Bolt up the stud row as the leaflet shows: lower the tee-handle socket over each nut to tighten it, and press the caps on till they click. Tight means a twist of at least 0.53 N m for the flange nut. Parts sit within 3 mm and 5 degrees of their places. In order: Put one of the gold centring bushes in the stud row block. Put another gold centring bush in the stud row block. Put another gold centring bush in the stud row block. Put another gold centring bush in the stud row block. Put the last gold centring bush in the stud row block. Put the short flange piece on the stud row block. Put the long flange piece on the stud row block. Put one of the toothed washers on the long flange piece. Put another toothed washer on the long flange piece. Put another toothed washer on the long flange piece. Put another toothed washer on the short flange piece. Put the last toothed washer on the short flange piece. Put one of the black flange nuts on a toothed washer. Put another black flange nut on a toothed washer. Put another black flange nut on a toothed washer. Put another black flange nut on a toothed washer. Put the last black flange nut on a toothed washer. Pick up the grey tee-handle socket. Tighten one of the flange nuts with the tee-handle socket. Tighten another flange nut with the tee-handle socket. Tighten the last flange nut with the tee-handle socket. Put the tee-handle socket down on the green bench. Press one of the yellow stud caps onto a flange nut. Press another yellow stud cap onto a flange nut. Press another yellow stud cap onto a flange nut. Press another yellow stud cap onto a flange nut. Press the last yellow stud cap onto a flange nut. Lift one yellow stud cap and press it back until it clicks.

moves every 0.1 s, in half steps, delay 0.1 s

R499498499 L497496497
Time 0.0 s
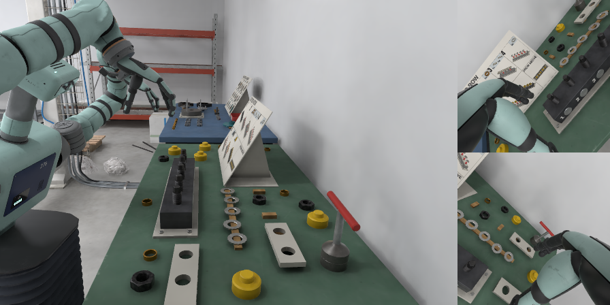C518 R457532420500600500600500498080t513490603i518589604m503589605e402517359 L425548517500600500400500502081t513510603i518411604m503410605e382546575

hold
Li501500500
R496496499 Lm501500500
Li502500500m502500500
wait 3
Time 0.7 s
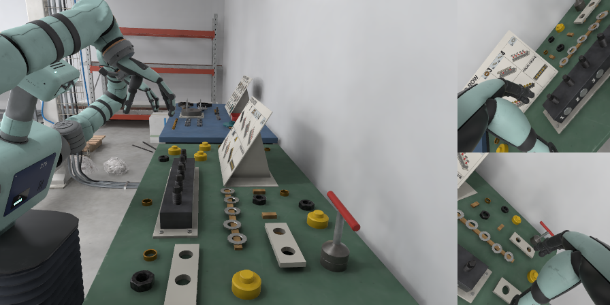C518 R457532420500600500600500498080t513490603i518589604m503589605e402517359 L425548517500600500400500502081t513510603i520411604m505410605e382546575

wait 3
R497500503504500501500
R494502509510500504500
R492504514517502505500e504506496
R488506521524502510500e503506494
R485506530531504514500e507510493
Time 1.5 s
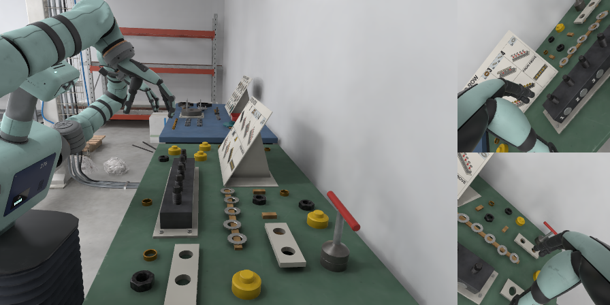C518 R456533422497600507600503498080t513490603i518589604m503589605e402518358 L425548517500600500400500502081t513510603i520411604m505410605e382546575

R482506536540506519500e508514491
R478504540546508525500e508516489
R472498546551510530500e510518487
R468488550559514537500e508520486
R464478551566518547500e510522484
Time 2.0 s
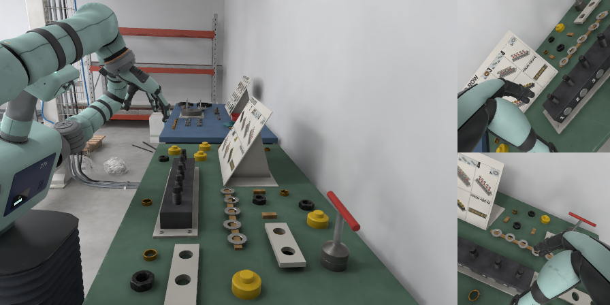C518 R450534434479587544597525497080t513490603i518589604m503590605e404521355 L425548517500600500400500502081t513510603i520411604m505410605e382546575

R463466550570520557500e510524481
R463450547572524567500e508524480 L499496499
R468436539575528578500e508528480
R476422527576530591500e507530479
R489412511577528605500e505530477
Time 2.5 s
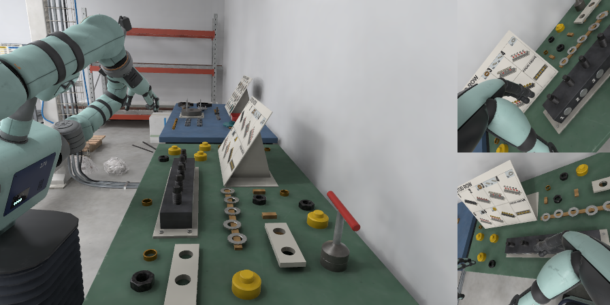C518 R440522450462524590568573510080t513490603i518589604m503590605e405526350 L425548517500600500400500502081t513510603i520411604m505410605e382546575

R506406494575526615500e504530476
R521406478574524625500e504532476
R539414463574520636500e502534475
R557430447573514646500e501532476
R571450435572508650500
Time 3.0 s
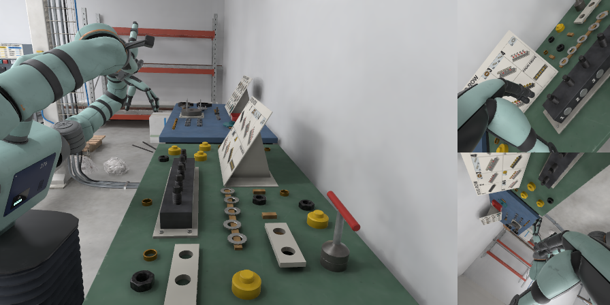C518 R446495447513440579479576561080t513490603i518589604m503590605e405533344 L425548517500600500400500502081t513510603i520411604m505410605e382546575

R580472427573502649500
R585492421574502647500
R585510415574508642500
R578528408573516632500
R565542401563526619500e481514479
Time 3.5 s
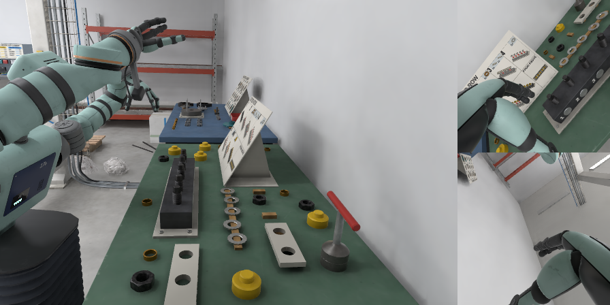C518 R471491426588479542453457577080t513490603i518589604m503590605e402539338 L425548517500600500400500502081t513510603i520411604m505410605e382546575

R548554399548534605500e477508481
R524560403534538591500e476504482
R501564409522536580500e476500485
R480564417514532575500e474498486
R464564426507528571500e477498489
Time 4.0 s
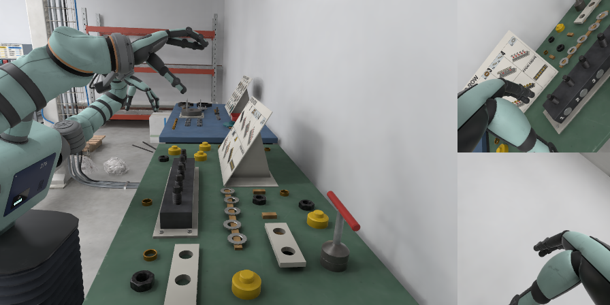C518 R482509400582553521538422549080t513490603i518589604m503590605e395541332 L425548517500600500400500502081t513510603i520411604m505410605e382546575

R452560434502524564500e477498489
R445556439499522558500e481500490
R440550439497518555500e483502492
R440544439495514551500e481504490
R442536439495512545500e486504492
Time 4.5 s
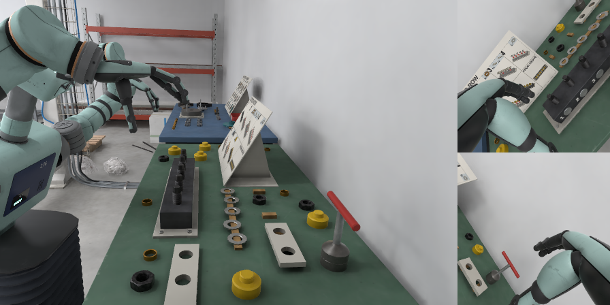C518 R468528381543590509584457534080t513490603i518589604m503590605e387542328 L425548517500600500400500502081t513510603i520411604m505410605e382546575

R445530441495510540500e486506492
R448526447493510533500
R454520453493508527500
R461514460495506523500
R470508468496504518500
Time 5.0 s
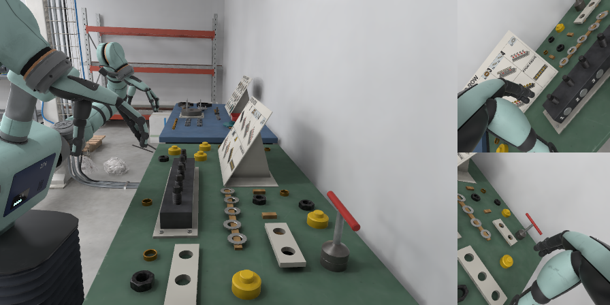C518 R453537366511599503596489526080t513490603i518589604m503590605e381543325 L425548517500600500400500502081t513510603i520411604m505410605e382546575

R476506476497502514500
R484502485497500509500
R491498494
R496498499
hold
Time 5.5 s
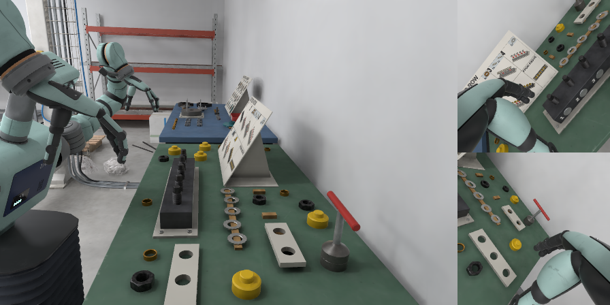C518 R448539360500600500597500525080t513490603i518589604m503590605e379544324 L425548517500600500400500502081t513510603i520411604m505410605e382546575

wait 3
R496494501
R496492501
hold
hold
R497498500
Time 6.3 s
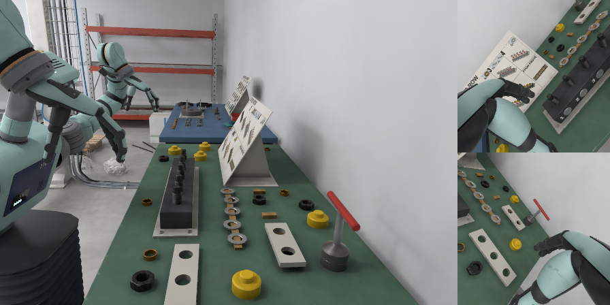C518 R447539360500600500597500525080t513490603i518589604m503590605e379544324 L425548517500600500400500502081t513510603i520411604m505410605e382546575

R497500500 L499500501
R499500501e499492499 Le489492503
Re489480497 Le477480506
R497498500e477468495 L496496499e468468508
Re474464495 Le465462508
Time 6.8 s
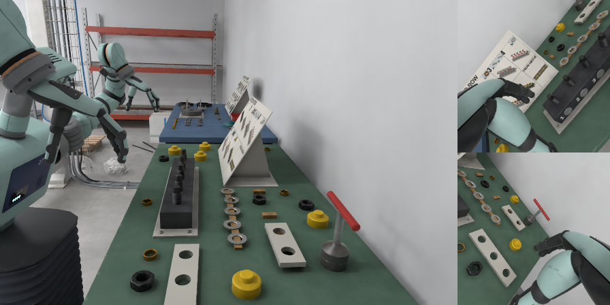C518 R448539360500600500597500525080t513490603i518589604m503590605e377542323 L426548517500600500400500502081t513510603i520411604m505410605e379544576

Re473458496 Le460458506
R500500500e475458498 Le462456505
R500498500e480462497 Le468458505
Re483464497 L499496501e473460505
R497496500e487470499 Le480468503
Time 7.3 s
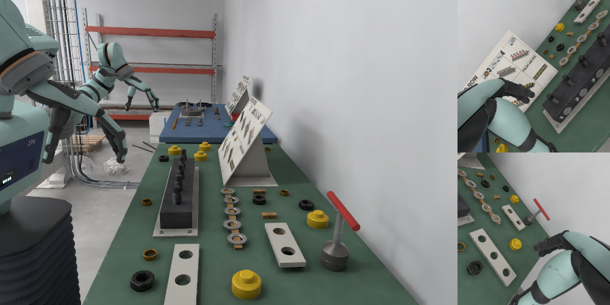C518 R448539360500600500597500525080t513490603i518589604m503590605e369531322 L425548517500600500400500502081t513510603i520411604m505410605e368533578

Re492480500 L497496500e489480500
R497496500 Le497492500
hold
hold
hold
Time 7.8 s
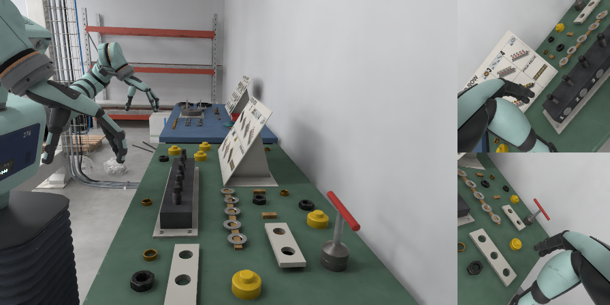C518 R448539360500600500597500525080t513490603i518589604m503590605e366526322 L426548517500600500400500502081t513510603i520411604m505410605e365527578

R496494501
Li500501500
L500502492500504500500t500494501i500508501m500506500
L505510477500512500500t500489501m500512500
L512524453501526499500t500492501i500507501m500511500
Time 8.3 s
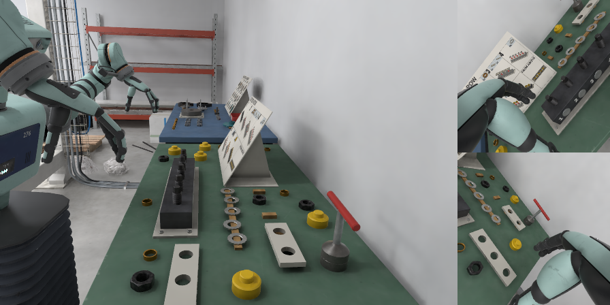C518 R447539360500600500597500525080t513490603i518589604m503590605e366526322 L426549516500600500400500504080t513507604i520416605m505414605e366528578

L519538423501542499500t500495500i500505500m500505500
L525550402499554499500t500496500i500503500m500501500
L529554392497558500500t500487501i500506501m500505500
L529556389500560500500t500497500i500501500m500502500e624586439
L528558388499560499500t500502500m500501500
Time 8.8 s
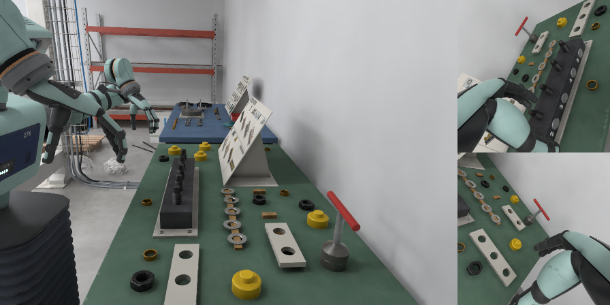C518 R448539360500600500597500525080t513490603i518589604m503590605e366526322 L433561492499600501412499547058t513494605i520424606m505424605e391540572

L527560392499558499500m500498500
L525566399499556499500
L521576415499548499500m500499500e547602426
L516586435499536499500
L511592457497524497500
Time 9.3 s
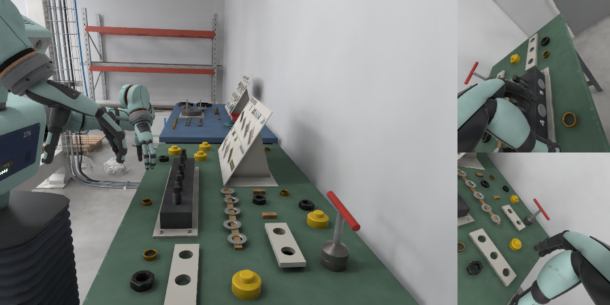C518 R448539360500600500597500525080t513490603i518589604m503590605e366526322 L440581465499600501445499584063t513498605i520423605m505423605e414565552

L505594474499516499500
L503580489499508499500
L500556497e482554493
L499530501
L497510503
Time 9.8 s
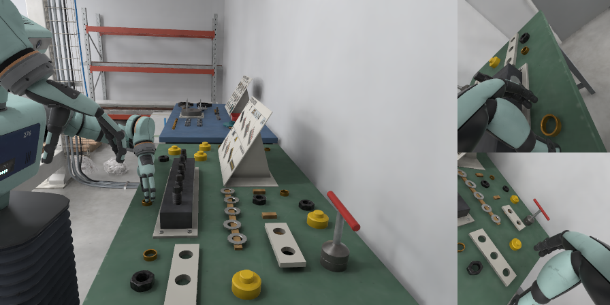C518 R447539360500600500597500525080t513490603i518589604m503590605e366526322 L442602460500600500454500589063t513499605i520423605m505423605e412584545

hold
hold
hold
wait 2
L497494503
hold
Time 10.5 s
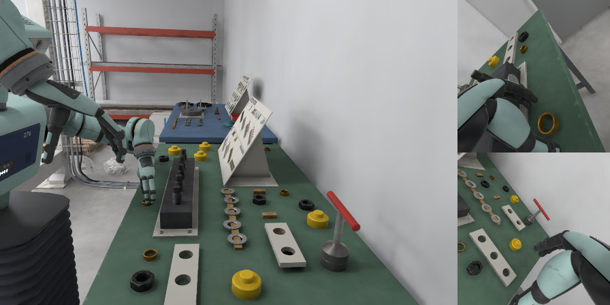C518 R447539360500600500597500525080t513490603i518589604m503590605e366526322 L442603460500600500454500589063t513499605i520423605m505423605e411586546

hold
L499498501
L500506500
L500514500
L500518500
L500518500
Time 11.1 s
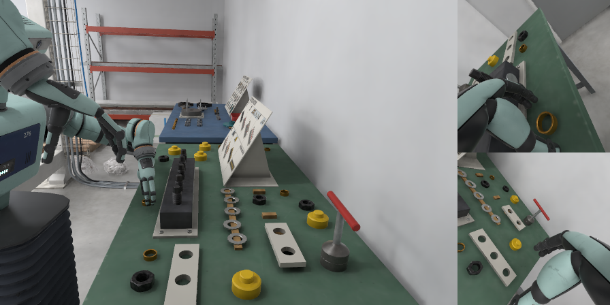C518 R447539360500600500597500525080t513490603i518589604m503590605e366526322 L442604460500600500454500589063t513499605i520423605m505423605e410587546

L499510501
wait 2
L497500500
L497504500
Lm500501500
Lt500496500i500502500m500503500
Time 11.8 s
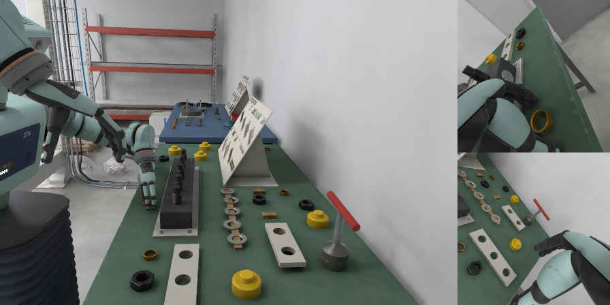C518 R447539360500600500597500525080t513490603i518589604m503590605e366526322 L442607459501600500454500589063t513499605i520423605m505423605e409589545

Lt500492500i500504500m500504500
hold
Lt501490500i500505500m500505500
L500498503t501480499i500510500m500510499
L500494503t502469495i499516499m500515498
L499494501t502469493i499518498m500516497
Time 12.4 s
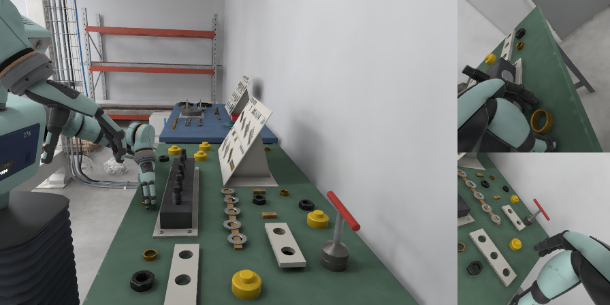C518 R447539360500600500597500525080t513490603i518589604m503590605e366526322 L442607460500600500454500589042t513486605i520431605m505432604e409588545

Lt502475491i499517496m500517496
Li499518496m500515497
Lt502483494i499517497m500513498
Lt501487496i499512498m500508499
Lt501484495i499510498
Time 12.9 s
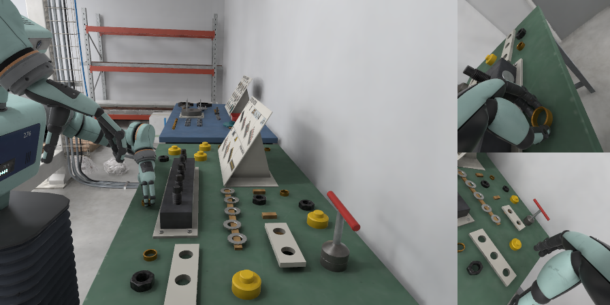C518 R447539360500600500597500525080t513490603i518589604m503590605e366526322 L442606460500600500454500589022t513476603i520440605m505442604e410588546

Lm500506498
Li498509498
L499494501
L499480501t502485495
L499462501
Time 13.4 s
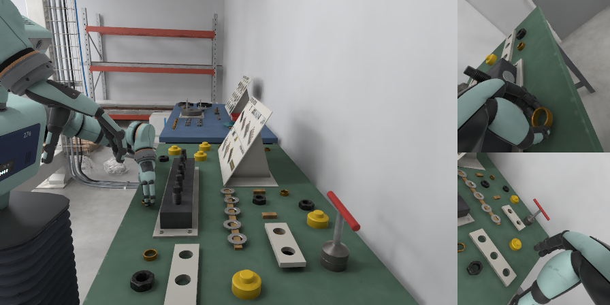C518 R447539360500600500597500525080t513490603i518589604m503590605e366526322 L442606460500600500454500589023t513476604i520440605m505442605e410588545

L503438500
L511418500e530446490
L527408495t501484495e532442481
L545408494e535440473
L568420490t502482494i499510497m500508497e533448463
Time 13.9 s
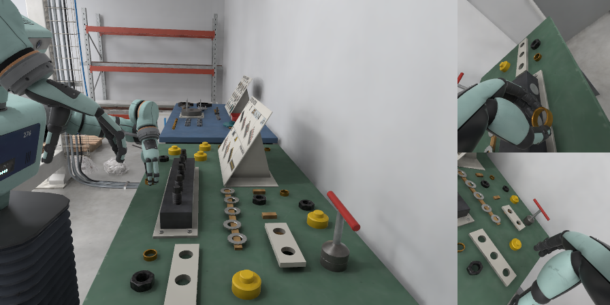C518 R447539360500600500597500525080t513490603i518589604m503590605e366526322 L447586459500600500454500589023t513476603i520440605m505442605e416575544

L582436487t502479493i499512497m500509497e532458453
L578458489t502477491i499513496m500510496e523474453
L564484492t503475490i499514496m500511496
L537508497t503473489i498517496m499514495
L513526501
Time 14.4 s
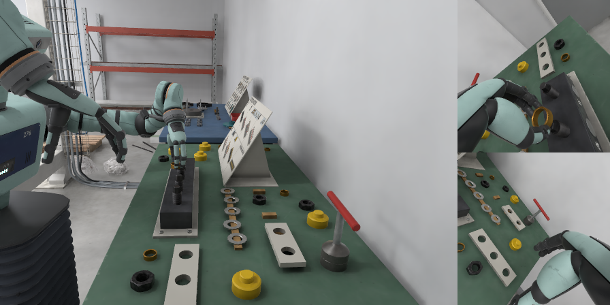C518 R448539359500600500597500525080t513490603i518589604m503590605e366526322 L466575456499600500454500589022t514476603i520440605m505442604e424565533

L500520503t502476490i498515496m500512496
Lt501484495i499511497m501508498
Lt501486496i498510498m501506498
Lt501487496
Li498509498m500506498
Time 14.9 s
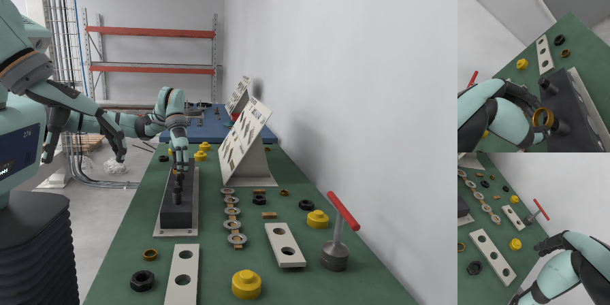C518 R447539360500600500597500525080t513490603i518589604m503590605e366526322 L467579456500600500454500589023t513477604i520441606m505443605e423568532

Li499508498m500505498
L500498503
L501500504m500506498
L500510503t502485496i499509498m500507498
L499522501t502484495i499510497
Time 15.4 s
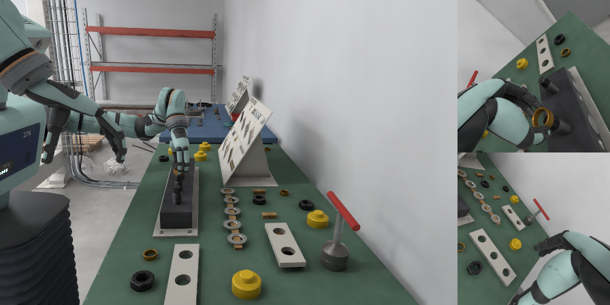C518 R447539360500600500597500525080t513490603i518589604m503590605e366526322 L468580456500600500454500589023t513477604i520441606m505443605e423568532

L499532501t502483495
L499540501i498510498
L499544501
L497538503
L499524501
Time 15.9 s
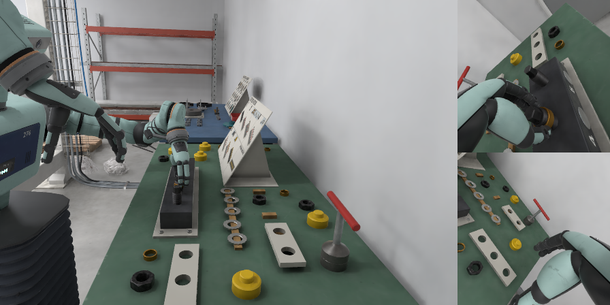C518 R447539360500600500597500525080t513490603i518589604m503590605e366526322 L468590456500600500454500589023t514477604i520441606m505443605e421574533

hold
L499498501t501484496i499509498
Lt501482494i499510497m500507497
Lt501485496i499509498m500506498
Lt500492498i499504499m500503499
Lt500499500i499500500m500500501
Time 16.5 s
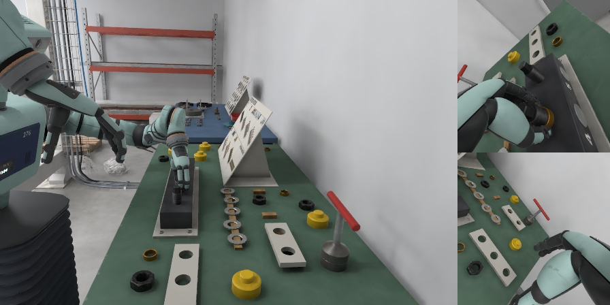C518 R447539360500600500597500525080t513490603i518589604m503590605e366526322 L468593456500600500454500589023t514478604i520441606m505443605e421577533

L497496503t500501500i500499500m500499500
Lt500501500i500498500m500498500
L499490501t500502500i500498500m500498500
L499476501t500502500i500497500m500497500
L497454497t500509500i500493500m500492500
L496432490t499514500i500489500m500487500
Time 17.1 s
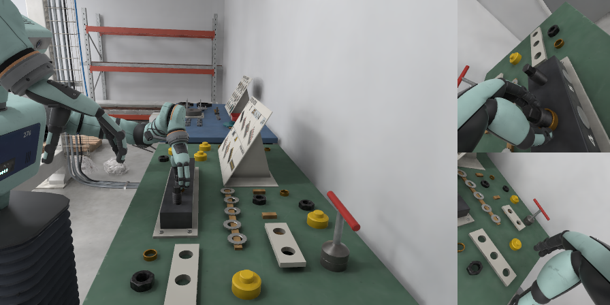C518 R447539360500600500597500525080t513490603i518589604m503590605e366526322 L468589456500600500454500589030t514481604i520437606m505440605e421575533

L492428465t499516500i500487499m500485500
L488442432m500489500e526464439
L484464407e523476419
L484488393e517486411
L481502387e508492405
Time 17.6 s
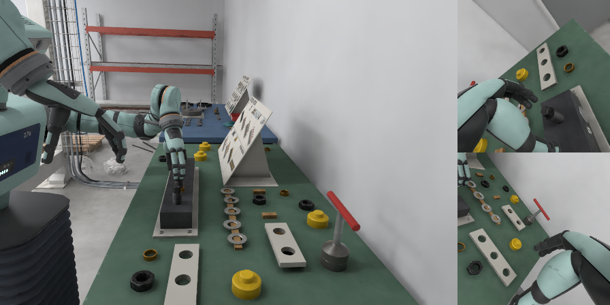C518 R447539359500600500597500525080t513490603i518589604m503590605e366526322 L466576439500600501454499589062t513498604i520423605m505423605e427564521

L478508384
L478514387
L481526393
L483542405497500500500
L488560424
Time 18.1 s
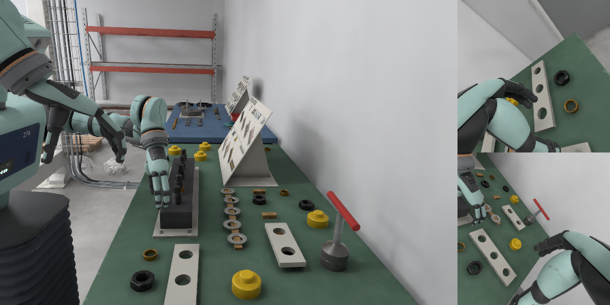C518 R447539359500600500597500525080t513490603i518589604m503590605e366526322 L461581408499600501454499589063t513498604i520423605m505423605e427562495

L491574446
L492580470
L494570486
L496550496
L497528500
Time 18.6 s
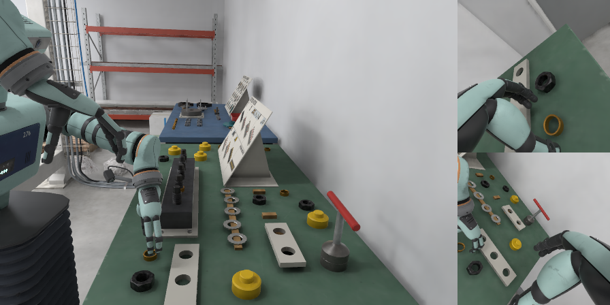C518 R447539360500600500597500525080t513490603i518589604m503590605e366526322 L460600397499600500454499589063t513498604i520423605m505423605e423570484

hold
L497500503
hold
hold
L500510503t500494500i500507500m500506500
L500520503500500497500t500488500i500513500m500511500
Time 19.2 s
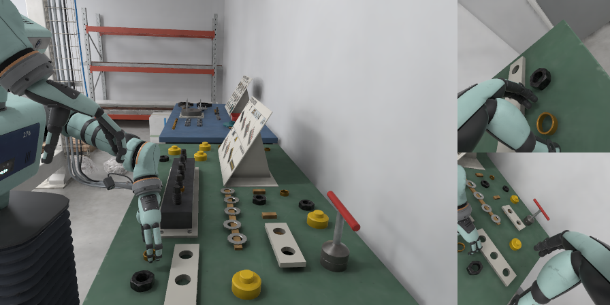C518 R447539360500600500597500525080t513490603i518589604m503590605e366526322 L460603396499600500454500589063t513498604i520423605m505423605e422573484

L499514501t500488500i500514500m500512500
Lt500489500i500513500m500512500
L497498503t500490500i500511500m500512500
Lt500490500i500504500m500505500
Lt500497500i500504500m500505500
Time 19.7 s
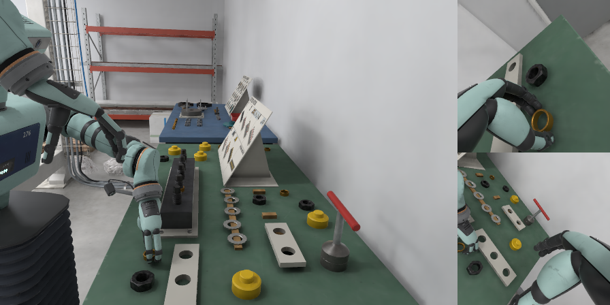C518 R447539360500600500597500525080t513490603i518589604m503590605e366526322 L460607396501600500454500589031t513483605i520441605m505439605e421575484

Lt500497499i499502500m500502499
Lt501486496i498509498m500508497
Lt502474491i498513496m499512495
L497494503t503472490i498514495m499513495
L497482503t503472490i498516495m499514495
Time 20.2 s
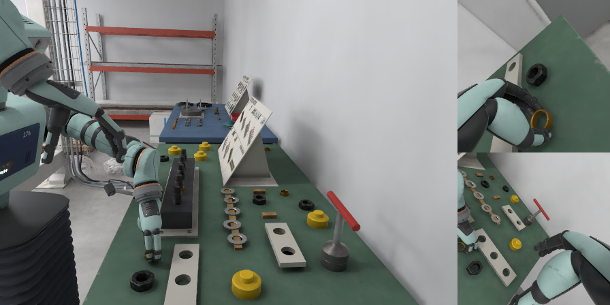C518 R447539359500600500597500525080t513490603i518589604m503590605e366526322 L460607396501600500454500589023t513479604i520444605m505444605e421575484

L499466504t503473490
L500444514t502476492i498514496m500511496
L502428527t501483495i499509497m501507497
L508430547t501485496i499508498m501506498
L514440569t501485496
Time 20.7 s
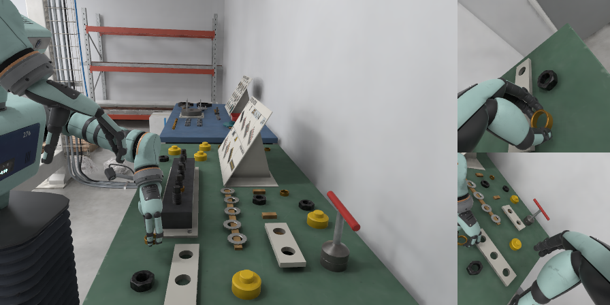C518 R447539359500600500597500525080t513490603i518589604m503590605e366526322 L460596399501600500454501589022t513479604i520444605m504445605e424570487

L518444587
L523442597
L521442599
L520446594
L517462580
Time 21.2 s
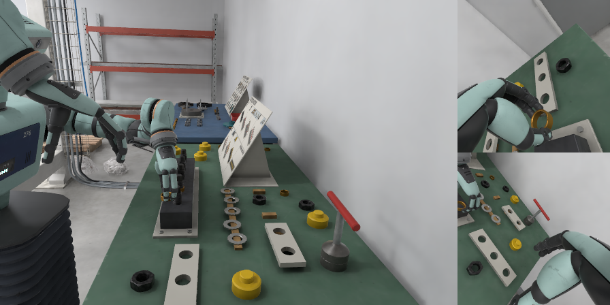C518 R447539360500600500597500525080t513490603i518589604m503590605e366526322 L466581422501600499454501589023t513480604i520444605m505444605e428565505

L512482562
L506504534
L502518513t501489497i499507498m500505498
L499514504
hold
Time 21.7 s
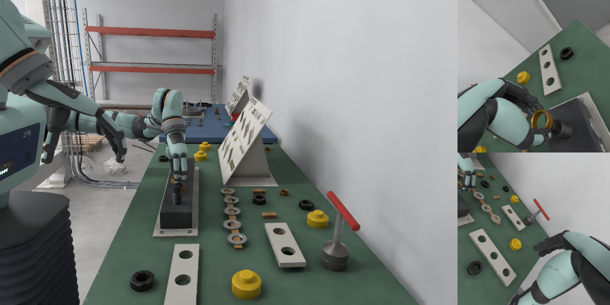C518 R447539360500600500597500525080t513490603i518589604m503590605e366526322 L469578435501600500454501589023t513480604i520444605m505444605e427565515

Lt502487497i499507498m500506498
Lt502484496i499508498m500507498
L499498501t502483496i498509498
L497500500
L497504500501500501500t501484496
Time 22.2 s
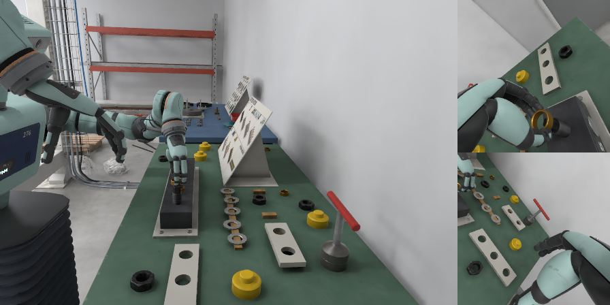C518 R447539360500600500597500525080t513490603i518589604m503590605e366526322 L469579435501600500454500589023t513480604i520444605m506444605e427565515

L497514500t501485496
L499526501t501486497i499508498
L499538501t501487497m499506498
L497544503
L497540503t501487497i499507498
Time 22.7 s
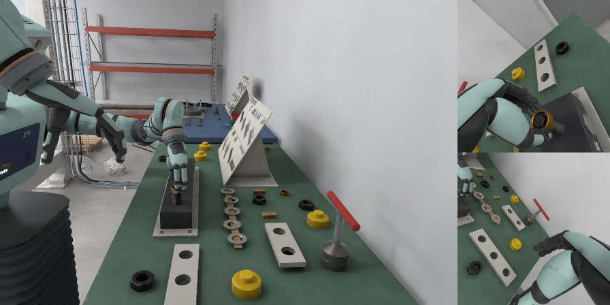C518 R447539360500600500597500525080t513490603i518589604m503590605e366526322 L469585435500600501454499589023t513480604i520444606m505444605e427569515

L497532503t501488497m500505498
L499516501
hold
Lt501486497
Li499507498
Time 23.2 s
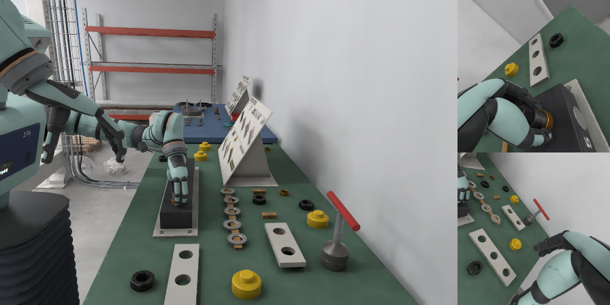C518 R447539360500600500597500525080t513490603i518589604m503590605e366526322 L469593435500600501454499589023t513481604i520444605m505445605e425573516

Lt501489498i499506499m500504499
Lt500496500i500502500m500501500
L497496503t500501500i500499500m500499500
Lt500501500i500499500m500499500
L499494501t500502500i500498500m500498500
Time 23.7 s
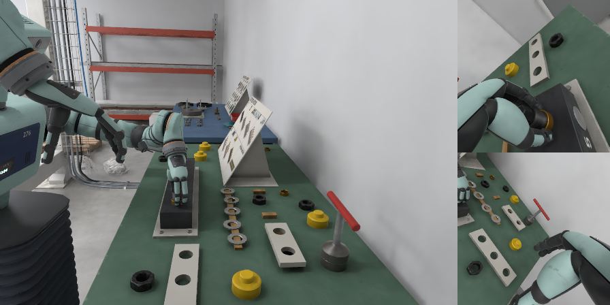C518 R447539360500600500597500525080t513490603i518589604m503590605e366526322 L469593435500600501454499589026t513482605i520443606m505443605e425573516

L499482501t500502500i500497500m500497500
L497466503t500505500i500493500m500493500
L495442511t500510500i500488500m500488500
L493424524500496500500t500514500i500485500m500485500
L488430553500490500500i500487500m500487500
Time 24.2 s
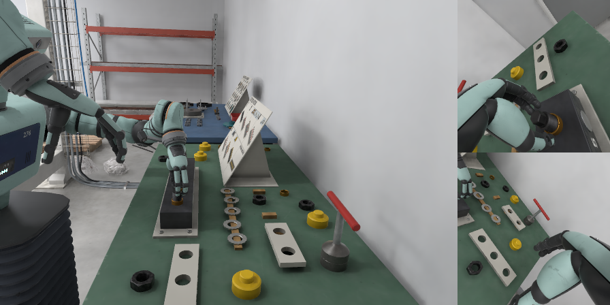C518 R447539359500600500597500525080t513490603i518589604m503590605e366526322 L469584436500600501454499589043t512489605i520433606m505434605e427569516

L481446582499484501500
L478468606499478501500e480496589
L475488618500476500500
L475498621501476501500
L474500622501476501500
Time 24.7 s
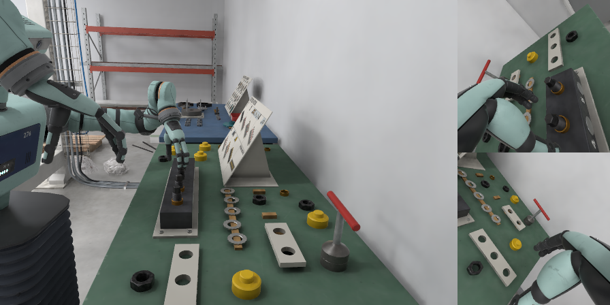C518 R447539360500600500597500525080t513490603i518589604m503590605e366526322 L464574461501600500438501579063t512498605i520423606m505423605e422564537

L474500622501476501500
L474498622500474503500e432496590
L474500622500474503500e425494583
L474502622501476501500e416488580
L474500622501476501500e411480572
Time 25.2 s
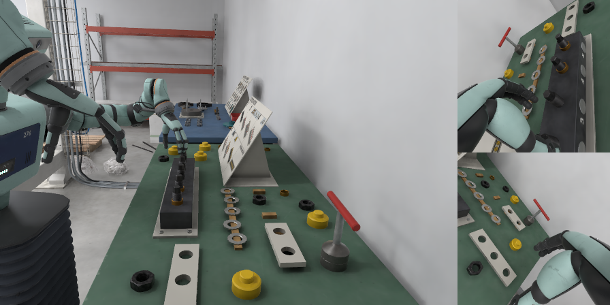C518 R447539360500600500597500525080t513490603i518589604m503590605e366526322 L456575494501600499422501562063t512498605i520423606m505423605e404562563

L474500622501474501500e405474564
L475500623501474501500e399468555
L474500622501476501500e400464543
L474500622501476501500e401464533
L474500619501474501500e417486522
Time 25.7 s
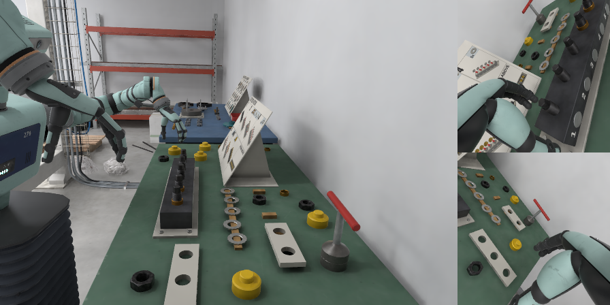C518 R447539360500600500597500525080t513490603i518589604m503590605e366526322 L450575527501600499409501542063t512498605i520423606m505423605e376554580

L475500612501476501500e438522515
L479500602501480501500
L484500577503484503500
L488498547504490501500
L492498523503494500500
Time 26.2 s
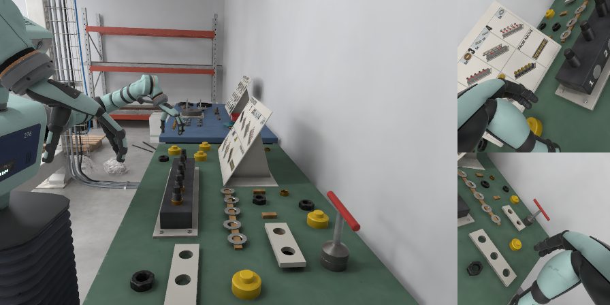C518 R448539360500600500597500525080t513490603i518589604m503590605e366526322 L445575553500600499403500525063t512498605i520423606m505423605e360559584

hold
hold
hold
hold
hold
L497496497
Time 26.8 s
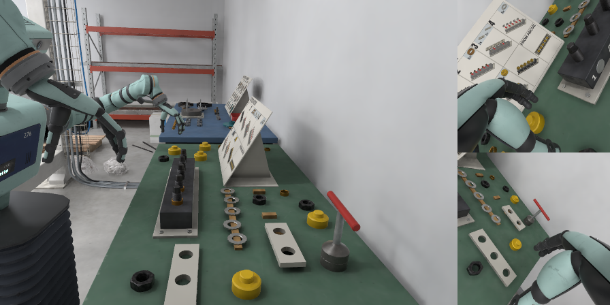C518 R447539360500600500597500525080t513490603i518589604m503590605e366526322 L444575554500600500403500524063t512498605i520423606m505423605e358560585

hold
hold
L497498500
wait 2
B503505499
B508514498
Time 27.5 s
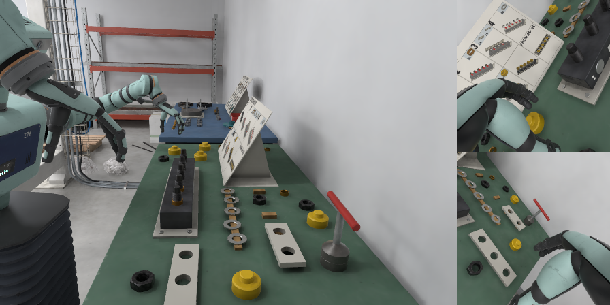C518 R447539360500600500597500525080t513490603i518589604m503590605e366526322 L444575554500600500403500524063t512498605i520423606m505423605e358560585

B514523497
B519532496
B523540495
B527546494
B531551493
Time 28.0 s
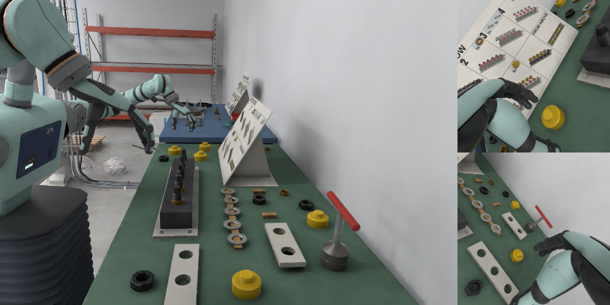C518 R456539374500600500597500523080t513490603i518589604m503590605e374526335 L456576569500600500403500525063t512498605i520423606m505423605e369560598

B533555492
B533557492
B533556492
B532554493
B530551493
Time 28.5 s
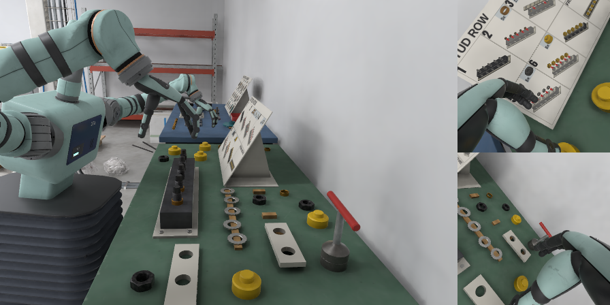C518 R473539401500600500598500520080t513490603i518589604m503590605e388526363 L478576595500600500404500528063t512498605i520423606m505423605e391560626

B527546494
B523539495
B519531496
B513523497
B507513498
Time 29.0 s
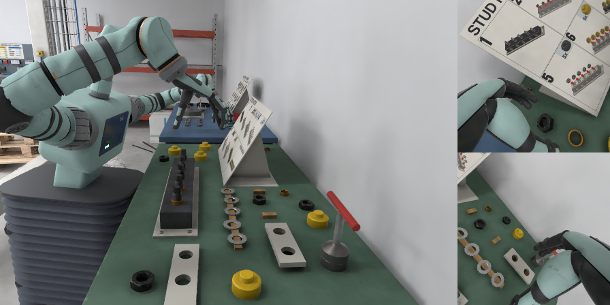C518 R485539420500600500598500518080t513490603i518589604m503590605e400526385 L495576614500600500405500530063t512498605i520423606m505423605e410560648

hold
hold
hold
hold
hold
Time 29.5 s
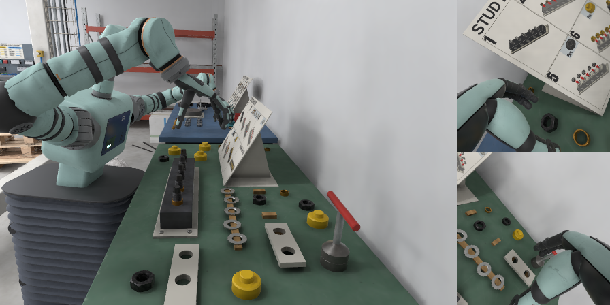C518 R485539420500600500598500518080t513490603i518589604m503590605e402526388 L495575614500600500405500530063t512498605i520423606m505423605e412560651

hold
hold
hold
hold
hold
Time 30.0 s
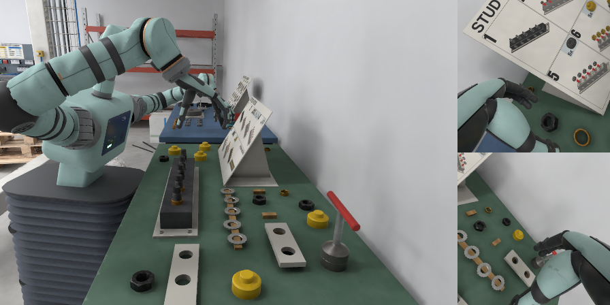C518 R486539420500600500598500518080t513490603i518589604m503590605e402526388 L496575614500600500405500530063t512498605i520423606m505423605e412560651

L496508499
L491520497
L491534497
L491548497
L493558499
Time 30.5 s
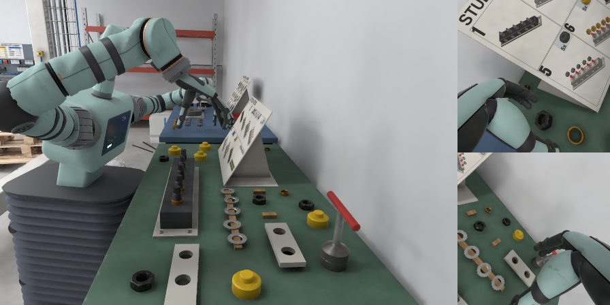C518 R486539420500600500598500518080t513490603i518589604m503590605e402526388 L495582614500600500405500530063t512498605i520423606m505423605e411563651

L497566500
L497568500e496552490
L497564500
L499548499
L497530500
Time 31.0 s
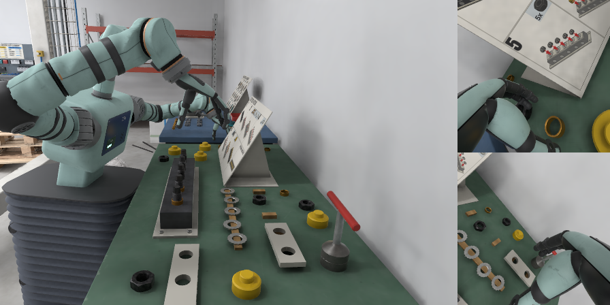C518 R486539420500600500598500518080t513490603i518589604m503590605e402526388 L494600614500600500405500530063t512498605i520423606m505423605e408576649

L497512500
hold
L499498499
hold
L497498500t500499500i500501500m501503500
L499510501t500493500i500506500m501508500
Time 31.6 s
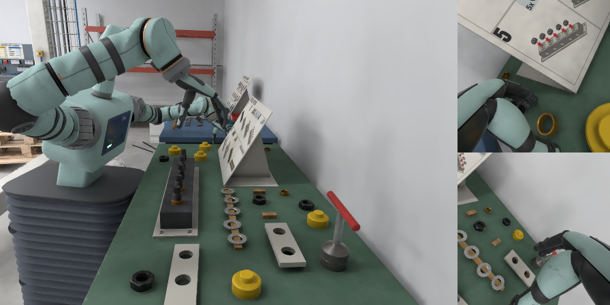C518 R486539420500600500598500518080t513490603i518589604m503590605e402526388 L494603614500600500405500530063t512498605i520423606m505423605e407579648

L499520501t500490500i500510500m500512500
L499514501t500490500i500510500m500512500
L497504500t500490500i500510500m500512500
Lt500490500i500512500m500511500
Lt500490500i500506500m500506500
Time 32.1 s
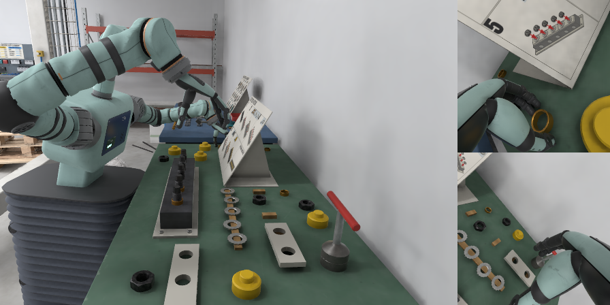C518 R486539420500600500598500518080t513490603i518589604m503590605e402526388 L494607614500600500405500530036t513486605i520436606m506440606e406581648

Lt500494500i500507500m500504500
Lt500496499i499505499m500504499
Lt501486495i499510497m499509496
Lt502476491i498513495m499513494
L497494500t502478493i499510497m499511496
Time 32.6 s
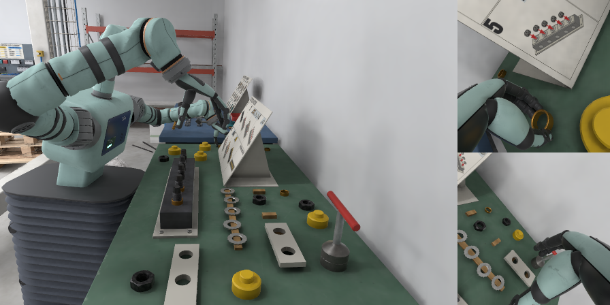C518 R486539420500600500598500518080t513490603i518589604m503590605e402526388 L494607614500600500405500530023t513481604i520444605m505445605e406581648

L497480500t502476493i498512497m500512496
L497462500t502475492i498513496m500512495
L497438500t502477492i498512496m500512495
L499418499t502480494i499510497m500510496e519452510
L497410494500502500500t501483496i499509498m500508497
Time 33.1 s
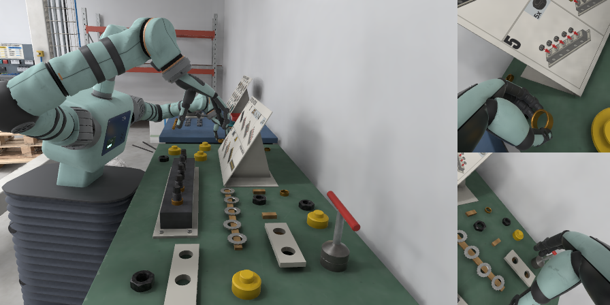C518 R486539420500600500598500518080t513490603i518589604m503590605e402526388 L494597614500600500405500530022t513480604i520444605m505446605e407575649

L494414486500506500500t501485496i499508498
L484436459500518500500t501487496i499507498m500507497
L472460428499530501500t501488497i499506498m500506498
L463476403499542501500t501489498
L459486387499550499500t501484496i498507498m500507497e535482492
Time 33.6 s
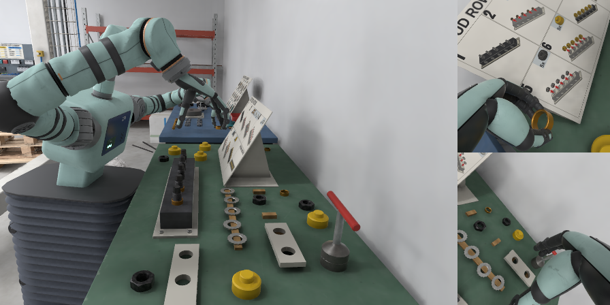C518 R486539420500600500598500518080t513490603i518589604m503590605e402526388 L490580602500600501411500546023t513481604i521445605m505446605e412562651

L457488380499552499500t501481495i498508498m500509497e542476491
L456488379499552501500e552462486
L456488379499552501500i499509498e568470479
L456488379497552500500e587500468
L457488380496552501500e607532453
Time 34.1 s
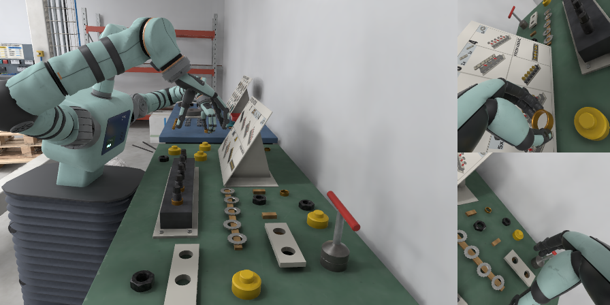C518 R486539420500600500598500518080t513490603i518589604m503590605e402526388 L479578570500600502442499582023t512480604i520444605m506446605e424553647

L457486378497554500500t502484496i498508498m499508497
L456488376497554500500i498507498
L454486378497552500500t501486497m500507497
L456486379497552500500
L457488383497550500500e590522381
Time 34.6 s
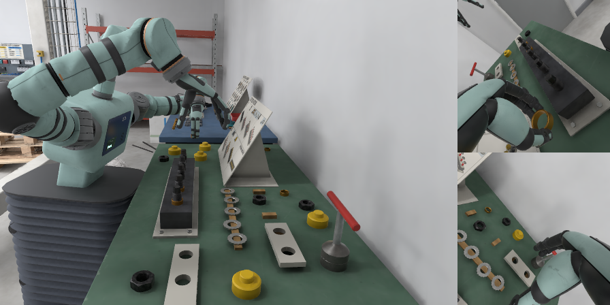C518 R486539420500600500598500518080t513490603i518589604m503590605e402527388 L468575537500600501488499599023t513481604i520444606m505446605e455559629

L463496403497542500500
L472506428497532500500
L482520461497518500500
L491528486
L496518499499502499500
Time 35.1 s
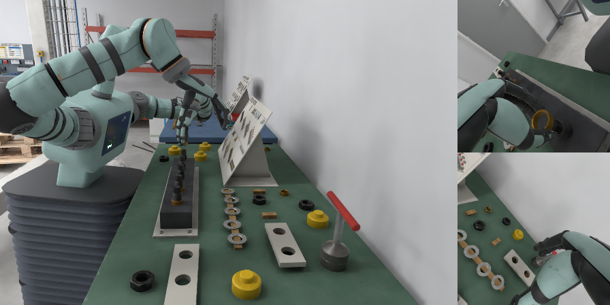C518 R486539420500600500598500518080t513490603i518589604m503590605e402526388 L462577517499600501517500599023t513481604i520445606m506446605e470563605

hold
hold
hold
L500500500
L500504500499500499500
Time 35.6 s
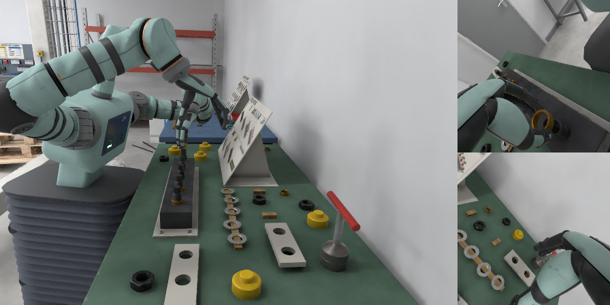C518 R486539420500600500598500518080t513490603i518589604m503590605e402526388 L462579517500600500517500598023t513481604i520445606m506446605e470566605

L499516501
L496528501
L497538500
L499544501e487546502
L499540501
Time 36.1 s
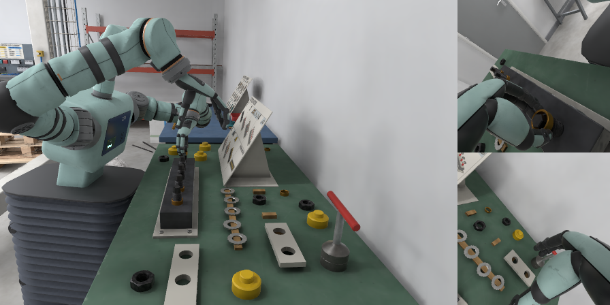C518 R486539420500600500598500518080t513490603i518589604m503590605e402526388 L462586516500600500517500598023t512481604i520445605m506446605e469571605

L499534501
L497518500
hold
hold
Lt501492498i500503499m500503499
L499496501t501500500i500500501m500501500
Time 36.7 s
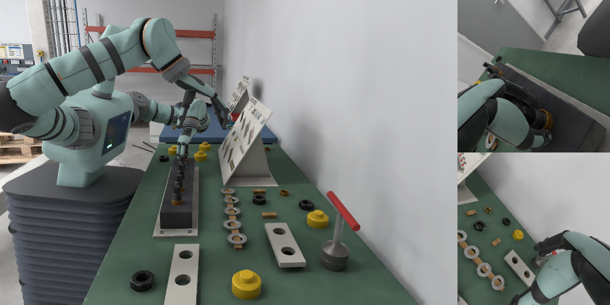C518 R486539420500600500598500518080t513490603i518589604m503590605e402526388 L462593517500600500517500598023t512482605i520445605m506446605e467577606

Lt500501500i500499500m500499500
L499492501t500501500i500498500m500498500
L499480501t500501500i500498500m500497500
L497464503t500502500i500497500m500497500
L503436508500498500500t500507500i500491500m500490500
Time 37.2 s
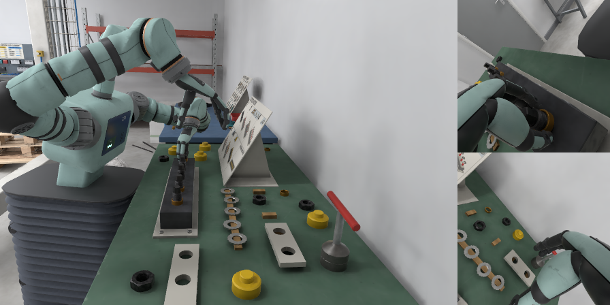C518 R486539420500600500598500518080t513490603i518589604m503590605e402526388 L462591516500600500517500598028t512484605i520443606m506444605e467576606

L512414520500492500500t500512500i500486500m500485500
L526412542500482500500t500514500i500483500m500482500e495438534
L541418564500474500500t500509500
L552430584499468501500
L562442597499462501500
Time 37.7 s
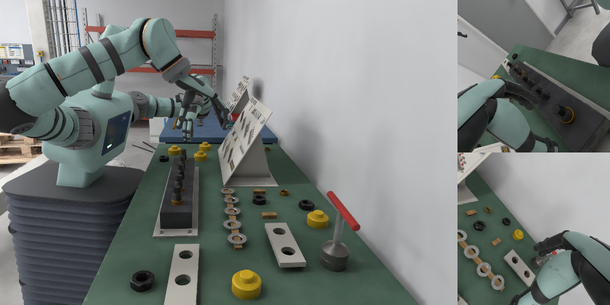C518 R486539420500600500598500518080t513490603i518589604m503590605e402526388 L468571525501600500505500600060t512498605i520425606m506425605e467560613

L567448601500458500500t501500500
L567450601503458500500
L568450599503458500500e453470546
L569448601501458499500
L567450601500458500500
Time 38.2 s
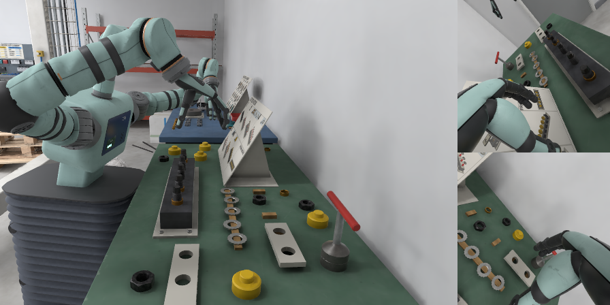C518 R486539420500600500598500518080t513490603i518589604m503590605e402526388 L486556552500600499468501595063t513499605i520423606m506423605e452549631

L567450601501458499500
L567448601503458500500
L568448599503458500500
L569450601501458499500
L568450602501458499500
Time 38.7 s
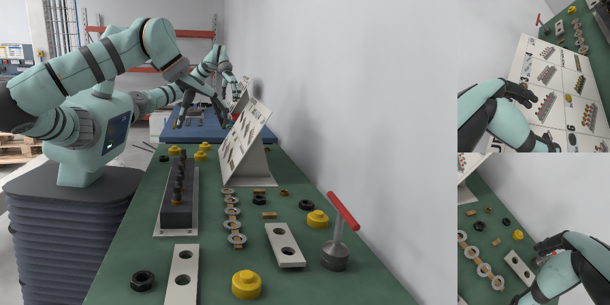C518 R486539420500600500598500518080t513490603i518589604m503590605e402526388 L504542579499600499434501575063t513499605i520423606m506423605e444540636

L567450601501456499500
L568450599503456500500
L568452599504458499500
L567458598504458499500
L564488592504460499500
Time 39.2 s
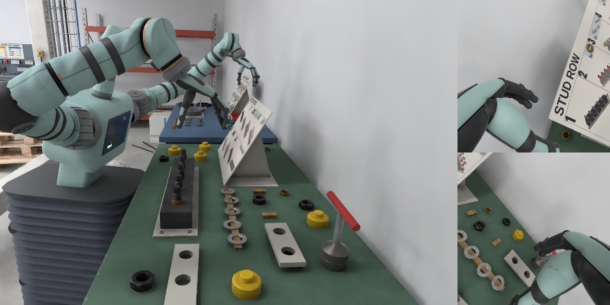C518 R486539420500600500598500518080t513490603i518589604m503590605e402526388 L523529607499600498410500544063t513499605i520423606m506423605e449533630

L555524581504464499500
L538560556504474499500
L520584531504486499500
L507592513503494497500
L500590503
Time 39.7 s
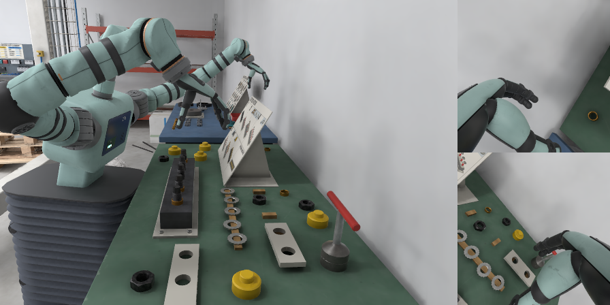C518 R486539420500600500598500518080t513490603i518589604m503590605e402526388 L536538625499600499402500518063t513499605i520423606m506423605e453535627

L497590500
L497590500
L499588499
L497584500
L497566500
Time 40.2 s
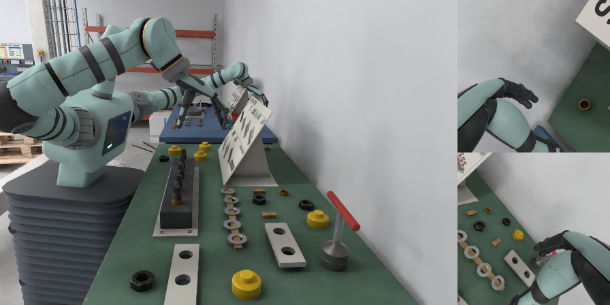C518 R486539420500600500598500518080t513490603i518589604m503590605e402526388 L536564625501600500402501518063t513499605i520423606m506423605e446547636

L497542500
L499520499
hold
hold
hold
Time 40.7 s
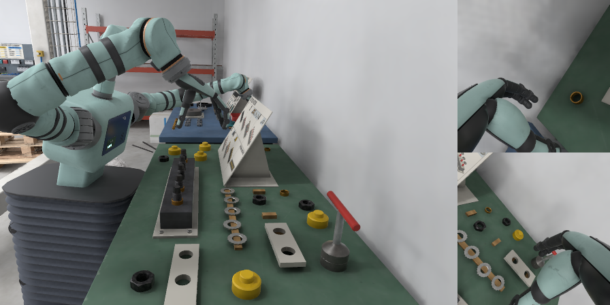C518 R486539420500600500598500518080t513490603i518589604m503590605e402526388 L536575625501600500402501518063t513499605i520423606m506423605e443552638

L509502503500502500500
L523510508500504500500
L536516512500506500500
L544520512500506500500
L545524508501508499500
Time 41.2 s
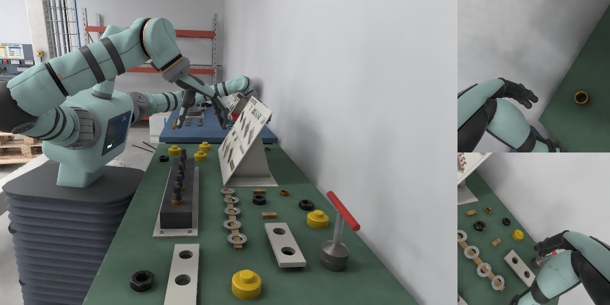C518 R486539420500600500598500518080t513490603i518589604m503590605e402526388 L542578627500600499402500521063t513499605i520423606m506423605e448554634

L544526501501510499500
L540530494501510499500
L534534483501512499500
L522536471501512499500
L511534463501512499500
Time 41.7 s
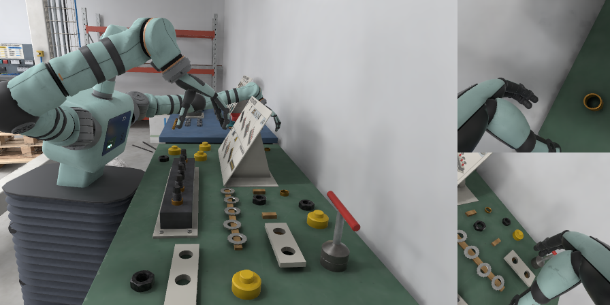C518 R486539420500600500598500518080t513490603i518589604m503590605e402526388 L554587625500600499405500531063t513499605i520423606m506423605e462556621

L499532458501510499500
L489528453501510499500
L482524452499510499500
L480522455499508499500
L482524463500506500500
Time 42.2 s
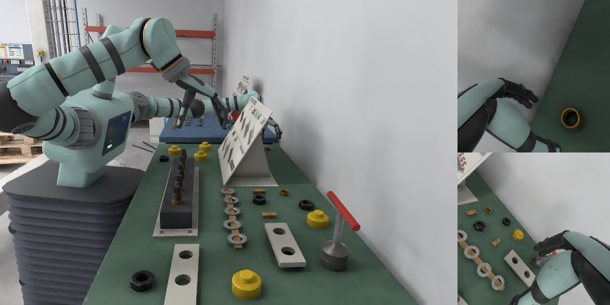C518 R486539420500600500598500518080t513490603i518589604m503590605e402526388 L553596613500600500408500540063t513499605i520423606m506423605e461563621

L487524476
L493524487
L496522496
L496514499
L497502500
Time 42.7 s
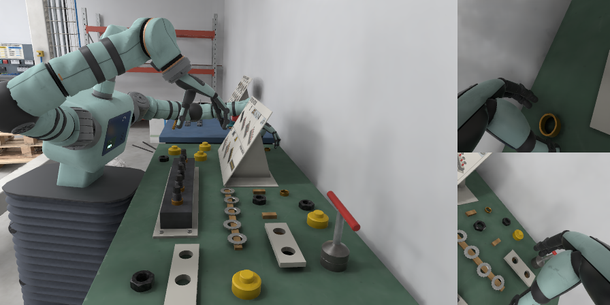C518 R486539420500600500598500518080t513490603i518589604m503590605e402526388 L551603609500600500409500542063t513499605i520423606m506423605e458568623

hold
hold
L494506500t500498500i500501500m500503500
L493516502t500493500i500506500m500508500
L493512502t500489500i500510500m500512500
Lt500490500i500510500m500512500
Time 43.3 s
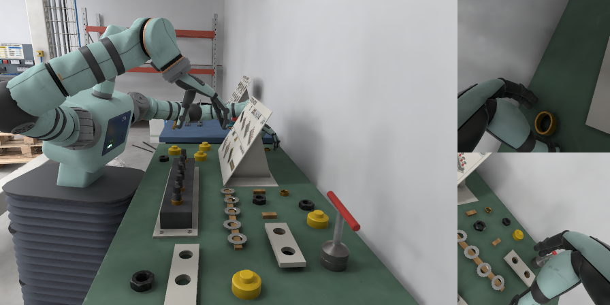C518 R486539420500600500598500518080t513490603i518589604m503590605e402526388 L551606609500600500409500542058t513497605i520425606m506426605e458569624

L497498500t500490500i500510500m500512500
Lt500490500i500512500m500511500
Lt500490500i500506500m500505500
Lt500496500i500507500m500504500
Lt500496499i499504499m500503499
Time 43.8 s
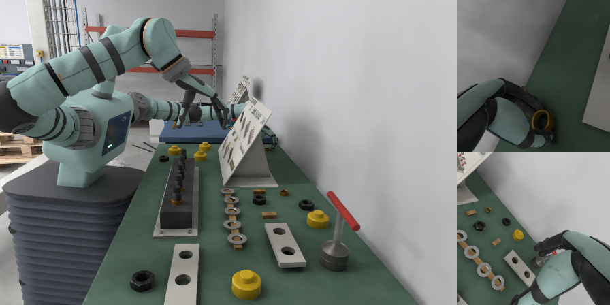C518 R486539420500600500598500518080t513490603i518589604m503590605e402526388 L550607609500600500409500542027t513482605i520441606m506443605e457570624

Lt501486496i499510498m499509497
Lt502475492i498513496m499512495
L499496499t501482495i499508498m499508497e507508487
Lt501486496i499507498m500507497e510520481
Lt501487497m500506498e510526479
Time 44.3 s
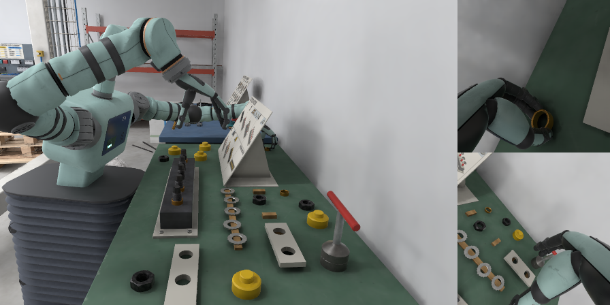C518 R486539420500600500598500518080t513490603i518589604m503590605e402526388 L551606609500600500409500542023t513480604i520444606m505444605e457570623

L496496501t501488497i499506498e511526480
L497482500m500505498e510508487
L497470500t500488497e510492493
L499458504500502500500
L500452511500504500500m500506498
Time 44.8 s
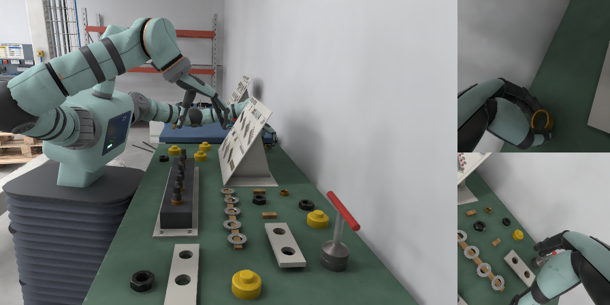C518 R486539420500600500598500518080t513490603i518589604m503590605e402526388 L551602609500600500409500542024t513480604i520444605m505444605e459574621

L506454525500508500500
L510456538500514500500
L502458544500518500500t502485496i499507498m500507497
L489456543500520500500t502483495i499508498m499508497
L469460534501520499500t502481494i499509497m499509496
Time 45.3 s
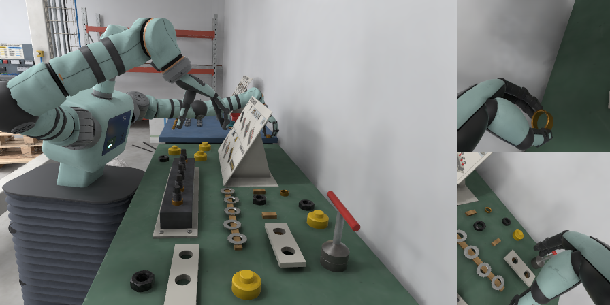C518 R486539420500600500598500518080t513490603i518589604m503590605e402526388 L552591618500600499415500553023t513480604i520444605m506444605e464563617

L454466522501518499500
L442474514500516500500i499510497
L436480505501514501500t502480494m500510497
L435484498501512501500t502479493i498511497m500510496
L435488495499512501500
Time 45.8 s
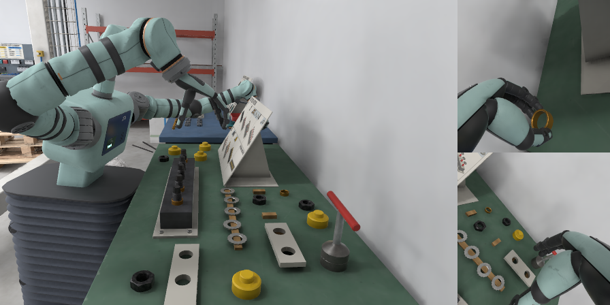C518 R486539420500600500598500518080t513490603i518589604m503590605e402526388 L539584623501600501425500566023t513480604i521444605m505445605e457564625

L435488493499512501500t502480494i498510497
L435488493499512501500
L435488495497512503500t501481494m500509496
L435488495497512503500t501482495i499509498m500508497
L436488494499512501500t501483495
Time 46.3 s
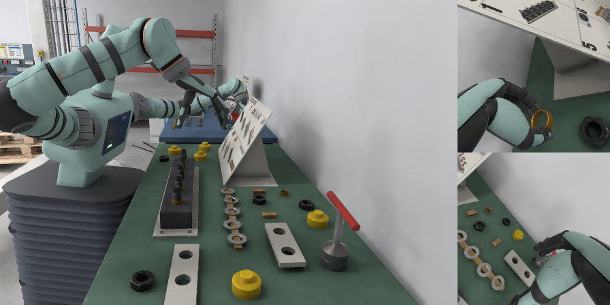C518 R486539420500600500598500518080t513490603i518589604m503590605e402526388 L522581621501600500432500574023t513480604i520444605m505445605e443567637

L436488494499512501500
L433488494499512501500t501484495
L433488494500512503500t500485496i499508498m500508497
L433488494499512504500
L435488493497510503500t501483495
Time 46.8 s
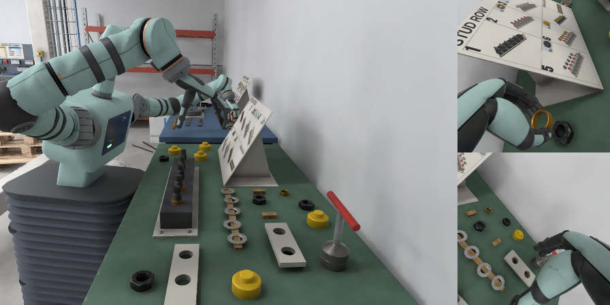C518 R486539420500600500598500518080t513490603i518589604m503590605e402526388 L505578620501600501441500581023t513480604i520444605m505445605e429565645

L436490491499512501500
L436490485500512503500
L437488478500512503500t501482495i498509497m500509497e469506509
L440488473500514503500
L444490465500514503500
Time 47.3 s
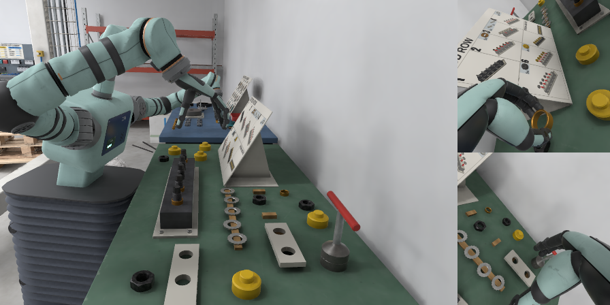C518 R486539420500600500598500518080t513490603i518589604m503590605e402526388 L489575616501600500450500587023t513480604i520444605m506444605e417565649

L450490457499514501500t502482495
L457492450499514501500
L464494445499512504500
L472496442499512504500
L479496438499512501500
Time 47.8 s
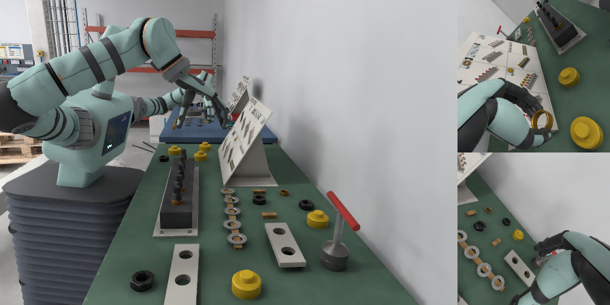C518 R486539420500600500598500518080t513490603i518589604m503590605e402527388 L478574604500600500461500592023t513480604i520444605m506444605e413565650

L483496437499510501500
L486496437499510501500e524490495
L486496437497510500500e530494492
L486496437497508500500
L486498437500508500500
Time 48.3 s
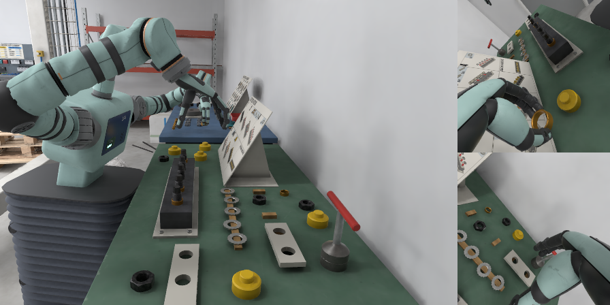C518 R486539420500600500598500518080t513490603i518589604m503590605e402526388 L475573587500600500471500596023t513480604i520444605m506444605e418562649

L489498437500510500500
L489498437497510500500
L486496437497508500500e544496484
L486496437497508500500e551502479
L488496438497510500500
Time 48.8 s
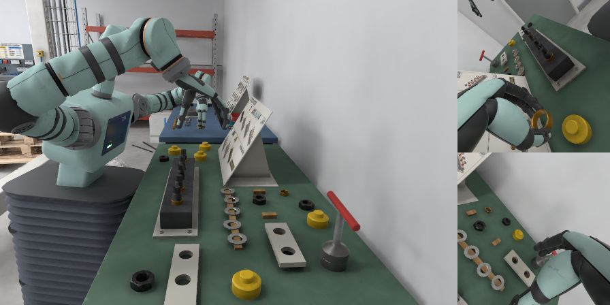C518 R486539420500600500598500518080t513490603i518589604m503590605e402526388 L473573570500600501479499598023t513480604i520444605m506444605e427556646

L489498437497510500500
L488496435499510499500
L486496437499510501500t502481495m499510496
L486496437499508501500
L486498437497508500500
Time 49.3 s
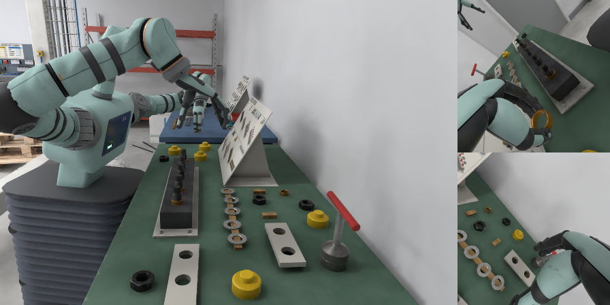C518 R486539420500600500598500518080t513490603i518589604m503590605e403527388 L470572553500600501489499599023t513480604i520444605m505445605e443557639

L486498437497510500500
L488496438499510499500
L488496438499510499500
L488496438499510501500e549514441
L488496438499508501500
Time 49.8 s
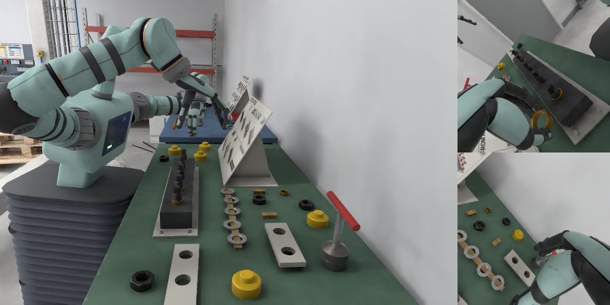C518 R486539420500600500598500518080t513490603i518589604m503590605e402527388 L468572535500600500498500600023t513480604i520444605m505445605e458558626

L488496438499508499500
L489496439499510499500
L489496439497510500500
L488496441497508500500
L488496441499508499500
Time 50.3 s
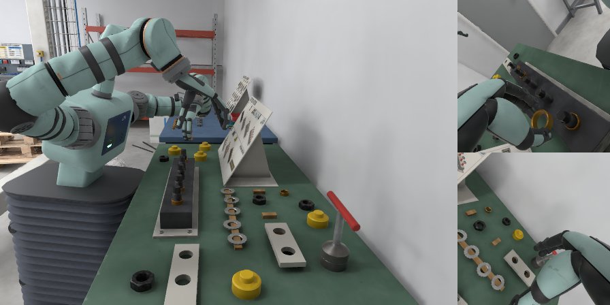C518 R486539420500600500598500518080t513490603i518589604m503590605e402526388 L466572518500600500507500600023t513480604i520444605m505445605e469559609

L489496445499510499500t502482495i499508498m500509496
L492496468e512510462
L496498490
hold
hold
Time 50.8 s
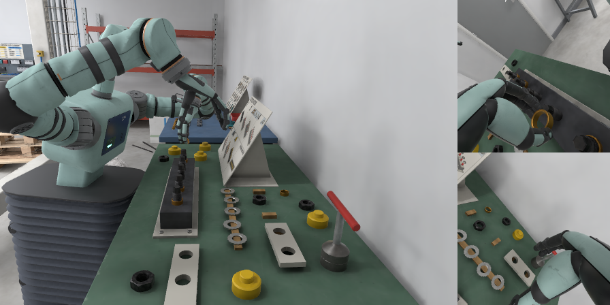C518 R486539420500600500598500518080t513490603i518589604m503590605e402526388 L464572508500600500512500599023t513480604i520444605m505445605e474559597

hold
hold
L497496503
L499496504
hold
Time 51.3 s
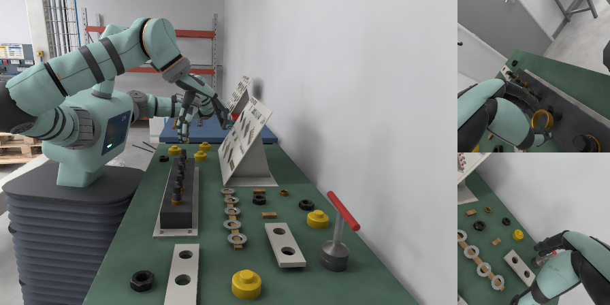C518 R486539420500600500598500518080t513490603i518589604m503590605e402526388 L464572509500600500512500599023t513480604i520444605m505445605e474559597

hold
hold
L494496475500504500500t500482495i499509498
L489498451500508500500
L491510449500508500500
L494522460500506500500
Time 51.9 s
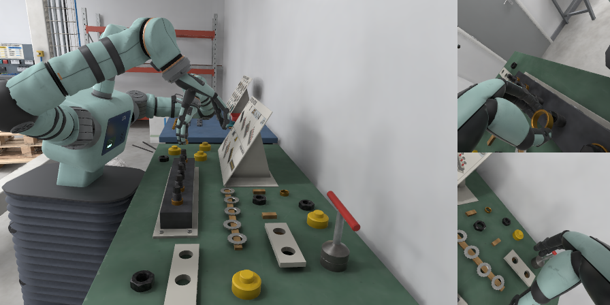C518 R486539420500600500598500518080t513490603i518589604m503590605e402526388 L463572503500600500515500599023t513480604i520444605m505445605e475558591

L494528480
L496526496t501483496i499508498m500508497
L497514503
hold
L499498501499500499500t501484496i498507498
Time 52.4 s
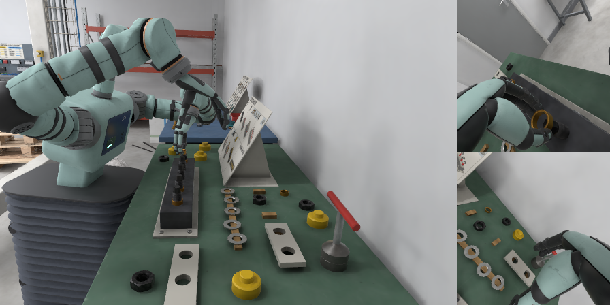C518 R486539420500600500598500518080t513490603i518589604m503590605e402526388 L463578498500600500518500598023t512480604i520444605m505445605e476563586

Lt501485496m500507497
Lt501486496i499506498
hold
L499498501
L501504499t502482495i499508498m499508497
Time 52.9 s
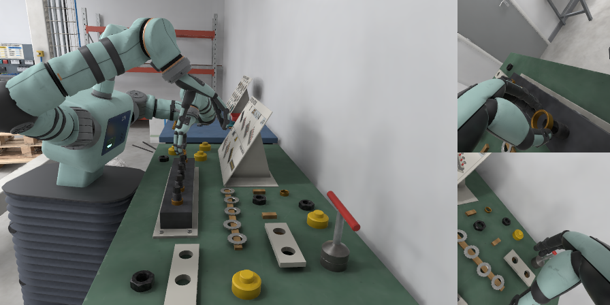C518 R486539420500600500598500518080t513490603i518589604m503590605e402526388 L463579497500600500518500598023t512480604i520444605m506445605e476563586

L500516500t502480494i498509497m499509496
L499528501t502479494m499510496
L499538501t502478493i498511497m500512496e493542502
L497544503t502481495i499510498m500510497
L497542503t501484496i499508498m500508497
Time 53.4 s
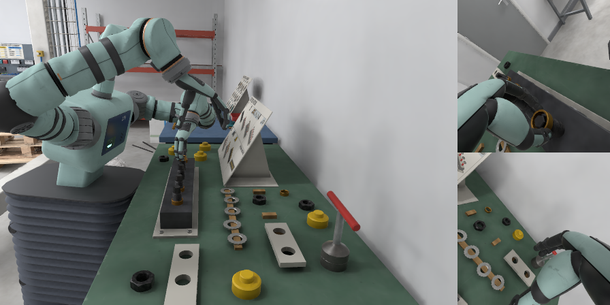C518 R486539420500600500598500518080t513490603i518589604m503590605e402526388 L463585497500600500518500598023t513480604i520444605m505445605e475569587

L499532501t501485496m499508497
L499516501t501486497i499506498m499507497
L497504503t501488498m500506498
Li499505499
hold
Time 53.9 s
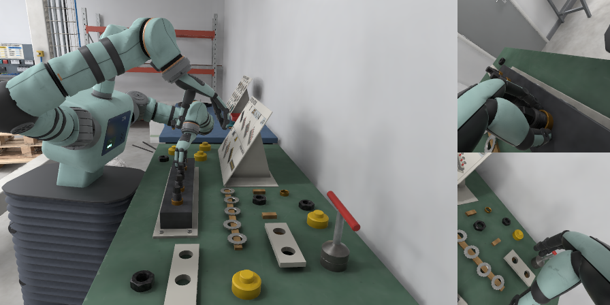C518 R486539420500600500598500518080t513490603i518589604m503590605e402526388 L463593497500600500518500598023t512481605i520445605m505445605e473575587

hold
hold
Ri501500500m501500500
Ri502500500
Rm502500500
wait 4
R507504513500498500500t500502501i500494501m500497500 L499496501t501491498i499504499m500505499
R522514527500496500500t500508501i500492501m500492500 Lt500497500i500501500m500502500
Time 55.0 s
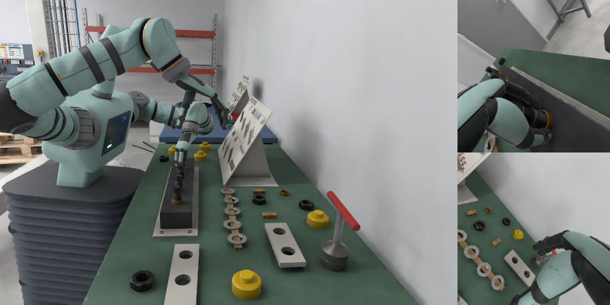C518 R486539420500600500598500518080t513490603i520589604m506590605e402526388 L463593497500600500518500598024t512481605i520444606m506445605e473575587

R542530546500492500500t500512501i500493501m500488500 L499496501t500501500i500499500m500499500
R559544563500488500500i500495500m500495500 L499494501t500501500i500499500
R572552572500486500500t500502500i500496500m500495500 L500484503t500502500i500498500m500498500
R576556579499484499500t500498499 L500468506t500502500i500497500m500498500
R578556581500484497500t500498499 L503448514500496500500t500505500i500493500m500494500
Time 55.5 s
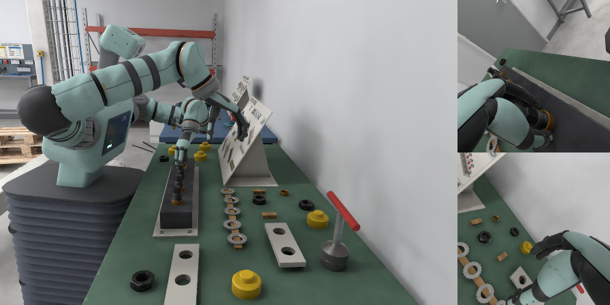C518 R501551435499600500596501528065t513500605i520578605m505579605e417528391 L463590497500600500518500598028t512483605i520442606m506443606e474574587

R578558581500484497500t500499500 L509434528500488500500t500506500i500491500m500491500
R576558582500484497500t500506501i500496500m500497500 L519446555500476500500t500504500e495464551
R578556584501486499500t500501500i500499500m500499500 L531468580500466500500
R578558584501486499500t500501500i500499500m500498500 L540482597499460501500
R579558582500484497500t500508500i500496500m500496500e579536574 L545486605501454501500
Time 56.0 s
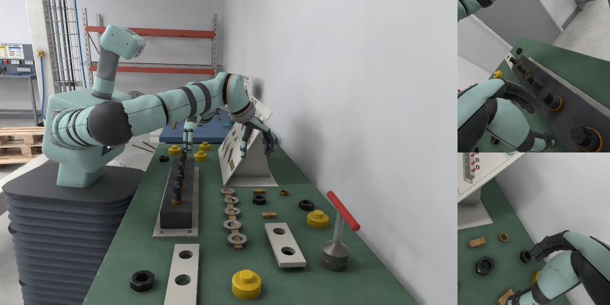C518 R523567457498600500591501542062t513501605i520576605m505576605e441535403 L469578511500600499497501600043t512489605i520433606m506434606e473564599

R578558581500484497500t500501499i500501500m500501500 L545486608501452501500t500499500
R575558578500486497500t500503500i500499500m500499500 L544484610500452500500i500501500
R569566570500486497500t500496499i500503500m500503500 L545486608501452501500e433480586
R560574561499488496500 L545486608503452500500e430480577
R542584543500492494500 L545486608503452500500
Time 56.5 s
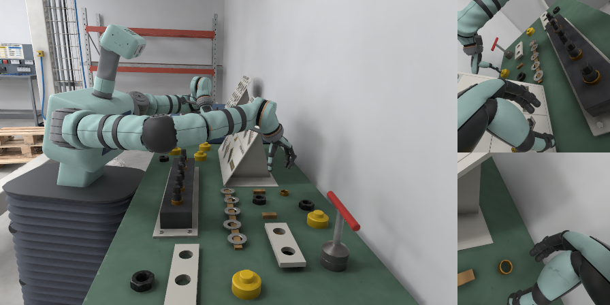C518 R544585478498600500584502555060t513503605i520576605m505576605e460546426 L482575541500600499453501588042t512488605i520433606m506433606e457557626

R523584525501496496500 L545486605501454501500
R510566510500498497500 L542486597501456499500
R501544501 L535488587501460499500
R497520497 L526490565503470500500
R497504497 L516492538503482500500
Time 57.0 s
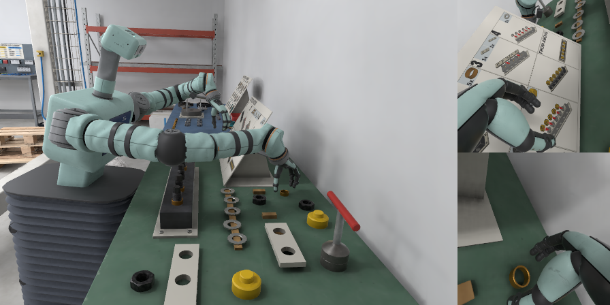C518 R549603483500600500582500557063t513501604i520577605m505577605e465557437 L493572567500600499422500563042t512488605i520434606m506433606e437548641

L507494515
hold
L497498500
hold
hold
hold
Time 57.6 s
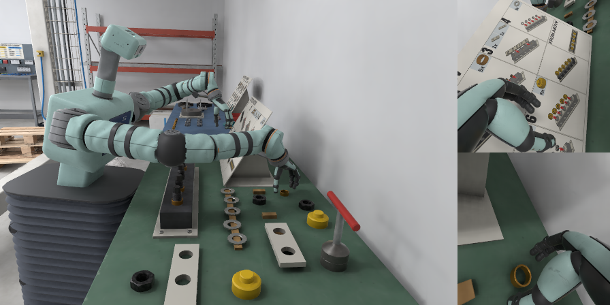C518 R549603483500600500582500557063t513501604i520577605m505577605e465558437 L495572571500600500419500559042t512488605i520434606m506433606e434546643

L497498497
R496496496
L497496497
hold
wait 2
R497510500t500507500i500495500m500494500
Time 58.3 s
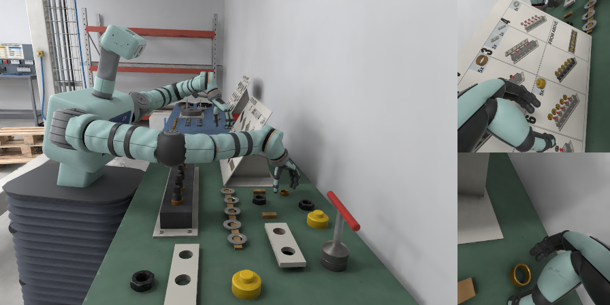C518 R549603483500600500582500557063t513501604i520577605m505577605e465558436 L495572570500600500419500559042t512488605i520434606m506433606e434546643

R499520501t500513500i500489500m500489500
R499514501t500513500i500489500m500488500
R497504500t500512500i500489500m500488500
Rt500510500i500488500m500488500
Rt500509500i500492500m500495500
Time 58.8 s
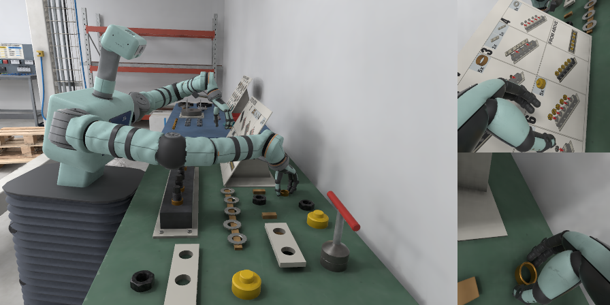C518 R549607483500600500582500557034t513516604i520563606m505562605e465560437 L495572570500600500419500559042t512488605i520434606m506433606e434546643

Rt500502500i500494500m500495500
Rt500503499i500497499m500497499
Rt501514496i499492498m500491497
Rt502526491i499488496m499487495
R496494499t503528489i498486495m499486494
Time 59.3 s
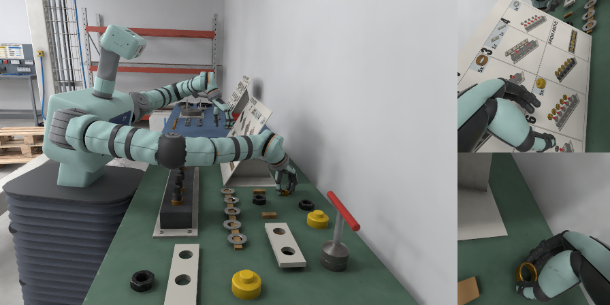C518 R549607483500600500582500557024t513520604i520557605m506557605e465560437 L495572570500600500419500559042t512488605i520434606m506433606e434546643

R496482499t503528489i498485495m499485494
R493468499t503527490
R480460497501496501500t502525491i498486496m500486494
R462458496501490501500t502523492i499488496m500487495
R435460495501482499500t501520494i499489497m500489496e478478440
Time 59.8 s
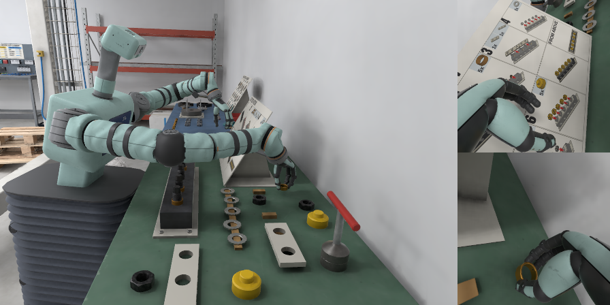C518 R547600483500600500581500559022t513521604i520556605m505556605e464557435 L495572571500600500419500559042t512488605i520434606m506433606e434546643

R409464493500476500500t501517495i499491498m500491497
R392462490501472501500t501515496i498492498
R385460492501470501500t501514496i498493498m500492497
R382462492500468503500t501513497i499493498m500493497
R382462492500468503500
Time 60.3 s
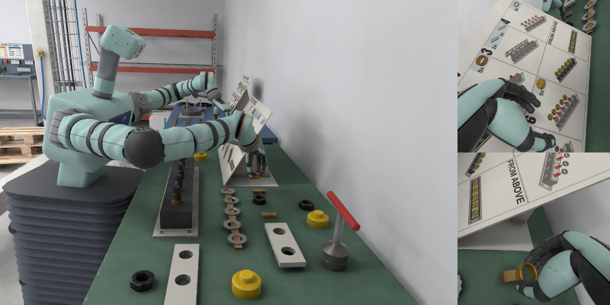C518 R521591481502600500564499576023t513521604i520556605m505556605e454552415 L495572570500600500419500559042t512488605i520434606m506433606e434546643

R382462492500468503500t501515496m500492497
R382460492500468503500t501517495i499492498
R382460492501468504500t501519495m500491497
R382462492501468504500t501520494i498491497
R384462493500468503500
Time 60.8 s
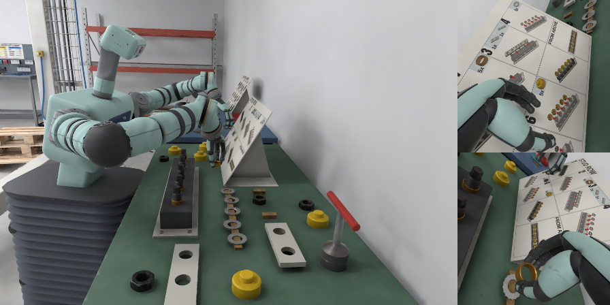C518 R489581479501600501540499592023t513521604i520556605m505556605e440546400 L495572570500600500419500559042t512488605i520434606m506433606e434546642

R390466493500470503500m500490496e451474472
R408478494499476504500e462476482
R432492495500482503500
R462510499500488503500
R484524499
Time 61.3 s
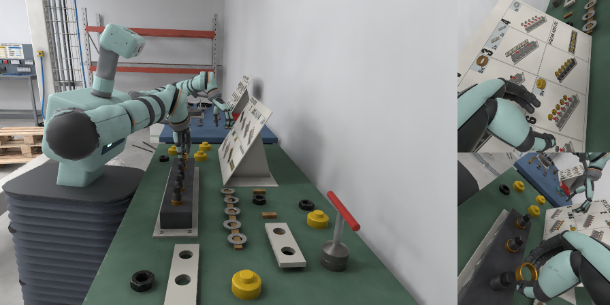C518 R465576478501600500519500598023t513521604i520556605m505556605e427540392 L495572570500600500419500559042t512488605i520434606m506433606e434546642

R497516500
hold
Rt501518495i499491498m500491497
hold
hold
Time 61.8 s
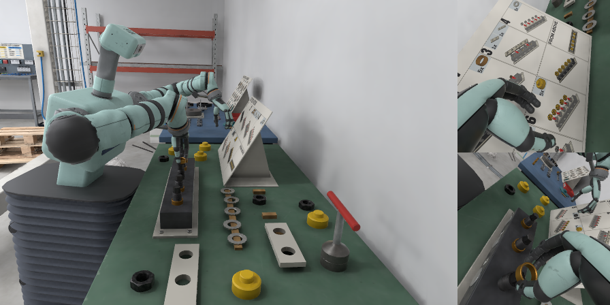C518 R465579478500600500518500598023t513521604i520556605m505556605e426541392 L495572570500600500419500559042t512488605i520434606m506433606e435546642

hold
R500498500t501516496i499492498
R500498500m500492497
Rt501515496
Ri498493498
hold
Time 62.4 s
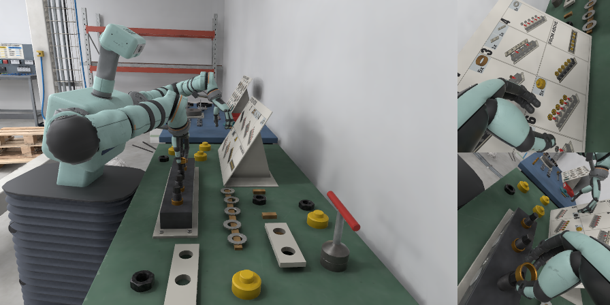C518 R465579478500600500518500598023t513520604i520556605m505556605e427541392 L495572570500600500419500559042t512488605i520434606m506433606e435546642

Rt501514496
R497498500t501515496
R497502500
R497510500t501517495i499492498
R497520500t501518495m500491497
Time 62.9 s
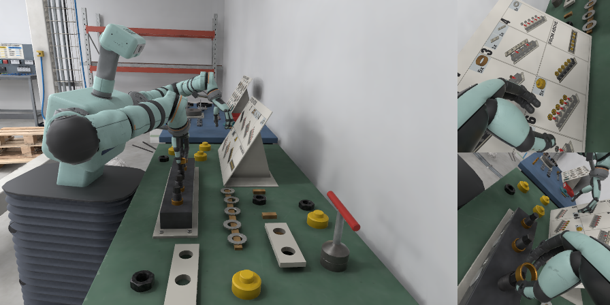C518 R465580478500600500518500598023t513520604i520556605m505556605e427542392 L495572570500600500419500559042t512488605i520434606m506433606e435546642

R497532500
R497542500
R499544499
R499538499
R497524500
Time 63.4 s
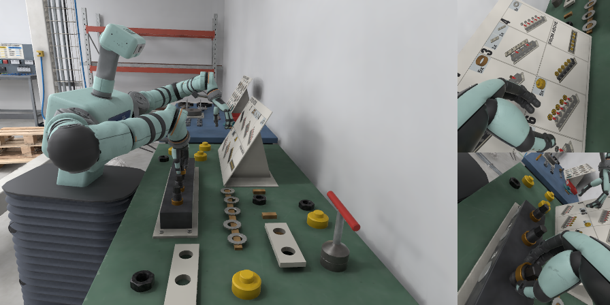C518 R465589478500600500518500598023t513520604i520556605m505556605e427546391 L495572570500600500419500559042t512488605i520434606m506433606e435546642

hold
R497500500t501516496m500492497
hold
hold
R499498499t500508498i499496499m500496499
R499496499t500501500i500501500m500500501
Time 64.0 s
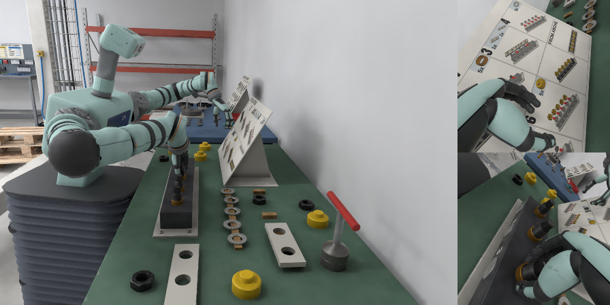C518 R465593478500600500518500598023t513520604i520556605m505556605e427548391 L495572570500600500419500559042t512488605i520434606m506433606e435546642

Rt500499500m500501500
R499494501t500499500i500502500m500502500
R499484501t500498500i500502500m500502500
R499468499t500498500i500503500m500503500
R504442493501504499500t500492500i500509500m500509500
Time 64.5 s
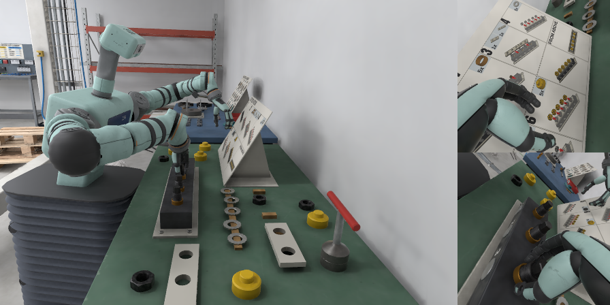C518 R465591478500600500518500598028t513517604i520558606m505559606e427547391 L495572570500600500419500559042t512488605i520434606m506433606e435546642

R514426483500508500500t500488500i500514500m500513500
R536440460500520500500t500484500i500517500m500517500
R561466437500534500500t500483500i500517499m500517499
R575494422500542500500t500485499i500512500m500515499
R579514415500544500500t500491499
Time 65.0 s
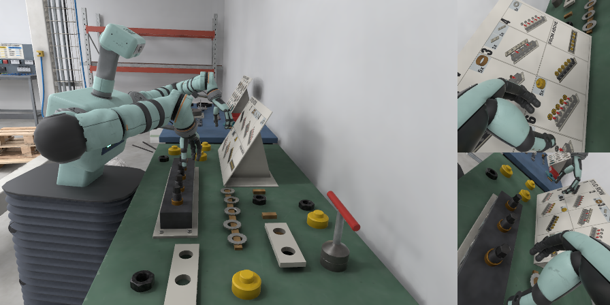C518 R476578467500600500536500593069t512498605i520580605m505580606e422541390 L495572570500600500419500559042t512488605i520434606m506433606e435546642

R582524412499546499500i500504500
R582524412499546499500
R581524414499546499500
R582524415499546499500i500501500e517508505
R582524415499546499500
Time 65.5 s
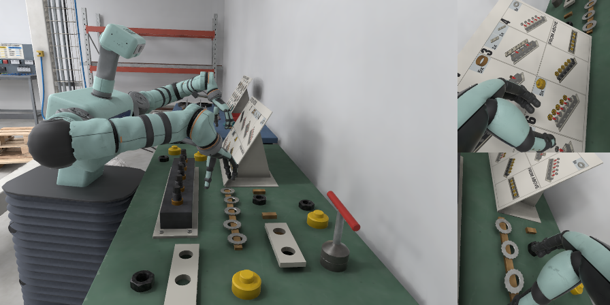C518 R499584444499600501572500570080t512492604i520586605m505586605e420543388 L495572570500600500419500559042t512488605i520434606m506433606e434546642

R582524415497546497500
R582524415497546497500
R582524415497546497500
R581524417497546497500
R577524421497544497500
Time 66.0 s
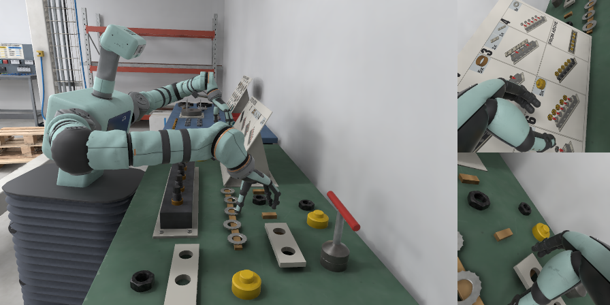C518 R522591420499600501594500533080t512492604i520586605m505586605e428547392 L495572570500600500419500559042t512488605i520434606m506433606e435546642

R563524435499536499500
R546526453499526499500
R525528474496514499500
R507528490496506499500
R499516499
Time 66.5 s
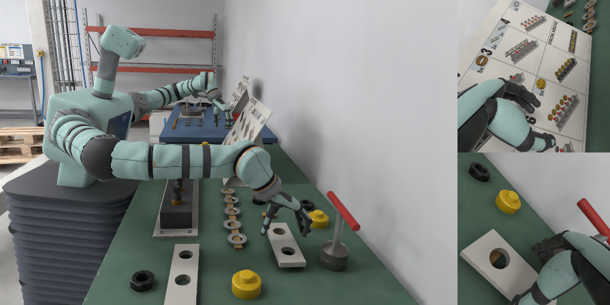C518 R535598407499600501600501509080t512492604i520586605m505586605e439552398 L495572570500600500419500559042t512488605i520434606m506433606e434546642

R499504501
hold
hold
R497512500t500505501i500499500m500497500
R496524501500500497500t500511501i500493500m500491500
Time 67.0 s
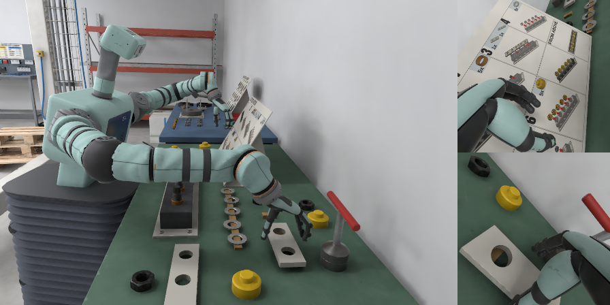C518 R535601407500600500600500509080t512492604i520586605m505586605e439553398 L495572570500600500419500559042t512488605i520434606m506433606e434546642

R496516501t500513500i500490499m500488500
R497504500t500510500i500492499m500488500
Rt500509499i500492499m500488500
Rt500512500i500489500m500488500
Rt500501500i500488500m500501500
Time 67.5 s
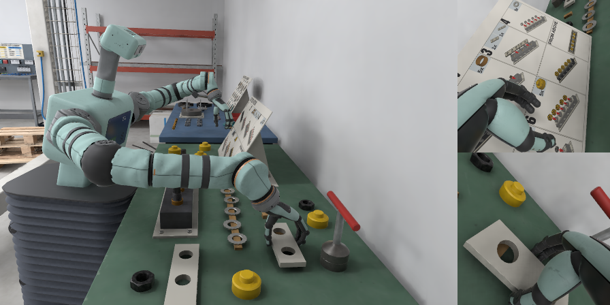C518 R535604407501600500600499509053t512506604i520573605m505572605e438555398 L495572570500600500419500559042t512488605i520434606m506433606e434546642

Rt501512499i500497500m500495499
Rt502525496i499492499m500489497
Rt503535492i499487498m500484496
hold
Rt502534492i499484498m500483496
hold
R499494504
hold
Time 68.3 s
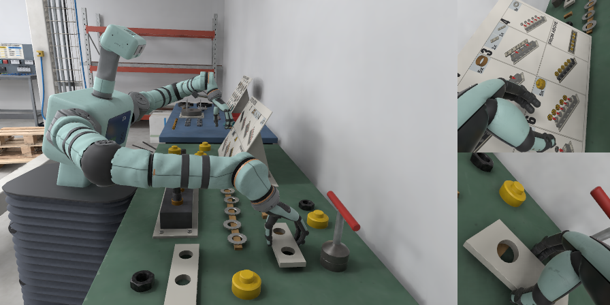C518 R535604407501600500600499509050t513508605i520571605m506571605e438555398 L495572570500600500419500559042t512488605i520434606m506433606e435546642

R499494501
hold
hold
R496480501
R494464503
R482450510
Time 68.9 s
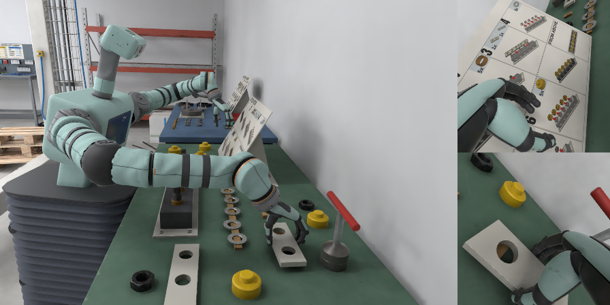C518 R535603407500600500600500509050t512508605i521571605m506571605e438555398 L495572570500600500419500559042t512488605i520434606m506433606e434546643

R465444522
R440444536t504533492m499482496e461458477
R420448548
R406448557
R401446562
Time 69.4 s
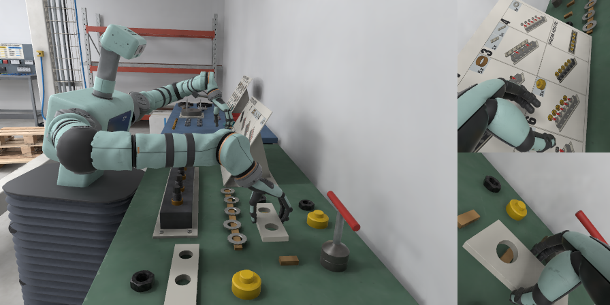C518 R523592414501600500600499509050t513508605i521571605m506571605e428545392 L495572570500600500419500559042t512488605i520434606m506433606e434546643

R398446562
R399446561500498503500
R403448559
R413454552
R437464539
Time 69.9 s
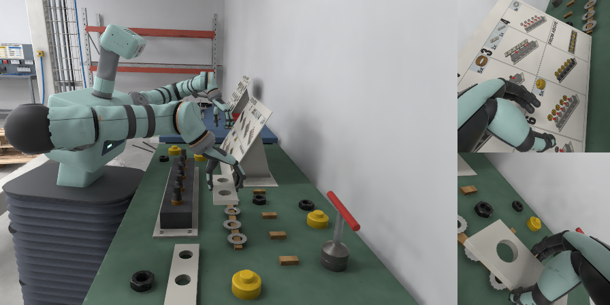C518 R497579430502600499600499509050t514508605i520571605m506570605e410535387 L495572570500600500419500559042t512488605i520434606m506433606e434546642

R459476525
R480484512
R493490504
hold
hold
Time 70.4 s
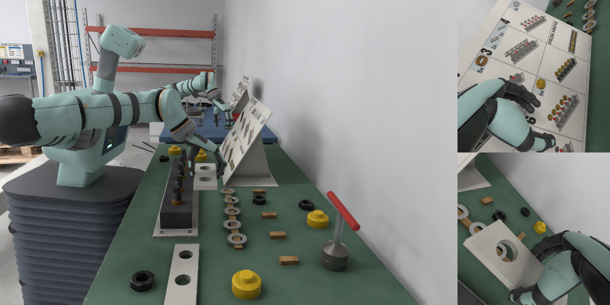C518 R487575436501600500600499509050t514508605i520571605m506570605e406532387 L495572570500600500419500559042t512488605i520434606m506433606e435546642

Rt501534492m499483496 B499501500
B491504500
B478509499
B466514498
B460517498
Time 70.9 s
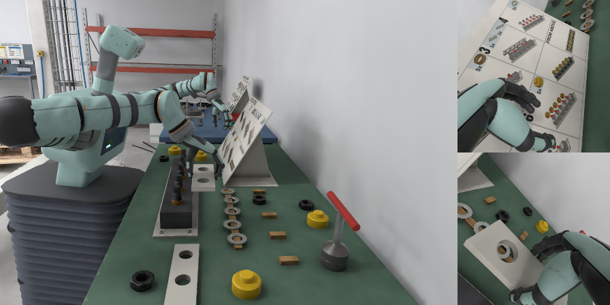C518 R484576437500600500600500509050t514508605i520571605m505570605e401532389 L492572571499600501419499559042t512488605i520434606m506433606e430546645

B462516499
B473511499
B488505500
hold
hold
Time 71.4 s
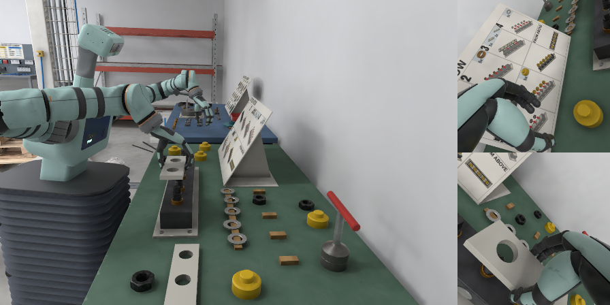C518 R466574447501600499600499509050t514508605i520571605m505570605e386532397 L474571581500600500420500560042t512488605i520434606m506433606e416546652

Rt500534492m500483496
hold
hold
hold
hold
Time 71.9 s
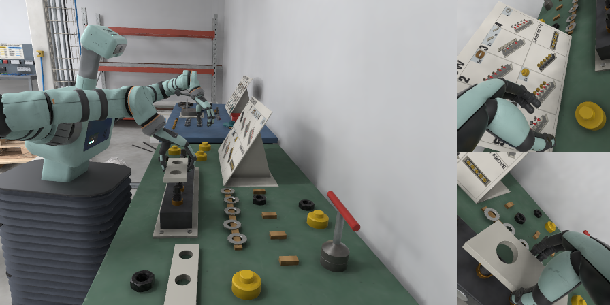C518 R467574446501600500600499509050t512508605i520571605m505571605e385532397 L475571580500600500420500559042t512488605i520434606m506433606e415546652

hold
hold
R496492499t503533492
R497496497
R500506497
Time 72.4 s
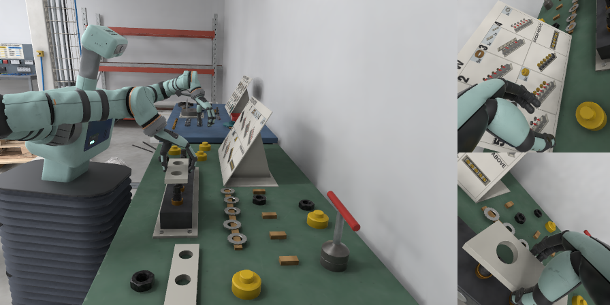C518 R468575445500600500600500509050t512508605i520571605m505571606e385532397 L476572580500600500420500559042t512488605i520434606m506433606e416546652

R499514499
R497508500
hold
hold
R497492503
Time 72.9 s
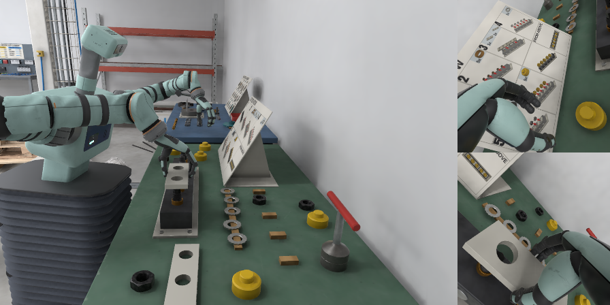C518 R468578445500600500600500509050t512508605i520571605m505571606e385533396 L476572580500600500420500559042t512488605i520434606m506433606e416546652

Rt504533491i498484498
R499494501
R499496501501500501500
R499502501
R499510501
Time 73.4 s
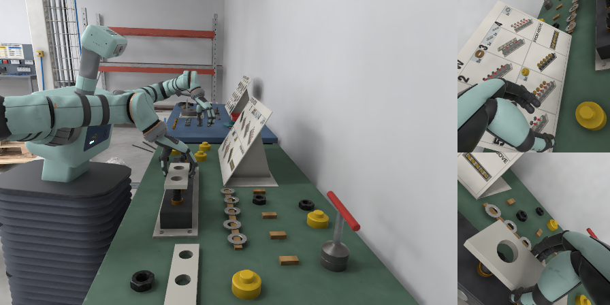C518 R468578445500600500600500509050t513508604i520571605m505571606e386533396 L476572580500600500420500559042t512488605i520434606m506433606e416546652

R499520501
R496530501
R496530501
R497524503
R497514503
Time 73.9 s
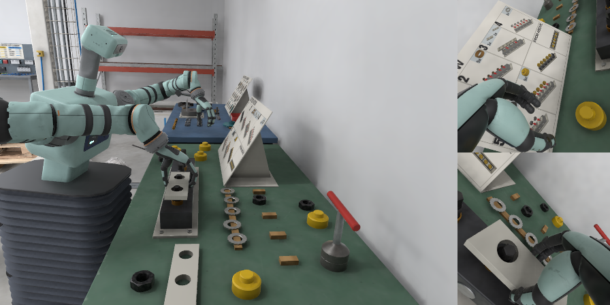C518 R468586445500600500600500509050t513508604i520571605m505571606e387535396 L476572580500600500420500559042t512488605i520434606m506433606e416546652

hold
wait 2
R497492500
Rt501533492
R497492500
R497492500
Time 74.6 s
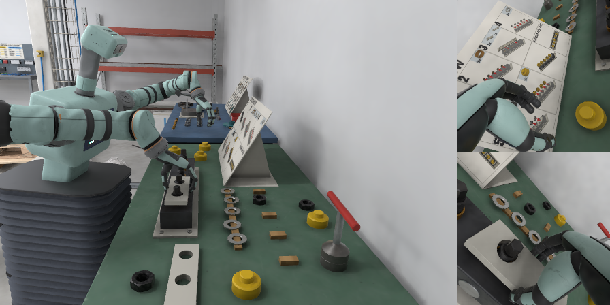C518 R468589445500600500600500509050t513508604i520571605m505571606e387536396 L476572580500600500420500559042t512488605i520434606m506433606e416546652

R497492500
hold
hold
R497500500
R497508500499498499500
R496510501
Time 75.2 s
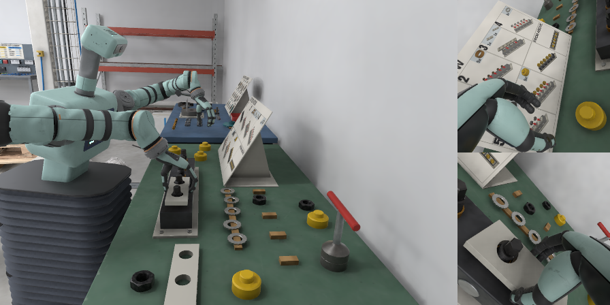C518 R468590445500600500600500509050t513508604i520571605m505571606e387536396 L476572580500600500420500559042t512488605i520434606m506433606e416546652

R496508501
R497502500
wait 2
R499498501t501517498i500492500m500491498
R499496501t500501500i500500501m500499500
Rt500499500i500501500m500501500
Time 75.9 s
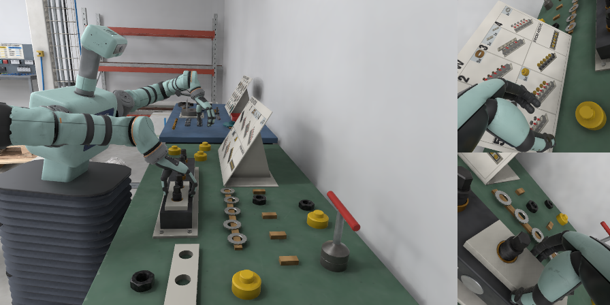C518 R468593445501600500600500510050t513508604i520571605m505571605e387537396 L476572580500600500420500559042t512488605i520434606m506433606e416546652

Rt500499500i500502500m500502501
Rt500499499i500502499m500502500
R497494500t500498500i500503500m500503500
R497484500t500491500i500508500m500509500
R499470499t500490500i500509500m500510500
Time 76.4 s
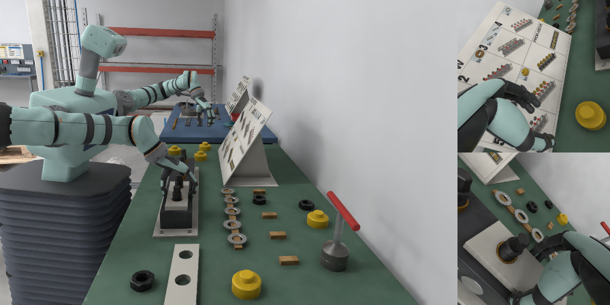C518 R468592445500600500600500510058t513504604i520575605m505574606e387537396 L476572580500600500420500559042t512488605i520434606m506433606e416546652

R501454484t500494500i500505500m500506500
R504446465t500499500i500501500m500500499
R508468438t500501500i500499500
R513500415500502500500m500499500
R515518398t500501500
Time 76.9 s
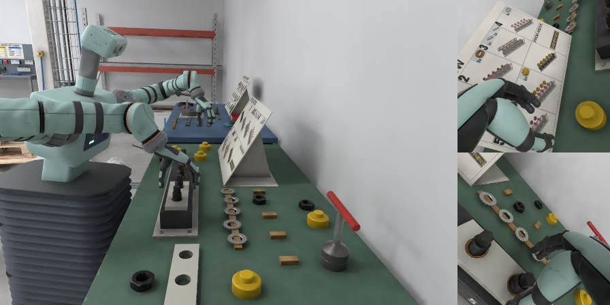C518 R470583435500600500600500510071t512497604i520581605m505580605e382533396 L476572580500600500420500559042t512488605i520434606m506433606e416546652

R518522389500502500500
R518524387500504500500
R517526388
R517524388499502499500
R518524389
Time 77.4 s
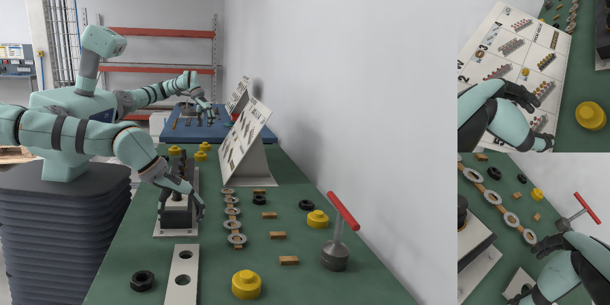C518 R475591404500600501600500507070t512498604i520581605m505581605e379534395 L476572580500600500420500559042t512488605i520434606m506433606e416546652

R517526394499502499500
R515524401497504500500
R512524419e540524502
R508526443
R505524472
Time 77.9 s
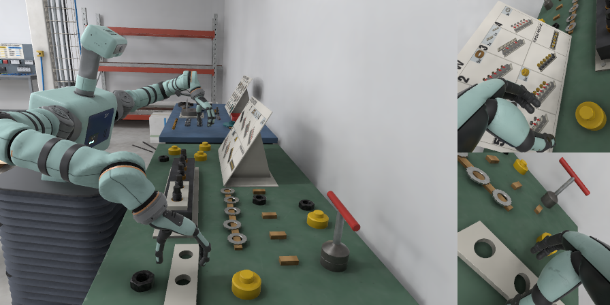C518 R480598378500600501600500506070t512498604i520581605m505581605e387541395 L476572580500600500420500559042t512488605i520434606m506433606e416546652

R501524490
R499514499
hold
hold
hold
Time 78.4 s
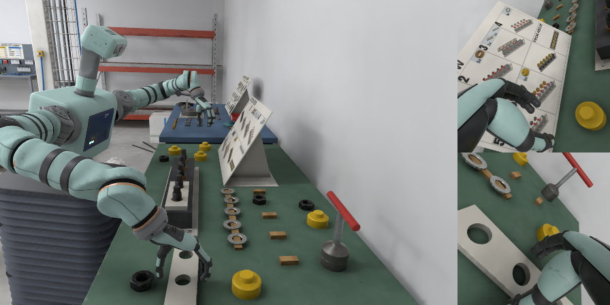C518 R480603375500600500600500506070t512498604i520581605m505581605e390543395 L476572580500600500420500559042t512488605i520434606m506433606e416546652

hold
hold
hold
R499496504
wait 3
R497504500
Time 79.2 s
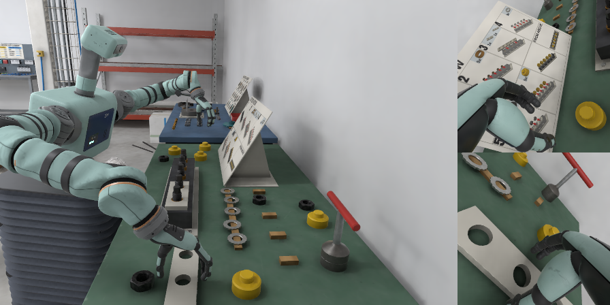C518 R481603376500600500600500505070t512498604i520581605m505581605e390543395 L476572580500600500420500559042t512488605i520434606m506433606e416546652

R499510501500500497500
R500512500
R500512500
hold
hold
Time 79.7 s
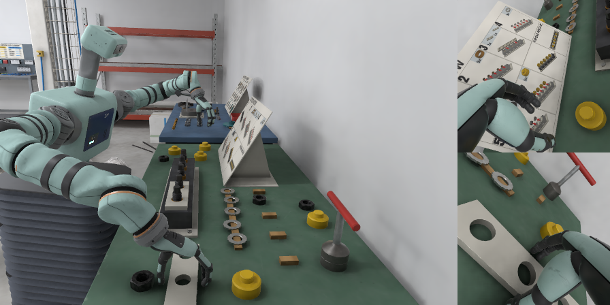C518 R481606375501600500600499506070t512498604i520581605m505581605e390545395 L476572580500600500420500559042t512488605i520434606m506433606e416546652

hold
R499498501t500507500i500494500m500495500
Rt500512500i500489500m500489500
Rt500513500i500488500m500488500
Rt500512500i500488500m500488500
Rt500505500i500499500m500499499
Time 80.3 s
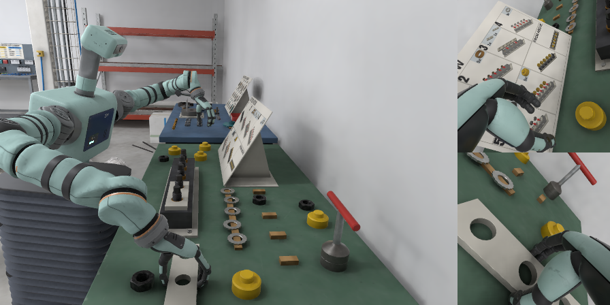C518 R481607375501600500600499505052t512506604i520571605m505571606e390545395 L476572580500600500420500559042t512488605i520434606m506433606e416546652

Rt501518499i499494500m500494499
R496498501t502530495i499488499m500488497
Rt503533493i499485498m500486496
Rt503533492i499483497m500484496
hold
hold
R499496501500500500500
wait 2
R499480501
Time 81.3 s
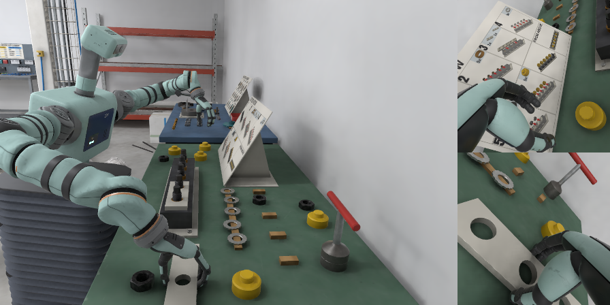C518 R481607375500600500600500505050t513508604i520571605m506571605e390545395 L476572580500600500420500559042t512488605i520434606m506433606e416546652

R499460504
R499426510
R495400520
R488388541
R488396561
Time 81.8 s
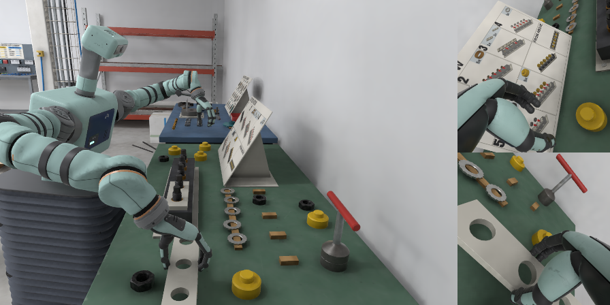C518 R481595377501600500600499505050t513508605i520571605m506571605e387540395 L476572579500600500420499559042t512488605i520434606m506433606e416546652

R487416585
R485436605
R483452618
R481464626501498501500
R479468630
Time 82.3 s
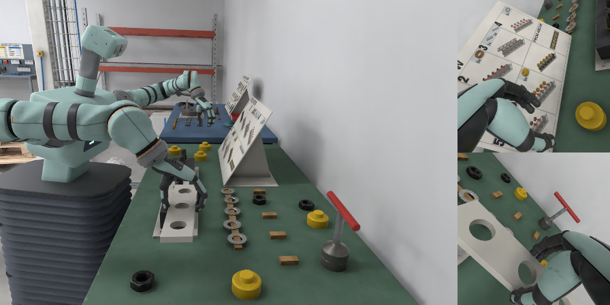C518 R477577400501600499600499505050t513508605i520571605m506571605e380533396 L476572580500600500420499559042t512488605i520434606m506433606e416546652

R481468629501498499500
R481470629 L497498503
R481470629
R481468629501498501500e560500510
R481468629e570498515
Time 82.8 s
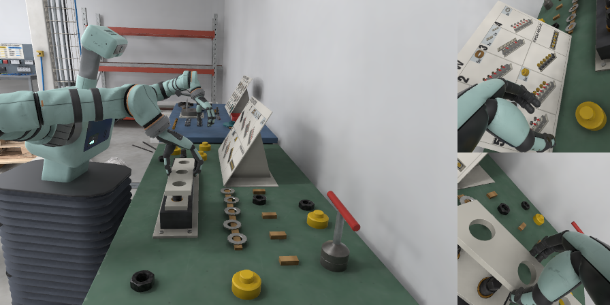C518 R472571435501600499600499506050t513508605i520571605m506571605e384532396 L476572580500600500420499559042t512488605i520434606m506433606e416546652

R481468629e582500521
R481470629e591492533
R479470628
R479472628501498499500
R481480623
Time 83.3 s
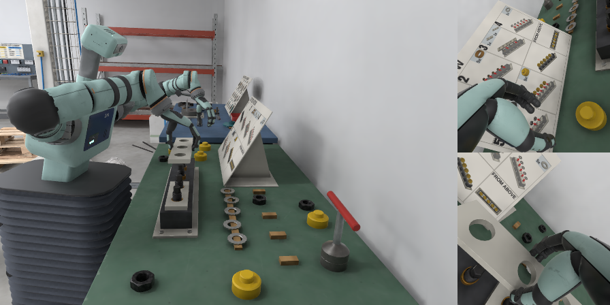C518 R467565470500600499600500507050t513508605i520571605m506571605e406530404 L476572580500600500420499559042t512488605i520434606m506433606e416546652

R481496615
R484528588501498501500
R490556557
R493556524
R496538504
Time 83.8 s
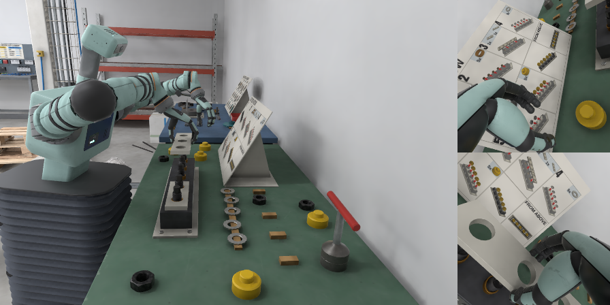C518 R464571497500600499600500508050t513508605i520571605m506571605e426528421 L476572580500600500420500559042t512488605i520434606m506433606e416546652

R496516496
hold
hold
R497490500
hold
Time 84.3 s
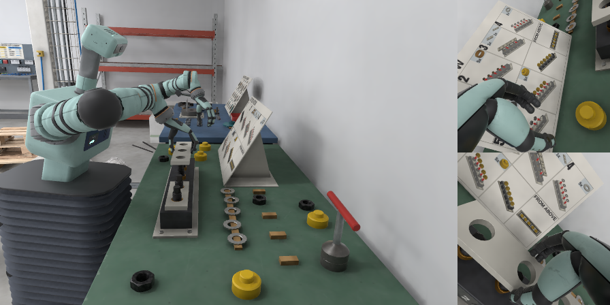C518 R463578497500600500600500508050t513508605i520571605m506571605e428532421 L476572580500600500420500559042t512488605i520434606m506433606e416546652

hold
hold
R497490497
hold
hold
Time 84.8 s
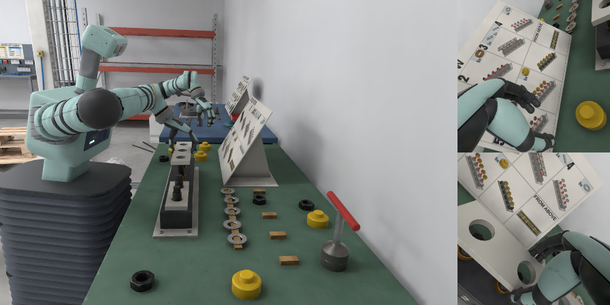C518 R464578497500600500600500508050t513508605i520571605m506571605e428532421 L476572580500600500420500559042t512488605i520434606m506433606e416546652

hold
R494494497503500500500
R496498496504500501500
R496504496
R496510499
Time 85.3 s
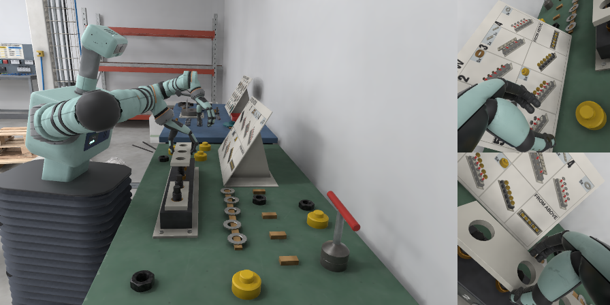C518 R463579497500600502600500508050t513508605i520571605m506571605e427533420 L476572580500600500420500559042t512488605i520434606m506433606e416546652

R497522500
R497528500
R497524500
R496514499
R496504499
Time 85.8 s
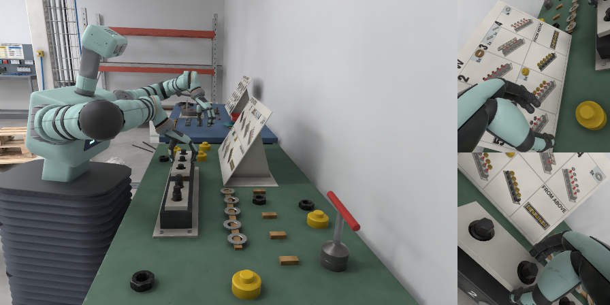C518 R463587497499600502600500508050t513508605i520571605m506571605e429538420 L476572580500600500420500559042t512488605i520434606m506433606e416546652

hold
hold
hold
R497490500501500501500
R499492501
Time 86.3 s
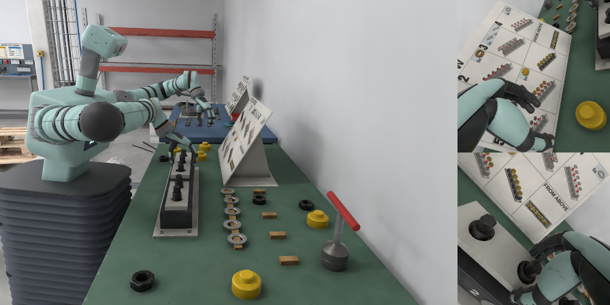C518 R463588497499600502600501508050t513508605i520571605m506571605e429539420 L476572580500600500420500559042t512488605i520434606m506433606e416546652

R499498501503500500500
R497504500
R496508499
R496506499
R497500500
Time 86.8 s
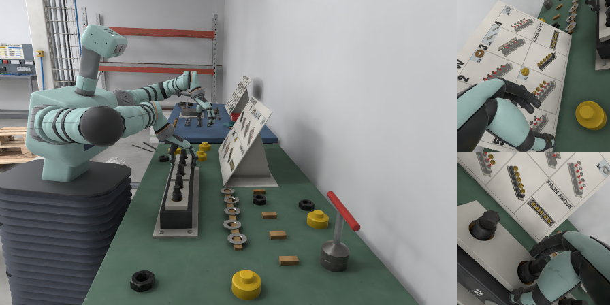C518 R463592497499600503600501508050t513508605i520571605m506571605e429541419 L476572580500600500420500559042t512488605i520434606m506433606e416546652

hold
hold
R497496500t502525496i499487499m499488498
R497494500t500509500i500496500m500496500
Rt500499500i500501500m500501500
Rt500499500i500501500m500501500
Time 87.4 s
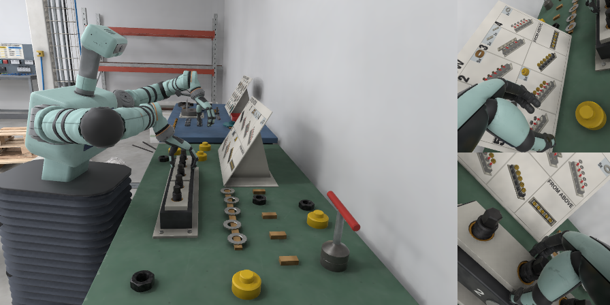C518 R463592497499600503600501508052t513507605i521571605m506572606e429542420 L476572580500600500420500559042t512488605i520434606m506433606e416546652

Rt500499500i500502500m500502500
R496492499t500498500i500502500m500502500
R496480499496500499500t500494500i500505500m500505500
R500464497494498497500t500490499i500510500m500510500
R511438494i499508500m500510499
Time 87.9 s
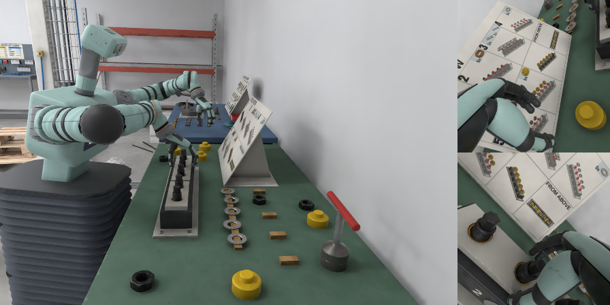C518 R463589497500600501600500509061t513502605i521576605m506576606e429540420 L476572580500600500420500559042t512488605i520434606m506433606e416546652

R530422487499498499500t500495500m500505500
R562438474500494500500
R593468462500490500500
R610500453500490500500m499499500
R610524453499490499500
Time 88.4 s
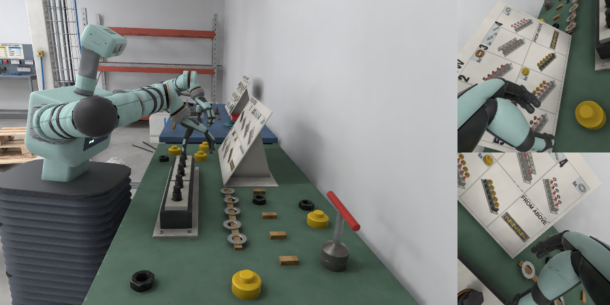C518 R480576491499600500599501514075t513495605i520583605m506583606e427536418 L476572580500600500420500559042t512488605i520434606m506433606e416546652

R593550459500490497500
R574570466500492497500
R551584477500496497500
R528588485500498497500
R511572494
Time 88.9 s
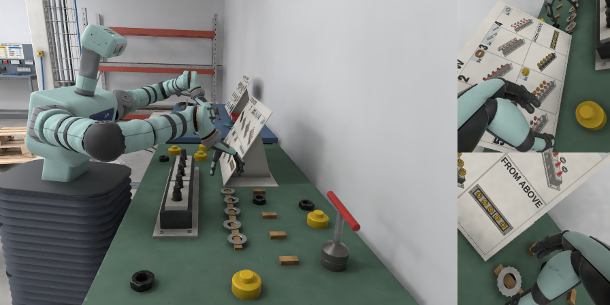C518 R501594482499600500598501521075t513495605i520583605m505583605e430550420 L476572580500600500420500559042t512488605i520434606m506433606e416546652

R501548499
R497524500
hold
hold
hold
R499510499t500505500i500494500m500495500
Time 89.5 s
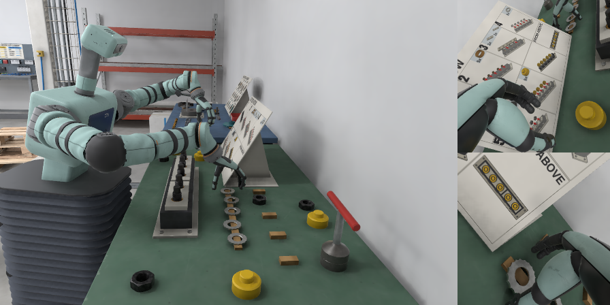C518 R502603482500600500598500521075t513495605i520583605m505583605e430557420 L476572580500600500420500559042t512488605i520434606m506433606e416546652

R499520499t500511500i500488500m500489500
R497514497t500511500i500488500m500488500
Rt500510500i500488500m500488500
Rt500510500i500495500m500495500
Rt500504500i500495500m500495500
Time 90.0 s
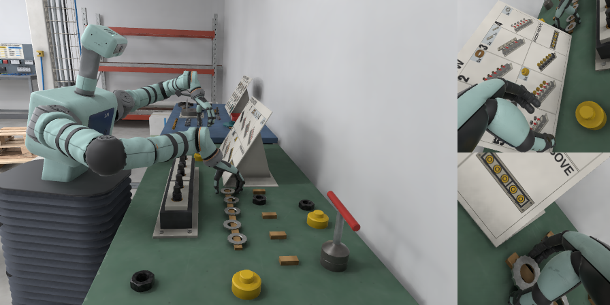C518 R502606481500600500598500521050t513507605i520569605m505570605e430558420 L476572580500600500420500559042t512488605i520434606m506433606e416546652

Rt500499500i500499500m500499500
Rt500509499i500493499m500494498
Rt501523496i499488498m500489497
Rt502531492i499485497m500486496
R497494500t502528494
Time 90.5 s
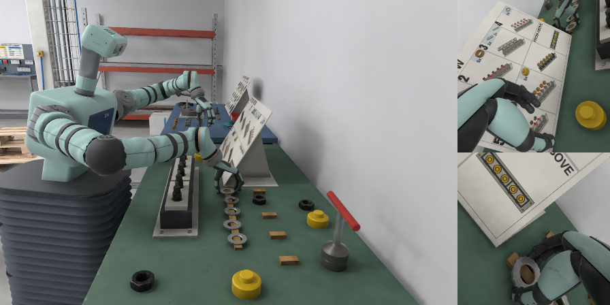C518 R502606481500600500598500521042t513510605i520565605m505565605e430558420 L476572580500600500420500559042t512488605i520434606m506433606e416546652

R497482500t502527493i499484497m500486496
R499464499t502524495i498486498m500487497
R499440499t502521496i498488498m500489498
R497422500t502518497i498490498m500491498
R494414503500498500500t501515498i499491499m500492499
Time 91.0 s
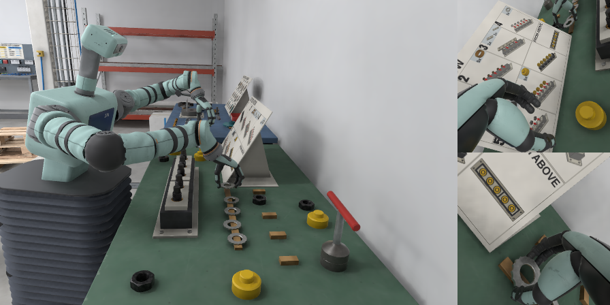C518 R502599481500600500598500521041t513511605i520565605m505565605e430555419 L476572580500600500420500559042t512488605i520434606m506433606e416546652

R490416507499496499500t501512498i499493499m500493499
R472432523500490500500t501511499m500494499
R451452542500484500500
R432468559500476500500t501514498
R418480571500470500500t501516498i499492499m500493498
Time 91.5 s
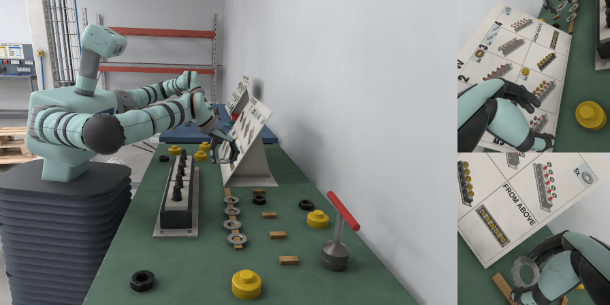C518 R497581487500600500596500528042t513510605i520565605m505565605e430545420 L476572580500600500420500559042t512488605i520434606m506433606e416546652

R409486576501466501500t501517498
R408486581501466501500i499491499m500492498
R409486579501466501500
R413488575501468501500
R429496562501474501500
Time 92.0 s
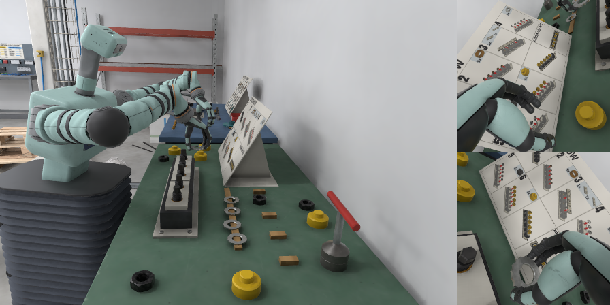C518 R473577507501600500583499556042t513510605i520565605m505565605e432542423 L476572580500600500420500559042t512488605i520434606m506433606e416546652

R448506545501480501500
R471518524t500515498i499492499m500493499
R487524507501496501500
R494516500
hold
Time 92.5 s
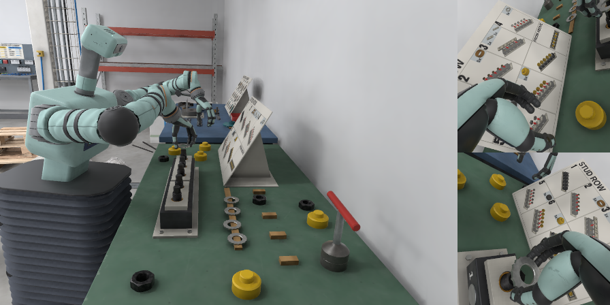C518 R462580518500600500574499568042t513510605i520565605m505565606e436543428 L476572580500600500420500559042t512488605i520434606m506433606e416546652

Rt501514498m500494498
hold
R499498499i499493499
R501500499
R501502499497500500500t501515498i499492499m501493498
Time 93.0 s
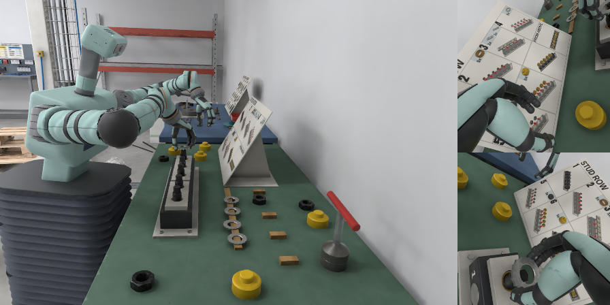C518 R461581518500600501574499568042t513510604i520565605m505565605e436544427 L476572580500600500420500559042t512488605i520434606m506433606e416546652

R501508499t501516498
R499516499
R497524497
R499528499
R497526500
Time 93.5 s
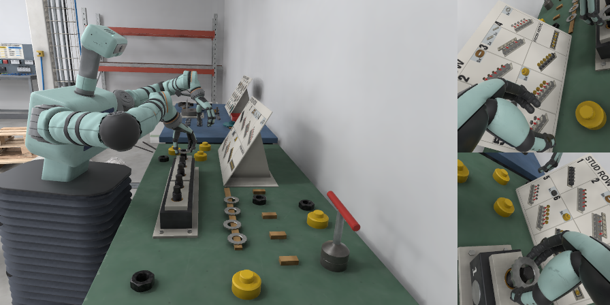C518 R462585517500600499574500568042t513510604i520565605m506565605e436546428 L476572580500600500420500559042t512488605i520434606m506433606e416546652

R496520499
R499510499t500512499i500496499m500494499
Rt499500500i501506500m500505501
Ri501507501
hold
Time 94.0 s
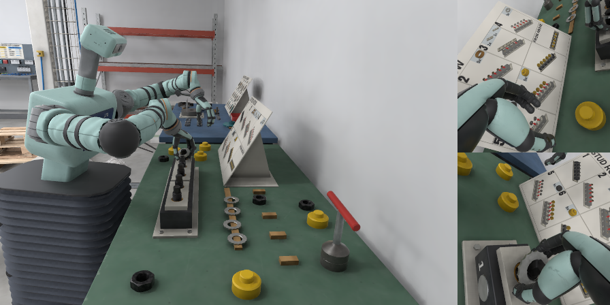C518 R462590517500600499574500568032t513515604i520559604m506560604e436550428 L476572580500600500420500559042t512488605i520434606m506433606e416546652

Rt499500500i500503500m500503500
Rt499496500i500509500m500507500
R497496500t499489500i500516500m500512501
Rt499482499i499521499m500516500
Rt500484499i499515499
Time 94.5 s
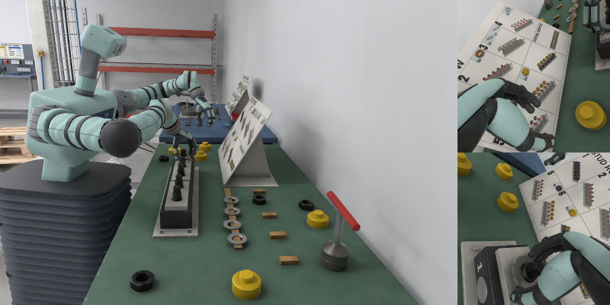C518 R462590517500600499574500568051t512507605i520571605m506570605e436550428 L476572580500600500420500559042t512488605i520434606m506433606e416546652

Rt501493500i500505500
R497494497t501500500i500499500
R497490497i500497501
R499486499
R499476499
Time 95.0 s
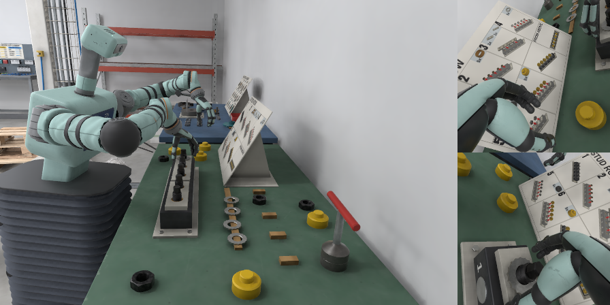C518 R462589517500600499574500568075t513495604i520583605m506582605e436549428 L476572580500600500420500559042t512488605i520434606m506433606e416546652

R497462500
R497462500
R499472499
R499482499
hold
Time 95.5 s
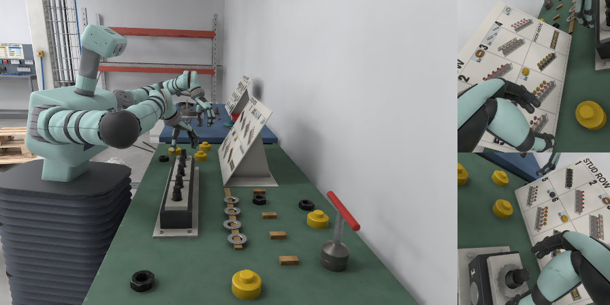C518 R462582517500600499574500568074t513496604i520583606m506582605e436544428 L476572580500600500420500559042t512488605i520434606m506433606e416546652

hold
hold
hold
R497482497
R500466494503502500500
R510464484503504500500
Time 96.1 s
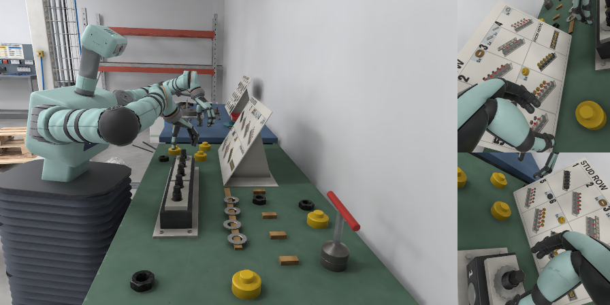C518 R462579517500600500574500568074t513496604i520583606m506582605e436543428 L476572580500600500420500559042t512488605i520434606m506433606e416546652

R524472467500508500500
R543486441500516500500
R560500421500522500500
R571506410500526500500
R574508404500528500500
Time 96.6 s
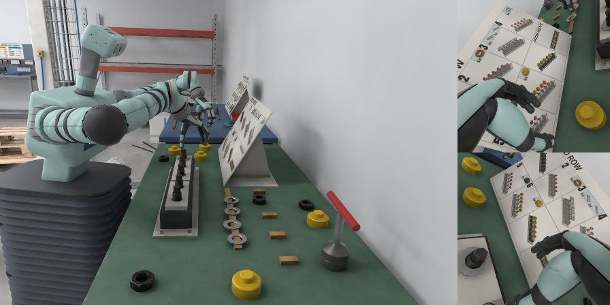C518 R474575503500600501582500557074t513496604i520583606m506582605e430541421 L476572580500600500420500559042t512488605i520434606m506433606e416546652

R575508403499528499500
R575510403499528499500
R575516406499528499500
R571526410499526499500
R558546423499522499500
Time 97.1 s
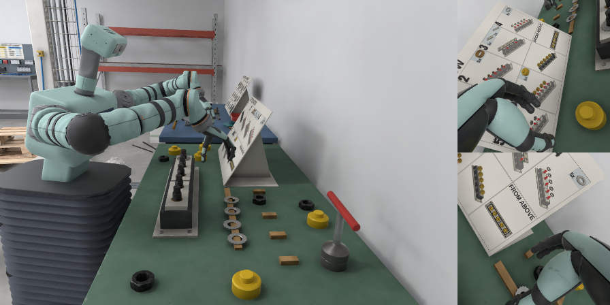C518 R495579477499600501594501533074t513496604i520583606m506582605e424544414 L476572580500600500420500559042t512488605i520434606m506433606e416546652

R546566438499518499500
R531580460500512497500
R517582480500508497500
R506566491
R500544497
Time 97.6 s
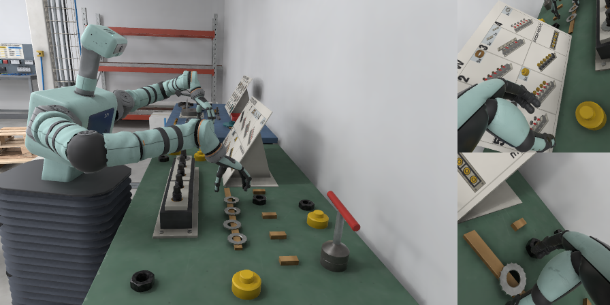C518 R505599465499600501598500521074t513496604i520583606m506582605e424554413 L476572580500600500420500559042t512488605i520434606m506433606e416546652

R497520500
hold
hold
hold
hold
R499508501t500504501i500498500m499496501
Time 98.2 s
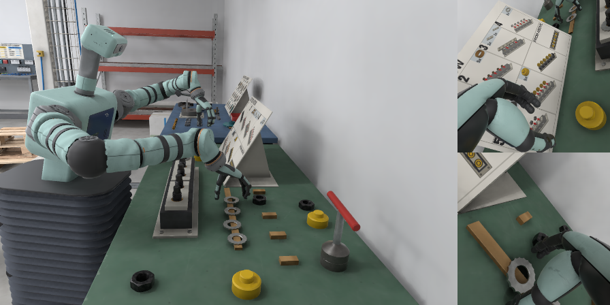C518 R505603465500600501598500521074t513496604i520583606m506582605e424557413 L476572580500600500420500559042t512488605i520434606m506433606e416546652

R500518503497500500500t500510501i500493500m499491501
R500512503t500513500i500489499m500487500
Ri500490500m500488500
Rt500509500i500489500m500493500
Rt500503500i500495500m500495500
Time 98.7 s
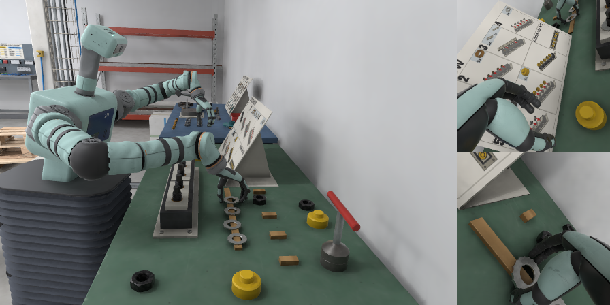C518 R505606465500600499598500521048t513509605i520571605m505568605e424559414 L476572580500600500420500559042t512488605i520434606m506433606e416546652

Rt500499500i500496500m500499500
Rt500505499m500497499
Rt501518497i500493499m500492498
Rt502530493i499488498m500487496
R497494500t502530493i499486498m500486496
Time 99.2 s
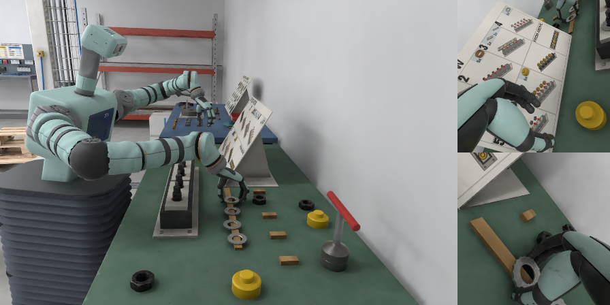C518 R505606465500600499598500521042t513511604i520566605m505566605e424559414 L476572580500600500420500559042t512488605i520434606m506433606e416546652

R497480500i499485497m500484496
R496460501500498500500t502525494i499486497m500485496
R482438510500492500500t501522495i498488498m500487497
R464426526500482500500t501519497i498491499m500490498
R440434545500470500500t501516497i499493499m500491498
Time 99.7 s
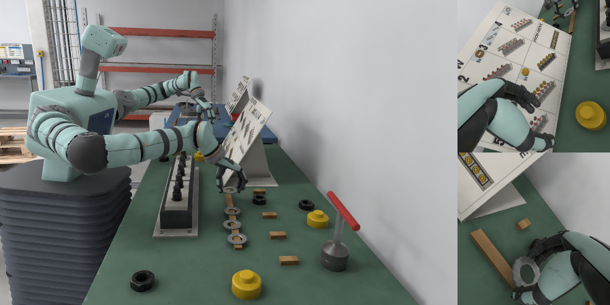C518 R503596467500600499597500526041t513511604i520565605m506565605e424555413 L476572580500600500420500559042t512488605i520434606m506433606e416546652

R420446562501458501500t501515498i499493499m500492498
R409452571501450501500t501513498i499494499m500493498
R402452575501446501500m500493499
R401452576501446501500t501514498
R404454574500448503500t501516498i499492499m500492498
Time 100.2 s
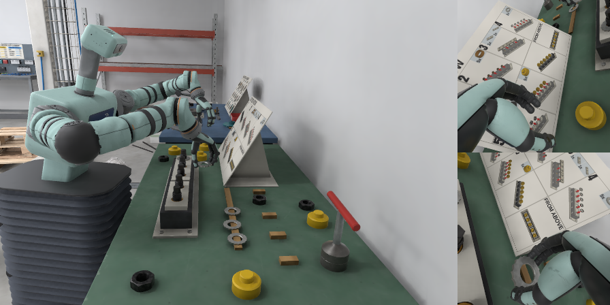C518 R480583485501600499577500563042t513511604i520566605m506566605e420548410 L476572580500600500420500559042t512488605i520434606m506433606e416546652

R416464564500456503500t501517498m500491498e511482511
R434480551501464501500
R459504530501478501500t501518497
R483522512
R494518503
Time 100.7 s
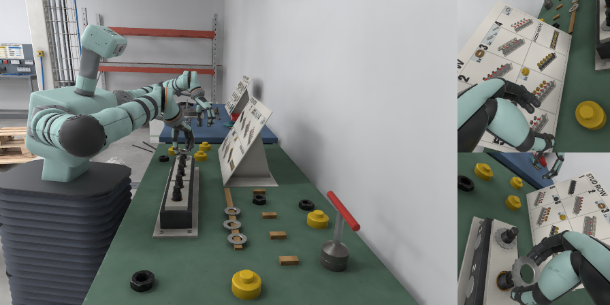C518 R464579498501600499554500584042t513511604i520566605m506566605e422545411 L476572580500600500420500559042t512488605i520434606m506433606e416546652

R497506500
hold
hold
R497498497501500501500t500517497
R499502496
R500510497
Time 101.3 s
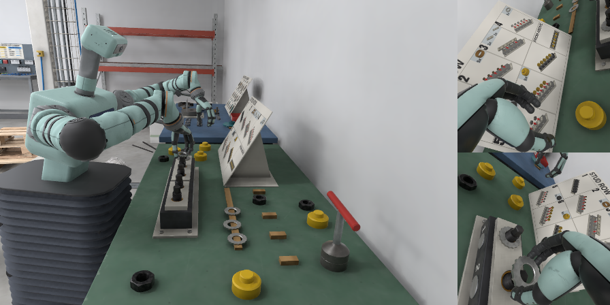C518 R463581498500600500554500584042t513511604i520566605m506566605e422547411 L476572580500600500420500559042t512488605i520434606m506433606e416546652

R499518499
R497524500
R497528500
R497526500
R497518500
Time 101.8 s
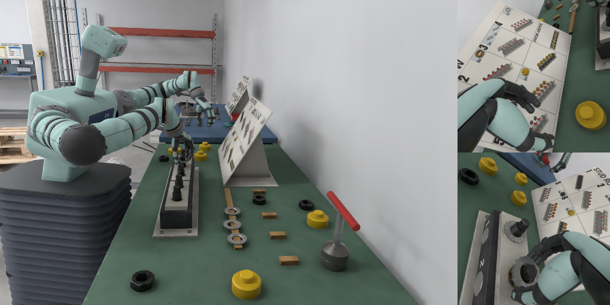C518 R463587497500600500554500584042t513511604i520566605m506566605e422550411 L476572580500600500420500559042t512488605i520434606m506433606e416546652

R497508500
hold
R497498500
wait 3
R499496499t501508499i499496500m500495499
Rt500501500i500499500m500499500
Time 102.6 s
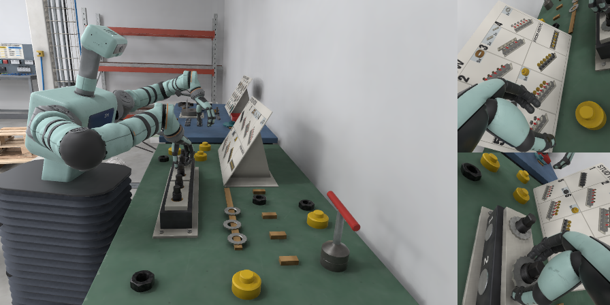C518 R463590498500600500554500584042t513511604i520566605m506566605e422552411 L476572580500600500420500559042t512488605i520434606m506433606e416546652

Rt500499500i500501500m500501500
R497494500t500499500i500502500m500502500
R497482500t500499500i500503500m500503500
R499468499t500498500i500503500m500503500
R504444493500502500500t500493500i500508500m500508500
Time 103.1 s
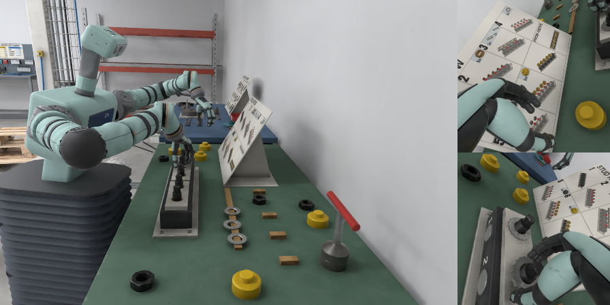C518 R463588498500600500554500584047t513509604i520568605m506568606e422551411 L476572580500600500420500559042t512488605i520434606m506433606e416546652

R512428481500506500500t500488500i500512500m500513500
R533440457500516500500t500489500i500511500m500512500
R554466433500524500500
R567496417500530500500
R572518411500534500500
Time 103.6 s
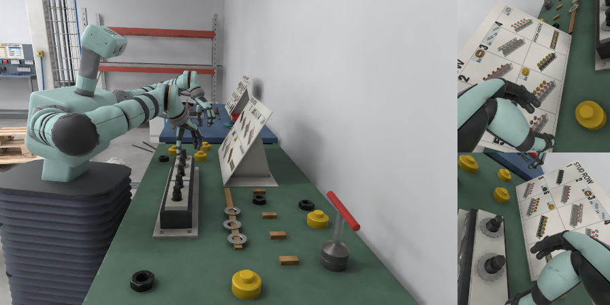C518 R471575489499600500563500578073t513496605i520582605m506582606e418544409 L476572580500600500420500559042t512488605i520434606m506433606e416546652

R574526410499534499500
R574526410499534499500
R572526411499534499500
R571528413499534499500
R565540418499532499500
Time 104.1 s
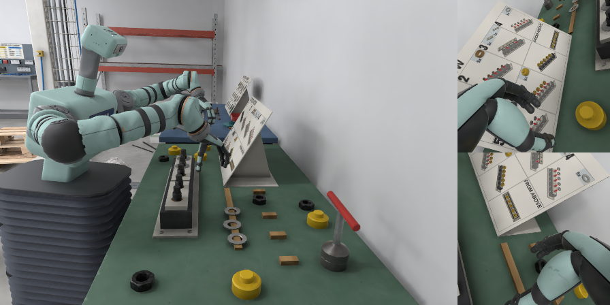C518 R492581464499600501584501554074t513496604i520582605m506583606e415547406 L476572580500600500420500559042t512488605i520434606m506433606e416546652

R557554427497526497500
R540568450497520497500
R522576471499512499500
R510562487
R501540496499502499500
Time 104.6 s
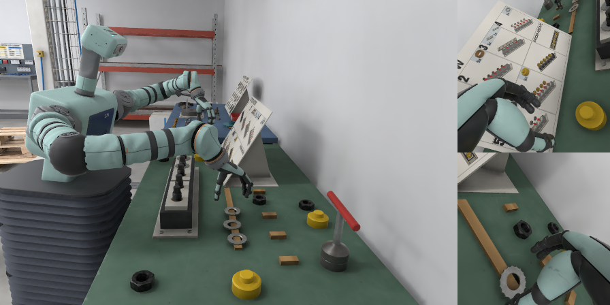C518 R505597448499600501594501535074t513496604i520582605m506583606e418555407 L476572580500600500420500559042t512488605i520434606m506433606e416546652

R497518500
hold
hold
hold
hold
R497510500t500503500i500497500m500498500
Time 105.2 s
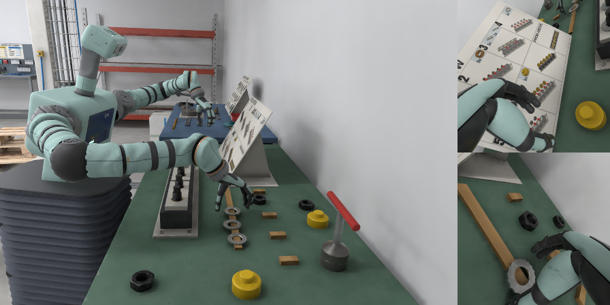C518 R506603448499600500594501534074t513496604i520582605m506583606e418558408 L476572580500600500420500559042t512488605i520434606m506433606e416546652

R497520500500500497500t500508500i500492500m500492500
Rt500512500i500488500m500489500
R499502499t500511500i500489500m500489500
Rt500511500i500490500m500488500
Rt500503500i500499500m500498500
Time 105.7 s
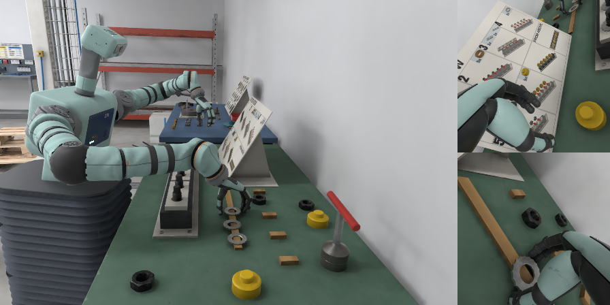C518 R506606447500600500594500534052t513506605i520571605m506573606e417559407 L476572580500600500420500559042t512488605i520434606m506433606e416546652

Rt500513498i499494499m500494498
Rt501524495i499488498m499490497
Rt502530492i499484497m499486496
Rt502527493
R497492500i498483497m500485496
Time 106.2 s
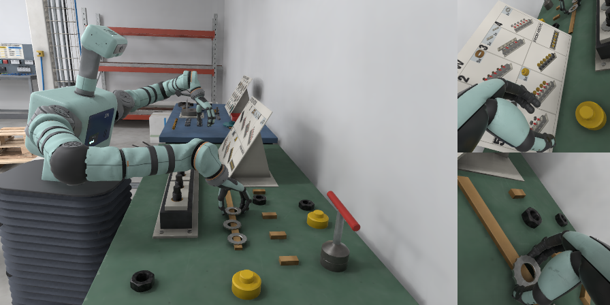C518 R506606447500600500594500534041t513513604i521567605m505567605e417559407 L476572580500600500420500559042t512488605i520434606m506433606e416546652

R497480500t502524495i498485498m500487497
R494462503t502520496i498487498m500489498
R483440512500496500500t502518497i498490499m501491499
R466426523500490500500t501514498i499492499m501493499
R441432540500484500500t501512498i499493499m501494499e481460488
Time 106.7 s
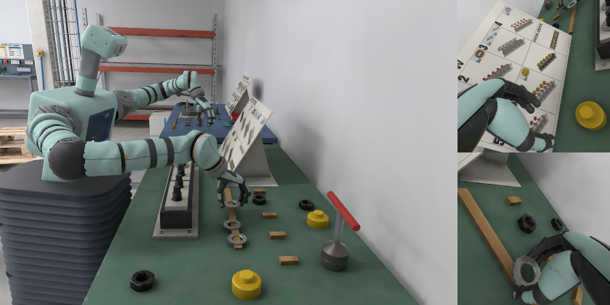C518 R505599448500600500594500535041t513512605i520566605m505566605e417556407 L476572580500600500420500559042t512488605i520434606m506433606e416546652

R422446555500480500500t501511499m500495499
R410452564500476500500
R403452571501474501500t501514498i499492499m500494498
R402452572500472503500t501518497i499491499m500493498
R405456569500472503500t501519497i499490499m500492498
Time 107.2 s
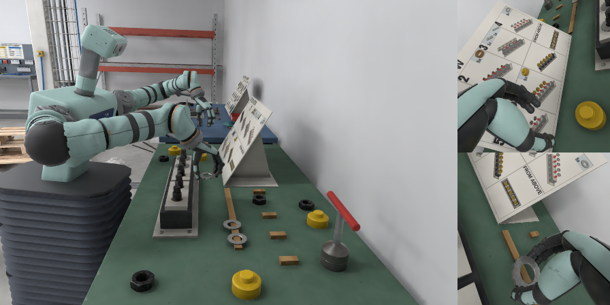C518 R484584463502600500585499552042t513511605i520566605m505566605e408546402 L476572580500600500420500559042t512488605i520434606m506433606e416546652

R417466559501478501500
R436482543501482501500
R461504526
R485522510500496503500
R494518503
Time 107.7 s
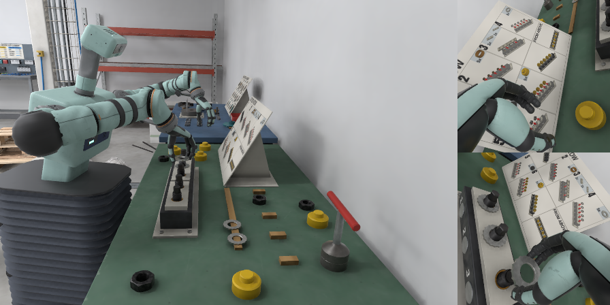C518 R465578477502600500574499567042t513512605i520566605m505566605e405542401 L476572580500600500420500559042t512488605i520434606m506433606e416546652

R499504501501498501500
hold
hold
R499500501t501517497m500493499
R500504500
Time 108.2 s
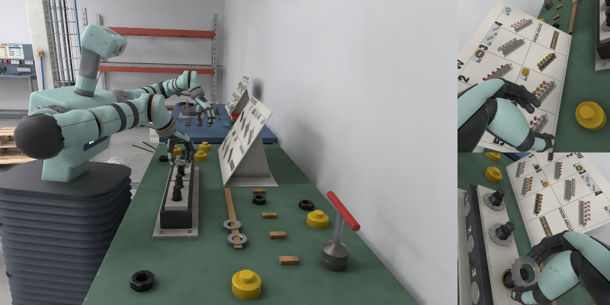C518 R465581477500600500573500568042t513512605i520566605m505566605e406543401 L476572580500600500420500559042t512488605i520434606m506433606e416546652

R500508500
R497514500
R497522500
R499526499
R497524500t502516497i498491498
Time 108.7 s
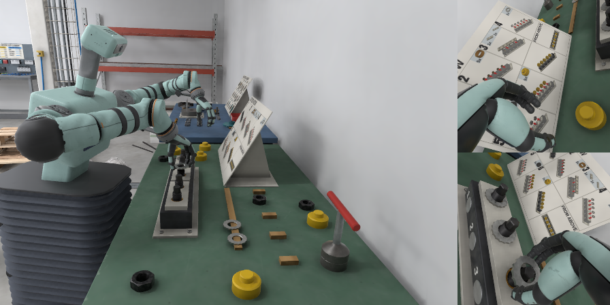C518 R465585477500600500573500568042t513512605i520566605m505566605e406545401 L476572580500600500420500559042t512488605i520434606m506433606e416546652

R497518500i498491499
R497510500
hold
hold
Rt500517497
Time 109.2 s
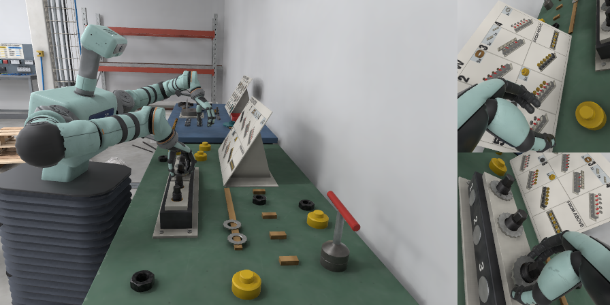C518 R465590477500600500573500568042t514512604i520566605m505566605e406547401 L476572580500600500420500559042t512488605i520434606m506433606e416546652

hold
hold
R499498501
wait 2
Rt500513498i499493499m500495499
R499496499t500504500i500497500m500498500
Rt500499500i500501500m500501500
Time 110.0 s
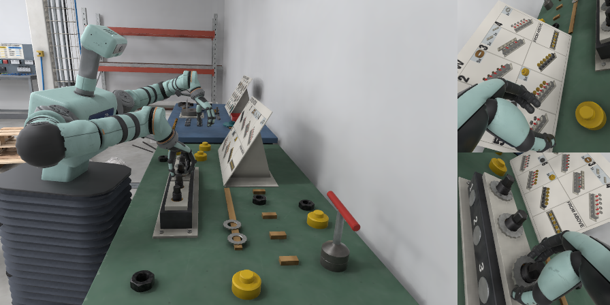C518 R465590478500600500573500568042t513511604i520567605m505566605e406547401 L476572580500600500420500559042t512488605i520434606m506433606e416546652

R499494501t500499500i500502500m500501500
R499484501t500499500i500502500m500502500
R499470499t500498500i500502500m500502500
R501446493500502500500t500495500i500505500m500506500
R511428483500504500500t500490500i500510500m500511500
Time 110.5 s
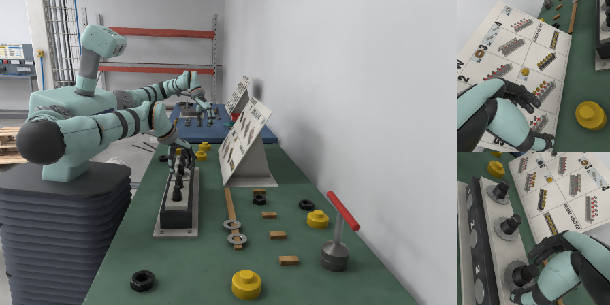C518 R465585477500600500574500568048t513509604i520569606m505569606e406546401 L476572580500600500420500559042t512488605i520434606m506433606e416546652

R532440458500510500500t500488500i500512500m500513500
R551464436500516500500
R562494421500518500500
R568516413500520500500
R571526410499522499500
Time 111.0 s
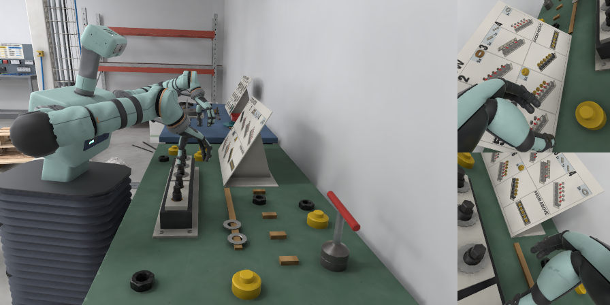C518 R478576462500600501581500558074t513496604i520582606m505583606e404542400 L476572580500600500420500559042t512488605i520434606m506433606e416546652

R569528411499522499500
R569526411499522499500
R568530413499522499500
R562542421497520497500
R554554433497516497500
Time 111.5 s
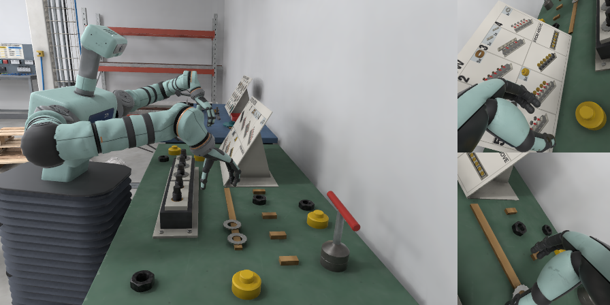C518 R498584438499600501591500541074t513496604i520582606m505583606e408547402 L476572580500600500420500559042t512488605i520434606m506433606e416546652

R536568451499512499500e523530511
R519574471499508499500
R508558489
R501538499
R497518500
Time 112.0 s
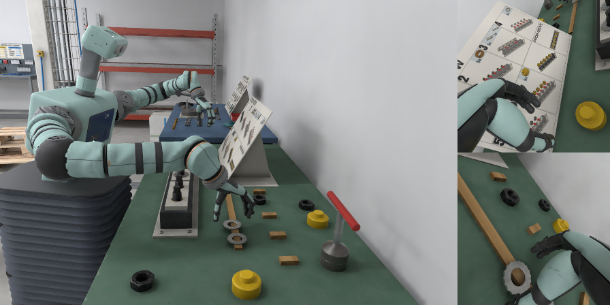C518 R505601429499600500594500534074t513496604i520582606m505583606e412555404 L476572580500600500420500559042t512488605i520434606m506433606e416546652

hold
hold
R499510501t500503500i500498500m500498500
R500520503t500509500i500493500m500492500
R500514500t500512500i500489500m500489500
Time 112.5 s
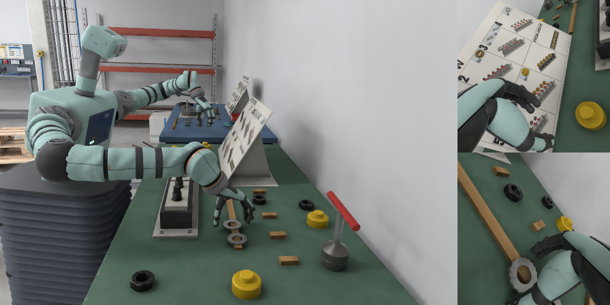C518 R505605429500600500594500534071t513497605i520581606m505582606e412557404 L476572580500600500420500559042t512488605i520434606m506433606e416546652

Rt500511500i500490500m500489500
Rt500511500i500490500m500488500
Rt500503500i500500499m500498500
Rt500513498i500495499m500494498
R499496501t501524495i499490499m500490497
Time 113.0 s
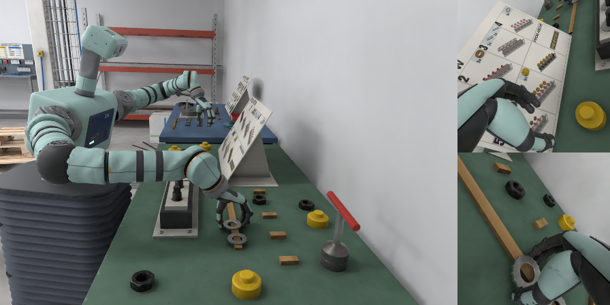C518 R505606429500600500594500534046t513510605i520569605m505569606e412558404 L476572580500600500420500559042t512488605i520434606m506433606e416546652

Rt502530492i499485498m500485496
Rt502527493
Rt502528492i499483497m500484496
Rt502525494i498485498m500485497
R497488500t502521495i498487498m500488497
R497474500t502519496i499490499m500490498
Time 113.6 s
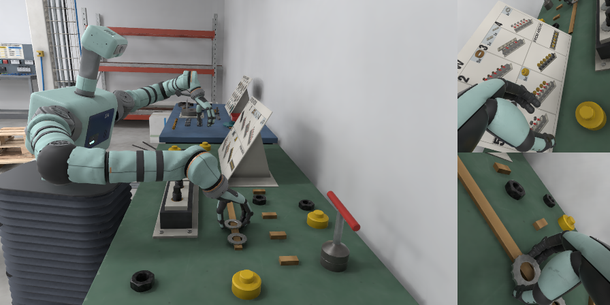C518 R506606429500600500594500534041t513513604i521567605m505567605e413558404 L476572580500600500420500559042t512488605i520434606m506433606e416546652

R490452504t501516497i499492499m500492498
R478432514t501514498m500493499
R458428529t501513498i499493499
R437440542
R420448551500500500500t501515498
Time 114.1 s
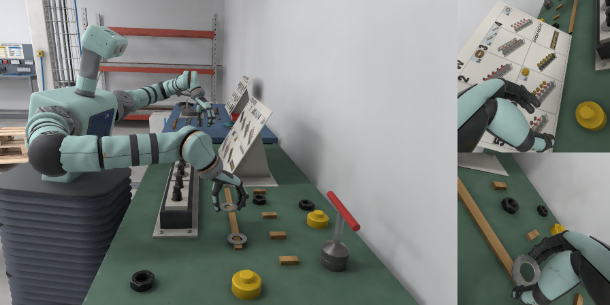C518 R501593432500600500594500534042t513512604i520567605m505567605e409551402 L476572580500600500420500559042t512488605i520434606m506433606e416546652

R409450559t501517497i499492499m500492498
R405450564t501518497i499491499m500491498
R405452564
R415462556t501519497
R430474546
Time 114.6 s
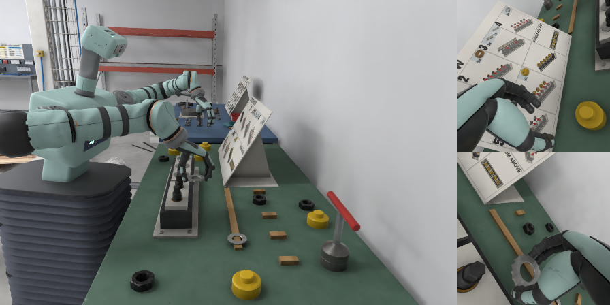C518 R477580448501600499594499533042t513512604i520567605m505567605e394540397 L476572580500600500420500559042t512488605i520434606m506433606e416546652

R451494530
R478516514501498501500
R493522504
hold
R497500500
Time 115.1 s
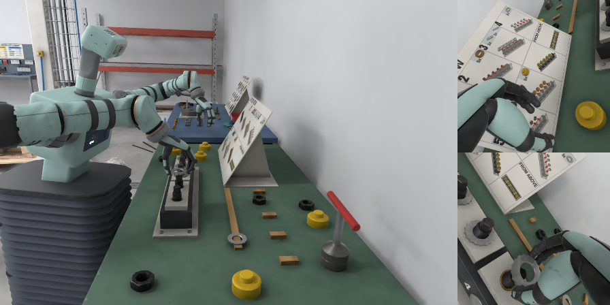C518 R467581455501600500594499534042t513512605i520567605m505567605e390537396 L476572580500600500420500559042t512488605i520434606m506433606e416546652

hold
Rt501517497
hold
R500500500501500501500
R500506500
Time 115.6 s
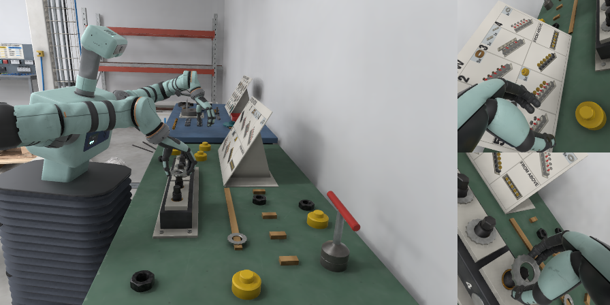C518 R467581455500600500594500534042t513512605i520567605m505567605e390537396 L476572580500600500420500559042t512488605i520434606m506433606e416546652

R500512500
R497520500
R497526500
R499526501
R499522501
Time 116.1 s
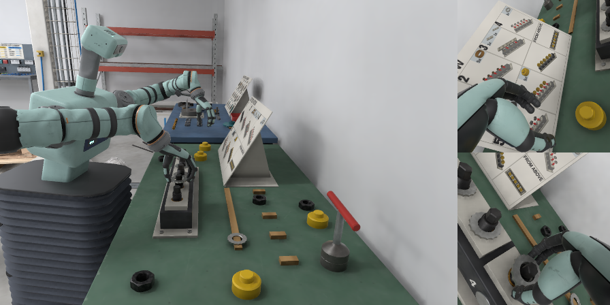C518 R467587455500600500594500534042t513512605i520567605m505567605e390539396 L476572580500600500420500559042t512488605i520434606m506433606e416546652

R497514500
hold
hold
Rt501514498i500493500m500494499
R497496500t500505500i500498500m500498500
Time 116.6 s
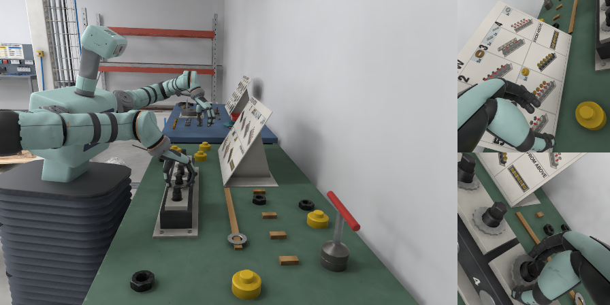C518 R467590455500600500594500534042t513512605i520567605m505567605e391540396 L476572580500600500420500559042t512488605i520434606m506433606e416546652

Rt500499500i500501500m500501500
R500494500t500499500m500501500
R500482500t500498500i500502500m500502500
R499464499t500498500i500502500m500502500
R506438491500502500500t500494500i500505500m500505500
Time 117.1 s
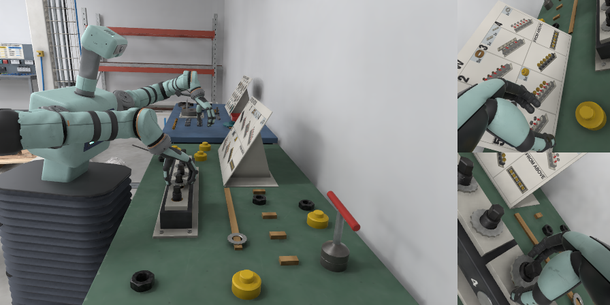C518 R467587455500600500594500534047t513510605i520570605m505569605e391540396 L476572580500600500420500559042t512488605i520434606m506433606e416546652

R518424479500506500500t500489500i500510500m500510500
R545446454500514500500t500488500i500512500m500512500
R568480430500520500500i500508500e530508507
R581508417499522499500e537514508
R584524411499522499500
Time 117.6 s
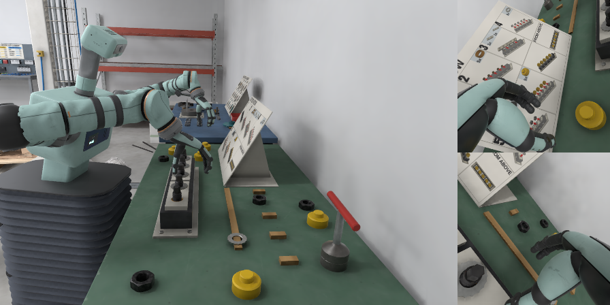C518 R479576443499600501597500523072t513497605i520582605m506582606e393538397 L476572580500600500420500559042t512488605i520434606m506433606e416546652

R584532411499524499500
R584534411499524499500
R578542417497524497500
R570554425497522497500
R550570445497516497500
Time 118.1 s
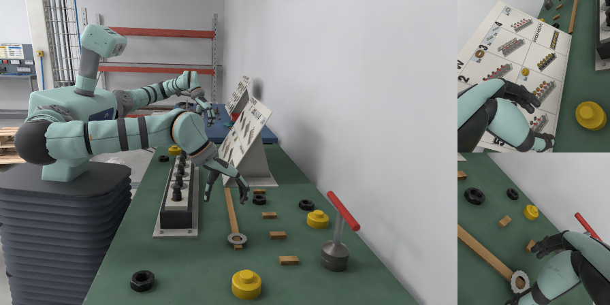C518 R502586419499600501600501502074t513496605i520583605m505582605e406546401 L476572580500600500420500559042t512488605i520434606m506433606e416546652

R529578467497510497500
R512566484
R503546494
R499522499
hold
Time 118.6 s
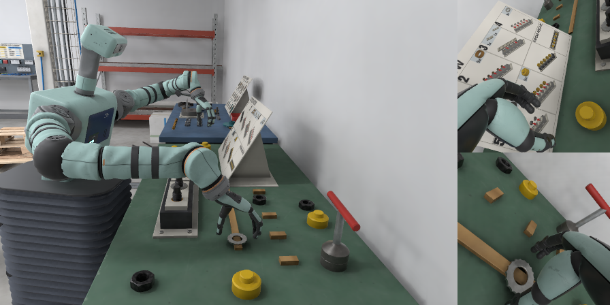C518 R508603413500600500600500496074t513496605i520583605m506582605e412555403 L476572580500600500420500559042t512488605i520434606m506433606e416546652

hold
hold
R497510500t500505500i500495500m500495500
R499520501t500510500i500489500m500489500
R499512501t500511500i500489500m500488500
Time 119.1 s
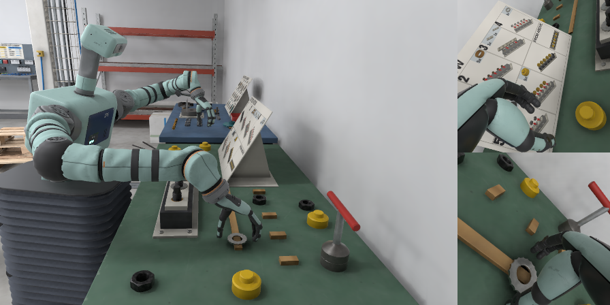C518 R508605413500600500600500496068t513499605i520579606m505580605e411556403 L476572580500600500420500559042t512488605i520434606m506433606e416546652

Rt500510500i500489500m500488500
R497496500t500510500i500495500m500495500
Rt499502500i500495500m500495500
Rt500498500i500499500m500499500
Rt500509499i499494499m500493498
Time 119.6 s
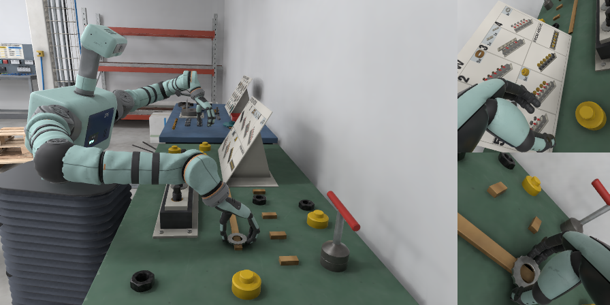C518 R508606413500600500600500496045t513510605i520567606m505567606e412557404 L476572580500600500420500559042t512488605i520434606m506433606e416546652

Rt502523496i499489498m500489497
Rt502531492i498485497m499486495
Rt502529493i499487498m499487496
Ri499485497m500485496
Rt501524495i499486498m500486497
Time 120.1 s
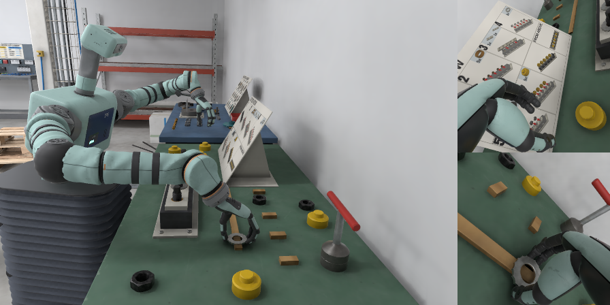C518 R508606413500600500600500496041t513512605i520566605m504566605e412557404 L476572580500600500420500559042t512488605i520434606m506433606e416546652

Rt501520496i498488499m500488498
Rt501517497i498491499m500490498
Rt501514498i499492499m501492498
Rt500511499i499494499m501494499
Rt500510499i499495499
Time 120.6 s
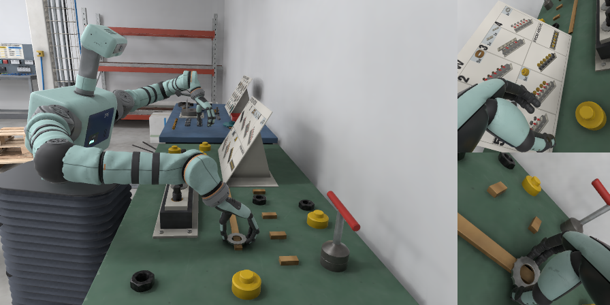C518 R508606413500600500600500496042t513510605i520565606m505565605e412557404 L476572580500600500420500559042t512488605i520434606m506433606e416546652

R497486503t500510499m500495499
R497472503t501513498i499494499m500494498
R493450504t501515498i499493499m500492498
R485426507t501517498i499492499
R465416519t501518497m500491498
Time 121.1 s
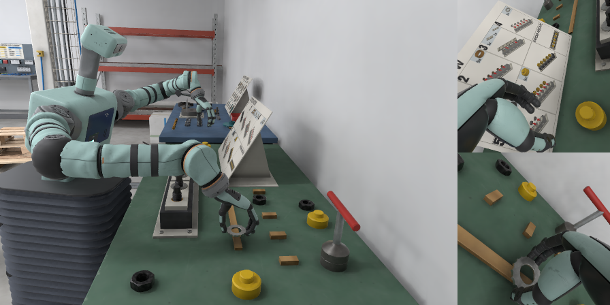C518 R507599413500600500600500496042t513510605i520565605m505565605e411554403 L476572580500600500420500559042t512488605i520434606m506433606e416546652

R443420533
R420432545
R405448555t501517498
R399460558t501516498
R398464560
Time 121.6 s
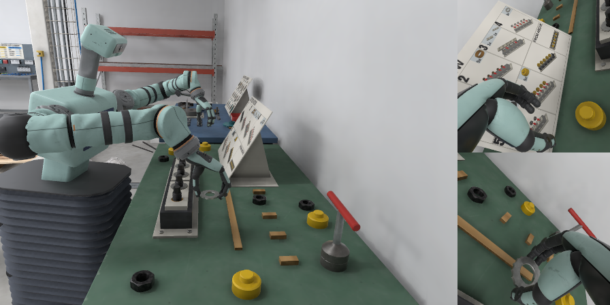C518 R488581424501600499600499496042t513510605i520565605m506565605e398542398 L476572580500600500420500559042t512488605i520434606m506433606e416546652

R409472554m500492498
R426484542t501515498
R451502528
R476520513
R490522504
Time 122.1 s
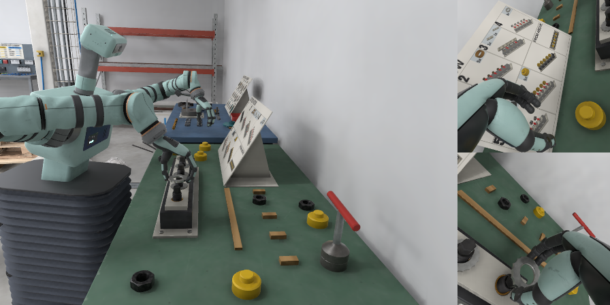C518 R469578435501600500600499496042t513510605i520565605m505565605e383534396 L476572580500600500420500559042t512488605i520434606m506433606e416546652

hold
R497500500
hold
hold
R500498500
R500502497
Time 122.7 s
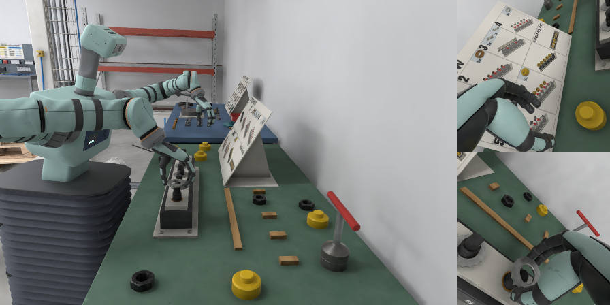C518 R469581435500600500600500496042t513510605i520565605m505565605e382534396 L476572580500600500420500559042t512488605i520434606m506433606e416546652

R499510499
R497516500
R497524500
R497530500
R499526501
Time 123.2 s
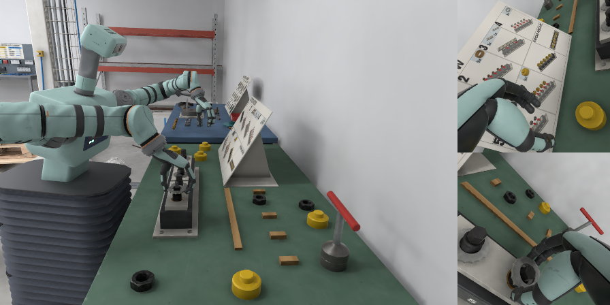C518 R469586435500600500600500496042t513510605i520565605m505565605e383535395 L476572580500600500420500559042t512488605i520434606m506433606e416546652

R499520501
R497510500
hold
hold
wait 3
Re504524496
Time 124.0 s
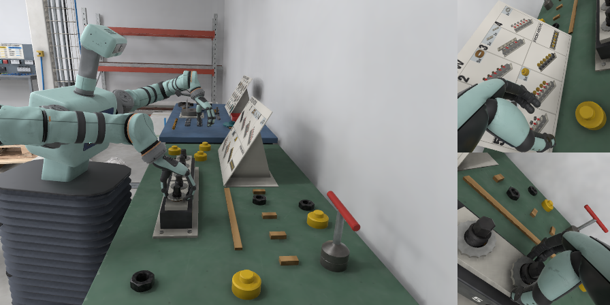C518 R469590435500600500600500496042t513510605i520565605m505565605e383536395 L476572580500600500420500559042t512488605i520434606m506433606e416546652

Re506534494
R499498499e504538493
Rt500516498i500492499e507548493
Re510554493
Re514568497
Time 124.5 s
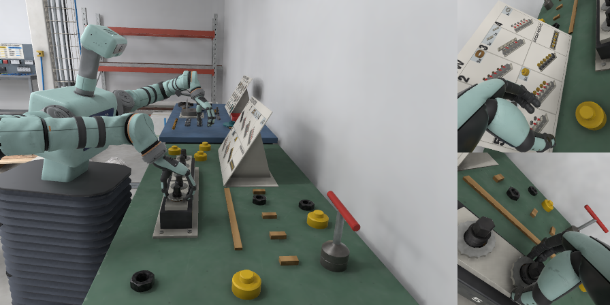C518 R469590435500600500600500496042t513510605i520565605m506565605e384544394 L476572580500600500420500559042t512488605i520434606m506433606e416546652

Re517582500
Re513570501
hold
hold
hold
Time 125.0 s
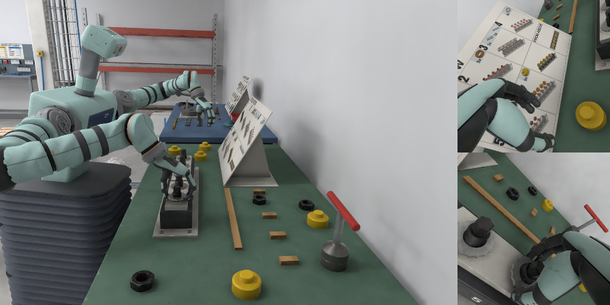C518 R469590435500600500600500496042t513510604i521565605m506565605e385559393 L476572580500600500420500559042t512488605i520434606m506433606e416546652

Rt501513499i499494499m499494499
R497496500t500505500i499498500m500497500
Rt500499500i500501500m500501500
R497494500
R497482500t500499500i500502500m500502500
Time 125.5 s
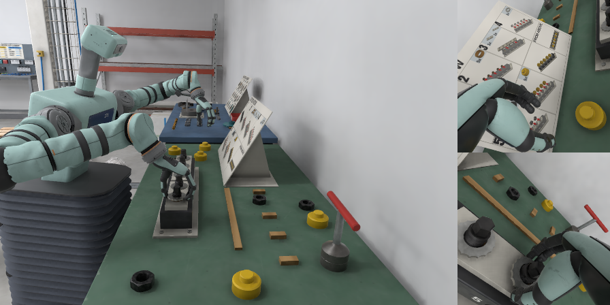C518 R469590435500600500600500496044t512509605i521565605m505565605e385559393 L476572580500600500420500559042t512488605i520434606m506433606e416546652

R497472497t500498500i500502500m500502500
R497468483t500496500i500505500m500505500
R494474463500502500500t500491500i500511500m500510500e483484497
R488492435i499511500m500511500e462498494
R483512411e449516492
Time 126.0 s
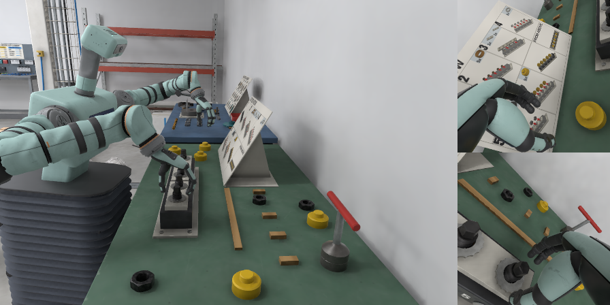C518 R469584431500600500600500495055t512504605i521572606m505572605e383554393 L476572580500600500420500559042t512488605i520434606m506433606e416546652

R483522394e452532495
R483524386497502500500e458546498
R481524381
R480526383
R481524387499502501500
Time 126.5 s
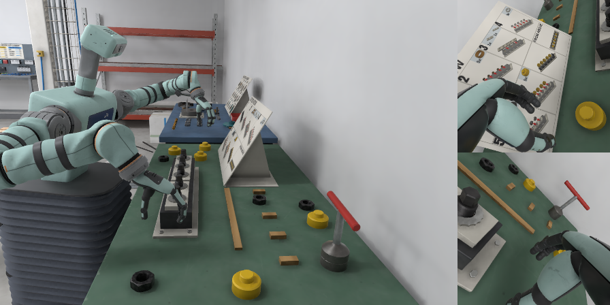C518 R465590402500600500600500495068t512499605i520579606m505579605e371563392 L476572580500600500420500559042t512488605i520434606m506433606e416546652

R483524391497504500500
R485524413
R489526437
R494526466e510524504
R497526489e507524504
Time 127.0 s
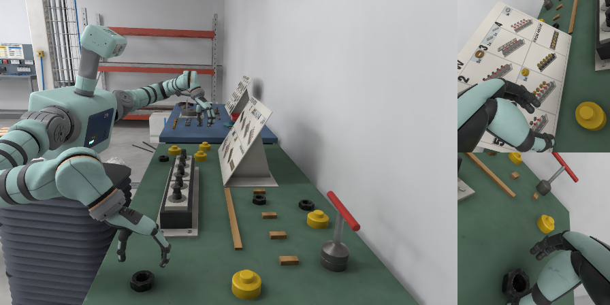C518 R461597376500600500600500493068t512499605i520579606m505579605e368571393 L476572580500600500420500559042t512488605i520434606m506433606e416546652

R499516499
R499502501500500500500
hold
hold
R499514501t500502500i500498500m500497500
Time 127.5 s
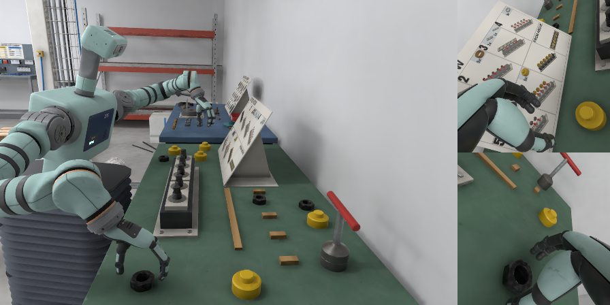C518 R461601375500600500600500493068t512499605i520579606m505579605e369574393 L476572580500600500420500559042t512488605i520434606m506433606e416546652

R500530503t500508500i500492500m500492500
R500520503t500511500i500489500m500488500
R499502501t500511500i500489500m500488500
Rt500511500i500489500m500489500
Rt500509500i500495500m500495500
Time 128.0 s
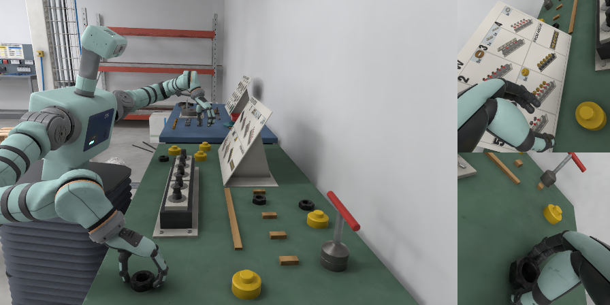C518 R461606375500600500600500493044t513510605i520567606m505566605e369576394 L476572580500600500420500559042t512488605i520434606m506433606e416546652

Rt500503500i500496500m500499500
Rt501504499i500497499m500497499
Rt501516497i499491498m500491497
Rt502527493i499486497m499485496
R499494501t502528493i499486497m499486496
R497480503i499485497m499485496
R497466506t502525493i498487497m500487496
R499458518500498500500t502522495i499489498m500489497
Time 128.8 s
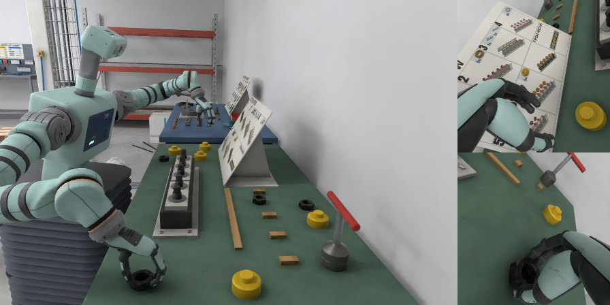C518 R461605375500600500600500493035t513514605i520562605m505562605e369575394 L476572580500600500420500559042t512488605i520434606m506433606e416546652

R502454538500494500500t501518496i499491498m500491497
R507452565500490500500t501515497i499492499m500493498
R510452590500488500500t501513498i499494499m500494498
R512448606500486500500t500512498e517472497
R513446613500484500500t500511498i500494499e525464497
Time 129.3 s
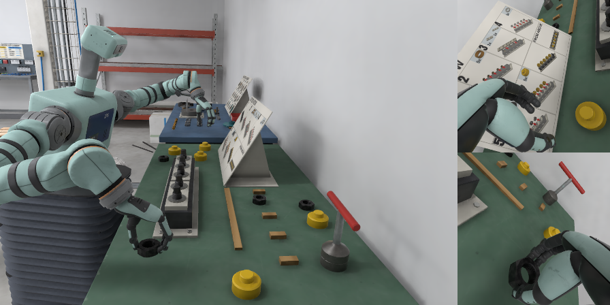C518 R463593388500600499600500499036t513513605i520562605m505562605e369568392 L476572580500600500420500559042t512488605i520434606m506433606e416546652

R515446617501484499500
R513446616503484500500t501513498
R514444614503484500500t501516497i499493498m500493498e544442504
R513448610503484500500t501517497e551452508
R508462592501486499500i499492499m500492498e548476508
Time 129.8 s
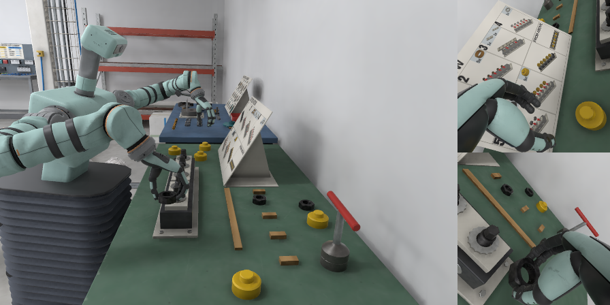C518 R467580419500600499599500514036t512513604i520561605m505562605e377554392 L476572580500600500420500559042t512488605i520434606m506433606e416546652

R505480569501490499500t501518497i499492499
R502502541
R500518517t501517497
R499516504t501516497
Rt501515498
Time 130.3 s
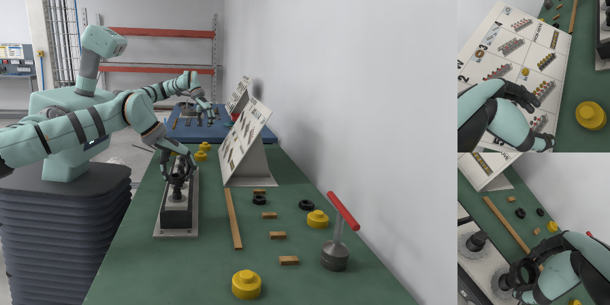C518 R469578435500600499598500521036t512513604i520562606m506562605e385552393 L476572580500600500420500559042t512488605i520434606m506433606e416546652

R497496500t501514498i499493499m499493498
hold
Rt501514498
R497498500
R499502499503500500500t501513498
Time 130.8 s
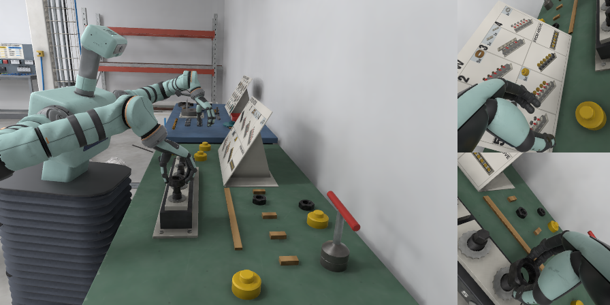C518 R469579435500600499598500521036t512513604i520562606m505562605e385553393 L476572580500600500420500559042t512488605i520434606m506433606e416546652

R499510499
R496518499
R494520500
R497518500
R497510500
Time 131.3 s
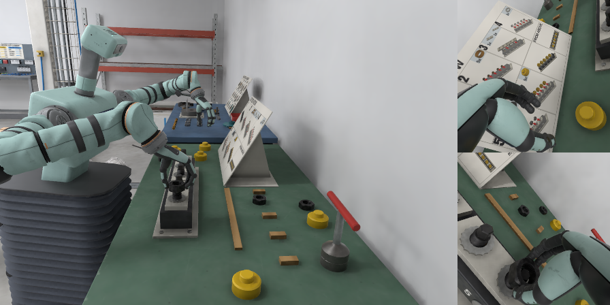C518 R469583435500600501598500521036t513513604i520562606m505562605e384555393 L476572580500600500420500559042t512488605i520434606m506433606e416546652

R497500500499504499500
R497498500500528500500
R497498500500554500500
R497498500500566500500
R497498500500570500500
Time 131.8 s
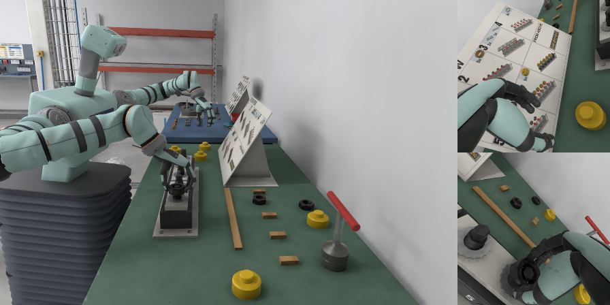C518 R469584435500600500600500500036t512513604i520562606m505562605e385552393 L476572580500600500420500559042t512488605i520434606m506433606e416546652

R497498500500570500500
R497498500500564500500
R497498500500538500500
hold
R497496500499502501500
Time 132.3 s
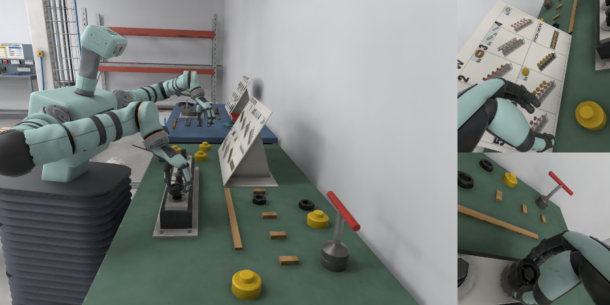C518 R469584435501600500585500447036t512513604i520561606m505562605e394550396 L476572580500600500420500559042t512488605i520434606m506433606e416546652

hold
R497498500500500500500
hold
hold
Rt503514498e507516501
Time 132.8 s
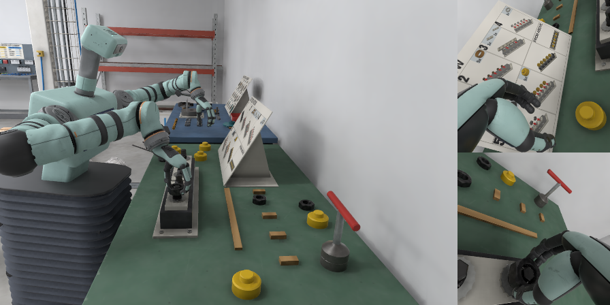C518 R469584435500600500584500446036t512513604i520561606m505562605e395550396 L476572580500600500420500559042t512488605i520434606m506433606e416546652

Re511538503
R497498503e518562507
Re524576512
Re526582517
Re527582524
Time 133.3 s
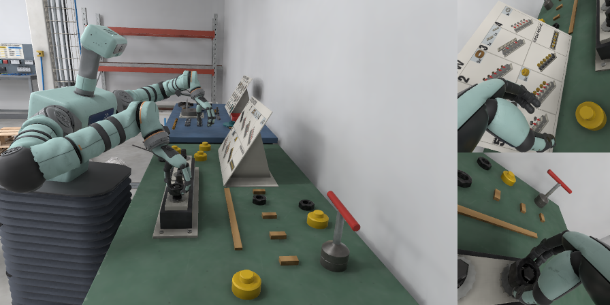C518 R469584435500600500584500447036t512513604i520562606m505562605e397562397 L476572580500600500420500559042t512488605i520434606m506433606e416546652

R497498500e520560522
Re513528513
hold
hold
hold
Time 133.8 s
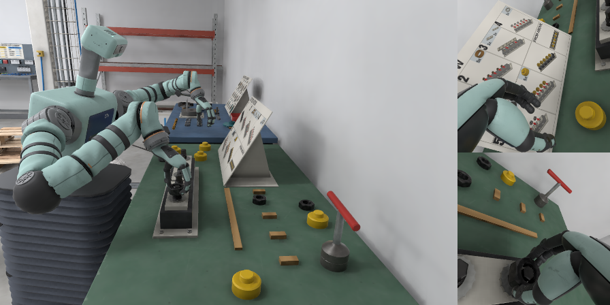C518 R469584435500600500584500446036t513513604i520562606m505562605e401573400 L476572580500600500420500559042t512488605i520434606m506433606e416546652

R499496501t501511499i500494499m500494499 L497500517t500502500i500498500m500498500
Rt500504500i500498500m500498500 L499504538t500507500i500493500m500493500
Rt500499500i500501500m500501500 L504510568499498499500t500513500i500487500m500488500
R497494503i500501500m500501500 L510516596499496499500
R496482501t500499500i500502500m500502500 L524520610500494500500m500493499
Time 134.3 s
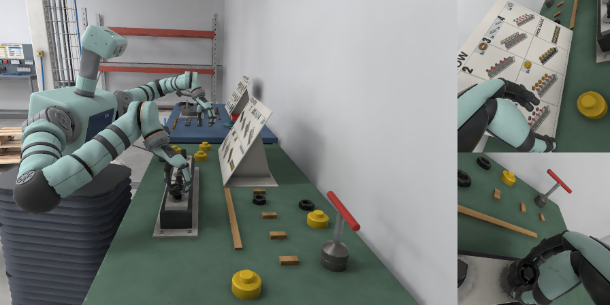C518 R469584435500600500584500446038t513512605i520562606m505562606e401573400 L477573588500600500419500559054t512494605i520427606m506427606e408542655

R496468499t500498500i500502500m500502500 L544522610
R491462497500488500500t500495500i500506500m500506500 L571524597501496499500
R484462496500472500500t500492500i500510500m500509500e493512502 L592528578501494499500
R474468492500452500500t500495500e486546506 L604528551503494500500
R466476486500438500500i500504499e482564510 L606524525503494500500
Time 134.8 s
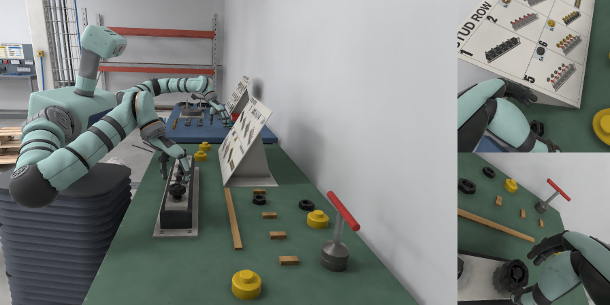C518 R467577434500600500590500455050t512507605i520570606m505569606e400570399 L492580615500600499417501555068t512501605i520421606m506420605e406545656

R462482482500432500500e483564514 L592526506
R462482482500434500500e489548514 L571534496
R470486488500450500500e496528510 L540554494
R480490495499468501500e501512504 L514568494
R490492499499486501500 L503560497
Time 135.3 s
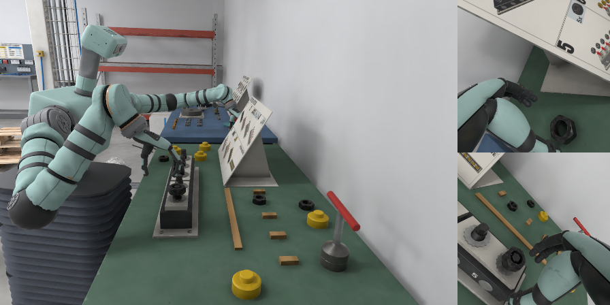C518 R459572431501600501599499511056t512505605i520574605m505573606e395584402 L514591619499600499415500553068t512501605i520421606m506420605e425561647

L499540499
R497498500500500500500 L497518497
L497504497
hold
hold
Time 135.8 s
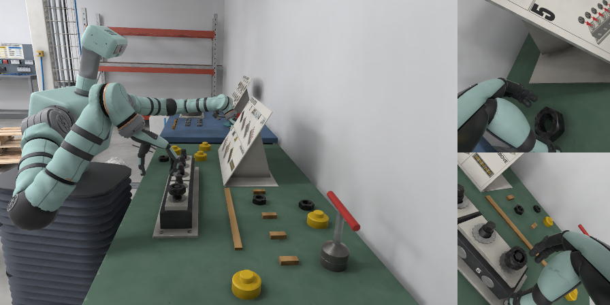C518 R458572431500600500598500517056t512505605i520574605m505573606e395584402 L514602619500600500415500553068t512501605i520421606m506420605e424566647

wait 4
L499496501
hold
L497496500
hold
L499506499t500497499i500504499m500506500
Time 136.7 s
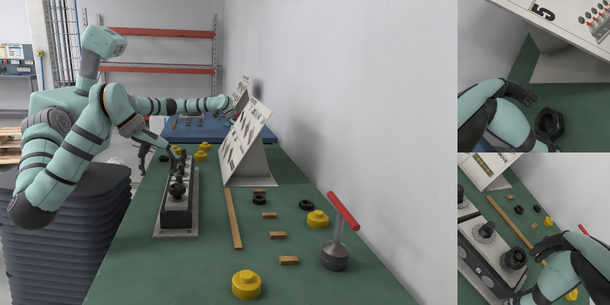C518 R458572431500600500598500517056t512505605i520574605m505573606e395584402 L514601619500600500415500553068t512501605i520421606m506420605e424566647

L499522499t500491499i500509499m500512500
L499524499500502500500t500490500i500511500m500512501
Lt500488500i500513500m500512500
L497500500t500489500i500507500m500505500
Lt500495500i500505500m500505500
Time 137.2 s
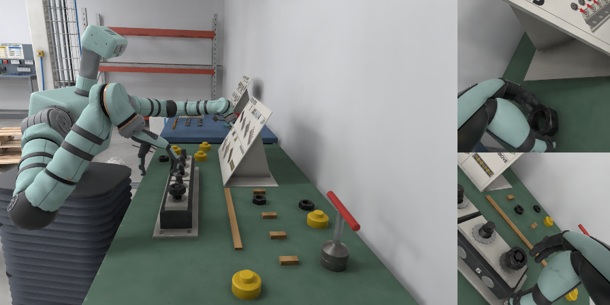C518 R458572431500600500598500517056t512505605i520574605m505573606e395584402 L515606619500600500416500554042t512489605i520435605m506435605e425569646

Lt500502500i500501500m500501500
Lt501491498i499506499m499506498
Lt502478495i499511498m499511497
Lt503469491i499515496m499514495
Lt502472492i499514497m500513496
L497488500i499515497m500514496
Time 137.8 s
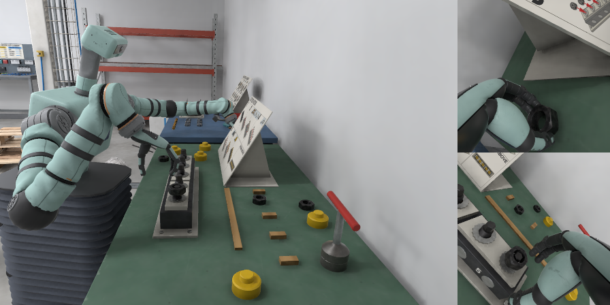C518 R458572431500600500598500517056t512505605i520574605m505573606e395584402 L515606619500600500416500554035t513485604i520437605m505437605e424569647

L497472500t502475493i498514497m500513496
L499448499t502477495i498513498m499512497
L497424497t502481496i499511498m499510498
L496410499t501483497i499509499m499509498
L497406500t501486497i499507498m500507498
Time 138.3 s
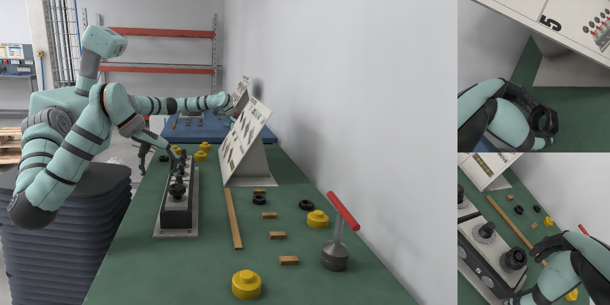C518 R458572431500600500598500517056t512505605i520574605m505573606e395584402 L515596619500600500416500554036t512486604i520438605m505438605e425564647

L497406500t501489498i499506499m500506498
L499406499t501490499m500505499
L499406499t501487498m500506498
L497406500t501483497i500508499m500507498
L493406496t501482497m500508498
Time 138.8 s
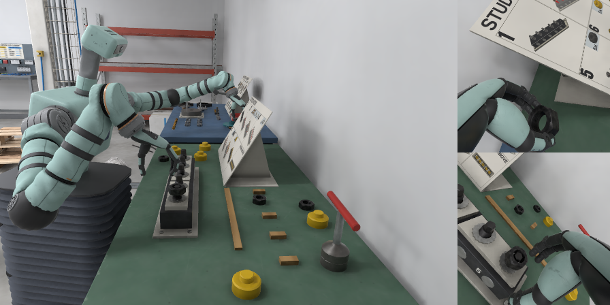C518 R458572431500600500598500517056t512505605i520574605m505573606e395584402 L515571619500600500416500554037t513487604i520438605m505438605e429553645

L487406487
L470424465t501484497
L445456439
L429488418t501486497m499507498
L421512406i499507498
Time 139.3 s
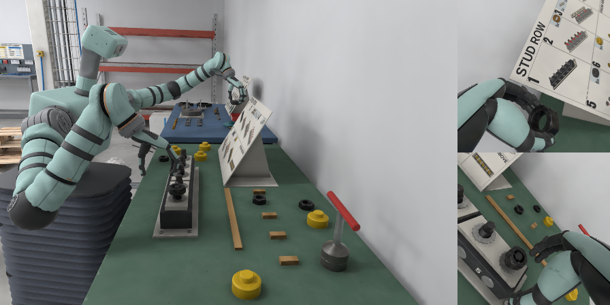C518 R458572431500600500598500517056t512505605i520574605m505573606e395584402 L508551611500600500416500554036t512486604i520438606m506437605e429544644

L421522401t500487498
L425524396t501486498
L428526394t501483497i499508499m500508498
L430526391t501481497i499509499
L435526389t501481496m500509497
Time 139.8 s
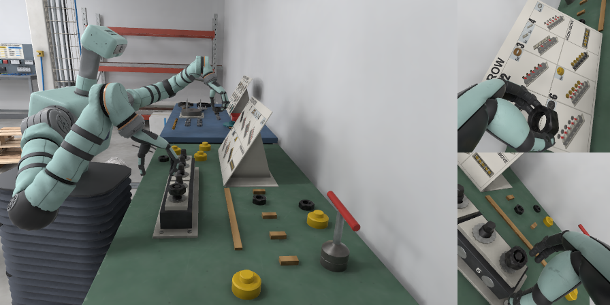C518 R458572431500600500598500517056t512505605i520574605m505573606e395584402 L488557584501600501415500553036t512487604i520438605m505438605e424543647

L439526388i499509498
L443524383t501484497m500508498
L447524382t501485497i499508498
L452524383m500507498
L456522382i499507499
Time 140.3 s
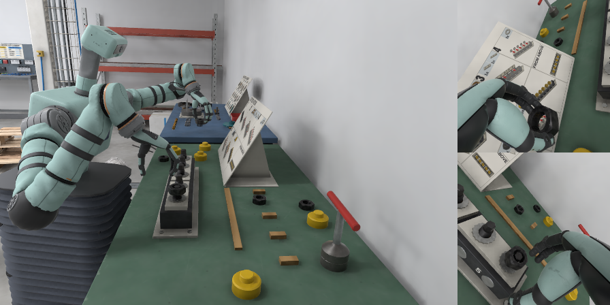C518 R458572431500600500598500517056t512505605i520574605m505573606e395584402 L473564553500600501415500553036t512486604i520438605m506438605e438542635

R497496500 L459522382
L463522386e555504392
L470522404
L478524431
L485526461
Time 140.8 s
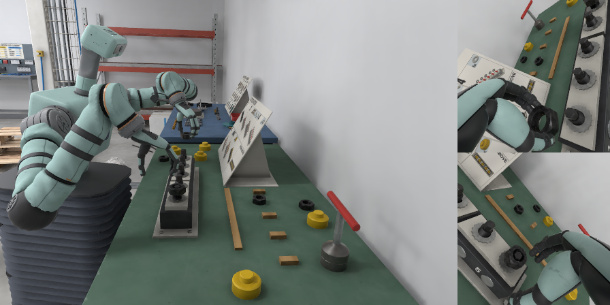C518 R458572430500600500598500517056t512505605i520574605m505573606e395584402 L464571522500600501415500553036t512486604i520438605m506437605e454541608

L493528487
L497524500
hold
hold
hold
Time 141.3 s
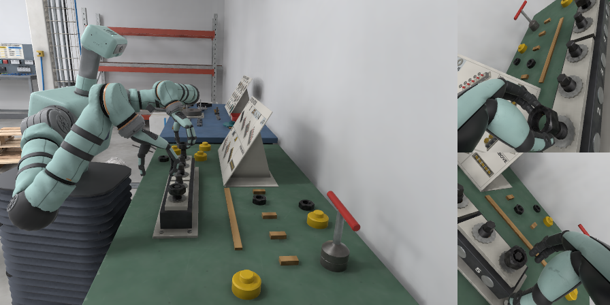C518 R458572430500600500598500517056t512505605i520574605m505573606e395584402 L462578517500600500416500554036t512486604i520438605m506437605e456544602

hold
hold
L499498504
hold
hold
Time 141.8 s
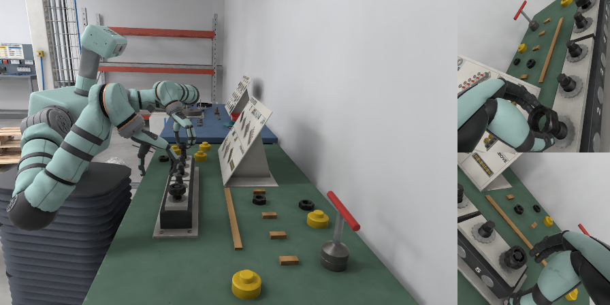C518 R458572430500600500598500517056t512505605i520574605m505573606e395584402 L462578517500600500416500554036t512486604i520438605m506437605e456544603

hold
L497498503
L496502504
L496510504
L497516503
L497520503t502485497
L497520503
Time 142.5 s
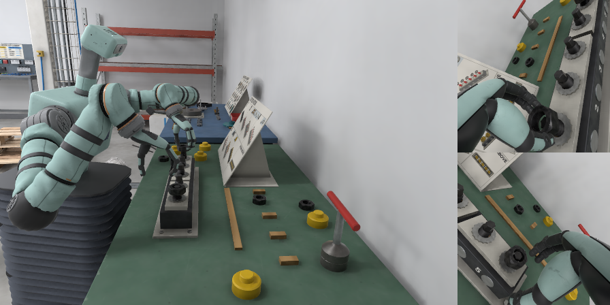C518 R458572430500600500598500517056t512505605i520574605m505573606e395584402 L462581517500600500416500554036t512486604i520438605m506437605e456546603

L499510501
L499500501500504500500
L496498501500528500500
L496500501500556500500t501484497i499509498m499508498e492558528
L497500503500568500500
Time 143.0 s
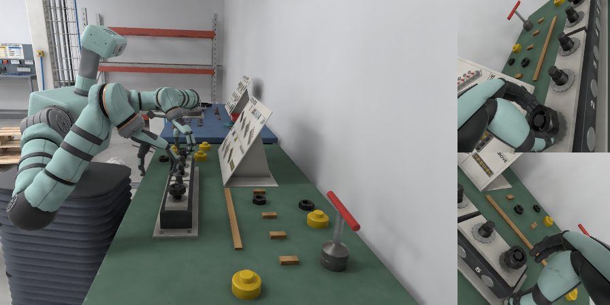C518 R458572430500600500598500517056t512505605i520574605m505573606e395584402 L462584517500600500421500561036t513486604i520437606m506437605e456551605

L496498501500568500500
L496498501500568500500t501483497i500510498m500509498
L497498503499564501500t501482497
L497498503499540501500
L496498501500514500500i499510498
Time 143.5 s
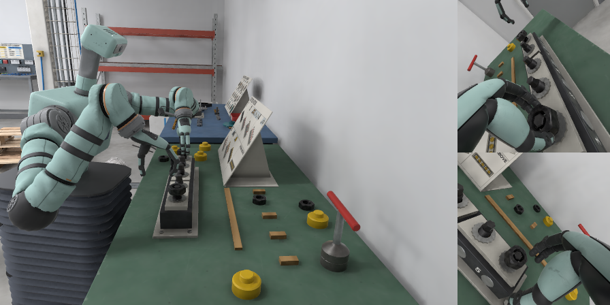C518 R458572430500600500598500517056t512505605i520574605m505573606e395584402 L462584517500600500472500596036t513486604i520437605m506437605e454562610

hold
Lt501484497i499509498
L497498503t501488498i499507499m499506498
Lt500496500i500502500m500502500
L497496503t500501500i500499500m500499500
Lt500501500i500499500
L497494503t500502500i500498500m500498500
L497484503t500502500i500498500m500498500e501500496
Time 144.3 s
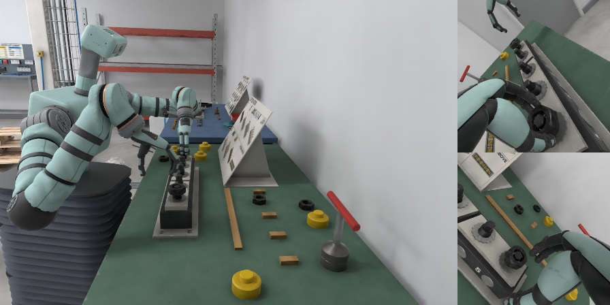C518 R458572430500600500598500517056t512505605i520574605m505573606e395584402 L462584517500600500478500598040t512488605i520436605m506436606e453563609

L499472504t500505500i500494500m500494500
L504466515t501510500i500490500m500489500
L512466534t501512500i500487500m500487500
L522476558
L534488580500502500500t500504500
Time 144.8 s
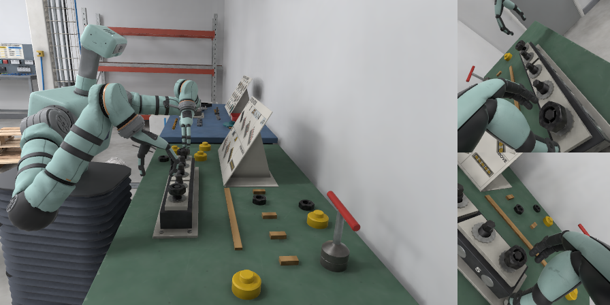C518 R458572430500600500598500517056t512505605i520574605m505573606e395584402 L464577522500600500478500598063t513499605i520423606m506423606e453559612

L542494597
L547494607e460510567
L547494610
L548496608
L545496603
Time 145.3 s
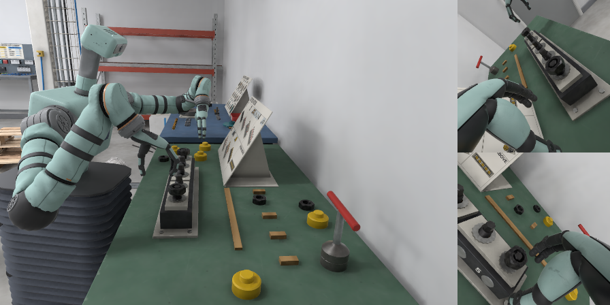C518 R458572430500600500598500517056t512505605i520574605m505573606e395585402 L476576549500600499479500598068t513501605i520420606m506420606e443560630

L540496591
L528496566
L516496541
L507498518
L500498506
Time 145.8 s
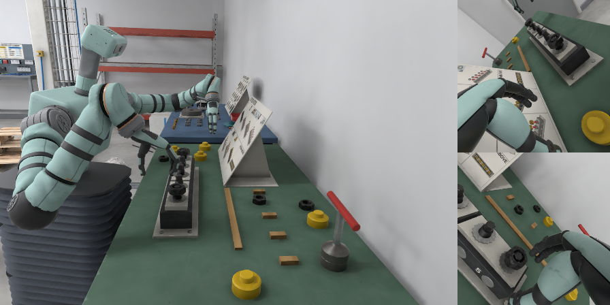C518 R458572431500600500598500517056t512505605i520574605m505573606e395584402 L484575568500600500479500598068t513501605i520420606m506420606e435559639

hold
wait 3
L499496499
hold
L499498499
hold
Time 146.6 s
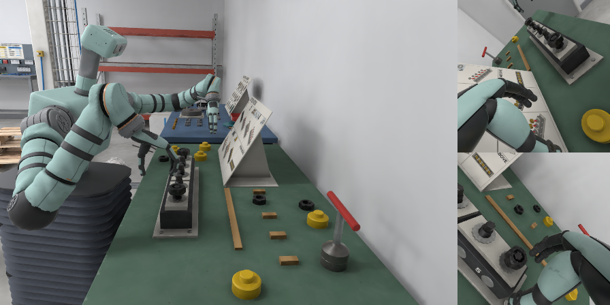C518 R458572430500600500598500517056t512505605i520574605m505573606e395584402 L484575568500600500479500598068t513501605i520420606m506420606e435559639

hold
hold
B499498503
B498491511
B497480522
B496470534
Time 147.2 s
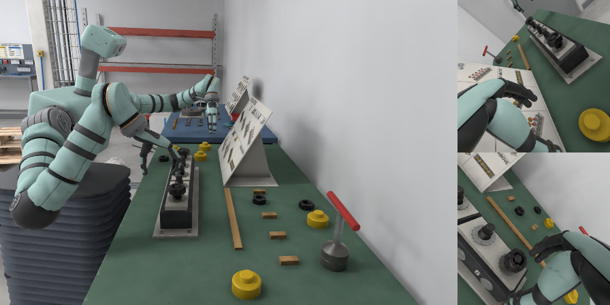C518 R459571431500600500598500520056t512505605i520574605m505573606e397584401 L483576569500600500476500597068t513501605i520420606m506420606e433559639

B495460545
B494452554
B493446562
B493440568
B493436572
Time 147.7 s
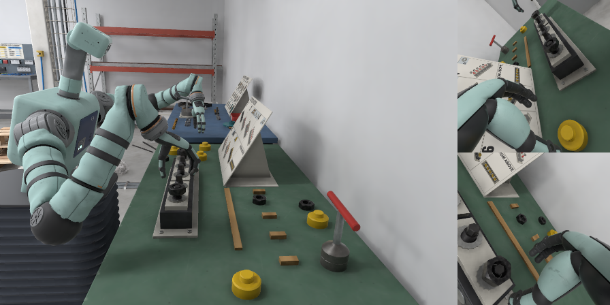C518 R472572429500600500592500539056t512505605i520574605m505573606e415584389 L468575569500600500458500591068t513501605i520420606m506420606e408559629

B493434575
B493434575
B493435573
B493438570
B494443565
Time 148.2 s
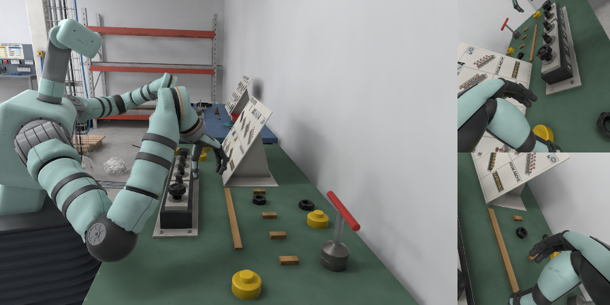C518 R491572432500600501578500563056t512505605i520574605m505573606e447584378 L448575565500600500434500575068t513501605i520420606m506420606e373559606

B494450557
B495458548
B496467538
B497477526
B498487514
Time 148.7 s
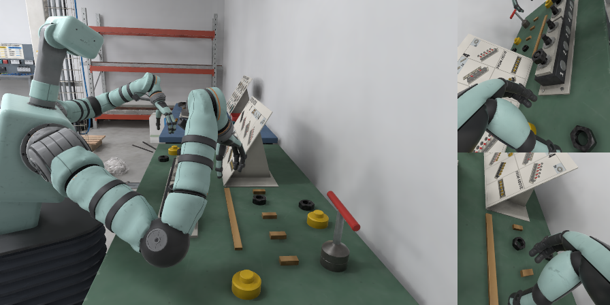C518 R503572437500600501565500576056t512505605i520574605m505573606e472584375 L436575559500600500421500562068t513501605i520420606m506420606e353559584

hold
hold
hold
hold
hold
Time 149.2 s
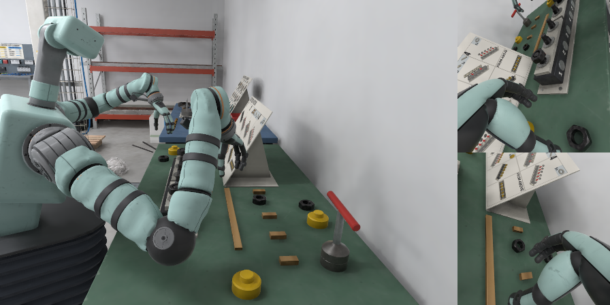C518 R503572438500600500564500577056t512505605i520574605m505573606e475584375 L435576559500600500420500560068t513501605i520420606m506420606e351559581

L497510500
L496528501500498500500
L496548501
L496564501
L497576500
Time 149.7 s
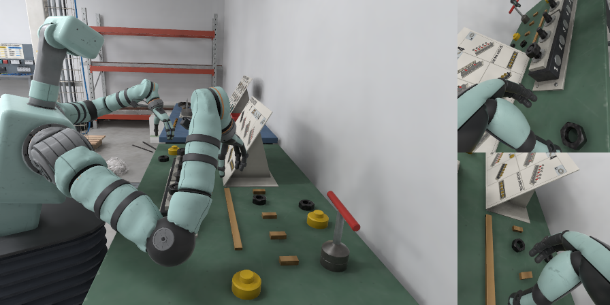C518 R504572437500600500564500577056t512505605i520574605m505573606e475584375 L434584559500600500420500560068t513501605i520420606m506420606e349563581

L499580499
L499566499
L497544500
L497520500
hold
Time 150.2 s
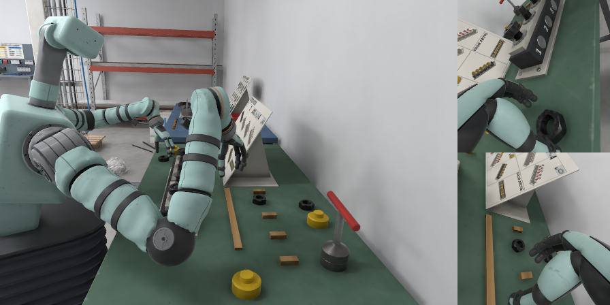C518 R504572437500600500564500577056t512505605i520574605m505573606e475584375 L434601559500600500420500560068t513501605i520420606m506420606e346573579

hold
hold
L499514499501496499500t500495500i500505500m500505500
L497528500t500490500i500510500m500511500
L497518500499498499500t500489500i500511500m500512500
L497504500t500490500i500511500m500512500
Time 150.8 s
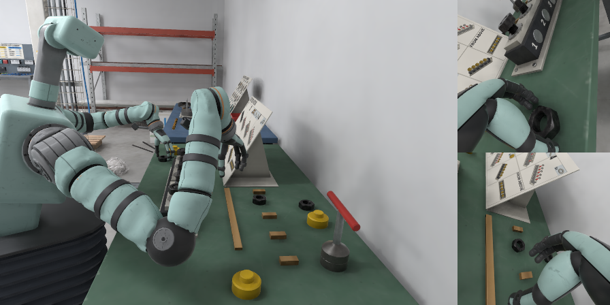C518 R504572437500600500564500577056t512505605i520574605m505573606e475584375 L434606559500600500419500558054t513495605i520427606m506428606e345575579

Lt500490500i500510500m500505500
Lt500497500i500505500m500506500
Lt500502500i500501500m500501500
Lt501491498i499506499m500506498
Lt502477495i499511498m499510497
Lt503469491i498515496m499514495
L499494499t502474493i499514497m499512496
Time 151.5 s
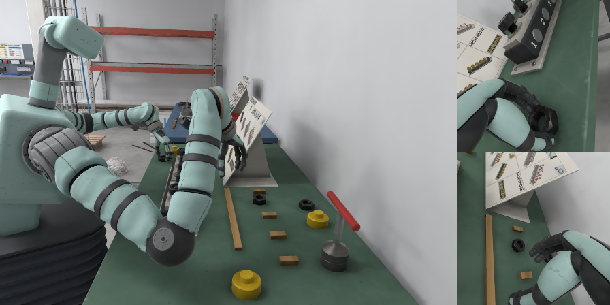C518 R504572437500600500564500577056t512505605i520574605m505573606e475584375 L434606559500600500419500558036t513486604i520437605m505438605e345576578

L499480499i499515497m500514496
L499462499t501477494i499514497m500512497
L501438493t501479495i499512497m500511497
L504416484t501482496i499510498m499509497
L512410467500498500500t501485497i499509498m500508498
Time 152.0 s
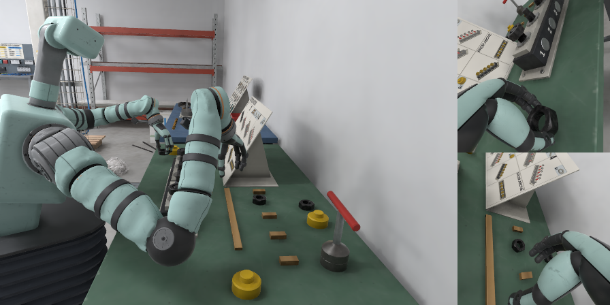C518 R504572437500600500564500577056t512505605i520574605m505573606e475584375 L435596558500600500419500558036t512486604i520438605m506438605e346572580

L520414447t501487498i499507499m500507498
L531430425500498500500t501488498m500506499
L541448406500498500500e580484489
L548466396500498500500t501486498
L549478389499498499500
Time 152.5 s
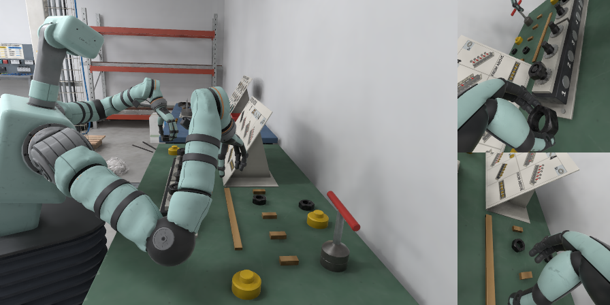C518 R504572437500600500564500577056t512505605i520574605m505573606e475584375 L444578540500600501418499557036t512487604i520437605m506438606e360561580

L549482386499498499500
L549482386499496499500
L549482389
L548484393500498497500
L538492412e571496449
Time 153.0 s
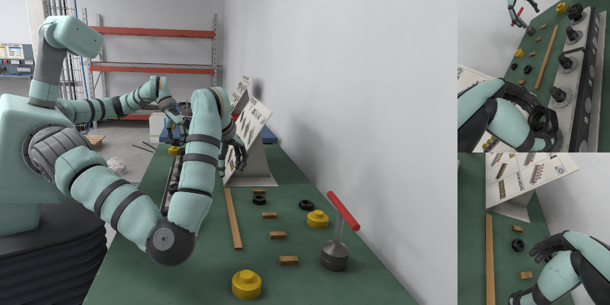C518 R504572437500600500564500577056t512505605i520574605m505573606e475584375 L458574509499600501416499554036t512487604i520437605m506438606e386556570

L526502436
L514516466
L503526489
L497518500499498499500
hold
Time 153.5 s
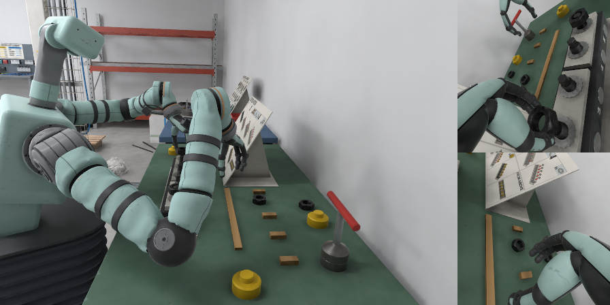C518 R504572437500600500564500577056t512505605i520574605m505573606e475584375 L464578497500600501416500554036t512487604i520437605m506438606e398556562

L497496500499500499500
hold
L497498500
L497508500
L497520500
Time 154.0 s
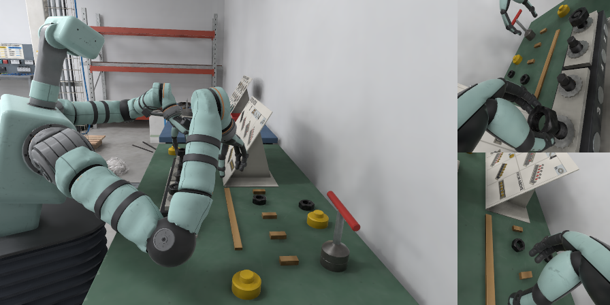C518 R504572437500600501564500577056t512505605i520574605m505573606e475584375 L464579497501600500416500554036t512487604i520437605m506438606e397558562

L497524500t502486498m499507498
L497522500
L497512500
L497502500500506500500
L497500500500530500500t501484497i500508499
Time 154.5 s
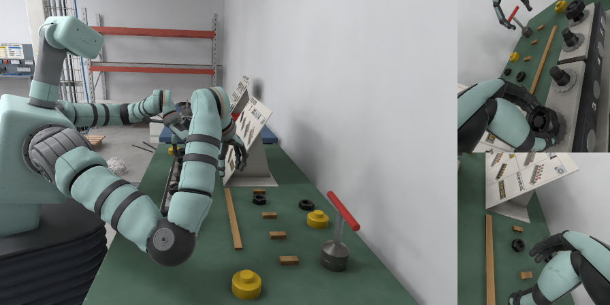C518 R504572437500600501564500577056t512505605i520574605m505573606e475584375 L464584497501600500416501554036t513487605i520438605m505439605e397562562

L496500499500554500500
L496498499500566500500t500484497e514524483
L497498500500570500500t500485497
L497498500500570500500
L496498499500564500500
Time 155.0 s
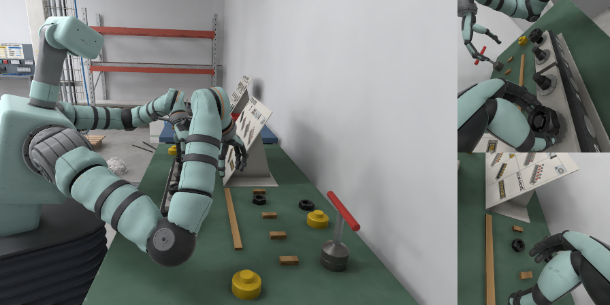C518 R504572437500600500564500577056t512505605i520574605m505573606e475584375 L463584497500600500455500590036t513487604i520438606m505439605e399566559

L497498500500540500500
hold
hold
Lt499486498i499507498
Re495484482 L497498500
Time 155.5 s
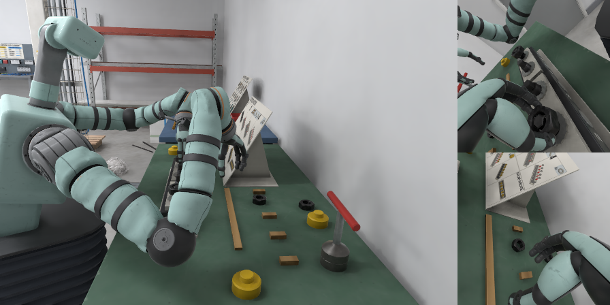C518 R504572437500600501564500577056t512505605i520574605m505573606e475584375 L463584497500600499478501598036t514487604i520438606m505439605e402565555

Re491462458
Re488450449 Lt499483497i499508499
Re484442448 Lt499481497i499509499m500507498
Re481436451
Re481438459
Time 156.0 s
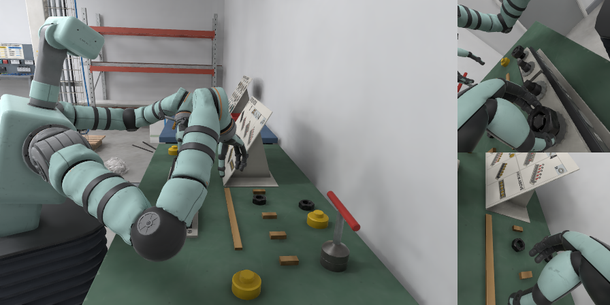C518 R504572437500600500564500577056t512505605i520574605m505573606e472573364 L463584497500600500478500598036t513487604i520438606m505439605e402565555

Lt499484497i499508498
Lt500485497m500506498
Lt500486498i499507499
hold
Lt500483497
R503500503500502500500t500495500i500505501m500505500 Lt500491499i500504499m500504499
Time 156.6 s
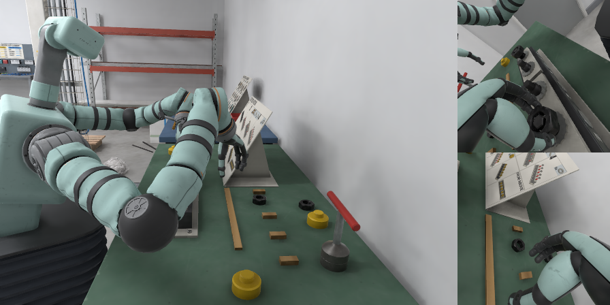C518 R504572437500600501564500577056t512505605i520574605m505573606e469565358 L463584497500600500478500598036t513487605i520438606m505439605e402565555

R517506508500506500500t500494500i500506501m500506500 Lt500499500i500501500m500501500
R541514518500512500500i500505500 L499496501t500501500i500499500m500499500
R570526529500522500500 Lt500501500i500498500m500498500
R592536537499530499500e539518557 L497490500t500502500i500498500m500498500
R604542542500532497500e544536576 L497476500t500503500i500497500m500497500
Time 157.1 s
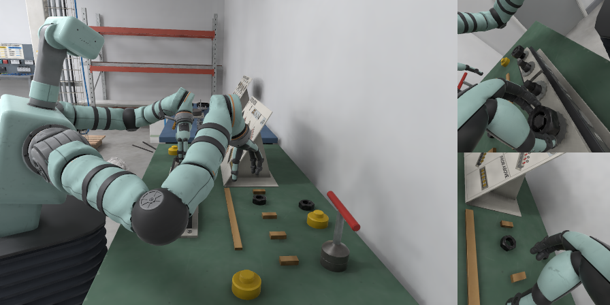C518 R516577442499600500573501568068t512499605i520580606m505579606e473565363 L463584497500600500478500598040t513489605i520436606m505437605e402565555

R608544544500534497500e541542587 L492466509500496500500t500507500i500492500m500491500
R608544544500536497500e537540594 L481464526500486500500i500491500m500491500
R607542545501534496500 L464468549500470500500t500503500m500493500
R607542545501534496500 L447478577500452500500
R597540541500532494500 L434486597500442500500e398500577
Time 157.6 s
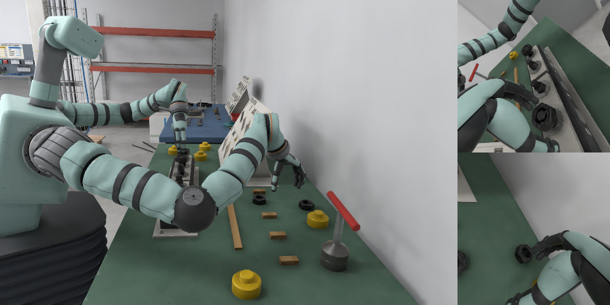C518 R547590454498600500591502542068t512499605i520580605m505579606e484573386 L458576505500600500462500592056t513495605i520427606m505427605e397561561

R574536533500526494500 L428490606499436501500
R548534522499518496500 L428490609499432501500
R524534510 L425488609499432501500
R507526501 L425488609500432503500
R500512500 L428488609500432503500
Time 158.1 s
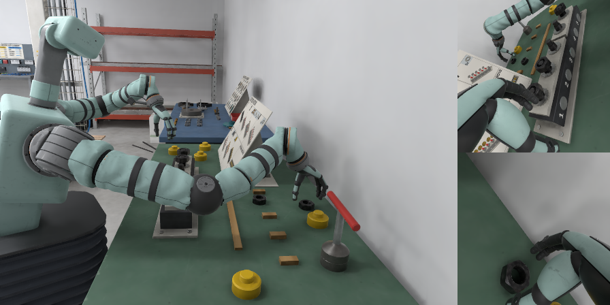C518 R562601460499600499596501526068t512499605i520580605m505579606e487574405 L439574534501600499415501553056t513495605i520426606m505427605e364557579

L429488607500434500500
L432490601501436501500
R497496497501502499500 L443492587500446503500
L461494560501464501500
R499498499 L476494533501480501500
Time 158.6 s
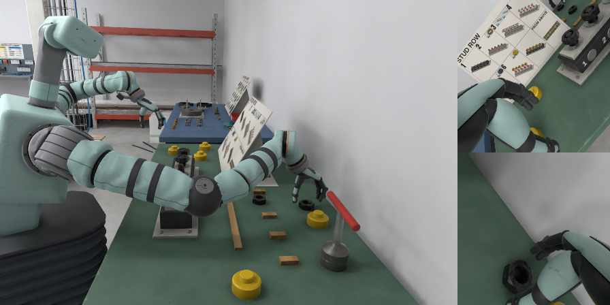C518 R562601460500600500597500526068t512499605i520580605m505579606e486575405 L422572560500600499400500499056t513495605i520426606m505427605e330544579

L490496513500490500500
hold
hold
hold
R497512500500498500500t500504500i500495500m500496500
R497526500t500510500i500490500m500490500
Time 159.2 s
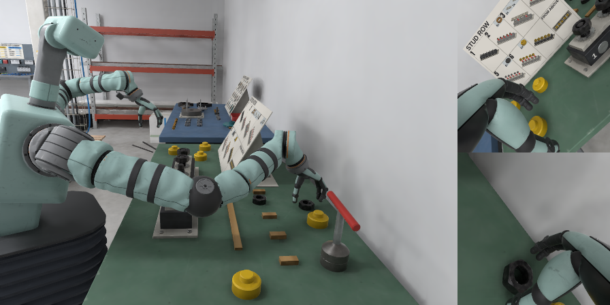C518 R562602460500600500597500526068t512499605i520580605m505579606e486576405 L420572563500600500400500492056t513495605i520426606m505427605e326542578

R497520500t500511500i500488500m500489500
Rt500510500i500489500m500488500
Rt500510500i500490500m500495500
Rt500508500i500495500m500494500
Rt500503500i500496500m500496500
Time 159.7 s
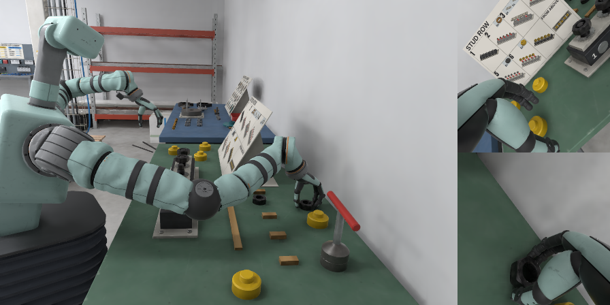C518 R562606461500600500596500526041t513512605i520565606m505566606e486577405 L420572563500600500400500492056t513495605i520426606m505427605e326542578

R499496499t501504499m500496499
Rt501516497i499490498m500492497
Rt502527492i498486496m500487495
R497492497t502525493i498487497m500489496
R496480499i499486497m500488496
R494464500500498500500t502523495i499487498m500488497
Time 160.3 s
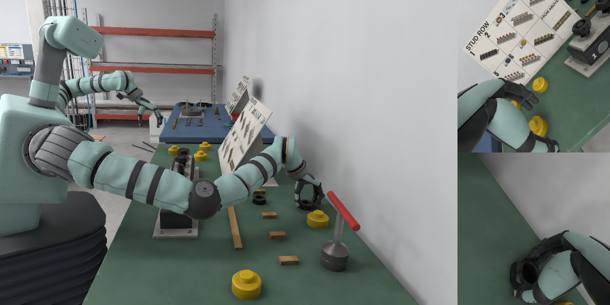C518 R562606461500600500596500526035t513514604i520562605m505563605e486577405 L420572563500600500400500492056t513495605i520426606m505427605e326542578

R476458502500488500500t501521495i499488497m499489497
R453458505500474500500t501518496i499490498m499491498
R422462508500454500500t501515497i499492498m499493498
R396464513500438500500t501512498i499493499m500494499
R381466519501428501500t501511499
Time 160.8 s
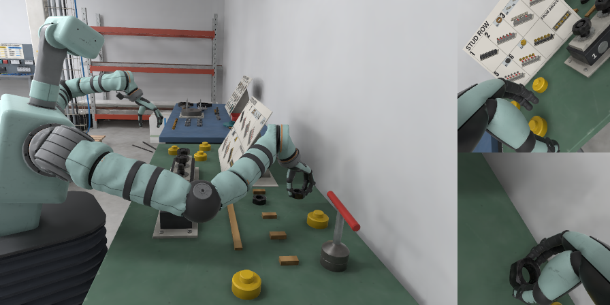C518 R552596462501600500589500545036t512514604i520562605m505562605e485576398 L420572563500600500400500492056t513495605i520426606m505427605e326541578

R377464526500424503500
R376464530500424503500t501514498
R376464533500424503500
R378464537499422504500
R380462540499422504500t501514498
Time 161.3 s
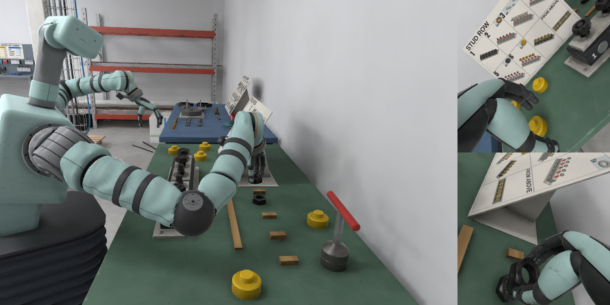C518 R520588469501600500540499592036t512513605i520562605m505562606e483577388 L420572563500600500400500492056t513495605i520426606m505427605e326542578

R380462543500422503500e512496545
R380464546500422503500e515496559 Le507512504
R383464551500422503500e517488572
R385462555500422503500e514484586
R385462558500424503500e510480599
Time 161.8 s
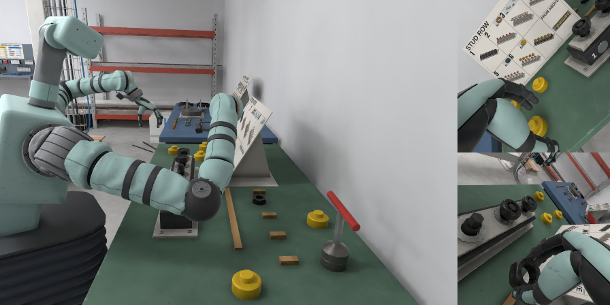C518 R488579482501600500468501595036t512513605i520562605m505562606e487574400 L420572563500600500400500492056t513495605i520426606m505427605e326543578

R388464558500426503500e504478607
R400468557501432501500e496478605
R416474549501442501500e489480595
R445494531501462501500
R473514513501482501500
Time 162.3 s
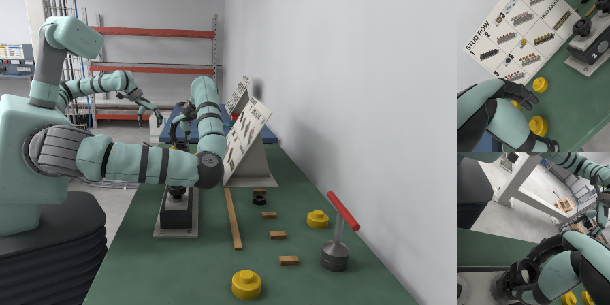C518 R460571497501600500417501556036t512513605i520562605m505562606e487567427 L420572563500600500400500492056t513495605i520426606m505427605e326542578

R490512502
hold
hold
hold
hold
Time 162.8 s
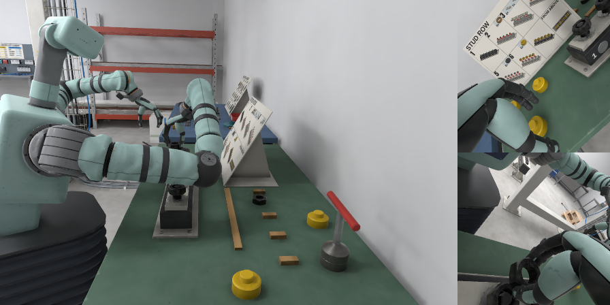C518 R457573499500600500413500549036t512513605i520562605m505562606e486569430 L420572563500600500400500492056t513495605i520426606m505427605e326543578

hold
R501498496
hold
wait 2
B498496496
B492485483
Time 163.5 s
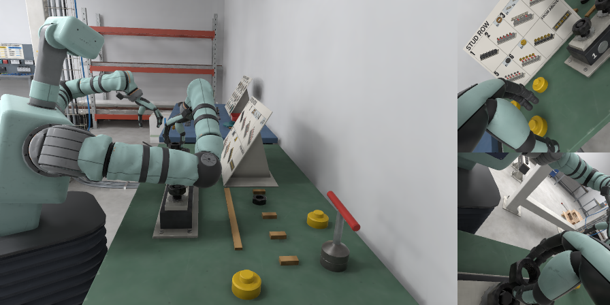C518 R457574499500600500413500549036t512513605i520562605m505562606e486569430 L420572563500600500400500492056t513495605i520426606m505427605e326543578

B484472468
B479463457
B477460454
B480464459
L494500509500500500500 B487475472
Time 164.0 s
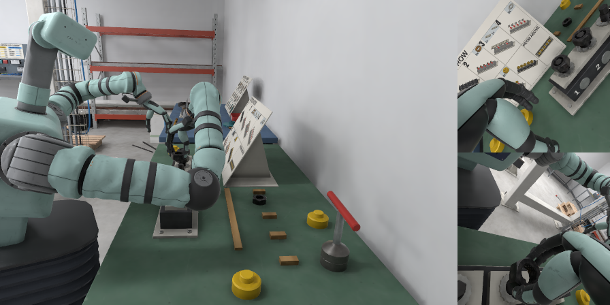C518 R465573467500600501420499560036t512513605i520562605m505562606e485569396 L436571536500600500400500505056t513495605i520426606m505427605e345542563

B494490488
hold
hold
hold
hold
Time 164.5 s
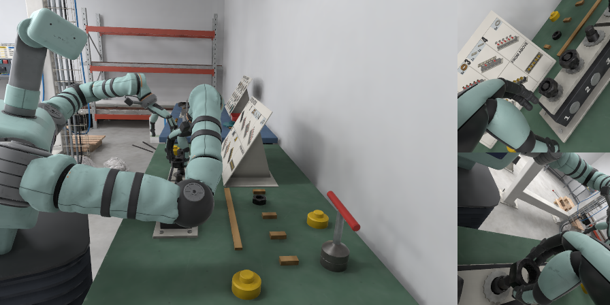C518 R466574457500600500423500563036t512513605i520562605m505562606e483569383 L441573527500600499400500510056t513495605i520426606m505427605e351543557

hold
hold
Rt502513498i500494499
hold
hold
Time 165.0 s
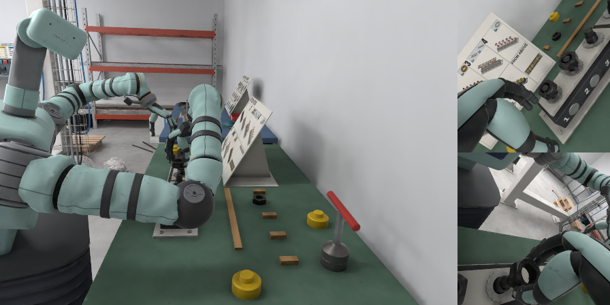C518 R466574456500600500423500564036t513513605i520562605m505562606e483569383 L441572526500600500400500510056t513495605i520426606m505427605e351542556

R498502493
R498508490500502500500
R500516492
R500520497
R499512499
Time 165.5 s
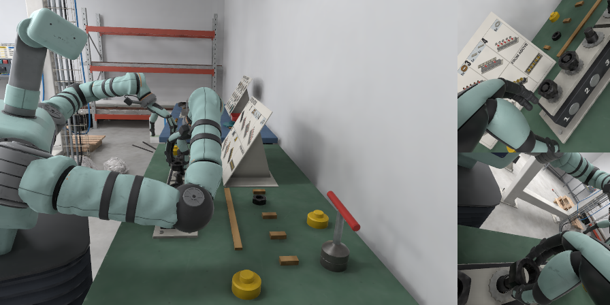C518 R466576455500600500423500564036t513513605i521562606m505562606e483571382 L441572526500600500400500510056t513495605i520426606m505427605e351542557

hold
hold
hold
R500510497
R499522499
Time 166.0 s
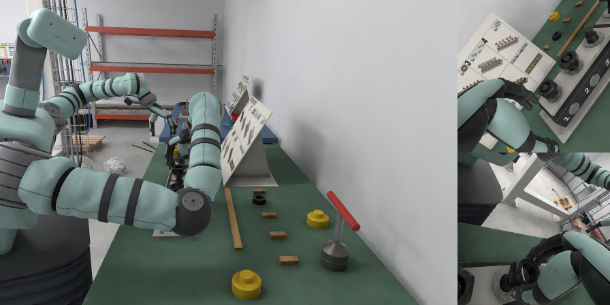C518 R467578455500600500423500564036t513513605i521562606m505562606e482573382 L441572526500600500400500510056t513495605i520426606m505427605e351542557

R499526499
R499524499
R497512497
R499500496500504500500
R500500497500528500500e496516487
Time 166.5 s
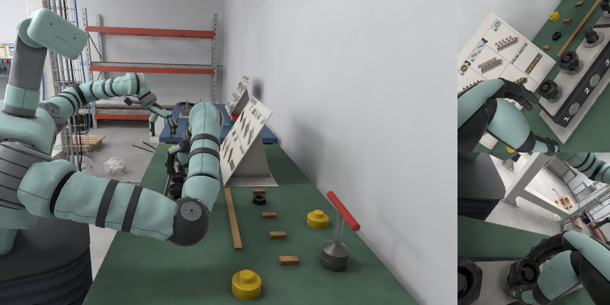C518 R466584455500600500424500564036t513513605i521562605m505562606e481577381 L441572526500600500400500510056t513495605i520426606m505427605e351542557

R500500497500556500500t501514498
R500498497501568499500
R500498497500568500500e495510470
R500498497500568500500
R500498497500564500500
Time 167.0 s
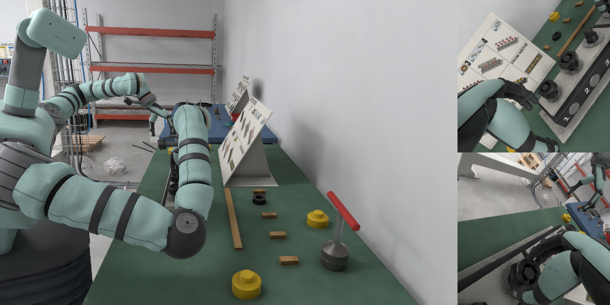C518 R467584455500600500467500594036t512513605i521562605m505562606e480580374 L441572526500600500400500510056t513495605i520426606m505427605e351542557

R499498499503540500500
R499498499503514500500
R499498499500504500500
R499498499
Rt504513498i499493499
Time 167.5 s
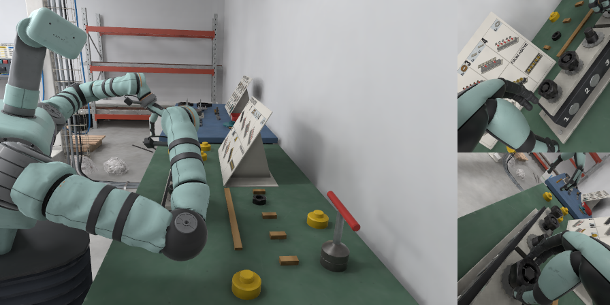C518 R467584456500600500491500600036t512513605i521562605m505563606e481578371 L441572526500600500400500510056t513495605i520426606m505427605e351542557

Rt503510499i499495499m499495499
Rt501503500i500498500m500498500
Rt499500500i500501500m500501500
R497496497t499499500i500501500m500501500
R499494496t500498500i500502500m500502500
R500484497t500498500i500502500m500503500
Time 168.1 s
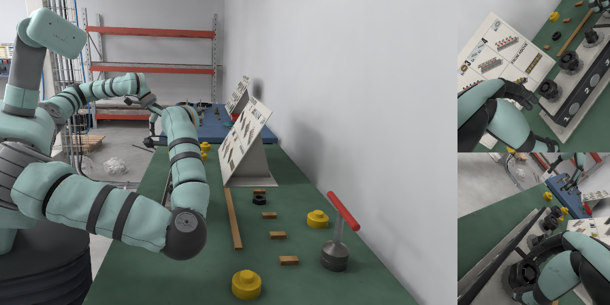C518 R467584455500600500491500600040t512511605i521563606m505564606e481578371 L441572526500600500400500510056t513495605i520426606m505427605e351542557

R501472499t500495500i500507500m500507500
R516470501500506500500t501490500i500512500m500511500
R538478506500516500500t501488500i500514500m500513500e504490510
R567500512500526500500t501492499m500509499e500508508
R591520516500536500500e496518507
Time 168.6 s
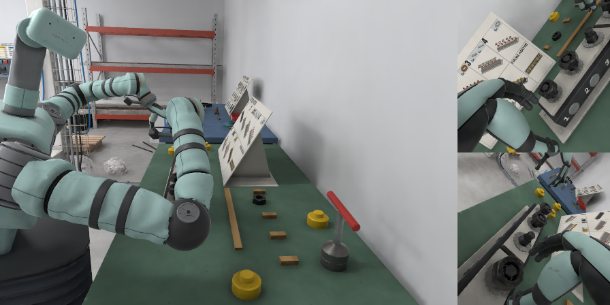C518 R473579457500600500499500600064t512501605i521577606m505577606e482574372 L441572526500600500400500510056t513495605i520426606m505427605e351542557

R605532518501542499500t500499500
R611534518501544499500
R613536518500546497500
R613536521500546497500i499500500
R612534520500544497500e496512544
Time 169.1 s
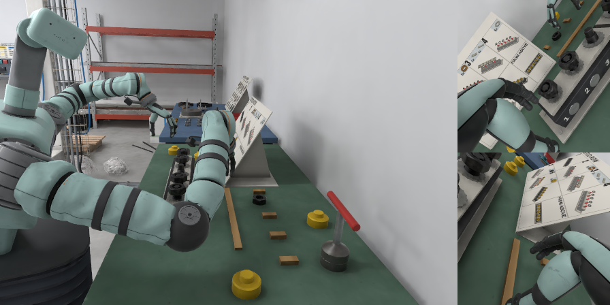C518 R503589463499600499538501592068t512498605i521580606m505580605e481577376 L441572526500600500400500510056t513495605i520426606m505427605e351542557

R606532520501542496500e495508548
R586532514501536496500
R562530510501526496500
R533530504501514496500
R511528500500506497500
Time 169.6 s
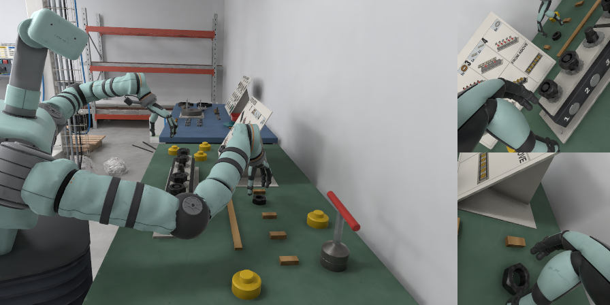C518 R526598467499600500565501576068t512499605i520580606m505580605e480578387 L441572526500600500400500510056t513495605i520426606m505427605e351542557

R501518499
hold
R499498499501500499500
hold
hold
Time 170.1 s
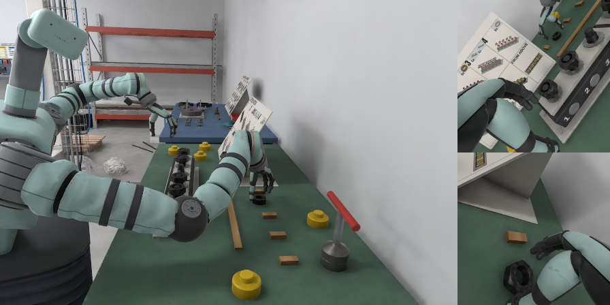C518 R527602468500600500566500575068t512499605i520580606m505580605e480579387 L441572526500600500400500510056t513495605i520426606m505427605e351542557

R499512496t500502500i500499500m500497500
R499526496t500508500i500493500m500491500
R499518499t500511500i500490500m500488500
R499504499t500511500i500490500m500488500
Rt500510500i500490500m500489500
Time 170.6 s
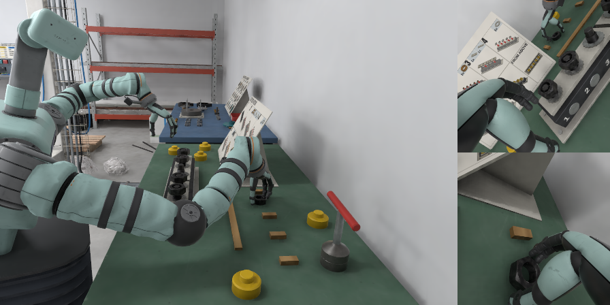C518 R527606468500600500566500575051t513507605i520572606m505570605e479582387 L441572526500600500400500510056t513495605i520426606m505427605e351543557

Rt500509500i500491500m500495500
Rt500503500i500495500m500499500
Rt500503499i500498499m500497499
Rt501515497i499493498m500491497
Rt502526493i499487497m500486496
R497494497t502529492i499486497m499486496
R497480497i499485497m499484496
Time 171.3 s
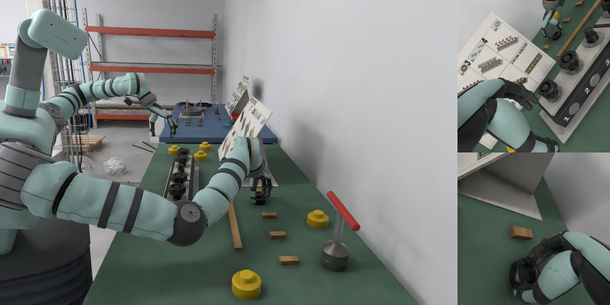C518 R527606468500600500566500575035t513515604i520563605m506563605e479582387 L441572526500600500400500510056t513495605i520426606m505427605e351542557

R496464499500498500500t502526493i499486497m499485496
R479454502500486500500t502524494i499488498m500487496
R456452505500468500500t502520495i499490498m500489496
R427450510500446500500t501517497i499492499m500491498
R403450514500430500500t501514498i499494499m500493498
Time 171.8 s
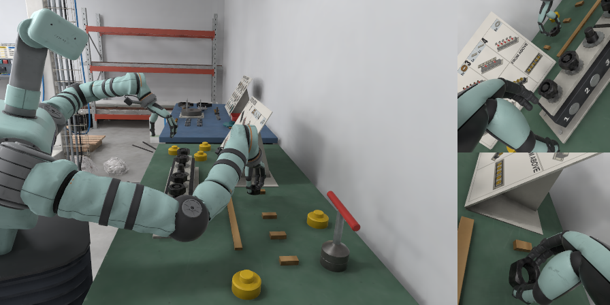C518 R520596469500600500552500585035t513514605i520562605m505562605e480579386 L441572526500600500400500510056t513495605i520426606m505427605e351542557

R390450516501422501500t500512498i500495499m500494498
R386448517500416503500t500511498
R386446517499414501500t500510498i500496499
R386446517499416501500t501513498i499495499
R386448517500416503500t501516497i499493499m499492498
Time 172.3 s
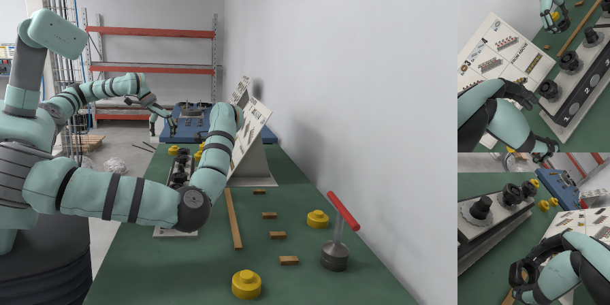C518 R491583473501600500479500598036t513513604i520562605m506562605e481575388 L441572526500600500400500510056t513495605i520426606m505427605e351542557

R389450517500418503500t501520496i499492498m499491497e491472561
R403460514500428503500m499490497
R422476511500444500500
R453502505500468500500i499492499
R482522499500488503500
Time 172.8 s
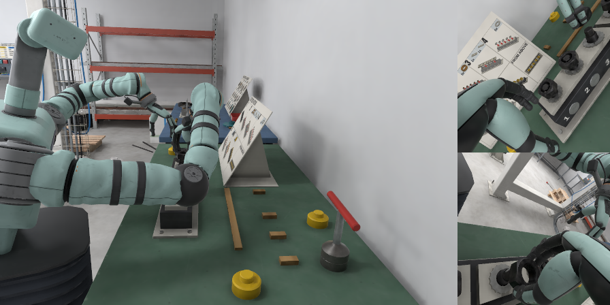C518 R466575478501600500426501567036t513513604i520562605m505562605e479568401 L441572526500600500400500510056t513495605i520426606m505427605e351542557

R496518496500496503500
hold
hold
Rt501518497m500491498
R499496499
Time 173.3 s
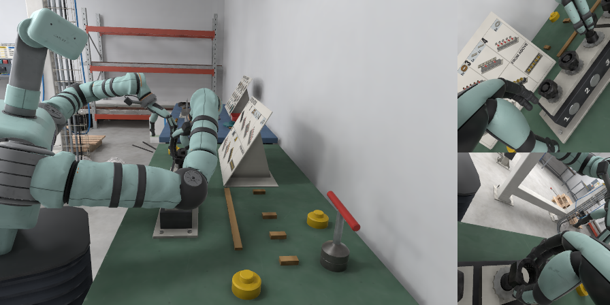C518 R465578478500600500424500564036t513514604i519562605m505562605e478570402 L441572526500600500400500510056t513495605i520426606m505427605e351542557

R499498499
R497502497t501516497i500492499
R497510497i500493499m500491497
R497518497t501515498m500492498
R499522499t501514498
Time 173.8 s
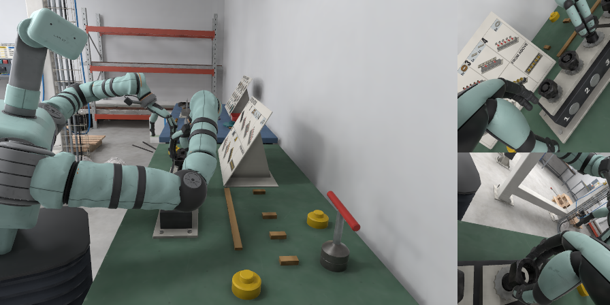C518 R465580478500600500424500564036t513514604i520562606m505562605e478571402 L441572526500600500400500510056t513495605i520426606m505427605e351542557

R499520499i499494499
R497510497t501513498m500493498
R499500496500504500500
R499498499500530500500i500495499
R499498499500556500500e501522476
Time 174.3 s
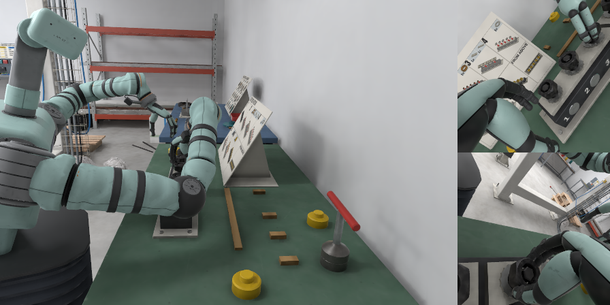C518 R465584478500600500426500568036t512513605i520562605m506562605e477574401 L441572526500600500400500510056t513495605i520426606m505427605e351542557

R500498497500566500500
R500498497500568500500t502516497
R500498497500568500500m499493498
R499498499500564500500i499495499e504500484
R499498499501540499500i499494499m499492498
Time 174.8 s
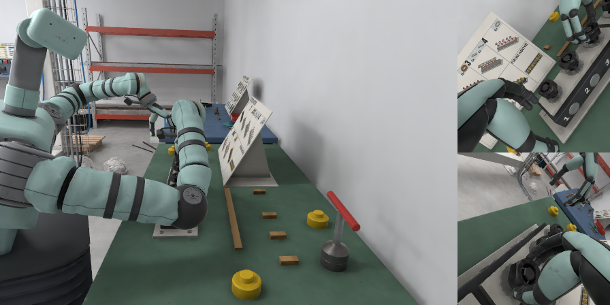C518 R465584478500600499480501598036t512513604i520562605m505562605e479576394 L441572526500600500400500510056t513495605i520426606m505427605e351542557

hold
Rt503517497
hold
Rt502513498i500495499m500494498
R497496497t500504500i500498500m500498500
Rt500499500i500501500m500501500
Rt500499500i500501500m500501500
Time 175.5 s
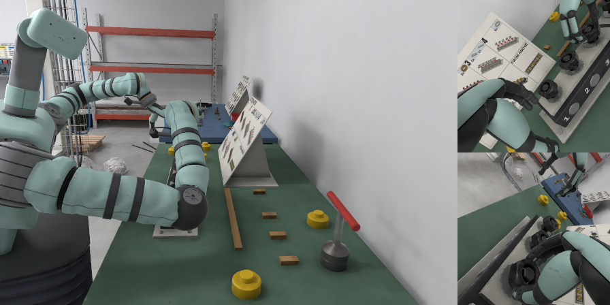C518 R465584478500600500492500600038t512512605i520562605m505562605e479576393 L441572526500600500400500510056t513495605i520426606m505427605e351543557

R499494496t500498500i500502500m500502500
R500480497t500498500i500503500m500503500
R501464496500502500500t500495500i500507500m500507500
R514446483500508500500t501494500i500509500m500509500
R531434468500516500500
R556450448501528501500t501498500i500504500
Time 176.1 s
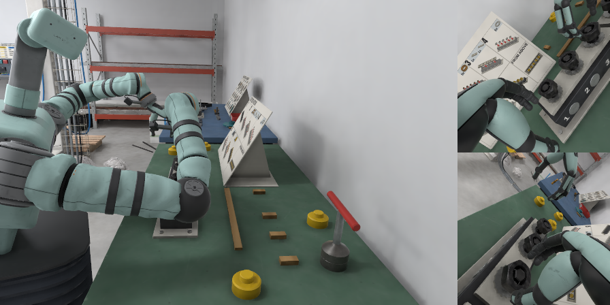C518 R466577477501600500494500600050t512507605i520569605m505570605e481571392 L441572526500600500400500510056t513495605i520426606m505427605e351542557

R577476430500538500500e512486431
R591490418500544500500e506494422
R595490414500546500500e503492419
R595490414500548500500e497488422
R595492414499550499500e493488429
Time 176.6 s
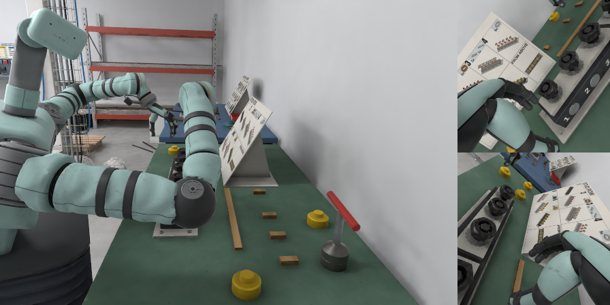C518 R487570459500600501529500596056t513505605i520573605m505573605e484564373 L441572526500600500400500510056t513495605i520426606m505427605e351543557

R596490412499548499500e491488438
R596490412500548500500e491488446
R596492412499550499500e491488455
R596492412499548499500
R595492414499548499500
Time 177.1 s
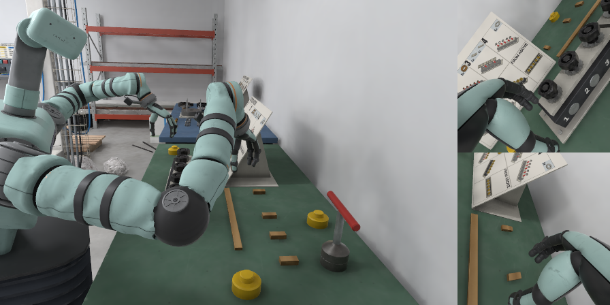C518 R514568435500600501569500572056t513505605i520573605m505573605e482561355 L441572526500600500400500510056t513495605i520426606m505427605e351543557

R595490414499550499500
R596490415499548499500
R596492415499548499500
R596492415499548499500
R592492417499548499500
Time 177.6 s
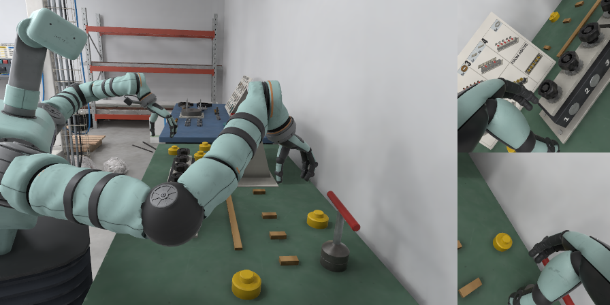C518 R541566412499600500594501534056t513505605i520573605m505573605e480556350 L441572526500600500400500510056t513495605i520426606m505427605e351543557

R577498430497542497500
R559504445499532496500
R533516468499518496500
R513526487499508499500
R503518497499502499500
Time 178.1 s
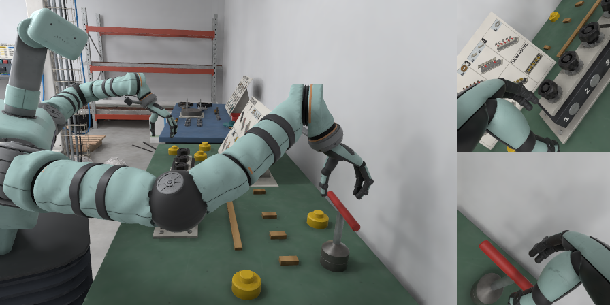C518 R560567395499600500600501502056t513505605i520573605m505573605e482553354 L441572526500600500400500510056t513495605i520426606m505427605e351542557

hold
R497498500
hold
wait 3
R496496501
hold
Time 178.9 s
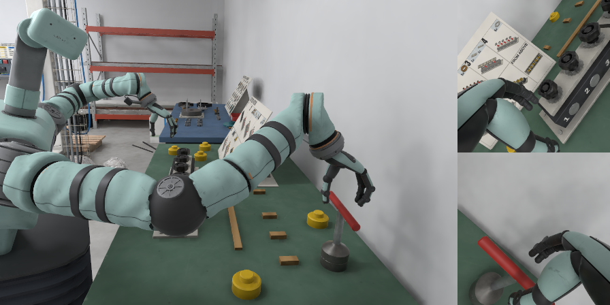C518 R561570395500600500600500501056t513505605i520573605m505573605e481555354 L441572526500600500400500510056t513495605i520426606m505427605e351542557

hold
hold
R499524499t500505500i500496500m500495500
R500546500
R500534500t500505500i500496500m500495500
R499510499t500504500i500495500m500495500
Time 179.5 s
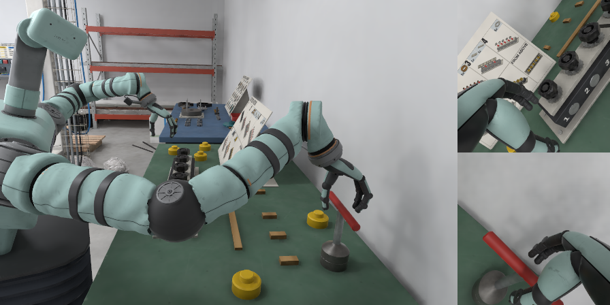C518 R561575395500600500600500501050t513508605i520571605m505570605e481557353 L441572526500600500400500510056t513495605i520426606m505427605e351543557

Rt500504500i500495500m500495500
Rt500504500i500495500m500495500
Rt500504500i500495500m500495500
Rt500504500i500495500m500495500
Rt500504500i500494500m500495500
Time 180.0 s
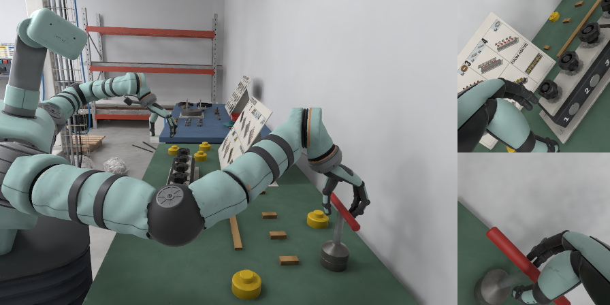C518 R561577395500600500600500501037t513514605i520564606m505563606e481558353 L441572526500600500400500510056t513495605i520426606m505427605e351542557

Rt500504500i500494500m500495500
Rt500505500i500494500m500494500
Rt500505500i500494500m500494500
Rt500505500i500494500m500494500
Rt500505500i500494500m500494500
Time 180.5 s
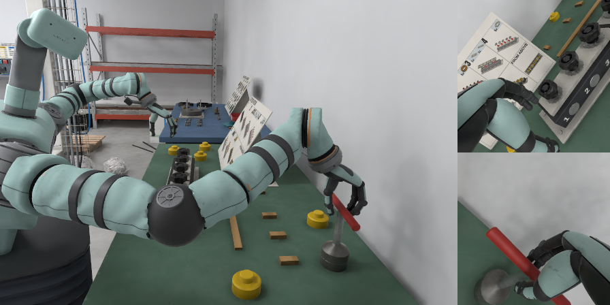C518 R561577395500600500600500501022t513520605i520555606m505554606e481558353 L441572526500600500400500510056t513495605i520426606m505427605e351542557

Rt500505500i500494500m500494500
Rt500505500i500494500m500494500
Rt500505500i500499499m500500499
Rt500503499i499497499m500497498
R496488499t501512496i498492497m500493496
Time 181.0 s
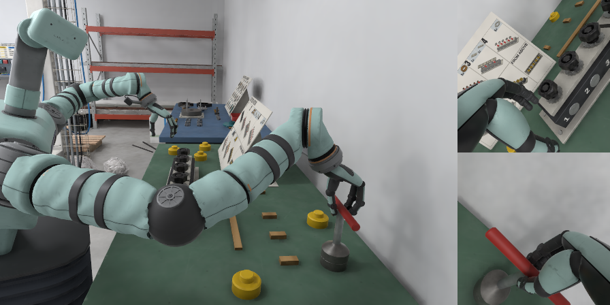C518 R561577395500600500600500501010t513525605i520549606m505549606e481558353 L442572526500600500400500510056t513495605i520426606m505427605e351542557

R496476499t502519493i498487496m500488495
R490466502501496499500t502524490i497485494m499486493
R480456506501490499500i497487494
R466452512500482500500i497488495
R456462516500476500500m500488494
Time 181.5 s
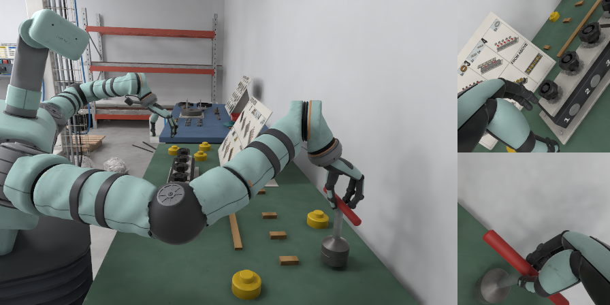C518 R560573396500600500600500505007t513527604i520547606m504547606e481556352 L442572525500600500400500510056t513495605i520426606m505427605e351542556

R448472522500470500500
R442476525500466500500
R440474525501462501500
R438474524501462501500
R438472526501462501500
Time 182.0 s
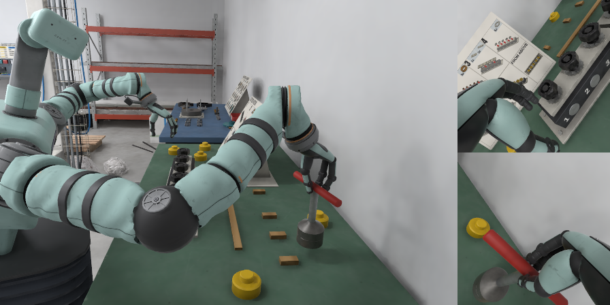C518 R546567401500600500594500533007t513527604i521547606m505548606e478556345 L442572525500600500400500510056t513495605i520426606m505427605e351542556

R438472526500462500500
R438474526500462500500
R438474526501464501500e500506500
R438472526501462501500
R438474526501462501500
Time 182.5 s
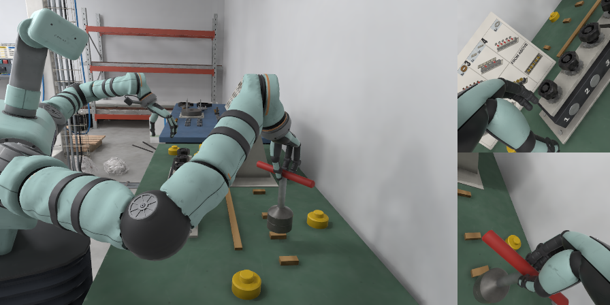C518 R530562408501600500577499564007t513527604i521547606m505548606e476556341 L442572525500600500400500510056t513495605i520426606m505427605e351542557

R440472525501462501500
R440472525499462501500
R438474526499462501500
R438474526501462501500
R438474526501462501500
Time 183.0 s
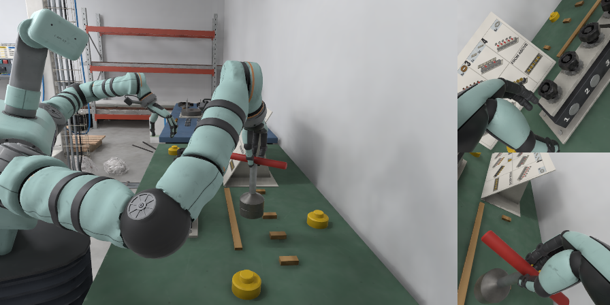C518 R514557415501600499550500587007t513527604i521547606m505548606e476555341 L442572525500600500400500510056t513495605i520426606m505427605e351542557

R438474526501462501500
R438472526501462501500
R440472525501462501500
R438474526500462500500
R438474526500464500500e515502534
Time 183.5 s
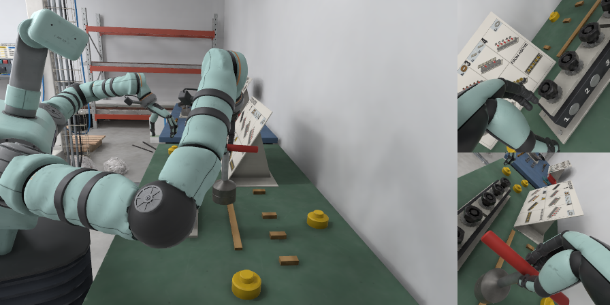C518 R498552422500600500516500599007t513527604i521547606m505548606e478553345 L442572526500600500400500510056t513495605i520426606m505427605e351543557

R438474526501464501500e515502537
R438474526501462501500
R438474526500462500500
R438474526500462503500
R441474524500464503500
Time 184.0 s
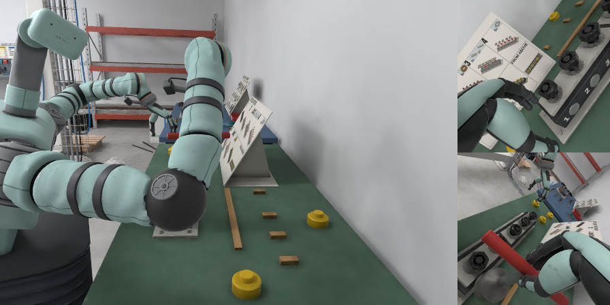C518 R482548430501600500481500598007t513527604i521547606m505548606e481551353 L442572526500600500400500510056t513495605i520426606m505427605e351542557

R447478521501466501500
R456488516501474501500
R469502512500482500500
R480512506500488500500
R492516500t503523490i496487494m499487492
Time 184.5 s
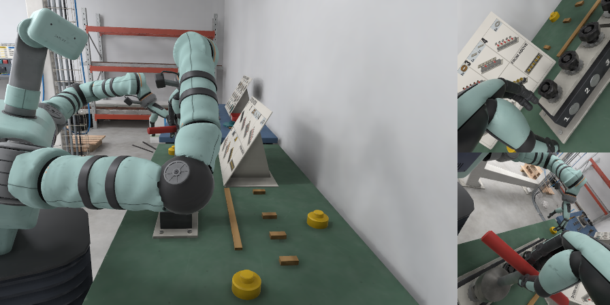C518 R470546435500600500455500590007t513528604i521547606m505548606e483550361 L441572526500600500400500510056t513495605i520426606m505427605e351542557

R496508499
R497498497
hold
hold
R497492492500502500500
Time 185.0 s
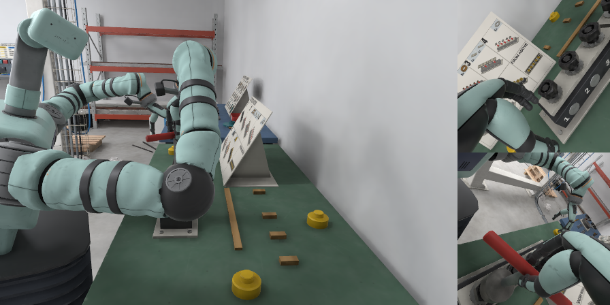C518 R469550435500600500454500589006t513527604i520546605m502547605e483553361 L442572526500600500400500510056t513495605i520426606m505427605e351542557

R497494486
R496494485503504500500
R496492485
R496492490500502500500
hold
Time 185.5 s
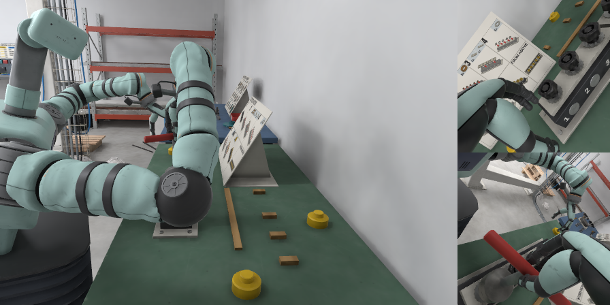C518 R468550432500600501456499590006t513527604i520546605m502547605e483553358 L442572526500600500400500510056t513495605i520426606m505427605e351542557

hold
R499494499
R500494500500498500500
hold
R499494499
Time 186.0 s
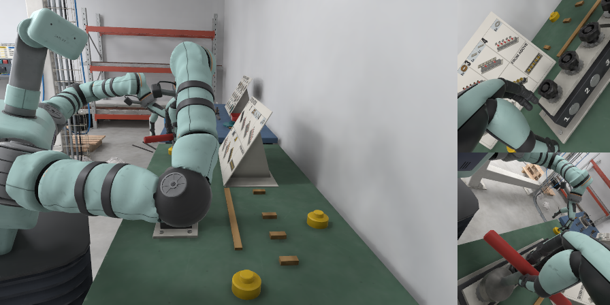C518 R469550432500600500456500590006t513528604i520546605m502547605e483553358 L441572526500600500400500510056t513495605i520426606m505427605e351542557

R497496497
R497498497
R499500499500502500500e501514504
R499500499500504500500t502523490i496487494m502488494
hold
hold
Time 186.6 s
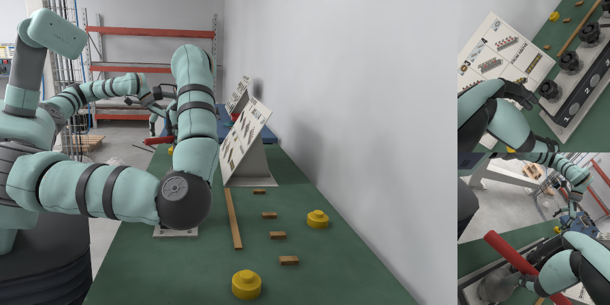C518 R469552432500600500457500590006t513528604i520547605m502547605e483555358 L442572526500600500400500510056t513495605i520426606m505427605e351542557

hold
R497492497
hold
R499492496t502522491m502487493
hold
R497492497
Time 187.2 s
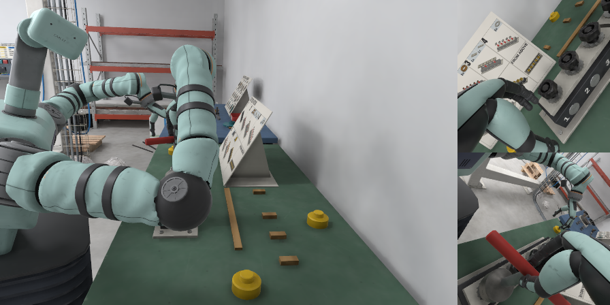C518 R469552432500600500457500590007t511528604i517547605m500547605e483555358 L441572526500600500400500510056t513495605i520426606m505427605e351542557

Rt502522491m504486492
hold
R496494499
R494500503501504499500i500487495m501488493
R493506507
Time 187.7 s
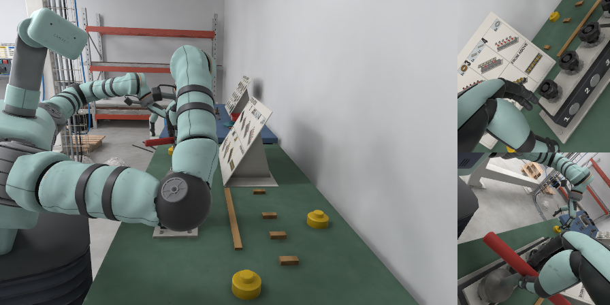C518 R469552433500600500457500590008t512526604i517546605m505548606e483555358 L441572526500600500400500510056t513495605i520426606m505427605e351542557

R493510510500504500500t501524490i500488495m499489494
R496510507
R496502501
R496496499
hold
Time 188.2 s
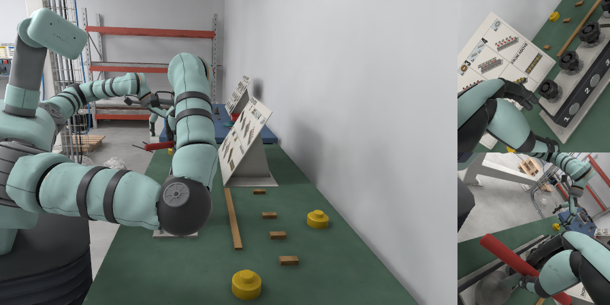C518 R468555435500600500460500592008t511527604i520546605m506548606e483558359 L441572526500600500400500510056t513495605i520426606m505427605e351542557

hold
R499500499t501512496i499494498m499494497
R499498499t500499500i500499500m500499500
Ri500501500m500501500
R497496497t500499500i500502500m500502500
R497486497t500499500i500502500m500502500
R497472497t500498500i500503500m500502500
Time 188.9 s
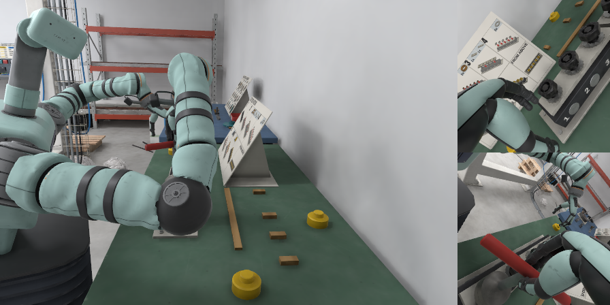C518 R468555435500600500460500591012t511525604i520549606m506551606e483558359 L441572526500600500400500510056t513495605i520426606m505427605e351542557

R496466504500506500500t501492500i500511500m500509499
R495468514500512500500t501490500i500516499m499513498
R493478518500516500500t501494500i500510499m499509499
R492490520500518500500t501498500
R495496511i500499500m500499500
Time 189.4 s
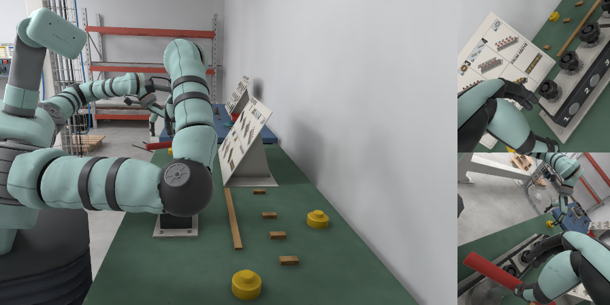C518 R467549438500600500468500595034t512516604i520563605m505563605e483551361 L441572526500600500400500510056t513495605i520426606m505427605e351542557

R497498503t500501500m500499500
hold
hold
R489496517500516500500t500503500i500497500m500498500
R481498534500528500500t500505500i500495500m500495500e505492527
R482508527501518499500i500495500
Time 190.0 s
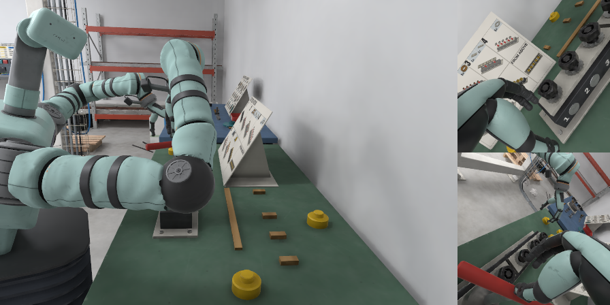C518 R466549441500600500476500597031t512517604i520561605m505561605e484549363 L441572526500600500400500510056t513495605i520426606m505427605e351542557

R492518514501506499500t500504500i500495500m500495500
R506524506t500504500i500495500m500495500
R520526503t500504500i500495500m500495500
R542518497t500504500i500495500m500495500
R562504485t500504500i500495500m500495500
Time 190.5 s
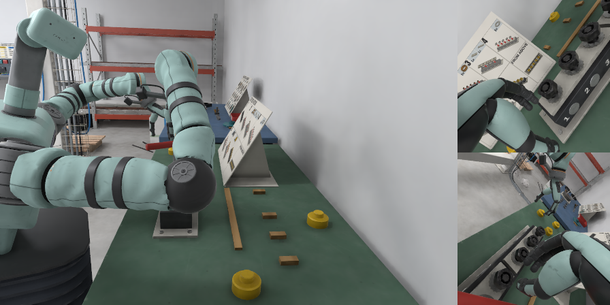C518 R466554446500600500484500599017t513524604i520553605m505554605e484553366 L441572526500600500400500510056t513495605i520426606m505427605e351543557

R562498454t500504500i500495500m500495500
R550498423t500504500i500497500e485516435
R511500405i500498499e478512420
R465500410t500508497i499495498m500496498e472502417
R424498443t501513495i498493497m500493497e478492442
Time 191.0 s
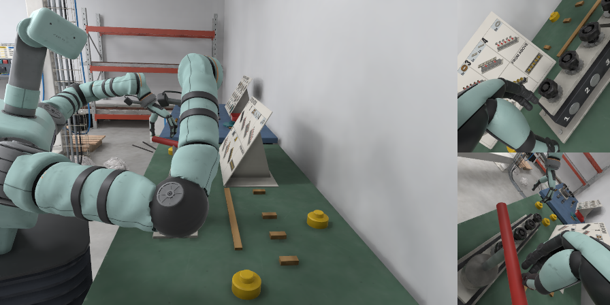C518 R478555432500600501484499599003t513532604i520547605m505547605e481556352 L441572526500600500400500510056t513495605i520426606m505427605e351542557

R404496487t501510496i499494498e493484485
R413498538t501506498i500497499m500497499e516484538
R440498576t501504498e531486580
R490500591t500495502i500503501m500507502e530498596
R537498586m500507502e523512586
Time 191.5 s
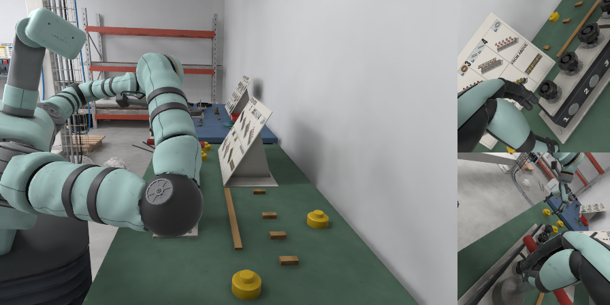C518 R459555433501600500484500599000t513537602i520544604m505542603e481552353 L441572525500600500400500510056t513495605i520426606m505427605e351543557

R571500550i500503501m500507503
R591500507
R580498455m500501501
R551498419t497498501m500498499
R504498407t497497501e475510420
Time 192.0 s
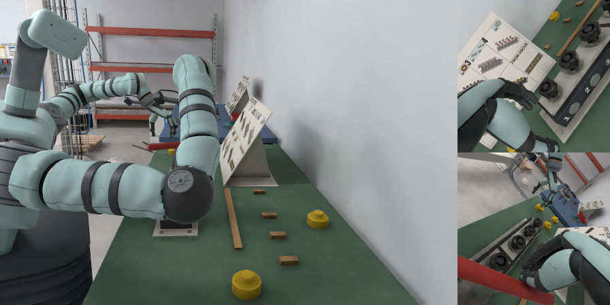C518 R476556441499600500484500599002t514534604i520547605m505550606e483555360 L441572526500600500400500510056t513495605i520426606m505427605e351543557

R461498414t498497501m500498499e471504421
R423498450e479496449
R402500494t501499500
R414500542t501500500
R446498579
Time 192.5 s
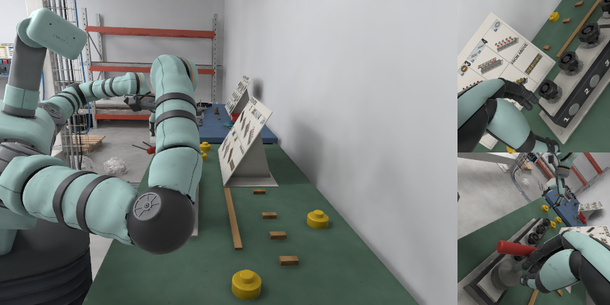C518 R465556425501600501484500599003t512531605i520547605m505547605e478554344 L441572525500600500400500510056t513495605i520426606m505427605e351542557

R494498592
R539500583m500502501e521516585
R576500546e511526547
R592500500e501524504
R577500452e491520461
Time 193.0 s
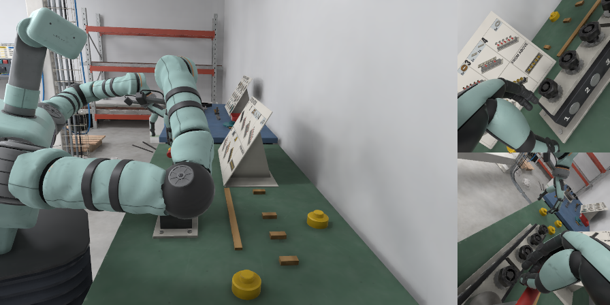C518 R467556445500600499484501599003t513531605i520547605m505547605e484554363 L441572526500600500400500510056t513495605i520426606m505427605e351543557

R550498417t498499500e482512430
R499498407e473504416
R453498416e469498420
R419496455t500498500e479490452
R402500500
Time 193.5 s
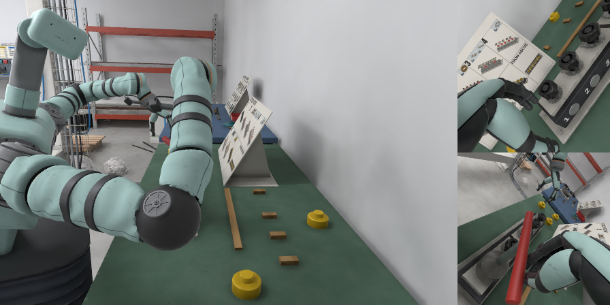C518 R475557426500600501484499599003t512532604i520548605m505548605e478556345 L442572525500600500400500510056t513495605i520426606m505427605e351542556

R419500546t501500500
R452498581
R500500592
R545500580e521518582
R578498540e509526542
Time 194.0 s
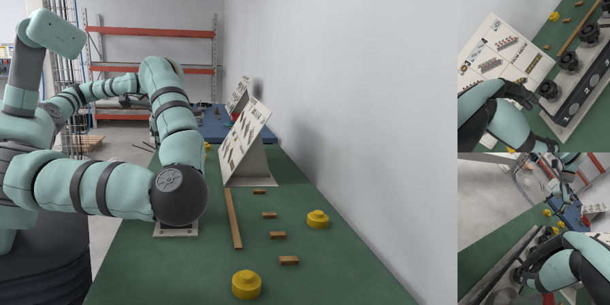C518 R460557439500600499484501599003t513532604i520547605m505547605e483552358 L441572526500600500400500510056t513495605i520426606m505427605e352543557

R592498494e500524500
R576500448e489518456
R544500414t497498501e480512425
R494498405e472504414
R449498417e468498418
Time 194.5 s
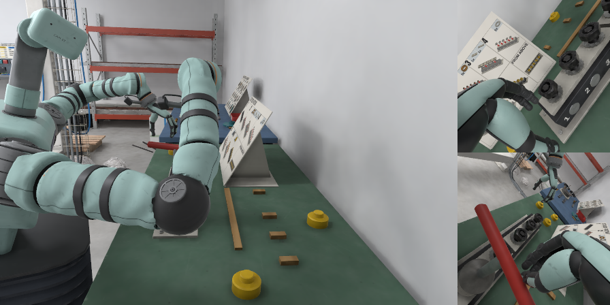C518 R479557435500600500484500599002t513533604i520547605m505548605e481556354 L441572526500600500400500510056t513495605i520426606m505427605e351542557

R414498453t500498500e477488449
R399498494t500499500e496484490
R413498541t501500500e520484545
R440500579e537488589
R482500596m500501500e537498606
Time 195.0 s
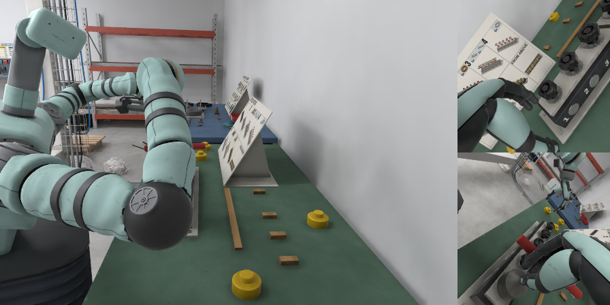C518 R459557428501600500484500599003t512531605i520547605m505546605e478553346 L441571525500600500400500510056t513495605i520426606m505427605e351542557

R521498596
R559498574
R583498544
R593498501
R593498465e495522476
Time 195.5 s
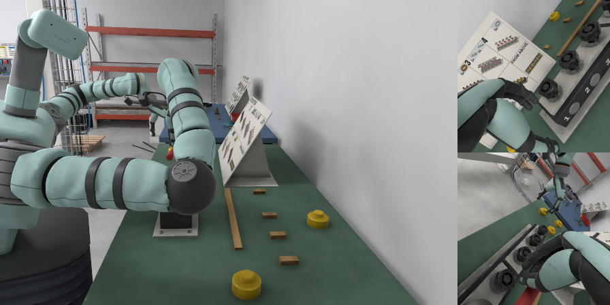C518 R467558449499600499484501599003t513531605i520547605m505547605e484553366 L441572526500600500400500510056t513495605i520426606m505427605e351543557

R570500431e488520446
R544500414e483512431
R520498442t499499500
R504498479
hold
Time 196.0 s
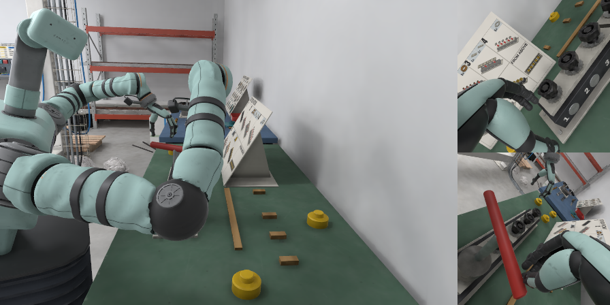C518 R484558435500600501484499599002t513532605i520547605m505547605e481557354 L441572525500600500400500510056t513495605i520426606m505427605e351543557

hold
hold
hold
R481496456
R459496421
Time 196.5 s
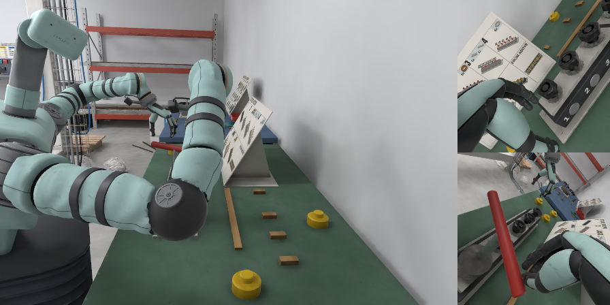C518 R484558434500600500484500599003t512531605i520547605m505547605e481557353 L441572526500600500400500510056t513495605i520426606m505427605e351543557

R431498425
R409498450
R401498490e491488486
R403498528e516488529
R425498563e536486569
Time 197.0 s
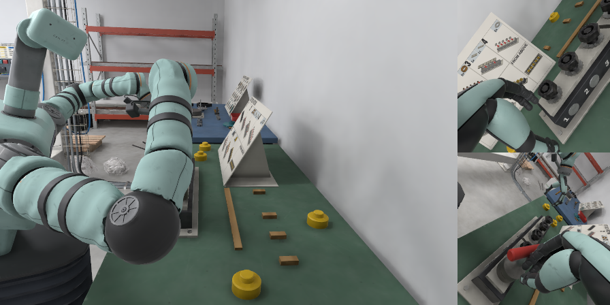C518 R465558421501600500484500599002t512531605i519546605m505547605e474553337 L441572525500600500400500510056t513495605i520426606m505427605e351543557

R449498587e544488598
R486498598m501504502e540500608
R518498596m501505503
R542500574m501505502
R554498547m500504502
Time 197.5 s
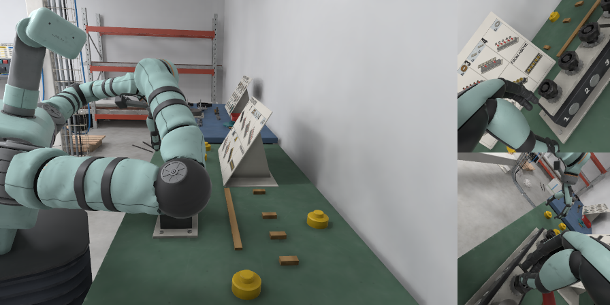C518 R456558443500600499484501599002t512531605i520547605m506546605e483550361 L441572526500600500400500510056t513495605i520426606m505427605e352543557

R539498521
R511496503
R496482496
R491468492m500499499
R494466489
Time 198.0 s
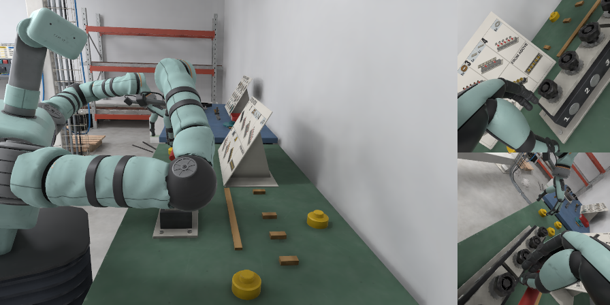C518 R463557449500600500484500599004t512531605i520547605m506550607e484551367 L441572526500600500400500510056t513495605i520426606m505427605e351542557

R501470487m500498499
R503482491
hold
hold
R500498492500494500500t500497500i500503500m500502500
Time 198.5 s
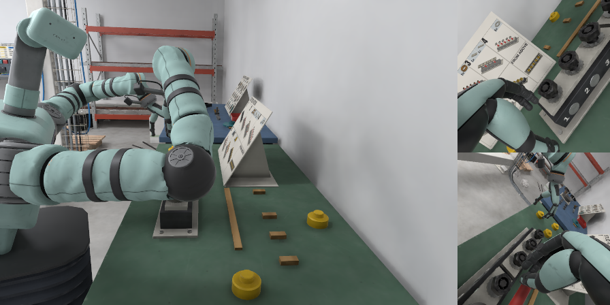C518 R463552448500600500484500599003t512531605i520547605m506548606e484547366 L441572526500600500400500510056t513495605i520426606m505427605e351542557

R504498484501486501500t500492500i500509500m500508500
R508496477501478501500t500487500i500514500m500513500e501524496
R511498472500472500500t500483500i500516500m500516500
R509498470500468500500t500482500i500518500m500518500
R509498470500468500500t500481500i500518500m500518500
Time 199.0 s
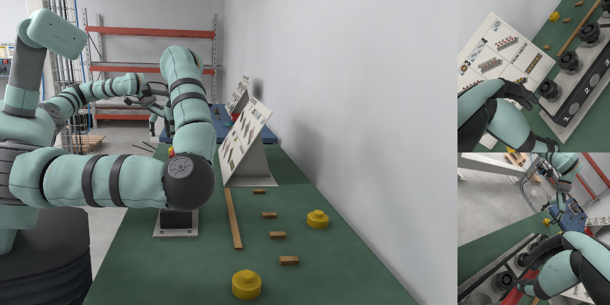C518 R465552443500600501469499595028t512520605i520560605m506560606e484550364 L441572526500600500400500510056t513495605i520426606m505427605e351543557

R509498470499470499500t500481500i500517500m500518500
R511498472499472499500t501483499i500514500m500518499
R508498477500476500500t501487498i500509499
R505500483500482500500i500505499
R503510489t500497499i500504499
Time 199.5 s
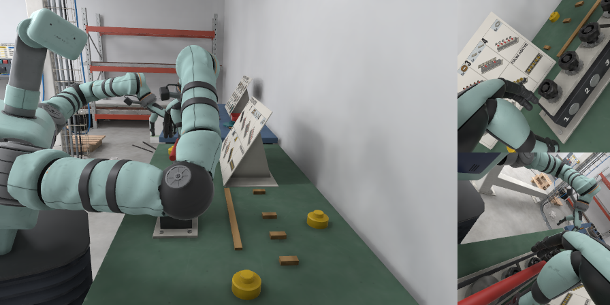C518 R468552436500600501444499583080t513493604i520585605m506587605e483552361 L441572526500600500400500510056t513495605i520426606m505427605e351543557

R500522494499502499500
R497528497499508499500
R497528497500516500500
R499518499500536500500e494518480
R499504499500556500500e493502473
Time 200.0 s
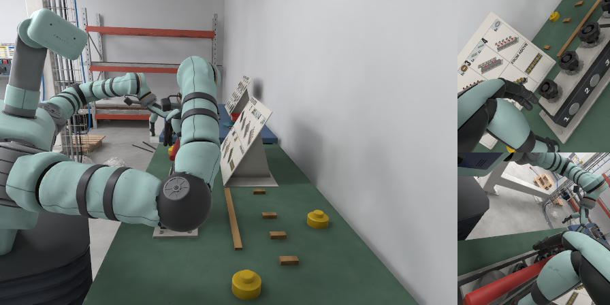C518 R469558435500600500446500584080t513490603i520589604m506589605e483557358 L441572526500600500400500510056t513495605i520426606m505427605e351543557

R499498499500564500500
R499496499500566500500
R499496499501568501500m498500501
R499498499501568501500
R499498499500566500500e494464489
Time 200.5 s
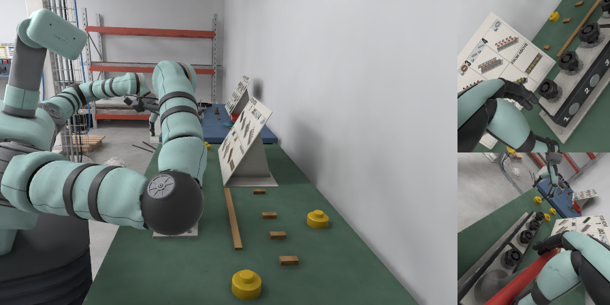C518 R469559435500600500503500600080t513490603i520589604m507590605e480551349 L441572526500600500400500510056t513495605i520426606m505427605e351543557

R500496497500566500500
R500496497500566500500m498499500
R499496499503566500500
R500496497503554500500m496498500
R501496496500538500500
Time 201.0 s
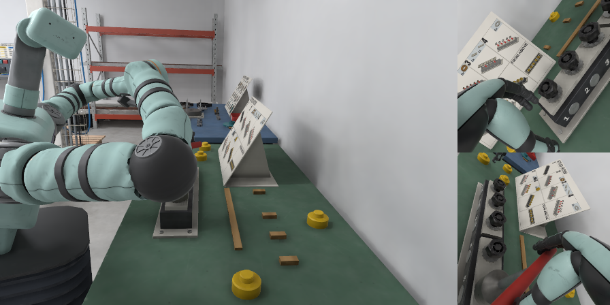C518 R468559435500600500560500580080t510489603i520589604m508591605e478537349 L441572526500600500400500510056t513495605i520426606m505427605e351543557

R501496496500522500500t506501501m495498500
Rt509501501
Rt511502501m493498500
Rt512502502
R500496494500506500500t512502501m492498501
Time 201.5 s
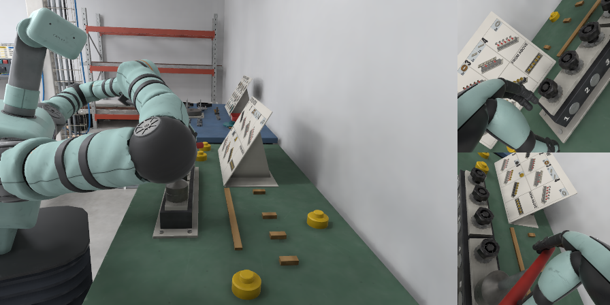C518 R468559435500600500572500570080t507489602i520589604m510590605e478533351 L441572526500600500400500510056t513495605i520426606m505427605e351543557

R500496494500512500500t513502501m491497501
R501496496500518500500t513502501m490497501
R501496496500516500500t514502501
Rt514502501m489496501
Rt515503501
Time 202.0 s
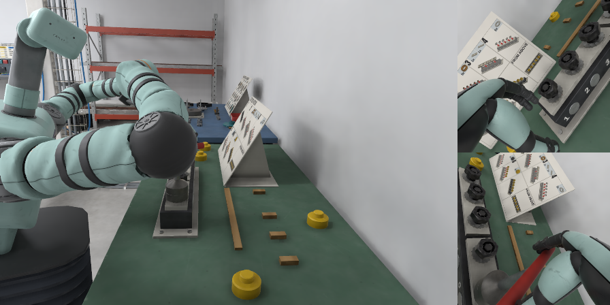C518 R469559435500600500575500566080t509489602i520589604m510591605e478532352 L441572526500600500400500510056t513495605i520426606m505427605e351542557

Rt516503500m488496500
Rt513506502i500497501m489495500
R500498494501478501500t505513503i500491501m495492500
R500498494501438501500t503518502i500487501m497487500e505566474
R500498494500414500500i500488500m500487500
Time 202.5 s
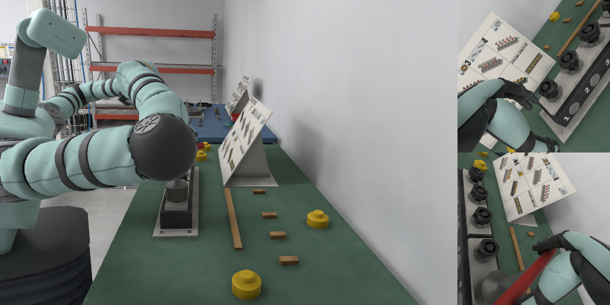C518 R468559436500600500569500572080t512491603i520585605m505589605e478534350 L441572526500600500400500510056t513495605i520426606m505427605e351542557

R500498497500404500500t499510499i500490499m501488500e510580498
R500496500500404500500t499501500i500499500m500497500
R499498499500408500500t500516499i499491500m500490500
R497498500500414500500t500503500i500497500m500497500e515548542
R499498499501420501500t500500499i500500499
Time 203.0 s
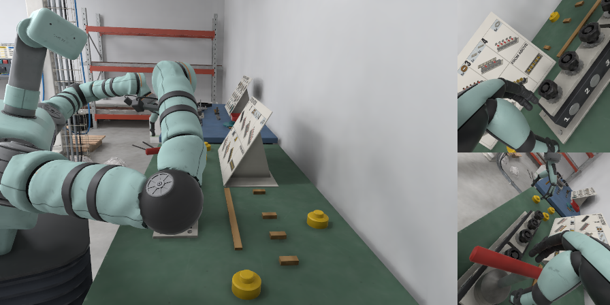C518 R469559435500600500489500599050t513509605i520572606m505573605e480552350 L441572526500600500400500510056t513495605i520426606m505427605e351543557

R499498499500444500500t500495500i501501500m500499500
hold
R499496499500496500500
Ri500499500
hold
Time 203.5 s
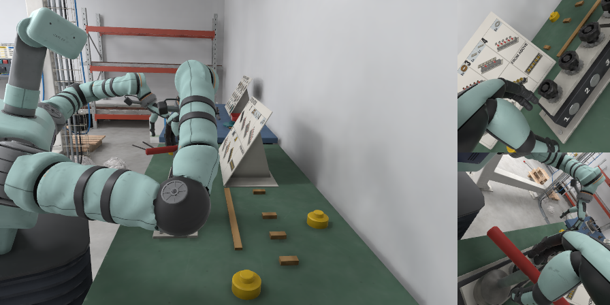C518 R469559435500600500450499587047t513510604i520569605m505569605e482557357 L441572526500600500400500510056t513495605i520426606m505427605e351542557

hold
hold
R497498497500504500500t500504500i500496500m500496500
R497498497500508500500t500505500i500495500m500495500
Rt500505500i500495500m500495500
Rt500504500i500495500m500495500
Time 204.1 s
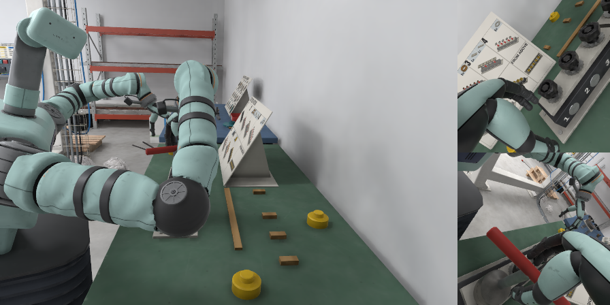C518 R469559435499600500453499588041t513512605i520566605m505566605e482557356 L441572526500600500400500510056t513495605i520426606m505427605e351542557

Rt500504500i500495500m500495500
Rt500504500i500495500m500495500
Rt500504500i500495500m500495500
Rt500504500i500495500m500495500
Rt500504500i500495500m500495500
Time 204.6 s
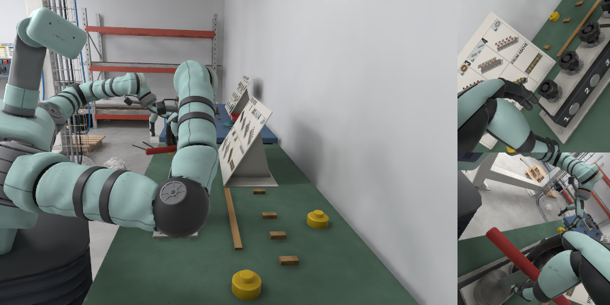C518 R469559435499600500453499588028t513518605i520558605m505559605e482557356 L441572526500600500400500510056t513495605i520426606m505427605e351542557

Rt500505500i500495500m500495500
Rt500505500i500495500m500495500
Rt500505500i500495500m500495500
Rt500505500i500494500m500495500
Rt499505500i500494500m500495500
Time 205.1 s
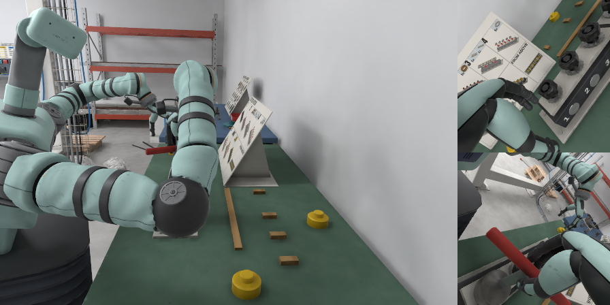C518 R469559435499600500453499588014t513525605i520551606m505551605e482557356 L441572526500600500400500510056t513495605i520426606m505427605e351542557

Rt499502500i499498500m500499500
Rt500509497i498496498m500496498
Rt502518493i498492496m500492495
Rt503524489i497487494m499488493
Rt502523490m499489494
R499492499
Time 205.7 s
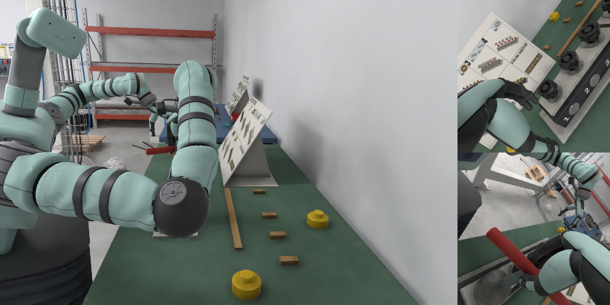C518 R469559435499600500453499588007t513529604i520548605m504549605e482557356 L441572526500600500400500510056t513495605i520426606m505427605e351542557

R499484499t502520492i498489496
R499468499
R496448499t503522491i498488495
R496430501
R494434509500498500500
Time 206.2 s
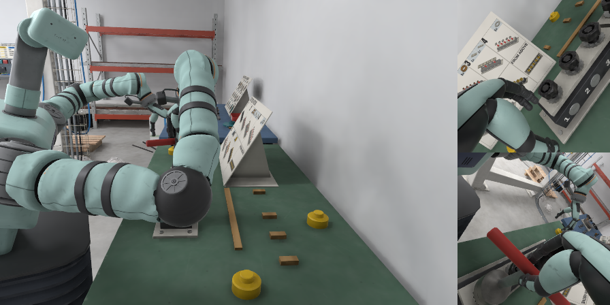C518 R469552435499600500453500588007t513528604i519548605m504549605e482553357 L442572526500600500400500510056t513495605i520426606m505427605e351542556

R495452520500494500500
R494470538501490499500
R494482555501488499500e511500569
R491488567500486500500
R491494564500486500500
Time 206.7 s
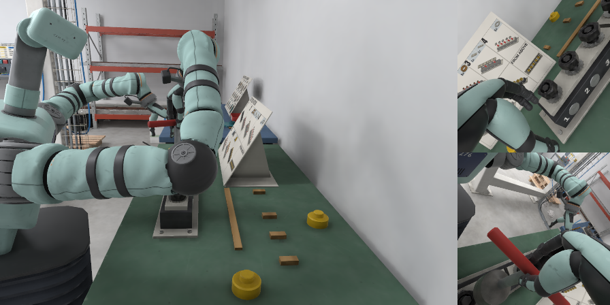C518 R468544445499600500446500584007t513528604i519548605m504549605e484545369 L442572526500600500400500510056t513495605i520426606m505427605e351542557

R491504547501490499500
R492514526501494499500
R494516509
R499512499t501522491
R499504496
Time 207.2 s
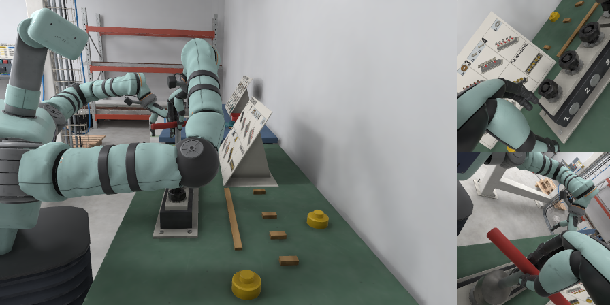C518 R467548455500600499440500580007t513528604i519548605m504549605e485547381 L441572526500600500400500510056t513495605i520426606m505427605e351542556

hold
hold
R497492497501500499500
R500494497501502499500
R500496497
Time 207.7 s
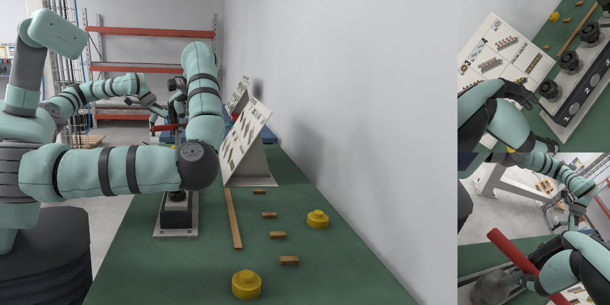C518 R467549455500600500440500580007t513529604i519548605m504549605e485549380 L441572526500600500400500510056t513495605i520426606m505427605e351542556

R497498497
R497498497
R497498497
R497498497
R497498497503504500500
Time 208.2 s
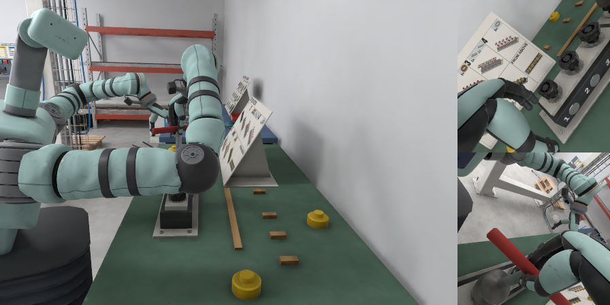C518 R467551455500600500441500581007t512529604i519548605m504549605e485550380 L441572526500600500400500510056t513495605i520426606m505427605e351542556

hold
R499492496500500500500
hold
hold
R497500497500504500500
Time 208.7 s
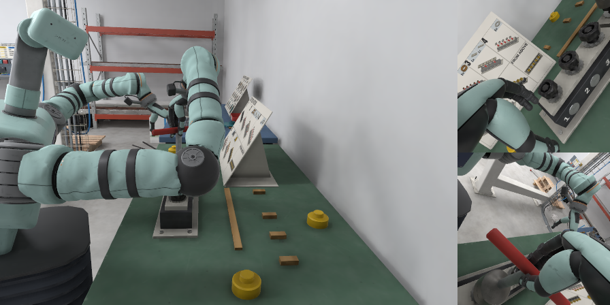C518 R467552455500600500442500581007t512529604i519548605m504549605e485551379 L441572526500600500400500510056t513495605i520426606m505427605e351542556

R497508497
R499510496500502500500
R497508497
R497500497
hold
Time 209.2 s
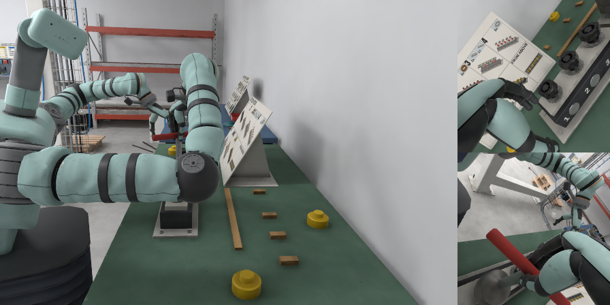C518 R467556455500600500444500583007t512529604i519548605m504549605e485553378 L442572526500600500400500510056t513495605i520426606m505427605e351542557

hold
R497496497t501516494i499491497m500492496
R497494497t500506498i500497499m500497499
Rt500499500i500501500m500501500
R499492499t500499500i499501500m500501500
R499482499t500498500i499502500m500502500
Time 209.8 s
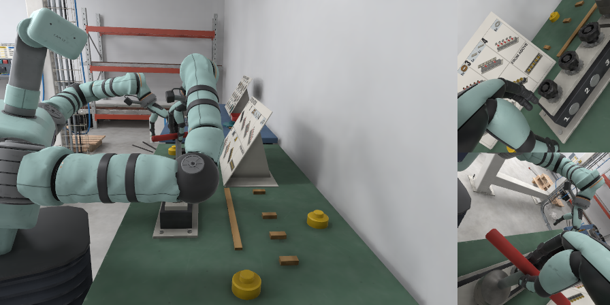C518 R467556455500600500444500583010t512527604i520549606m504550606e485554378 L441572526500600500400500510056t513495605i520426606m505427605e351542557

R497472497500502500500t500498500i499502500m500502500
R494466503500508500500t500495499i500506499m500505499
R492468511500514500500t500491500i500511499m501510499
R488480519501516499500t500493500i501509500m501508500
R488490519501516499500m501505500
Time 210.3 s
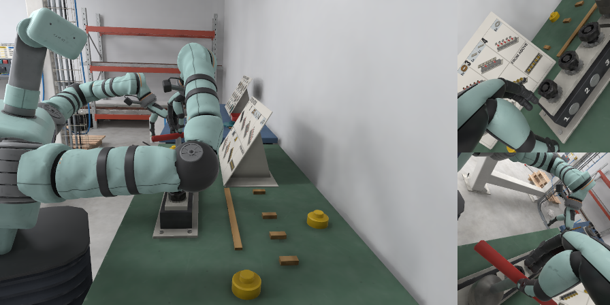C518 R466549456500600500449500586022t512521604i519556605m504557605e485548379 L441572526500600500400500510056t513495605i520426606m505427605e351542557

R492496511500510500500
hold
hold
hold
R489496514503514500500t500503500i500496500m500498500e500504514
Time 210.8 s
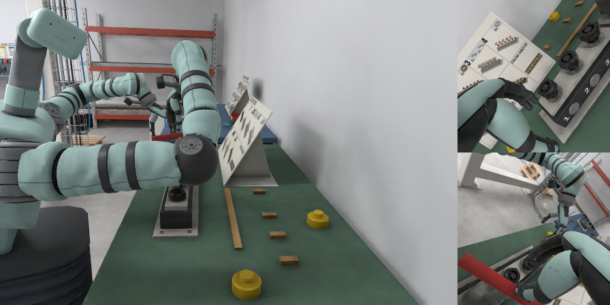C518 R464549459500600500455500589032t512517604i520562606m505561605e485547381 L441572526500600500400500510056t513495605i520426606m505427605e351542557

R478498531503528500500t501505500i500494500m500495500e499500524
R481508526500520500500i500494500
R490516513t500504500i500494500m500495500
R506526506t500503500i500494500m500495500
R518528504t500503500i500494500m500495500
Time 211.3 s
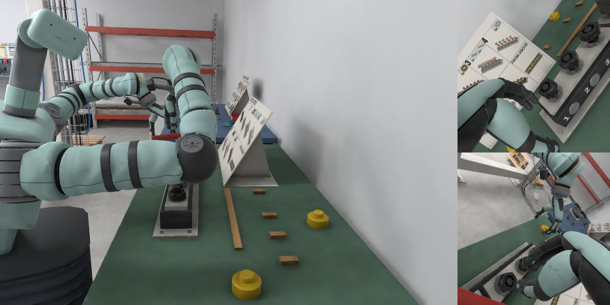C518 R461551465500600500467500595020t513522604i520554606m505556605e484547385 L441572526500600500400500510056t513495605i520426606m505427605e351543557

R542516499t500503500i500494499m500495500
R563504489t500504500m500495500
R566498458t500504500i500498500m500495500
R555498426t499503500
R516498406t499502501
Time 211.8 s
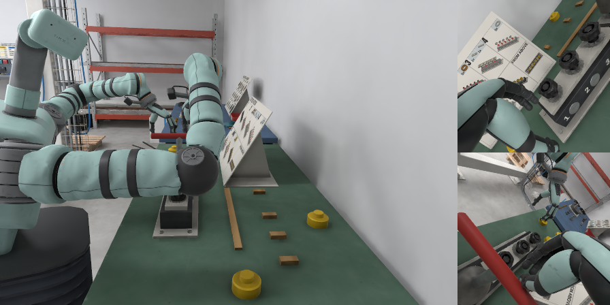C518 R475555460500600501467499594005t513530604i520548605m505548605e485552380 L441572526500600500400500510056t513495605i520426606m505427605e351543557

R470498407t500503499i500497499m500498499e493510421
R430498440t501510497i499494498m500495498e494504449
R406498482t500500501i500499500m501500500e498496487
R411500531t500498501i501503501e505490538
R436498572m500503501e508490578
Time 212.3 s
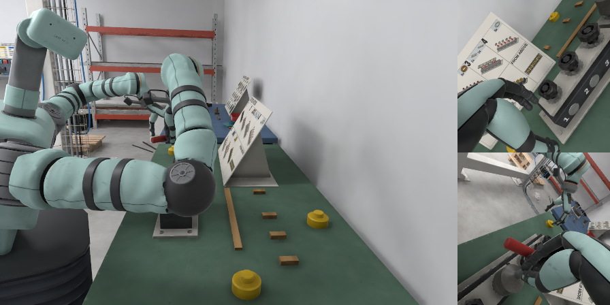C518 R462555446501600501468499595000t513534604i520545605m505544604e484552364 L441572525500600500400500510056t513495605i520426606m505427605e351542557

R483498589m500505502e504496593
R530498587e500506581
R569500556m500503501e498512548
R591500513e499514510
R584498462e502514469
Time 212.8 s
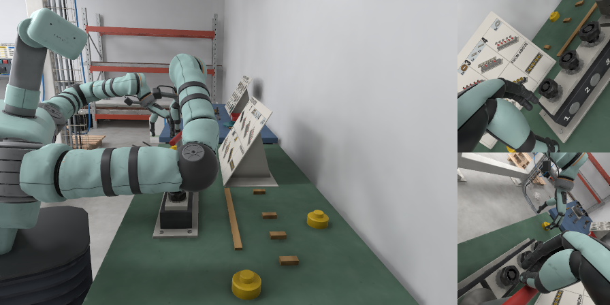C518 R467556465499600500467500594003t514533604i520547605m505548606e485551383 L441572526500600500400500510056t513495605i520426606m505427605e351543557

R560498424t498498501m500499500e502514435
R513500406e499512418
R465498410t499497501e493504418
R424498443e494498449
R405496486t500499500e498490493
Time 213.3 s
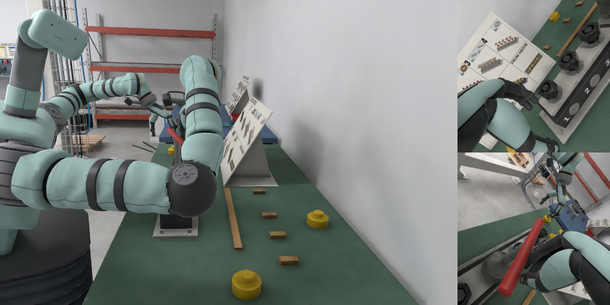C518 R472556446500600501468499595004t512531605i520548606m505548606e484554366 L442572526500600500400500510056t513495605i520426606m505427605e351543557

R414498534e505488544
R440500573t500501500e507490582
R487500591e504500593
R534498586
R573498551m500502500
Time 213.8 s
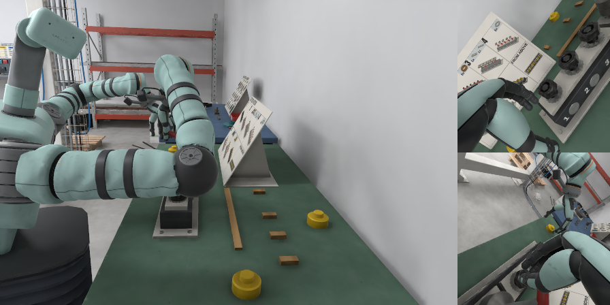C518 R459556461500600500467500594003t512531605i520547605m505546605e485551378 L441572526500600500400500510056t513495605i520426606m505427605e351543557

R592498509
R581500456
R555500420m500499500
R507498407t499498500m500499500
R462498413e493508424
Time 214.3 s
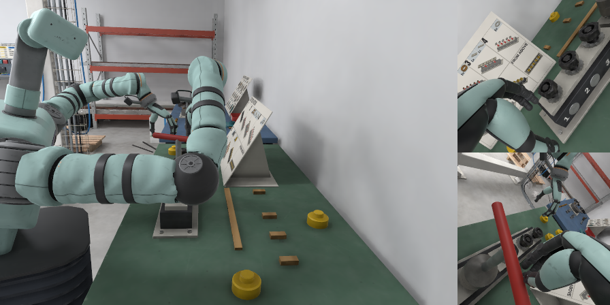C518 R477557454500600501467499595002t512533604i520547605m505548605e485553374 L441572526500600500400500510056t513495605i520426606m505427605e351543557

R423498447t500497500e494502455
R404498490t501499500i500499500e499494499
R416498538e506490548
R443500576e508492586
R494500592e504498593
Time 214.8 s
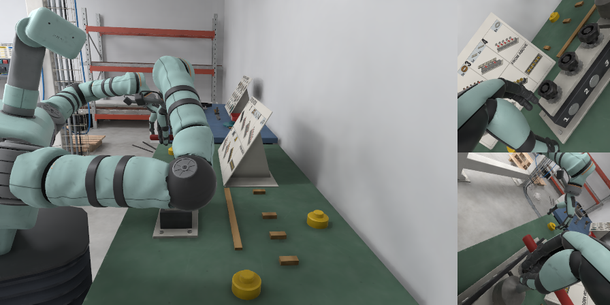C518 R458557451501600501467500595003t513531604i520547606m505545604e484552368 L441572525500600500400500510056t513495605i520426606m505427605e351542557

R541498584m500503501e498506576
R574498547e499514538
R591498501e500514503
R580498452
R552500417t498499501m500499500
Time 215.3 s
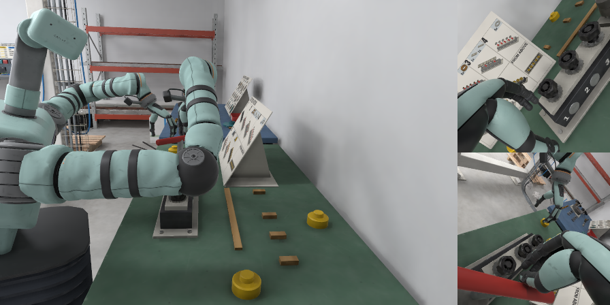C518 R473557463499600500467500594002t514533604i520547606m505548605e485552382 L441572526500600500400500510056t513495605i520426606m505427605e351543557

R504500404t498499501
R458498412t499498501
R420498447
R399498486t500499500e500494497
R409498531t501500500e508492547
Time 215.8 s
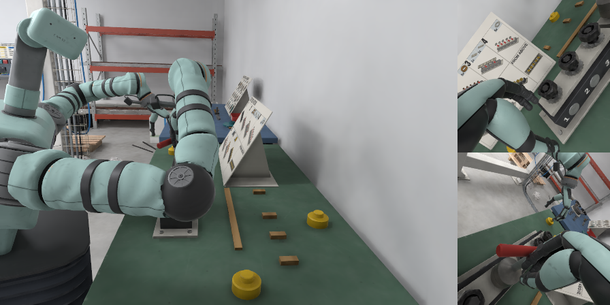C518 R466558444501600501468499595003t512531605i520547606m505547605e484553362 L441572525500600500400500510056t513495605i520426606m505427605e351542557

R432498570e510490585
R472498592e506494598
R511498597e499502593
R551498580m500502501e497510569
R580498553e496514541
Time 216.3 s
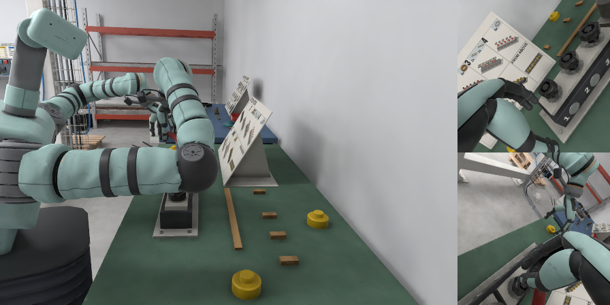C518 R457558465500600500467500594003t513531605i520547606m505547605e485551382 L441572526500600500400500510056t513495605i520426606m505427605e351543557

R595500511e500516508
R596498473e501514479
R578500437
R554498419t498500500m500499500
R526498444
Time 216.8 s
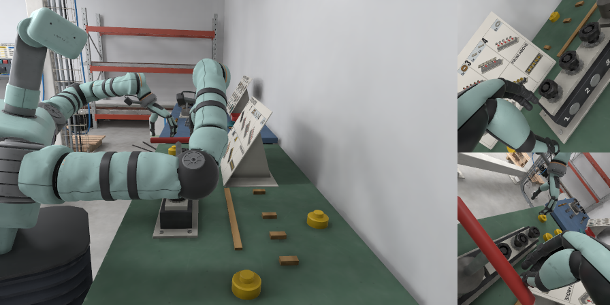C518 R480558461500600501467499594002t513532605i520547606m505548606e485553380 L441572526500600500400500510056t513495605i520426606m505427605e351542556

R508496480
Rt500499500
hold
hold
R497498497
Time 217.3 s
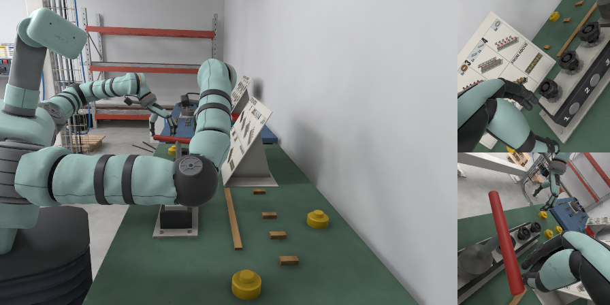C518 R482558456500600501467499594003t512532605i520547606m505547606e485554374 L441572526500600500400500510056t513495605i520426606m505427605e351542557

R491498475
R478498434
R456498416t501500500
R430496426
R409498459e492498465
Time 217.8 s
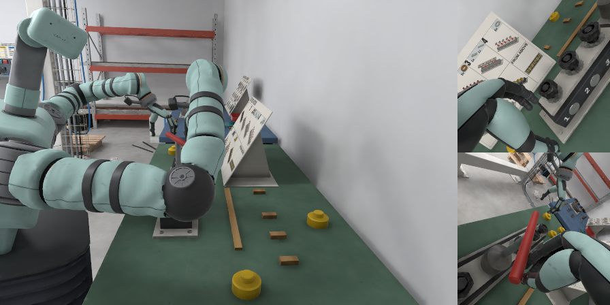C518 R476558444501600501468499595003t512532605i520548606m505547606e484554363 L441572526500600500400500510056t513495605i520426606m505427605e351542557

R397500497e502496507
R406498534e511490547
R426496568m500500499e514486580
R458498590m501504501e511492600
R492498601e504500602
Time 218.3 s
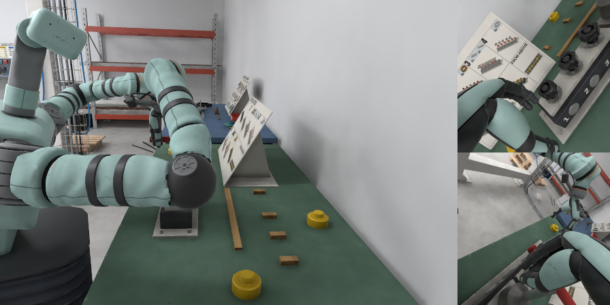C518 R453558450500600500467500595001t513532605i520547606m505543604e484551367 L441572525500600500400500510056t513495605i520426606m505427605e351543557

R523498589m501506502e498508582
R545498566m500505501e497510555
R542498538e496510533
R523498514
R504488499
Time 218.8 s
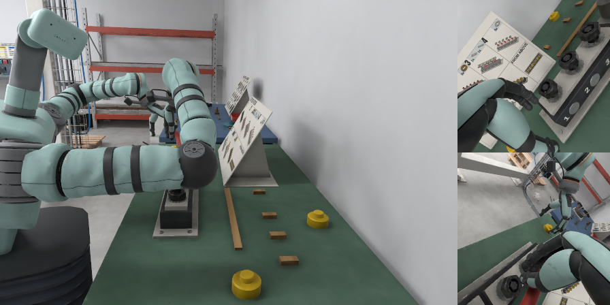C518 R460558469500600500467500594004t513532605i520547606m506549605e484551386 L441572526500600500400500510056t513495605i520426606m505427605e351543557

R494474492
R494466489m500499500
R498468487m500498500
R501476487m500497500
R503488491
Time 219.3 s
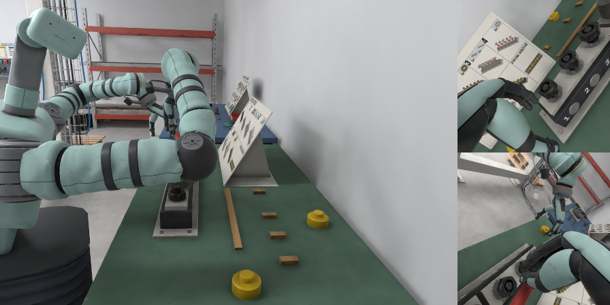C518 R460552467500600501467499594003t513532605i520547606m506549606e484547386 L441572526500600500400500510056t513495605i520426606m505427605e351542557

hold
hold
hold
R503496489500492500500t500495500i500505500m500505500
R508498480499480499500t500489500i500511500m500511500
R514498472499472499500t500484500i500515500m500515500
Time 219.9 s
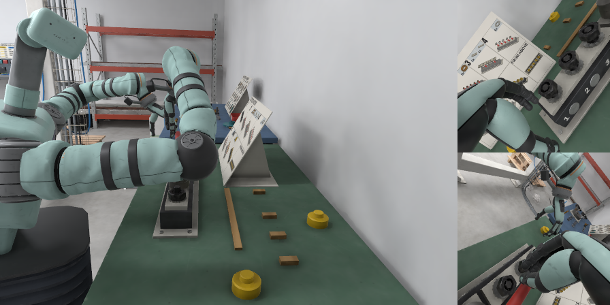C518 R460551466500600501465500594004t513531605i520548606m505548606e484546385 L441572526500600500400500510056t513495605i520426606m505427605e351542557

R516498466500468500500t500482500i500516500m500517500
R516498463500464500500t500481500i500518500m500518500
R516498463499464501500t500481500i500518500m500518500
R515498470499470501500t500483500i500519500m500518500
R511500477500478500500t500484498i499513499m500516499
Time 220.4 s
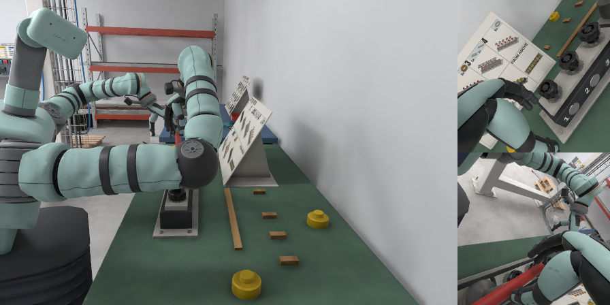C518 R465551458500600500438500579055t513506605i520573606m506573606e485549382 L441572526500600500400500510056t513495605i520426606m505427605e351542557

R505510486i499508498
R501522493499500499500i500504499
R499530496499508499500m500502500e500530497
R499530499500516500500
R499518499500538500500
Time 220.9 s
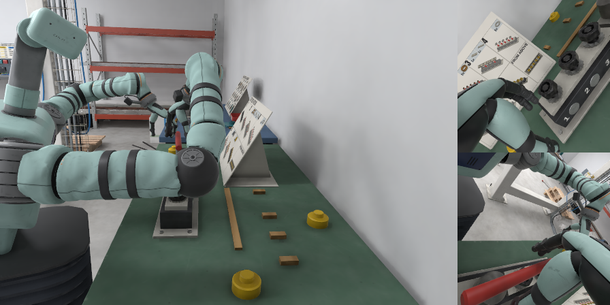C518 R467556455500600500433500574080t513490603i520587605m506589605e485553380 L441572526500600500400500510056t513495605i520426606m505427605e351542557

R497504497500558500500
R497496497500568500500
R500496497500570500500m499500500
R500496497501568499500e498478473
R500496497503568500500
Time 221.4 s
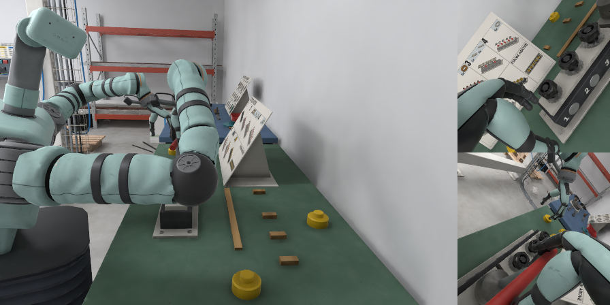C518 R467559455500600499478501598080t512490603i520588605m507590605e485551371 L441572526500600500400500510056t513495605i520426606m505427605e351542556

R500496497501568501500m498499500
R500498497500570500500
R499496499501570499500
R497496497503566500500e492448514
R500496497501554501500
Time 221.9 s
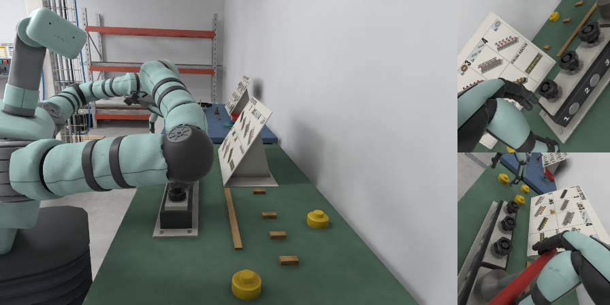C518 R467559455501600499542500591080t512490603i520588605m507590605e483538368 L441572526500600500400500510056t513495605i520426606m505427605e351542557

R501496496500538500500t504500501m496498501
R500496494500522500500m495498501
Rt509501501
Rt511501501m493497501
Rt512502501m492496501
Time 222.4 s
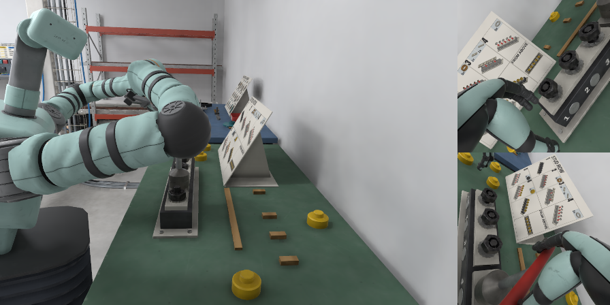C518 R466559455500600499565500576080t506488602i520588605m511591605e482531371 L441572526500600500400500510056t513495605i520426606m505427605e351543557

R501496496501508499500m491496501
R501496496500514500500t511503502m491495501
R501496496501518501500t513503502m490495501
Rt510503502m489494501
R503498494500510500500t516503502
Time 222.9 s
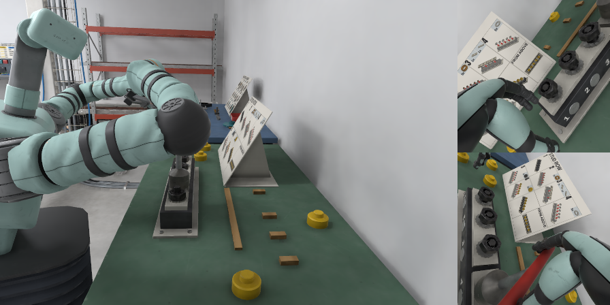C518 R466559455500600500569500573080t507489602i520588605m510591605e481529371 L441572526500600500400500510056t513495605i520426606m505427605e351543557

Rt517503502m488494501
Rt518504502
R501498496503506500500t514504502i500498500m489493500
R500498494501474501500t506508502i500492500m495490500
R500498494499434501500t505513502i500489500m496487500e515572481
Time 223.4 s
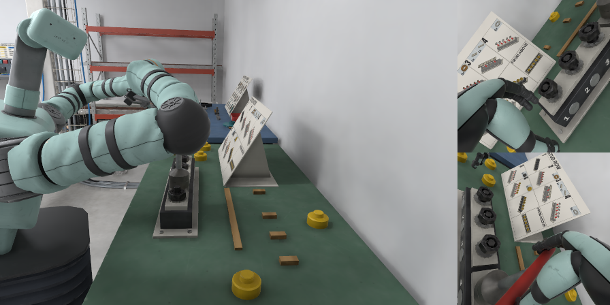C518 R467559455500600500568500573080t509488602i520587605m509591605e481530371 L441572526500600500400500510056t513495605i520426606m505427605e351543557

R501498496500412500500t501511501i500491499m500487500
R500498497503404500500t498511500i500491499m501487500
R499498499501404501500t499511500i500495500m501493500e509572514
R499498499500408500500t499506500i500494500m500495500
R499498499500414500500t500505500m500496500
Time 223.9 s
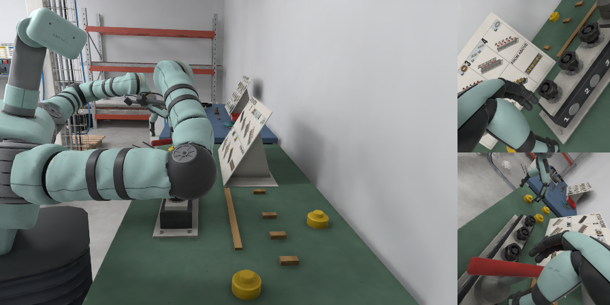C518 R467559455500600499495501600054t513505605i520572605m505572605e485549369 L441572525500600500400500510056t513495605i520426606m505427605e351542557

R499496499500422500500t500508500i499495500m500495500
R499496499500448500500t500501500i500499500m500499500e501516534
Rt500500499m500500501
R499498496500498500500t500498500m500501500
hold
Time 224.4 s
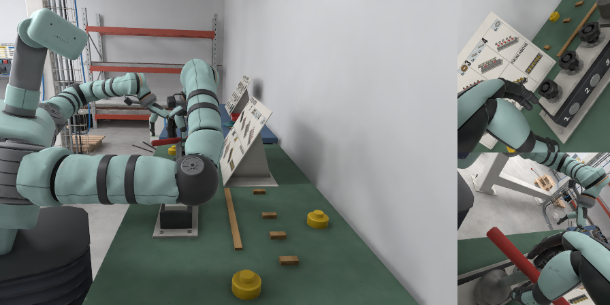C518 R467559455500600500442500582045t513511604i520568605m505569605e485554377 L441572526500600500400500510056t513495605i520426606m505427605e351542557

hold
hold
R500498500
hold
hold
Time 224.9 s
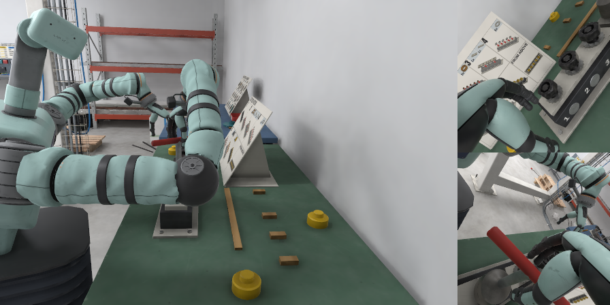C518 R467559455500600500442500582046t513510605i520568605m505569605e485554377 L441572526500600500400500510056t513495605i520426606m505427605e351542557

R499496499500502500500t500502500i500498500m500499500
R499496499500504500500t500505500i500495500m500495500
Rt500505500i500495500
R499498496t500505500i500495500m500495500
Rt500504500i500495500m500495500
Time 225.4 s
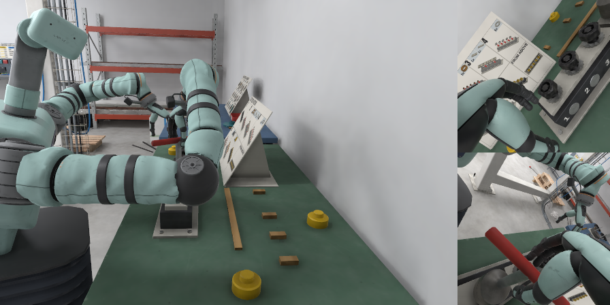C518 R467559455500600500444500583037t513514605i520564605m505565605e485554377 L441572526500600500400500510056t513495605i520426606m505427605e351542557

Rt500504500i500496500m500495500
Rt500504500i500496500m500495500
Rt500504500i500496500m500495500
Rt500505500i500496500m500495500
Rt500505500i500496500m500495500
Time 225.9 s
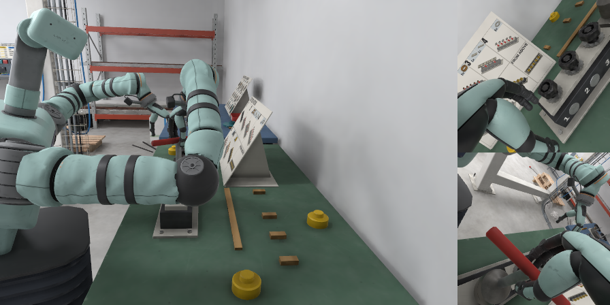C518 R467559455500600500444500583025t513520605i520557605m505557605e485554377 L441572526500600500400500510056t513495605i520426606m505427605e351542557

Rt500505500i500496500m500495500
Rt500505500i500496500m500495500
Rt500505500i500496500m500495500
Rt500505500i500495500m500495500
Ri500495500m500500499
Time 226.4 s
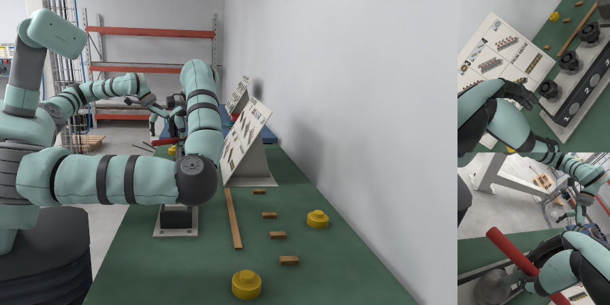C518 R467559455500600500444500583012t513526605i520551605m505550606e485554377 L441572526500600500400500510056t513495605i520426606m505427605e351542557

Rt500502499i500498500m500499499
Rt500510497i499497499m500495498
Rt501517494i498493497m499491497
R499490499t502518493m499491496
R499480499t502518493i498492497m499491496
R497460497t502520492i498491496m500490495
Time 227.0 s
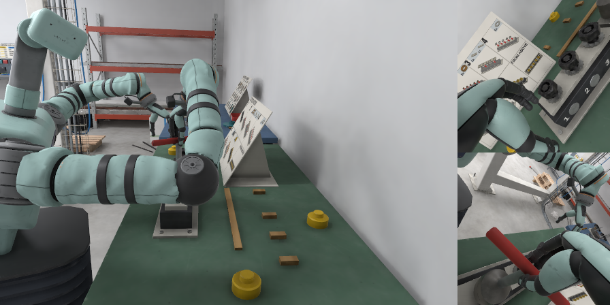C518 R467559455500600499444501583008t513529604i520550605m505549605e485554377 L441572526500600500400500510056t513495605i520426606m505427605e351543557

R496442496t502521492i498489496m500488495
R496432496t502524490i498488495m500487494
R499440496
R503458491500496500500
R504474490500494500500m498487493
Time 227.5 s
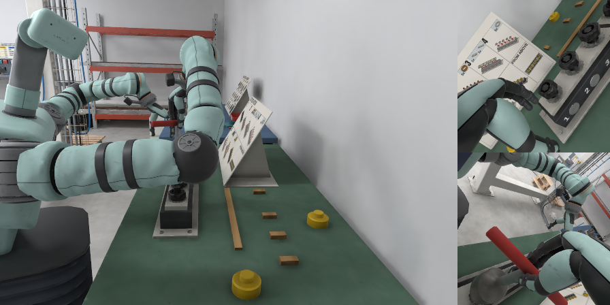C518 R467546455500600499443501582008t513529604i520549605m507550606e485544378 L441572526500600500400500510056t513495605i520426606m505427605e351542556

R503484491
hold
hold
hold
hold
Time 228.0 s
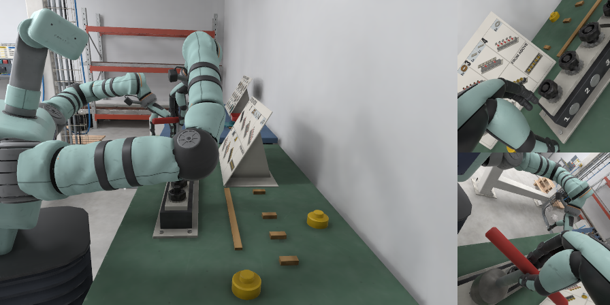C518 R468544454500600499442501581008t513529604i520549605m506550606e484543378 L441572526500600500400500510056t513495605i520426606m505427605e351542557

hold
R497494497
hold
hold
hold
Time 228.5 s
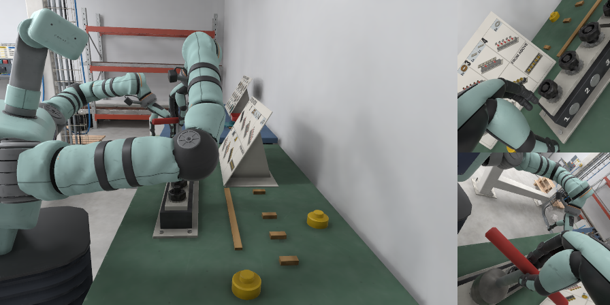C518 R468544454500600499442501581008t513529604i520549605m506550606e484543378 L441572526500600500400500510056t513495605i520426606m505427605e351542557

B501503500
B505514499
R496492501 B510529499
B513540499
B514543499
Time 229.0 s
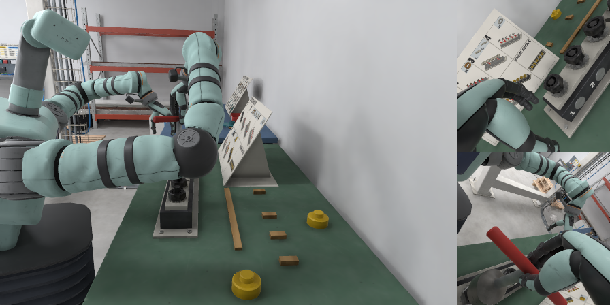C518 R467544461500600500442500581008t513529604i520549605m506550606e483543385 L441571533500600501400500510056t513495605i520426606m505427605e351542563

B513540499
B510529499
B505514499
Rt503523490i498489496m498486492
R500492483
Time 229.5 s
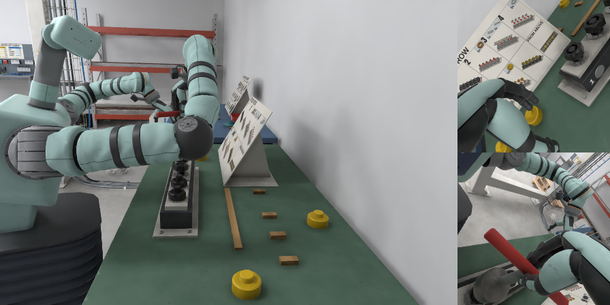C518 R465544479500600499442501582008t513529605i520549605m506550606e481543401 L439572551500600500401500510056t513495605i520426606m505427605e349542581

hold
hold
hold
hold
hold
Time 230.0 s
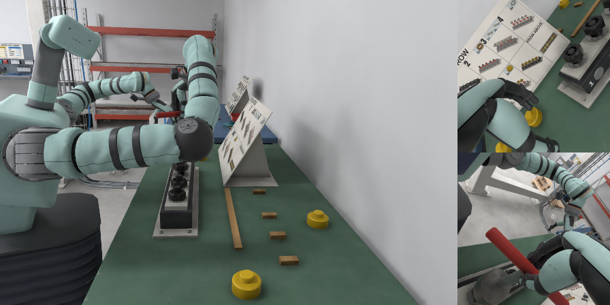C518 R465545478500600499442501582008t513529604i520549605m505549605e481543402 L439572551500600500401500510056t513495605i520426606m505427605e349542581

hold
hold
R499492496
R499494496
R497504494
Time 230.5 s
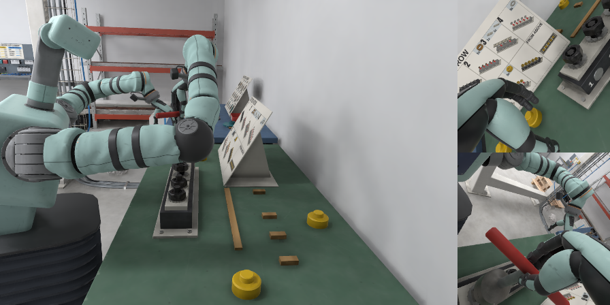C518 R465545477500600499442501582008t514529604i520549605m505549605e481543402 L439572550500600500401500510056t513495605i520426606m505427605e349542581

R497514494
R499512496
R500506497
R497500497
hold
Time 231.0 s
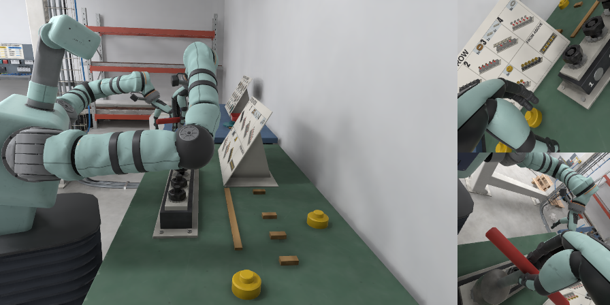C518 R465549477500600499442501582008t514529604i520549605m505549605e481546400 L439572550500600500401500510056t513495605i520426606m505427605e349542581

hold
hold
hold
hold
R497490500
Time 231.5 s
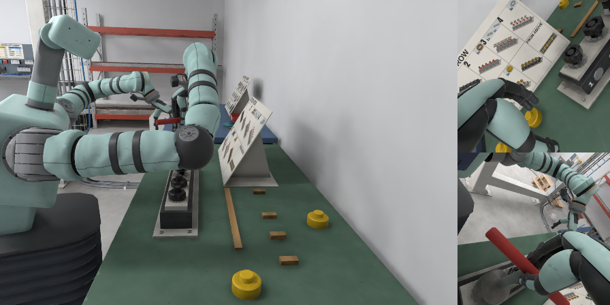C518 R465549477500600499442501582008t514529604i520549605m505549605e481546400 L439572550500600500401500510056t513495605i520426606m505427605e349542581

hold
hold
hold
R499492496503500500500
R499494496
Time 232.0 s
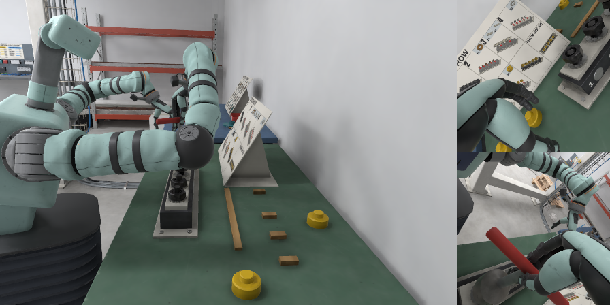C518 R465549477500600500442500582008t514529604i520549605m505549605e481546401 L439572550500600500401500510056t513495605i520426606m505427605e349542581

R499498496t501523490m499487493
R500498497
R499498499
R497498497
R497498497
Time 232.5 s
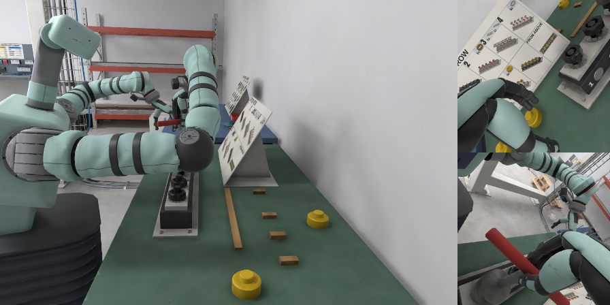C518 R465550477500600500442500582007t513529604i520549605m504549605e482548400 L439572550500600500401500510056t513495605i520426606m505427605e349542581

R497498497500502500500
hold
R499498496500502500500
hold
hold
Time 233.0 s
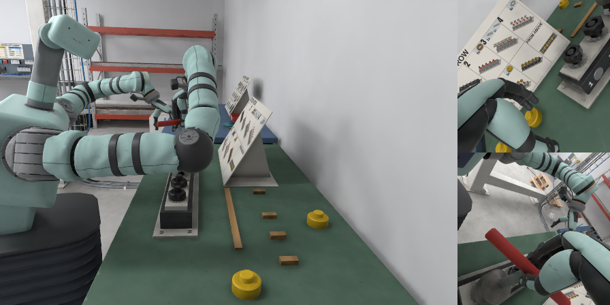C518 R465551477500600500443500582007t513529604i520549605m504549605e482548400 L439572550500600500401500510056t513495605i520426606m505427605e349542581

R497498497500510500500
R497498497500522500500
R499498496500528500500
R499498496500526500500
R499496496500516500500
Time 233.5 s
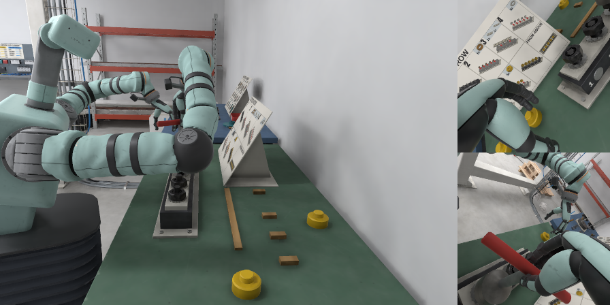C518 R465551477500600500457500590007t511529604i520548605m504550605e481547397 L439572550500600500401500510056t513495605i520426606m505427605e349542581

hold
hold
R499496499503486500500
R497496497501474499500t505522491m500486493
R497498497500470500500
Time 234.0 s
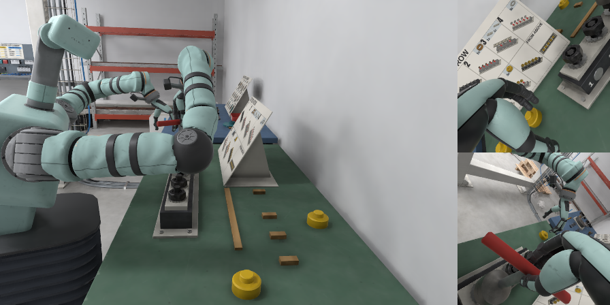C518 R465551477500600501455499589007t511529604i520548605m504550605e481547397 L439572550500600500401500510056t513495605i520426606m505427605e349543581

R499496499500472500500
R499490499501482499500
hold
R496490496500500500500
hold
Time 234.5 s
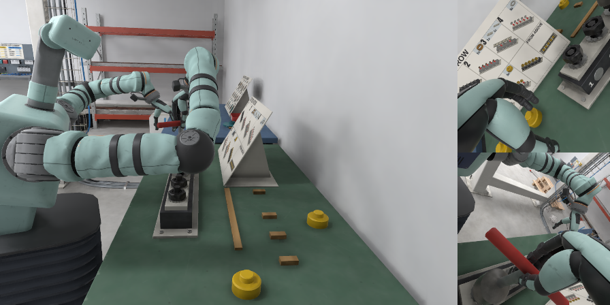C518 R466551477500600501441499580007t513529605i520549605m505549606e482548400 L439572550500600500401500510056t513495605i520426606m505427605e349542581

R497494497
R497500500500502500500
R497508500500504500500
R497510497
R496508496
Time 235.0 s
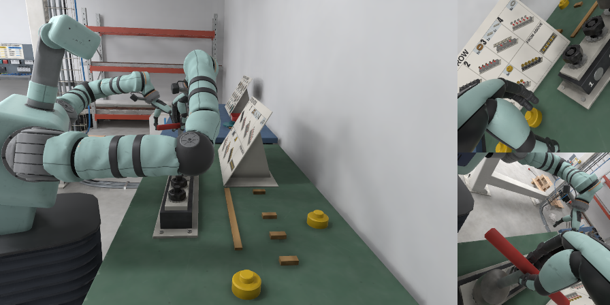C518 R465554477500600500442500582007t513529604i520549605m505549606e482549399 L439572550500600500401500510056t513495605i520426606m505427605e349542581

hold
R497494497
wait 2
R497496497t501512496i499494498m500493497
Rt501500500i500499500m500499500
R499494499t500499500i500501500m500501500
R499492499t500499500i500502500m500502500
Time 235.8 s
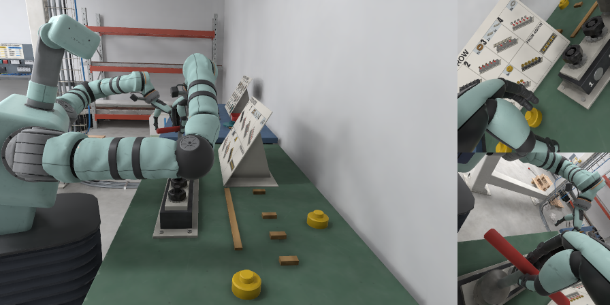C518 R465555477500600500442500582010t513527605i520550606m505550606e482551399 L439572550500600500401500510056t513495605i520426606m505427605e349542581

R497480497t500499499i500502499m500502499
R499468499500502500500t500498499i500502499m500502499e500488511
R494466506500510500500t500492500i500508500m500508499
R487472513500520500500t500490500i499510500m500510499
R485484516501522499500t500493500m500508500
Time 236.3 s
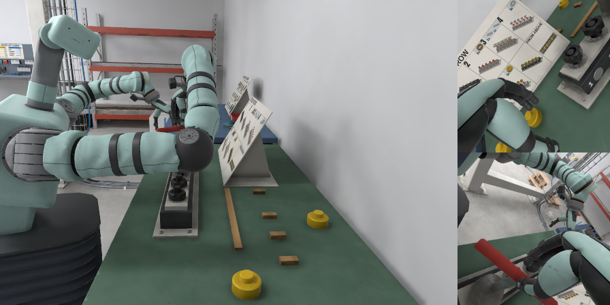C518 R464550479500600500447500585022t513522604i521556605m505557605e482548401 L439572550500600500401500510056t513495605i520426606m505427605e349543581

R486492514501520499500m500503500
R492496509501514501500i500501500
hold
R499498496500500500500
hold
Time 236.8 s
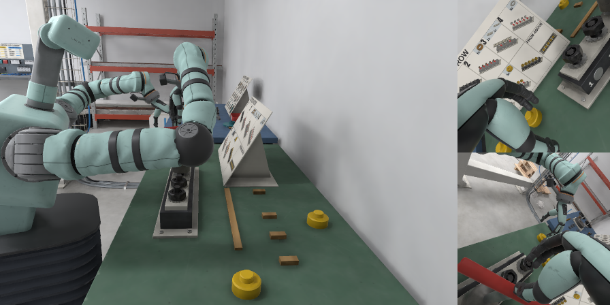C518 R462548481500600501458499591032t513517604i520562605m505562605e481545401 L439572550500600500401500510056t513495605i520426606m505427605e349543581

R497496500500502500500t500503500i500498500m500498500
R488496516500518500500t500505500i500496500m500495500
R479498530500534500500i500496500
R481508526501526499500t500504500i500496500m500495500
R489518511t500503500i500496500m500495500
R503526506t499503500i500496500m500495500
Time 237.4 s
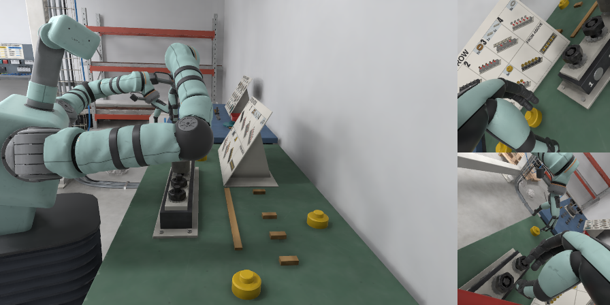C518 R459549486500600500474500596023t513522604i520558605m505557605e481543404 L439572550500600500401500510056t513495605i520426606m505427605e349543581

R520528505t499503500i500496500m500495500
R542516502t500503500i500496500m500495500
R564504492t500504500i500496500m500495500
R566498461t500504500i500495500
R557498427t499503500i500496500
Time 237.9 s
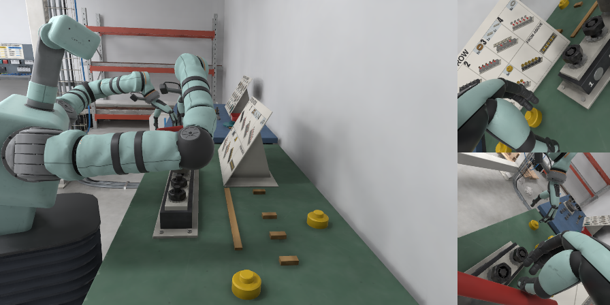C518 R468555488500600501474499597011t513527604i520551605m505549605e482548403 L439572550500600500401500510056t513495605i520426606m505427605e349543581

R521500406t499498501i500499500e495514422
R475498406t500504499i500498499m500497499e489510420
R431498436t502511496i499494498m500494497
R405496477t502515494i499492497m499492496
R408496528t501511496m499495498
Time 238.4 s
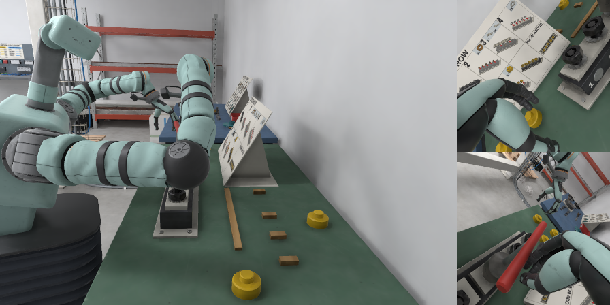C518 R468555468501600502474499597000t513534603i519546604m505545604e480550384 L439572550500600500401500510056t513495605i520426606m505427605e349542581

R433498569t501507498i499497499m500497499
R480500589t501505498m500499500
R527500590t499494503i500503502m501507503
R567498557m501508502e502520555
R589498514t499495502i501502501m501507503
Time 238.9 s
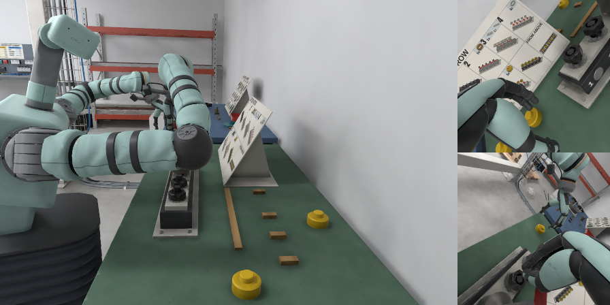C518 R458555485500600500474500597000t514537603i519545605m505543604e481546401 L439572550500600500401500510056t513495605i520426606m505427605e349543581

R584500465m500504501
R561500426t499498500m500499500
R516500406
R468498410t499497501
R427496443
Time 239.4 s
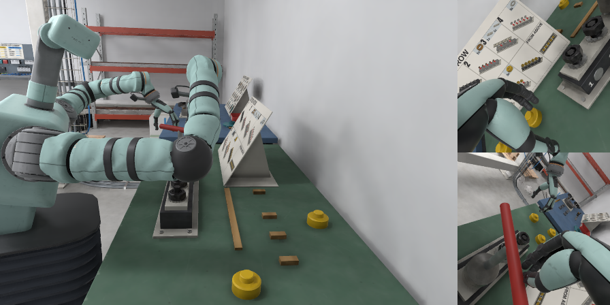C518 R475556475500600501474499597002t513533604i520547606m506548606e481550390 L439572550500600500401500510056t513495605i520426606m505427605e349542581

R405498483
R413498532t501500500e509492542
R439498572
R484500591
R530498587t500501500m500502501
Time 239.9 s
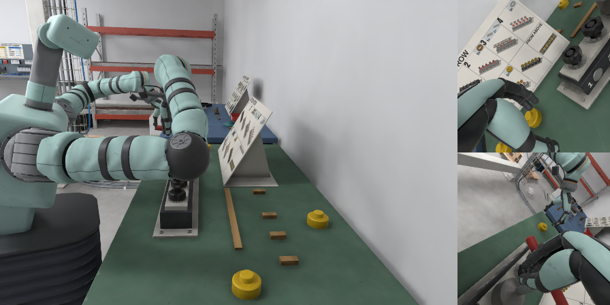C518 R455556475501600501474500597003t513531605i520547606m506546605e481547392 L439572550500600500401500510056t513495605i520426606m505427605e349543581

R570498554
R591498510m499502501
R583500458
R558500423m500500499e498520436
R511500408t498498500
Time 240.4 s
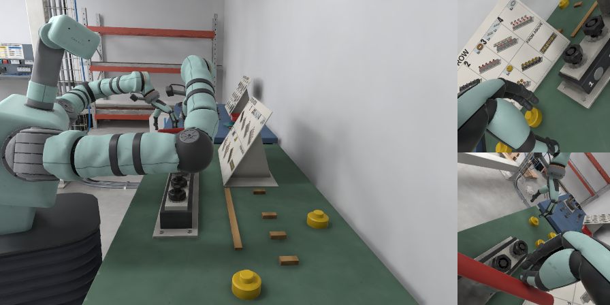C518 R472556484500600500474500597001t514533605i520547606m505548606e482549399 L439572550500600500401500510056t513495605i520426606m505427605e349543581

R463498411t499497500
R424496446
R404498487
R413500538t501500500
R442498577
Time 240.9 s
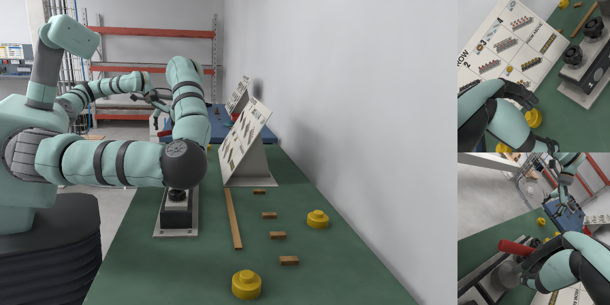C518 R462557468501600501474499597003t512531605i520547605m505547604e479549383 L439572550500600500401500510056t513495605i520426606m505427605e349542581

R491498592m500502502e513504596
R537498586m500502502
R573500548
R592498503
R581498454t499500500
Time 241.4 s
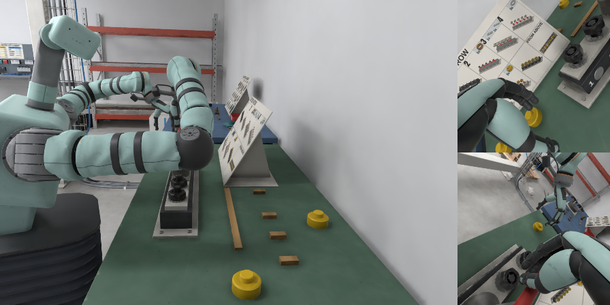C518 R463557488500600500474500596003t514531604i520547606m505548606e482548402 L439572550500600500401500510056t513495605i520426606m505427605e349543581

R554500419
R506500405t498498501
R458498412m500499500
R420498445e488498449
R401498485e497492492
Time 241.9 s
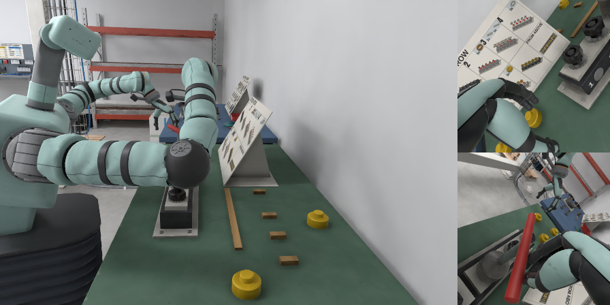C518 R471558469501600501474499597004t512531605i520548606m505548606e480550384 L439572550500600500401500510056t513495605i520426606m505427605e349543581

R409498531m500500499e509490542
R430498569
R472498592t501501499
R511498597m500503501
R551498580
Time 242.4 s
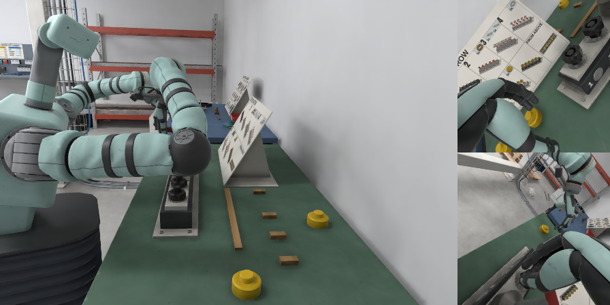C518 R452558479500600500474500597003t512531605i520547606m505546605e481547396 L439572550500600500401500510056t513495605i520426606m505427605e349543581

R580498553
R595498511
R596500473e503522480
R577500438m500499500e502522452
R554498421t499499501
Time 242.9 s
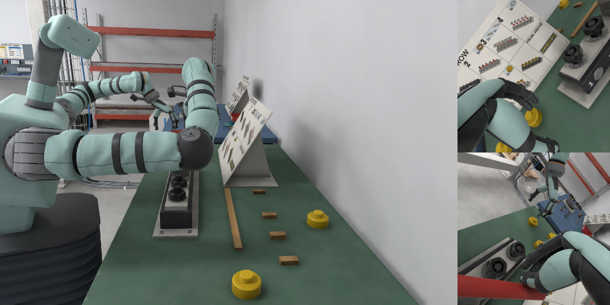C518 R473558489500600500474500596002t514532604i520547606m505548605e482550404 L439572550500600500401500510056t513495605i520426606m505427605e349542581

R527496443t499498501
Rt499498501
hold
hold
hold
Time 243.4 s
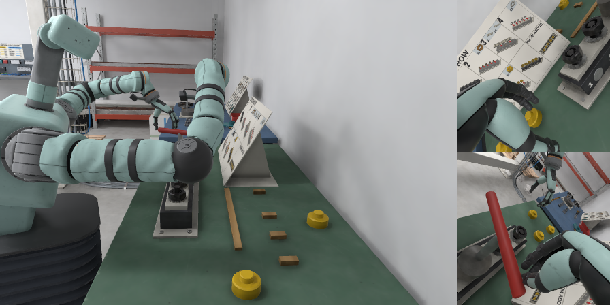C518 R480558479500600501474499597003t512531605i520547606m505547605e481551394 L439572550500600500401500510056t513495605i520426606m505427605e349543581

R500498497t500501500
R493498473
R478498434
R455498417
R428496428t501499500
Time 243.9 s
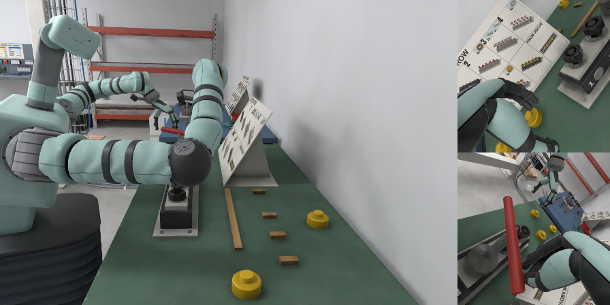C518 R478558472501600501474499597002t512532605i520547606m505547605e481551387 L439572550500600500401500510056t513495605i520426606m505427605e349542581

R409496459
R398498496
R407498535e513490546
R426496568e520492586
R458498590
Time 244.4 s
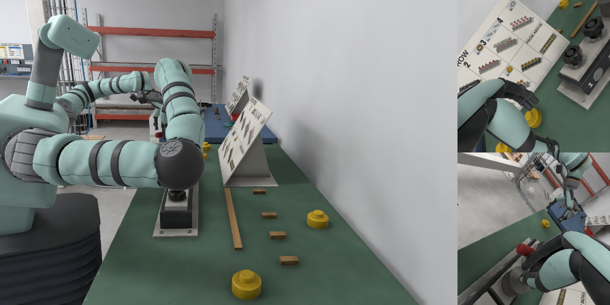C518 R456558466501600501474499597001t513531605i520547605m505544604e479548381 L439572550500600500401500510056t513495605i520426606m505427605e349543581

R492498601m501505502
R521498590m501506502
R546498567
R543498539m500504501
R521498512
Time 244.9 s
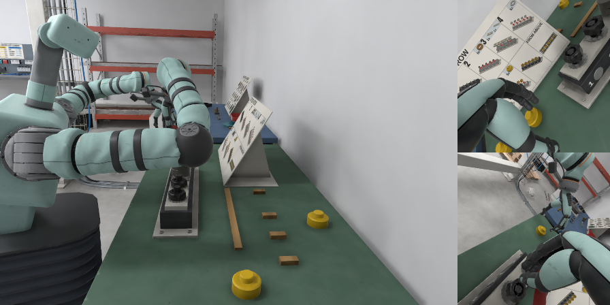C518 R455558489500600500474500596003t513531605i520547606m506548605e481547405 L439572550500600500401500510056t513495605i520426606m505427605e349542581

R503488497m500501500
R493474493
R494466492m500499500
R501468487m500498500
R504476487
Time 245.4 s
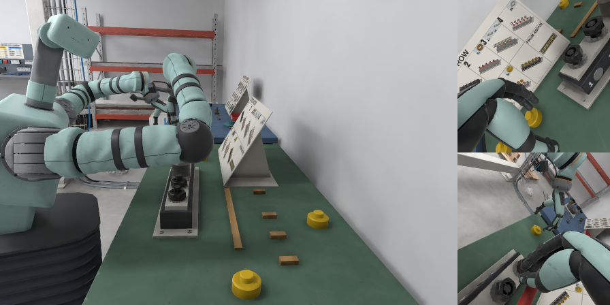C518 R457554491500600501474499597004t513532605i520547606m506550606e481544406 L439572550500600500401500510056t513495605i520426606m505427605e349542581

Rm500498499
hold
hold
R503496491499492501500t500498500i500502500m500502500
R507496484499484501500t500492500i500508500m500508500
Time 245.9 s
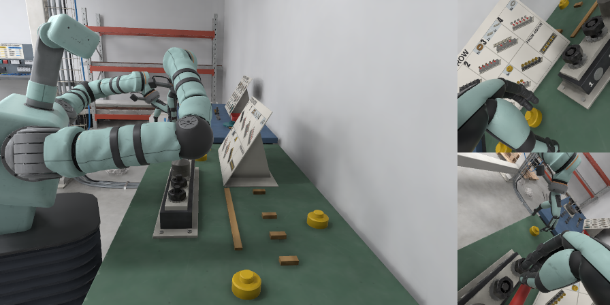C518 R458551489500600501474499597003t513532605i520547606m506547605e481542405 L439572550500600500401500510056t513495605i520426606m505427605e349542581

R510498479500476500500t500487500i500513500m500513500
R512500473500472500500t500483500i500515500m500516500
R514500472500468500500t500482500i500518500m500518500e503522497
R515498470500468500500t500481500i500519500m500518500e503520500
R514498472500468500500t500481500i500519500m500518500
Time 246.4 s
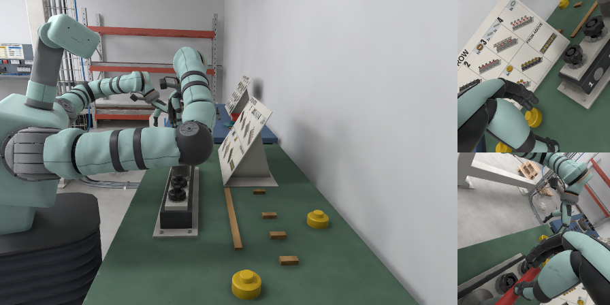C518 R461552484499600500452500588037t513515605i520564606m506565605e481546403 L439572550500600500401500510056t513495605i520426606m505427605e349542581

R512498473499470499500t500482499i500517499m500518500
R510498476499474499500t500487498i500512498m500513500
R507500482500480500500
R504510490500492500500
R501522496500502500500
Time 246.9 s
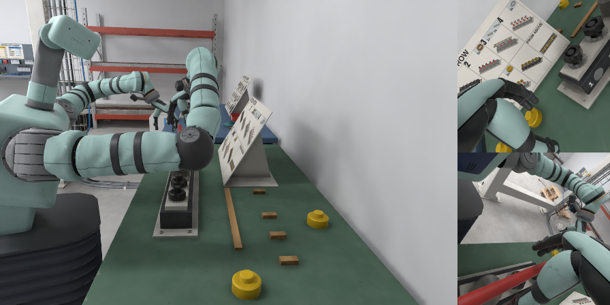C518 R465552478500600500431499573080t513491604i520588604m506589606e482548402 L439572550500600500401500510056t513495605i520426606m505427605e349543581

R499530496500508500500
R497530497500516500500
R499516499500538500500
R499502499500560500500
R499498496500570500500
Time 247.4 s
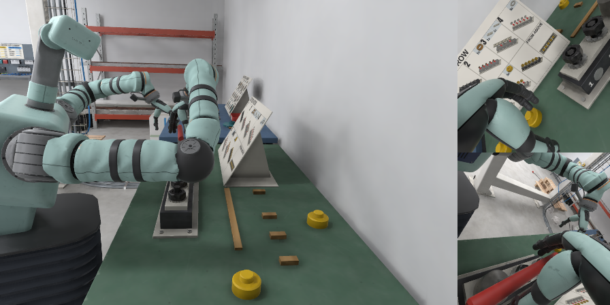C518 R465559478500600500443500582080t513490603i520589604m506589605e482553398 L439572550500600500401500510056t513495605i520426606m505427605e349543581

R499498496500572500500m499500500e495480468
R499496499500572500500m498500500
R499496499500572500500m498499500
R500498497500572500500m498499500
R500496497500572500500
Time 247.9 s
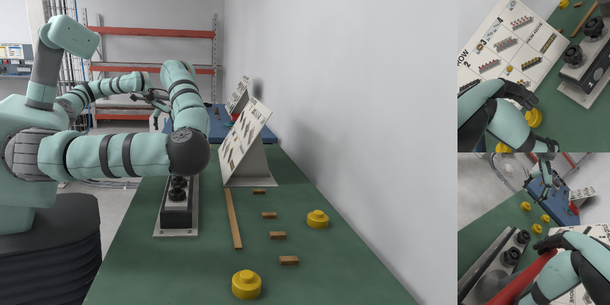C518 R465559477500600499508501600080t512490603i520589604m507590605e480544389 L439572550500600500401500510056t513495605i520426606m505427605e349543581

R500496497501572499500t502500500m497498500e493452510
R500496497503570500500
R501496496501558501500t505500500
R501496496500542500500t508500501
R503496494500524500500t512500501m492497501
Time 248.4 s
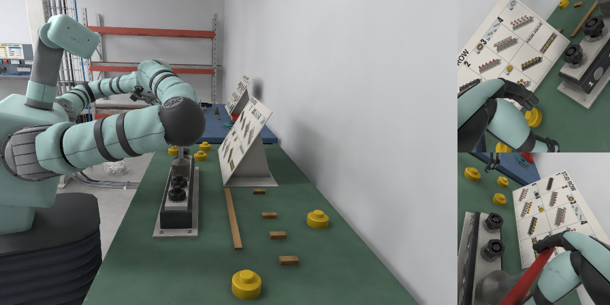C518 R464559478500600500563500577080t505489602i521589604m511591604e478530391 L439572550500600500401500510056t513495605i520426606m505427605e349543581

Rt514501501
Rt515502501m490496501
Rt514502501m489496501
R500496494500504500500t510508503i499495501m490495501
R499496496500470500500t505514503i499488502m494490501
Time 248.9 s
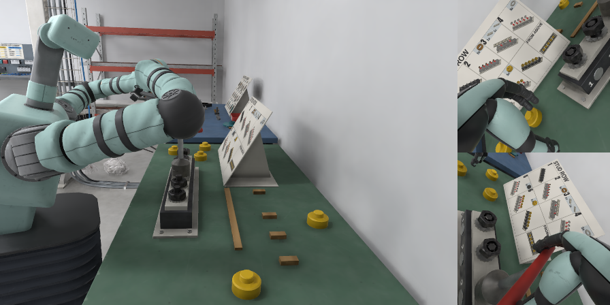C518 R465559478500600500569500572080t509489602i521589604m510591604e477528392 L439572550500600500401500510056t513495605i520426606m505427605e349543581

R501498496501428501500t504517502i500485501m496486501
R503498494501408501500i500487500m500487500
R500498497500404500500t499509500i500491500m501488500e514582500
R497498500500404500500t500503500m500493500
R497498500501408501500t500503500m500495500
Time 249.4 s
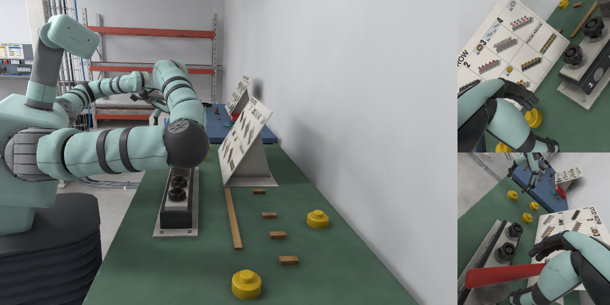C518 R465559477500600499512501599054t513506605i520571605m506576605e480543389 L439572550500600500401500510056t513495605i520426606m505427605e349543581

R499496499501414501500t500503500i500499500m500499500
R499498499500422500500t501515498i499493499m500494499
R499498499500452500500t500501500i500499500m500497500
R499498499500484500500i500501500
R497496497500498500500
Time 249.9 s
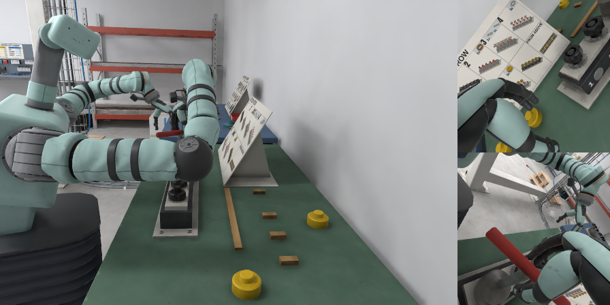C518 R465559477500600500443500582038t513516604i519565605m506568605e482552397 L439572550500600500401500510056t513495605i520426606m505427605e349542581

hold
Rt500502500i500498500m500498500
R500498497500502500500t500505500i500495500m500495500
R500498497500506500500m500495500
Rt500505500i500495500m500495500
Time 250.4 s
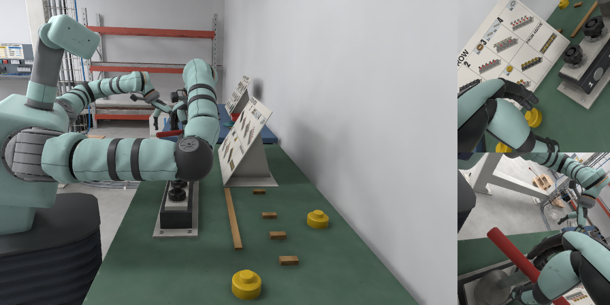C518 R465559477500600500442500582041t513512605i520566606m506566605e482552397 L439572550500600500401500510056t513495605i520426606m505427605e349542581

Rt500505500i500495500m500495500
Rt500505500i500495500m500495500
Rt500505500i500494500m500495500
Rt500505500i500494500m500495500
Rt500506500i500494500m500495500
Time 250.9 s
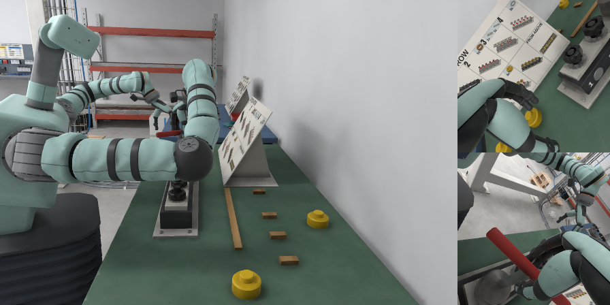C518 R465559477500600500444500583026t513519605i520558606m505558605e482552397 L439572550500600500401500510056t513495605i520426606m505427605e349542581

Rt500506500i500494500m500495500
Rt500506500i500494500m500495500
Rt500506500i500494500m500495500
Rt500506500i500494500m500495500
Rt500504499i500497499m500499499
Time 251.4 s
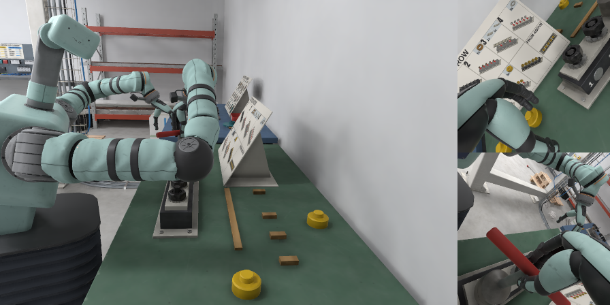C518 R465559477500600500444500583011t513527605i520550606m506551606e482552397 L439572550500600500401500510056t513495605i520426606m505427605e349542581

R499498499t501513495i499493497m499495497
Rt502522490i498490495m499491495
Rt502526489i497488495m499489495
Rt502524489i497488495
Ri497487495
R499490499
R499480499
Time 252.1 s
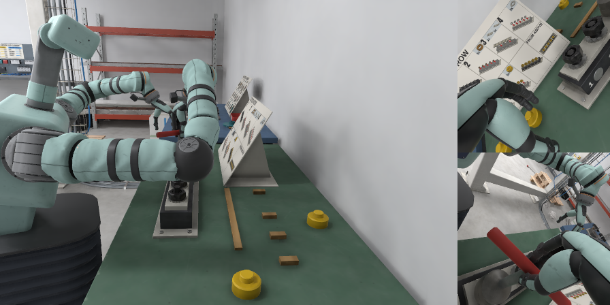C518 R465559477500600500444500583007t513529604i520549605m504550605e482552397 L439572550500600500401500510056t513495605i520426606m505427605e349542581

R497460497
R497440497
R496432501
R494438509500496500500
R496458527500490500500
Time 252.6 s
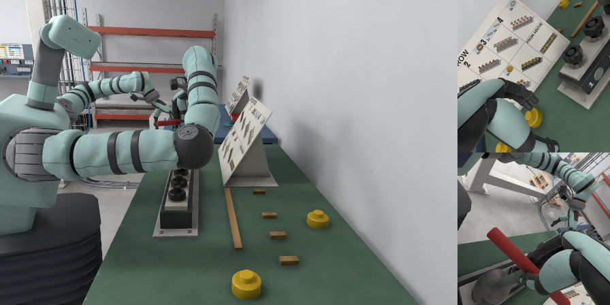C518 R465549478500600500444500583007t513530604i520549606m504550605e481544399 L439572550500600500401500510056t513495605i520426606m505427605e349542581

R495478548500486500500e497496564
R492486560501482499500
R491488567501480499500
R491496555501484499500
R492510537501488499500
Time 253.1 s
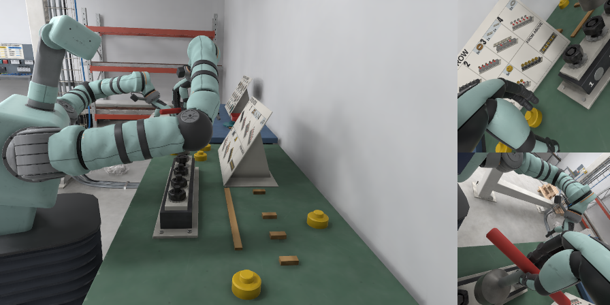C518 R464544491499600499433500574007t513530604i520549606m504550605e479540416 L439572550500600500401500510056t513495605i520426606m505427605e349542581

R495518517
R497518503503498500500
R499508496
hold
R497492497500500500500
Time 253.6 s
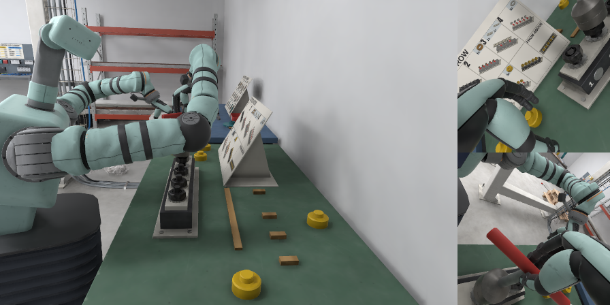C518 R463549497500600500429500570007t513530604i520549606m504550605e479543421 L439572550500600500401500510056t513495605i520426606m505427605e349542581

hold
hold
R500492497
R500494497500502500500
R499494499500504500500t502523490i497486494m500488494
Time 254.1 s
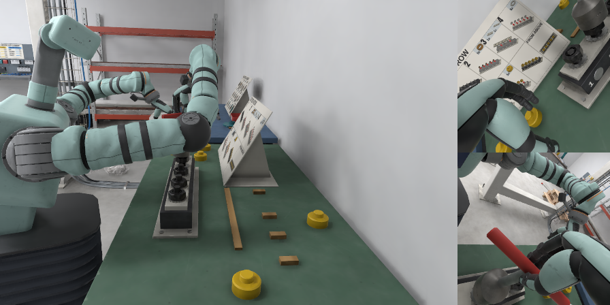C518 R463549497500600500429500570007t513530604i520549606m504550605e479543421 L439572550500600500401500510056t513495605i520426606m505427605e349542581

R500494500500506500500
R499494499
R499498496
R499500496
R499498496
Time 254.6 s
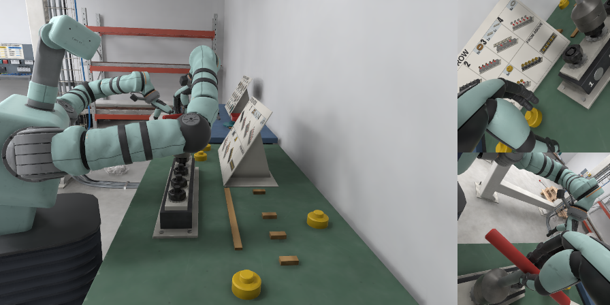C518 R464550498500600500431500572007t513530604i521548605m505550605e479544421 L439572550500600500401500510056t513495605i520426606m505427605e349542581

R497496497
R497496497501502499500
R497496497501504499500
hold
hold
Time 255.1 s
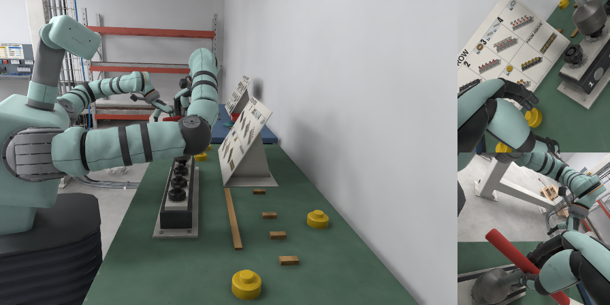C518 R464552498500600500432500573007t513530604i521548605m505550605e479545420 L439572550500600500401500510056t513495605i520426606m505427605e349542581

R497500494500502500500
R496508493500504500500
R496510493500504500500
R496506493
R497500494
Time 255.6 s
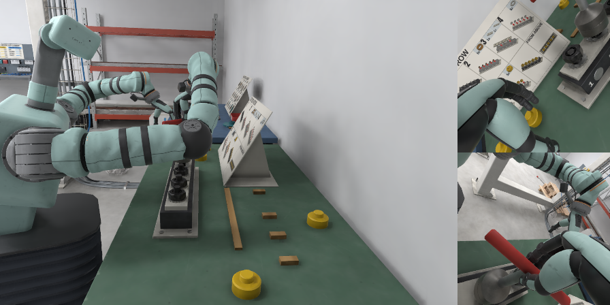C518 R464555497500600500434500575007t513530604i521548605m505550605e479547419 L439572550500600500401500510056t513495605i520426606m505427605e349542581

hold
hold
hold
R497498497t503518494i497490496m500491496
R497496497t501506498i499496499m500497499
Rt500499500i500501500m500501500
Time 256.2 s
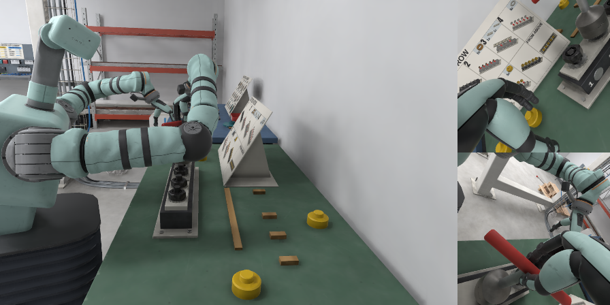C518 R463556497500600500434500575007t513529605i520548605m505550605e480548419 L439572550500600500401500510056t513495605i520426606m505427605e349542581

R500494497i500501500m500502500
R499484496t500499500i500502500m500502500
R497472497500502500500t500498500i500502500m500502500
R493464504500506500500t500495499i500506499m500505499
R487464510500512500500t500489499i500512499m500511499
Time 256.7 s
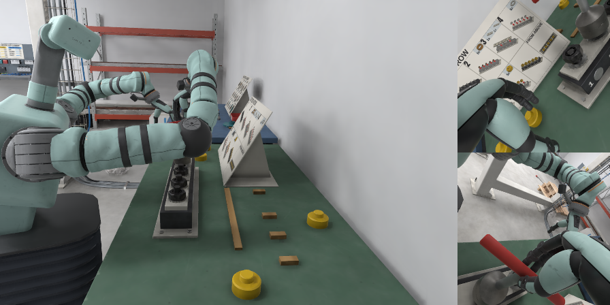C518 R463552497500600500435500576014t512526605i521552606m505554606e479546419 L439572550500600500401500510056t513495605i520426606m505427605e349543581

R483478517500516500500t500491500i499510500m500508500
R483492517501518501500i499505500m500504500
R489496509
R497498500501504499500
Rt500501500
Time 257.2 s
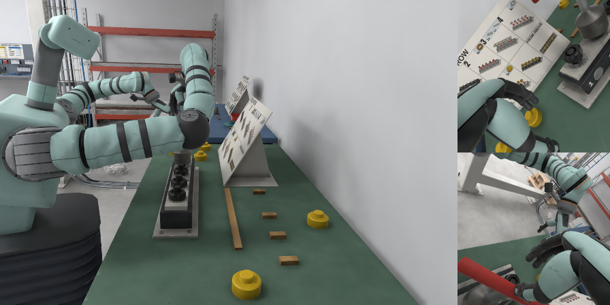C518 R460549501499600500444500583033t512516604i520562605m505562605e478542421 L439572550500600500401500510056t513495605i520426606m505427605e349543581

R499496496500500500500m501500500
hold
hold
R485498513500514500500t500503500i500497500m500498500
R472498526500526500500t500505500i500495500m500496500
R476506522501520499500i500495500m500496500
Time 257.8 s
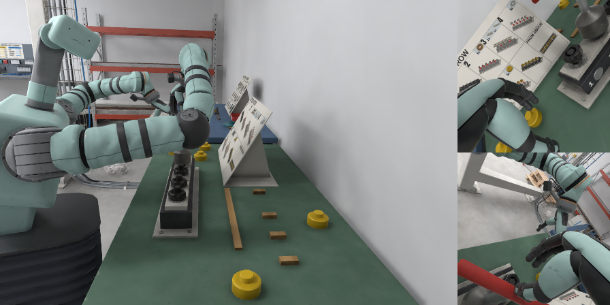C518 R459549503500600499448500585031t512518604i520561605m506562605e478541422 L439572550500600500401500510056t513495605i520426606m505427605e349543581

R487516510t500505500i500495500m500496500
R503526506t500504500i500495500m500496500
R517528508t500504500i500495500m500496500
R541516509t500504500i500495500m500496500
R562504502t500504500i500495500m500496500
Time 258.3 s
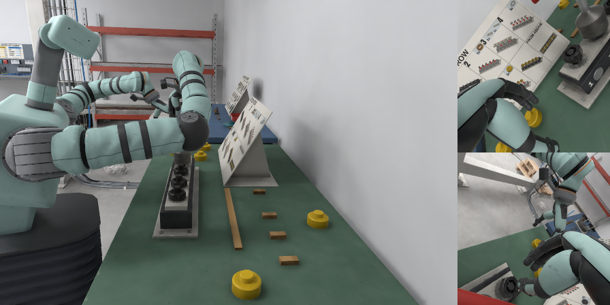C518 R458554507500600500456500590017t513525604i520553605m506555605e478544424 L439572550500600500401500510056t513495605i520426606m505427605e349543581

R572498472t500504500i500495500m500496500
R568498438500500500500t500504500i500497500m500496500
R534500410m500495501
R489500403t500503499i499497499m500498499
R442496425t501509497i499495498m499496498e508512438
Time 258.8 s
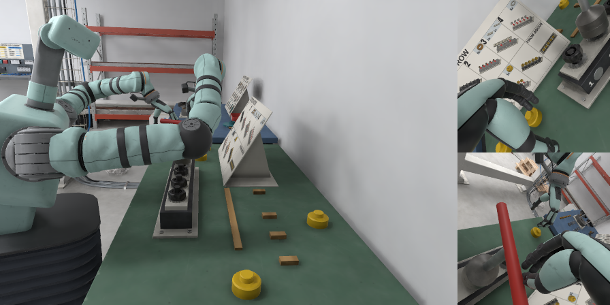C518 R473556497500600500456500590003t513532604i520547605m506549605e480547414 L439572550500600500401500510056t513495605i520426606m505427605e349543581

R410496463t500499501i500501500m500499500
R405496514i501502501
R423498556i501503501
R466500587t500498500i500501500
R513500593m500503501
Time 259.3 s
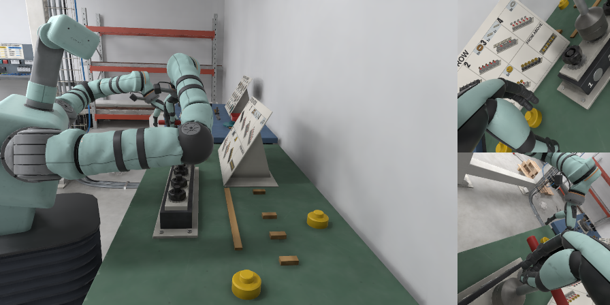C518 R454555493500600500456500590001t513532605i520547605m505545605e481546411 L439572550500600500401500510056t513495605i520426606m505427605e349543581

R558500567
R587498528
R589498477
R571500435m500499500
R530498409t498498501
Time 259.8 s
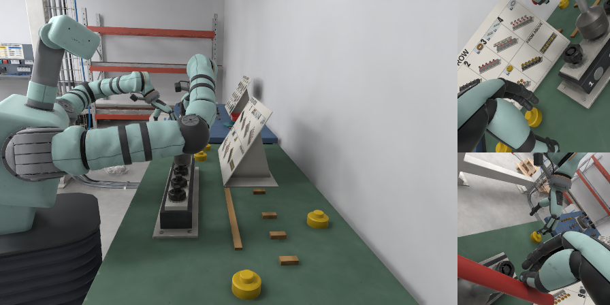C518 R469556506499600499455500589002t514533604i520547605m505548606e479546422 L439572550500600500401500510056t513495605i520426606m505427605e349543581

R483498405
R437496430t499498501e506512442
R408496469t500499500i500499500
R407498518t501500500
R427500561
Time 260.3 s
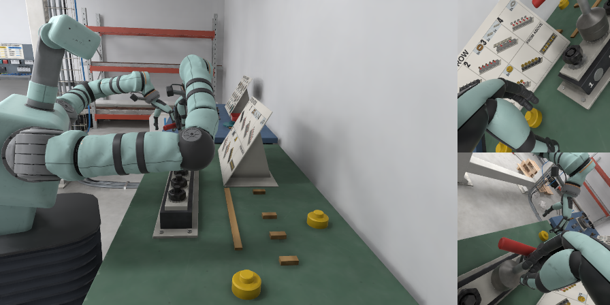C518 R462556487500600500456500590003t512531605i520547605m505546605e482548405 L439572550500600500401500510056t513495605i520426606m505427605e349542581

R472500587m500503501
R518500590
R560500564
R588498524m500502500
R589498472m500501500
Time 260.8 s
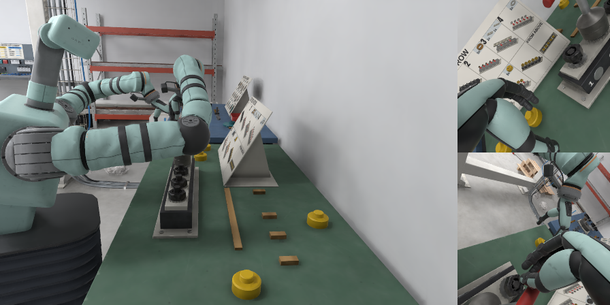C518 R459557507499600499455501589003t513531605i520547605m505547605e478546423 L439572550500600500401500510056t513495605i520426606m505427605e349543581

R570498431m500499500
R524498409t498499500m500499500
R476498407
R433496435t500498500e506510445
R406496473e501504484
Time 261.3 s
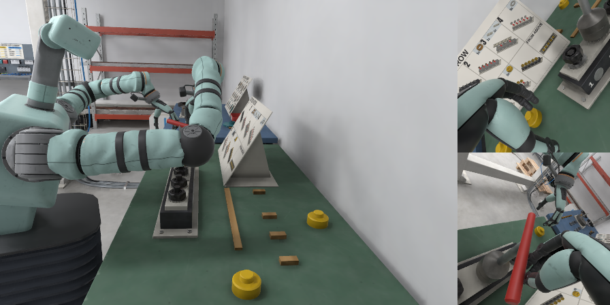C518 R471557491500600500456500590002t512532604i520547605m505547605e481548407 L439572550500600500401500510056t513495605i520426606m505427605e349542581

R410498524t501500500
R432500565
R476500588
R523500589m500502501
R565500560m500502501
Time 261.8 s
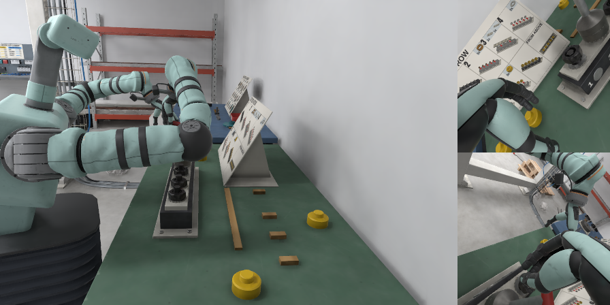C518 R453557499500600499455501590002t513532604i520547605m505546605e480547417 L439572550500600500401500510056t513495605i520426606m505427605e349543581

R591498518
R587498468
R565500427t498498500m500500499
R518498406
R472498406
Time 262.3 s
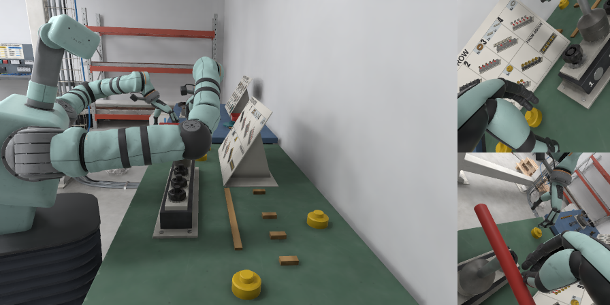C518 R473558500499600500455500590001t513533604i520547605m505548606e480548417 L439572550500600500401500510056t513495605i520426606m505427605e349543581

R431496433t499498501e505510443
R405496469t500499500
R404498516
R420500556t501501500
R456500586m500502501
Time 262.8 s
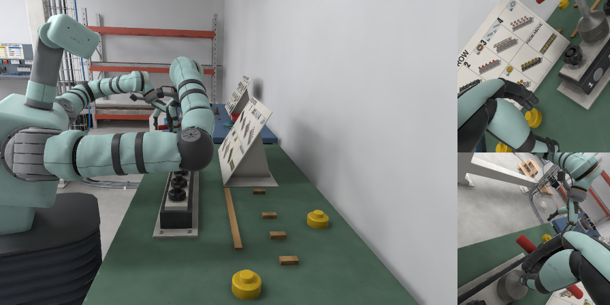C518 R456558488500600500456500590003t512531604i520547605m505546604e481548406 L439572550500600500401500510056t513495605i520426606m505427605e349542581

R494498598
R537498586m500501501
R569498564
R591498527
R599498490
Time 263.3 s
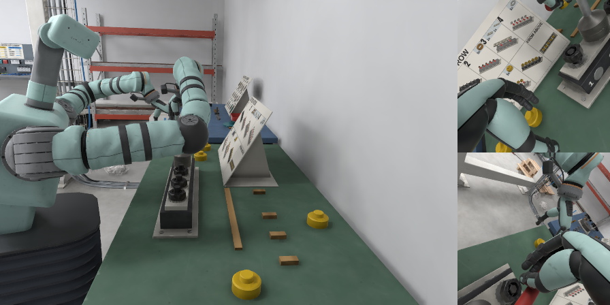C518 R458558511499600499455501589003t513532605i520547605m505548605e477546427 L439572550500600500401500510056t513495605i520426606m505427605e349542581

R587500451t499499500
R565498430
R535498450t498499500
R510498481t499499500
hold
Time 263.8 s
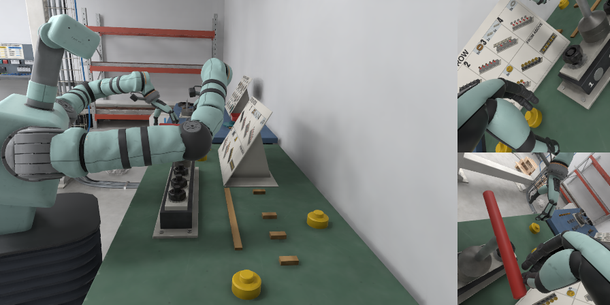C518 R478558501500600500455500590002t513532604i520547605m505548605e480548418 L439572550500600500401500510056t513495605i520426606m505427605e349542581

hold
R492496453e508514463
R483496408
R456496404t501500500
R427496426
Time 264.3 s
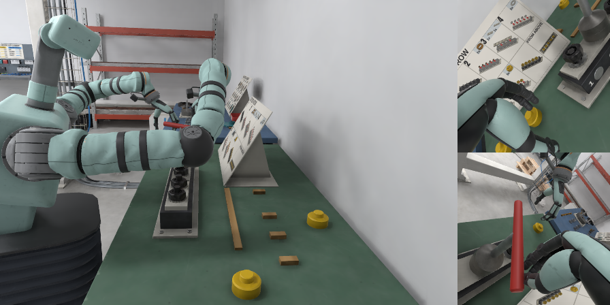C518 R477559492500600500456500590003t512532604i520547605m505548605e481550409 L439572550500600500401500510056t513495605i520426606m505427605e349542581

R406496465
R397496500
R407498538
R428500569
R460500590e489500595
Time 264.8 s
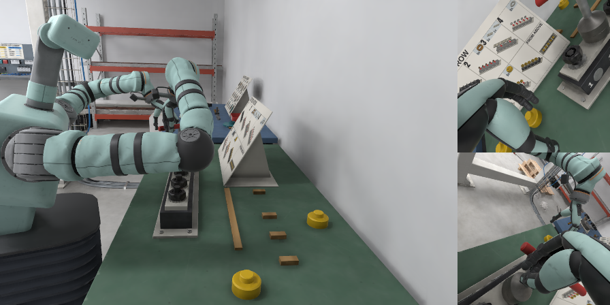C518 R454558486500600500456500590001t513532604i520546605m505544604e481548404 L439572550500600500401500510056t513495605i520426606m505427605e349542581

R492498598m501505502e483504595
R521498585
R539498560m501504501
R529498528
R510494504
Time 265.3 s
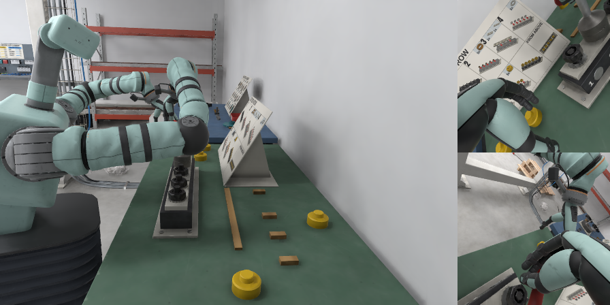C518 R453558509499600499455501589003t513532604i520547605m506548606e477547426 L439572550500600500401500510056t513495605i520426606m505427605e349543581

R497482494m500499500
R493468490m499498500
R498466487
R504470487m499498499
R506482491
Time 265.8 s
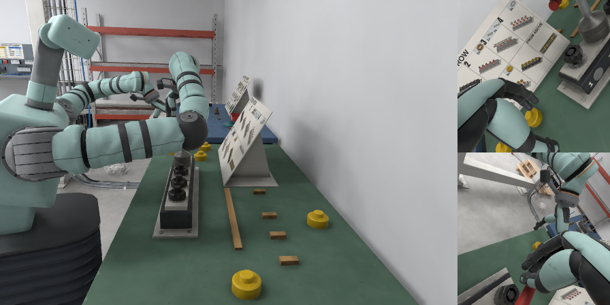C518 R453554509500600500455500590003t513532604i520547605m506549606e477544426 L439572550500600500401500510056t513495605i520426606m505427605e349542581

hold
hold
hold
R503496491501492499500t500493500i500507500m500506500
R508496483501484499500t500488500i500512500m500511500
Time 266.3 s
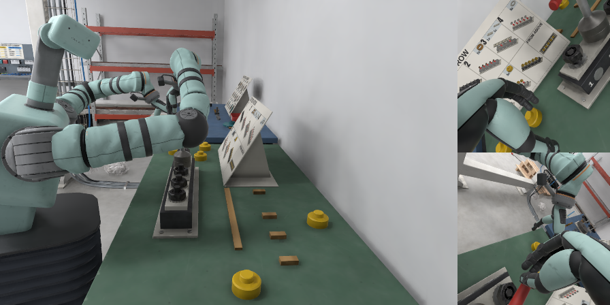C518 R454552508500600500455500589003t513532604i520547605m505548605e477542425 L439572550500600500401500510056t513495605i520426606m505427605e349542581

R514498477500476500500t500483500i500514500m500516500
R518498476500470500500t500482500i500518500m500518500
R518498476500468500500t500481500i500519500m500518500
R517496474500468500500t500481500i500519500m500518500
R517496471500468500500t500484500i500518500m500518500
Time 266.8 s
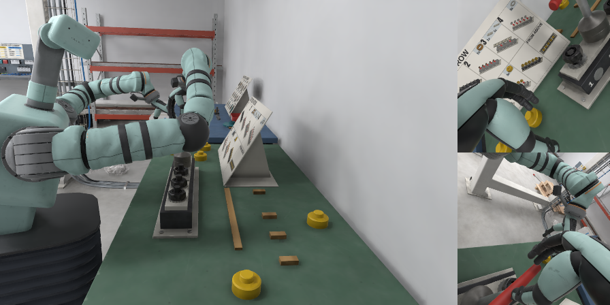C518 R459552503500600500433500575052t513507605i520572605m505572605e478544424 L439572550500600500401500510056t513495605i520426606m505427605e349542581

R518498473500470500500t500486499m500515500
R515498479500474500500t500490498i500506499
R511500483499480499500t500495499i500503499
R504510490
R500522494500502500500
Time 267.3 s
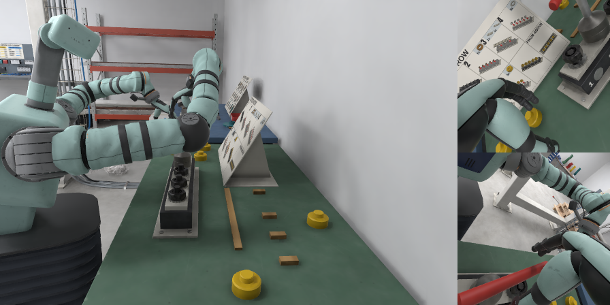C518 R463552497500600500418500557080t512490603i520586605m505589605e478544424 L439572550500600500401500510056t513495605i520426606m505427605e349542581

R499528496500508500500
R499528496500516500500
R500518497500534500500
R500504497500552500500
R497496497500560500500e507506467
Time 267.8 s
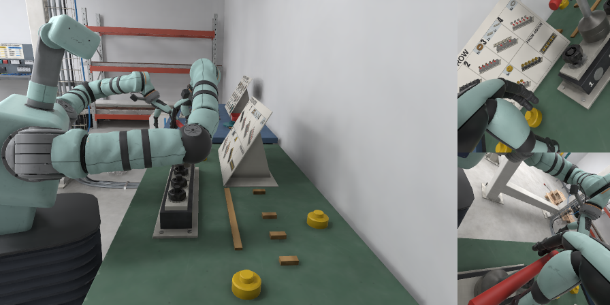C518 R463559497500600500431500572080t512490603i520587605m505590605e479550420 L439572550500600500401500510056t513495605i520426606m505427605e349542581

R497496497500562500500
R500496497501562501500
R500496497501562501500
R500496497500562500500
R500498497501562499500
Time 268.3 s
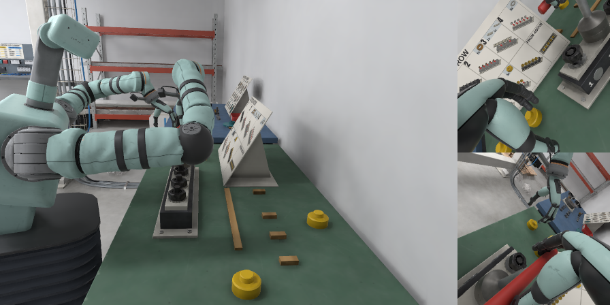C518 R463559497500600500483500599080t512490603i520587605m506590605e481547411 L439572550500600500401500510056t513495605i520426606m505427605e349542581

R500496497501562499500
R500496497501562501500m498499500e496466499
R500496497501564501500m497499500
R500496497500562500500t503500500
R501496496500552500500t506500500
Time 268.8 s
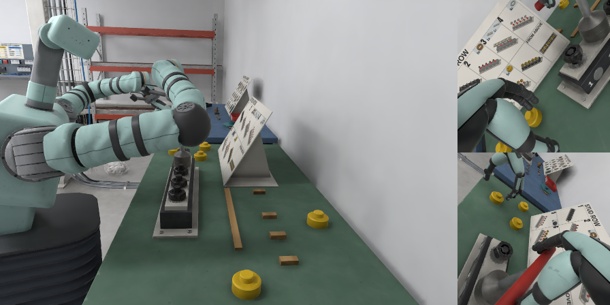C518 R463559497500600500540500592080t507489603i520587605m510591605e480537408 L439572550500600500401500510056t513495605i520426606m505427605e349543581

R503496494501540499500t510500501m492498500
R503496494501524499500t513500501m490497500
Rt514500501m489497500
Rt516500502m488496501
R503496494501508501500t515501501m488496501
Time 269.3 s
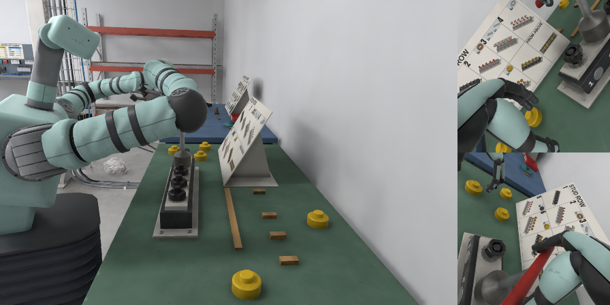C518 R463559498501600500557500582080t506489602i521587605m511591604e478529410 L439572550500600500401500510056t513495605i520426606m505427605e349543581

R503496494501504501500t512508503i499498500m491494501
R503498494500470500500t508514503i500492501m494490501
R501498496500430500500t505515503i500489500m495487501
R501498496500410500500m499487500e515580496
R500498497500404500500t500507500m500488500
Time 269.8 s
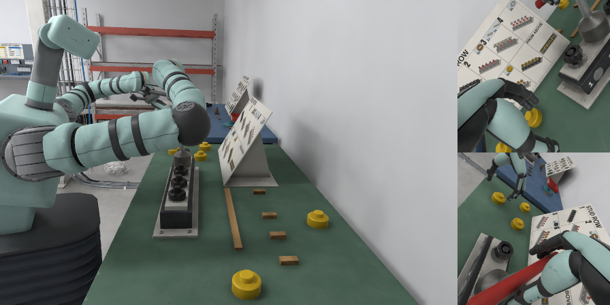C518 R463559497500600499524501597065t513500605i520576607m505581605e480536408 L439572550500600500401500510056t513495605i520426606m505427605e349543581

R499498499501404501500i500495499m500490500
R497498500501408501500t500503498i500496499m500495500
R499496499500414500500t500501499i500495500m500496500
R497496497500424500500t500503500i500497500e492518548
R497498497501452501500t500505500i500497500m500497500
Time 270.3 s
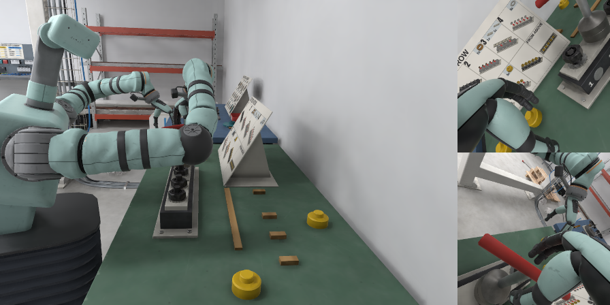C518 R463559497500600500441500581050t513507604i520570605m505570605e480549415 L439572550500600500401500510056t513495605i520426606m505427605e349542581

Rt500516499i499492500m500492499
Rt500501500i500499500m500499500
R499496496i500502500m500502500
hold
hold
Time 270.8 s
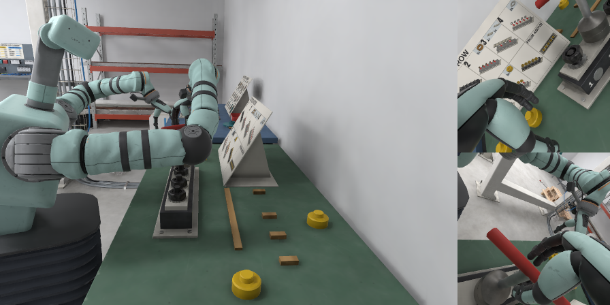C518 R463559497499600500431499572043t513512605i520567605m505567605e480550419 L439572550500600500401500510056t513495605i520426606m505427605e349542581

R500498497
R500498497
R500498497
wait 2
Rt500506500i500495500m500495500
hold
Ri500495500m500495500
Rt500504500i500495500m500495500
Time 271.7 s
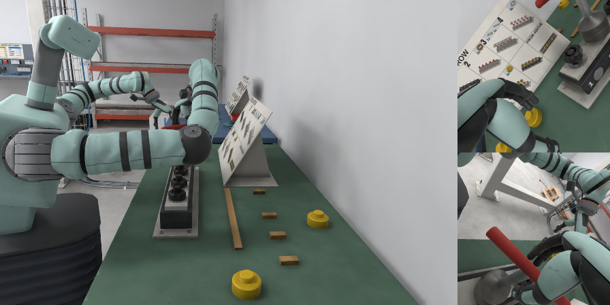C518 R463559497499600500431500572039t513513605i520565605m505565605e480551419 L439572550500600500401500510056t513495605i520426606m505427605e349543581

Rt500504500i500495500m500495500
Rt500504500i500495500m500495500
Rt499504500i500495500m500495500
Rt499504500i500495500m500495500
Rt500505500i500495500m500495500
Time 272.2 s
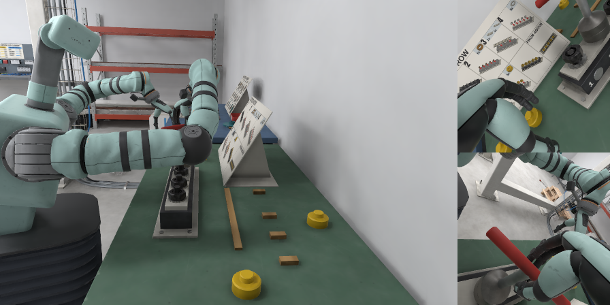C518 R463559497499600500431500572026t513519605i520558605m505558605e480551419 L439572550500600500401500510056t513495605i520426606m505427605e349543581

Rt500505500i500495500m500495500
Rt500505500i500495500m500495500
Rt500505500i500495500m500495500
Rt500505500i500495500m500495500
Rt500505500i500499500m501500500
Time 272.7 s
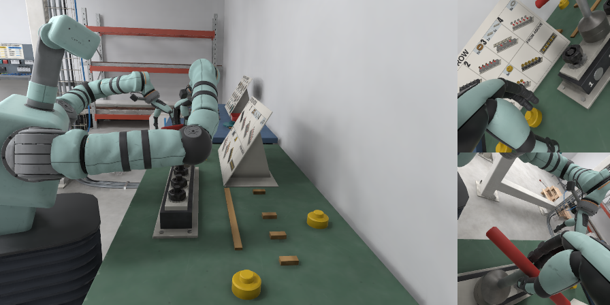C518 R463559497499600500431500572012t513526605i520551605m505550605e480550419 L439572550500600500401500510056t513495605i520426606m505427605e349543581

Rt501508497i499497498m500497498
Rt502516494i498492497m500493496
Rt502524489i498488495m499488494
Rt502522490
Rt502522490i498488495m499488494
hold
R497494497t502522491
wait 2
R499484496
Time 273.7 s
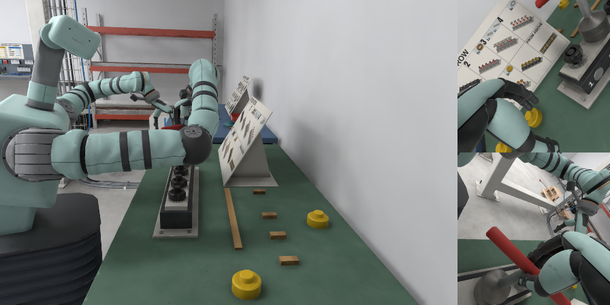C518 R463559497499600500431500572008t513529604i520549605m505549605e480551419 L439572550500600500401500510056t513495605i520426606m505427605e349543581

R499472496
R497452497
R496438499
R496434504
R496444513
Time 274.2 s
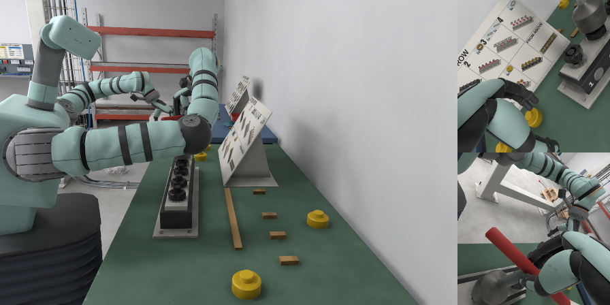C518 R463550498499600500431500572008t513529604i520549605m506549605e479545420 L439572550500600500401500510056t513495605i520426606m505427605e349542581

R495464531
R494480550
R494486561501502499500
R492490562
R491502550501500499500
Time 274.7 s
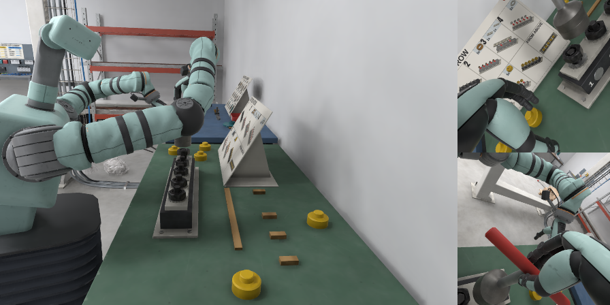C518 R463544510499600500431500573008t513529604i520549605m506549605e474537432 L439572550500600500401500510056t513495605i520426606m505427605e349542581

R493514533
R496518513
R497514500
R499506496
hold
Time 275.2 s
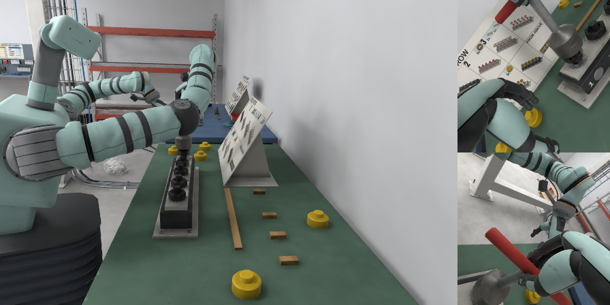C518 R462549517500600500431500572008t513529604i520549605m506549605e471539438 L439572550500600500401500510056t513495605i520426606m505427605e349542581

hold
hold
R497492497500504500500
R496494499500506500500
R496496499
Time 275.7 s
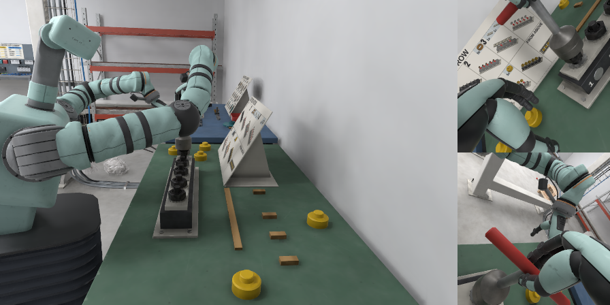C518 R461549517500600500432500574008t513529604i520549605m506549605e471539438 L439572550500600500401500510056t513495605i520426606m505427605e349542581

R497498497
R499498496
R499496496500502500500
R497496494
R496496496501504499500
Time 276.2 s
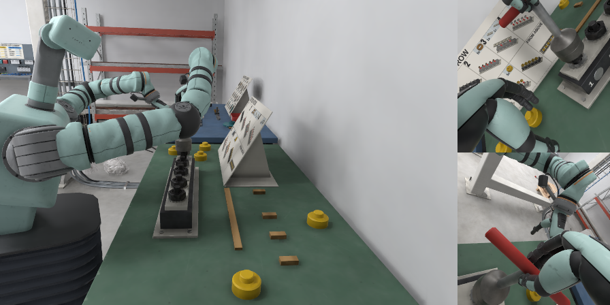C518 R461551518500600500434500575008t513529604i520549605m506549605e471540438 L439572550500600500401500510056t513495605i520426606m505427605e349542581

hold
R499492496
hold
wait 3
R496492496
hold
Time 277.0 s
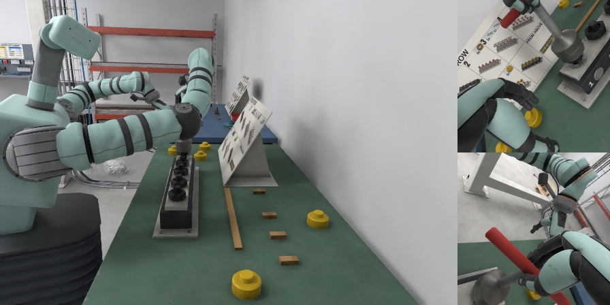C518 R461552518500600500435500576008t513529604i520549605m506549605e472541437 L439572550500600500401500510056t513495605i520426606m505427605e349542581

R497492494
hold
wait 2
R499498496500502500500
R500506494500506500500
R500510494
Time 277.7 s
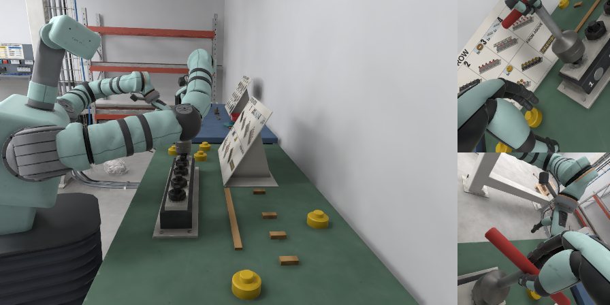C518 R461553517500600500436500577008t513529604i520549605m506549605e472541437 L439572550500600500401500510056t513495605i520426606m505427605e349542581

R500508494
R497502494
hold
hold
hold
R499494496t501512496i499494498m499493497
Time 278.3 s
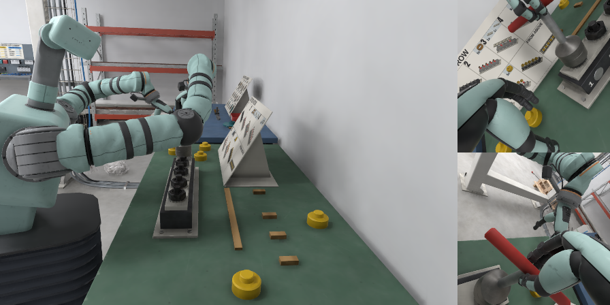C518 R462556517500600500437500577008t513528604i520549605m505549605e473544436 L439572550500600500401500510056t513495605i520426606m505427605e349542581

Rt500501500i500499500m500499500
Rt500499500i500501500m500501500
R499490496t500499500i500502500m500502500
R499480496t500498499i500502499m500502499
R497472497500502500500t500498499i500502499m500502499
R496468501500508500500t500492500i500508500m500508499
R493468504500516500500t500491500i499510500m500510499
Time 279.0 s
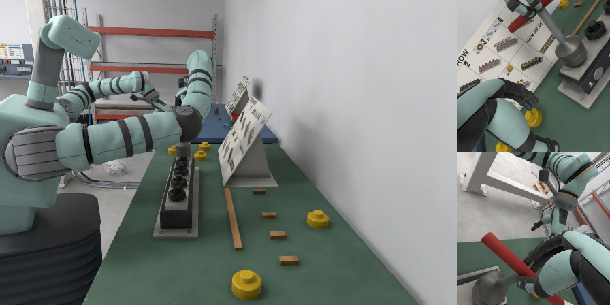C518 R461552517500600500437500578015t513525604i521552605m505553605e472542436 L439572550500600500401500510056t513495605i520426606m505427605e349543581

R489480509500528500500m500507500
R485492513500534500500i500503500
R486496512501530501500
R490496507503524500500
R494496503
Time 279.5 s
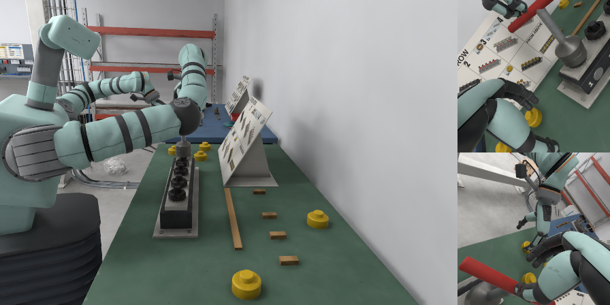C518 R459549520500600500458500591032t513517604i520562605m505562605e472538436 L439572550500600500401500510056t513495605i520426606m505427605e349543581

R497496497500504500500
hold
hold
R499496499
hold
R492496506500518500500t500504500i500496500m500496500
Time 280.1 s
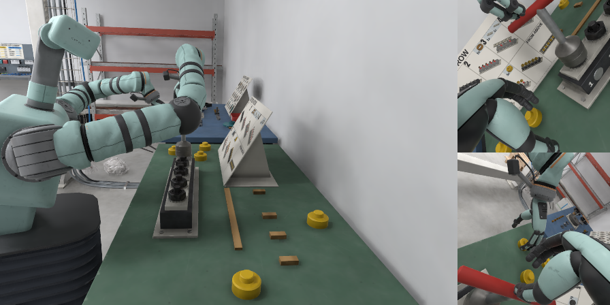C518 R458548521500600500463500593032t513517604i520562605m505562605e472537435 L439572550500600500401500510056t513495605i520426606m505427605e349543581

R479498522500550500500
R478502526501554499500i500496500m500496500
R483510517501528499500t500503500i500496500m500496500
R496520507i500496500m500496500
R511530505t500503500i500496500m500496500
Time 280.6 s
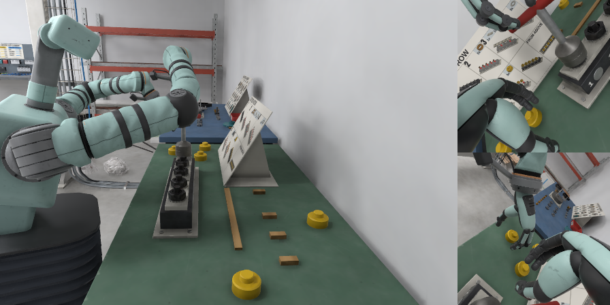C518 R454550526500600500492500600024t513521604i520557605m505557605e470533436 L439572550500600500401500510056t513495605i520426606m505427605e349543581

R531524505i500496500m500496500
R552508503t500503500i500496500m500496500
R565498482t500503500i500496500m500496500
R568498447t500503500i500495500m500496500
R547500417t498502501m500496500
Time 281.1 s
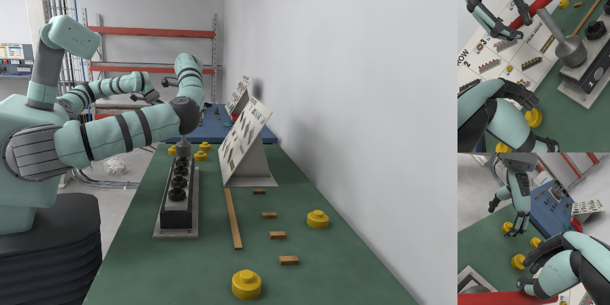C518 R465555527500600500492500600012t514526604i520551605m505551605e472538436 L439572550500600500401500510056t513495605i520426606m505427605e349543581

R507500401t498500501
R458498414t499502501
R416496449t500501500i499499500
R402496497499500501500t501507498i499496499m500496499
R413498544t502513495i499494498m500494497
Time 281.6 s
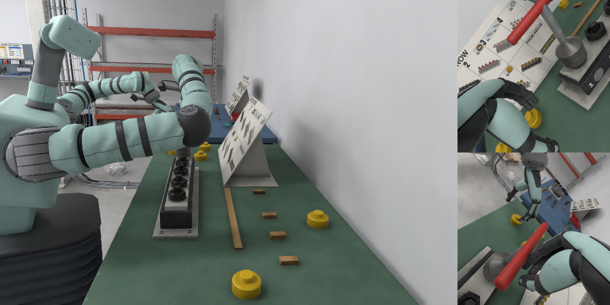C518 R463555507501600501493499600005t512529604i520546605m505547605e479539417 L439572550500600500401500510056t513495605i520426606m505427605e349542581

R450498577
R497500592t499497502i501503501m500505502
R545500577m500507503
R581500543t499496502m500507503
R592498494m500505502
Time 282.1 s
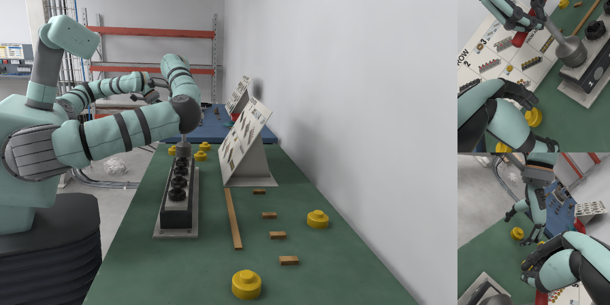C518 R455556526500600499493501600000t513533604i520546605m505545604e472536435 L439572550500600500401500510056t513495605i520426606m505427605e349543581

R581498445i500501500
R547498414m500499500
R500498402t498497500m500498499
R452498420
R414496453
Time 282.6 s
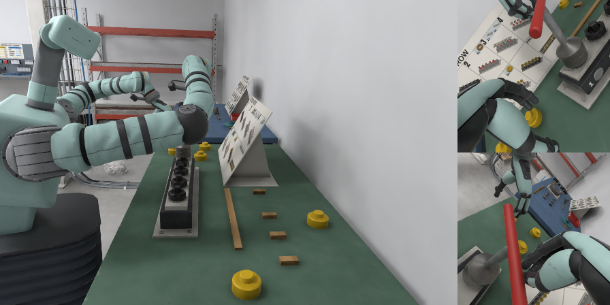C518 R470556512500600501493499600002t512533604i520547605m505549606e478540422 L439572550500600500401500510056t513495605i520426606m505427605e349543581

R404498501t501499501m500499500
R416500549t501500500
R455498578t501501500
R503500592
R548500574m500502501
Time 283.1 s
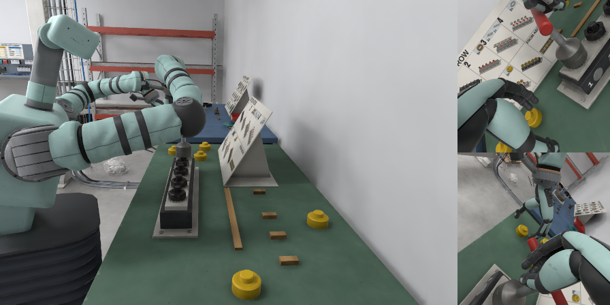C518 R451556517500600500493500600002t513531604i520547605m505545605e475536428 L439572550500600500401500510056t513495605i520426606m505427605e349543581

R584500537m500502501
R592498489m500502501
R578498442m500501500
R543498413
R494498402t498498500m500499499
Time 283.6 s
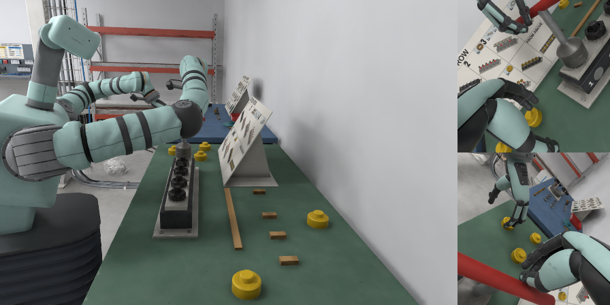C518 R469557522500600500493500600001t514533604i520547605m505548606e475539431 L439572550500600500401500510056t513495605i520426606m505427605e349543581

R448498422t498497501m500499500e519506437
R412498459e505496474
R405498509t500499501e492488523
R420498554e480490567
R459500580t501501500e473496582
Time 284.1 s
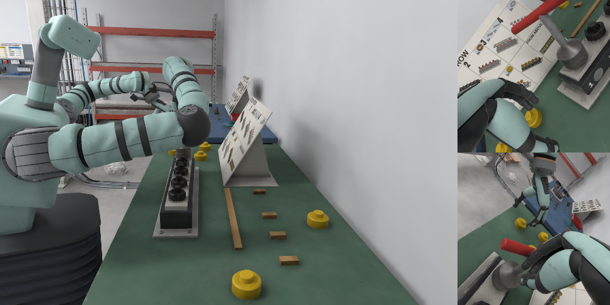C518 R456557508501600501493499600003t512530605i520547605m505546605e478539419 L439572550500600500401500510056t513495605i520426606m505427605e349542581

R508500592
R553498571m500503500
R585498533m500503500
R590498484
R575498437
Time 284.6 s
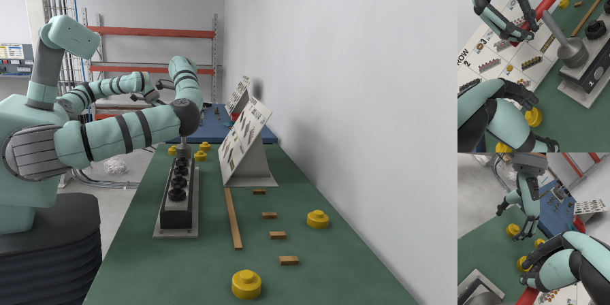C518 R461557528499600499492501600003t513531605i520547605m505548605e472539436 L439572550500600500401500510056t513495605i520426606m505427605e349543581

R540498410t498499500m500499500
R490498401t498498500
R444498420
R410496455t500498500
R402498500
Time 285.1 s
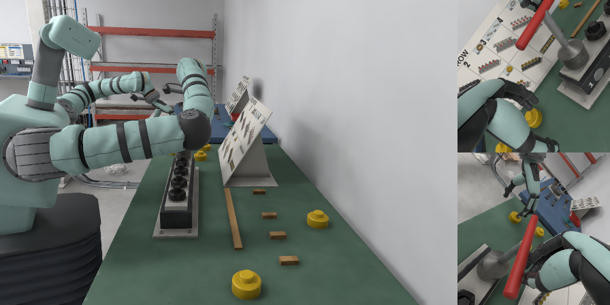C518 R466558508501600501493499600003t512532604i520548605m505547605e479541417 L439572550500600500401500510056t513495605i520426606m505427605e349542581

R412498545t501500500
R443500579
R483500595
R525498589
R562498571m500502501
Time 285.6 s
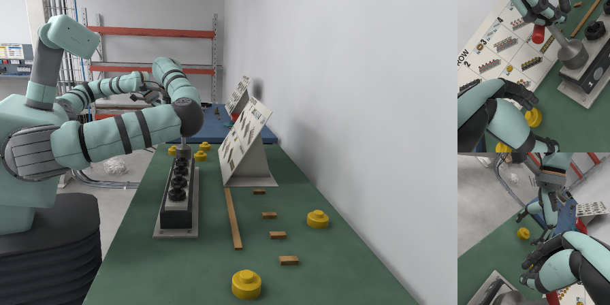C518 R448558521500600499493501600003t513531604i520547605m505546605e473537432 L439572550500600500401500510056t513495605i520426606m505427605e349543581

R585498538
R598498500
R593498462
R574498430t499500500m500499500
R548498433
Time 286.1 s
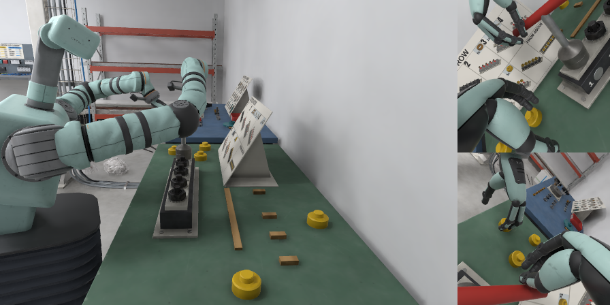C518 R470558528500600500492500600003t514532604i520547605m505548605e472540437 L439572550500600500401500510056t513495605i520426606m505427605e349543581

R519498463t499499500
R501496490
hold
hold
hold
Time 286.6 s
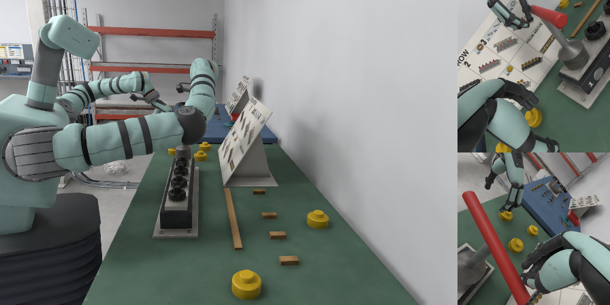C518 R476558520500600500493500600003t513532604i520547605m505547605e476542429 L439572550500600500401500510056t513495605i520426606m505427605e349542581

hold
R501498496
hold
hold
hold
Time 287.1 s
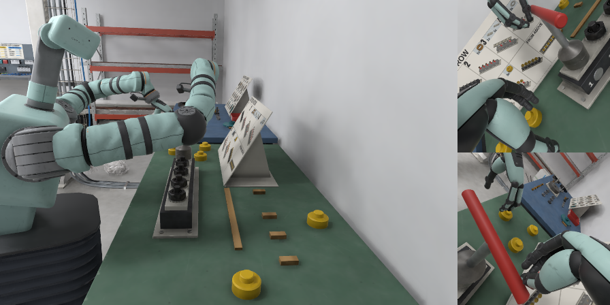C518 R477558520500600500493500600003t513531604i520547605m505547605e476542429 L439572550500600500401500510056t513495605i520426606m505427605e349543581

R489496453
R475496411
R449496409
R424498432
R403498470t501499501
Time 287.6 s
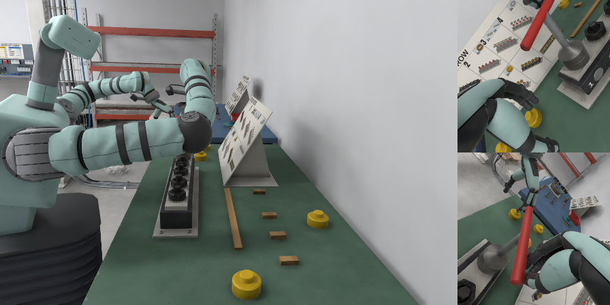C518 R469558505501600501493499600002t512532604i520548605m505547605e480542416 L439572550500600500401500510056t513495605i520426606m505427605e349543581

R398498507
R410498544
R430498572
R466498592
R500500598m501505501e466512590
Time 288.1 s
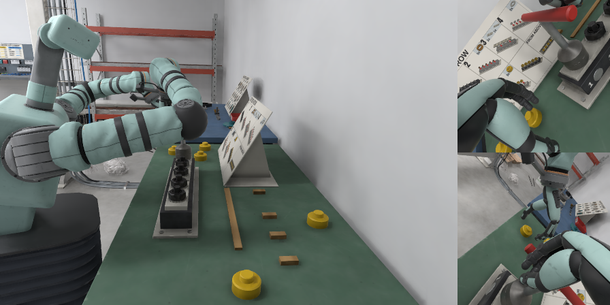C518 R447558514500600500493500600001t513531605i520547605m505543604e477537424 L439572550500600500401500510056t513495605i520426606m505427605e349543581

R530500582m501506502
R543498556
R533498526m500504501
R511494505m500503501
R497482494
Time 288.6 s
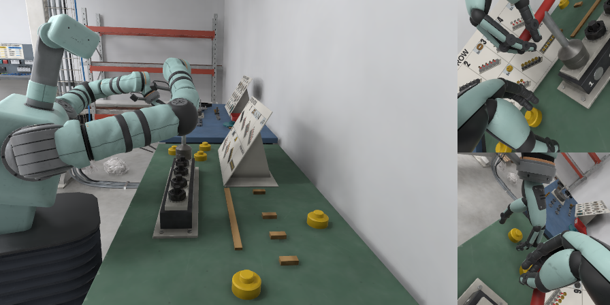C518 R453558530500600499492501600004t513531605i520547605m506549606e470539440 L439572550500600500401500510056t513495605i520426606m505427605e349542581

R493468490m500500501
R498466487m500499500
R504470487m500497499
R504482490
R500492494
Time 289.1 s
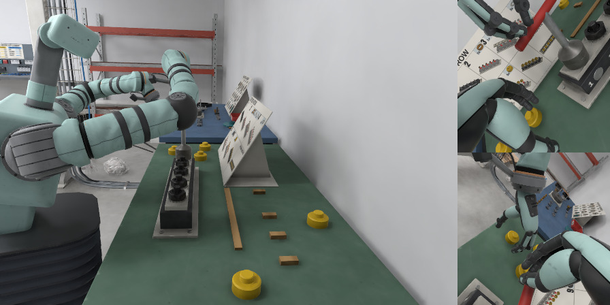C518 R453552528500600500493500600004t513531605i520547605m506548606e470535439 L439572550500600500401500510056t513495605i520426606m505427605e349542581

hold
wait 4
R499498499
hold
hold
hold
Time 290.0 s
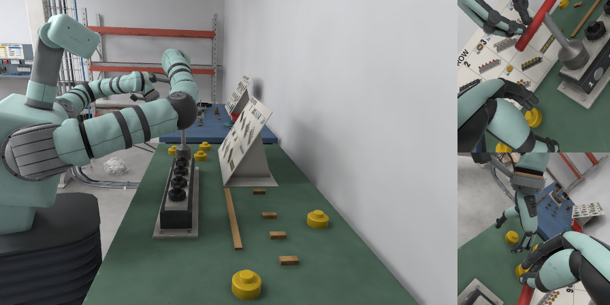C518 R453552529500600500493500600003t513531605i520547605m506547605e470535439 L439572550500600500401500510056t513495605i520426606m505427605e349542581

R503496491500490500500t500495500i500505500m500505500
R505496486500480500500t500489500i500511500m500510500
R510498481500472500500t500485500i500515500m500515500
R512498479500466500500t500482499i500518500m500517500
R514498477500464500500t500482499i500518500m500518500
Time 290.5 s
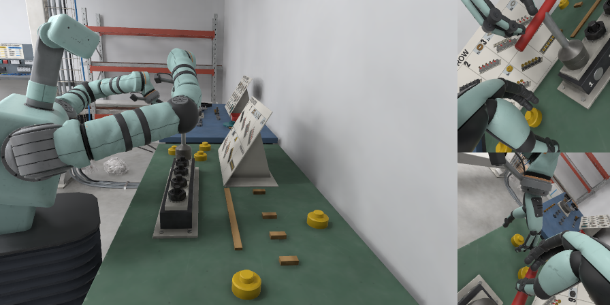C518 R455552526500600500476500597027t513520605i520559605m506559605e470537438 L439572550500600500401500510056t513495605i520426606m505427605e349542581

R514496477500464500500t500481500i500518500m500518500
R512498479500464500500t500484501i500518500m500518500
R511498477500462500500t500485499i500513500m499516500
R512496476500462500500t500489498
R514496477500464500500i500504499
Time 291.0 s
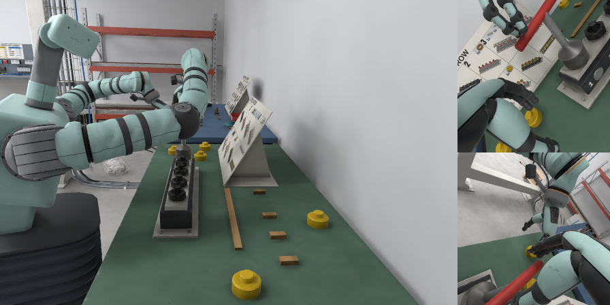C518 R459552521500600500444500583080t513494604i520586605m505587606e471541438 L439572550500600500401500510056t513495605i520426606m505427605e349542581

R510498481500470500500t500497499
R507500484499478499500
R504510490
R500522494500500500500
R499528496500508500500
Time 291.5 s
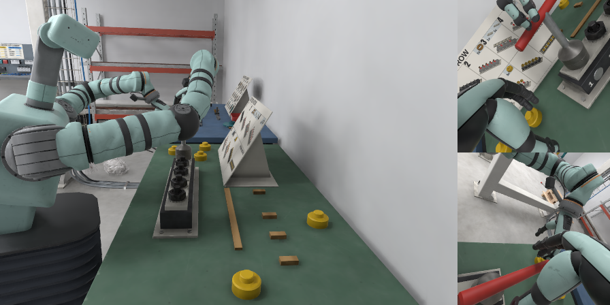C518 R462554517500600500428500569080t513490603i521589604m505589606e471542439 L439572550500600500401500510056t513495605i520426606m505427605e349542581

R500528497500516500500
R499518499500538500500
R497504497500560500500
R497496494500568500500
R499496496500570500500
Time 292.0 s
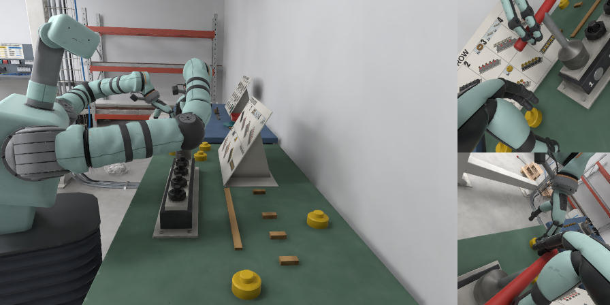C518 R461559517500600499456501590080t512490603i520589604m506590606e474546433 L439572550500600500401500510056t513495605i520426606m505427605e349542581

R500496497501570501500
R500496497501570501500
R500496497500570500500
R500496497501570499500m499499499e493460499
R500496497501570499500
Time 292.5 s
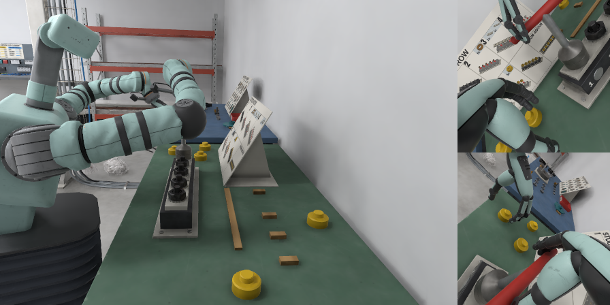C518 R461559517500600499521501598080t512489603i520589604m507590605e476537426 L439572550500600500401500510056t513495605i520426606m505427605e349542581

R500496497501568501500m497499500
R501496496501556501500t504500500m496499500
R503494494501540499500t508501501m495499501
R503494494501524499500t512501502i499500500m493498501
R503496494t514501502m491498501
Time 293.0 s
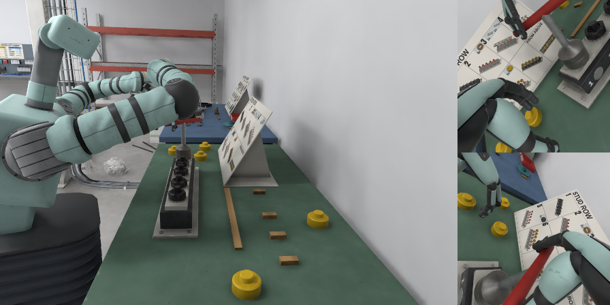C518 R461559518500600500563500578080t504489602i521589604m512591604e472526429 L439572550500600500401500510056t513495605i520426606m505427605e349543581

R503496494500508500500t515501502m490497501
Rt516502502m489497501
R501496496500502500500t511504502i499497501m490495501
R501496496501466501500t507509503i499492501m493490501
R500498494501426501500t505513502i499488501m495487500
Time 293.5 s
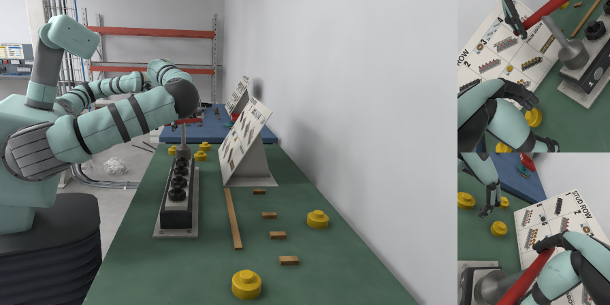C518 R461559518500600499559500581080t510489603i520588605m508590605e472526429 L439572550500600500401500510056t513495605i520426606m505427605e349543581

R500498494500408500500t501514501i500488500m499488500
R500496497500402500500t499511500i500489500m500488500
R499496499501404501500t499507500i500499500m500493500e503566523
R499498499501408501500t500512500i500494500m500493500
R499500499501414501500t500501500i500498500m500498500
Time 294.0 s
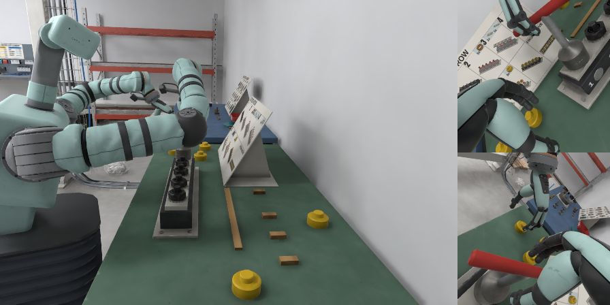C518 R462559517500600499475501597054t512506605i520573606m505572605e476543428 L439572550500600500401500510056t513495605i520426606m505427605e349543581

R499498499500426500500t500502500i500496500m500497500
R499498496501456499500t500507499i500497499m500496499
Rt501518497i499492499m500491498
R499496496500498500500t500502500i500498500m500498500
Rt500493501i500502501m500503501
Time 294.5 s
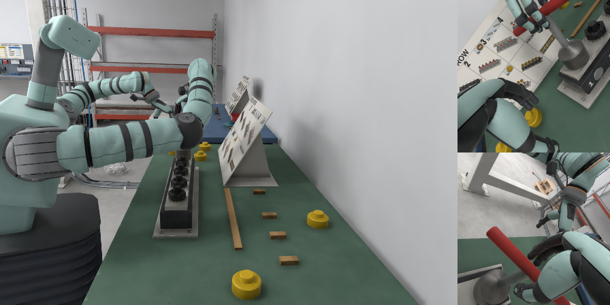C518 R462559517500600500436500577032t513520603i519565605m505564604e473547435 L439572550500600500401500510056t513495605i520426606m505427605e349543581

hold
Rt500499500i500499500m500499500
Rt500505500i500495500m500495500
R497498497500502500500
Rt500505500i500494500m500495500
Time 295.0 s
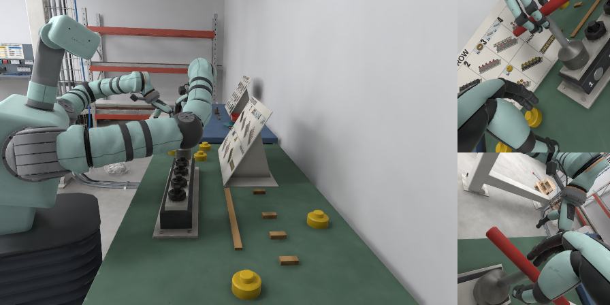C518 R462559517500600500436500577037t513515605i520565606m505565605e473546436 L439572550500600500401500510056t513495605i520426606m505427605e349543581

Rt500505500i500494500m500495500
R500496497t500505500i500494500m500495500
Rt500505500i500494500m500495500
Rt500505500i500494500m500495500
Rt500505500i500493500m500495500
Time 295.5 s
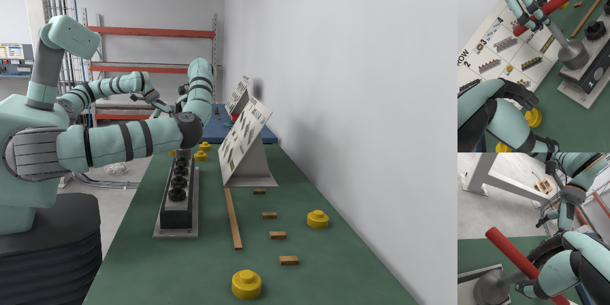C518 R462559517500600500436500577022t513522605i520556606m505557605e473546436 L439572550500600500401500510056t513495605i520426606m505427605e349543581

Rt500505500i500493500m500495500
Rt500505499i500493499m500495500
Rt500506499m500495500
Rt500501499i500499499m500495500
Rm500495500
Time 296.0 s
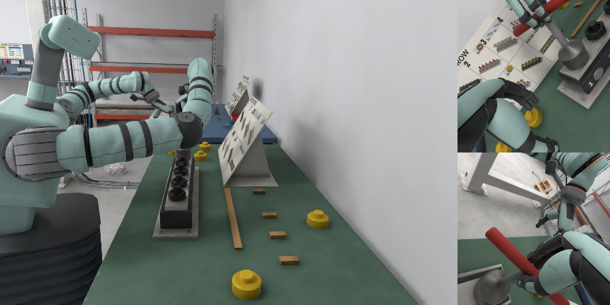C518 R462559517500600500436500577011t513526605i520550606m505550606e473546436 L439572550500600500401500510056t513495605i520426606m505427605e349543581

Rt500507498i499495499m500498499
Rt501516495i498491497m500495496
Rt502519494i498490497m500494496
Rm500493496
Rt502517494
R499488496i498490496
R499476496
R497454497t502518493i498489496m499492496
R496434496t503521491i498488495m499491495
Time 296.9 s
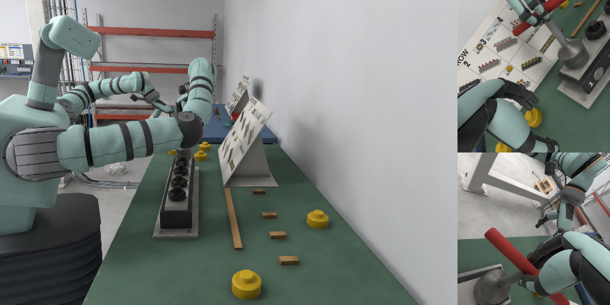C518 R462558517500600500436500577008t513528604i520549606m506549605e473545436 L439572550500600500401500510056t513495605i520426606m505427605e349543581

R501432487500504500500t503523491i497487495m499489495
R510446479500510500500t503523490
R525472463501518499500
R540494447501526499500m498489494
R550504434500532500500
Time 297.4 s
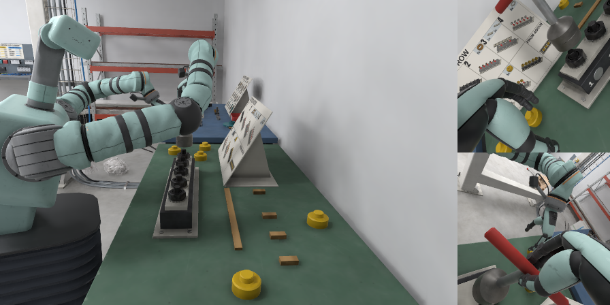C518 R465546513500600500442500582008t513529604i520549606m506550605e473537433 L439572550500600500401500510056t513495605i520426606m505427605e349542581

R554504427500536500500
R554504424500536500500
R554506424499538501500
R555506426499538501500
R555506426500538500500
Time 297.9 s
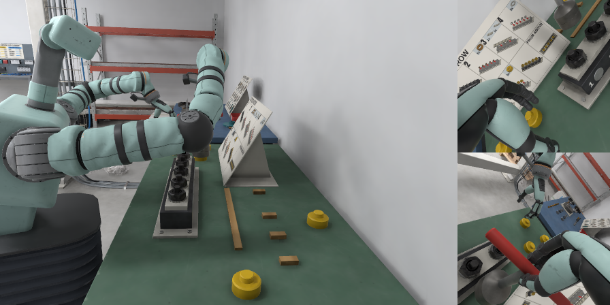C518 R480549495500600500473500596007t513529604i520549606m504549605e480541410 L439572550500600500401500510056t513495605i520426606m505427605e349542581

R555504426500538500500
R555504426500536500500
R554506424500536500500
R554506424500538500500
R555504426499538499500
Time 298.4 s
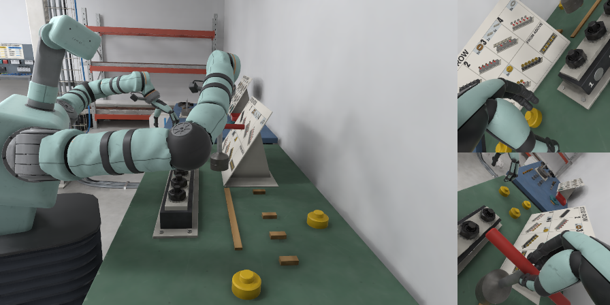C518 R496553475500600501509499600007t513529604i520549606m504549605e480543388 L439572550500600500401500510056t513495605i520426606m505427605e349542581

R554504427499538499500
R554506427500538500500
R554506427500538500500
R555504426499538499500
R555504426499538499500t502522491i498486494
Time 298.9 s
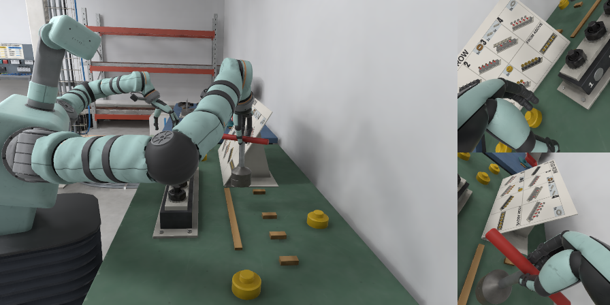C518 R512557455500600501544500590007t513529604i520549606m504549605e475543372 L439572550500600500401500510056t513495605i520426606m505427605e349542581

R554504427500538500500
R554506427500538500500
R555504428499538499500
R555504428499538499500
R553504428499538499500
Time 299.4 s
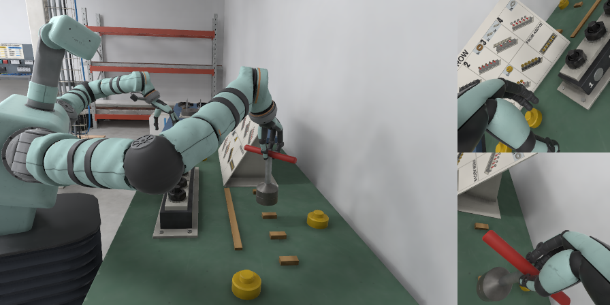C518 R529561435499600500573500568007t512529604i521547605m504549605e471543363 L439572550500600500401500510056t513495605i520426606m505427605e349542581

R553504428499538499500
R553504428500538497500
R554504427500538497500
R554504427499538499500
R554506430499538499500
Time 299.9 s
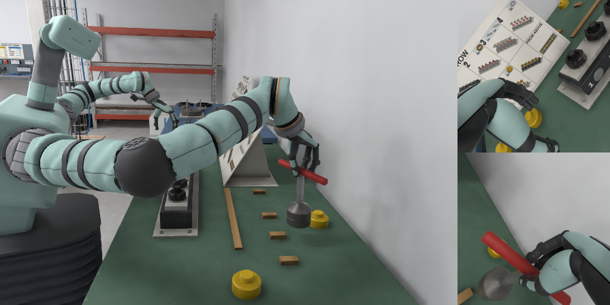C518 R545565414500600500593500538007t512529604i522547605m504549605e469543360 L439572550500600500401500510056t513495605i520426606m505427605e349542581

R551504433499538499500
R546504438499534499500
R536508451500526497500
R524514467500520497500
R511518483499512499500t504522491i496488495m501487494
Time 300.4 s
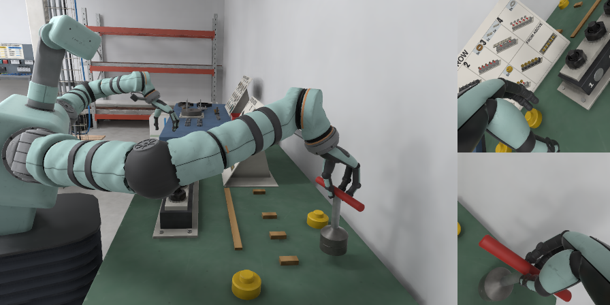C518 R559569397499600501600501506006t512529604i522547605m504550605e471544363 L439572550500600500401500510056t513495605i520426606m505427605e349542581

R501516496
R496508501
hold
R494490503
hold
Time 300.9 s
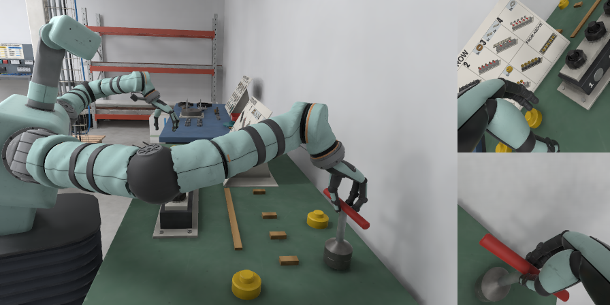C518 R561575394499600500600501501007t513529604i521547605m506550606e471546363 L439572550500600500401500510056t513495605i520426606m505427605e349542581

hold
hold
R494488503
R493486504
R493486504
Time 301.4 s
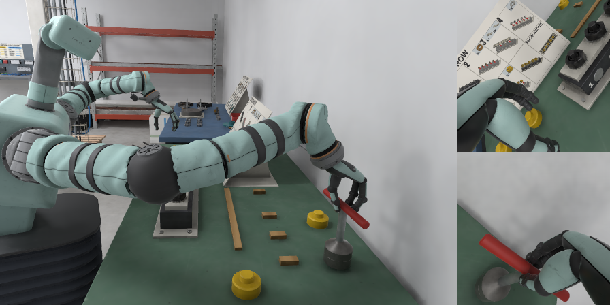C518 R561575394500600500600500501007t513529604i521547605m506550606e472546363 L439572550500600500401500510056t513495605i520426606m505427605e349542581

hold
hold
R496490501
R497494503t504521491m499486492
R499500504
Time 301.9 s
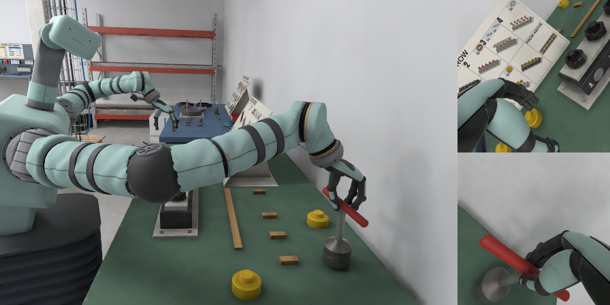C518 R561574395500600500600500501007t513529604i521547605m506550606e472546364 L439572550500600500401500510056t513495605i520426606m505427605e349542581

R500502506
R502500507
R499496504
hold
hold
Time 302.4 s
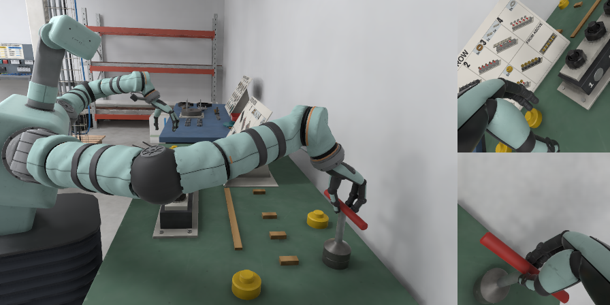C518 R562576396500600500600500501007t514529604i521547605m507550606e472547365 L439572550500600500401500510056t513495605i520426606m505427605e349542581

hold
R497496500t502517493i497491496m498490494
Rt501506498i499497499m499496498
Rt500499500i500501500m500501500
Ri500501500m501501500
R496494499t500498500i500501500m501502500
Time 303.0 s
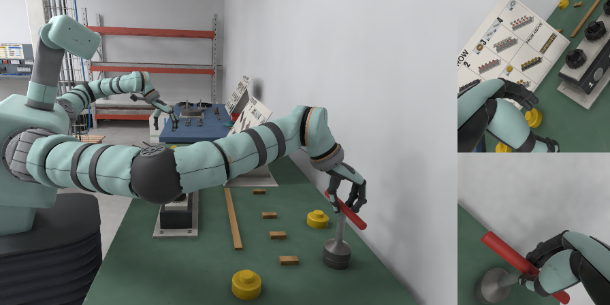C518 R562576396500600500600500501009t514528604i521549606m506551606e472548365 L439572550500600500401500510056t513495605i520426606m505427605e349543581

Rt500498500i500501500m500502500
Rt500494500i500506499m500505499
Rt499490500i499512499m500510499
Rt499486500i499516498m499516498
R497496500t499488500i498515499m499512499
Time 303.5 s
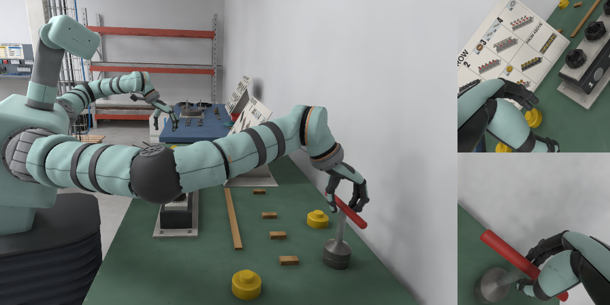C518 R562576396500600500600500501027t513520604i521559605m507560605e472547365 L439572550500600500401500510056t513495605i520426606m505427605e349543581

Ri499507500m499506500
Ri499502501
hold
R499498499
hold
hold
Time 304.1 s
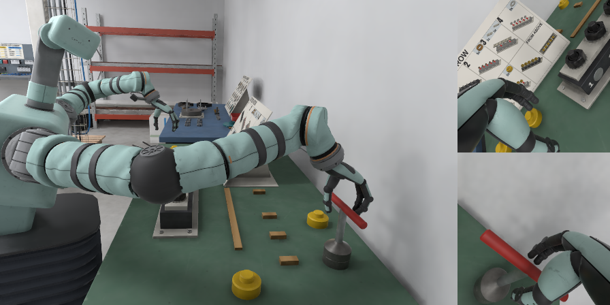C518 R562576396500600500600500501046t512510604i520569605m506569605e473548365 L439572550500600500401500510056t513495605i520426606m505427605e349543581

hold
R497482500t500497500i500503500m500503500
R497464500
R496440507i500502500
R496430518500498497500
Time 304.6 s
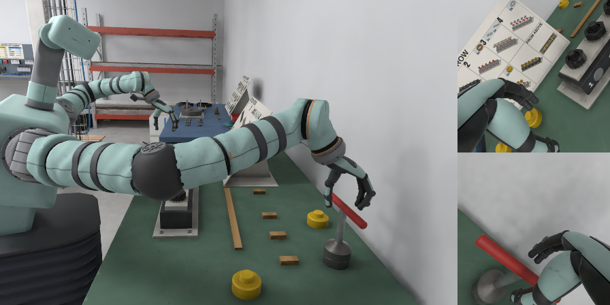C518 R562572396500600500600500501051t512508604i520571605m506571605e473546366 L439572550500600500401500510056t513495605i520426606m505427605e349543581

R499452547499492499500
R501486576500488500500
R504512599500486500500
R504528607500486500500
R502540605500486500500
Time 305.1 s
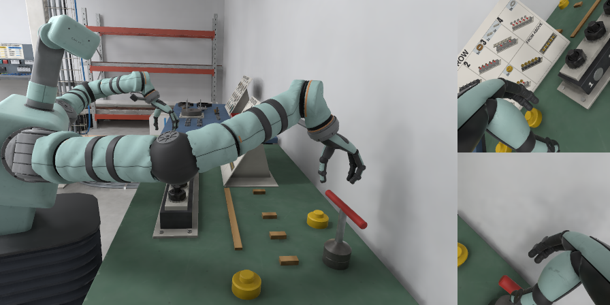C518 R563566415500600500599500510051t512507604i520571605m506572605e477544376 L439572550500600500401500510056t513495605i520426606m505427605e349543581

R499552593501486499500
R500566572501488499500
R499576555501492499500
R499582535501494499500
R499578521e502534516
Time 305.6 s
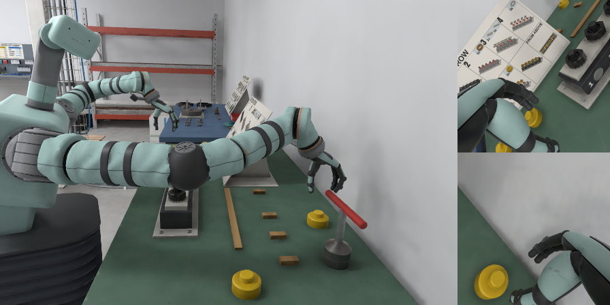C518 R564584436500600500598500521051t512507604i520571605m506572605e481552389 L439572550500600500401500510056t513495605i520426606m505427605e349543581

R497560509e502524510
R496536501
R496516499500500500500
R499502499
hold
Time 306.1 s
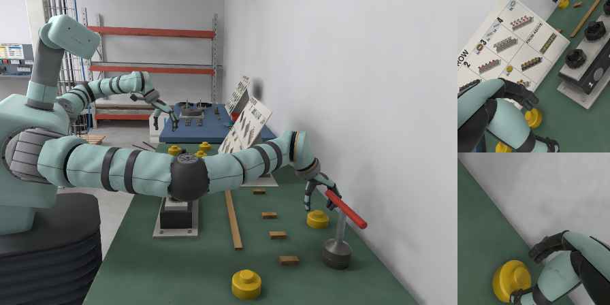C518 R564597438500600500598500521051t512507604i520571605m506572605e481558389 L439572550500600500401500510056t513495605i520426606m505427605e349542581

hold
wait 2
R497496497
R496494496
hold
hold
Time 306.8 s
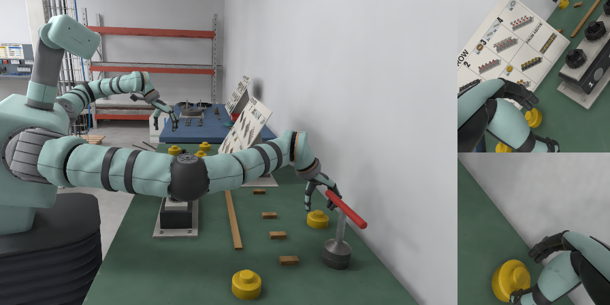C518 R564597438500600500598500521051t512507604i520571605m506572605e481558389 L439572550500600500401500510056t513495605i520426606m505427605e349542581

hold
R497514500t500506500i500495500m500495500
R497526500t500512500i500489500m500489500
R499518499t500512500i500488500m500488500
Rt500511500i500488500m500488500
Rt500510500i500494500m500490500
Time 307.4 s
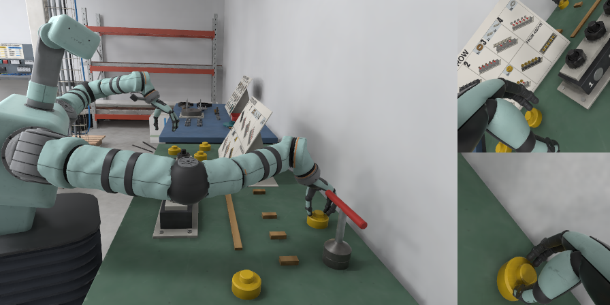C518 R564601438500600500598500521034t512516605i520562606m506563605e481560389 L439572550500600500401500510056t513495605i520426606m505427605e349542581

Rt500505500i500494500m500495500
Rt500500499i500498500m499500500
Rt501511497i499493498m499495498
Rt502522492i498489496m499489495
Rt504529488i498485495m499486494
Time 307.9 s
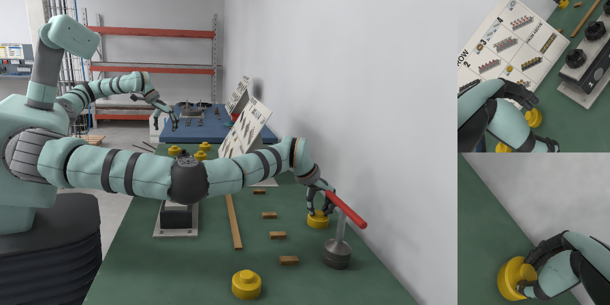C518 R564601438500600500598500521021t512522604i520555605m505556605e481560389 L439572550500600500401500510056t513495605i520426606m505427605e349542581

R497494497i498486495
R497482497t503529488i498485494m500486494
R494468500500498500500
R480460503500492500500t503527489
R460460506500484500500
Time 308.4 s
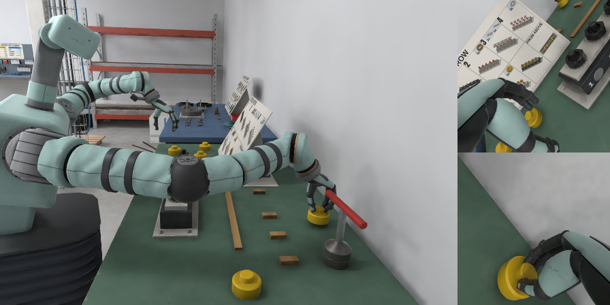C518 R564597438500600500597500523019t512523604i520554605m505555605e481559389 L439572550500600500401500510056t513495605i520426606m505427605e349542581

R432464510500470500500t503525490i498487496m499487495
R408466514500458503500t503524491m499488495
R393466516500452503500
R384466519501448501500t503523492i497488496m500489496
R383466520500446503500t503522492
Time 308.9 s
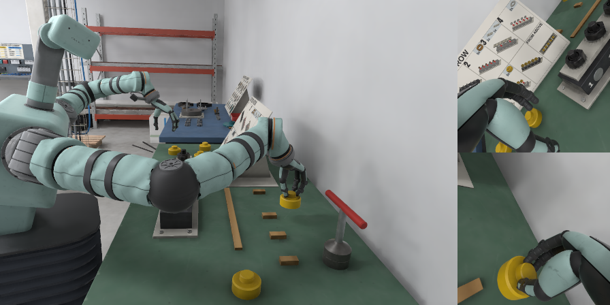C518 R542588442501600500584499554019t512523604i521554605m505555605e477556373 L439572550500600500401500510056t513495605i520426606m505427605e349542581

R383466520500444503500t502521493
R383466520500444503500
R383466520500446503500
R383466520501446504500i498489497m499490496
R383466520500444506500
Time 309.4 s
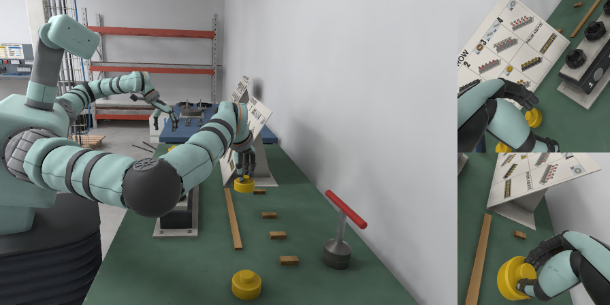C518 R510579447502600500547499588019t513523604i520554605m505555605e471552361 L439572550500600500401500510056t513495605i520426606m505427605e349543581

R383466520500444503500
R383464520500446503500i499488496m500490496
R383466520500446503500
R390468519500448503500
R410480516500458503500
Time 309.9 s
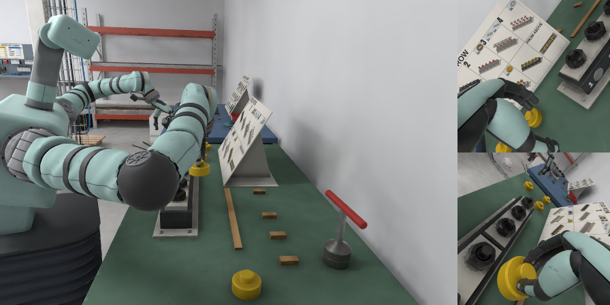C518 R479571453501600500498500600019t512523604i521554605m505555605e470548360 L439572550500600500401500510056t513495605i520426606m505427605e349543581

R432494512500468503500
R460512506500482503500
R484522502
R496516499501498501500
hold
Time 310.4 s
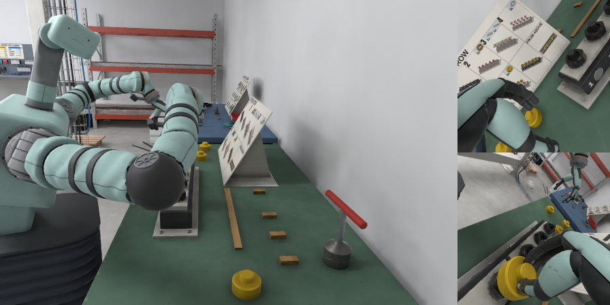C518 R467573455500600500478500598019t512523604i521554605m505555605e472550363 L439572550500600500401500510056t513495605i520426606m505427605e349543581

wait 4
R499498499
hold
R499498499
hold
hold
R501500499
R501504499
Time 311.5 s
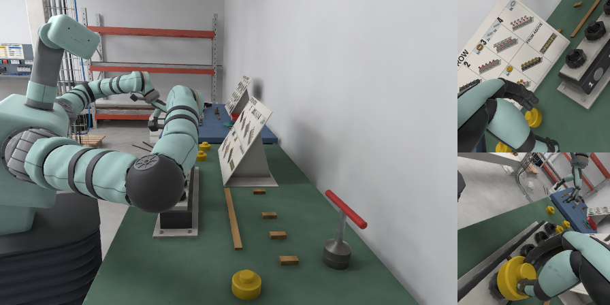C518 R467573455500600500478500598019t512523604i521554605m505555605e472551363 L439572550500600500401500510056t513495605i520426606m505427605e349543581

R500508500499500499500
R499514499
R499524499500500500500
R499532499
R499528499
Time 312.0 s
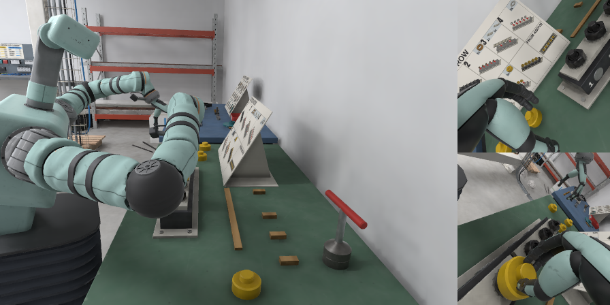C518 R467579455500600500478500598019t512523604i521554605m505555605e471553363 L439572550500600500401500510056t513495605i520426606m505427605e349543581

R499520499
R499514499
R499514499t502520493i497489496
R499516499
R500518497
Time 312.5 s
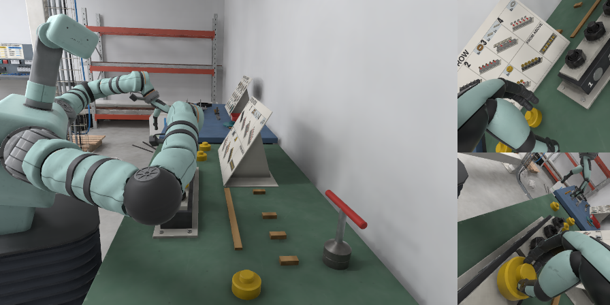C518 R467583455500600500478500598019t511522604i520553605m505554604e471556362 L439572550500600500401500510056t513495605i520426606m505427605e349543581

Rt504525491i498489496m500490496
Rt504526490i498488496m500489496
Rt504527490i498487496
Rt504528490
Rm500488495
R501504499
R501492499
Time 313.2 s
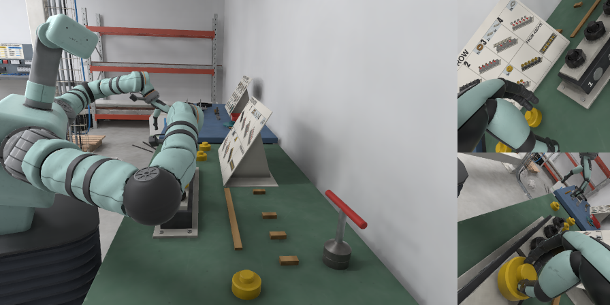C518 R467583455500600500478500598019t511523604i520553605m505554604e471556362 L439572550500600500401500510056t513495605i520426606m505427605e350543581

R500492497
Rt503525490m500489495
Rt503523492i498487496m499489496
Rt502522492i498488496m499490496
Rt502521493
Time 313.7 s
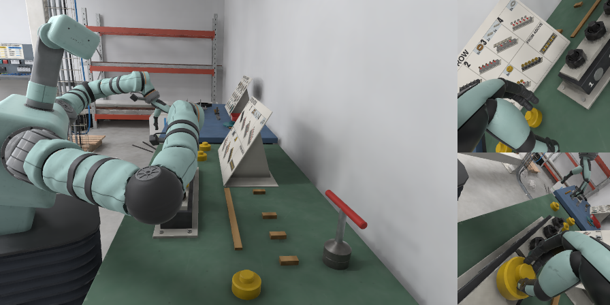C518 R467582455500600500478500598018t512523604i521554605m504554605e471555362 L439572550500600500401500510056t513495605i520426606m505427605e349543581

Rt502520493i498489496m500491496
Rt501513497i498493498m501494498
R499496499t500504499i499498499m500498499
R499494499t500499500i500501500m500501500
Ri500501500m499501500
R500492497t500499500i500502500m500502500
R499482499t500498500i500502500m500502500
R500470497t500495500i500506500m500505500
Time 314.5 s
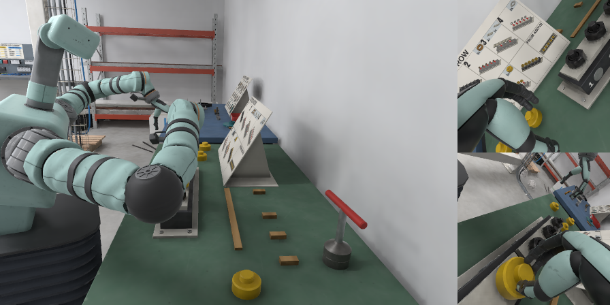C518 R467581455500600500478500598023t512521604i521557606m504557605e471555362 L439572550500600500401500510056t513495605i520426606m505427605e349543581

R507468482500506500500t501490500i500511500m500511500
R519474460500512500500t501487500i500513500m501514500
R534490433500520500500m501510500
R547506409500528500500i499505500
R554514396500534500500t500498500e410436421
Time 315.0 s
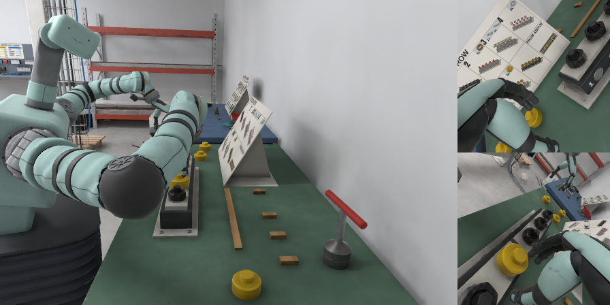C518 R473576444500600500490500599050t513508604i521571606m505571605e465549354 L439572550500600500401500510056t513495605i520426606m505427605e349543581

R556514390500536500500
R556514390497536500500
R556514390497536500500
R558514389499536499500
R559512387499536499500
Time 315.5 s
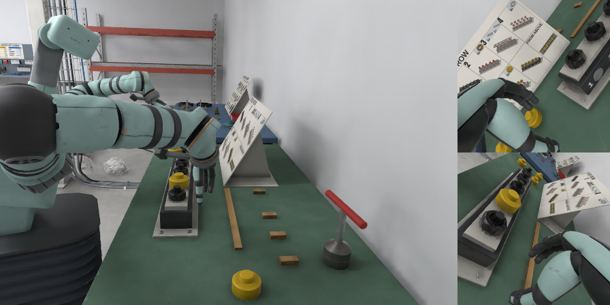C518 R489581415499600500524500597052t513507604i520572606m505572605e438523340 L439572550500600500401500510056t513495605i520426606m505427605e349543581

R558514386499534499500e474492492
R556514387499534499500e486508486
R555514392497534500500e496514487
R551518399497532500500e504516493
R541536420497526500500
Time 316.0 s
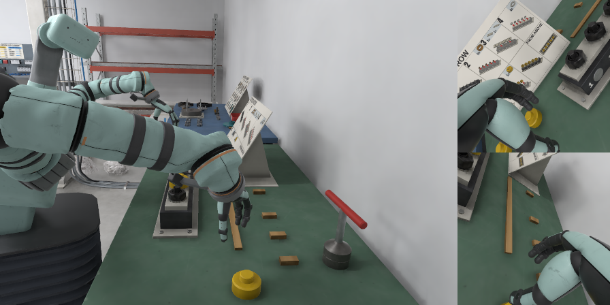C518 R506585384500600501555500584052t513507604i520572606m505572605e430519338 L439572550500600500401500510056t513495605i520426606m505427605e349543581

R529550444497518500500
R515548470499510499500
R503538491499504499500
R497520500
hold
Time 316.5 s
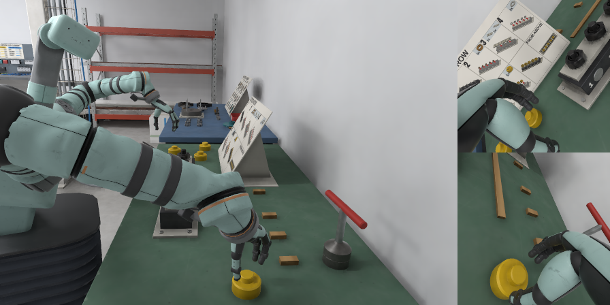C518 R512596373500600500565500576052t513507604i520572606m505572605e433523338 L439572550500600500401500510056t513495605i520426606m505427605e349543581

hold
hold
hold
R497498500
R497506500t500506500i500495500m500494500
R497520503t500512500i500490500m500489500
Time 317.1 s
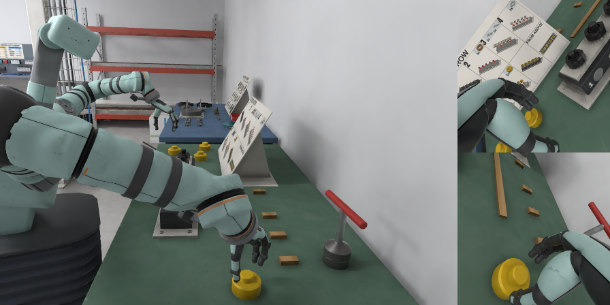C518 R512597373500600500565500576052t513507604i520572606m505571605e434523338 L439572550500600500401500510056t513495605i520426606m505427605e349543581

R497522503t500512500i500489500m500488500
R499510501t500511500i500488500m500488500
R499500501t500510500i500491500m500490500
Rt500503500m500495500
Rt500504499i500496499
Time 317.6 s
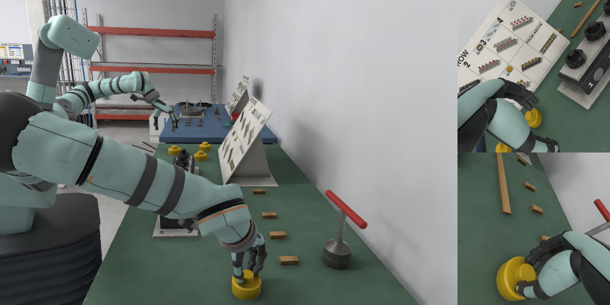C518 R512601374500600500565500576023t512520605i520557606m505555606e435525337 L439572550500600500401500510056t513495605i520426606m505427605e349543581

Rt502515495i499493497m500493496
Rt503526490i498488496m500488494
Rt503529488i498487495m499487493
Rt503529488i498485495m499485494
R497488500
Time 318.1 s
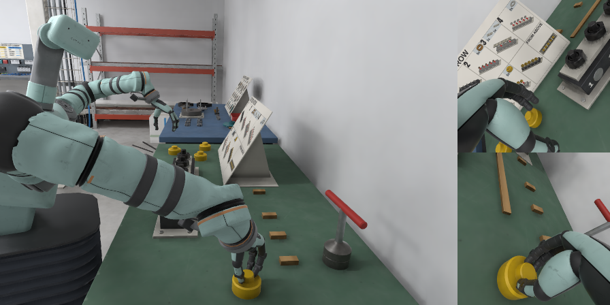C518 R512601374500600500564500576019t513523604i520555605m505554604e435525337 L439572550500600500401500510056t513495605i520426606m505427605e349543581

R497474500
R493464507500496500500t502527489
R482458521500492500500t502525490i498486495m500486494
R467456543500484500500t502524491i498487496m500487494
R451458564501476501500t502523492m500488495
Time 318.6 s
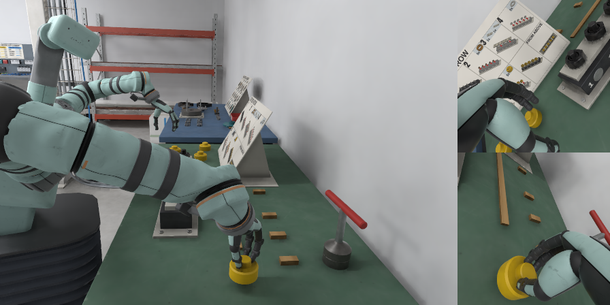C518 R509593377500600499561500579019t513523604i520555605m505554605e433522338 L439572550500600500401500510056t513495605i520426606m505427605e349543581

R439460583501470501500t502522492i498488496
R435458593500466500500t501521493m500489495
R432456596501464501500t501520493i498489497
R431454597501462501500
R431454597503462500500i498490497
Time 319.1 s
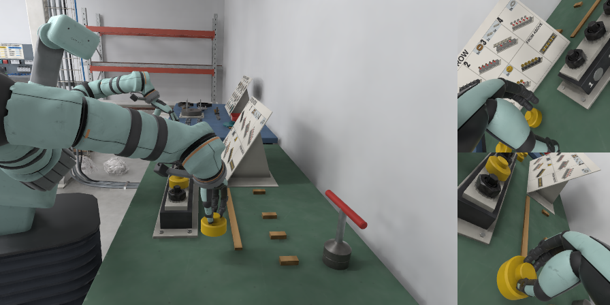C518 R493582401500600499535501594019t513523604i521555605m505554605e429518338 L439572550500600500401500510056t513495605i520426606m505427605e349543581

R429456599501464501500
R429456596501464501500
R432458593501464501500
R440464584501468501500
R450478569504474501500
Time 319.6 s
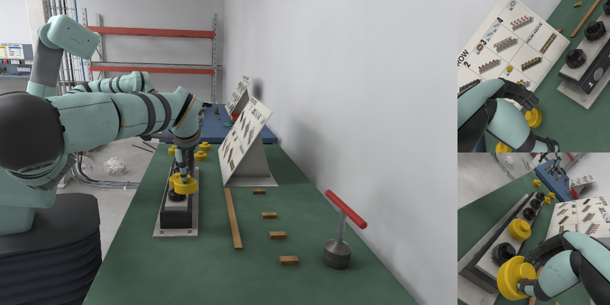C518 R474571427501600499502501600019t513523604i521555605m505554605e439525339 L439572550500600500401500510056t513495605i520426606m505427605e349543581

R467496546504482501500
R482516521
R492520506
R496510499
R499500499
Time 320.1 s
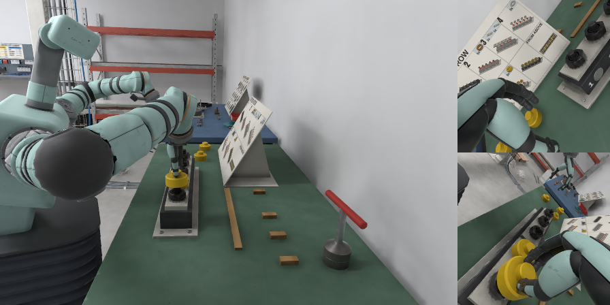C518 R469573435500600500491500600019t513523604i521555605m505554605e451536343 L439572550500600500401500510056t513495605i520426606m505427605e349543581

hold
hold
R499500499
R499504499
R499510499
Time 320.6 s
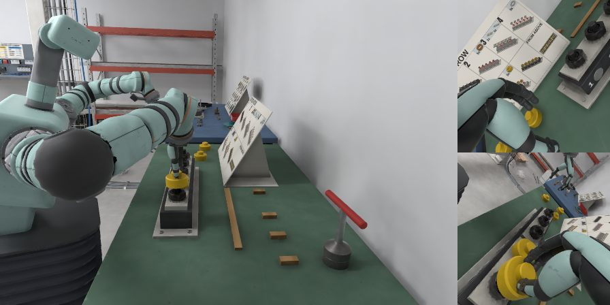C518 R469574435500600500491500600019t513523604i521555605m505554605e451536343 L439572550500600500401500510056t513495605i520426606m505427605e349543581

R499516499
R499524499
R499530499
R499526499
R499520499499498499500
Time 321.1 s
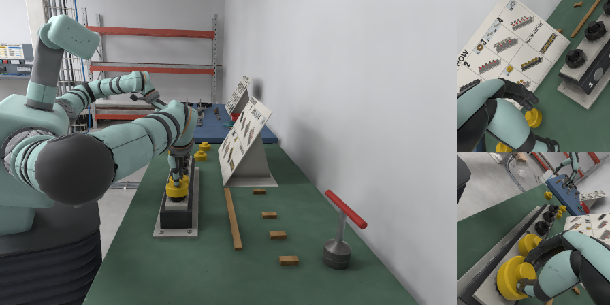C518 R469580435500600500491500600019t513523604i521555605m505554605e452538343 L439572550500600500401500510056t513495605i520426606m505427605e349543581

R499514499t502520493i497489496
R499510499500500500500
R499514499t503522493
R499516499t503524491i498488496m500489495
Rt503526490
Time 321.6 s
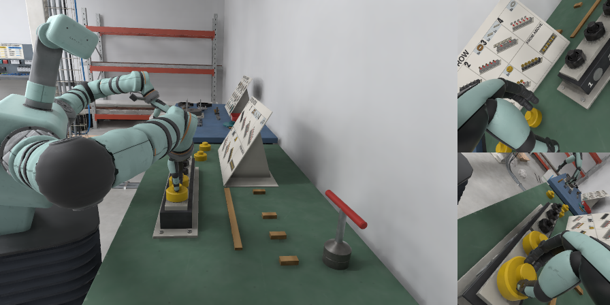C518 R469583435500600500491500600019t512522604i520554605m505554604e452539343 L439572550500600500401500510056t513495605i520426606m505427605e349543581

Ri498487496
R500516497m499489495
hold
R500514497
R500504497
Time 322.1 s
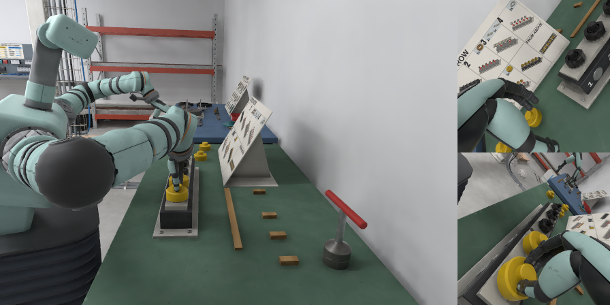C518 R469583435500600500491500600019t512522604i519554605m504553604e452539343 L439572550500600500401500510056t513495605i520426606m505427605e350543581

R501492499
R500490500
R499492499
hold
hold
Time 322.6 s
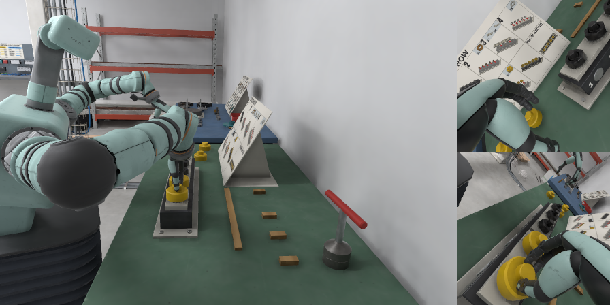C518 R469582435500600500491500600019t512522604i520554605m504554604e452539343 L439572550500600500401500510056t513495605i520426606m505427605e349543581

hold
R500492500t502519494i499490497m501491497 L507504504500504500500t500498500i500502500m500502500
Rt501507499i500497499m500497499 L521512512500510500500t500497500i500501500
R500492500t500499500i500501500m500501500 L543526525500518500500t500490500i500504500m500505499
R499490499t500499500i499501500 L563536533500524500500t500498500i500500499m500501500
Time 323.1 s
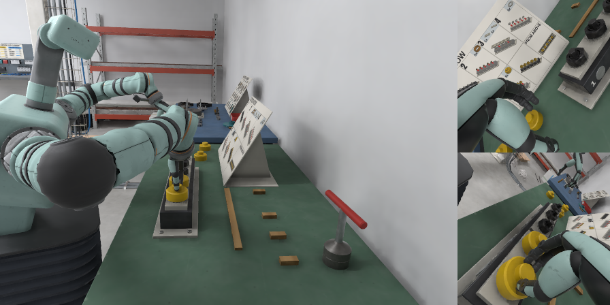C518 R469582435500600500491500600021t513521604i521555605m504554605e452539343 L443574552500600500401500516053t513493605i520427606m505428605e352545582

R499480499t500499500i499502500m500502500 L576546540500530500500t500501500i500501500m500499500
R500470500500502500500t500498500i500502500m500502500 L583550544501534499500i500499500
R510466498500512500500t500495500i500506500m500506500 L584548545501534499500
R525466500500524500500t500494500i500507500m500508500 L578546540501530499500
R547474501500540500500i500506500m501507500 L560542530503524497500
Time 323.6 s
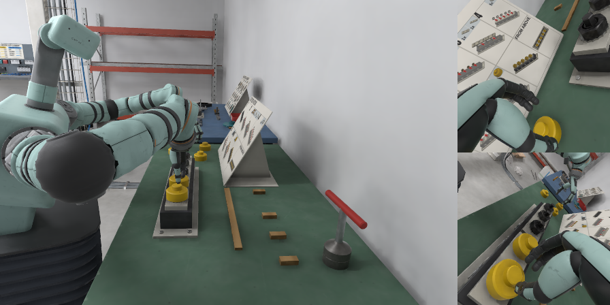C518 R471576436500600500497500600029t513517604i520560606m504559605e452537343 L464587564499600499410500544051t513492605i520428605m505428605e372561581

R567484503500556500500 L541538521503518497500
R572488503500564500500 L523532511
R569490503501562499500 L507526504501502499500
R552490503500548497500 L499514501
R531492502500530497500
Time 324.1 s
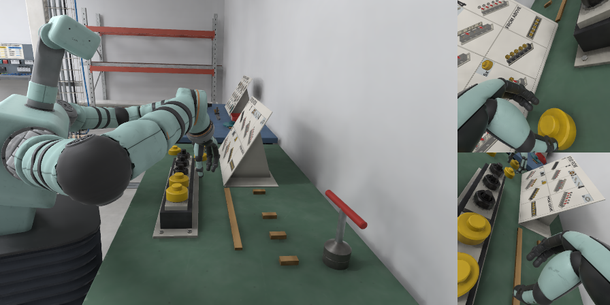C518 R489572437499600500547500588038t513514604i520564606m505564605e456539346 L473597568500600500416500554052t513492605i520428605m505428605e383568576

R514496500501514499500
hold
R499498499499500499500
hold
hold
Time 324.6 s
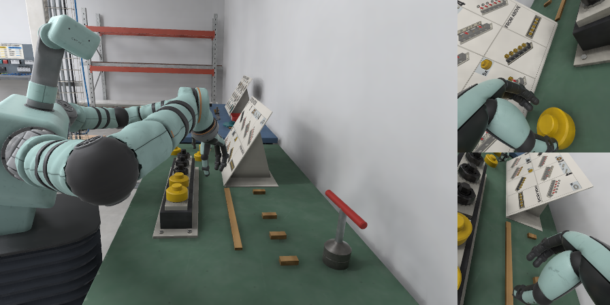C518 R492572437500600500555500583038t512514604i520564606m505564605e458540347 L473597568500600500416500554052t513492605i520428605m505428605e383568576

L497512500t500498500i500503500m500503500
L497524500t500492500i500508500m500508500
L497516500t500488500i500512500m500512500
Lt500489500i500512500m500512500
Lt500489500i500512500m500512500
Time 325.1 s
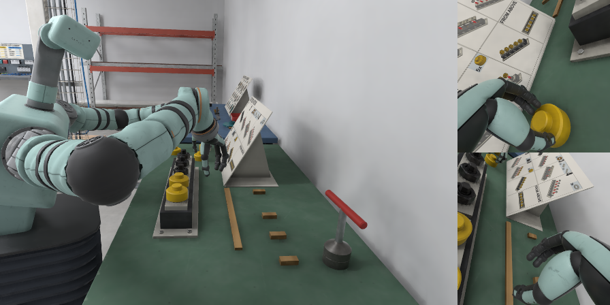C518 R492572437500600500555500583038t512514604i520564606m505564605e458540348 L473601568500600500416500554034t513484605i520438606m505438605e383570576

Lt500491500i500506500m500505500
L499498499t500496500i500505500m500505500
Lt501490497i499505498m500505498
Lt502479492i498511496m500510495
Lt502475490i498512495m500512494
L497494500t502477491i498511496m499510495
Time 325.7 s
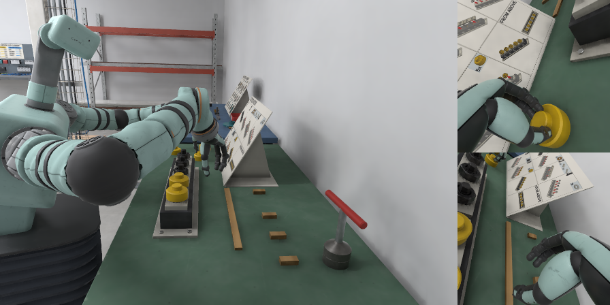C518 R492572437500600500555500583038t512514604i520564606m505564605e458540348 L473601568500600500416500554020t513478604i520446605m505445605e383570576

L497480500t502475490i498512496m499512495
L499464499t502474490
L498440493i498513496
L496420485500502500500
L492412468500504500500
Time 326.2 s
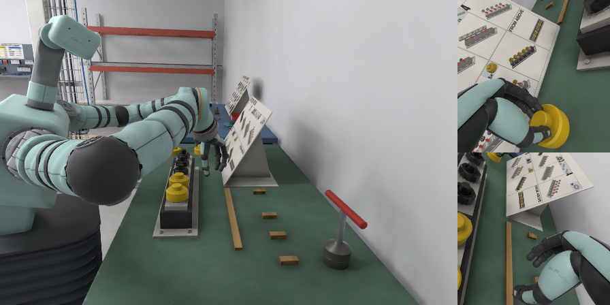C518 R492572437500600500555500583038t512514604i520564606m505564605e458540348 L473591567500600500416500554019t513477604i520445605m505445605e384566576

L494416449500504500500t502476491
L492428425500506500500
L489444405500508500500t502477491i499512496m500511495
L488462391499510501500
L488474383497510500500
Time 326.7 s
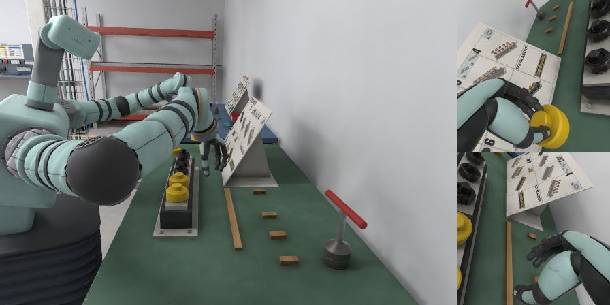C518 R492572437500600500555500583038t512514604i520564606m505564605e458540348 L471573548500600501419500558019t513477604i520446605m505445605e386556576

L487480379497510500500
L487480379500510500500t502478492i497511496
L487480379500510500500
L487480379497512500500
L487480379497512500500
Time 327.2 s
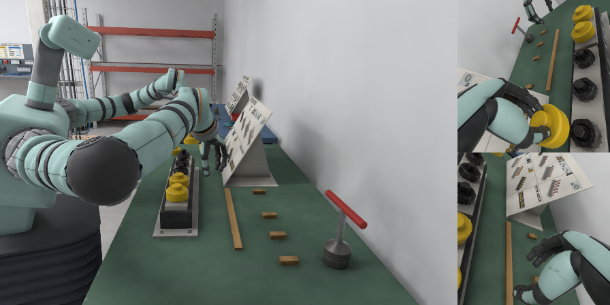C518 R492572437500600500555500583038t512514604i520564606m505564605e458540348 L468568515500600501425499566019t513477604i520446605m505445605e396552571

L487480379497510500500t503477491i499512496
L487482384499510499500
L487488393499510499500
L490510412499508499500
L492534436e532530467
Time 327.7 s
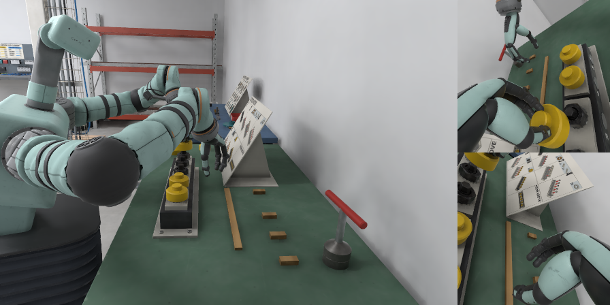C518 R492572437500600500555500583038t512514604i520564606m505564605e458540348 L466564484500600501431500573019t513477604i521446605m505445605e411546559

L492542468497502500500
L496534490
L497518500500502500500
hold
hold
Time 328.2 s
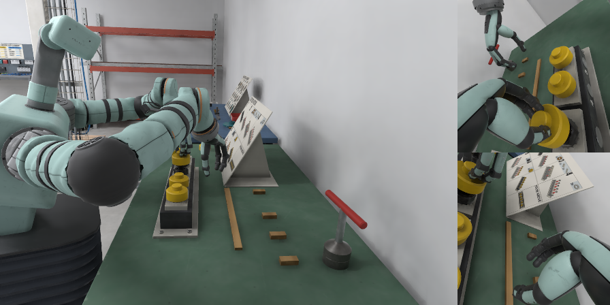C518 R492572437500600500555500583038t512514604i520564606m505564605e458540348 L465573477500600500433500574019t513477604i521446605m505445605e415552555

hold
hold
hold
L497496503
L496496504
hold
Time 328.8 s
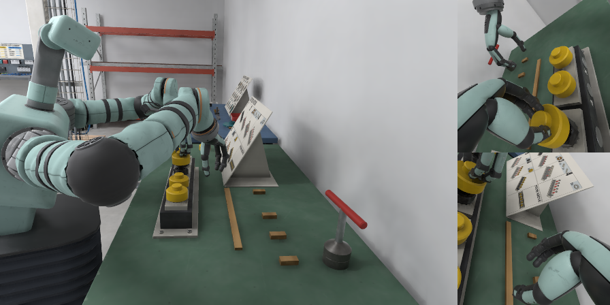C518 R492572437500600500555500583038t512514604i520564606m505564605e458540348 L465573477500600500433500574019t513477604i521446605m505445605e415552555

hold
hold
L497500500
L496502499
L496508499499500499500
L497516500
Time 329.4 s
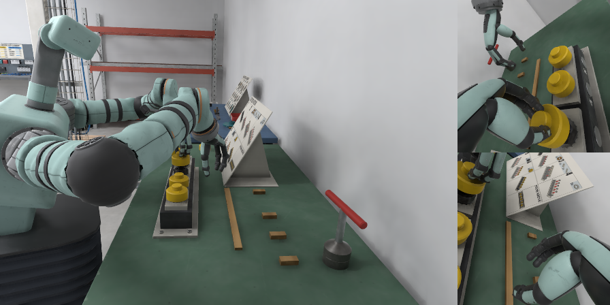C518 R492572437500600500555500583038t512514604i520564606m505564605e458540348 L465574477500600500433500574019t513477604i521446605m505445605e415553555

L499526501
L497530500
L497528500
L497520500
L497514500
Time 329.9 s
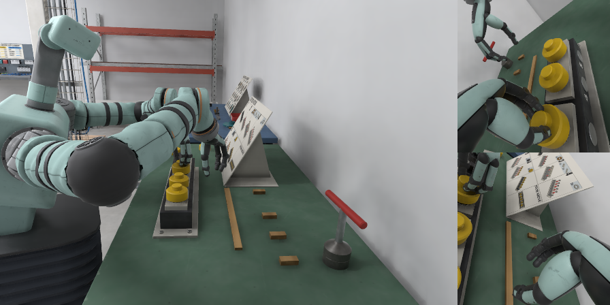C518 R492572437500600500555500583038t512514604i520564606m505564605e458540348 L465581477500600500433500574019t513477604i521446605m505445605e414558556

L497510500t501483495i498509497m500508497
L497512500t502482494
L499514501t502479493i497510497m499510496
L499514501t503475491i497512496m499512495
Lt503473490
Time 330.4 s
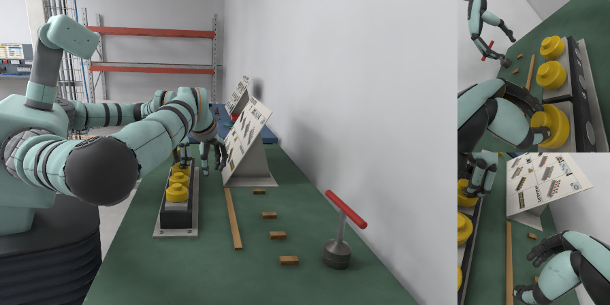C518 R492572437500600500555500583038t512514604i520564606m505564605e458540348 L465583477501600500433501574019t512477604i520446605m505445605e414560556

Li498513496m500513495
hold
L499512501t504473489
L499502501
L499492501
R497496500 L499490501
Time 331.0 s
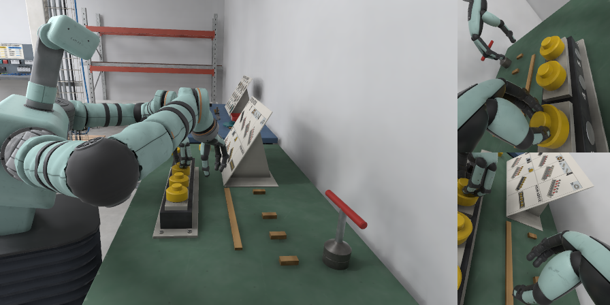C518 R492572437500600500555500583038t512514604i520564606m505564605e458540348 L465583477500600500433500574019t512477604i520446605m505445605e414560556

hold
Lt502474490m500512494
Lt502475491i499512496m500512495
Lt502476492
Lt502477492i498511496m500511495
Lt501483494i498508497m500508496
L497492500t500494498i499503499m500503499
Lt500501500i501500500m499500500
L497492500t500501500i500499500m500499500
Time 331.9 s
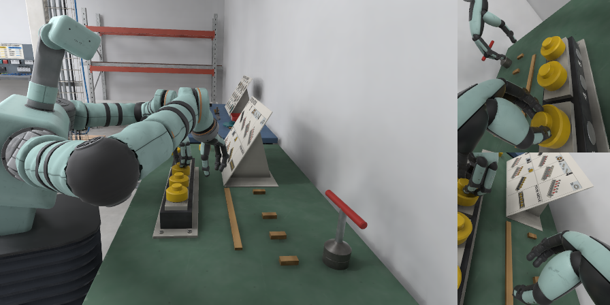C518 R492572437500600500555500583038t512514604i520564606m505564605e458540347 L465582477500600500433500574020t513478604i520446605m506445605e414559556

L497490500t500501500i500498500m500498500
L497482500t500501500i500497500m500497500
L496472504t500505500i500494500m500495500
L493468518500498500500t500510500i500489500m500490500
L489470537500496500500t500512500i500487500m500487500
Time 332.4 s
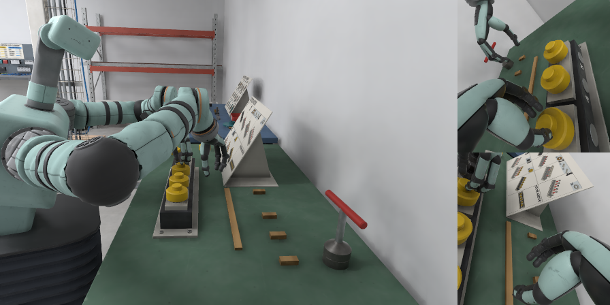C518 R492572437500600500555500583038t512514604i520564606m505564605e458540348 L465578477500600500433501574027t513481604i520442605m505441606e414556556

L484484565500494500500
L480496589500490500500
L475502606500488500500e429514559
L472504615501488501500e419516558
L472506618501488501500
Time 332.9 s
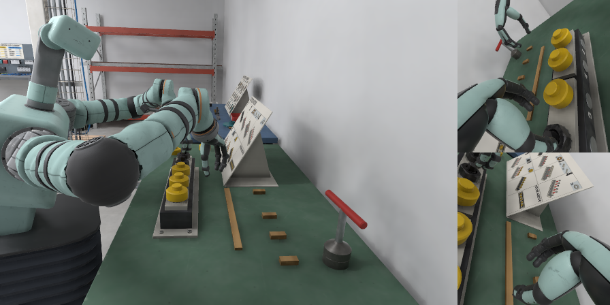C518 R492572437500600500555500584038t512514604i520564606m505564605e458540348 L461575497501600499427501569051t513493604i520429605m505428605e401555568

L472506618501488501500
L474506619501488501500
L472506621501486501500
L472506621500486500500
L474506619501488501500
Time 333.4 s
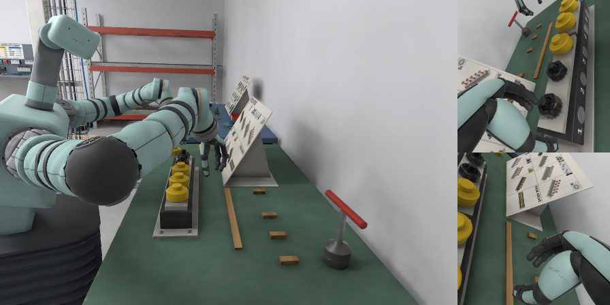C518 R492572437500600500555500583038t512514604i520564606m505564605e458540347 L453577529501600499420501560052t513493604i520429605m505428605e376556580

L474504619501488501500
L474504619501486501500
L474506619501486501500
L472508618501488501500
L473520611501488501500
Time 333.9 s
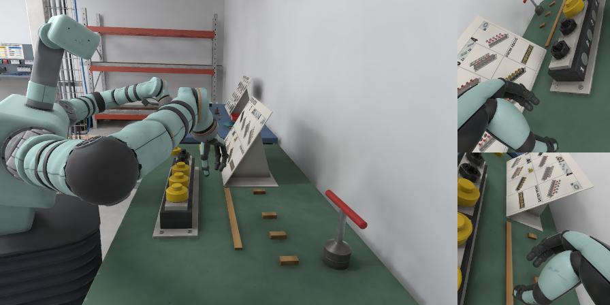C518 R492572437500600500555500583038t512514604i520564606m505564605e458540347 L446579562500600499413501550052t513493604i520429605m505428605e357553583

L477534601501488501500
L483556575503492500500
L489570545501496499500
L493560521
L496540504501498501500
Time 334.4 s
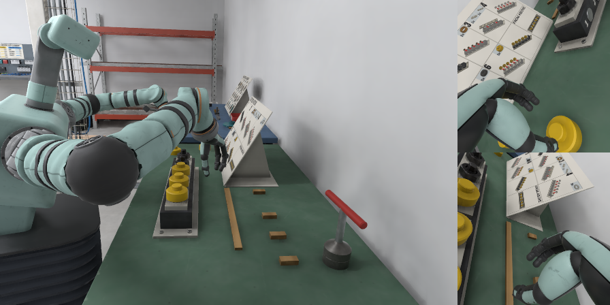C518 R492572437500600500555500583038t512514604i520564606m505564605e458540348 L441591585501600499410501543052t513493604i520429605m505428605e350557582

L499518499
hold
hold
hold
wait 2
L499496496
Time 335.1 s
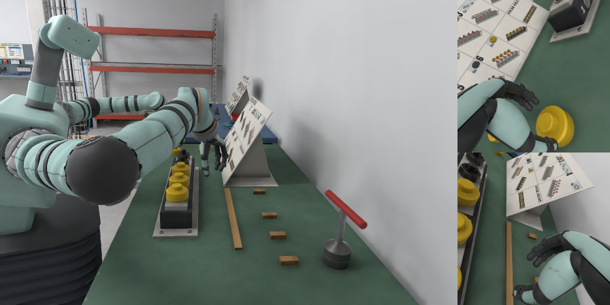C518 R492572437500600500555500583038t512514604i520564606m505564605e458540348 L441597586500600500409500542052t513493604i520429605m505428605e350559582

hold
hold
hold
L499512499t500493500i500506500m500506500
L500524497t500488500i500512500m500511500
L501516499t500487500i500512500m500512500
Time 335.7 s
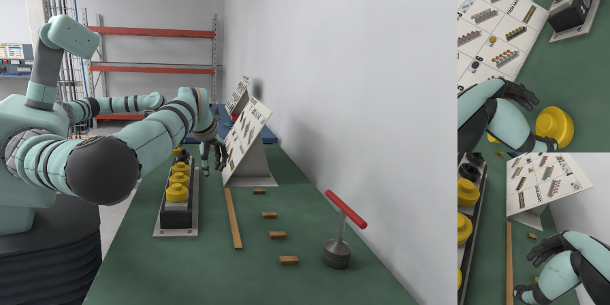C518 R492572437500600500555500583038t512514604i520564606m505564605e458540348 L441598585500600500409500542050t513492604i520430605m505429606e350560582

Lt500489500i499512500m500513500
Lt500490500i499505500m500508500
Lt500498500i500505500m500506500
Lt500497499i500503499m500502499
Lt501485495i499509497m500508496
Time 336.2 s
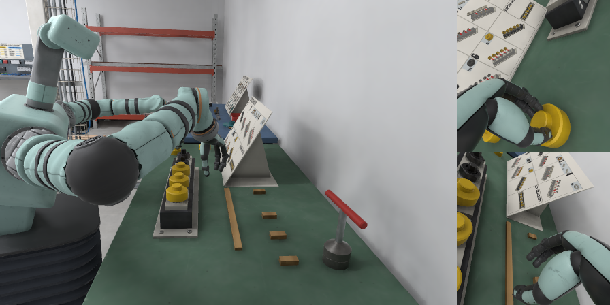C518 R492572437500600500555500583038t512514604i520564606m505564605e458540348 L442601585500600500409500542023t513479605i520444606m505444606e350561582

Lt503474490i498513495m499512494
Lt503471488i498514495m499513494
Lt503471488i498515495m499514494
Lt503472489
Lt503473489i497516495
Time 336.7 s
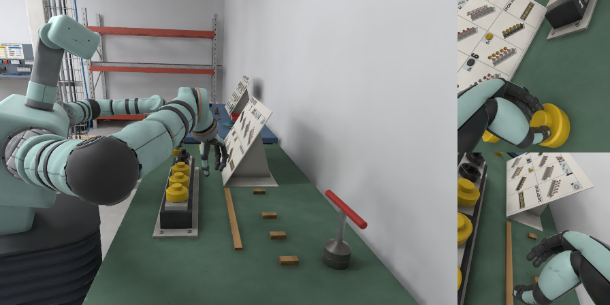C518 R492572437500600500555500583038t512514604i520564606m505564605e458540348 L442601585500600500409500542019t513477604i521446605m504446605e350561582

Li497515495m500513495
Lt503475490i497514495
Lt502476491m501511495
Lt502477492i498513496m501511496
L497494497t502479492i498512496m500510496
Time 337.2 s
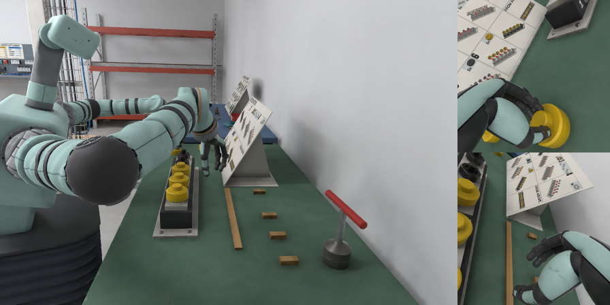C518 R492572437500600500555500583038t512514604i520564606m505564605e458540348 L442601585500600500409500542019t513477604i520446605m504446605e350561582

L497480497t502479493
L499462496t502480493m500510496
L503442480i498511496m500509496
L506430459
L513438432
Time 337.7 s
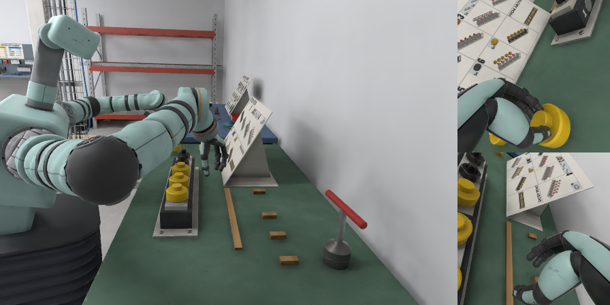C518 R492572437500600500555500583038t512514604i520564606m505564605e458540348 L442594584500600500409500542019t513477604i520446605m505446605e350558582

L520454408
L524462392t502478492i498513496m500511496
L527462384t502477492
L526462381
L526462378
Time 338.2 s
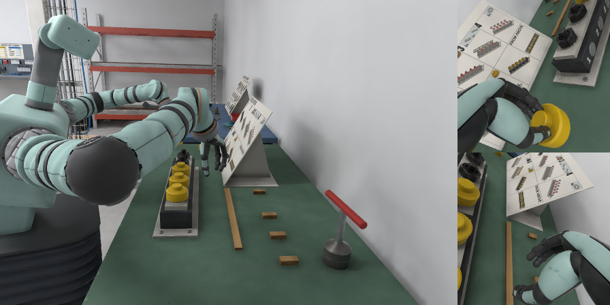C518 R492572437500600499555500583038t512514604i520564606m505564605e458540348 L448581559500600500409499542019t513477604i520445605m505446605e358553583

L526462378
L526460381499502499500t502478493
L526460381
L526462381
L524462384t502479493i498512496m500509496
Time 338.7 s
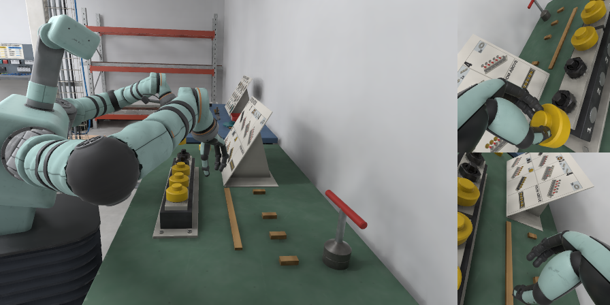C518 R492572437500600499555500583038t512514604i520564606m505564605e458540348 L456571526500600500409500542019t513478604i520446605m505446605e380550579

L522468391
L518494406t502480493i499511496e576498454
L514522428
L508534460
L501532490
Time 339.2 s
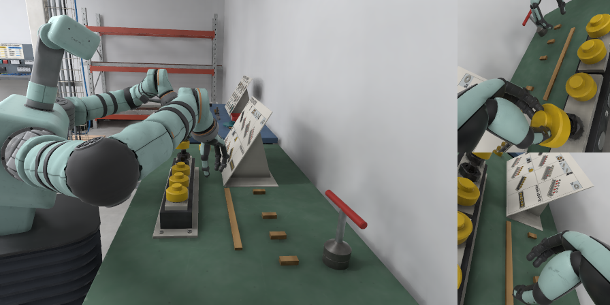C518 R492572437500600500555500583038t512514604i520564606m505564605e458540348 L463568498500600500409499542019t513478604i521446605m505446605e402546567

L496518501
L496504501t502478492i497511496
hold
hold
hold
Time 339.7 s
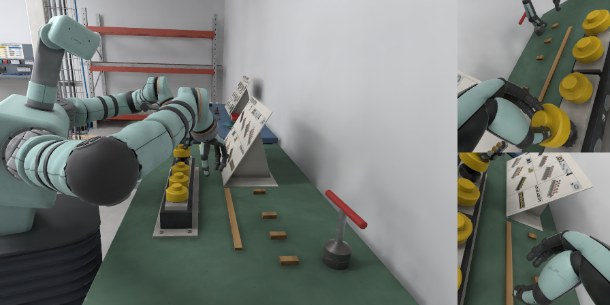C518 R492572437500600500555500583038t512514604i520564606m505564605e458540348 L463573497500600500409500542019t513477604i520446605m505446605e403549567

Lt502478492i498513496m500510496
L497498503t502477492m500511496
L496498504
hold
L497496500
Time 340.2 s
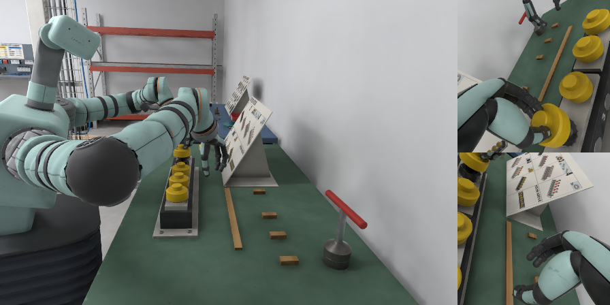C518 R492572437500600500555500583038t512514604i520564606m505564605e458540348 L463573497500600500409500542019t513477604i520445605m506445605e402550567

Lt502479493m499510496
hold
L499498501
L500500503
L500506503
L499512501
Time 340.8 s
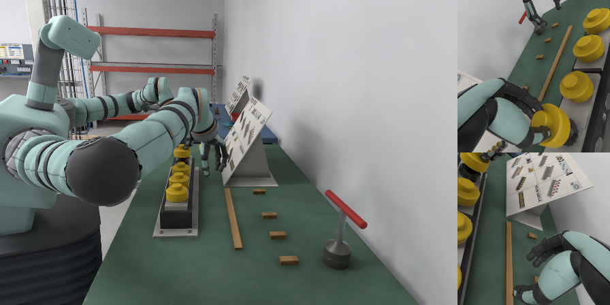C518 R492572437500600500555500583038t512514604i520564606m505564605e458540348 L463574497500600500409500542019t513477604i520446605m505446605e402550567

L497518500
L497528500
L497530500
L497522500
L497516500
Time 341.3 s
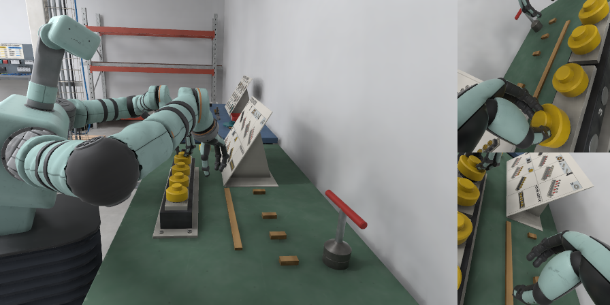C518 R492572437500600500555500583038t512514604i520564606m505564605e458540348 L464581497500600500409500542019t513477604i520446605m505446605e402554567

L497512500
L497510500
L499514501
L499516501501500501500
Li499511497m500510496
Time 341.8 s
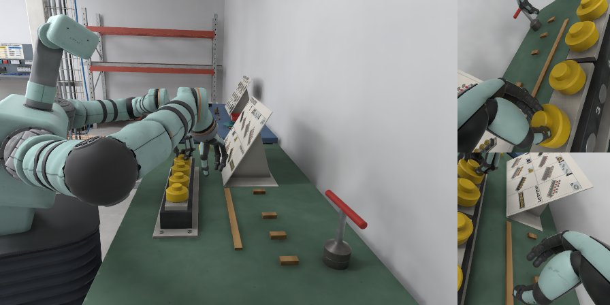C518 R492572437500600500555500583038t512514604i520564606m505564605e458540348 L463583497501600500409501542019t513478604i520446605m505446605e402556567

hold
hold
hold
L499502501
L499492501
L497490500
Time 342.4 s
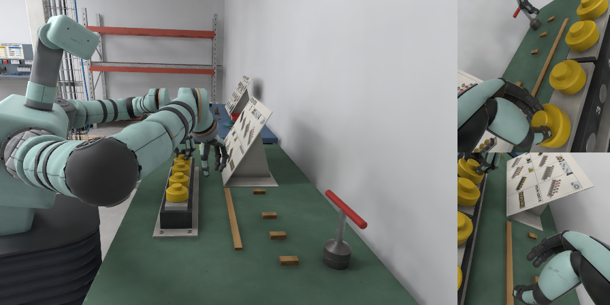C518 R492572437500600500555500583038t512514604i520564606m505564605e458540348 L463583497500600500409500542019t513478604i520446605m505446605e402556567

L497490500
Lt501480493m500509496
hold
Lt501481494i498510496
hold
Lt501486496i498507498m500506497
L497492500t500495499i499503500m500502499
L497490500t500501500i500499500m500499500
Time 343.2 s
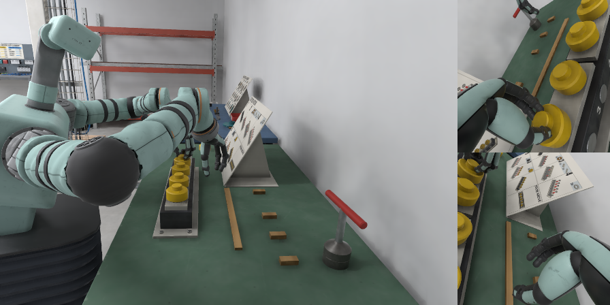C518 R492572437500600500555500583038t512514604i520564606m505564605e458540347 L463582497500600500409500542020t513478604i520445605m505446605e402555567

Lt500501500i500499500m500499500
L497492500t500501500i500498500m500498500
L497482500t500502500i500498500m500498500
L499470504t500505500i500494500m500494500
L499468521500494500500t500510500i500489500m500489500
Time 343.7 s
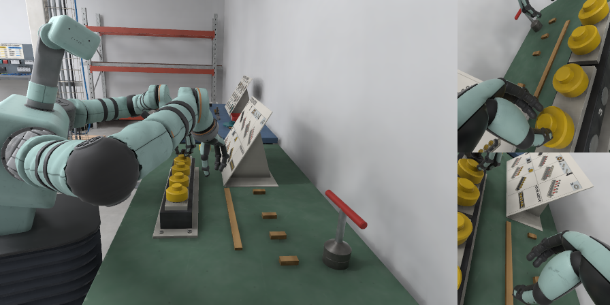C518 R492572437500600500555500583038t512514604i520564606m505564605e458540347 L463579497500600500409500542026t513481605i521443606m505443605e402553567

L502474544500488500500t500512500i500487500m500486500
L505490575500480500500t500509500
L507504602500472500500
L510510619500466500500
L512512623500464500500e445514528
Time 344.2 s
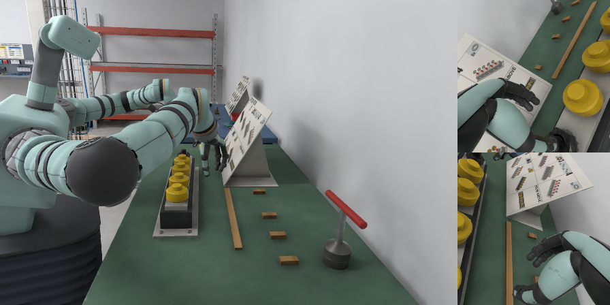C518 R492572437500600500555500583038t512514604i520564606m505564605e458540348 L465576516500600500403500525052t513493605i521429606m505428605e394550573

L512512626501464499500
L512512626501464499500i499500500
L512514626501464499500
L512514626503464500500
L512512626503464500500
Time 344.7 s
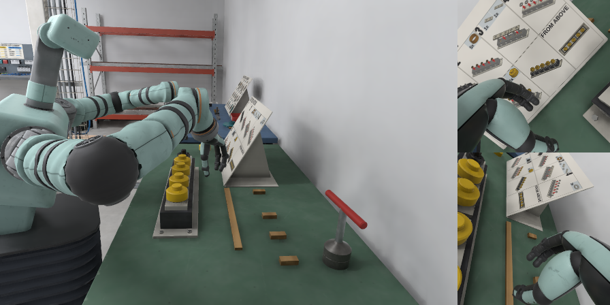C518 R492572437500600500555500583038t512514604i520564606m505564605e458540347 L469580551500600500400500492053t513494605i520429606m505428605e380552579

L513510624500464500500t500499500
L513512624501464499500
L512512623501464499500
L512512620501466499500
L512514614503468500500
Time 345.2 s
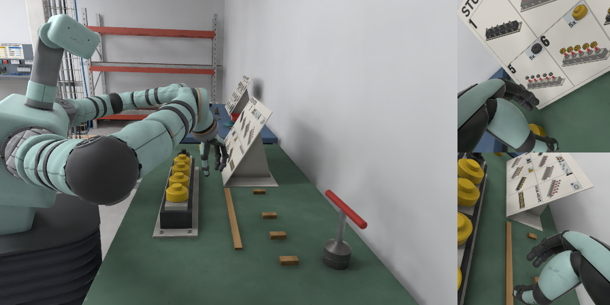C518 R492572437500600500555500583038t512514604i520564606m505564605e458540347 L473584586500600499409499459052t513493605i520429606m505428605e377553579

L510530593503472500500
L507548565504480499500
L503548534504488499500
L500536511
L500520500
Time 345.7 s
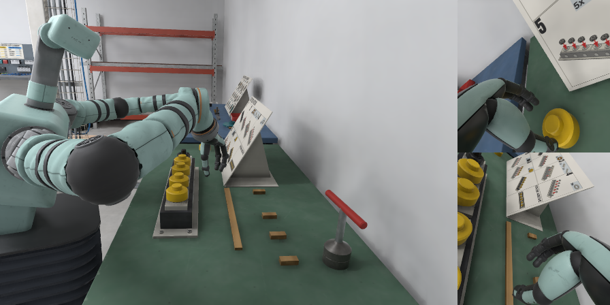C518 R492572437500600500555500583038t512514604i520564606m505564605e458540347 L474595605500600500418500442052t513493605i520429606m505428605e382558578

hold
hold
hold
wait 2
L499496496
hold
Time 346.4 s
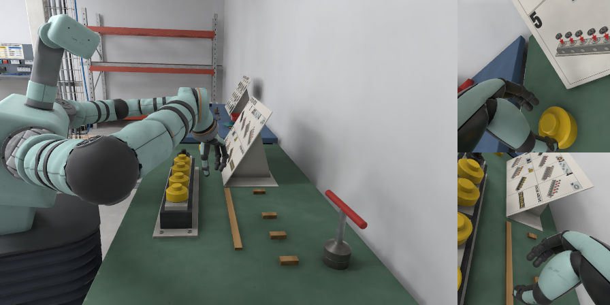C518 R492572437500600500555500583038t512514604i520564606m505564605e458540347 L475597605500600501418500443052t513493605i520429606m505428605e382559578

hold
hold
L499512499499500499500t500495500i500504500m500506500
L497526497497500500500t500489500i500510500m500511500
L497520497t500488500i500510500m500512500
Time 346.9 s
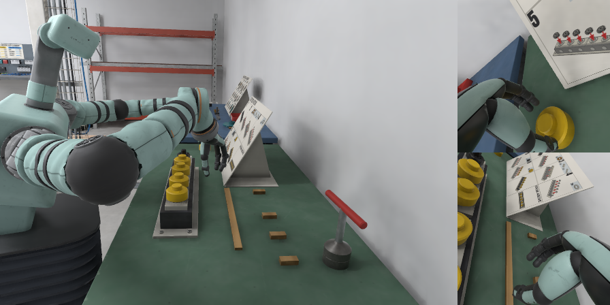C518 R492572437500600500555500583038t512514604i520564606m505564605e458540347 L475599604500600500418500443047t513491605i520431606m505431606e382560577

L499504499t500489500i500512500m500512500
Lt500490500i500507500
Lt500497500i500507500m500506500
Lt500500499i500503499m500501499
Lt501489497i499507498m500506497
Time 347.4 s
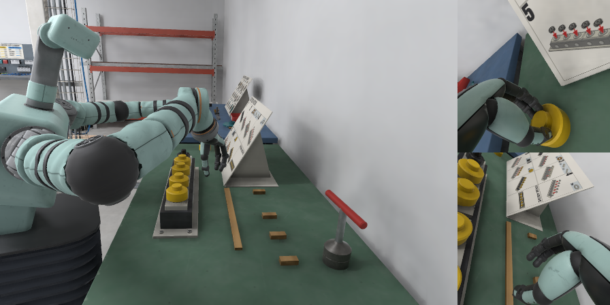C518 R492572437500600500555500583038t512514604i520564606m505564605e458540347 L475601604500600499418499443023t513479605i520444606m505444606e382561577

Lt502477492i499511496m500511495
Lt502473490i499512496m499512495
L499494499t502479493i499510497m499509497
L499482499
L496468496t502481494
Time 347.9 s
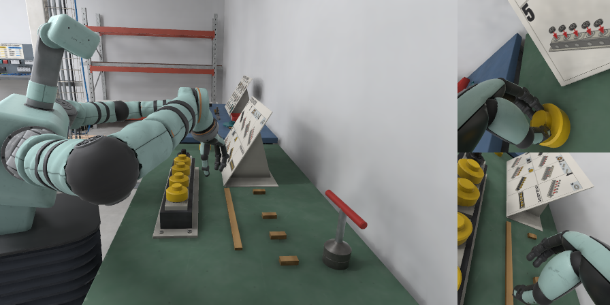C518 R492572437500600500555500583038t512514604i520564606m505564605e458540347 L475600604500600499418499443019t513477604i521445605m505445605e382561577

L494460480500504500500
L491458461500508500500
L486460434500514500500
L483462408500520500500t502478492i498512496m500511495
L483462391499524499500t502476491i497513496m500512495
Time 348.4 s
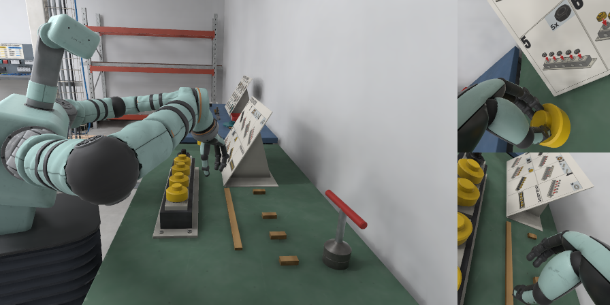C518 R492572437500600500555500583038t512514604i520564606m505564605e458540347 L473591593500600500414500449019t513477604i521445605m505445605e379557579

L481460384497526500500
L478460382499526501500m500511495
L480462380499526501500
L480462380499526501500
L480460380497526500500
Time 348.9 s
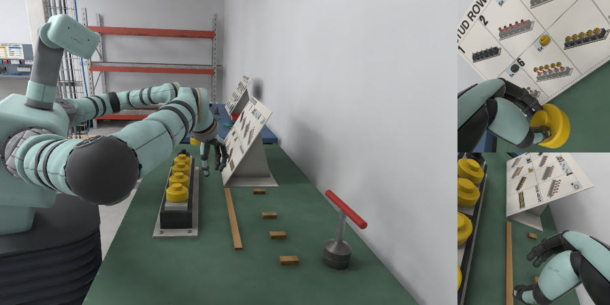C518 R492572437500600500555500583038t512514604i520564606m505564605e458540347 L468581562500600501404501471019t513477604i519445605m505446605e376552580

L480460380497526500500t502477492i499512496m500510496
L478460382499526501500
L480460383499526501500
L481464387499524501500
L484476407499520501500t502479492
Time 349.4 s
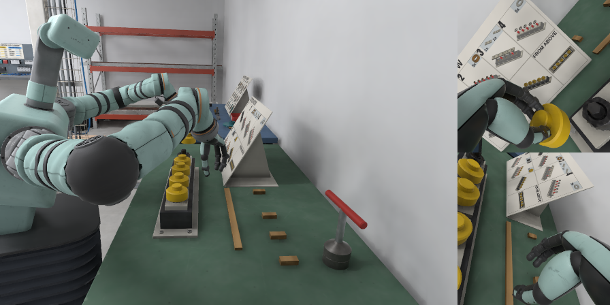C518 R492572437500600500555500583038t512514604i520564606m505564605e458540348 L464571530500600500400500495019t513477604i521445605m505446605e384547577

L488490429497516500500
L491510461497510500500
L494522486
L497516497
hold
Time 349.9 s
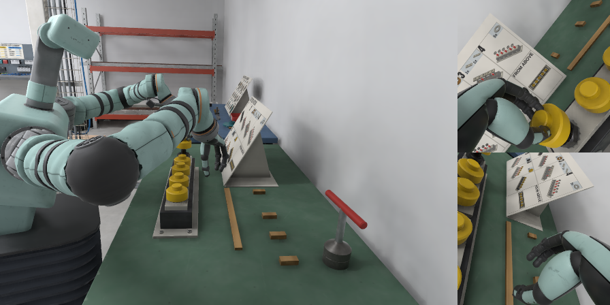C518 R492572437500600500555500583038t512514604i520564606m505564605e458540348 L462572517500600499400500504019t513477604i521445605m505446605e391546574

hold
hold
L497506500
L497518500503500500500
L497528500
L497532500
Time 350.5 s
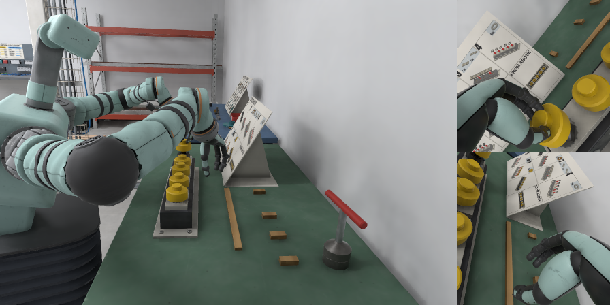C518 R492572437500600500555500583038t512514604i520564606m505564605e458540347 L462575517500600500400500504019t513477604i521445605m505446605e391548574

L497530500
L497522500
L497516500
L497512500t503478492i497513495
L497512500
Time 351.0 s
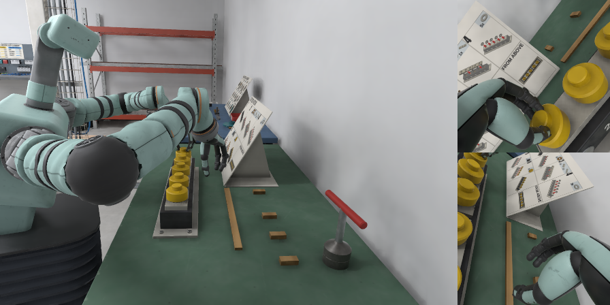C518 R492572437500600500555500583038t512514604i520564606m505564605e458540348 L462582517500600501400500504019t513477604i521446605m505446605e391552574

L499514501
Lt504476492m500511496
Lt503475491m500512495
Lt503474490
hold
Li498513496
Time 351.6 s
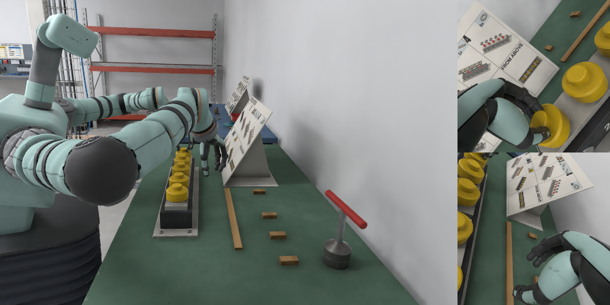C518 R492572437500600500555500583038t512514604i520564606m505564605e458540348 L462583517500600500400500504019t512477604i520446605m505446605e390553574

L497502500
L497490500
hold
L499490499
hold
Lt504475491m500511495
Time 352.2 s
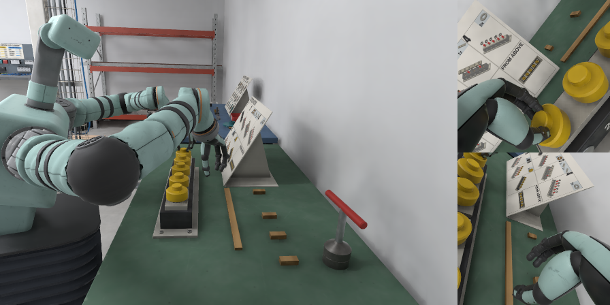C518 R492572437500600500555500584038t512514604i520564606m505564605e458540348 L462582517500600500400500504019t512477604i520446605m505446605e391552574

hold
Lt503476491i499512496
Lt502482494i499509497m500508497
Lt501494499i499503499m500503499
L497490497t500501500i499499500m500499500
Lt500501500i499499500m500499500
L497492500t500501500i500498500m500498500
L497482500t500502500i500498500m500498500
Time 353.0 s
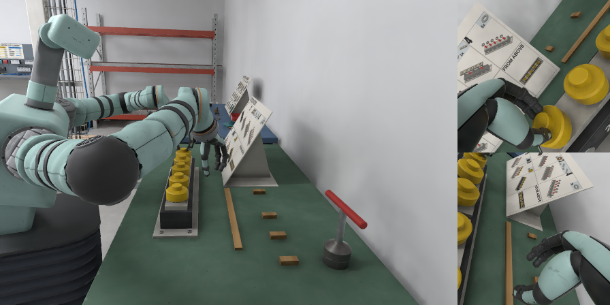C518 R492572437500600500555500583038t512514604i520564606m505564605e458539347 L462581517500600501400500504023t512480604i520444605m505444605e391551574

L497464500t500505500i500494500m500495500
L497440500t500510500i500489500m500489500
L494418500t501514500i500485500m500485500
L484408499t501516500i500483500m500483500
L472404498t501517500i500482500m500482500
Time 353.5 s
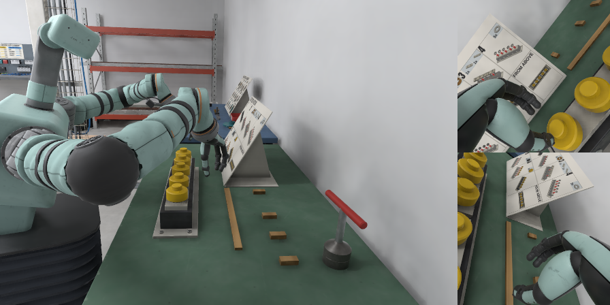C518 R492572437500600500555500583038t512514604i520564606m505564605e458540347 L461569517500600501400500504043t512489604i520433605m505433605e391544573

L452410495t500516499i500486499m500482499
L436424494t500512498i500492499m500488499
L442448497t500506499i500495499m500494500
L458470498i500496499
L479486499
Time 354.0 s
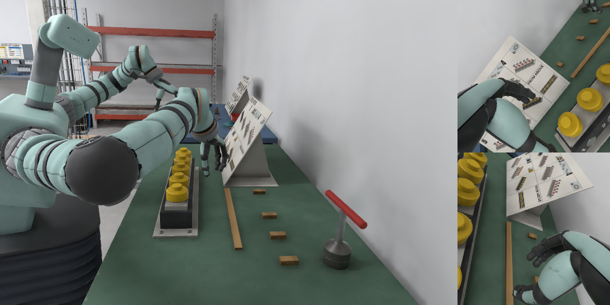C518 R492572437500600500555500583038t512514604i520564606m505564605e458540347 L449548516501600501400501504081t513510603i520413605m505411605e383529573

hold
L497498500
hold
hold
hold
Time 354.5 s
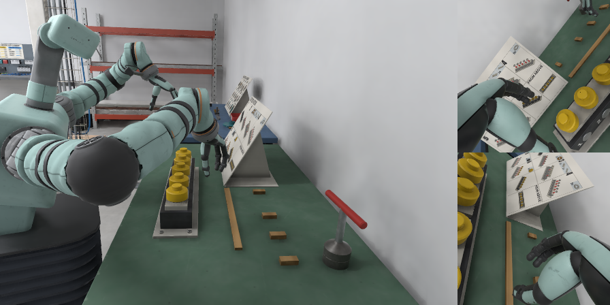C518 R492572437500600500555500583038t512514604i520564606m505564605e458540348 L447547516500600500400500504081t513510603i520411604m505410606e382527574

hold
L497498503
hold
L497498500
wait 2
R487498507500498500500t500495500i500506500m500506500
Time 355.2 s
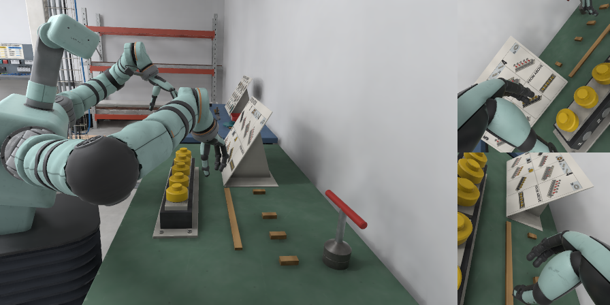C518 R492572437500600500555500583038t512514604i520564606m505564605e458540348 L446547516500600500400500504081t513510603i520411604m505410606e381528574

R475498517500494500500t500493500i500507500m500507500
R454500533500486500500
R431502548500478500500
R420502556500474500500
R419504558501474501500
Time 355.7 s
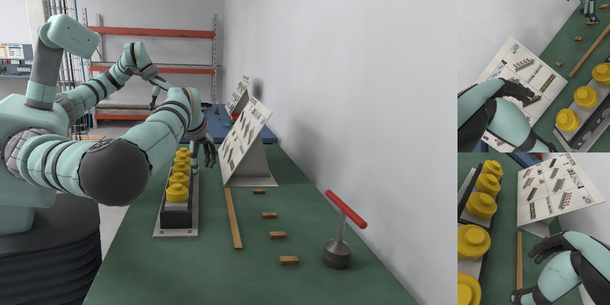C518 R483573444500600499546501589051t512508604i520571606m505571605e462542351 L447547516500600501400500504081t513510603i520411604m505410606e382528574

R433508549501478501500
R451514536501484501500
R471520519500490500500
R486522506
R494514500
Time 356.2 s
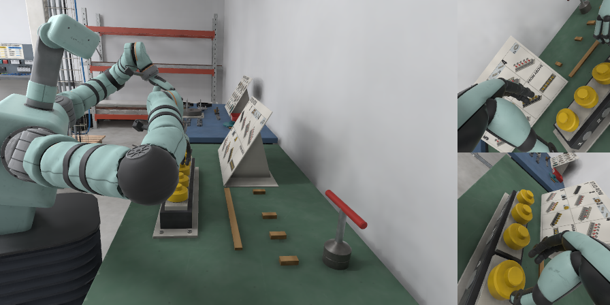C518 R467577455500600499530501595051t512507604i520571606m505571605e470546361 L447547516500600500400500504081t513510603i520411604m505410606e382528574

hold
hold
hold
R500512500501500501500t500507500i500495500m500495500
R500524500t500513500i500490500m500489500
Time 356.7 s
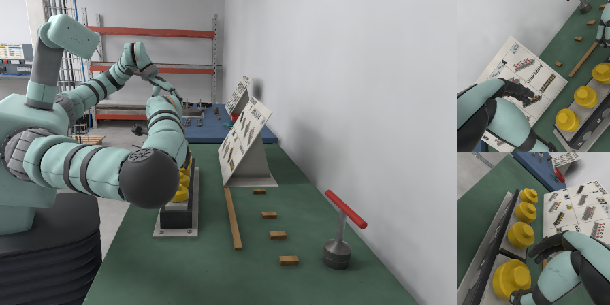C518 R467579455500600500530500595051t512507604i520571606m505571605e470548361 L446547516500600500400500504081t513510603i520411604m505410606e381528574

R500516500t500513500i500489500m500488500
R497504500501500499500t500511500i500488500m500488500
R497498500t500507500i500494500
Rt501506499i500496499m500498499
Rt502517495i499493497m500495497
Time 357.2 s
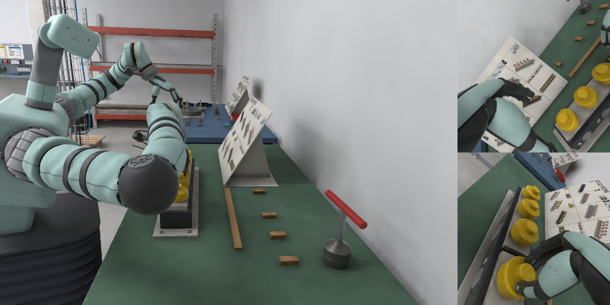C518 R467583455500600501530500596023t512521605i520557606m505556605e470550360 L446547516500600501400500504081t513510603i520411604m505410606e381528574

Rt502519493i499492497m500494496
Rt502519493m500494497
Rt503521492i499491497m500493497
Rt503524491i498489497m500491497
hold
Rt504528489i498485496m499487496
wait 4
R499494501t504526490i497488496m501490496
R499490501t504525491
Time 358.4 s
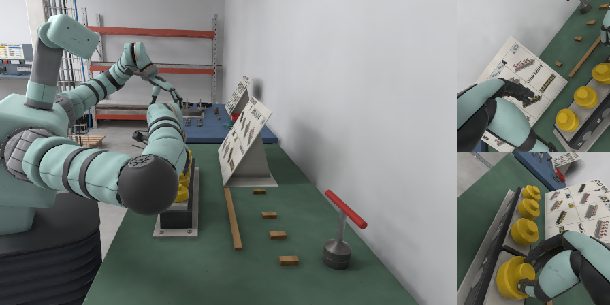C518 R467583455500600500530500596018t512523604i521554605m504554604e470550360 L446547516500600501400500504081t513510603i520411604m505410606e382528574

R499490501t503524491i498489496m500491496
Rt503524492
R497494500t503523492
hold
Rt502522492m500491496
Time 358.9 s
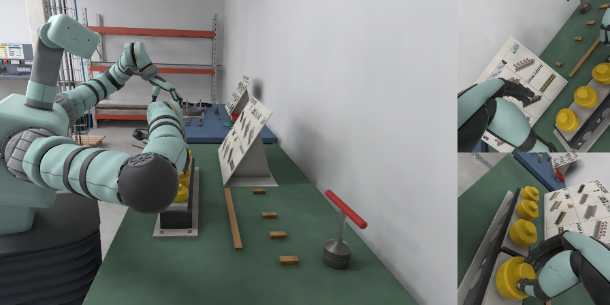C518 R467582455500600501530500595019t513523604i520555605m504554605e470549360 L446547516500600500400500504081t513510603i520411604m505410606e381528574

hold
R497496500
R497484500
R499470499
R499454499500498500500
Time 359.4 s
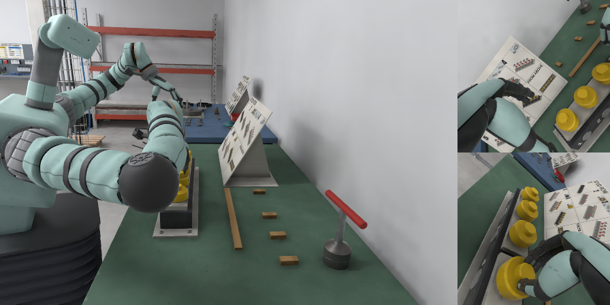C518 R467580455500600501530500595019t512523604i520555605m504554605e470549360 L447547516500600500400500504081t513510603i520411604m505410606e381528574

R497444500500494500500
R497454500500482500500
R499470499500468500500
R500482500500454500500
R500488500500446500500
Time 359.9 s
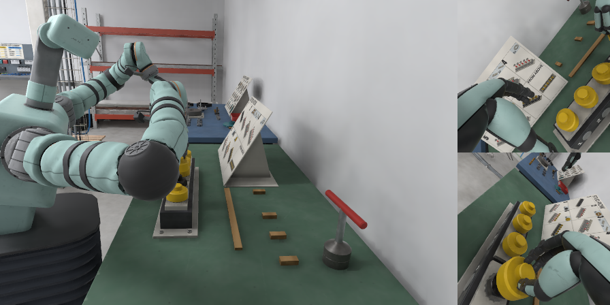C518 R467570455500600500516500599019t512523604i520555605m504554605e470545361 L446547516500600500400500504081t513510603i520411604m505410606e381528574

R499498499500452500500
R499508499500464500500
R497520500500480500500
R497522500
R497514500
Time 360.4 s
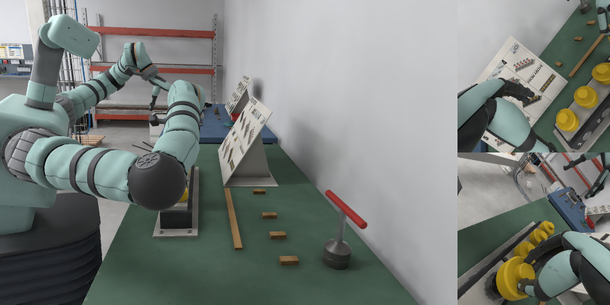C518 R467571455499600501479499598018t512523604i520555605m504554605e472551364 L447547516500600500400500504081t513510603i520411604m505410606e381528574

hold
hold
hold
R499500499499500499500
R496502499
R496508499
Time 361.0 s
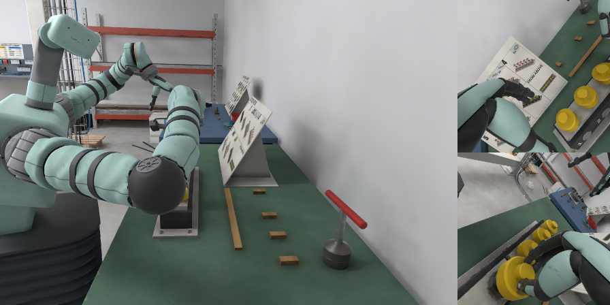C518 R467573455500600500478500598018t512523604i520555605m504554605e472552364 L446547516500600500400500504081t513510603i520411604m505410606e381528574

R497516500
R497524500
R499528499
R499526499
R497518500
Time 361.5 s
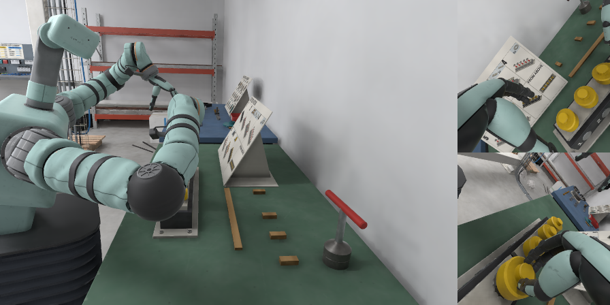C518 R467579455500600500478500598018t512523604i521555605m504554605e472555363 L446547516500600500400500504081t513510603i520411604m505410606e381528574

R497514500
R499510499
R499512499
R500514500t503523492i497487496m501490496
R497512500t504525491
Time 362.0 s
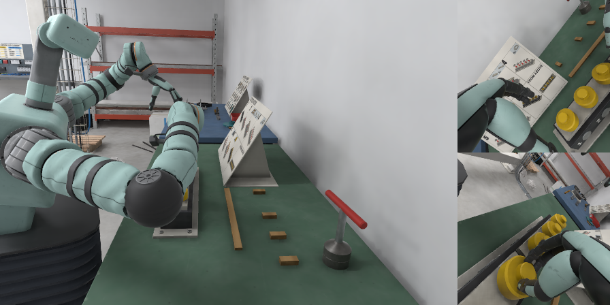C518 R467583455500600500479500598019t511523604i521555605m504554604e471557362 L446547516500600501400500504081t513510603i520411604m505410606e381528574

R497512500499498499500t504527490i498487496m500489496
hold
hold
R499502499
R499492499
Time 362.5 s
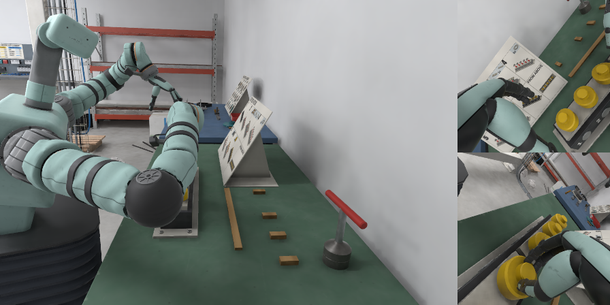C518 R467583455501600500478500598018t512523604i521554605m505554604e471557363 L446547516500600500400500504081t513510603i520411604m505410606e382528574

R497490500500500500500
R497492500t503524491
hold
Rt502522492i497488496m500490495
Rt502521493i497489497m500491496
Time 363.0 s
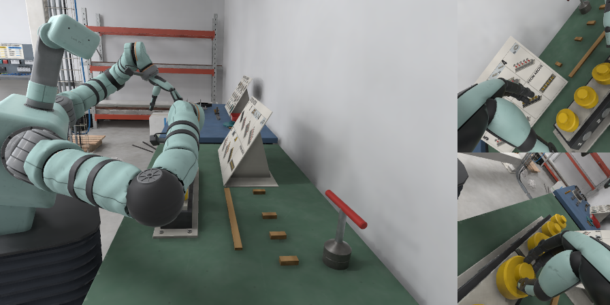C518 R467582455500600500478500598018t512523604i521555605m504554605e471556363 L447547516500600501400500504081t513510603i520411604m505410606e381528574

hold
Rt502520493
R497492500
Ri498489496m501492496
R499492501t501519493
Ri499490497
R497492500
Rt501521493i498489497m499491496
Rt501516495i498492497m499493497
Rt500506499i499497499m500498499
R497490500t500499500i500501500m501500500
Rt500499500i500501500m501501500
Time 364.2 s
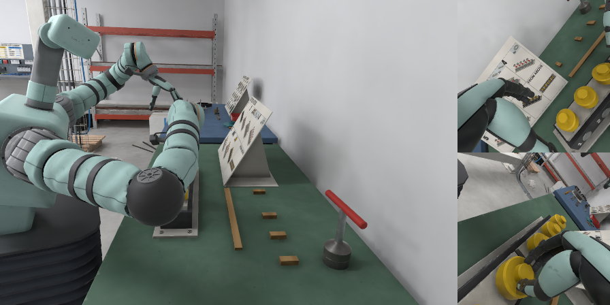C518 R467582455500600500478500598020t512522604i520556605m505555605e471556363 L447547516500600501400500504081t513510603i520411604m505410606e381528574

R497490500t500498500i500502500m500502500
R499482499t500498500i500503500m500503500
R499466499t500495500i500506500m500506500
R497440500t500490500i500510500m500511500
R496418499t501486500i500514500m500515500
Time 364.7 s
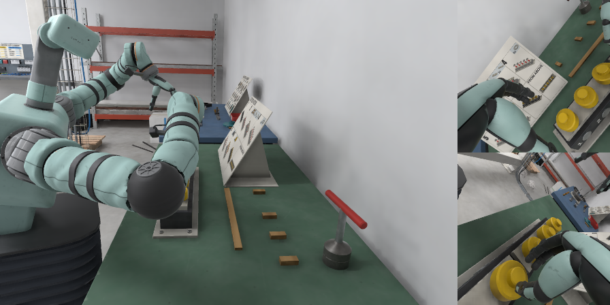C518 R467576455500600500478500598029t512518604i520561605m505560605e472553363 L447547516500600501400500504081t513510603i520411604m505410606e381528574

R489408492t501483500i500517500m500517500
R477406483t501483500i500517500m500518500
R461412468t500484499i499514499m500518500
R451422458t500488498m500512500
R457446461i500505499
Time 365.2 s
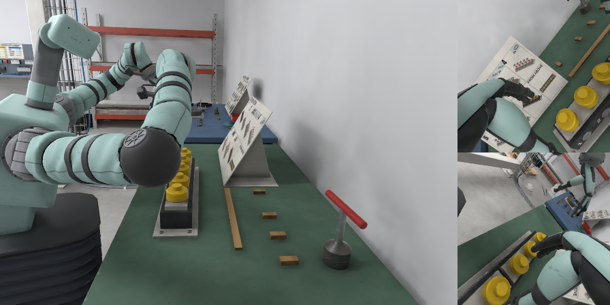C518 R461552450501600500478500598079t513494604i520585605m506586606e470540363 L447547516500600500400500504081t513510603i520411604m505410606e381528574

R468472472t500497499i500504499
R483488486t500499500
hold
hold
hold
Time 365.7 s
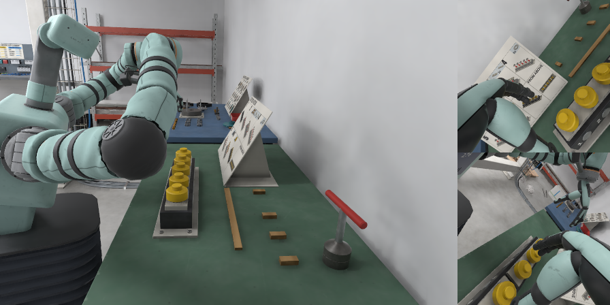C518 R456546445501600500478500598080t513489603i520589604m506590605e466535358 L447547516500600500400500504081t513510603i520411604m505410606e382528574

hold
hold
hold
hold
hold
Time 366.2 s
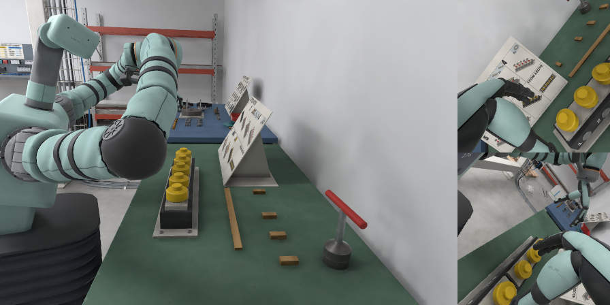C518 R456546445501600500478500598080t513490603i520589604m506590605e466535358 L446547516500600501400500504081t513510603i520411604m505410606e382528574

hold
hold
hold
hold
hold
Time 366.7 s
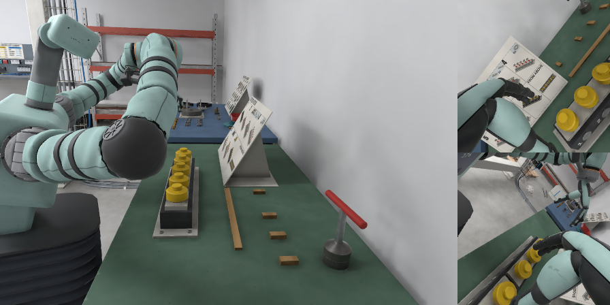C518 R456546445500600500478500598080t513490603i520589604m506590605e466535358 L447547516500600500400500504081t513510603i520411604m505410606e382528574

done
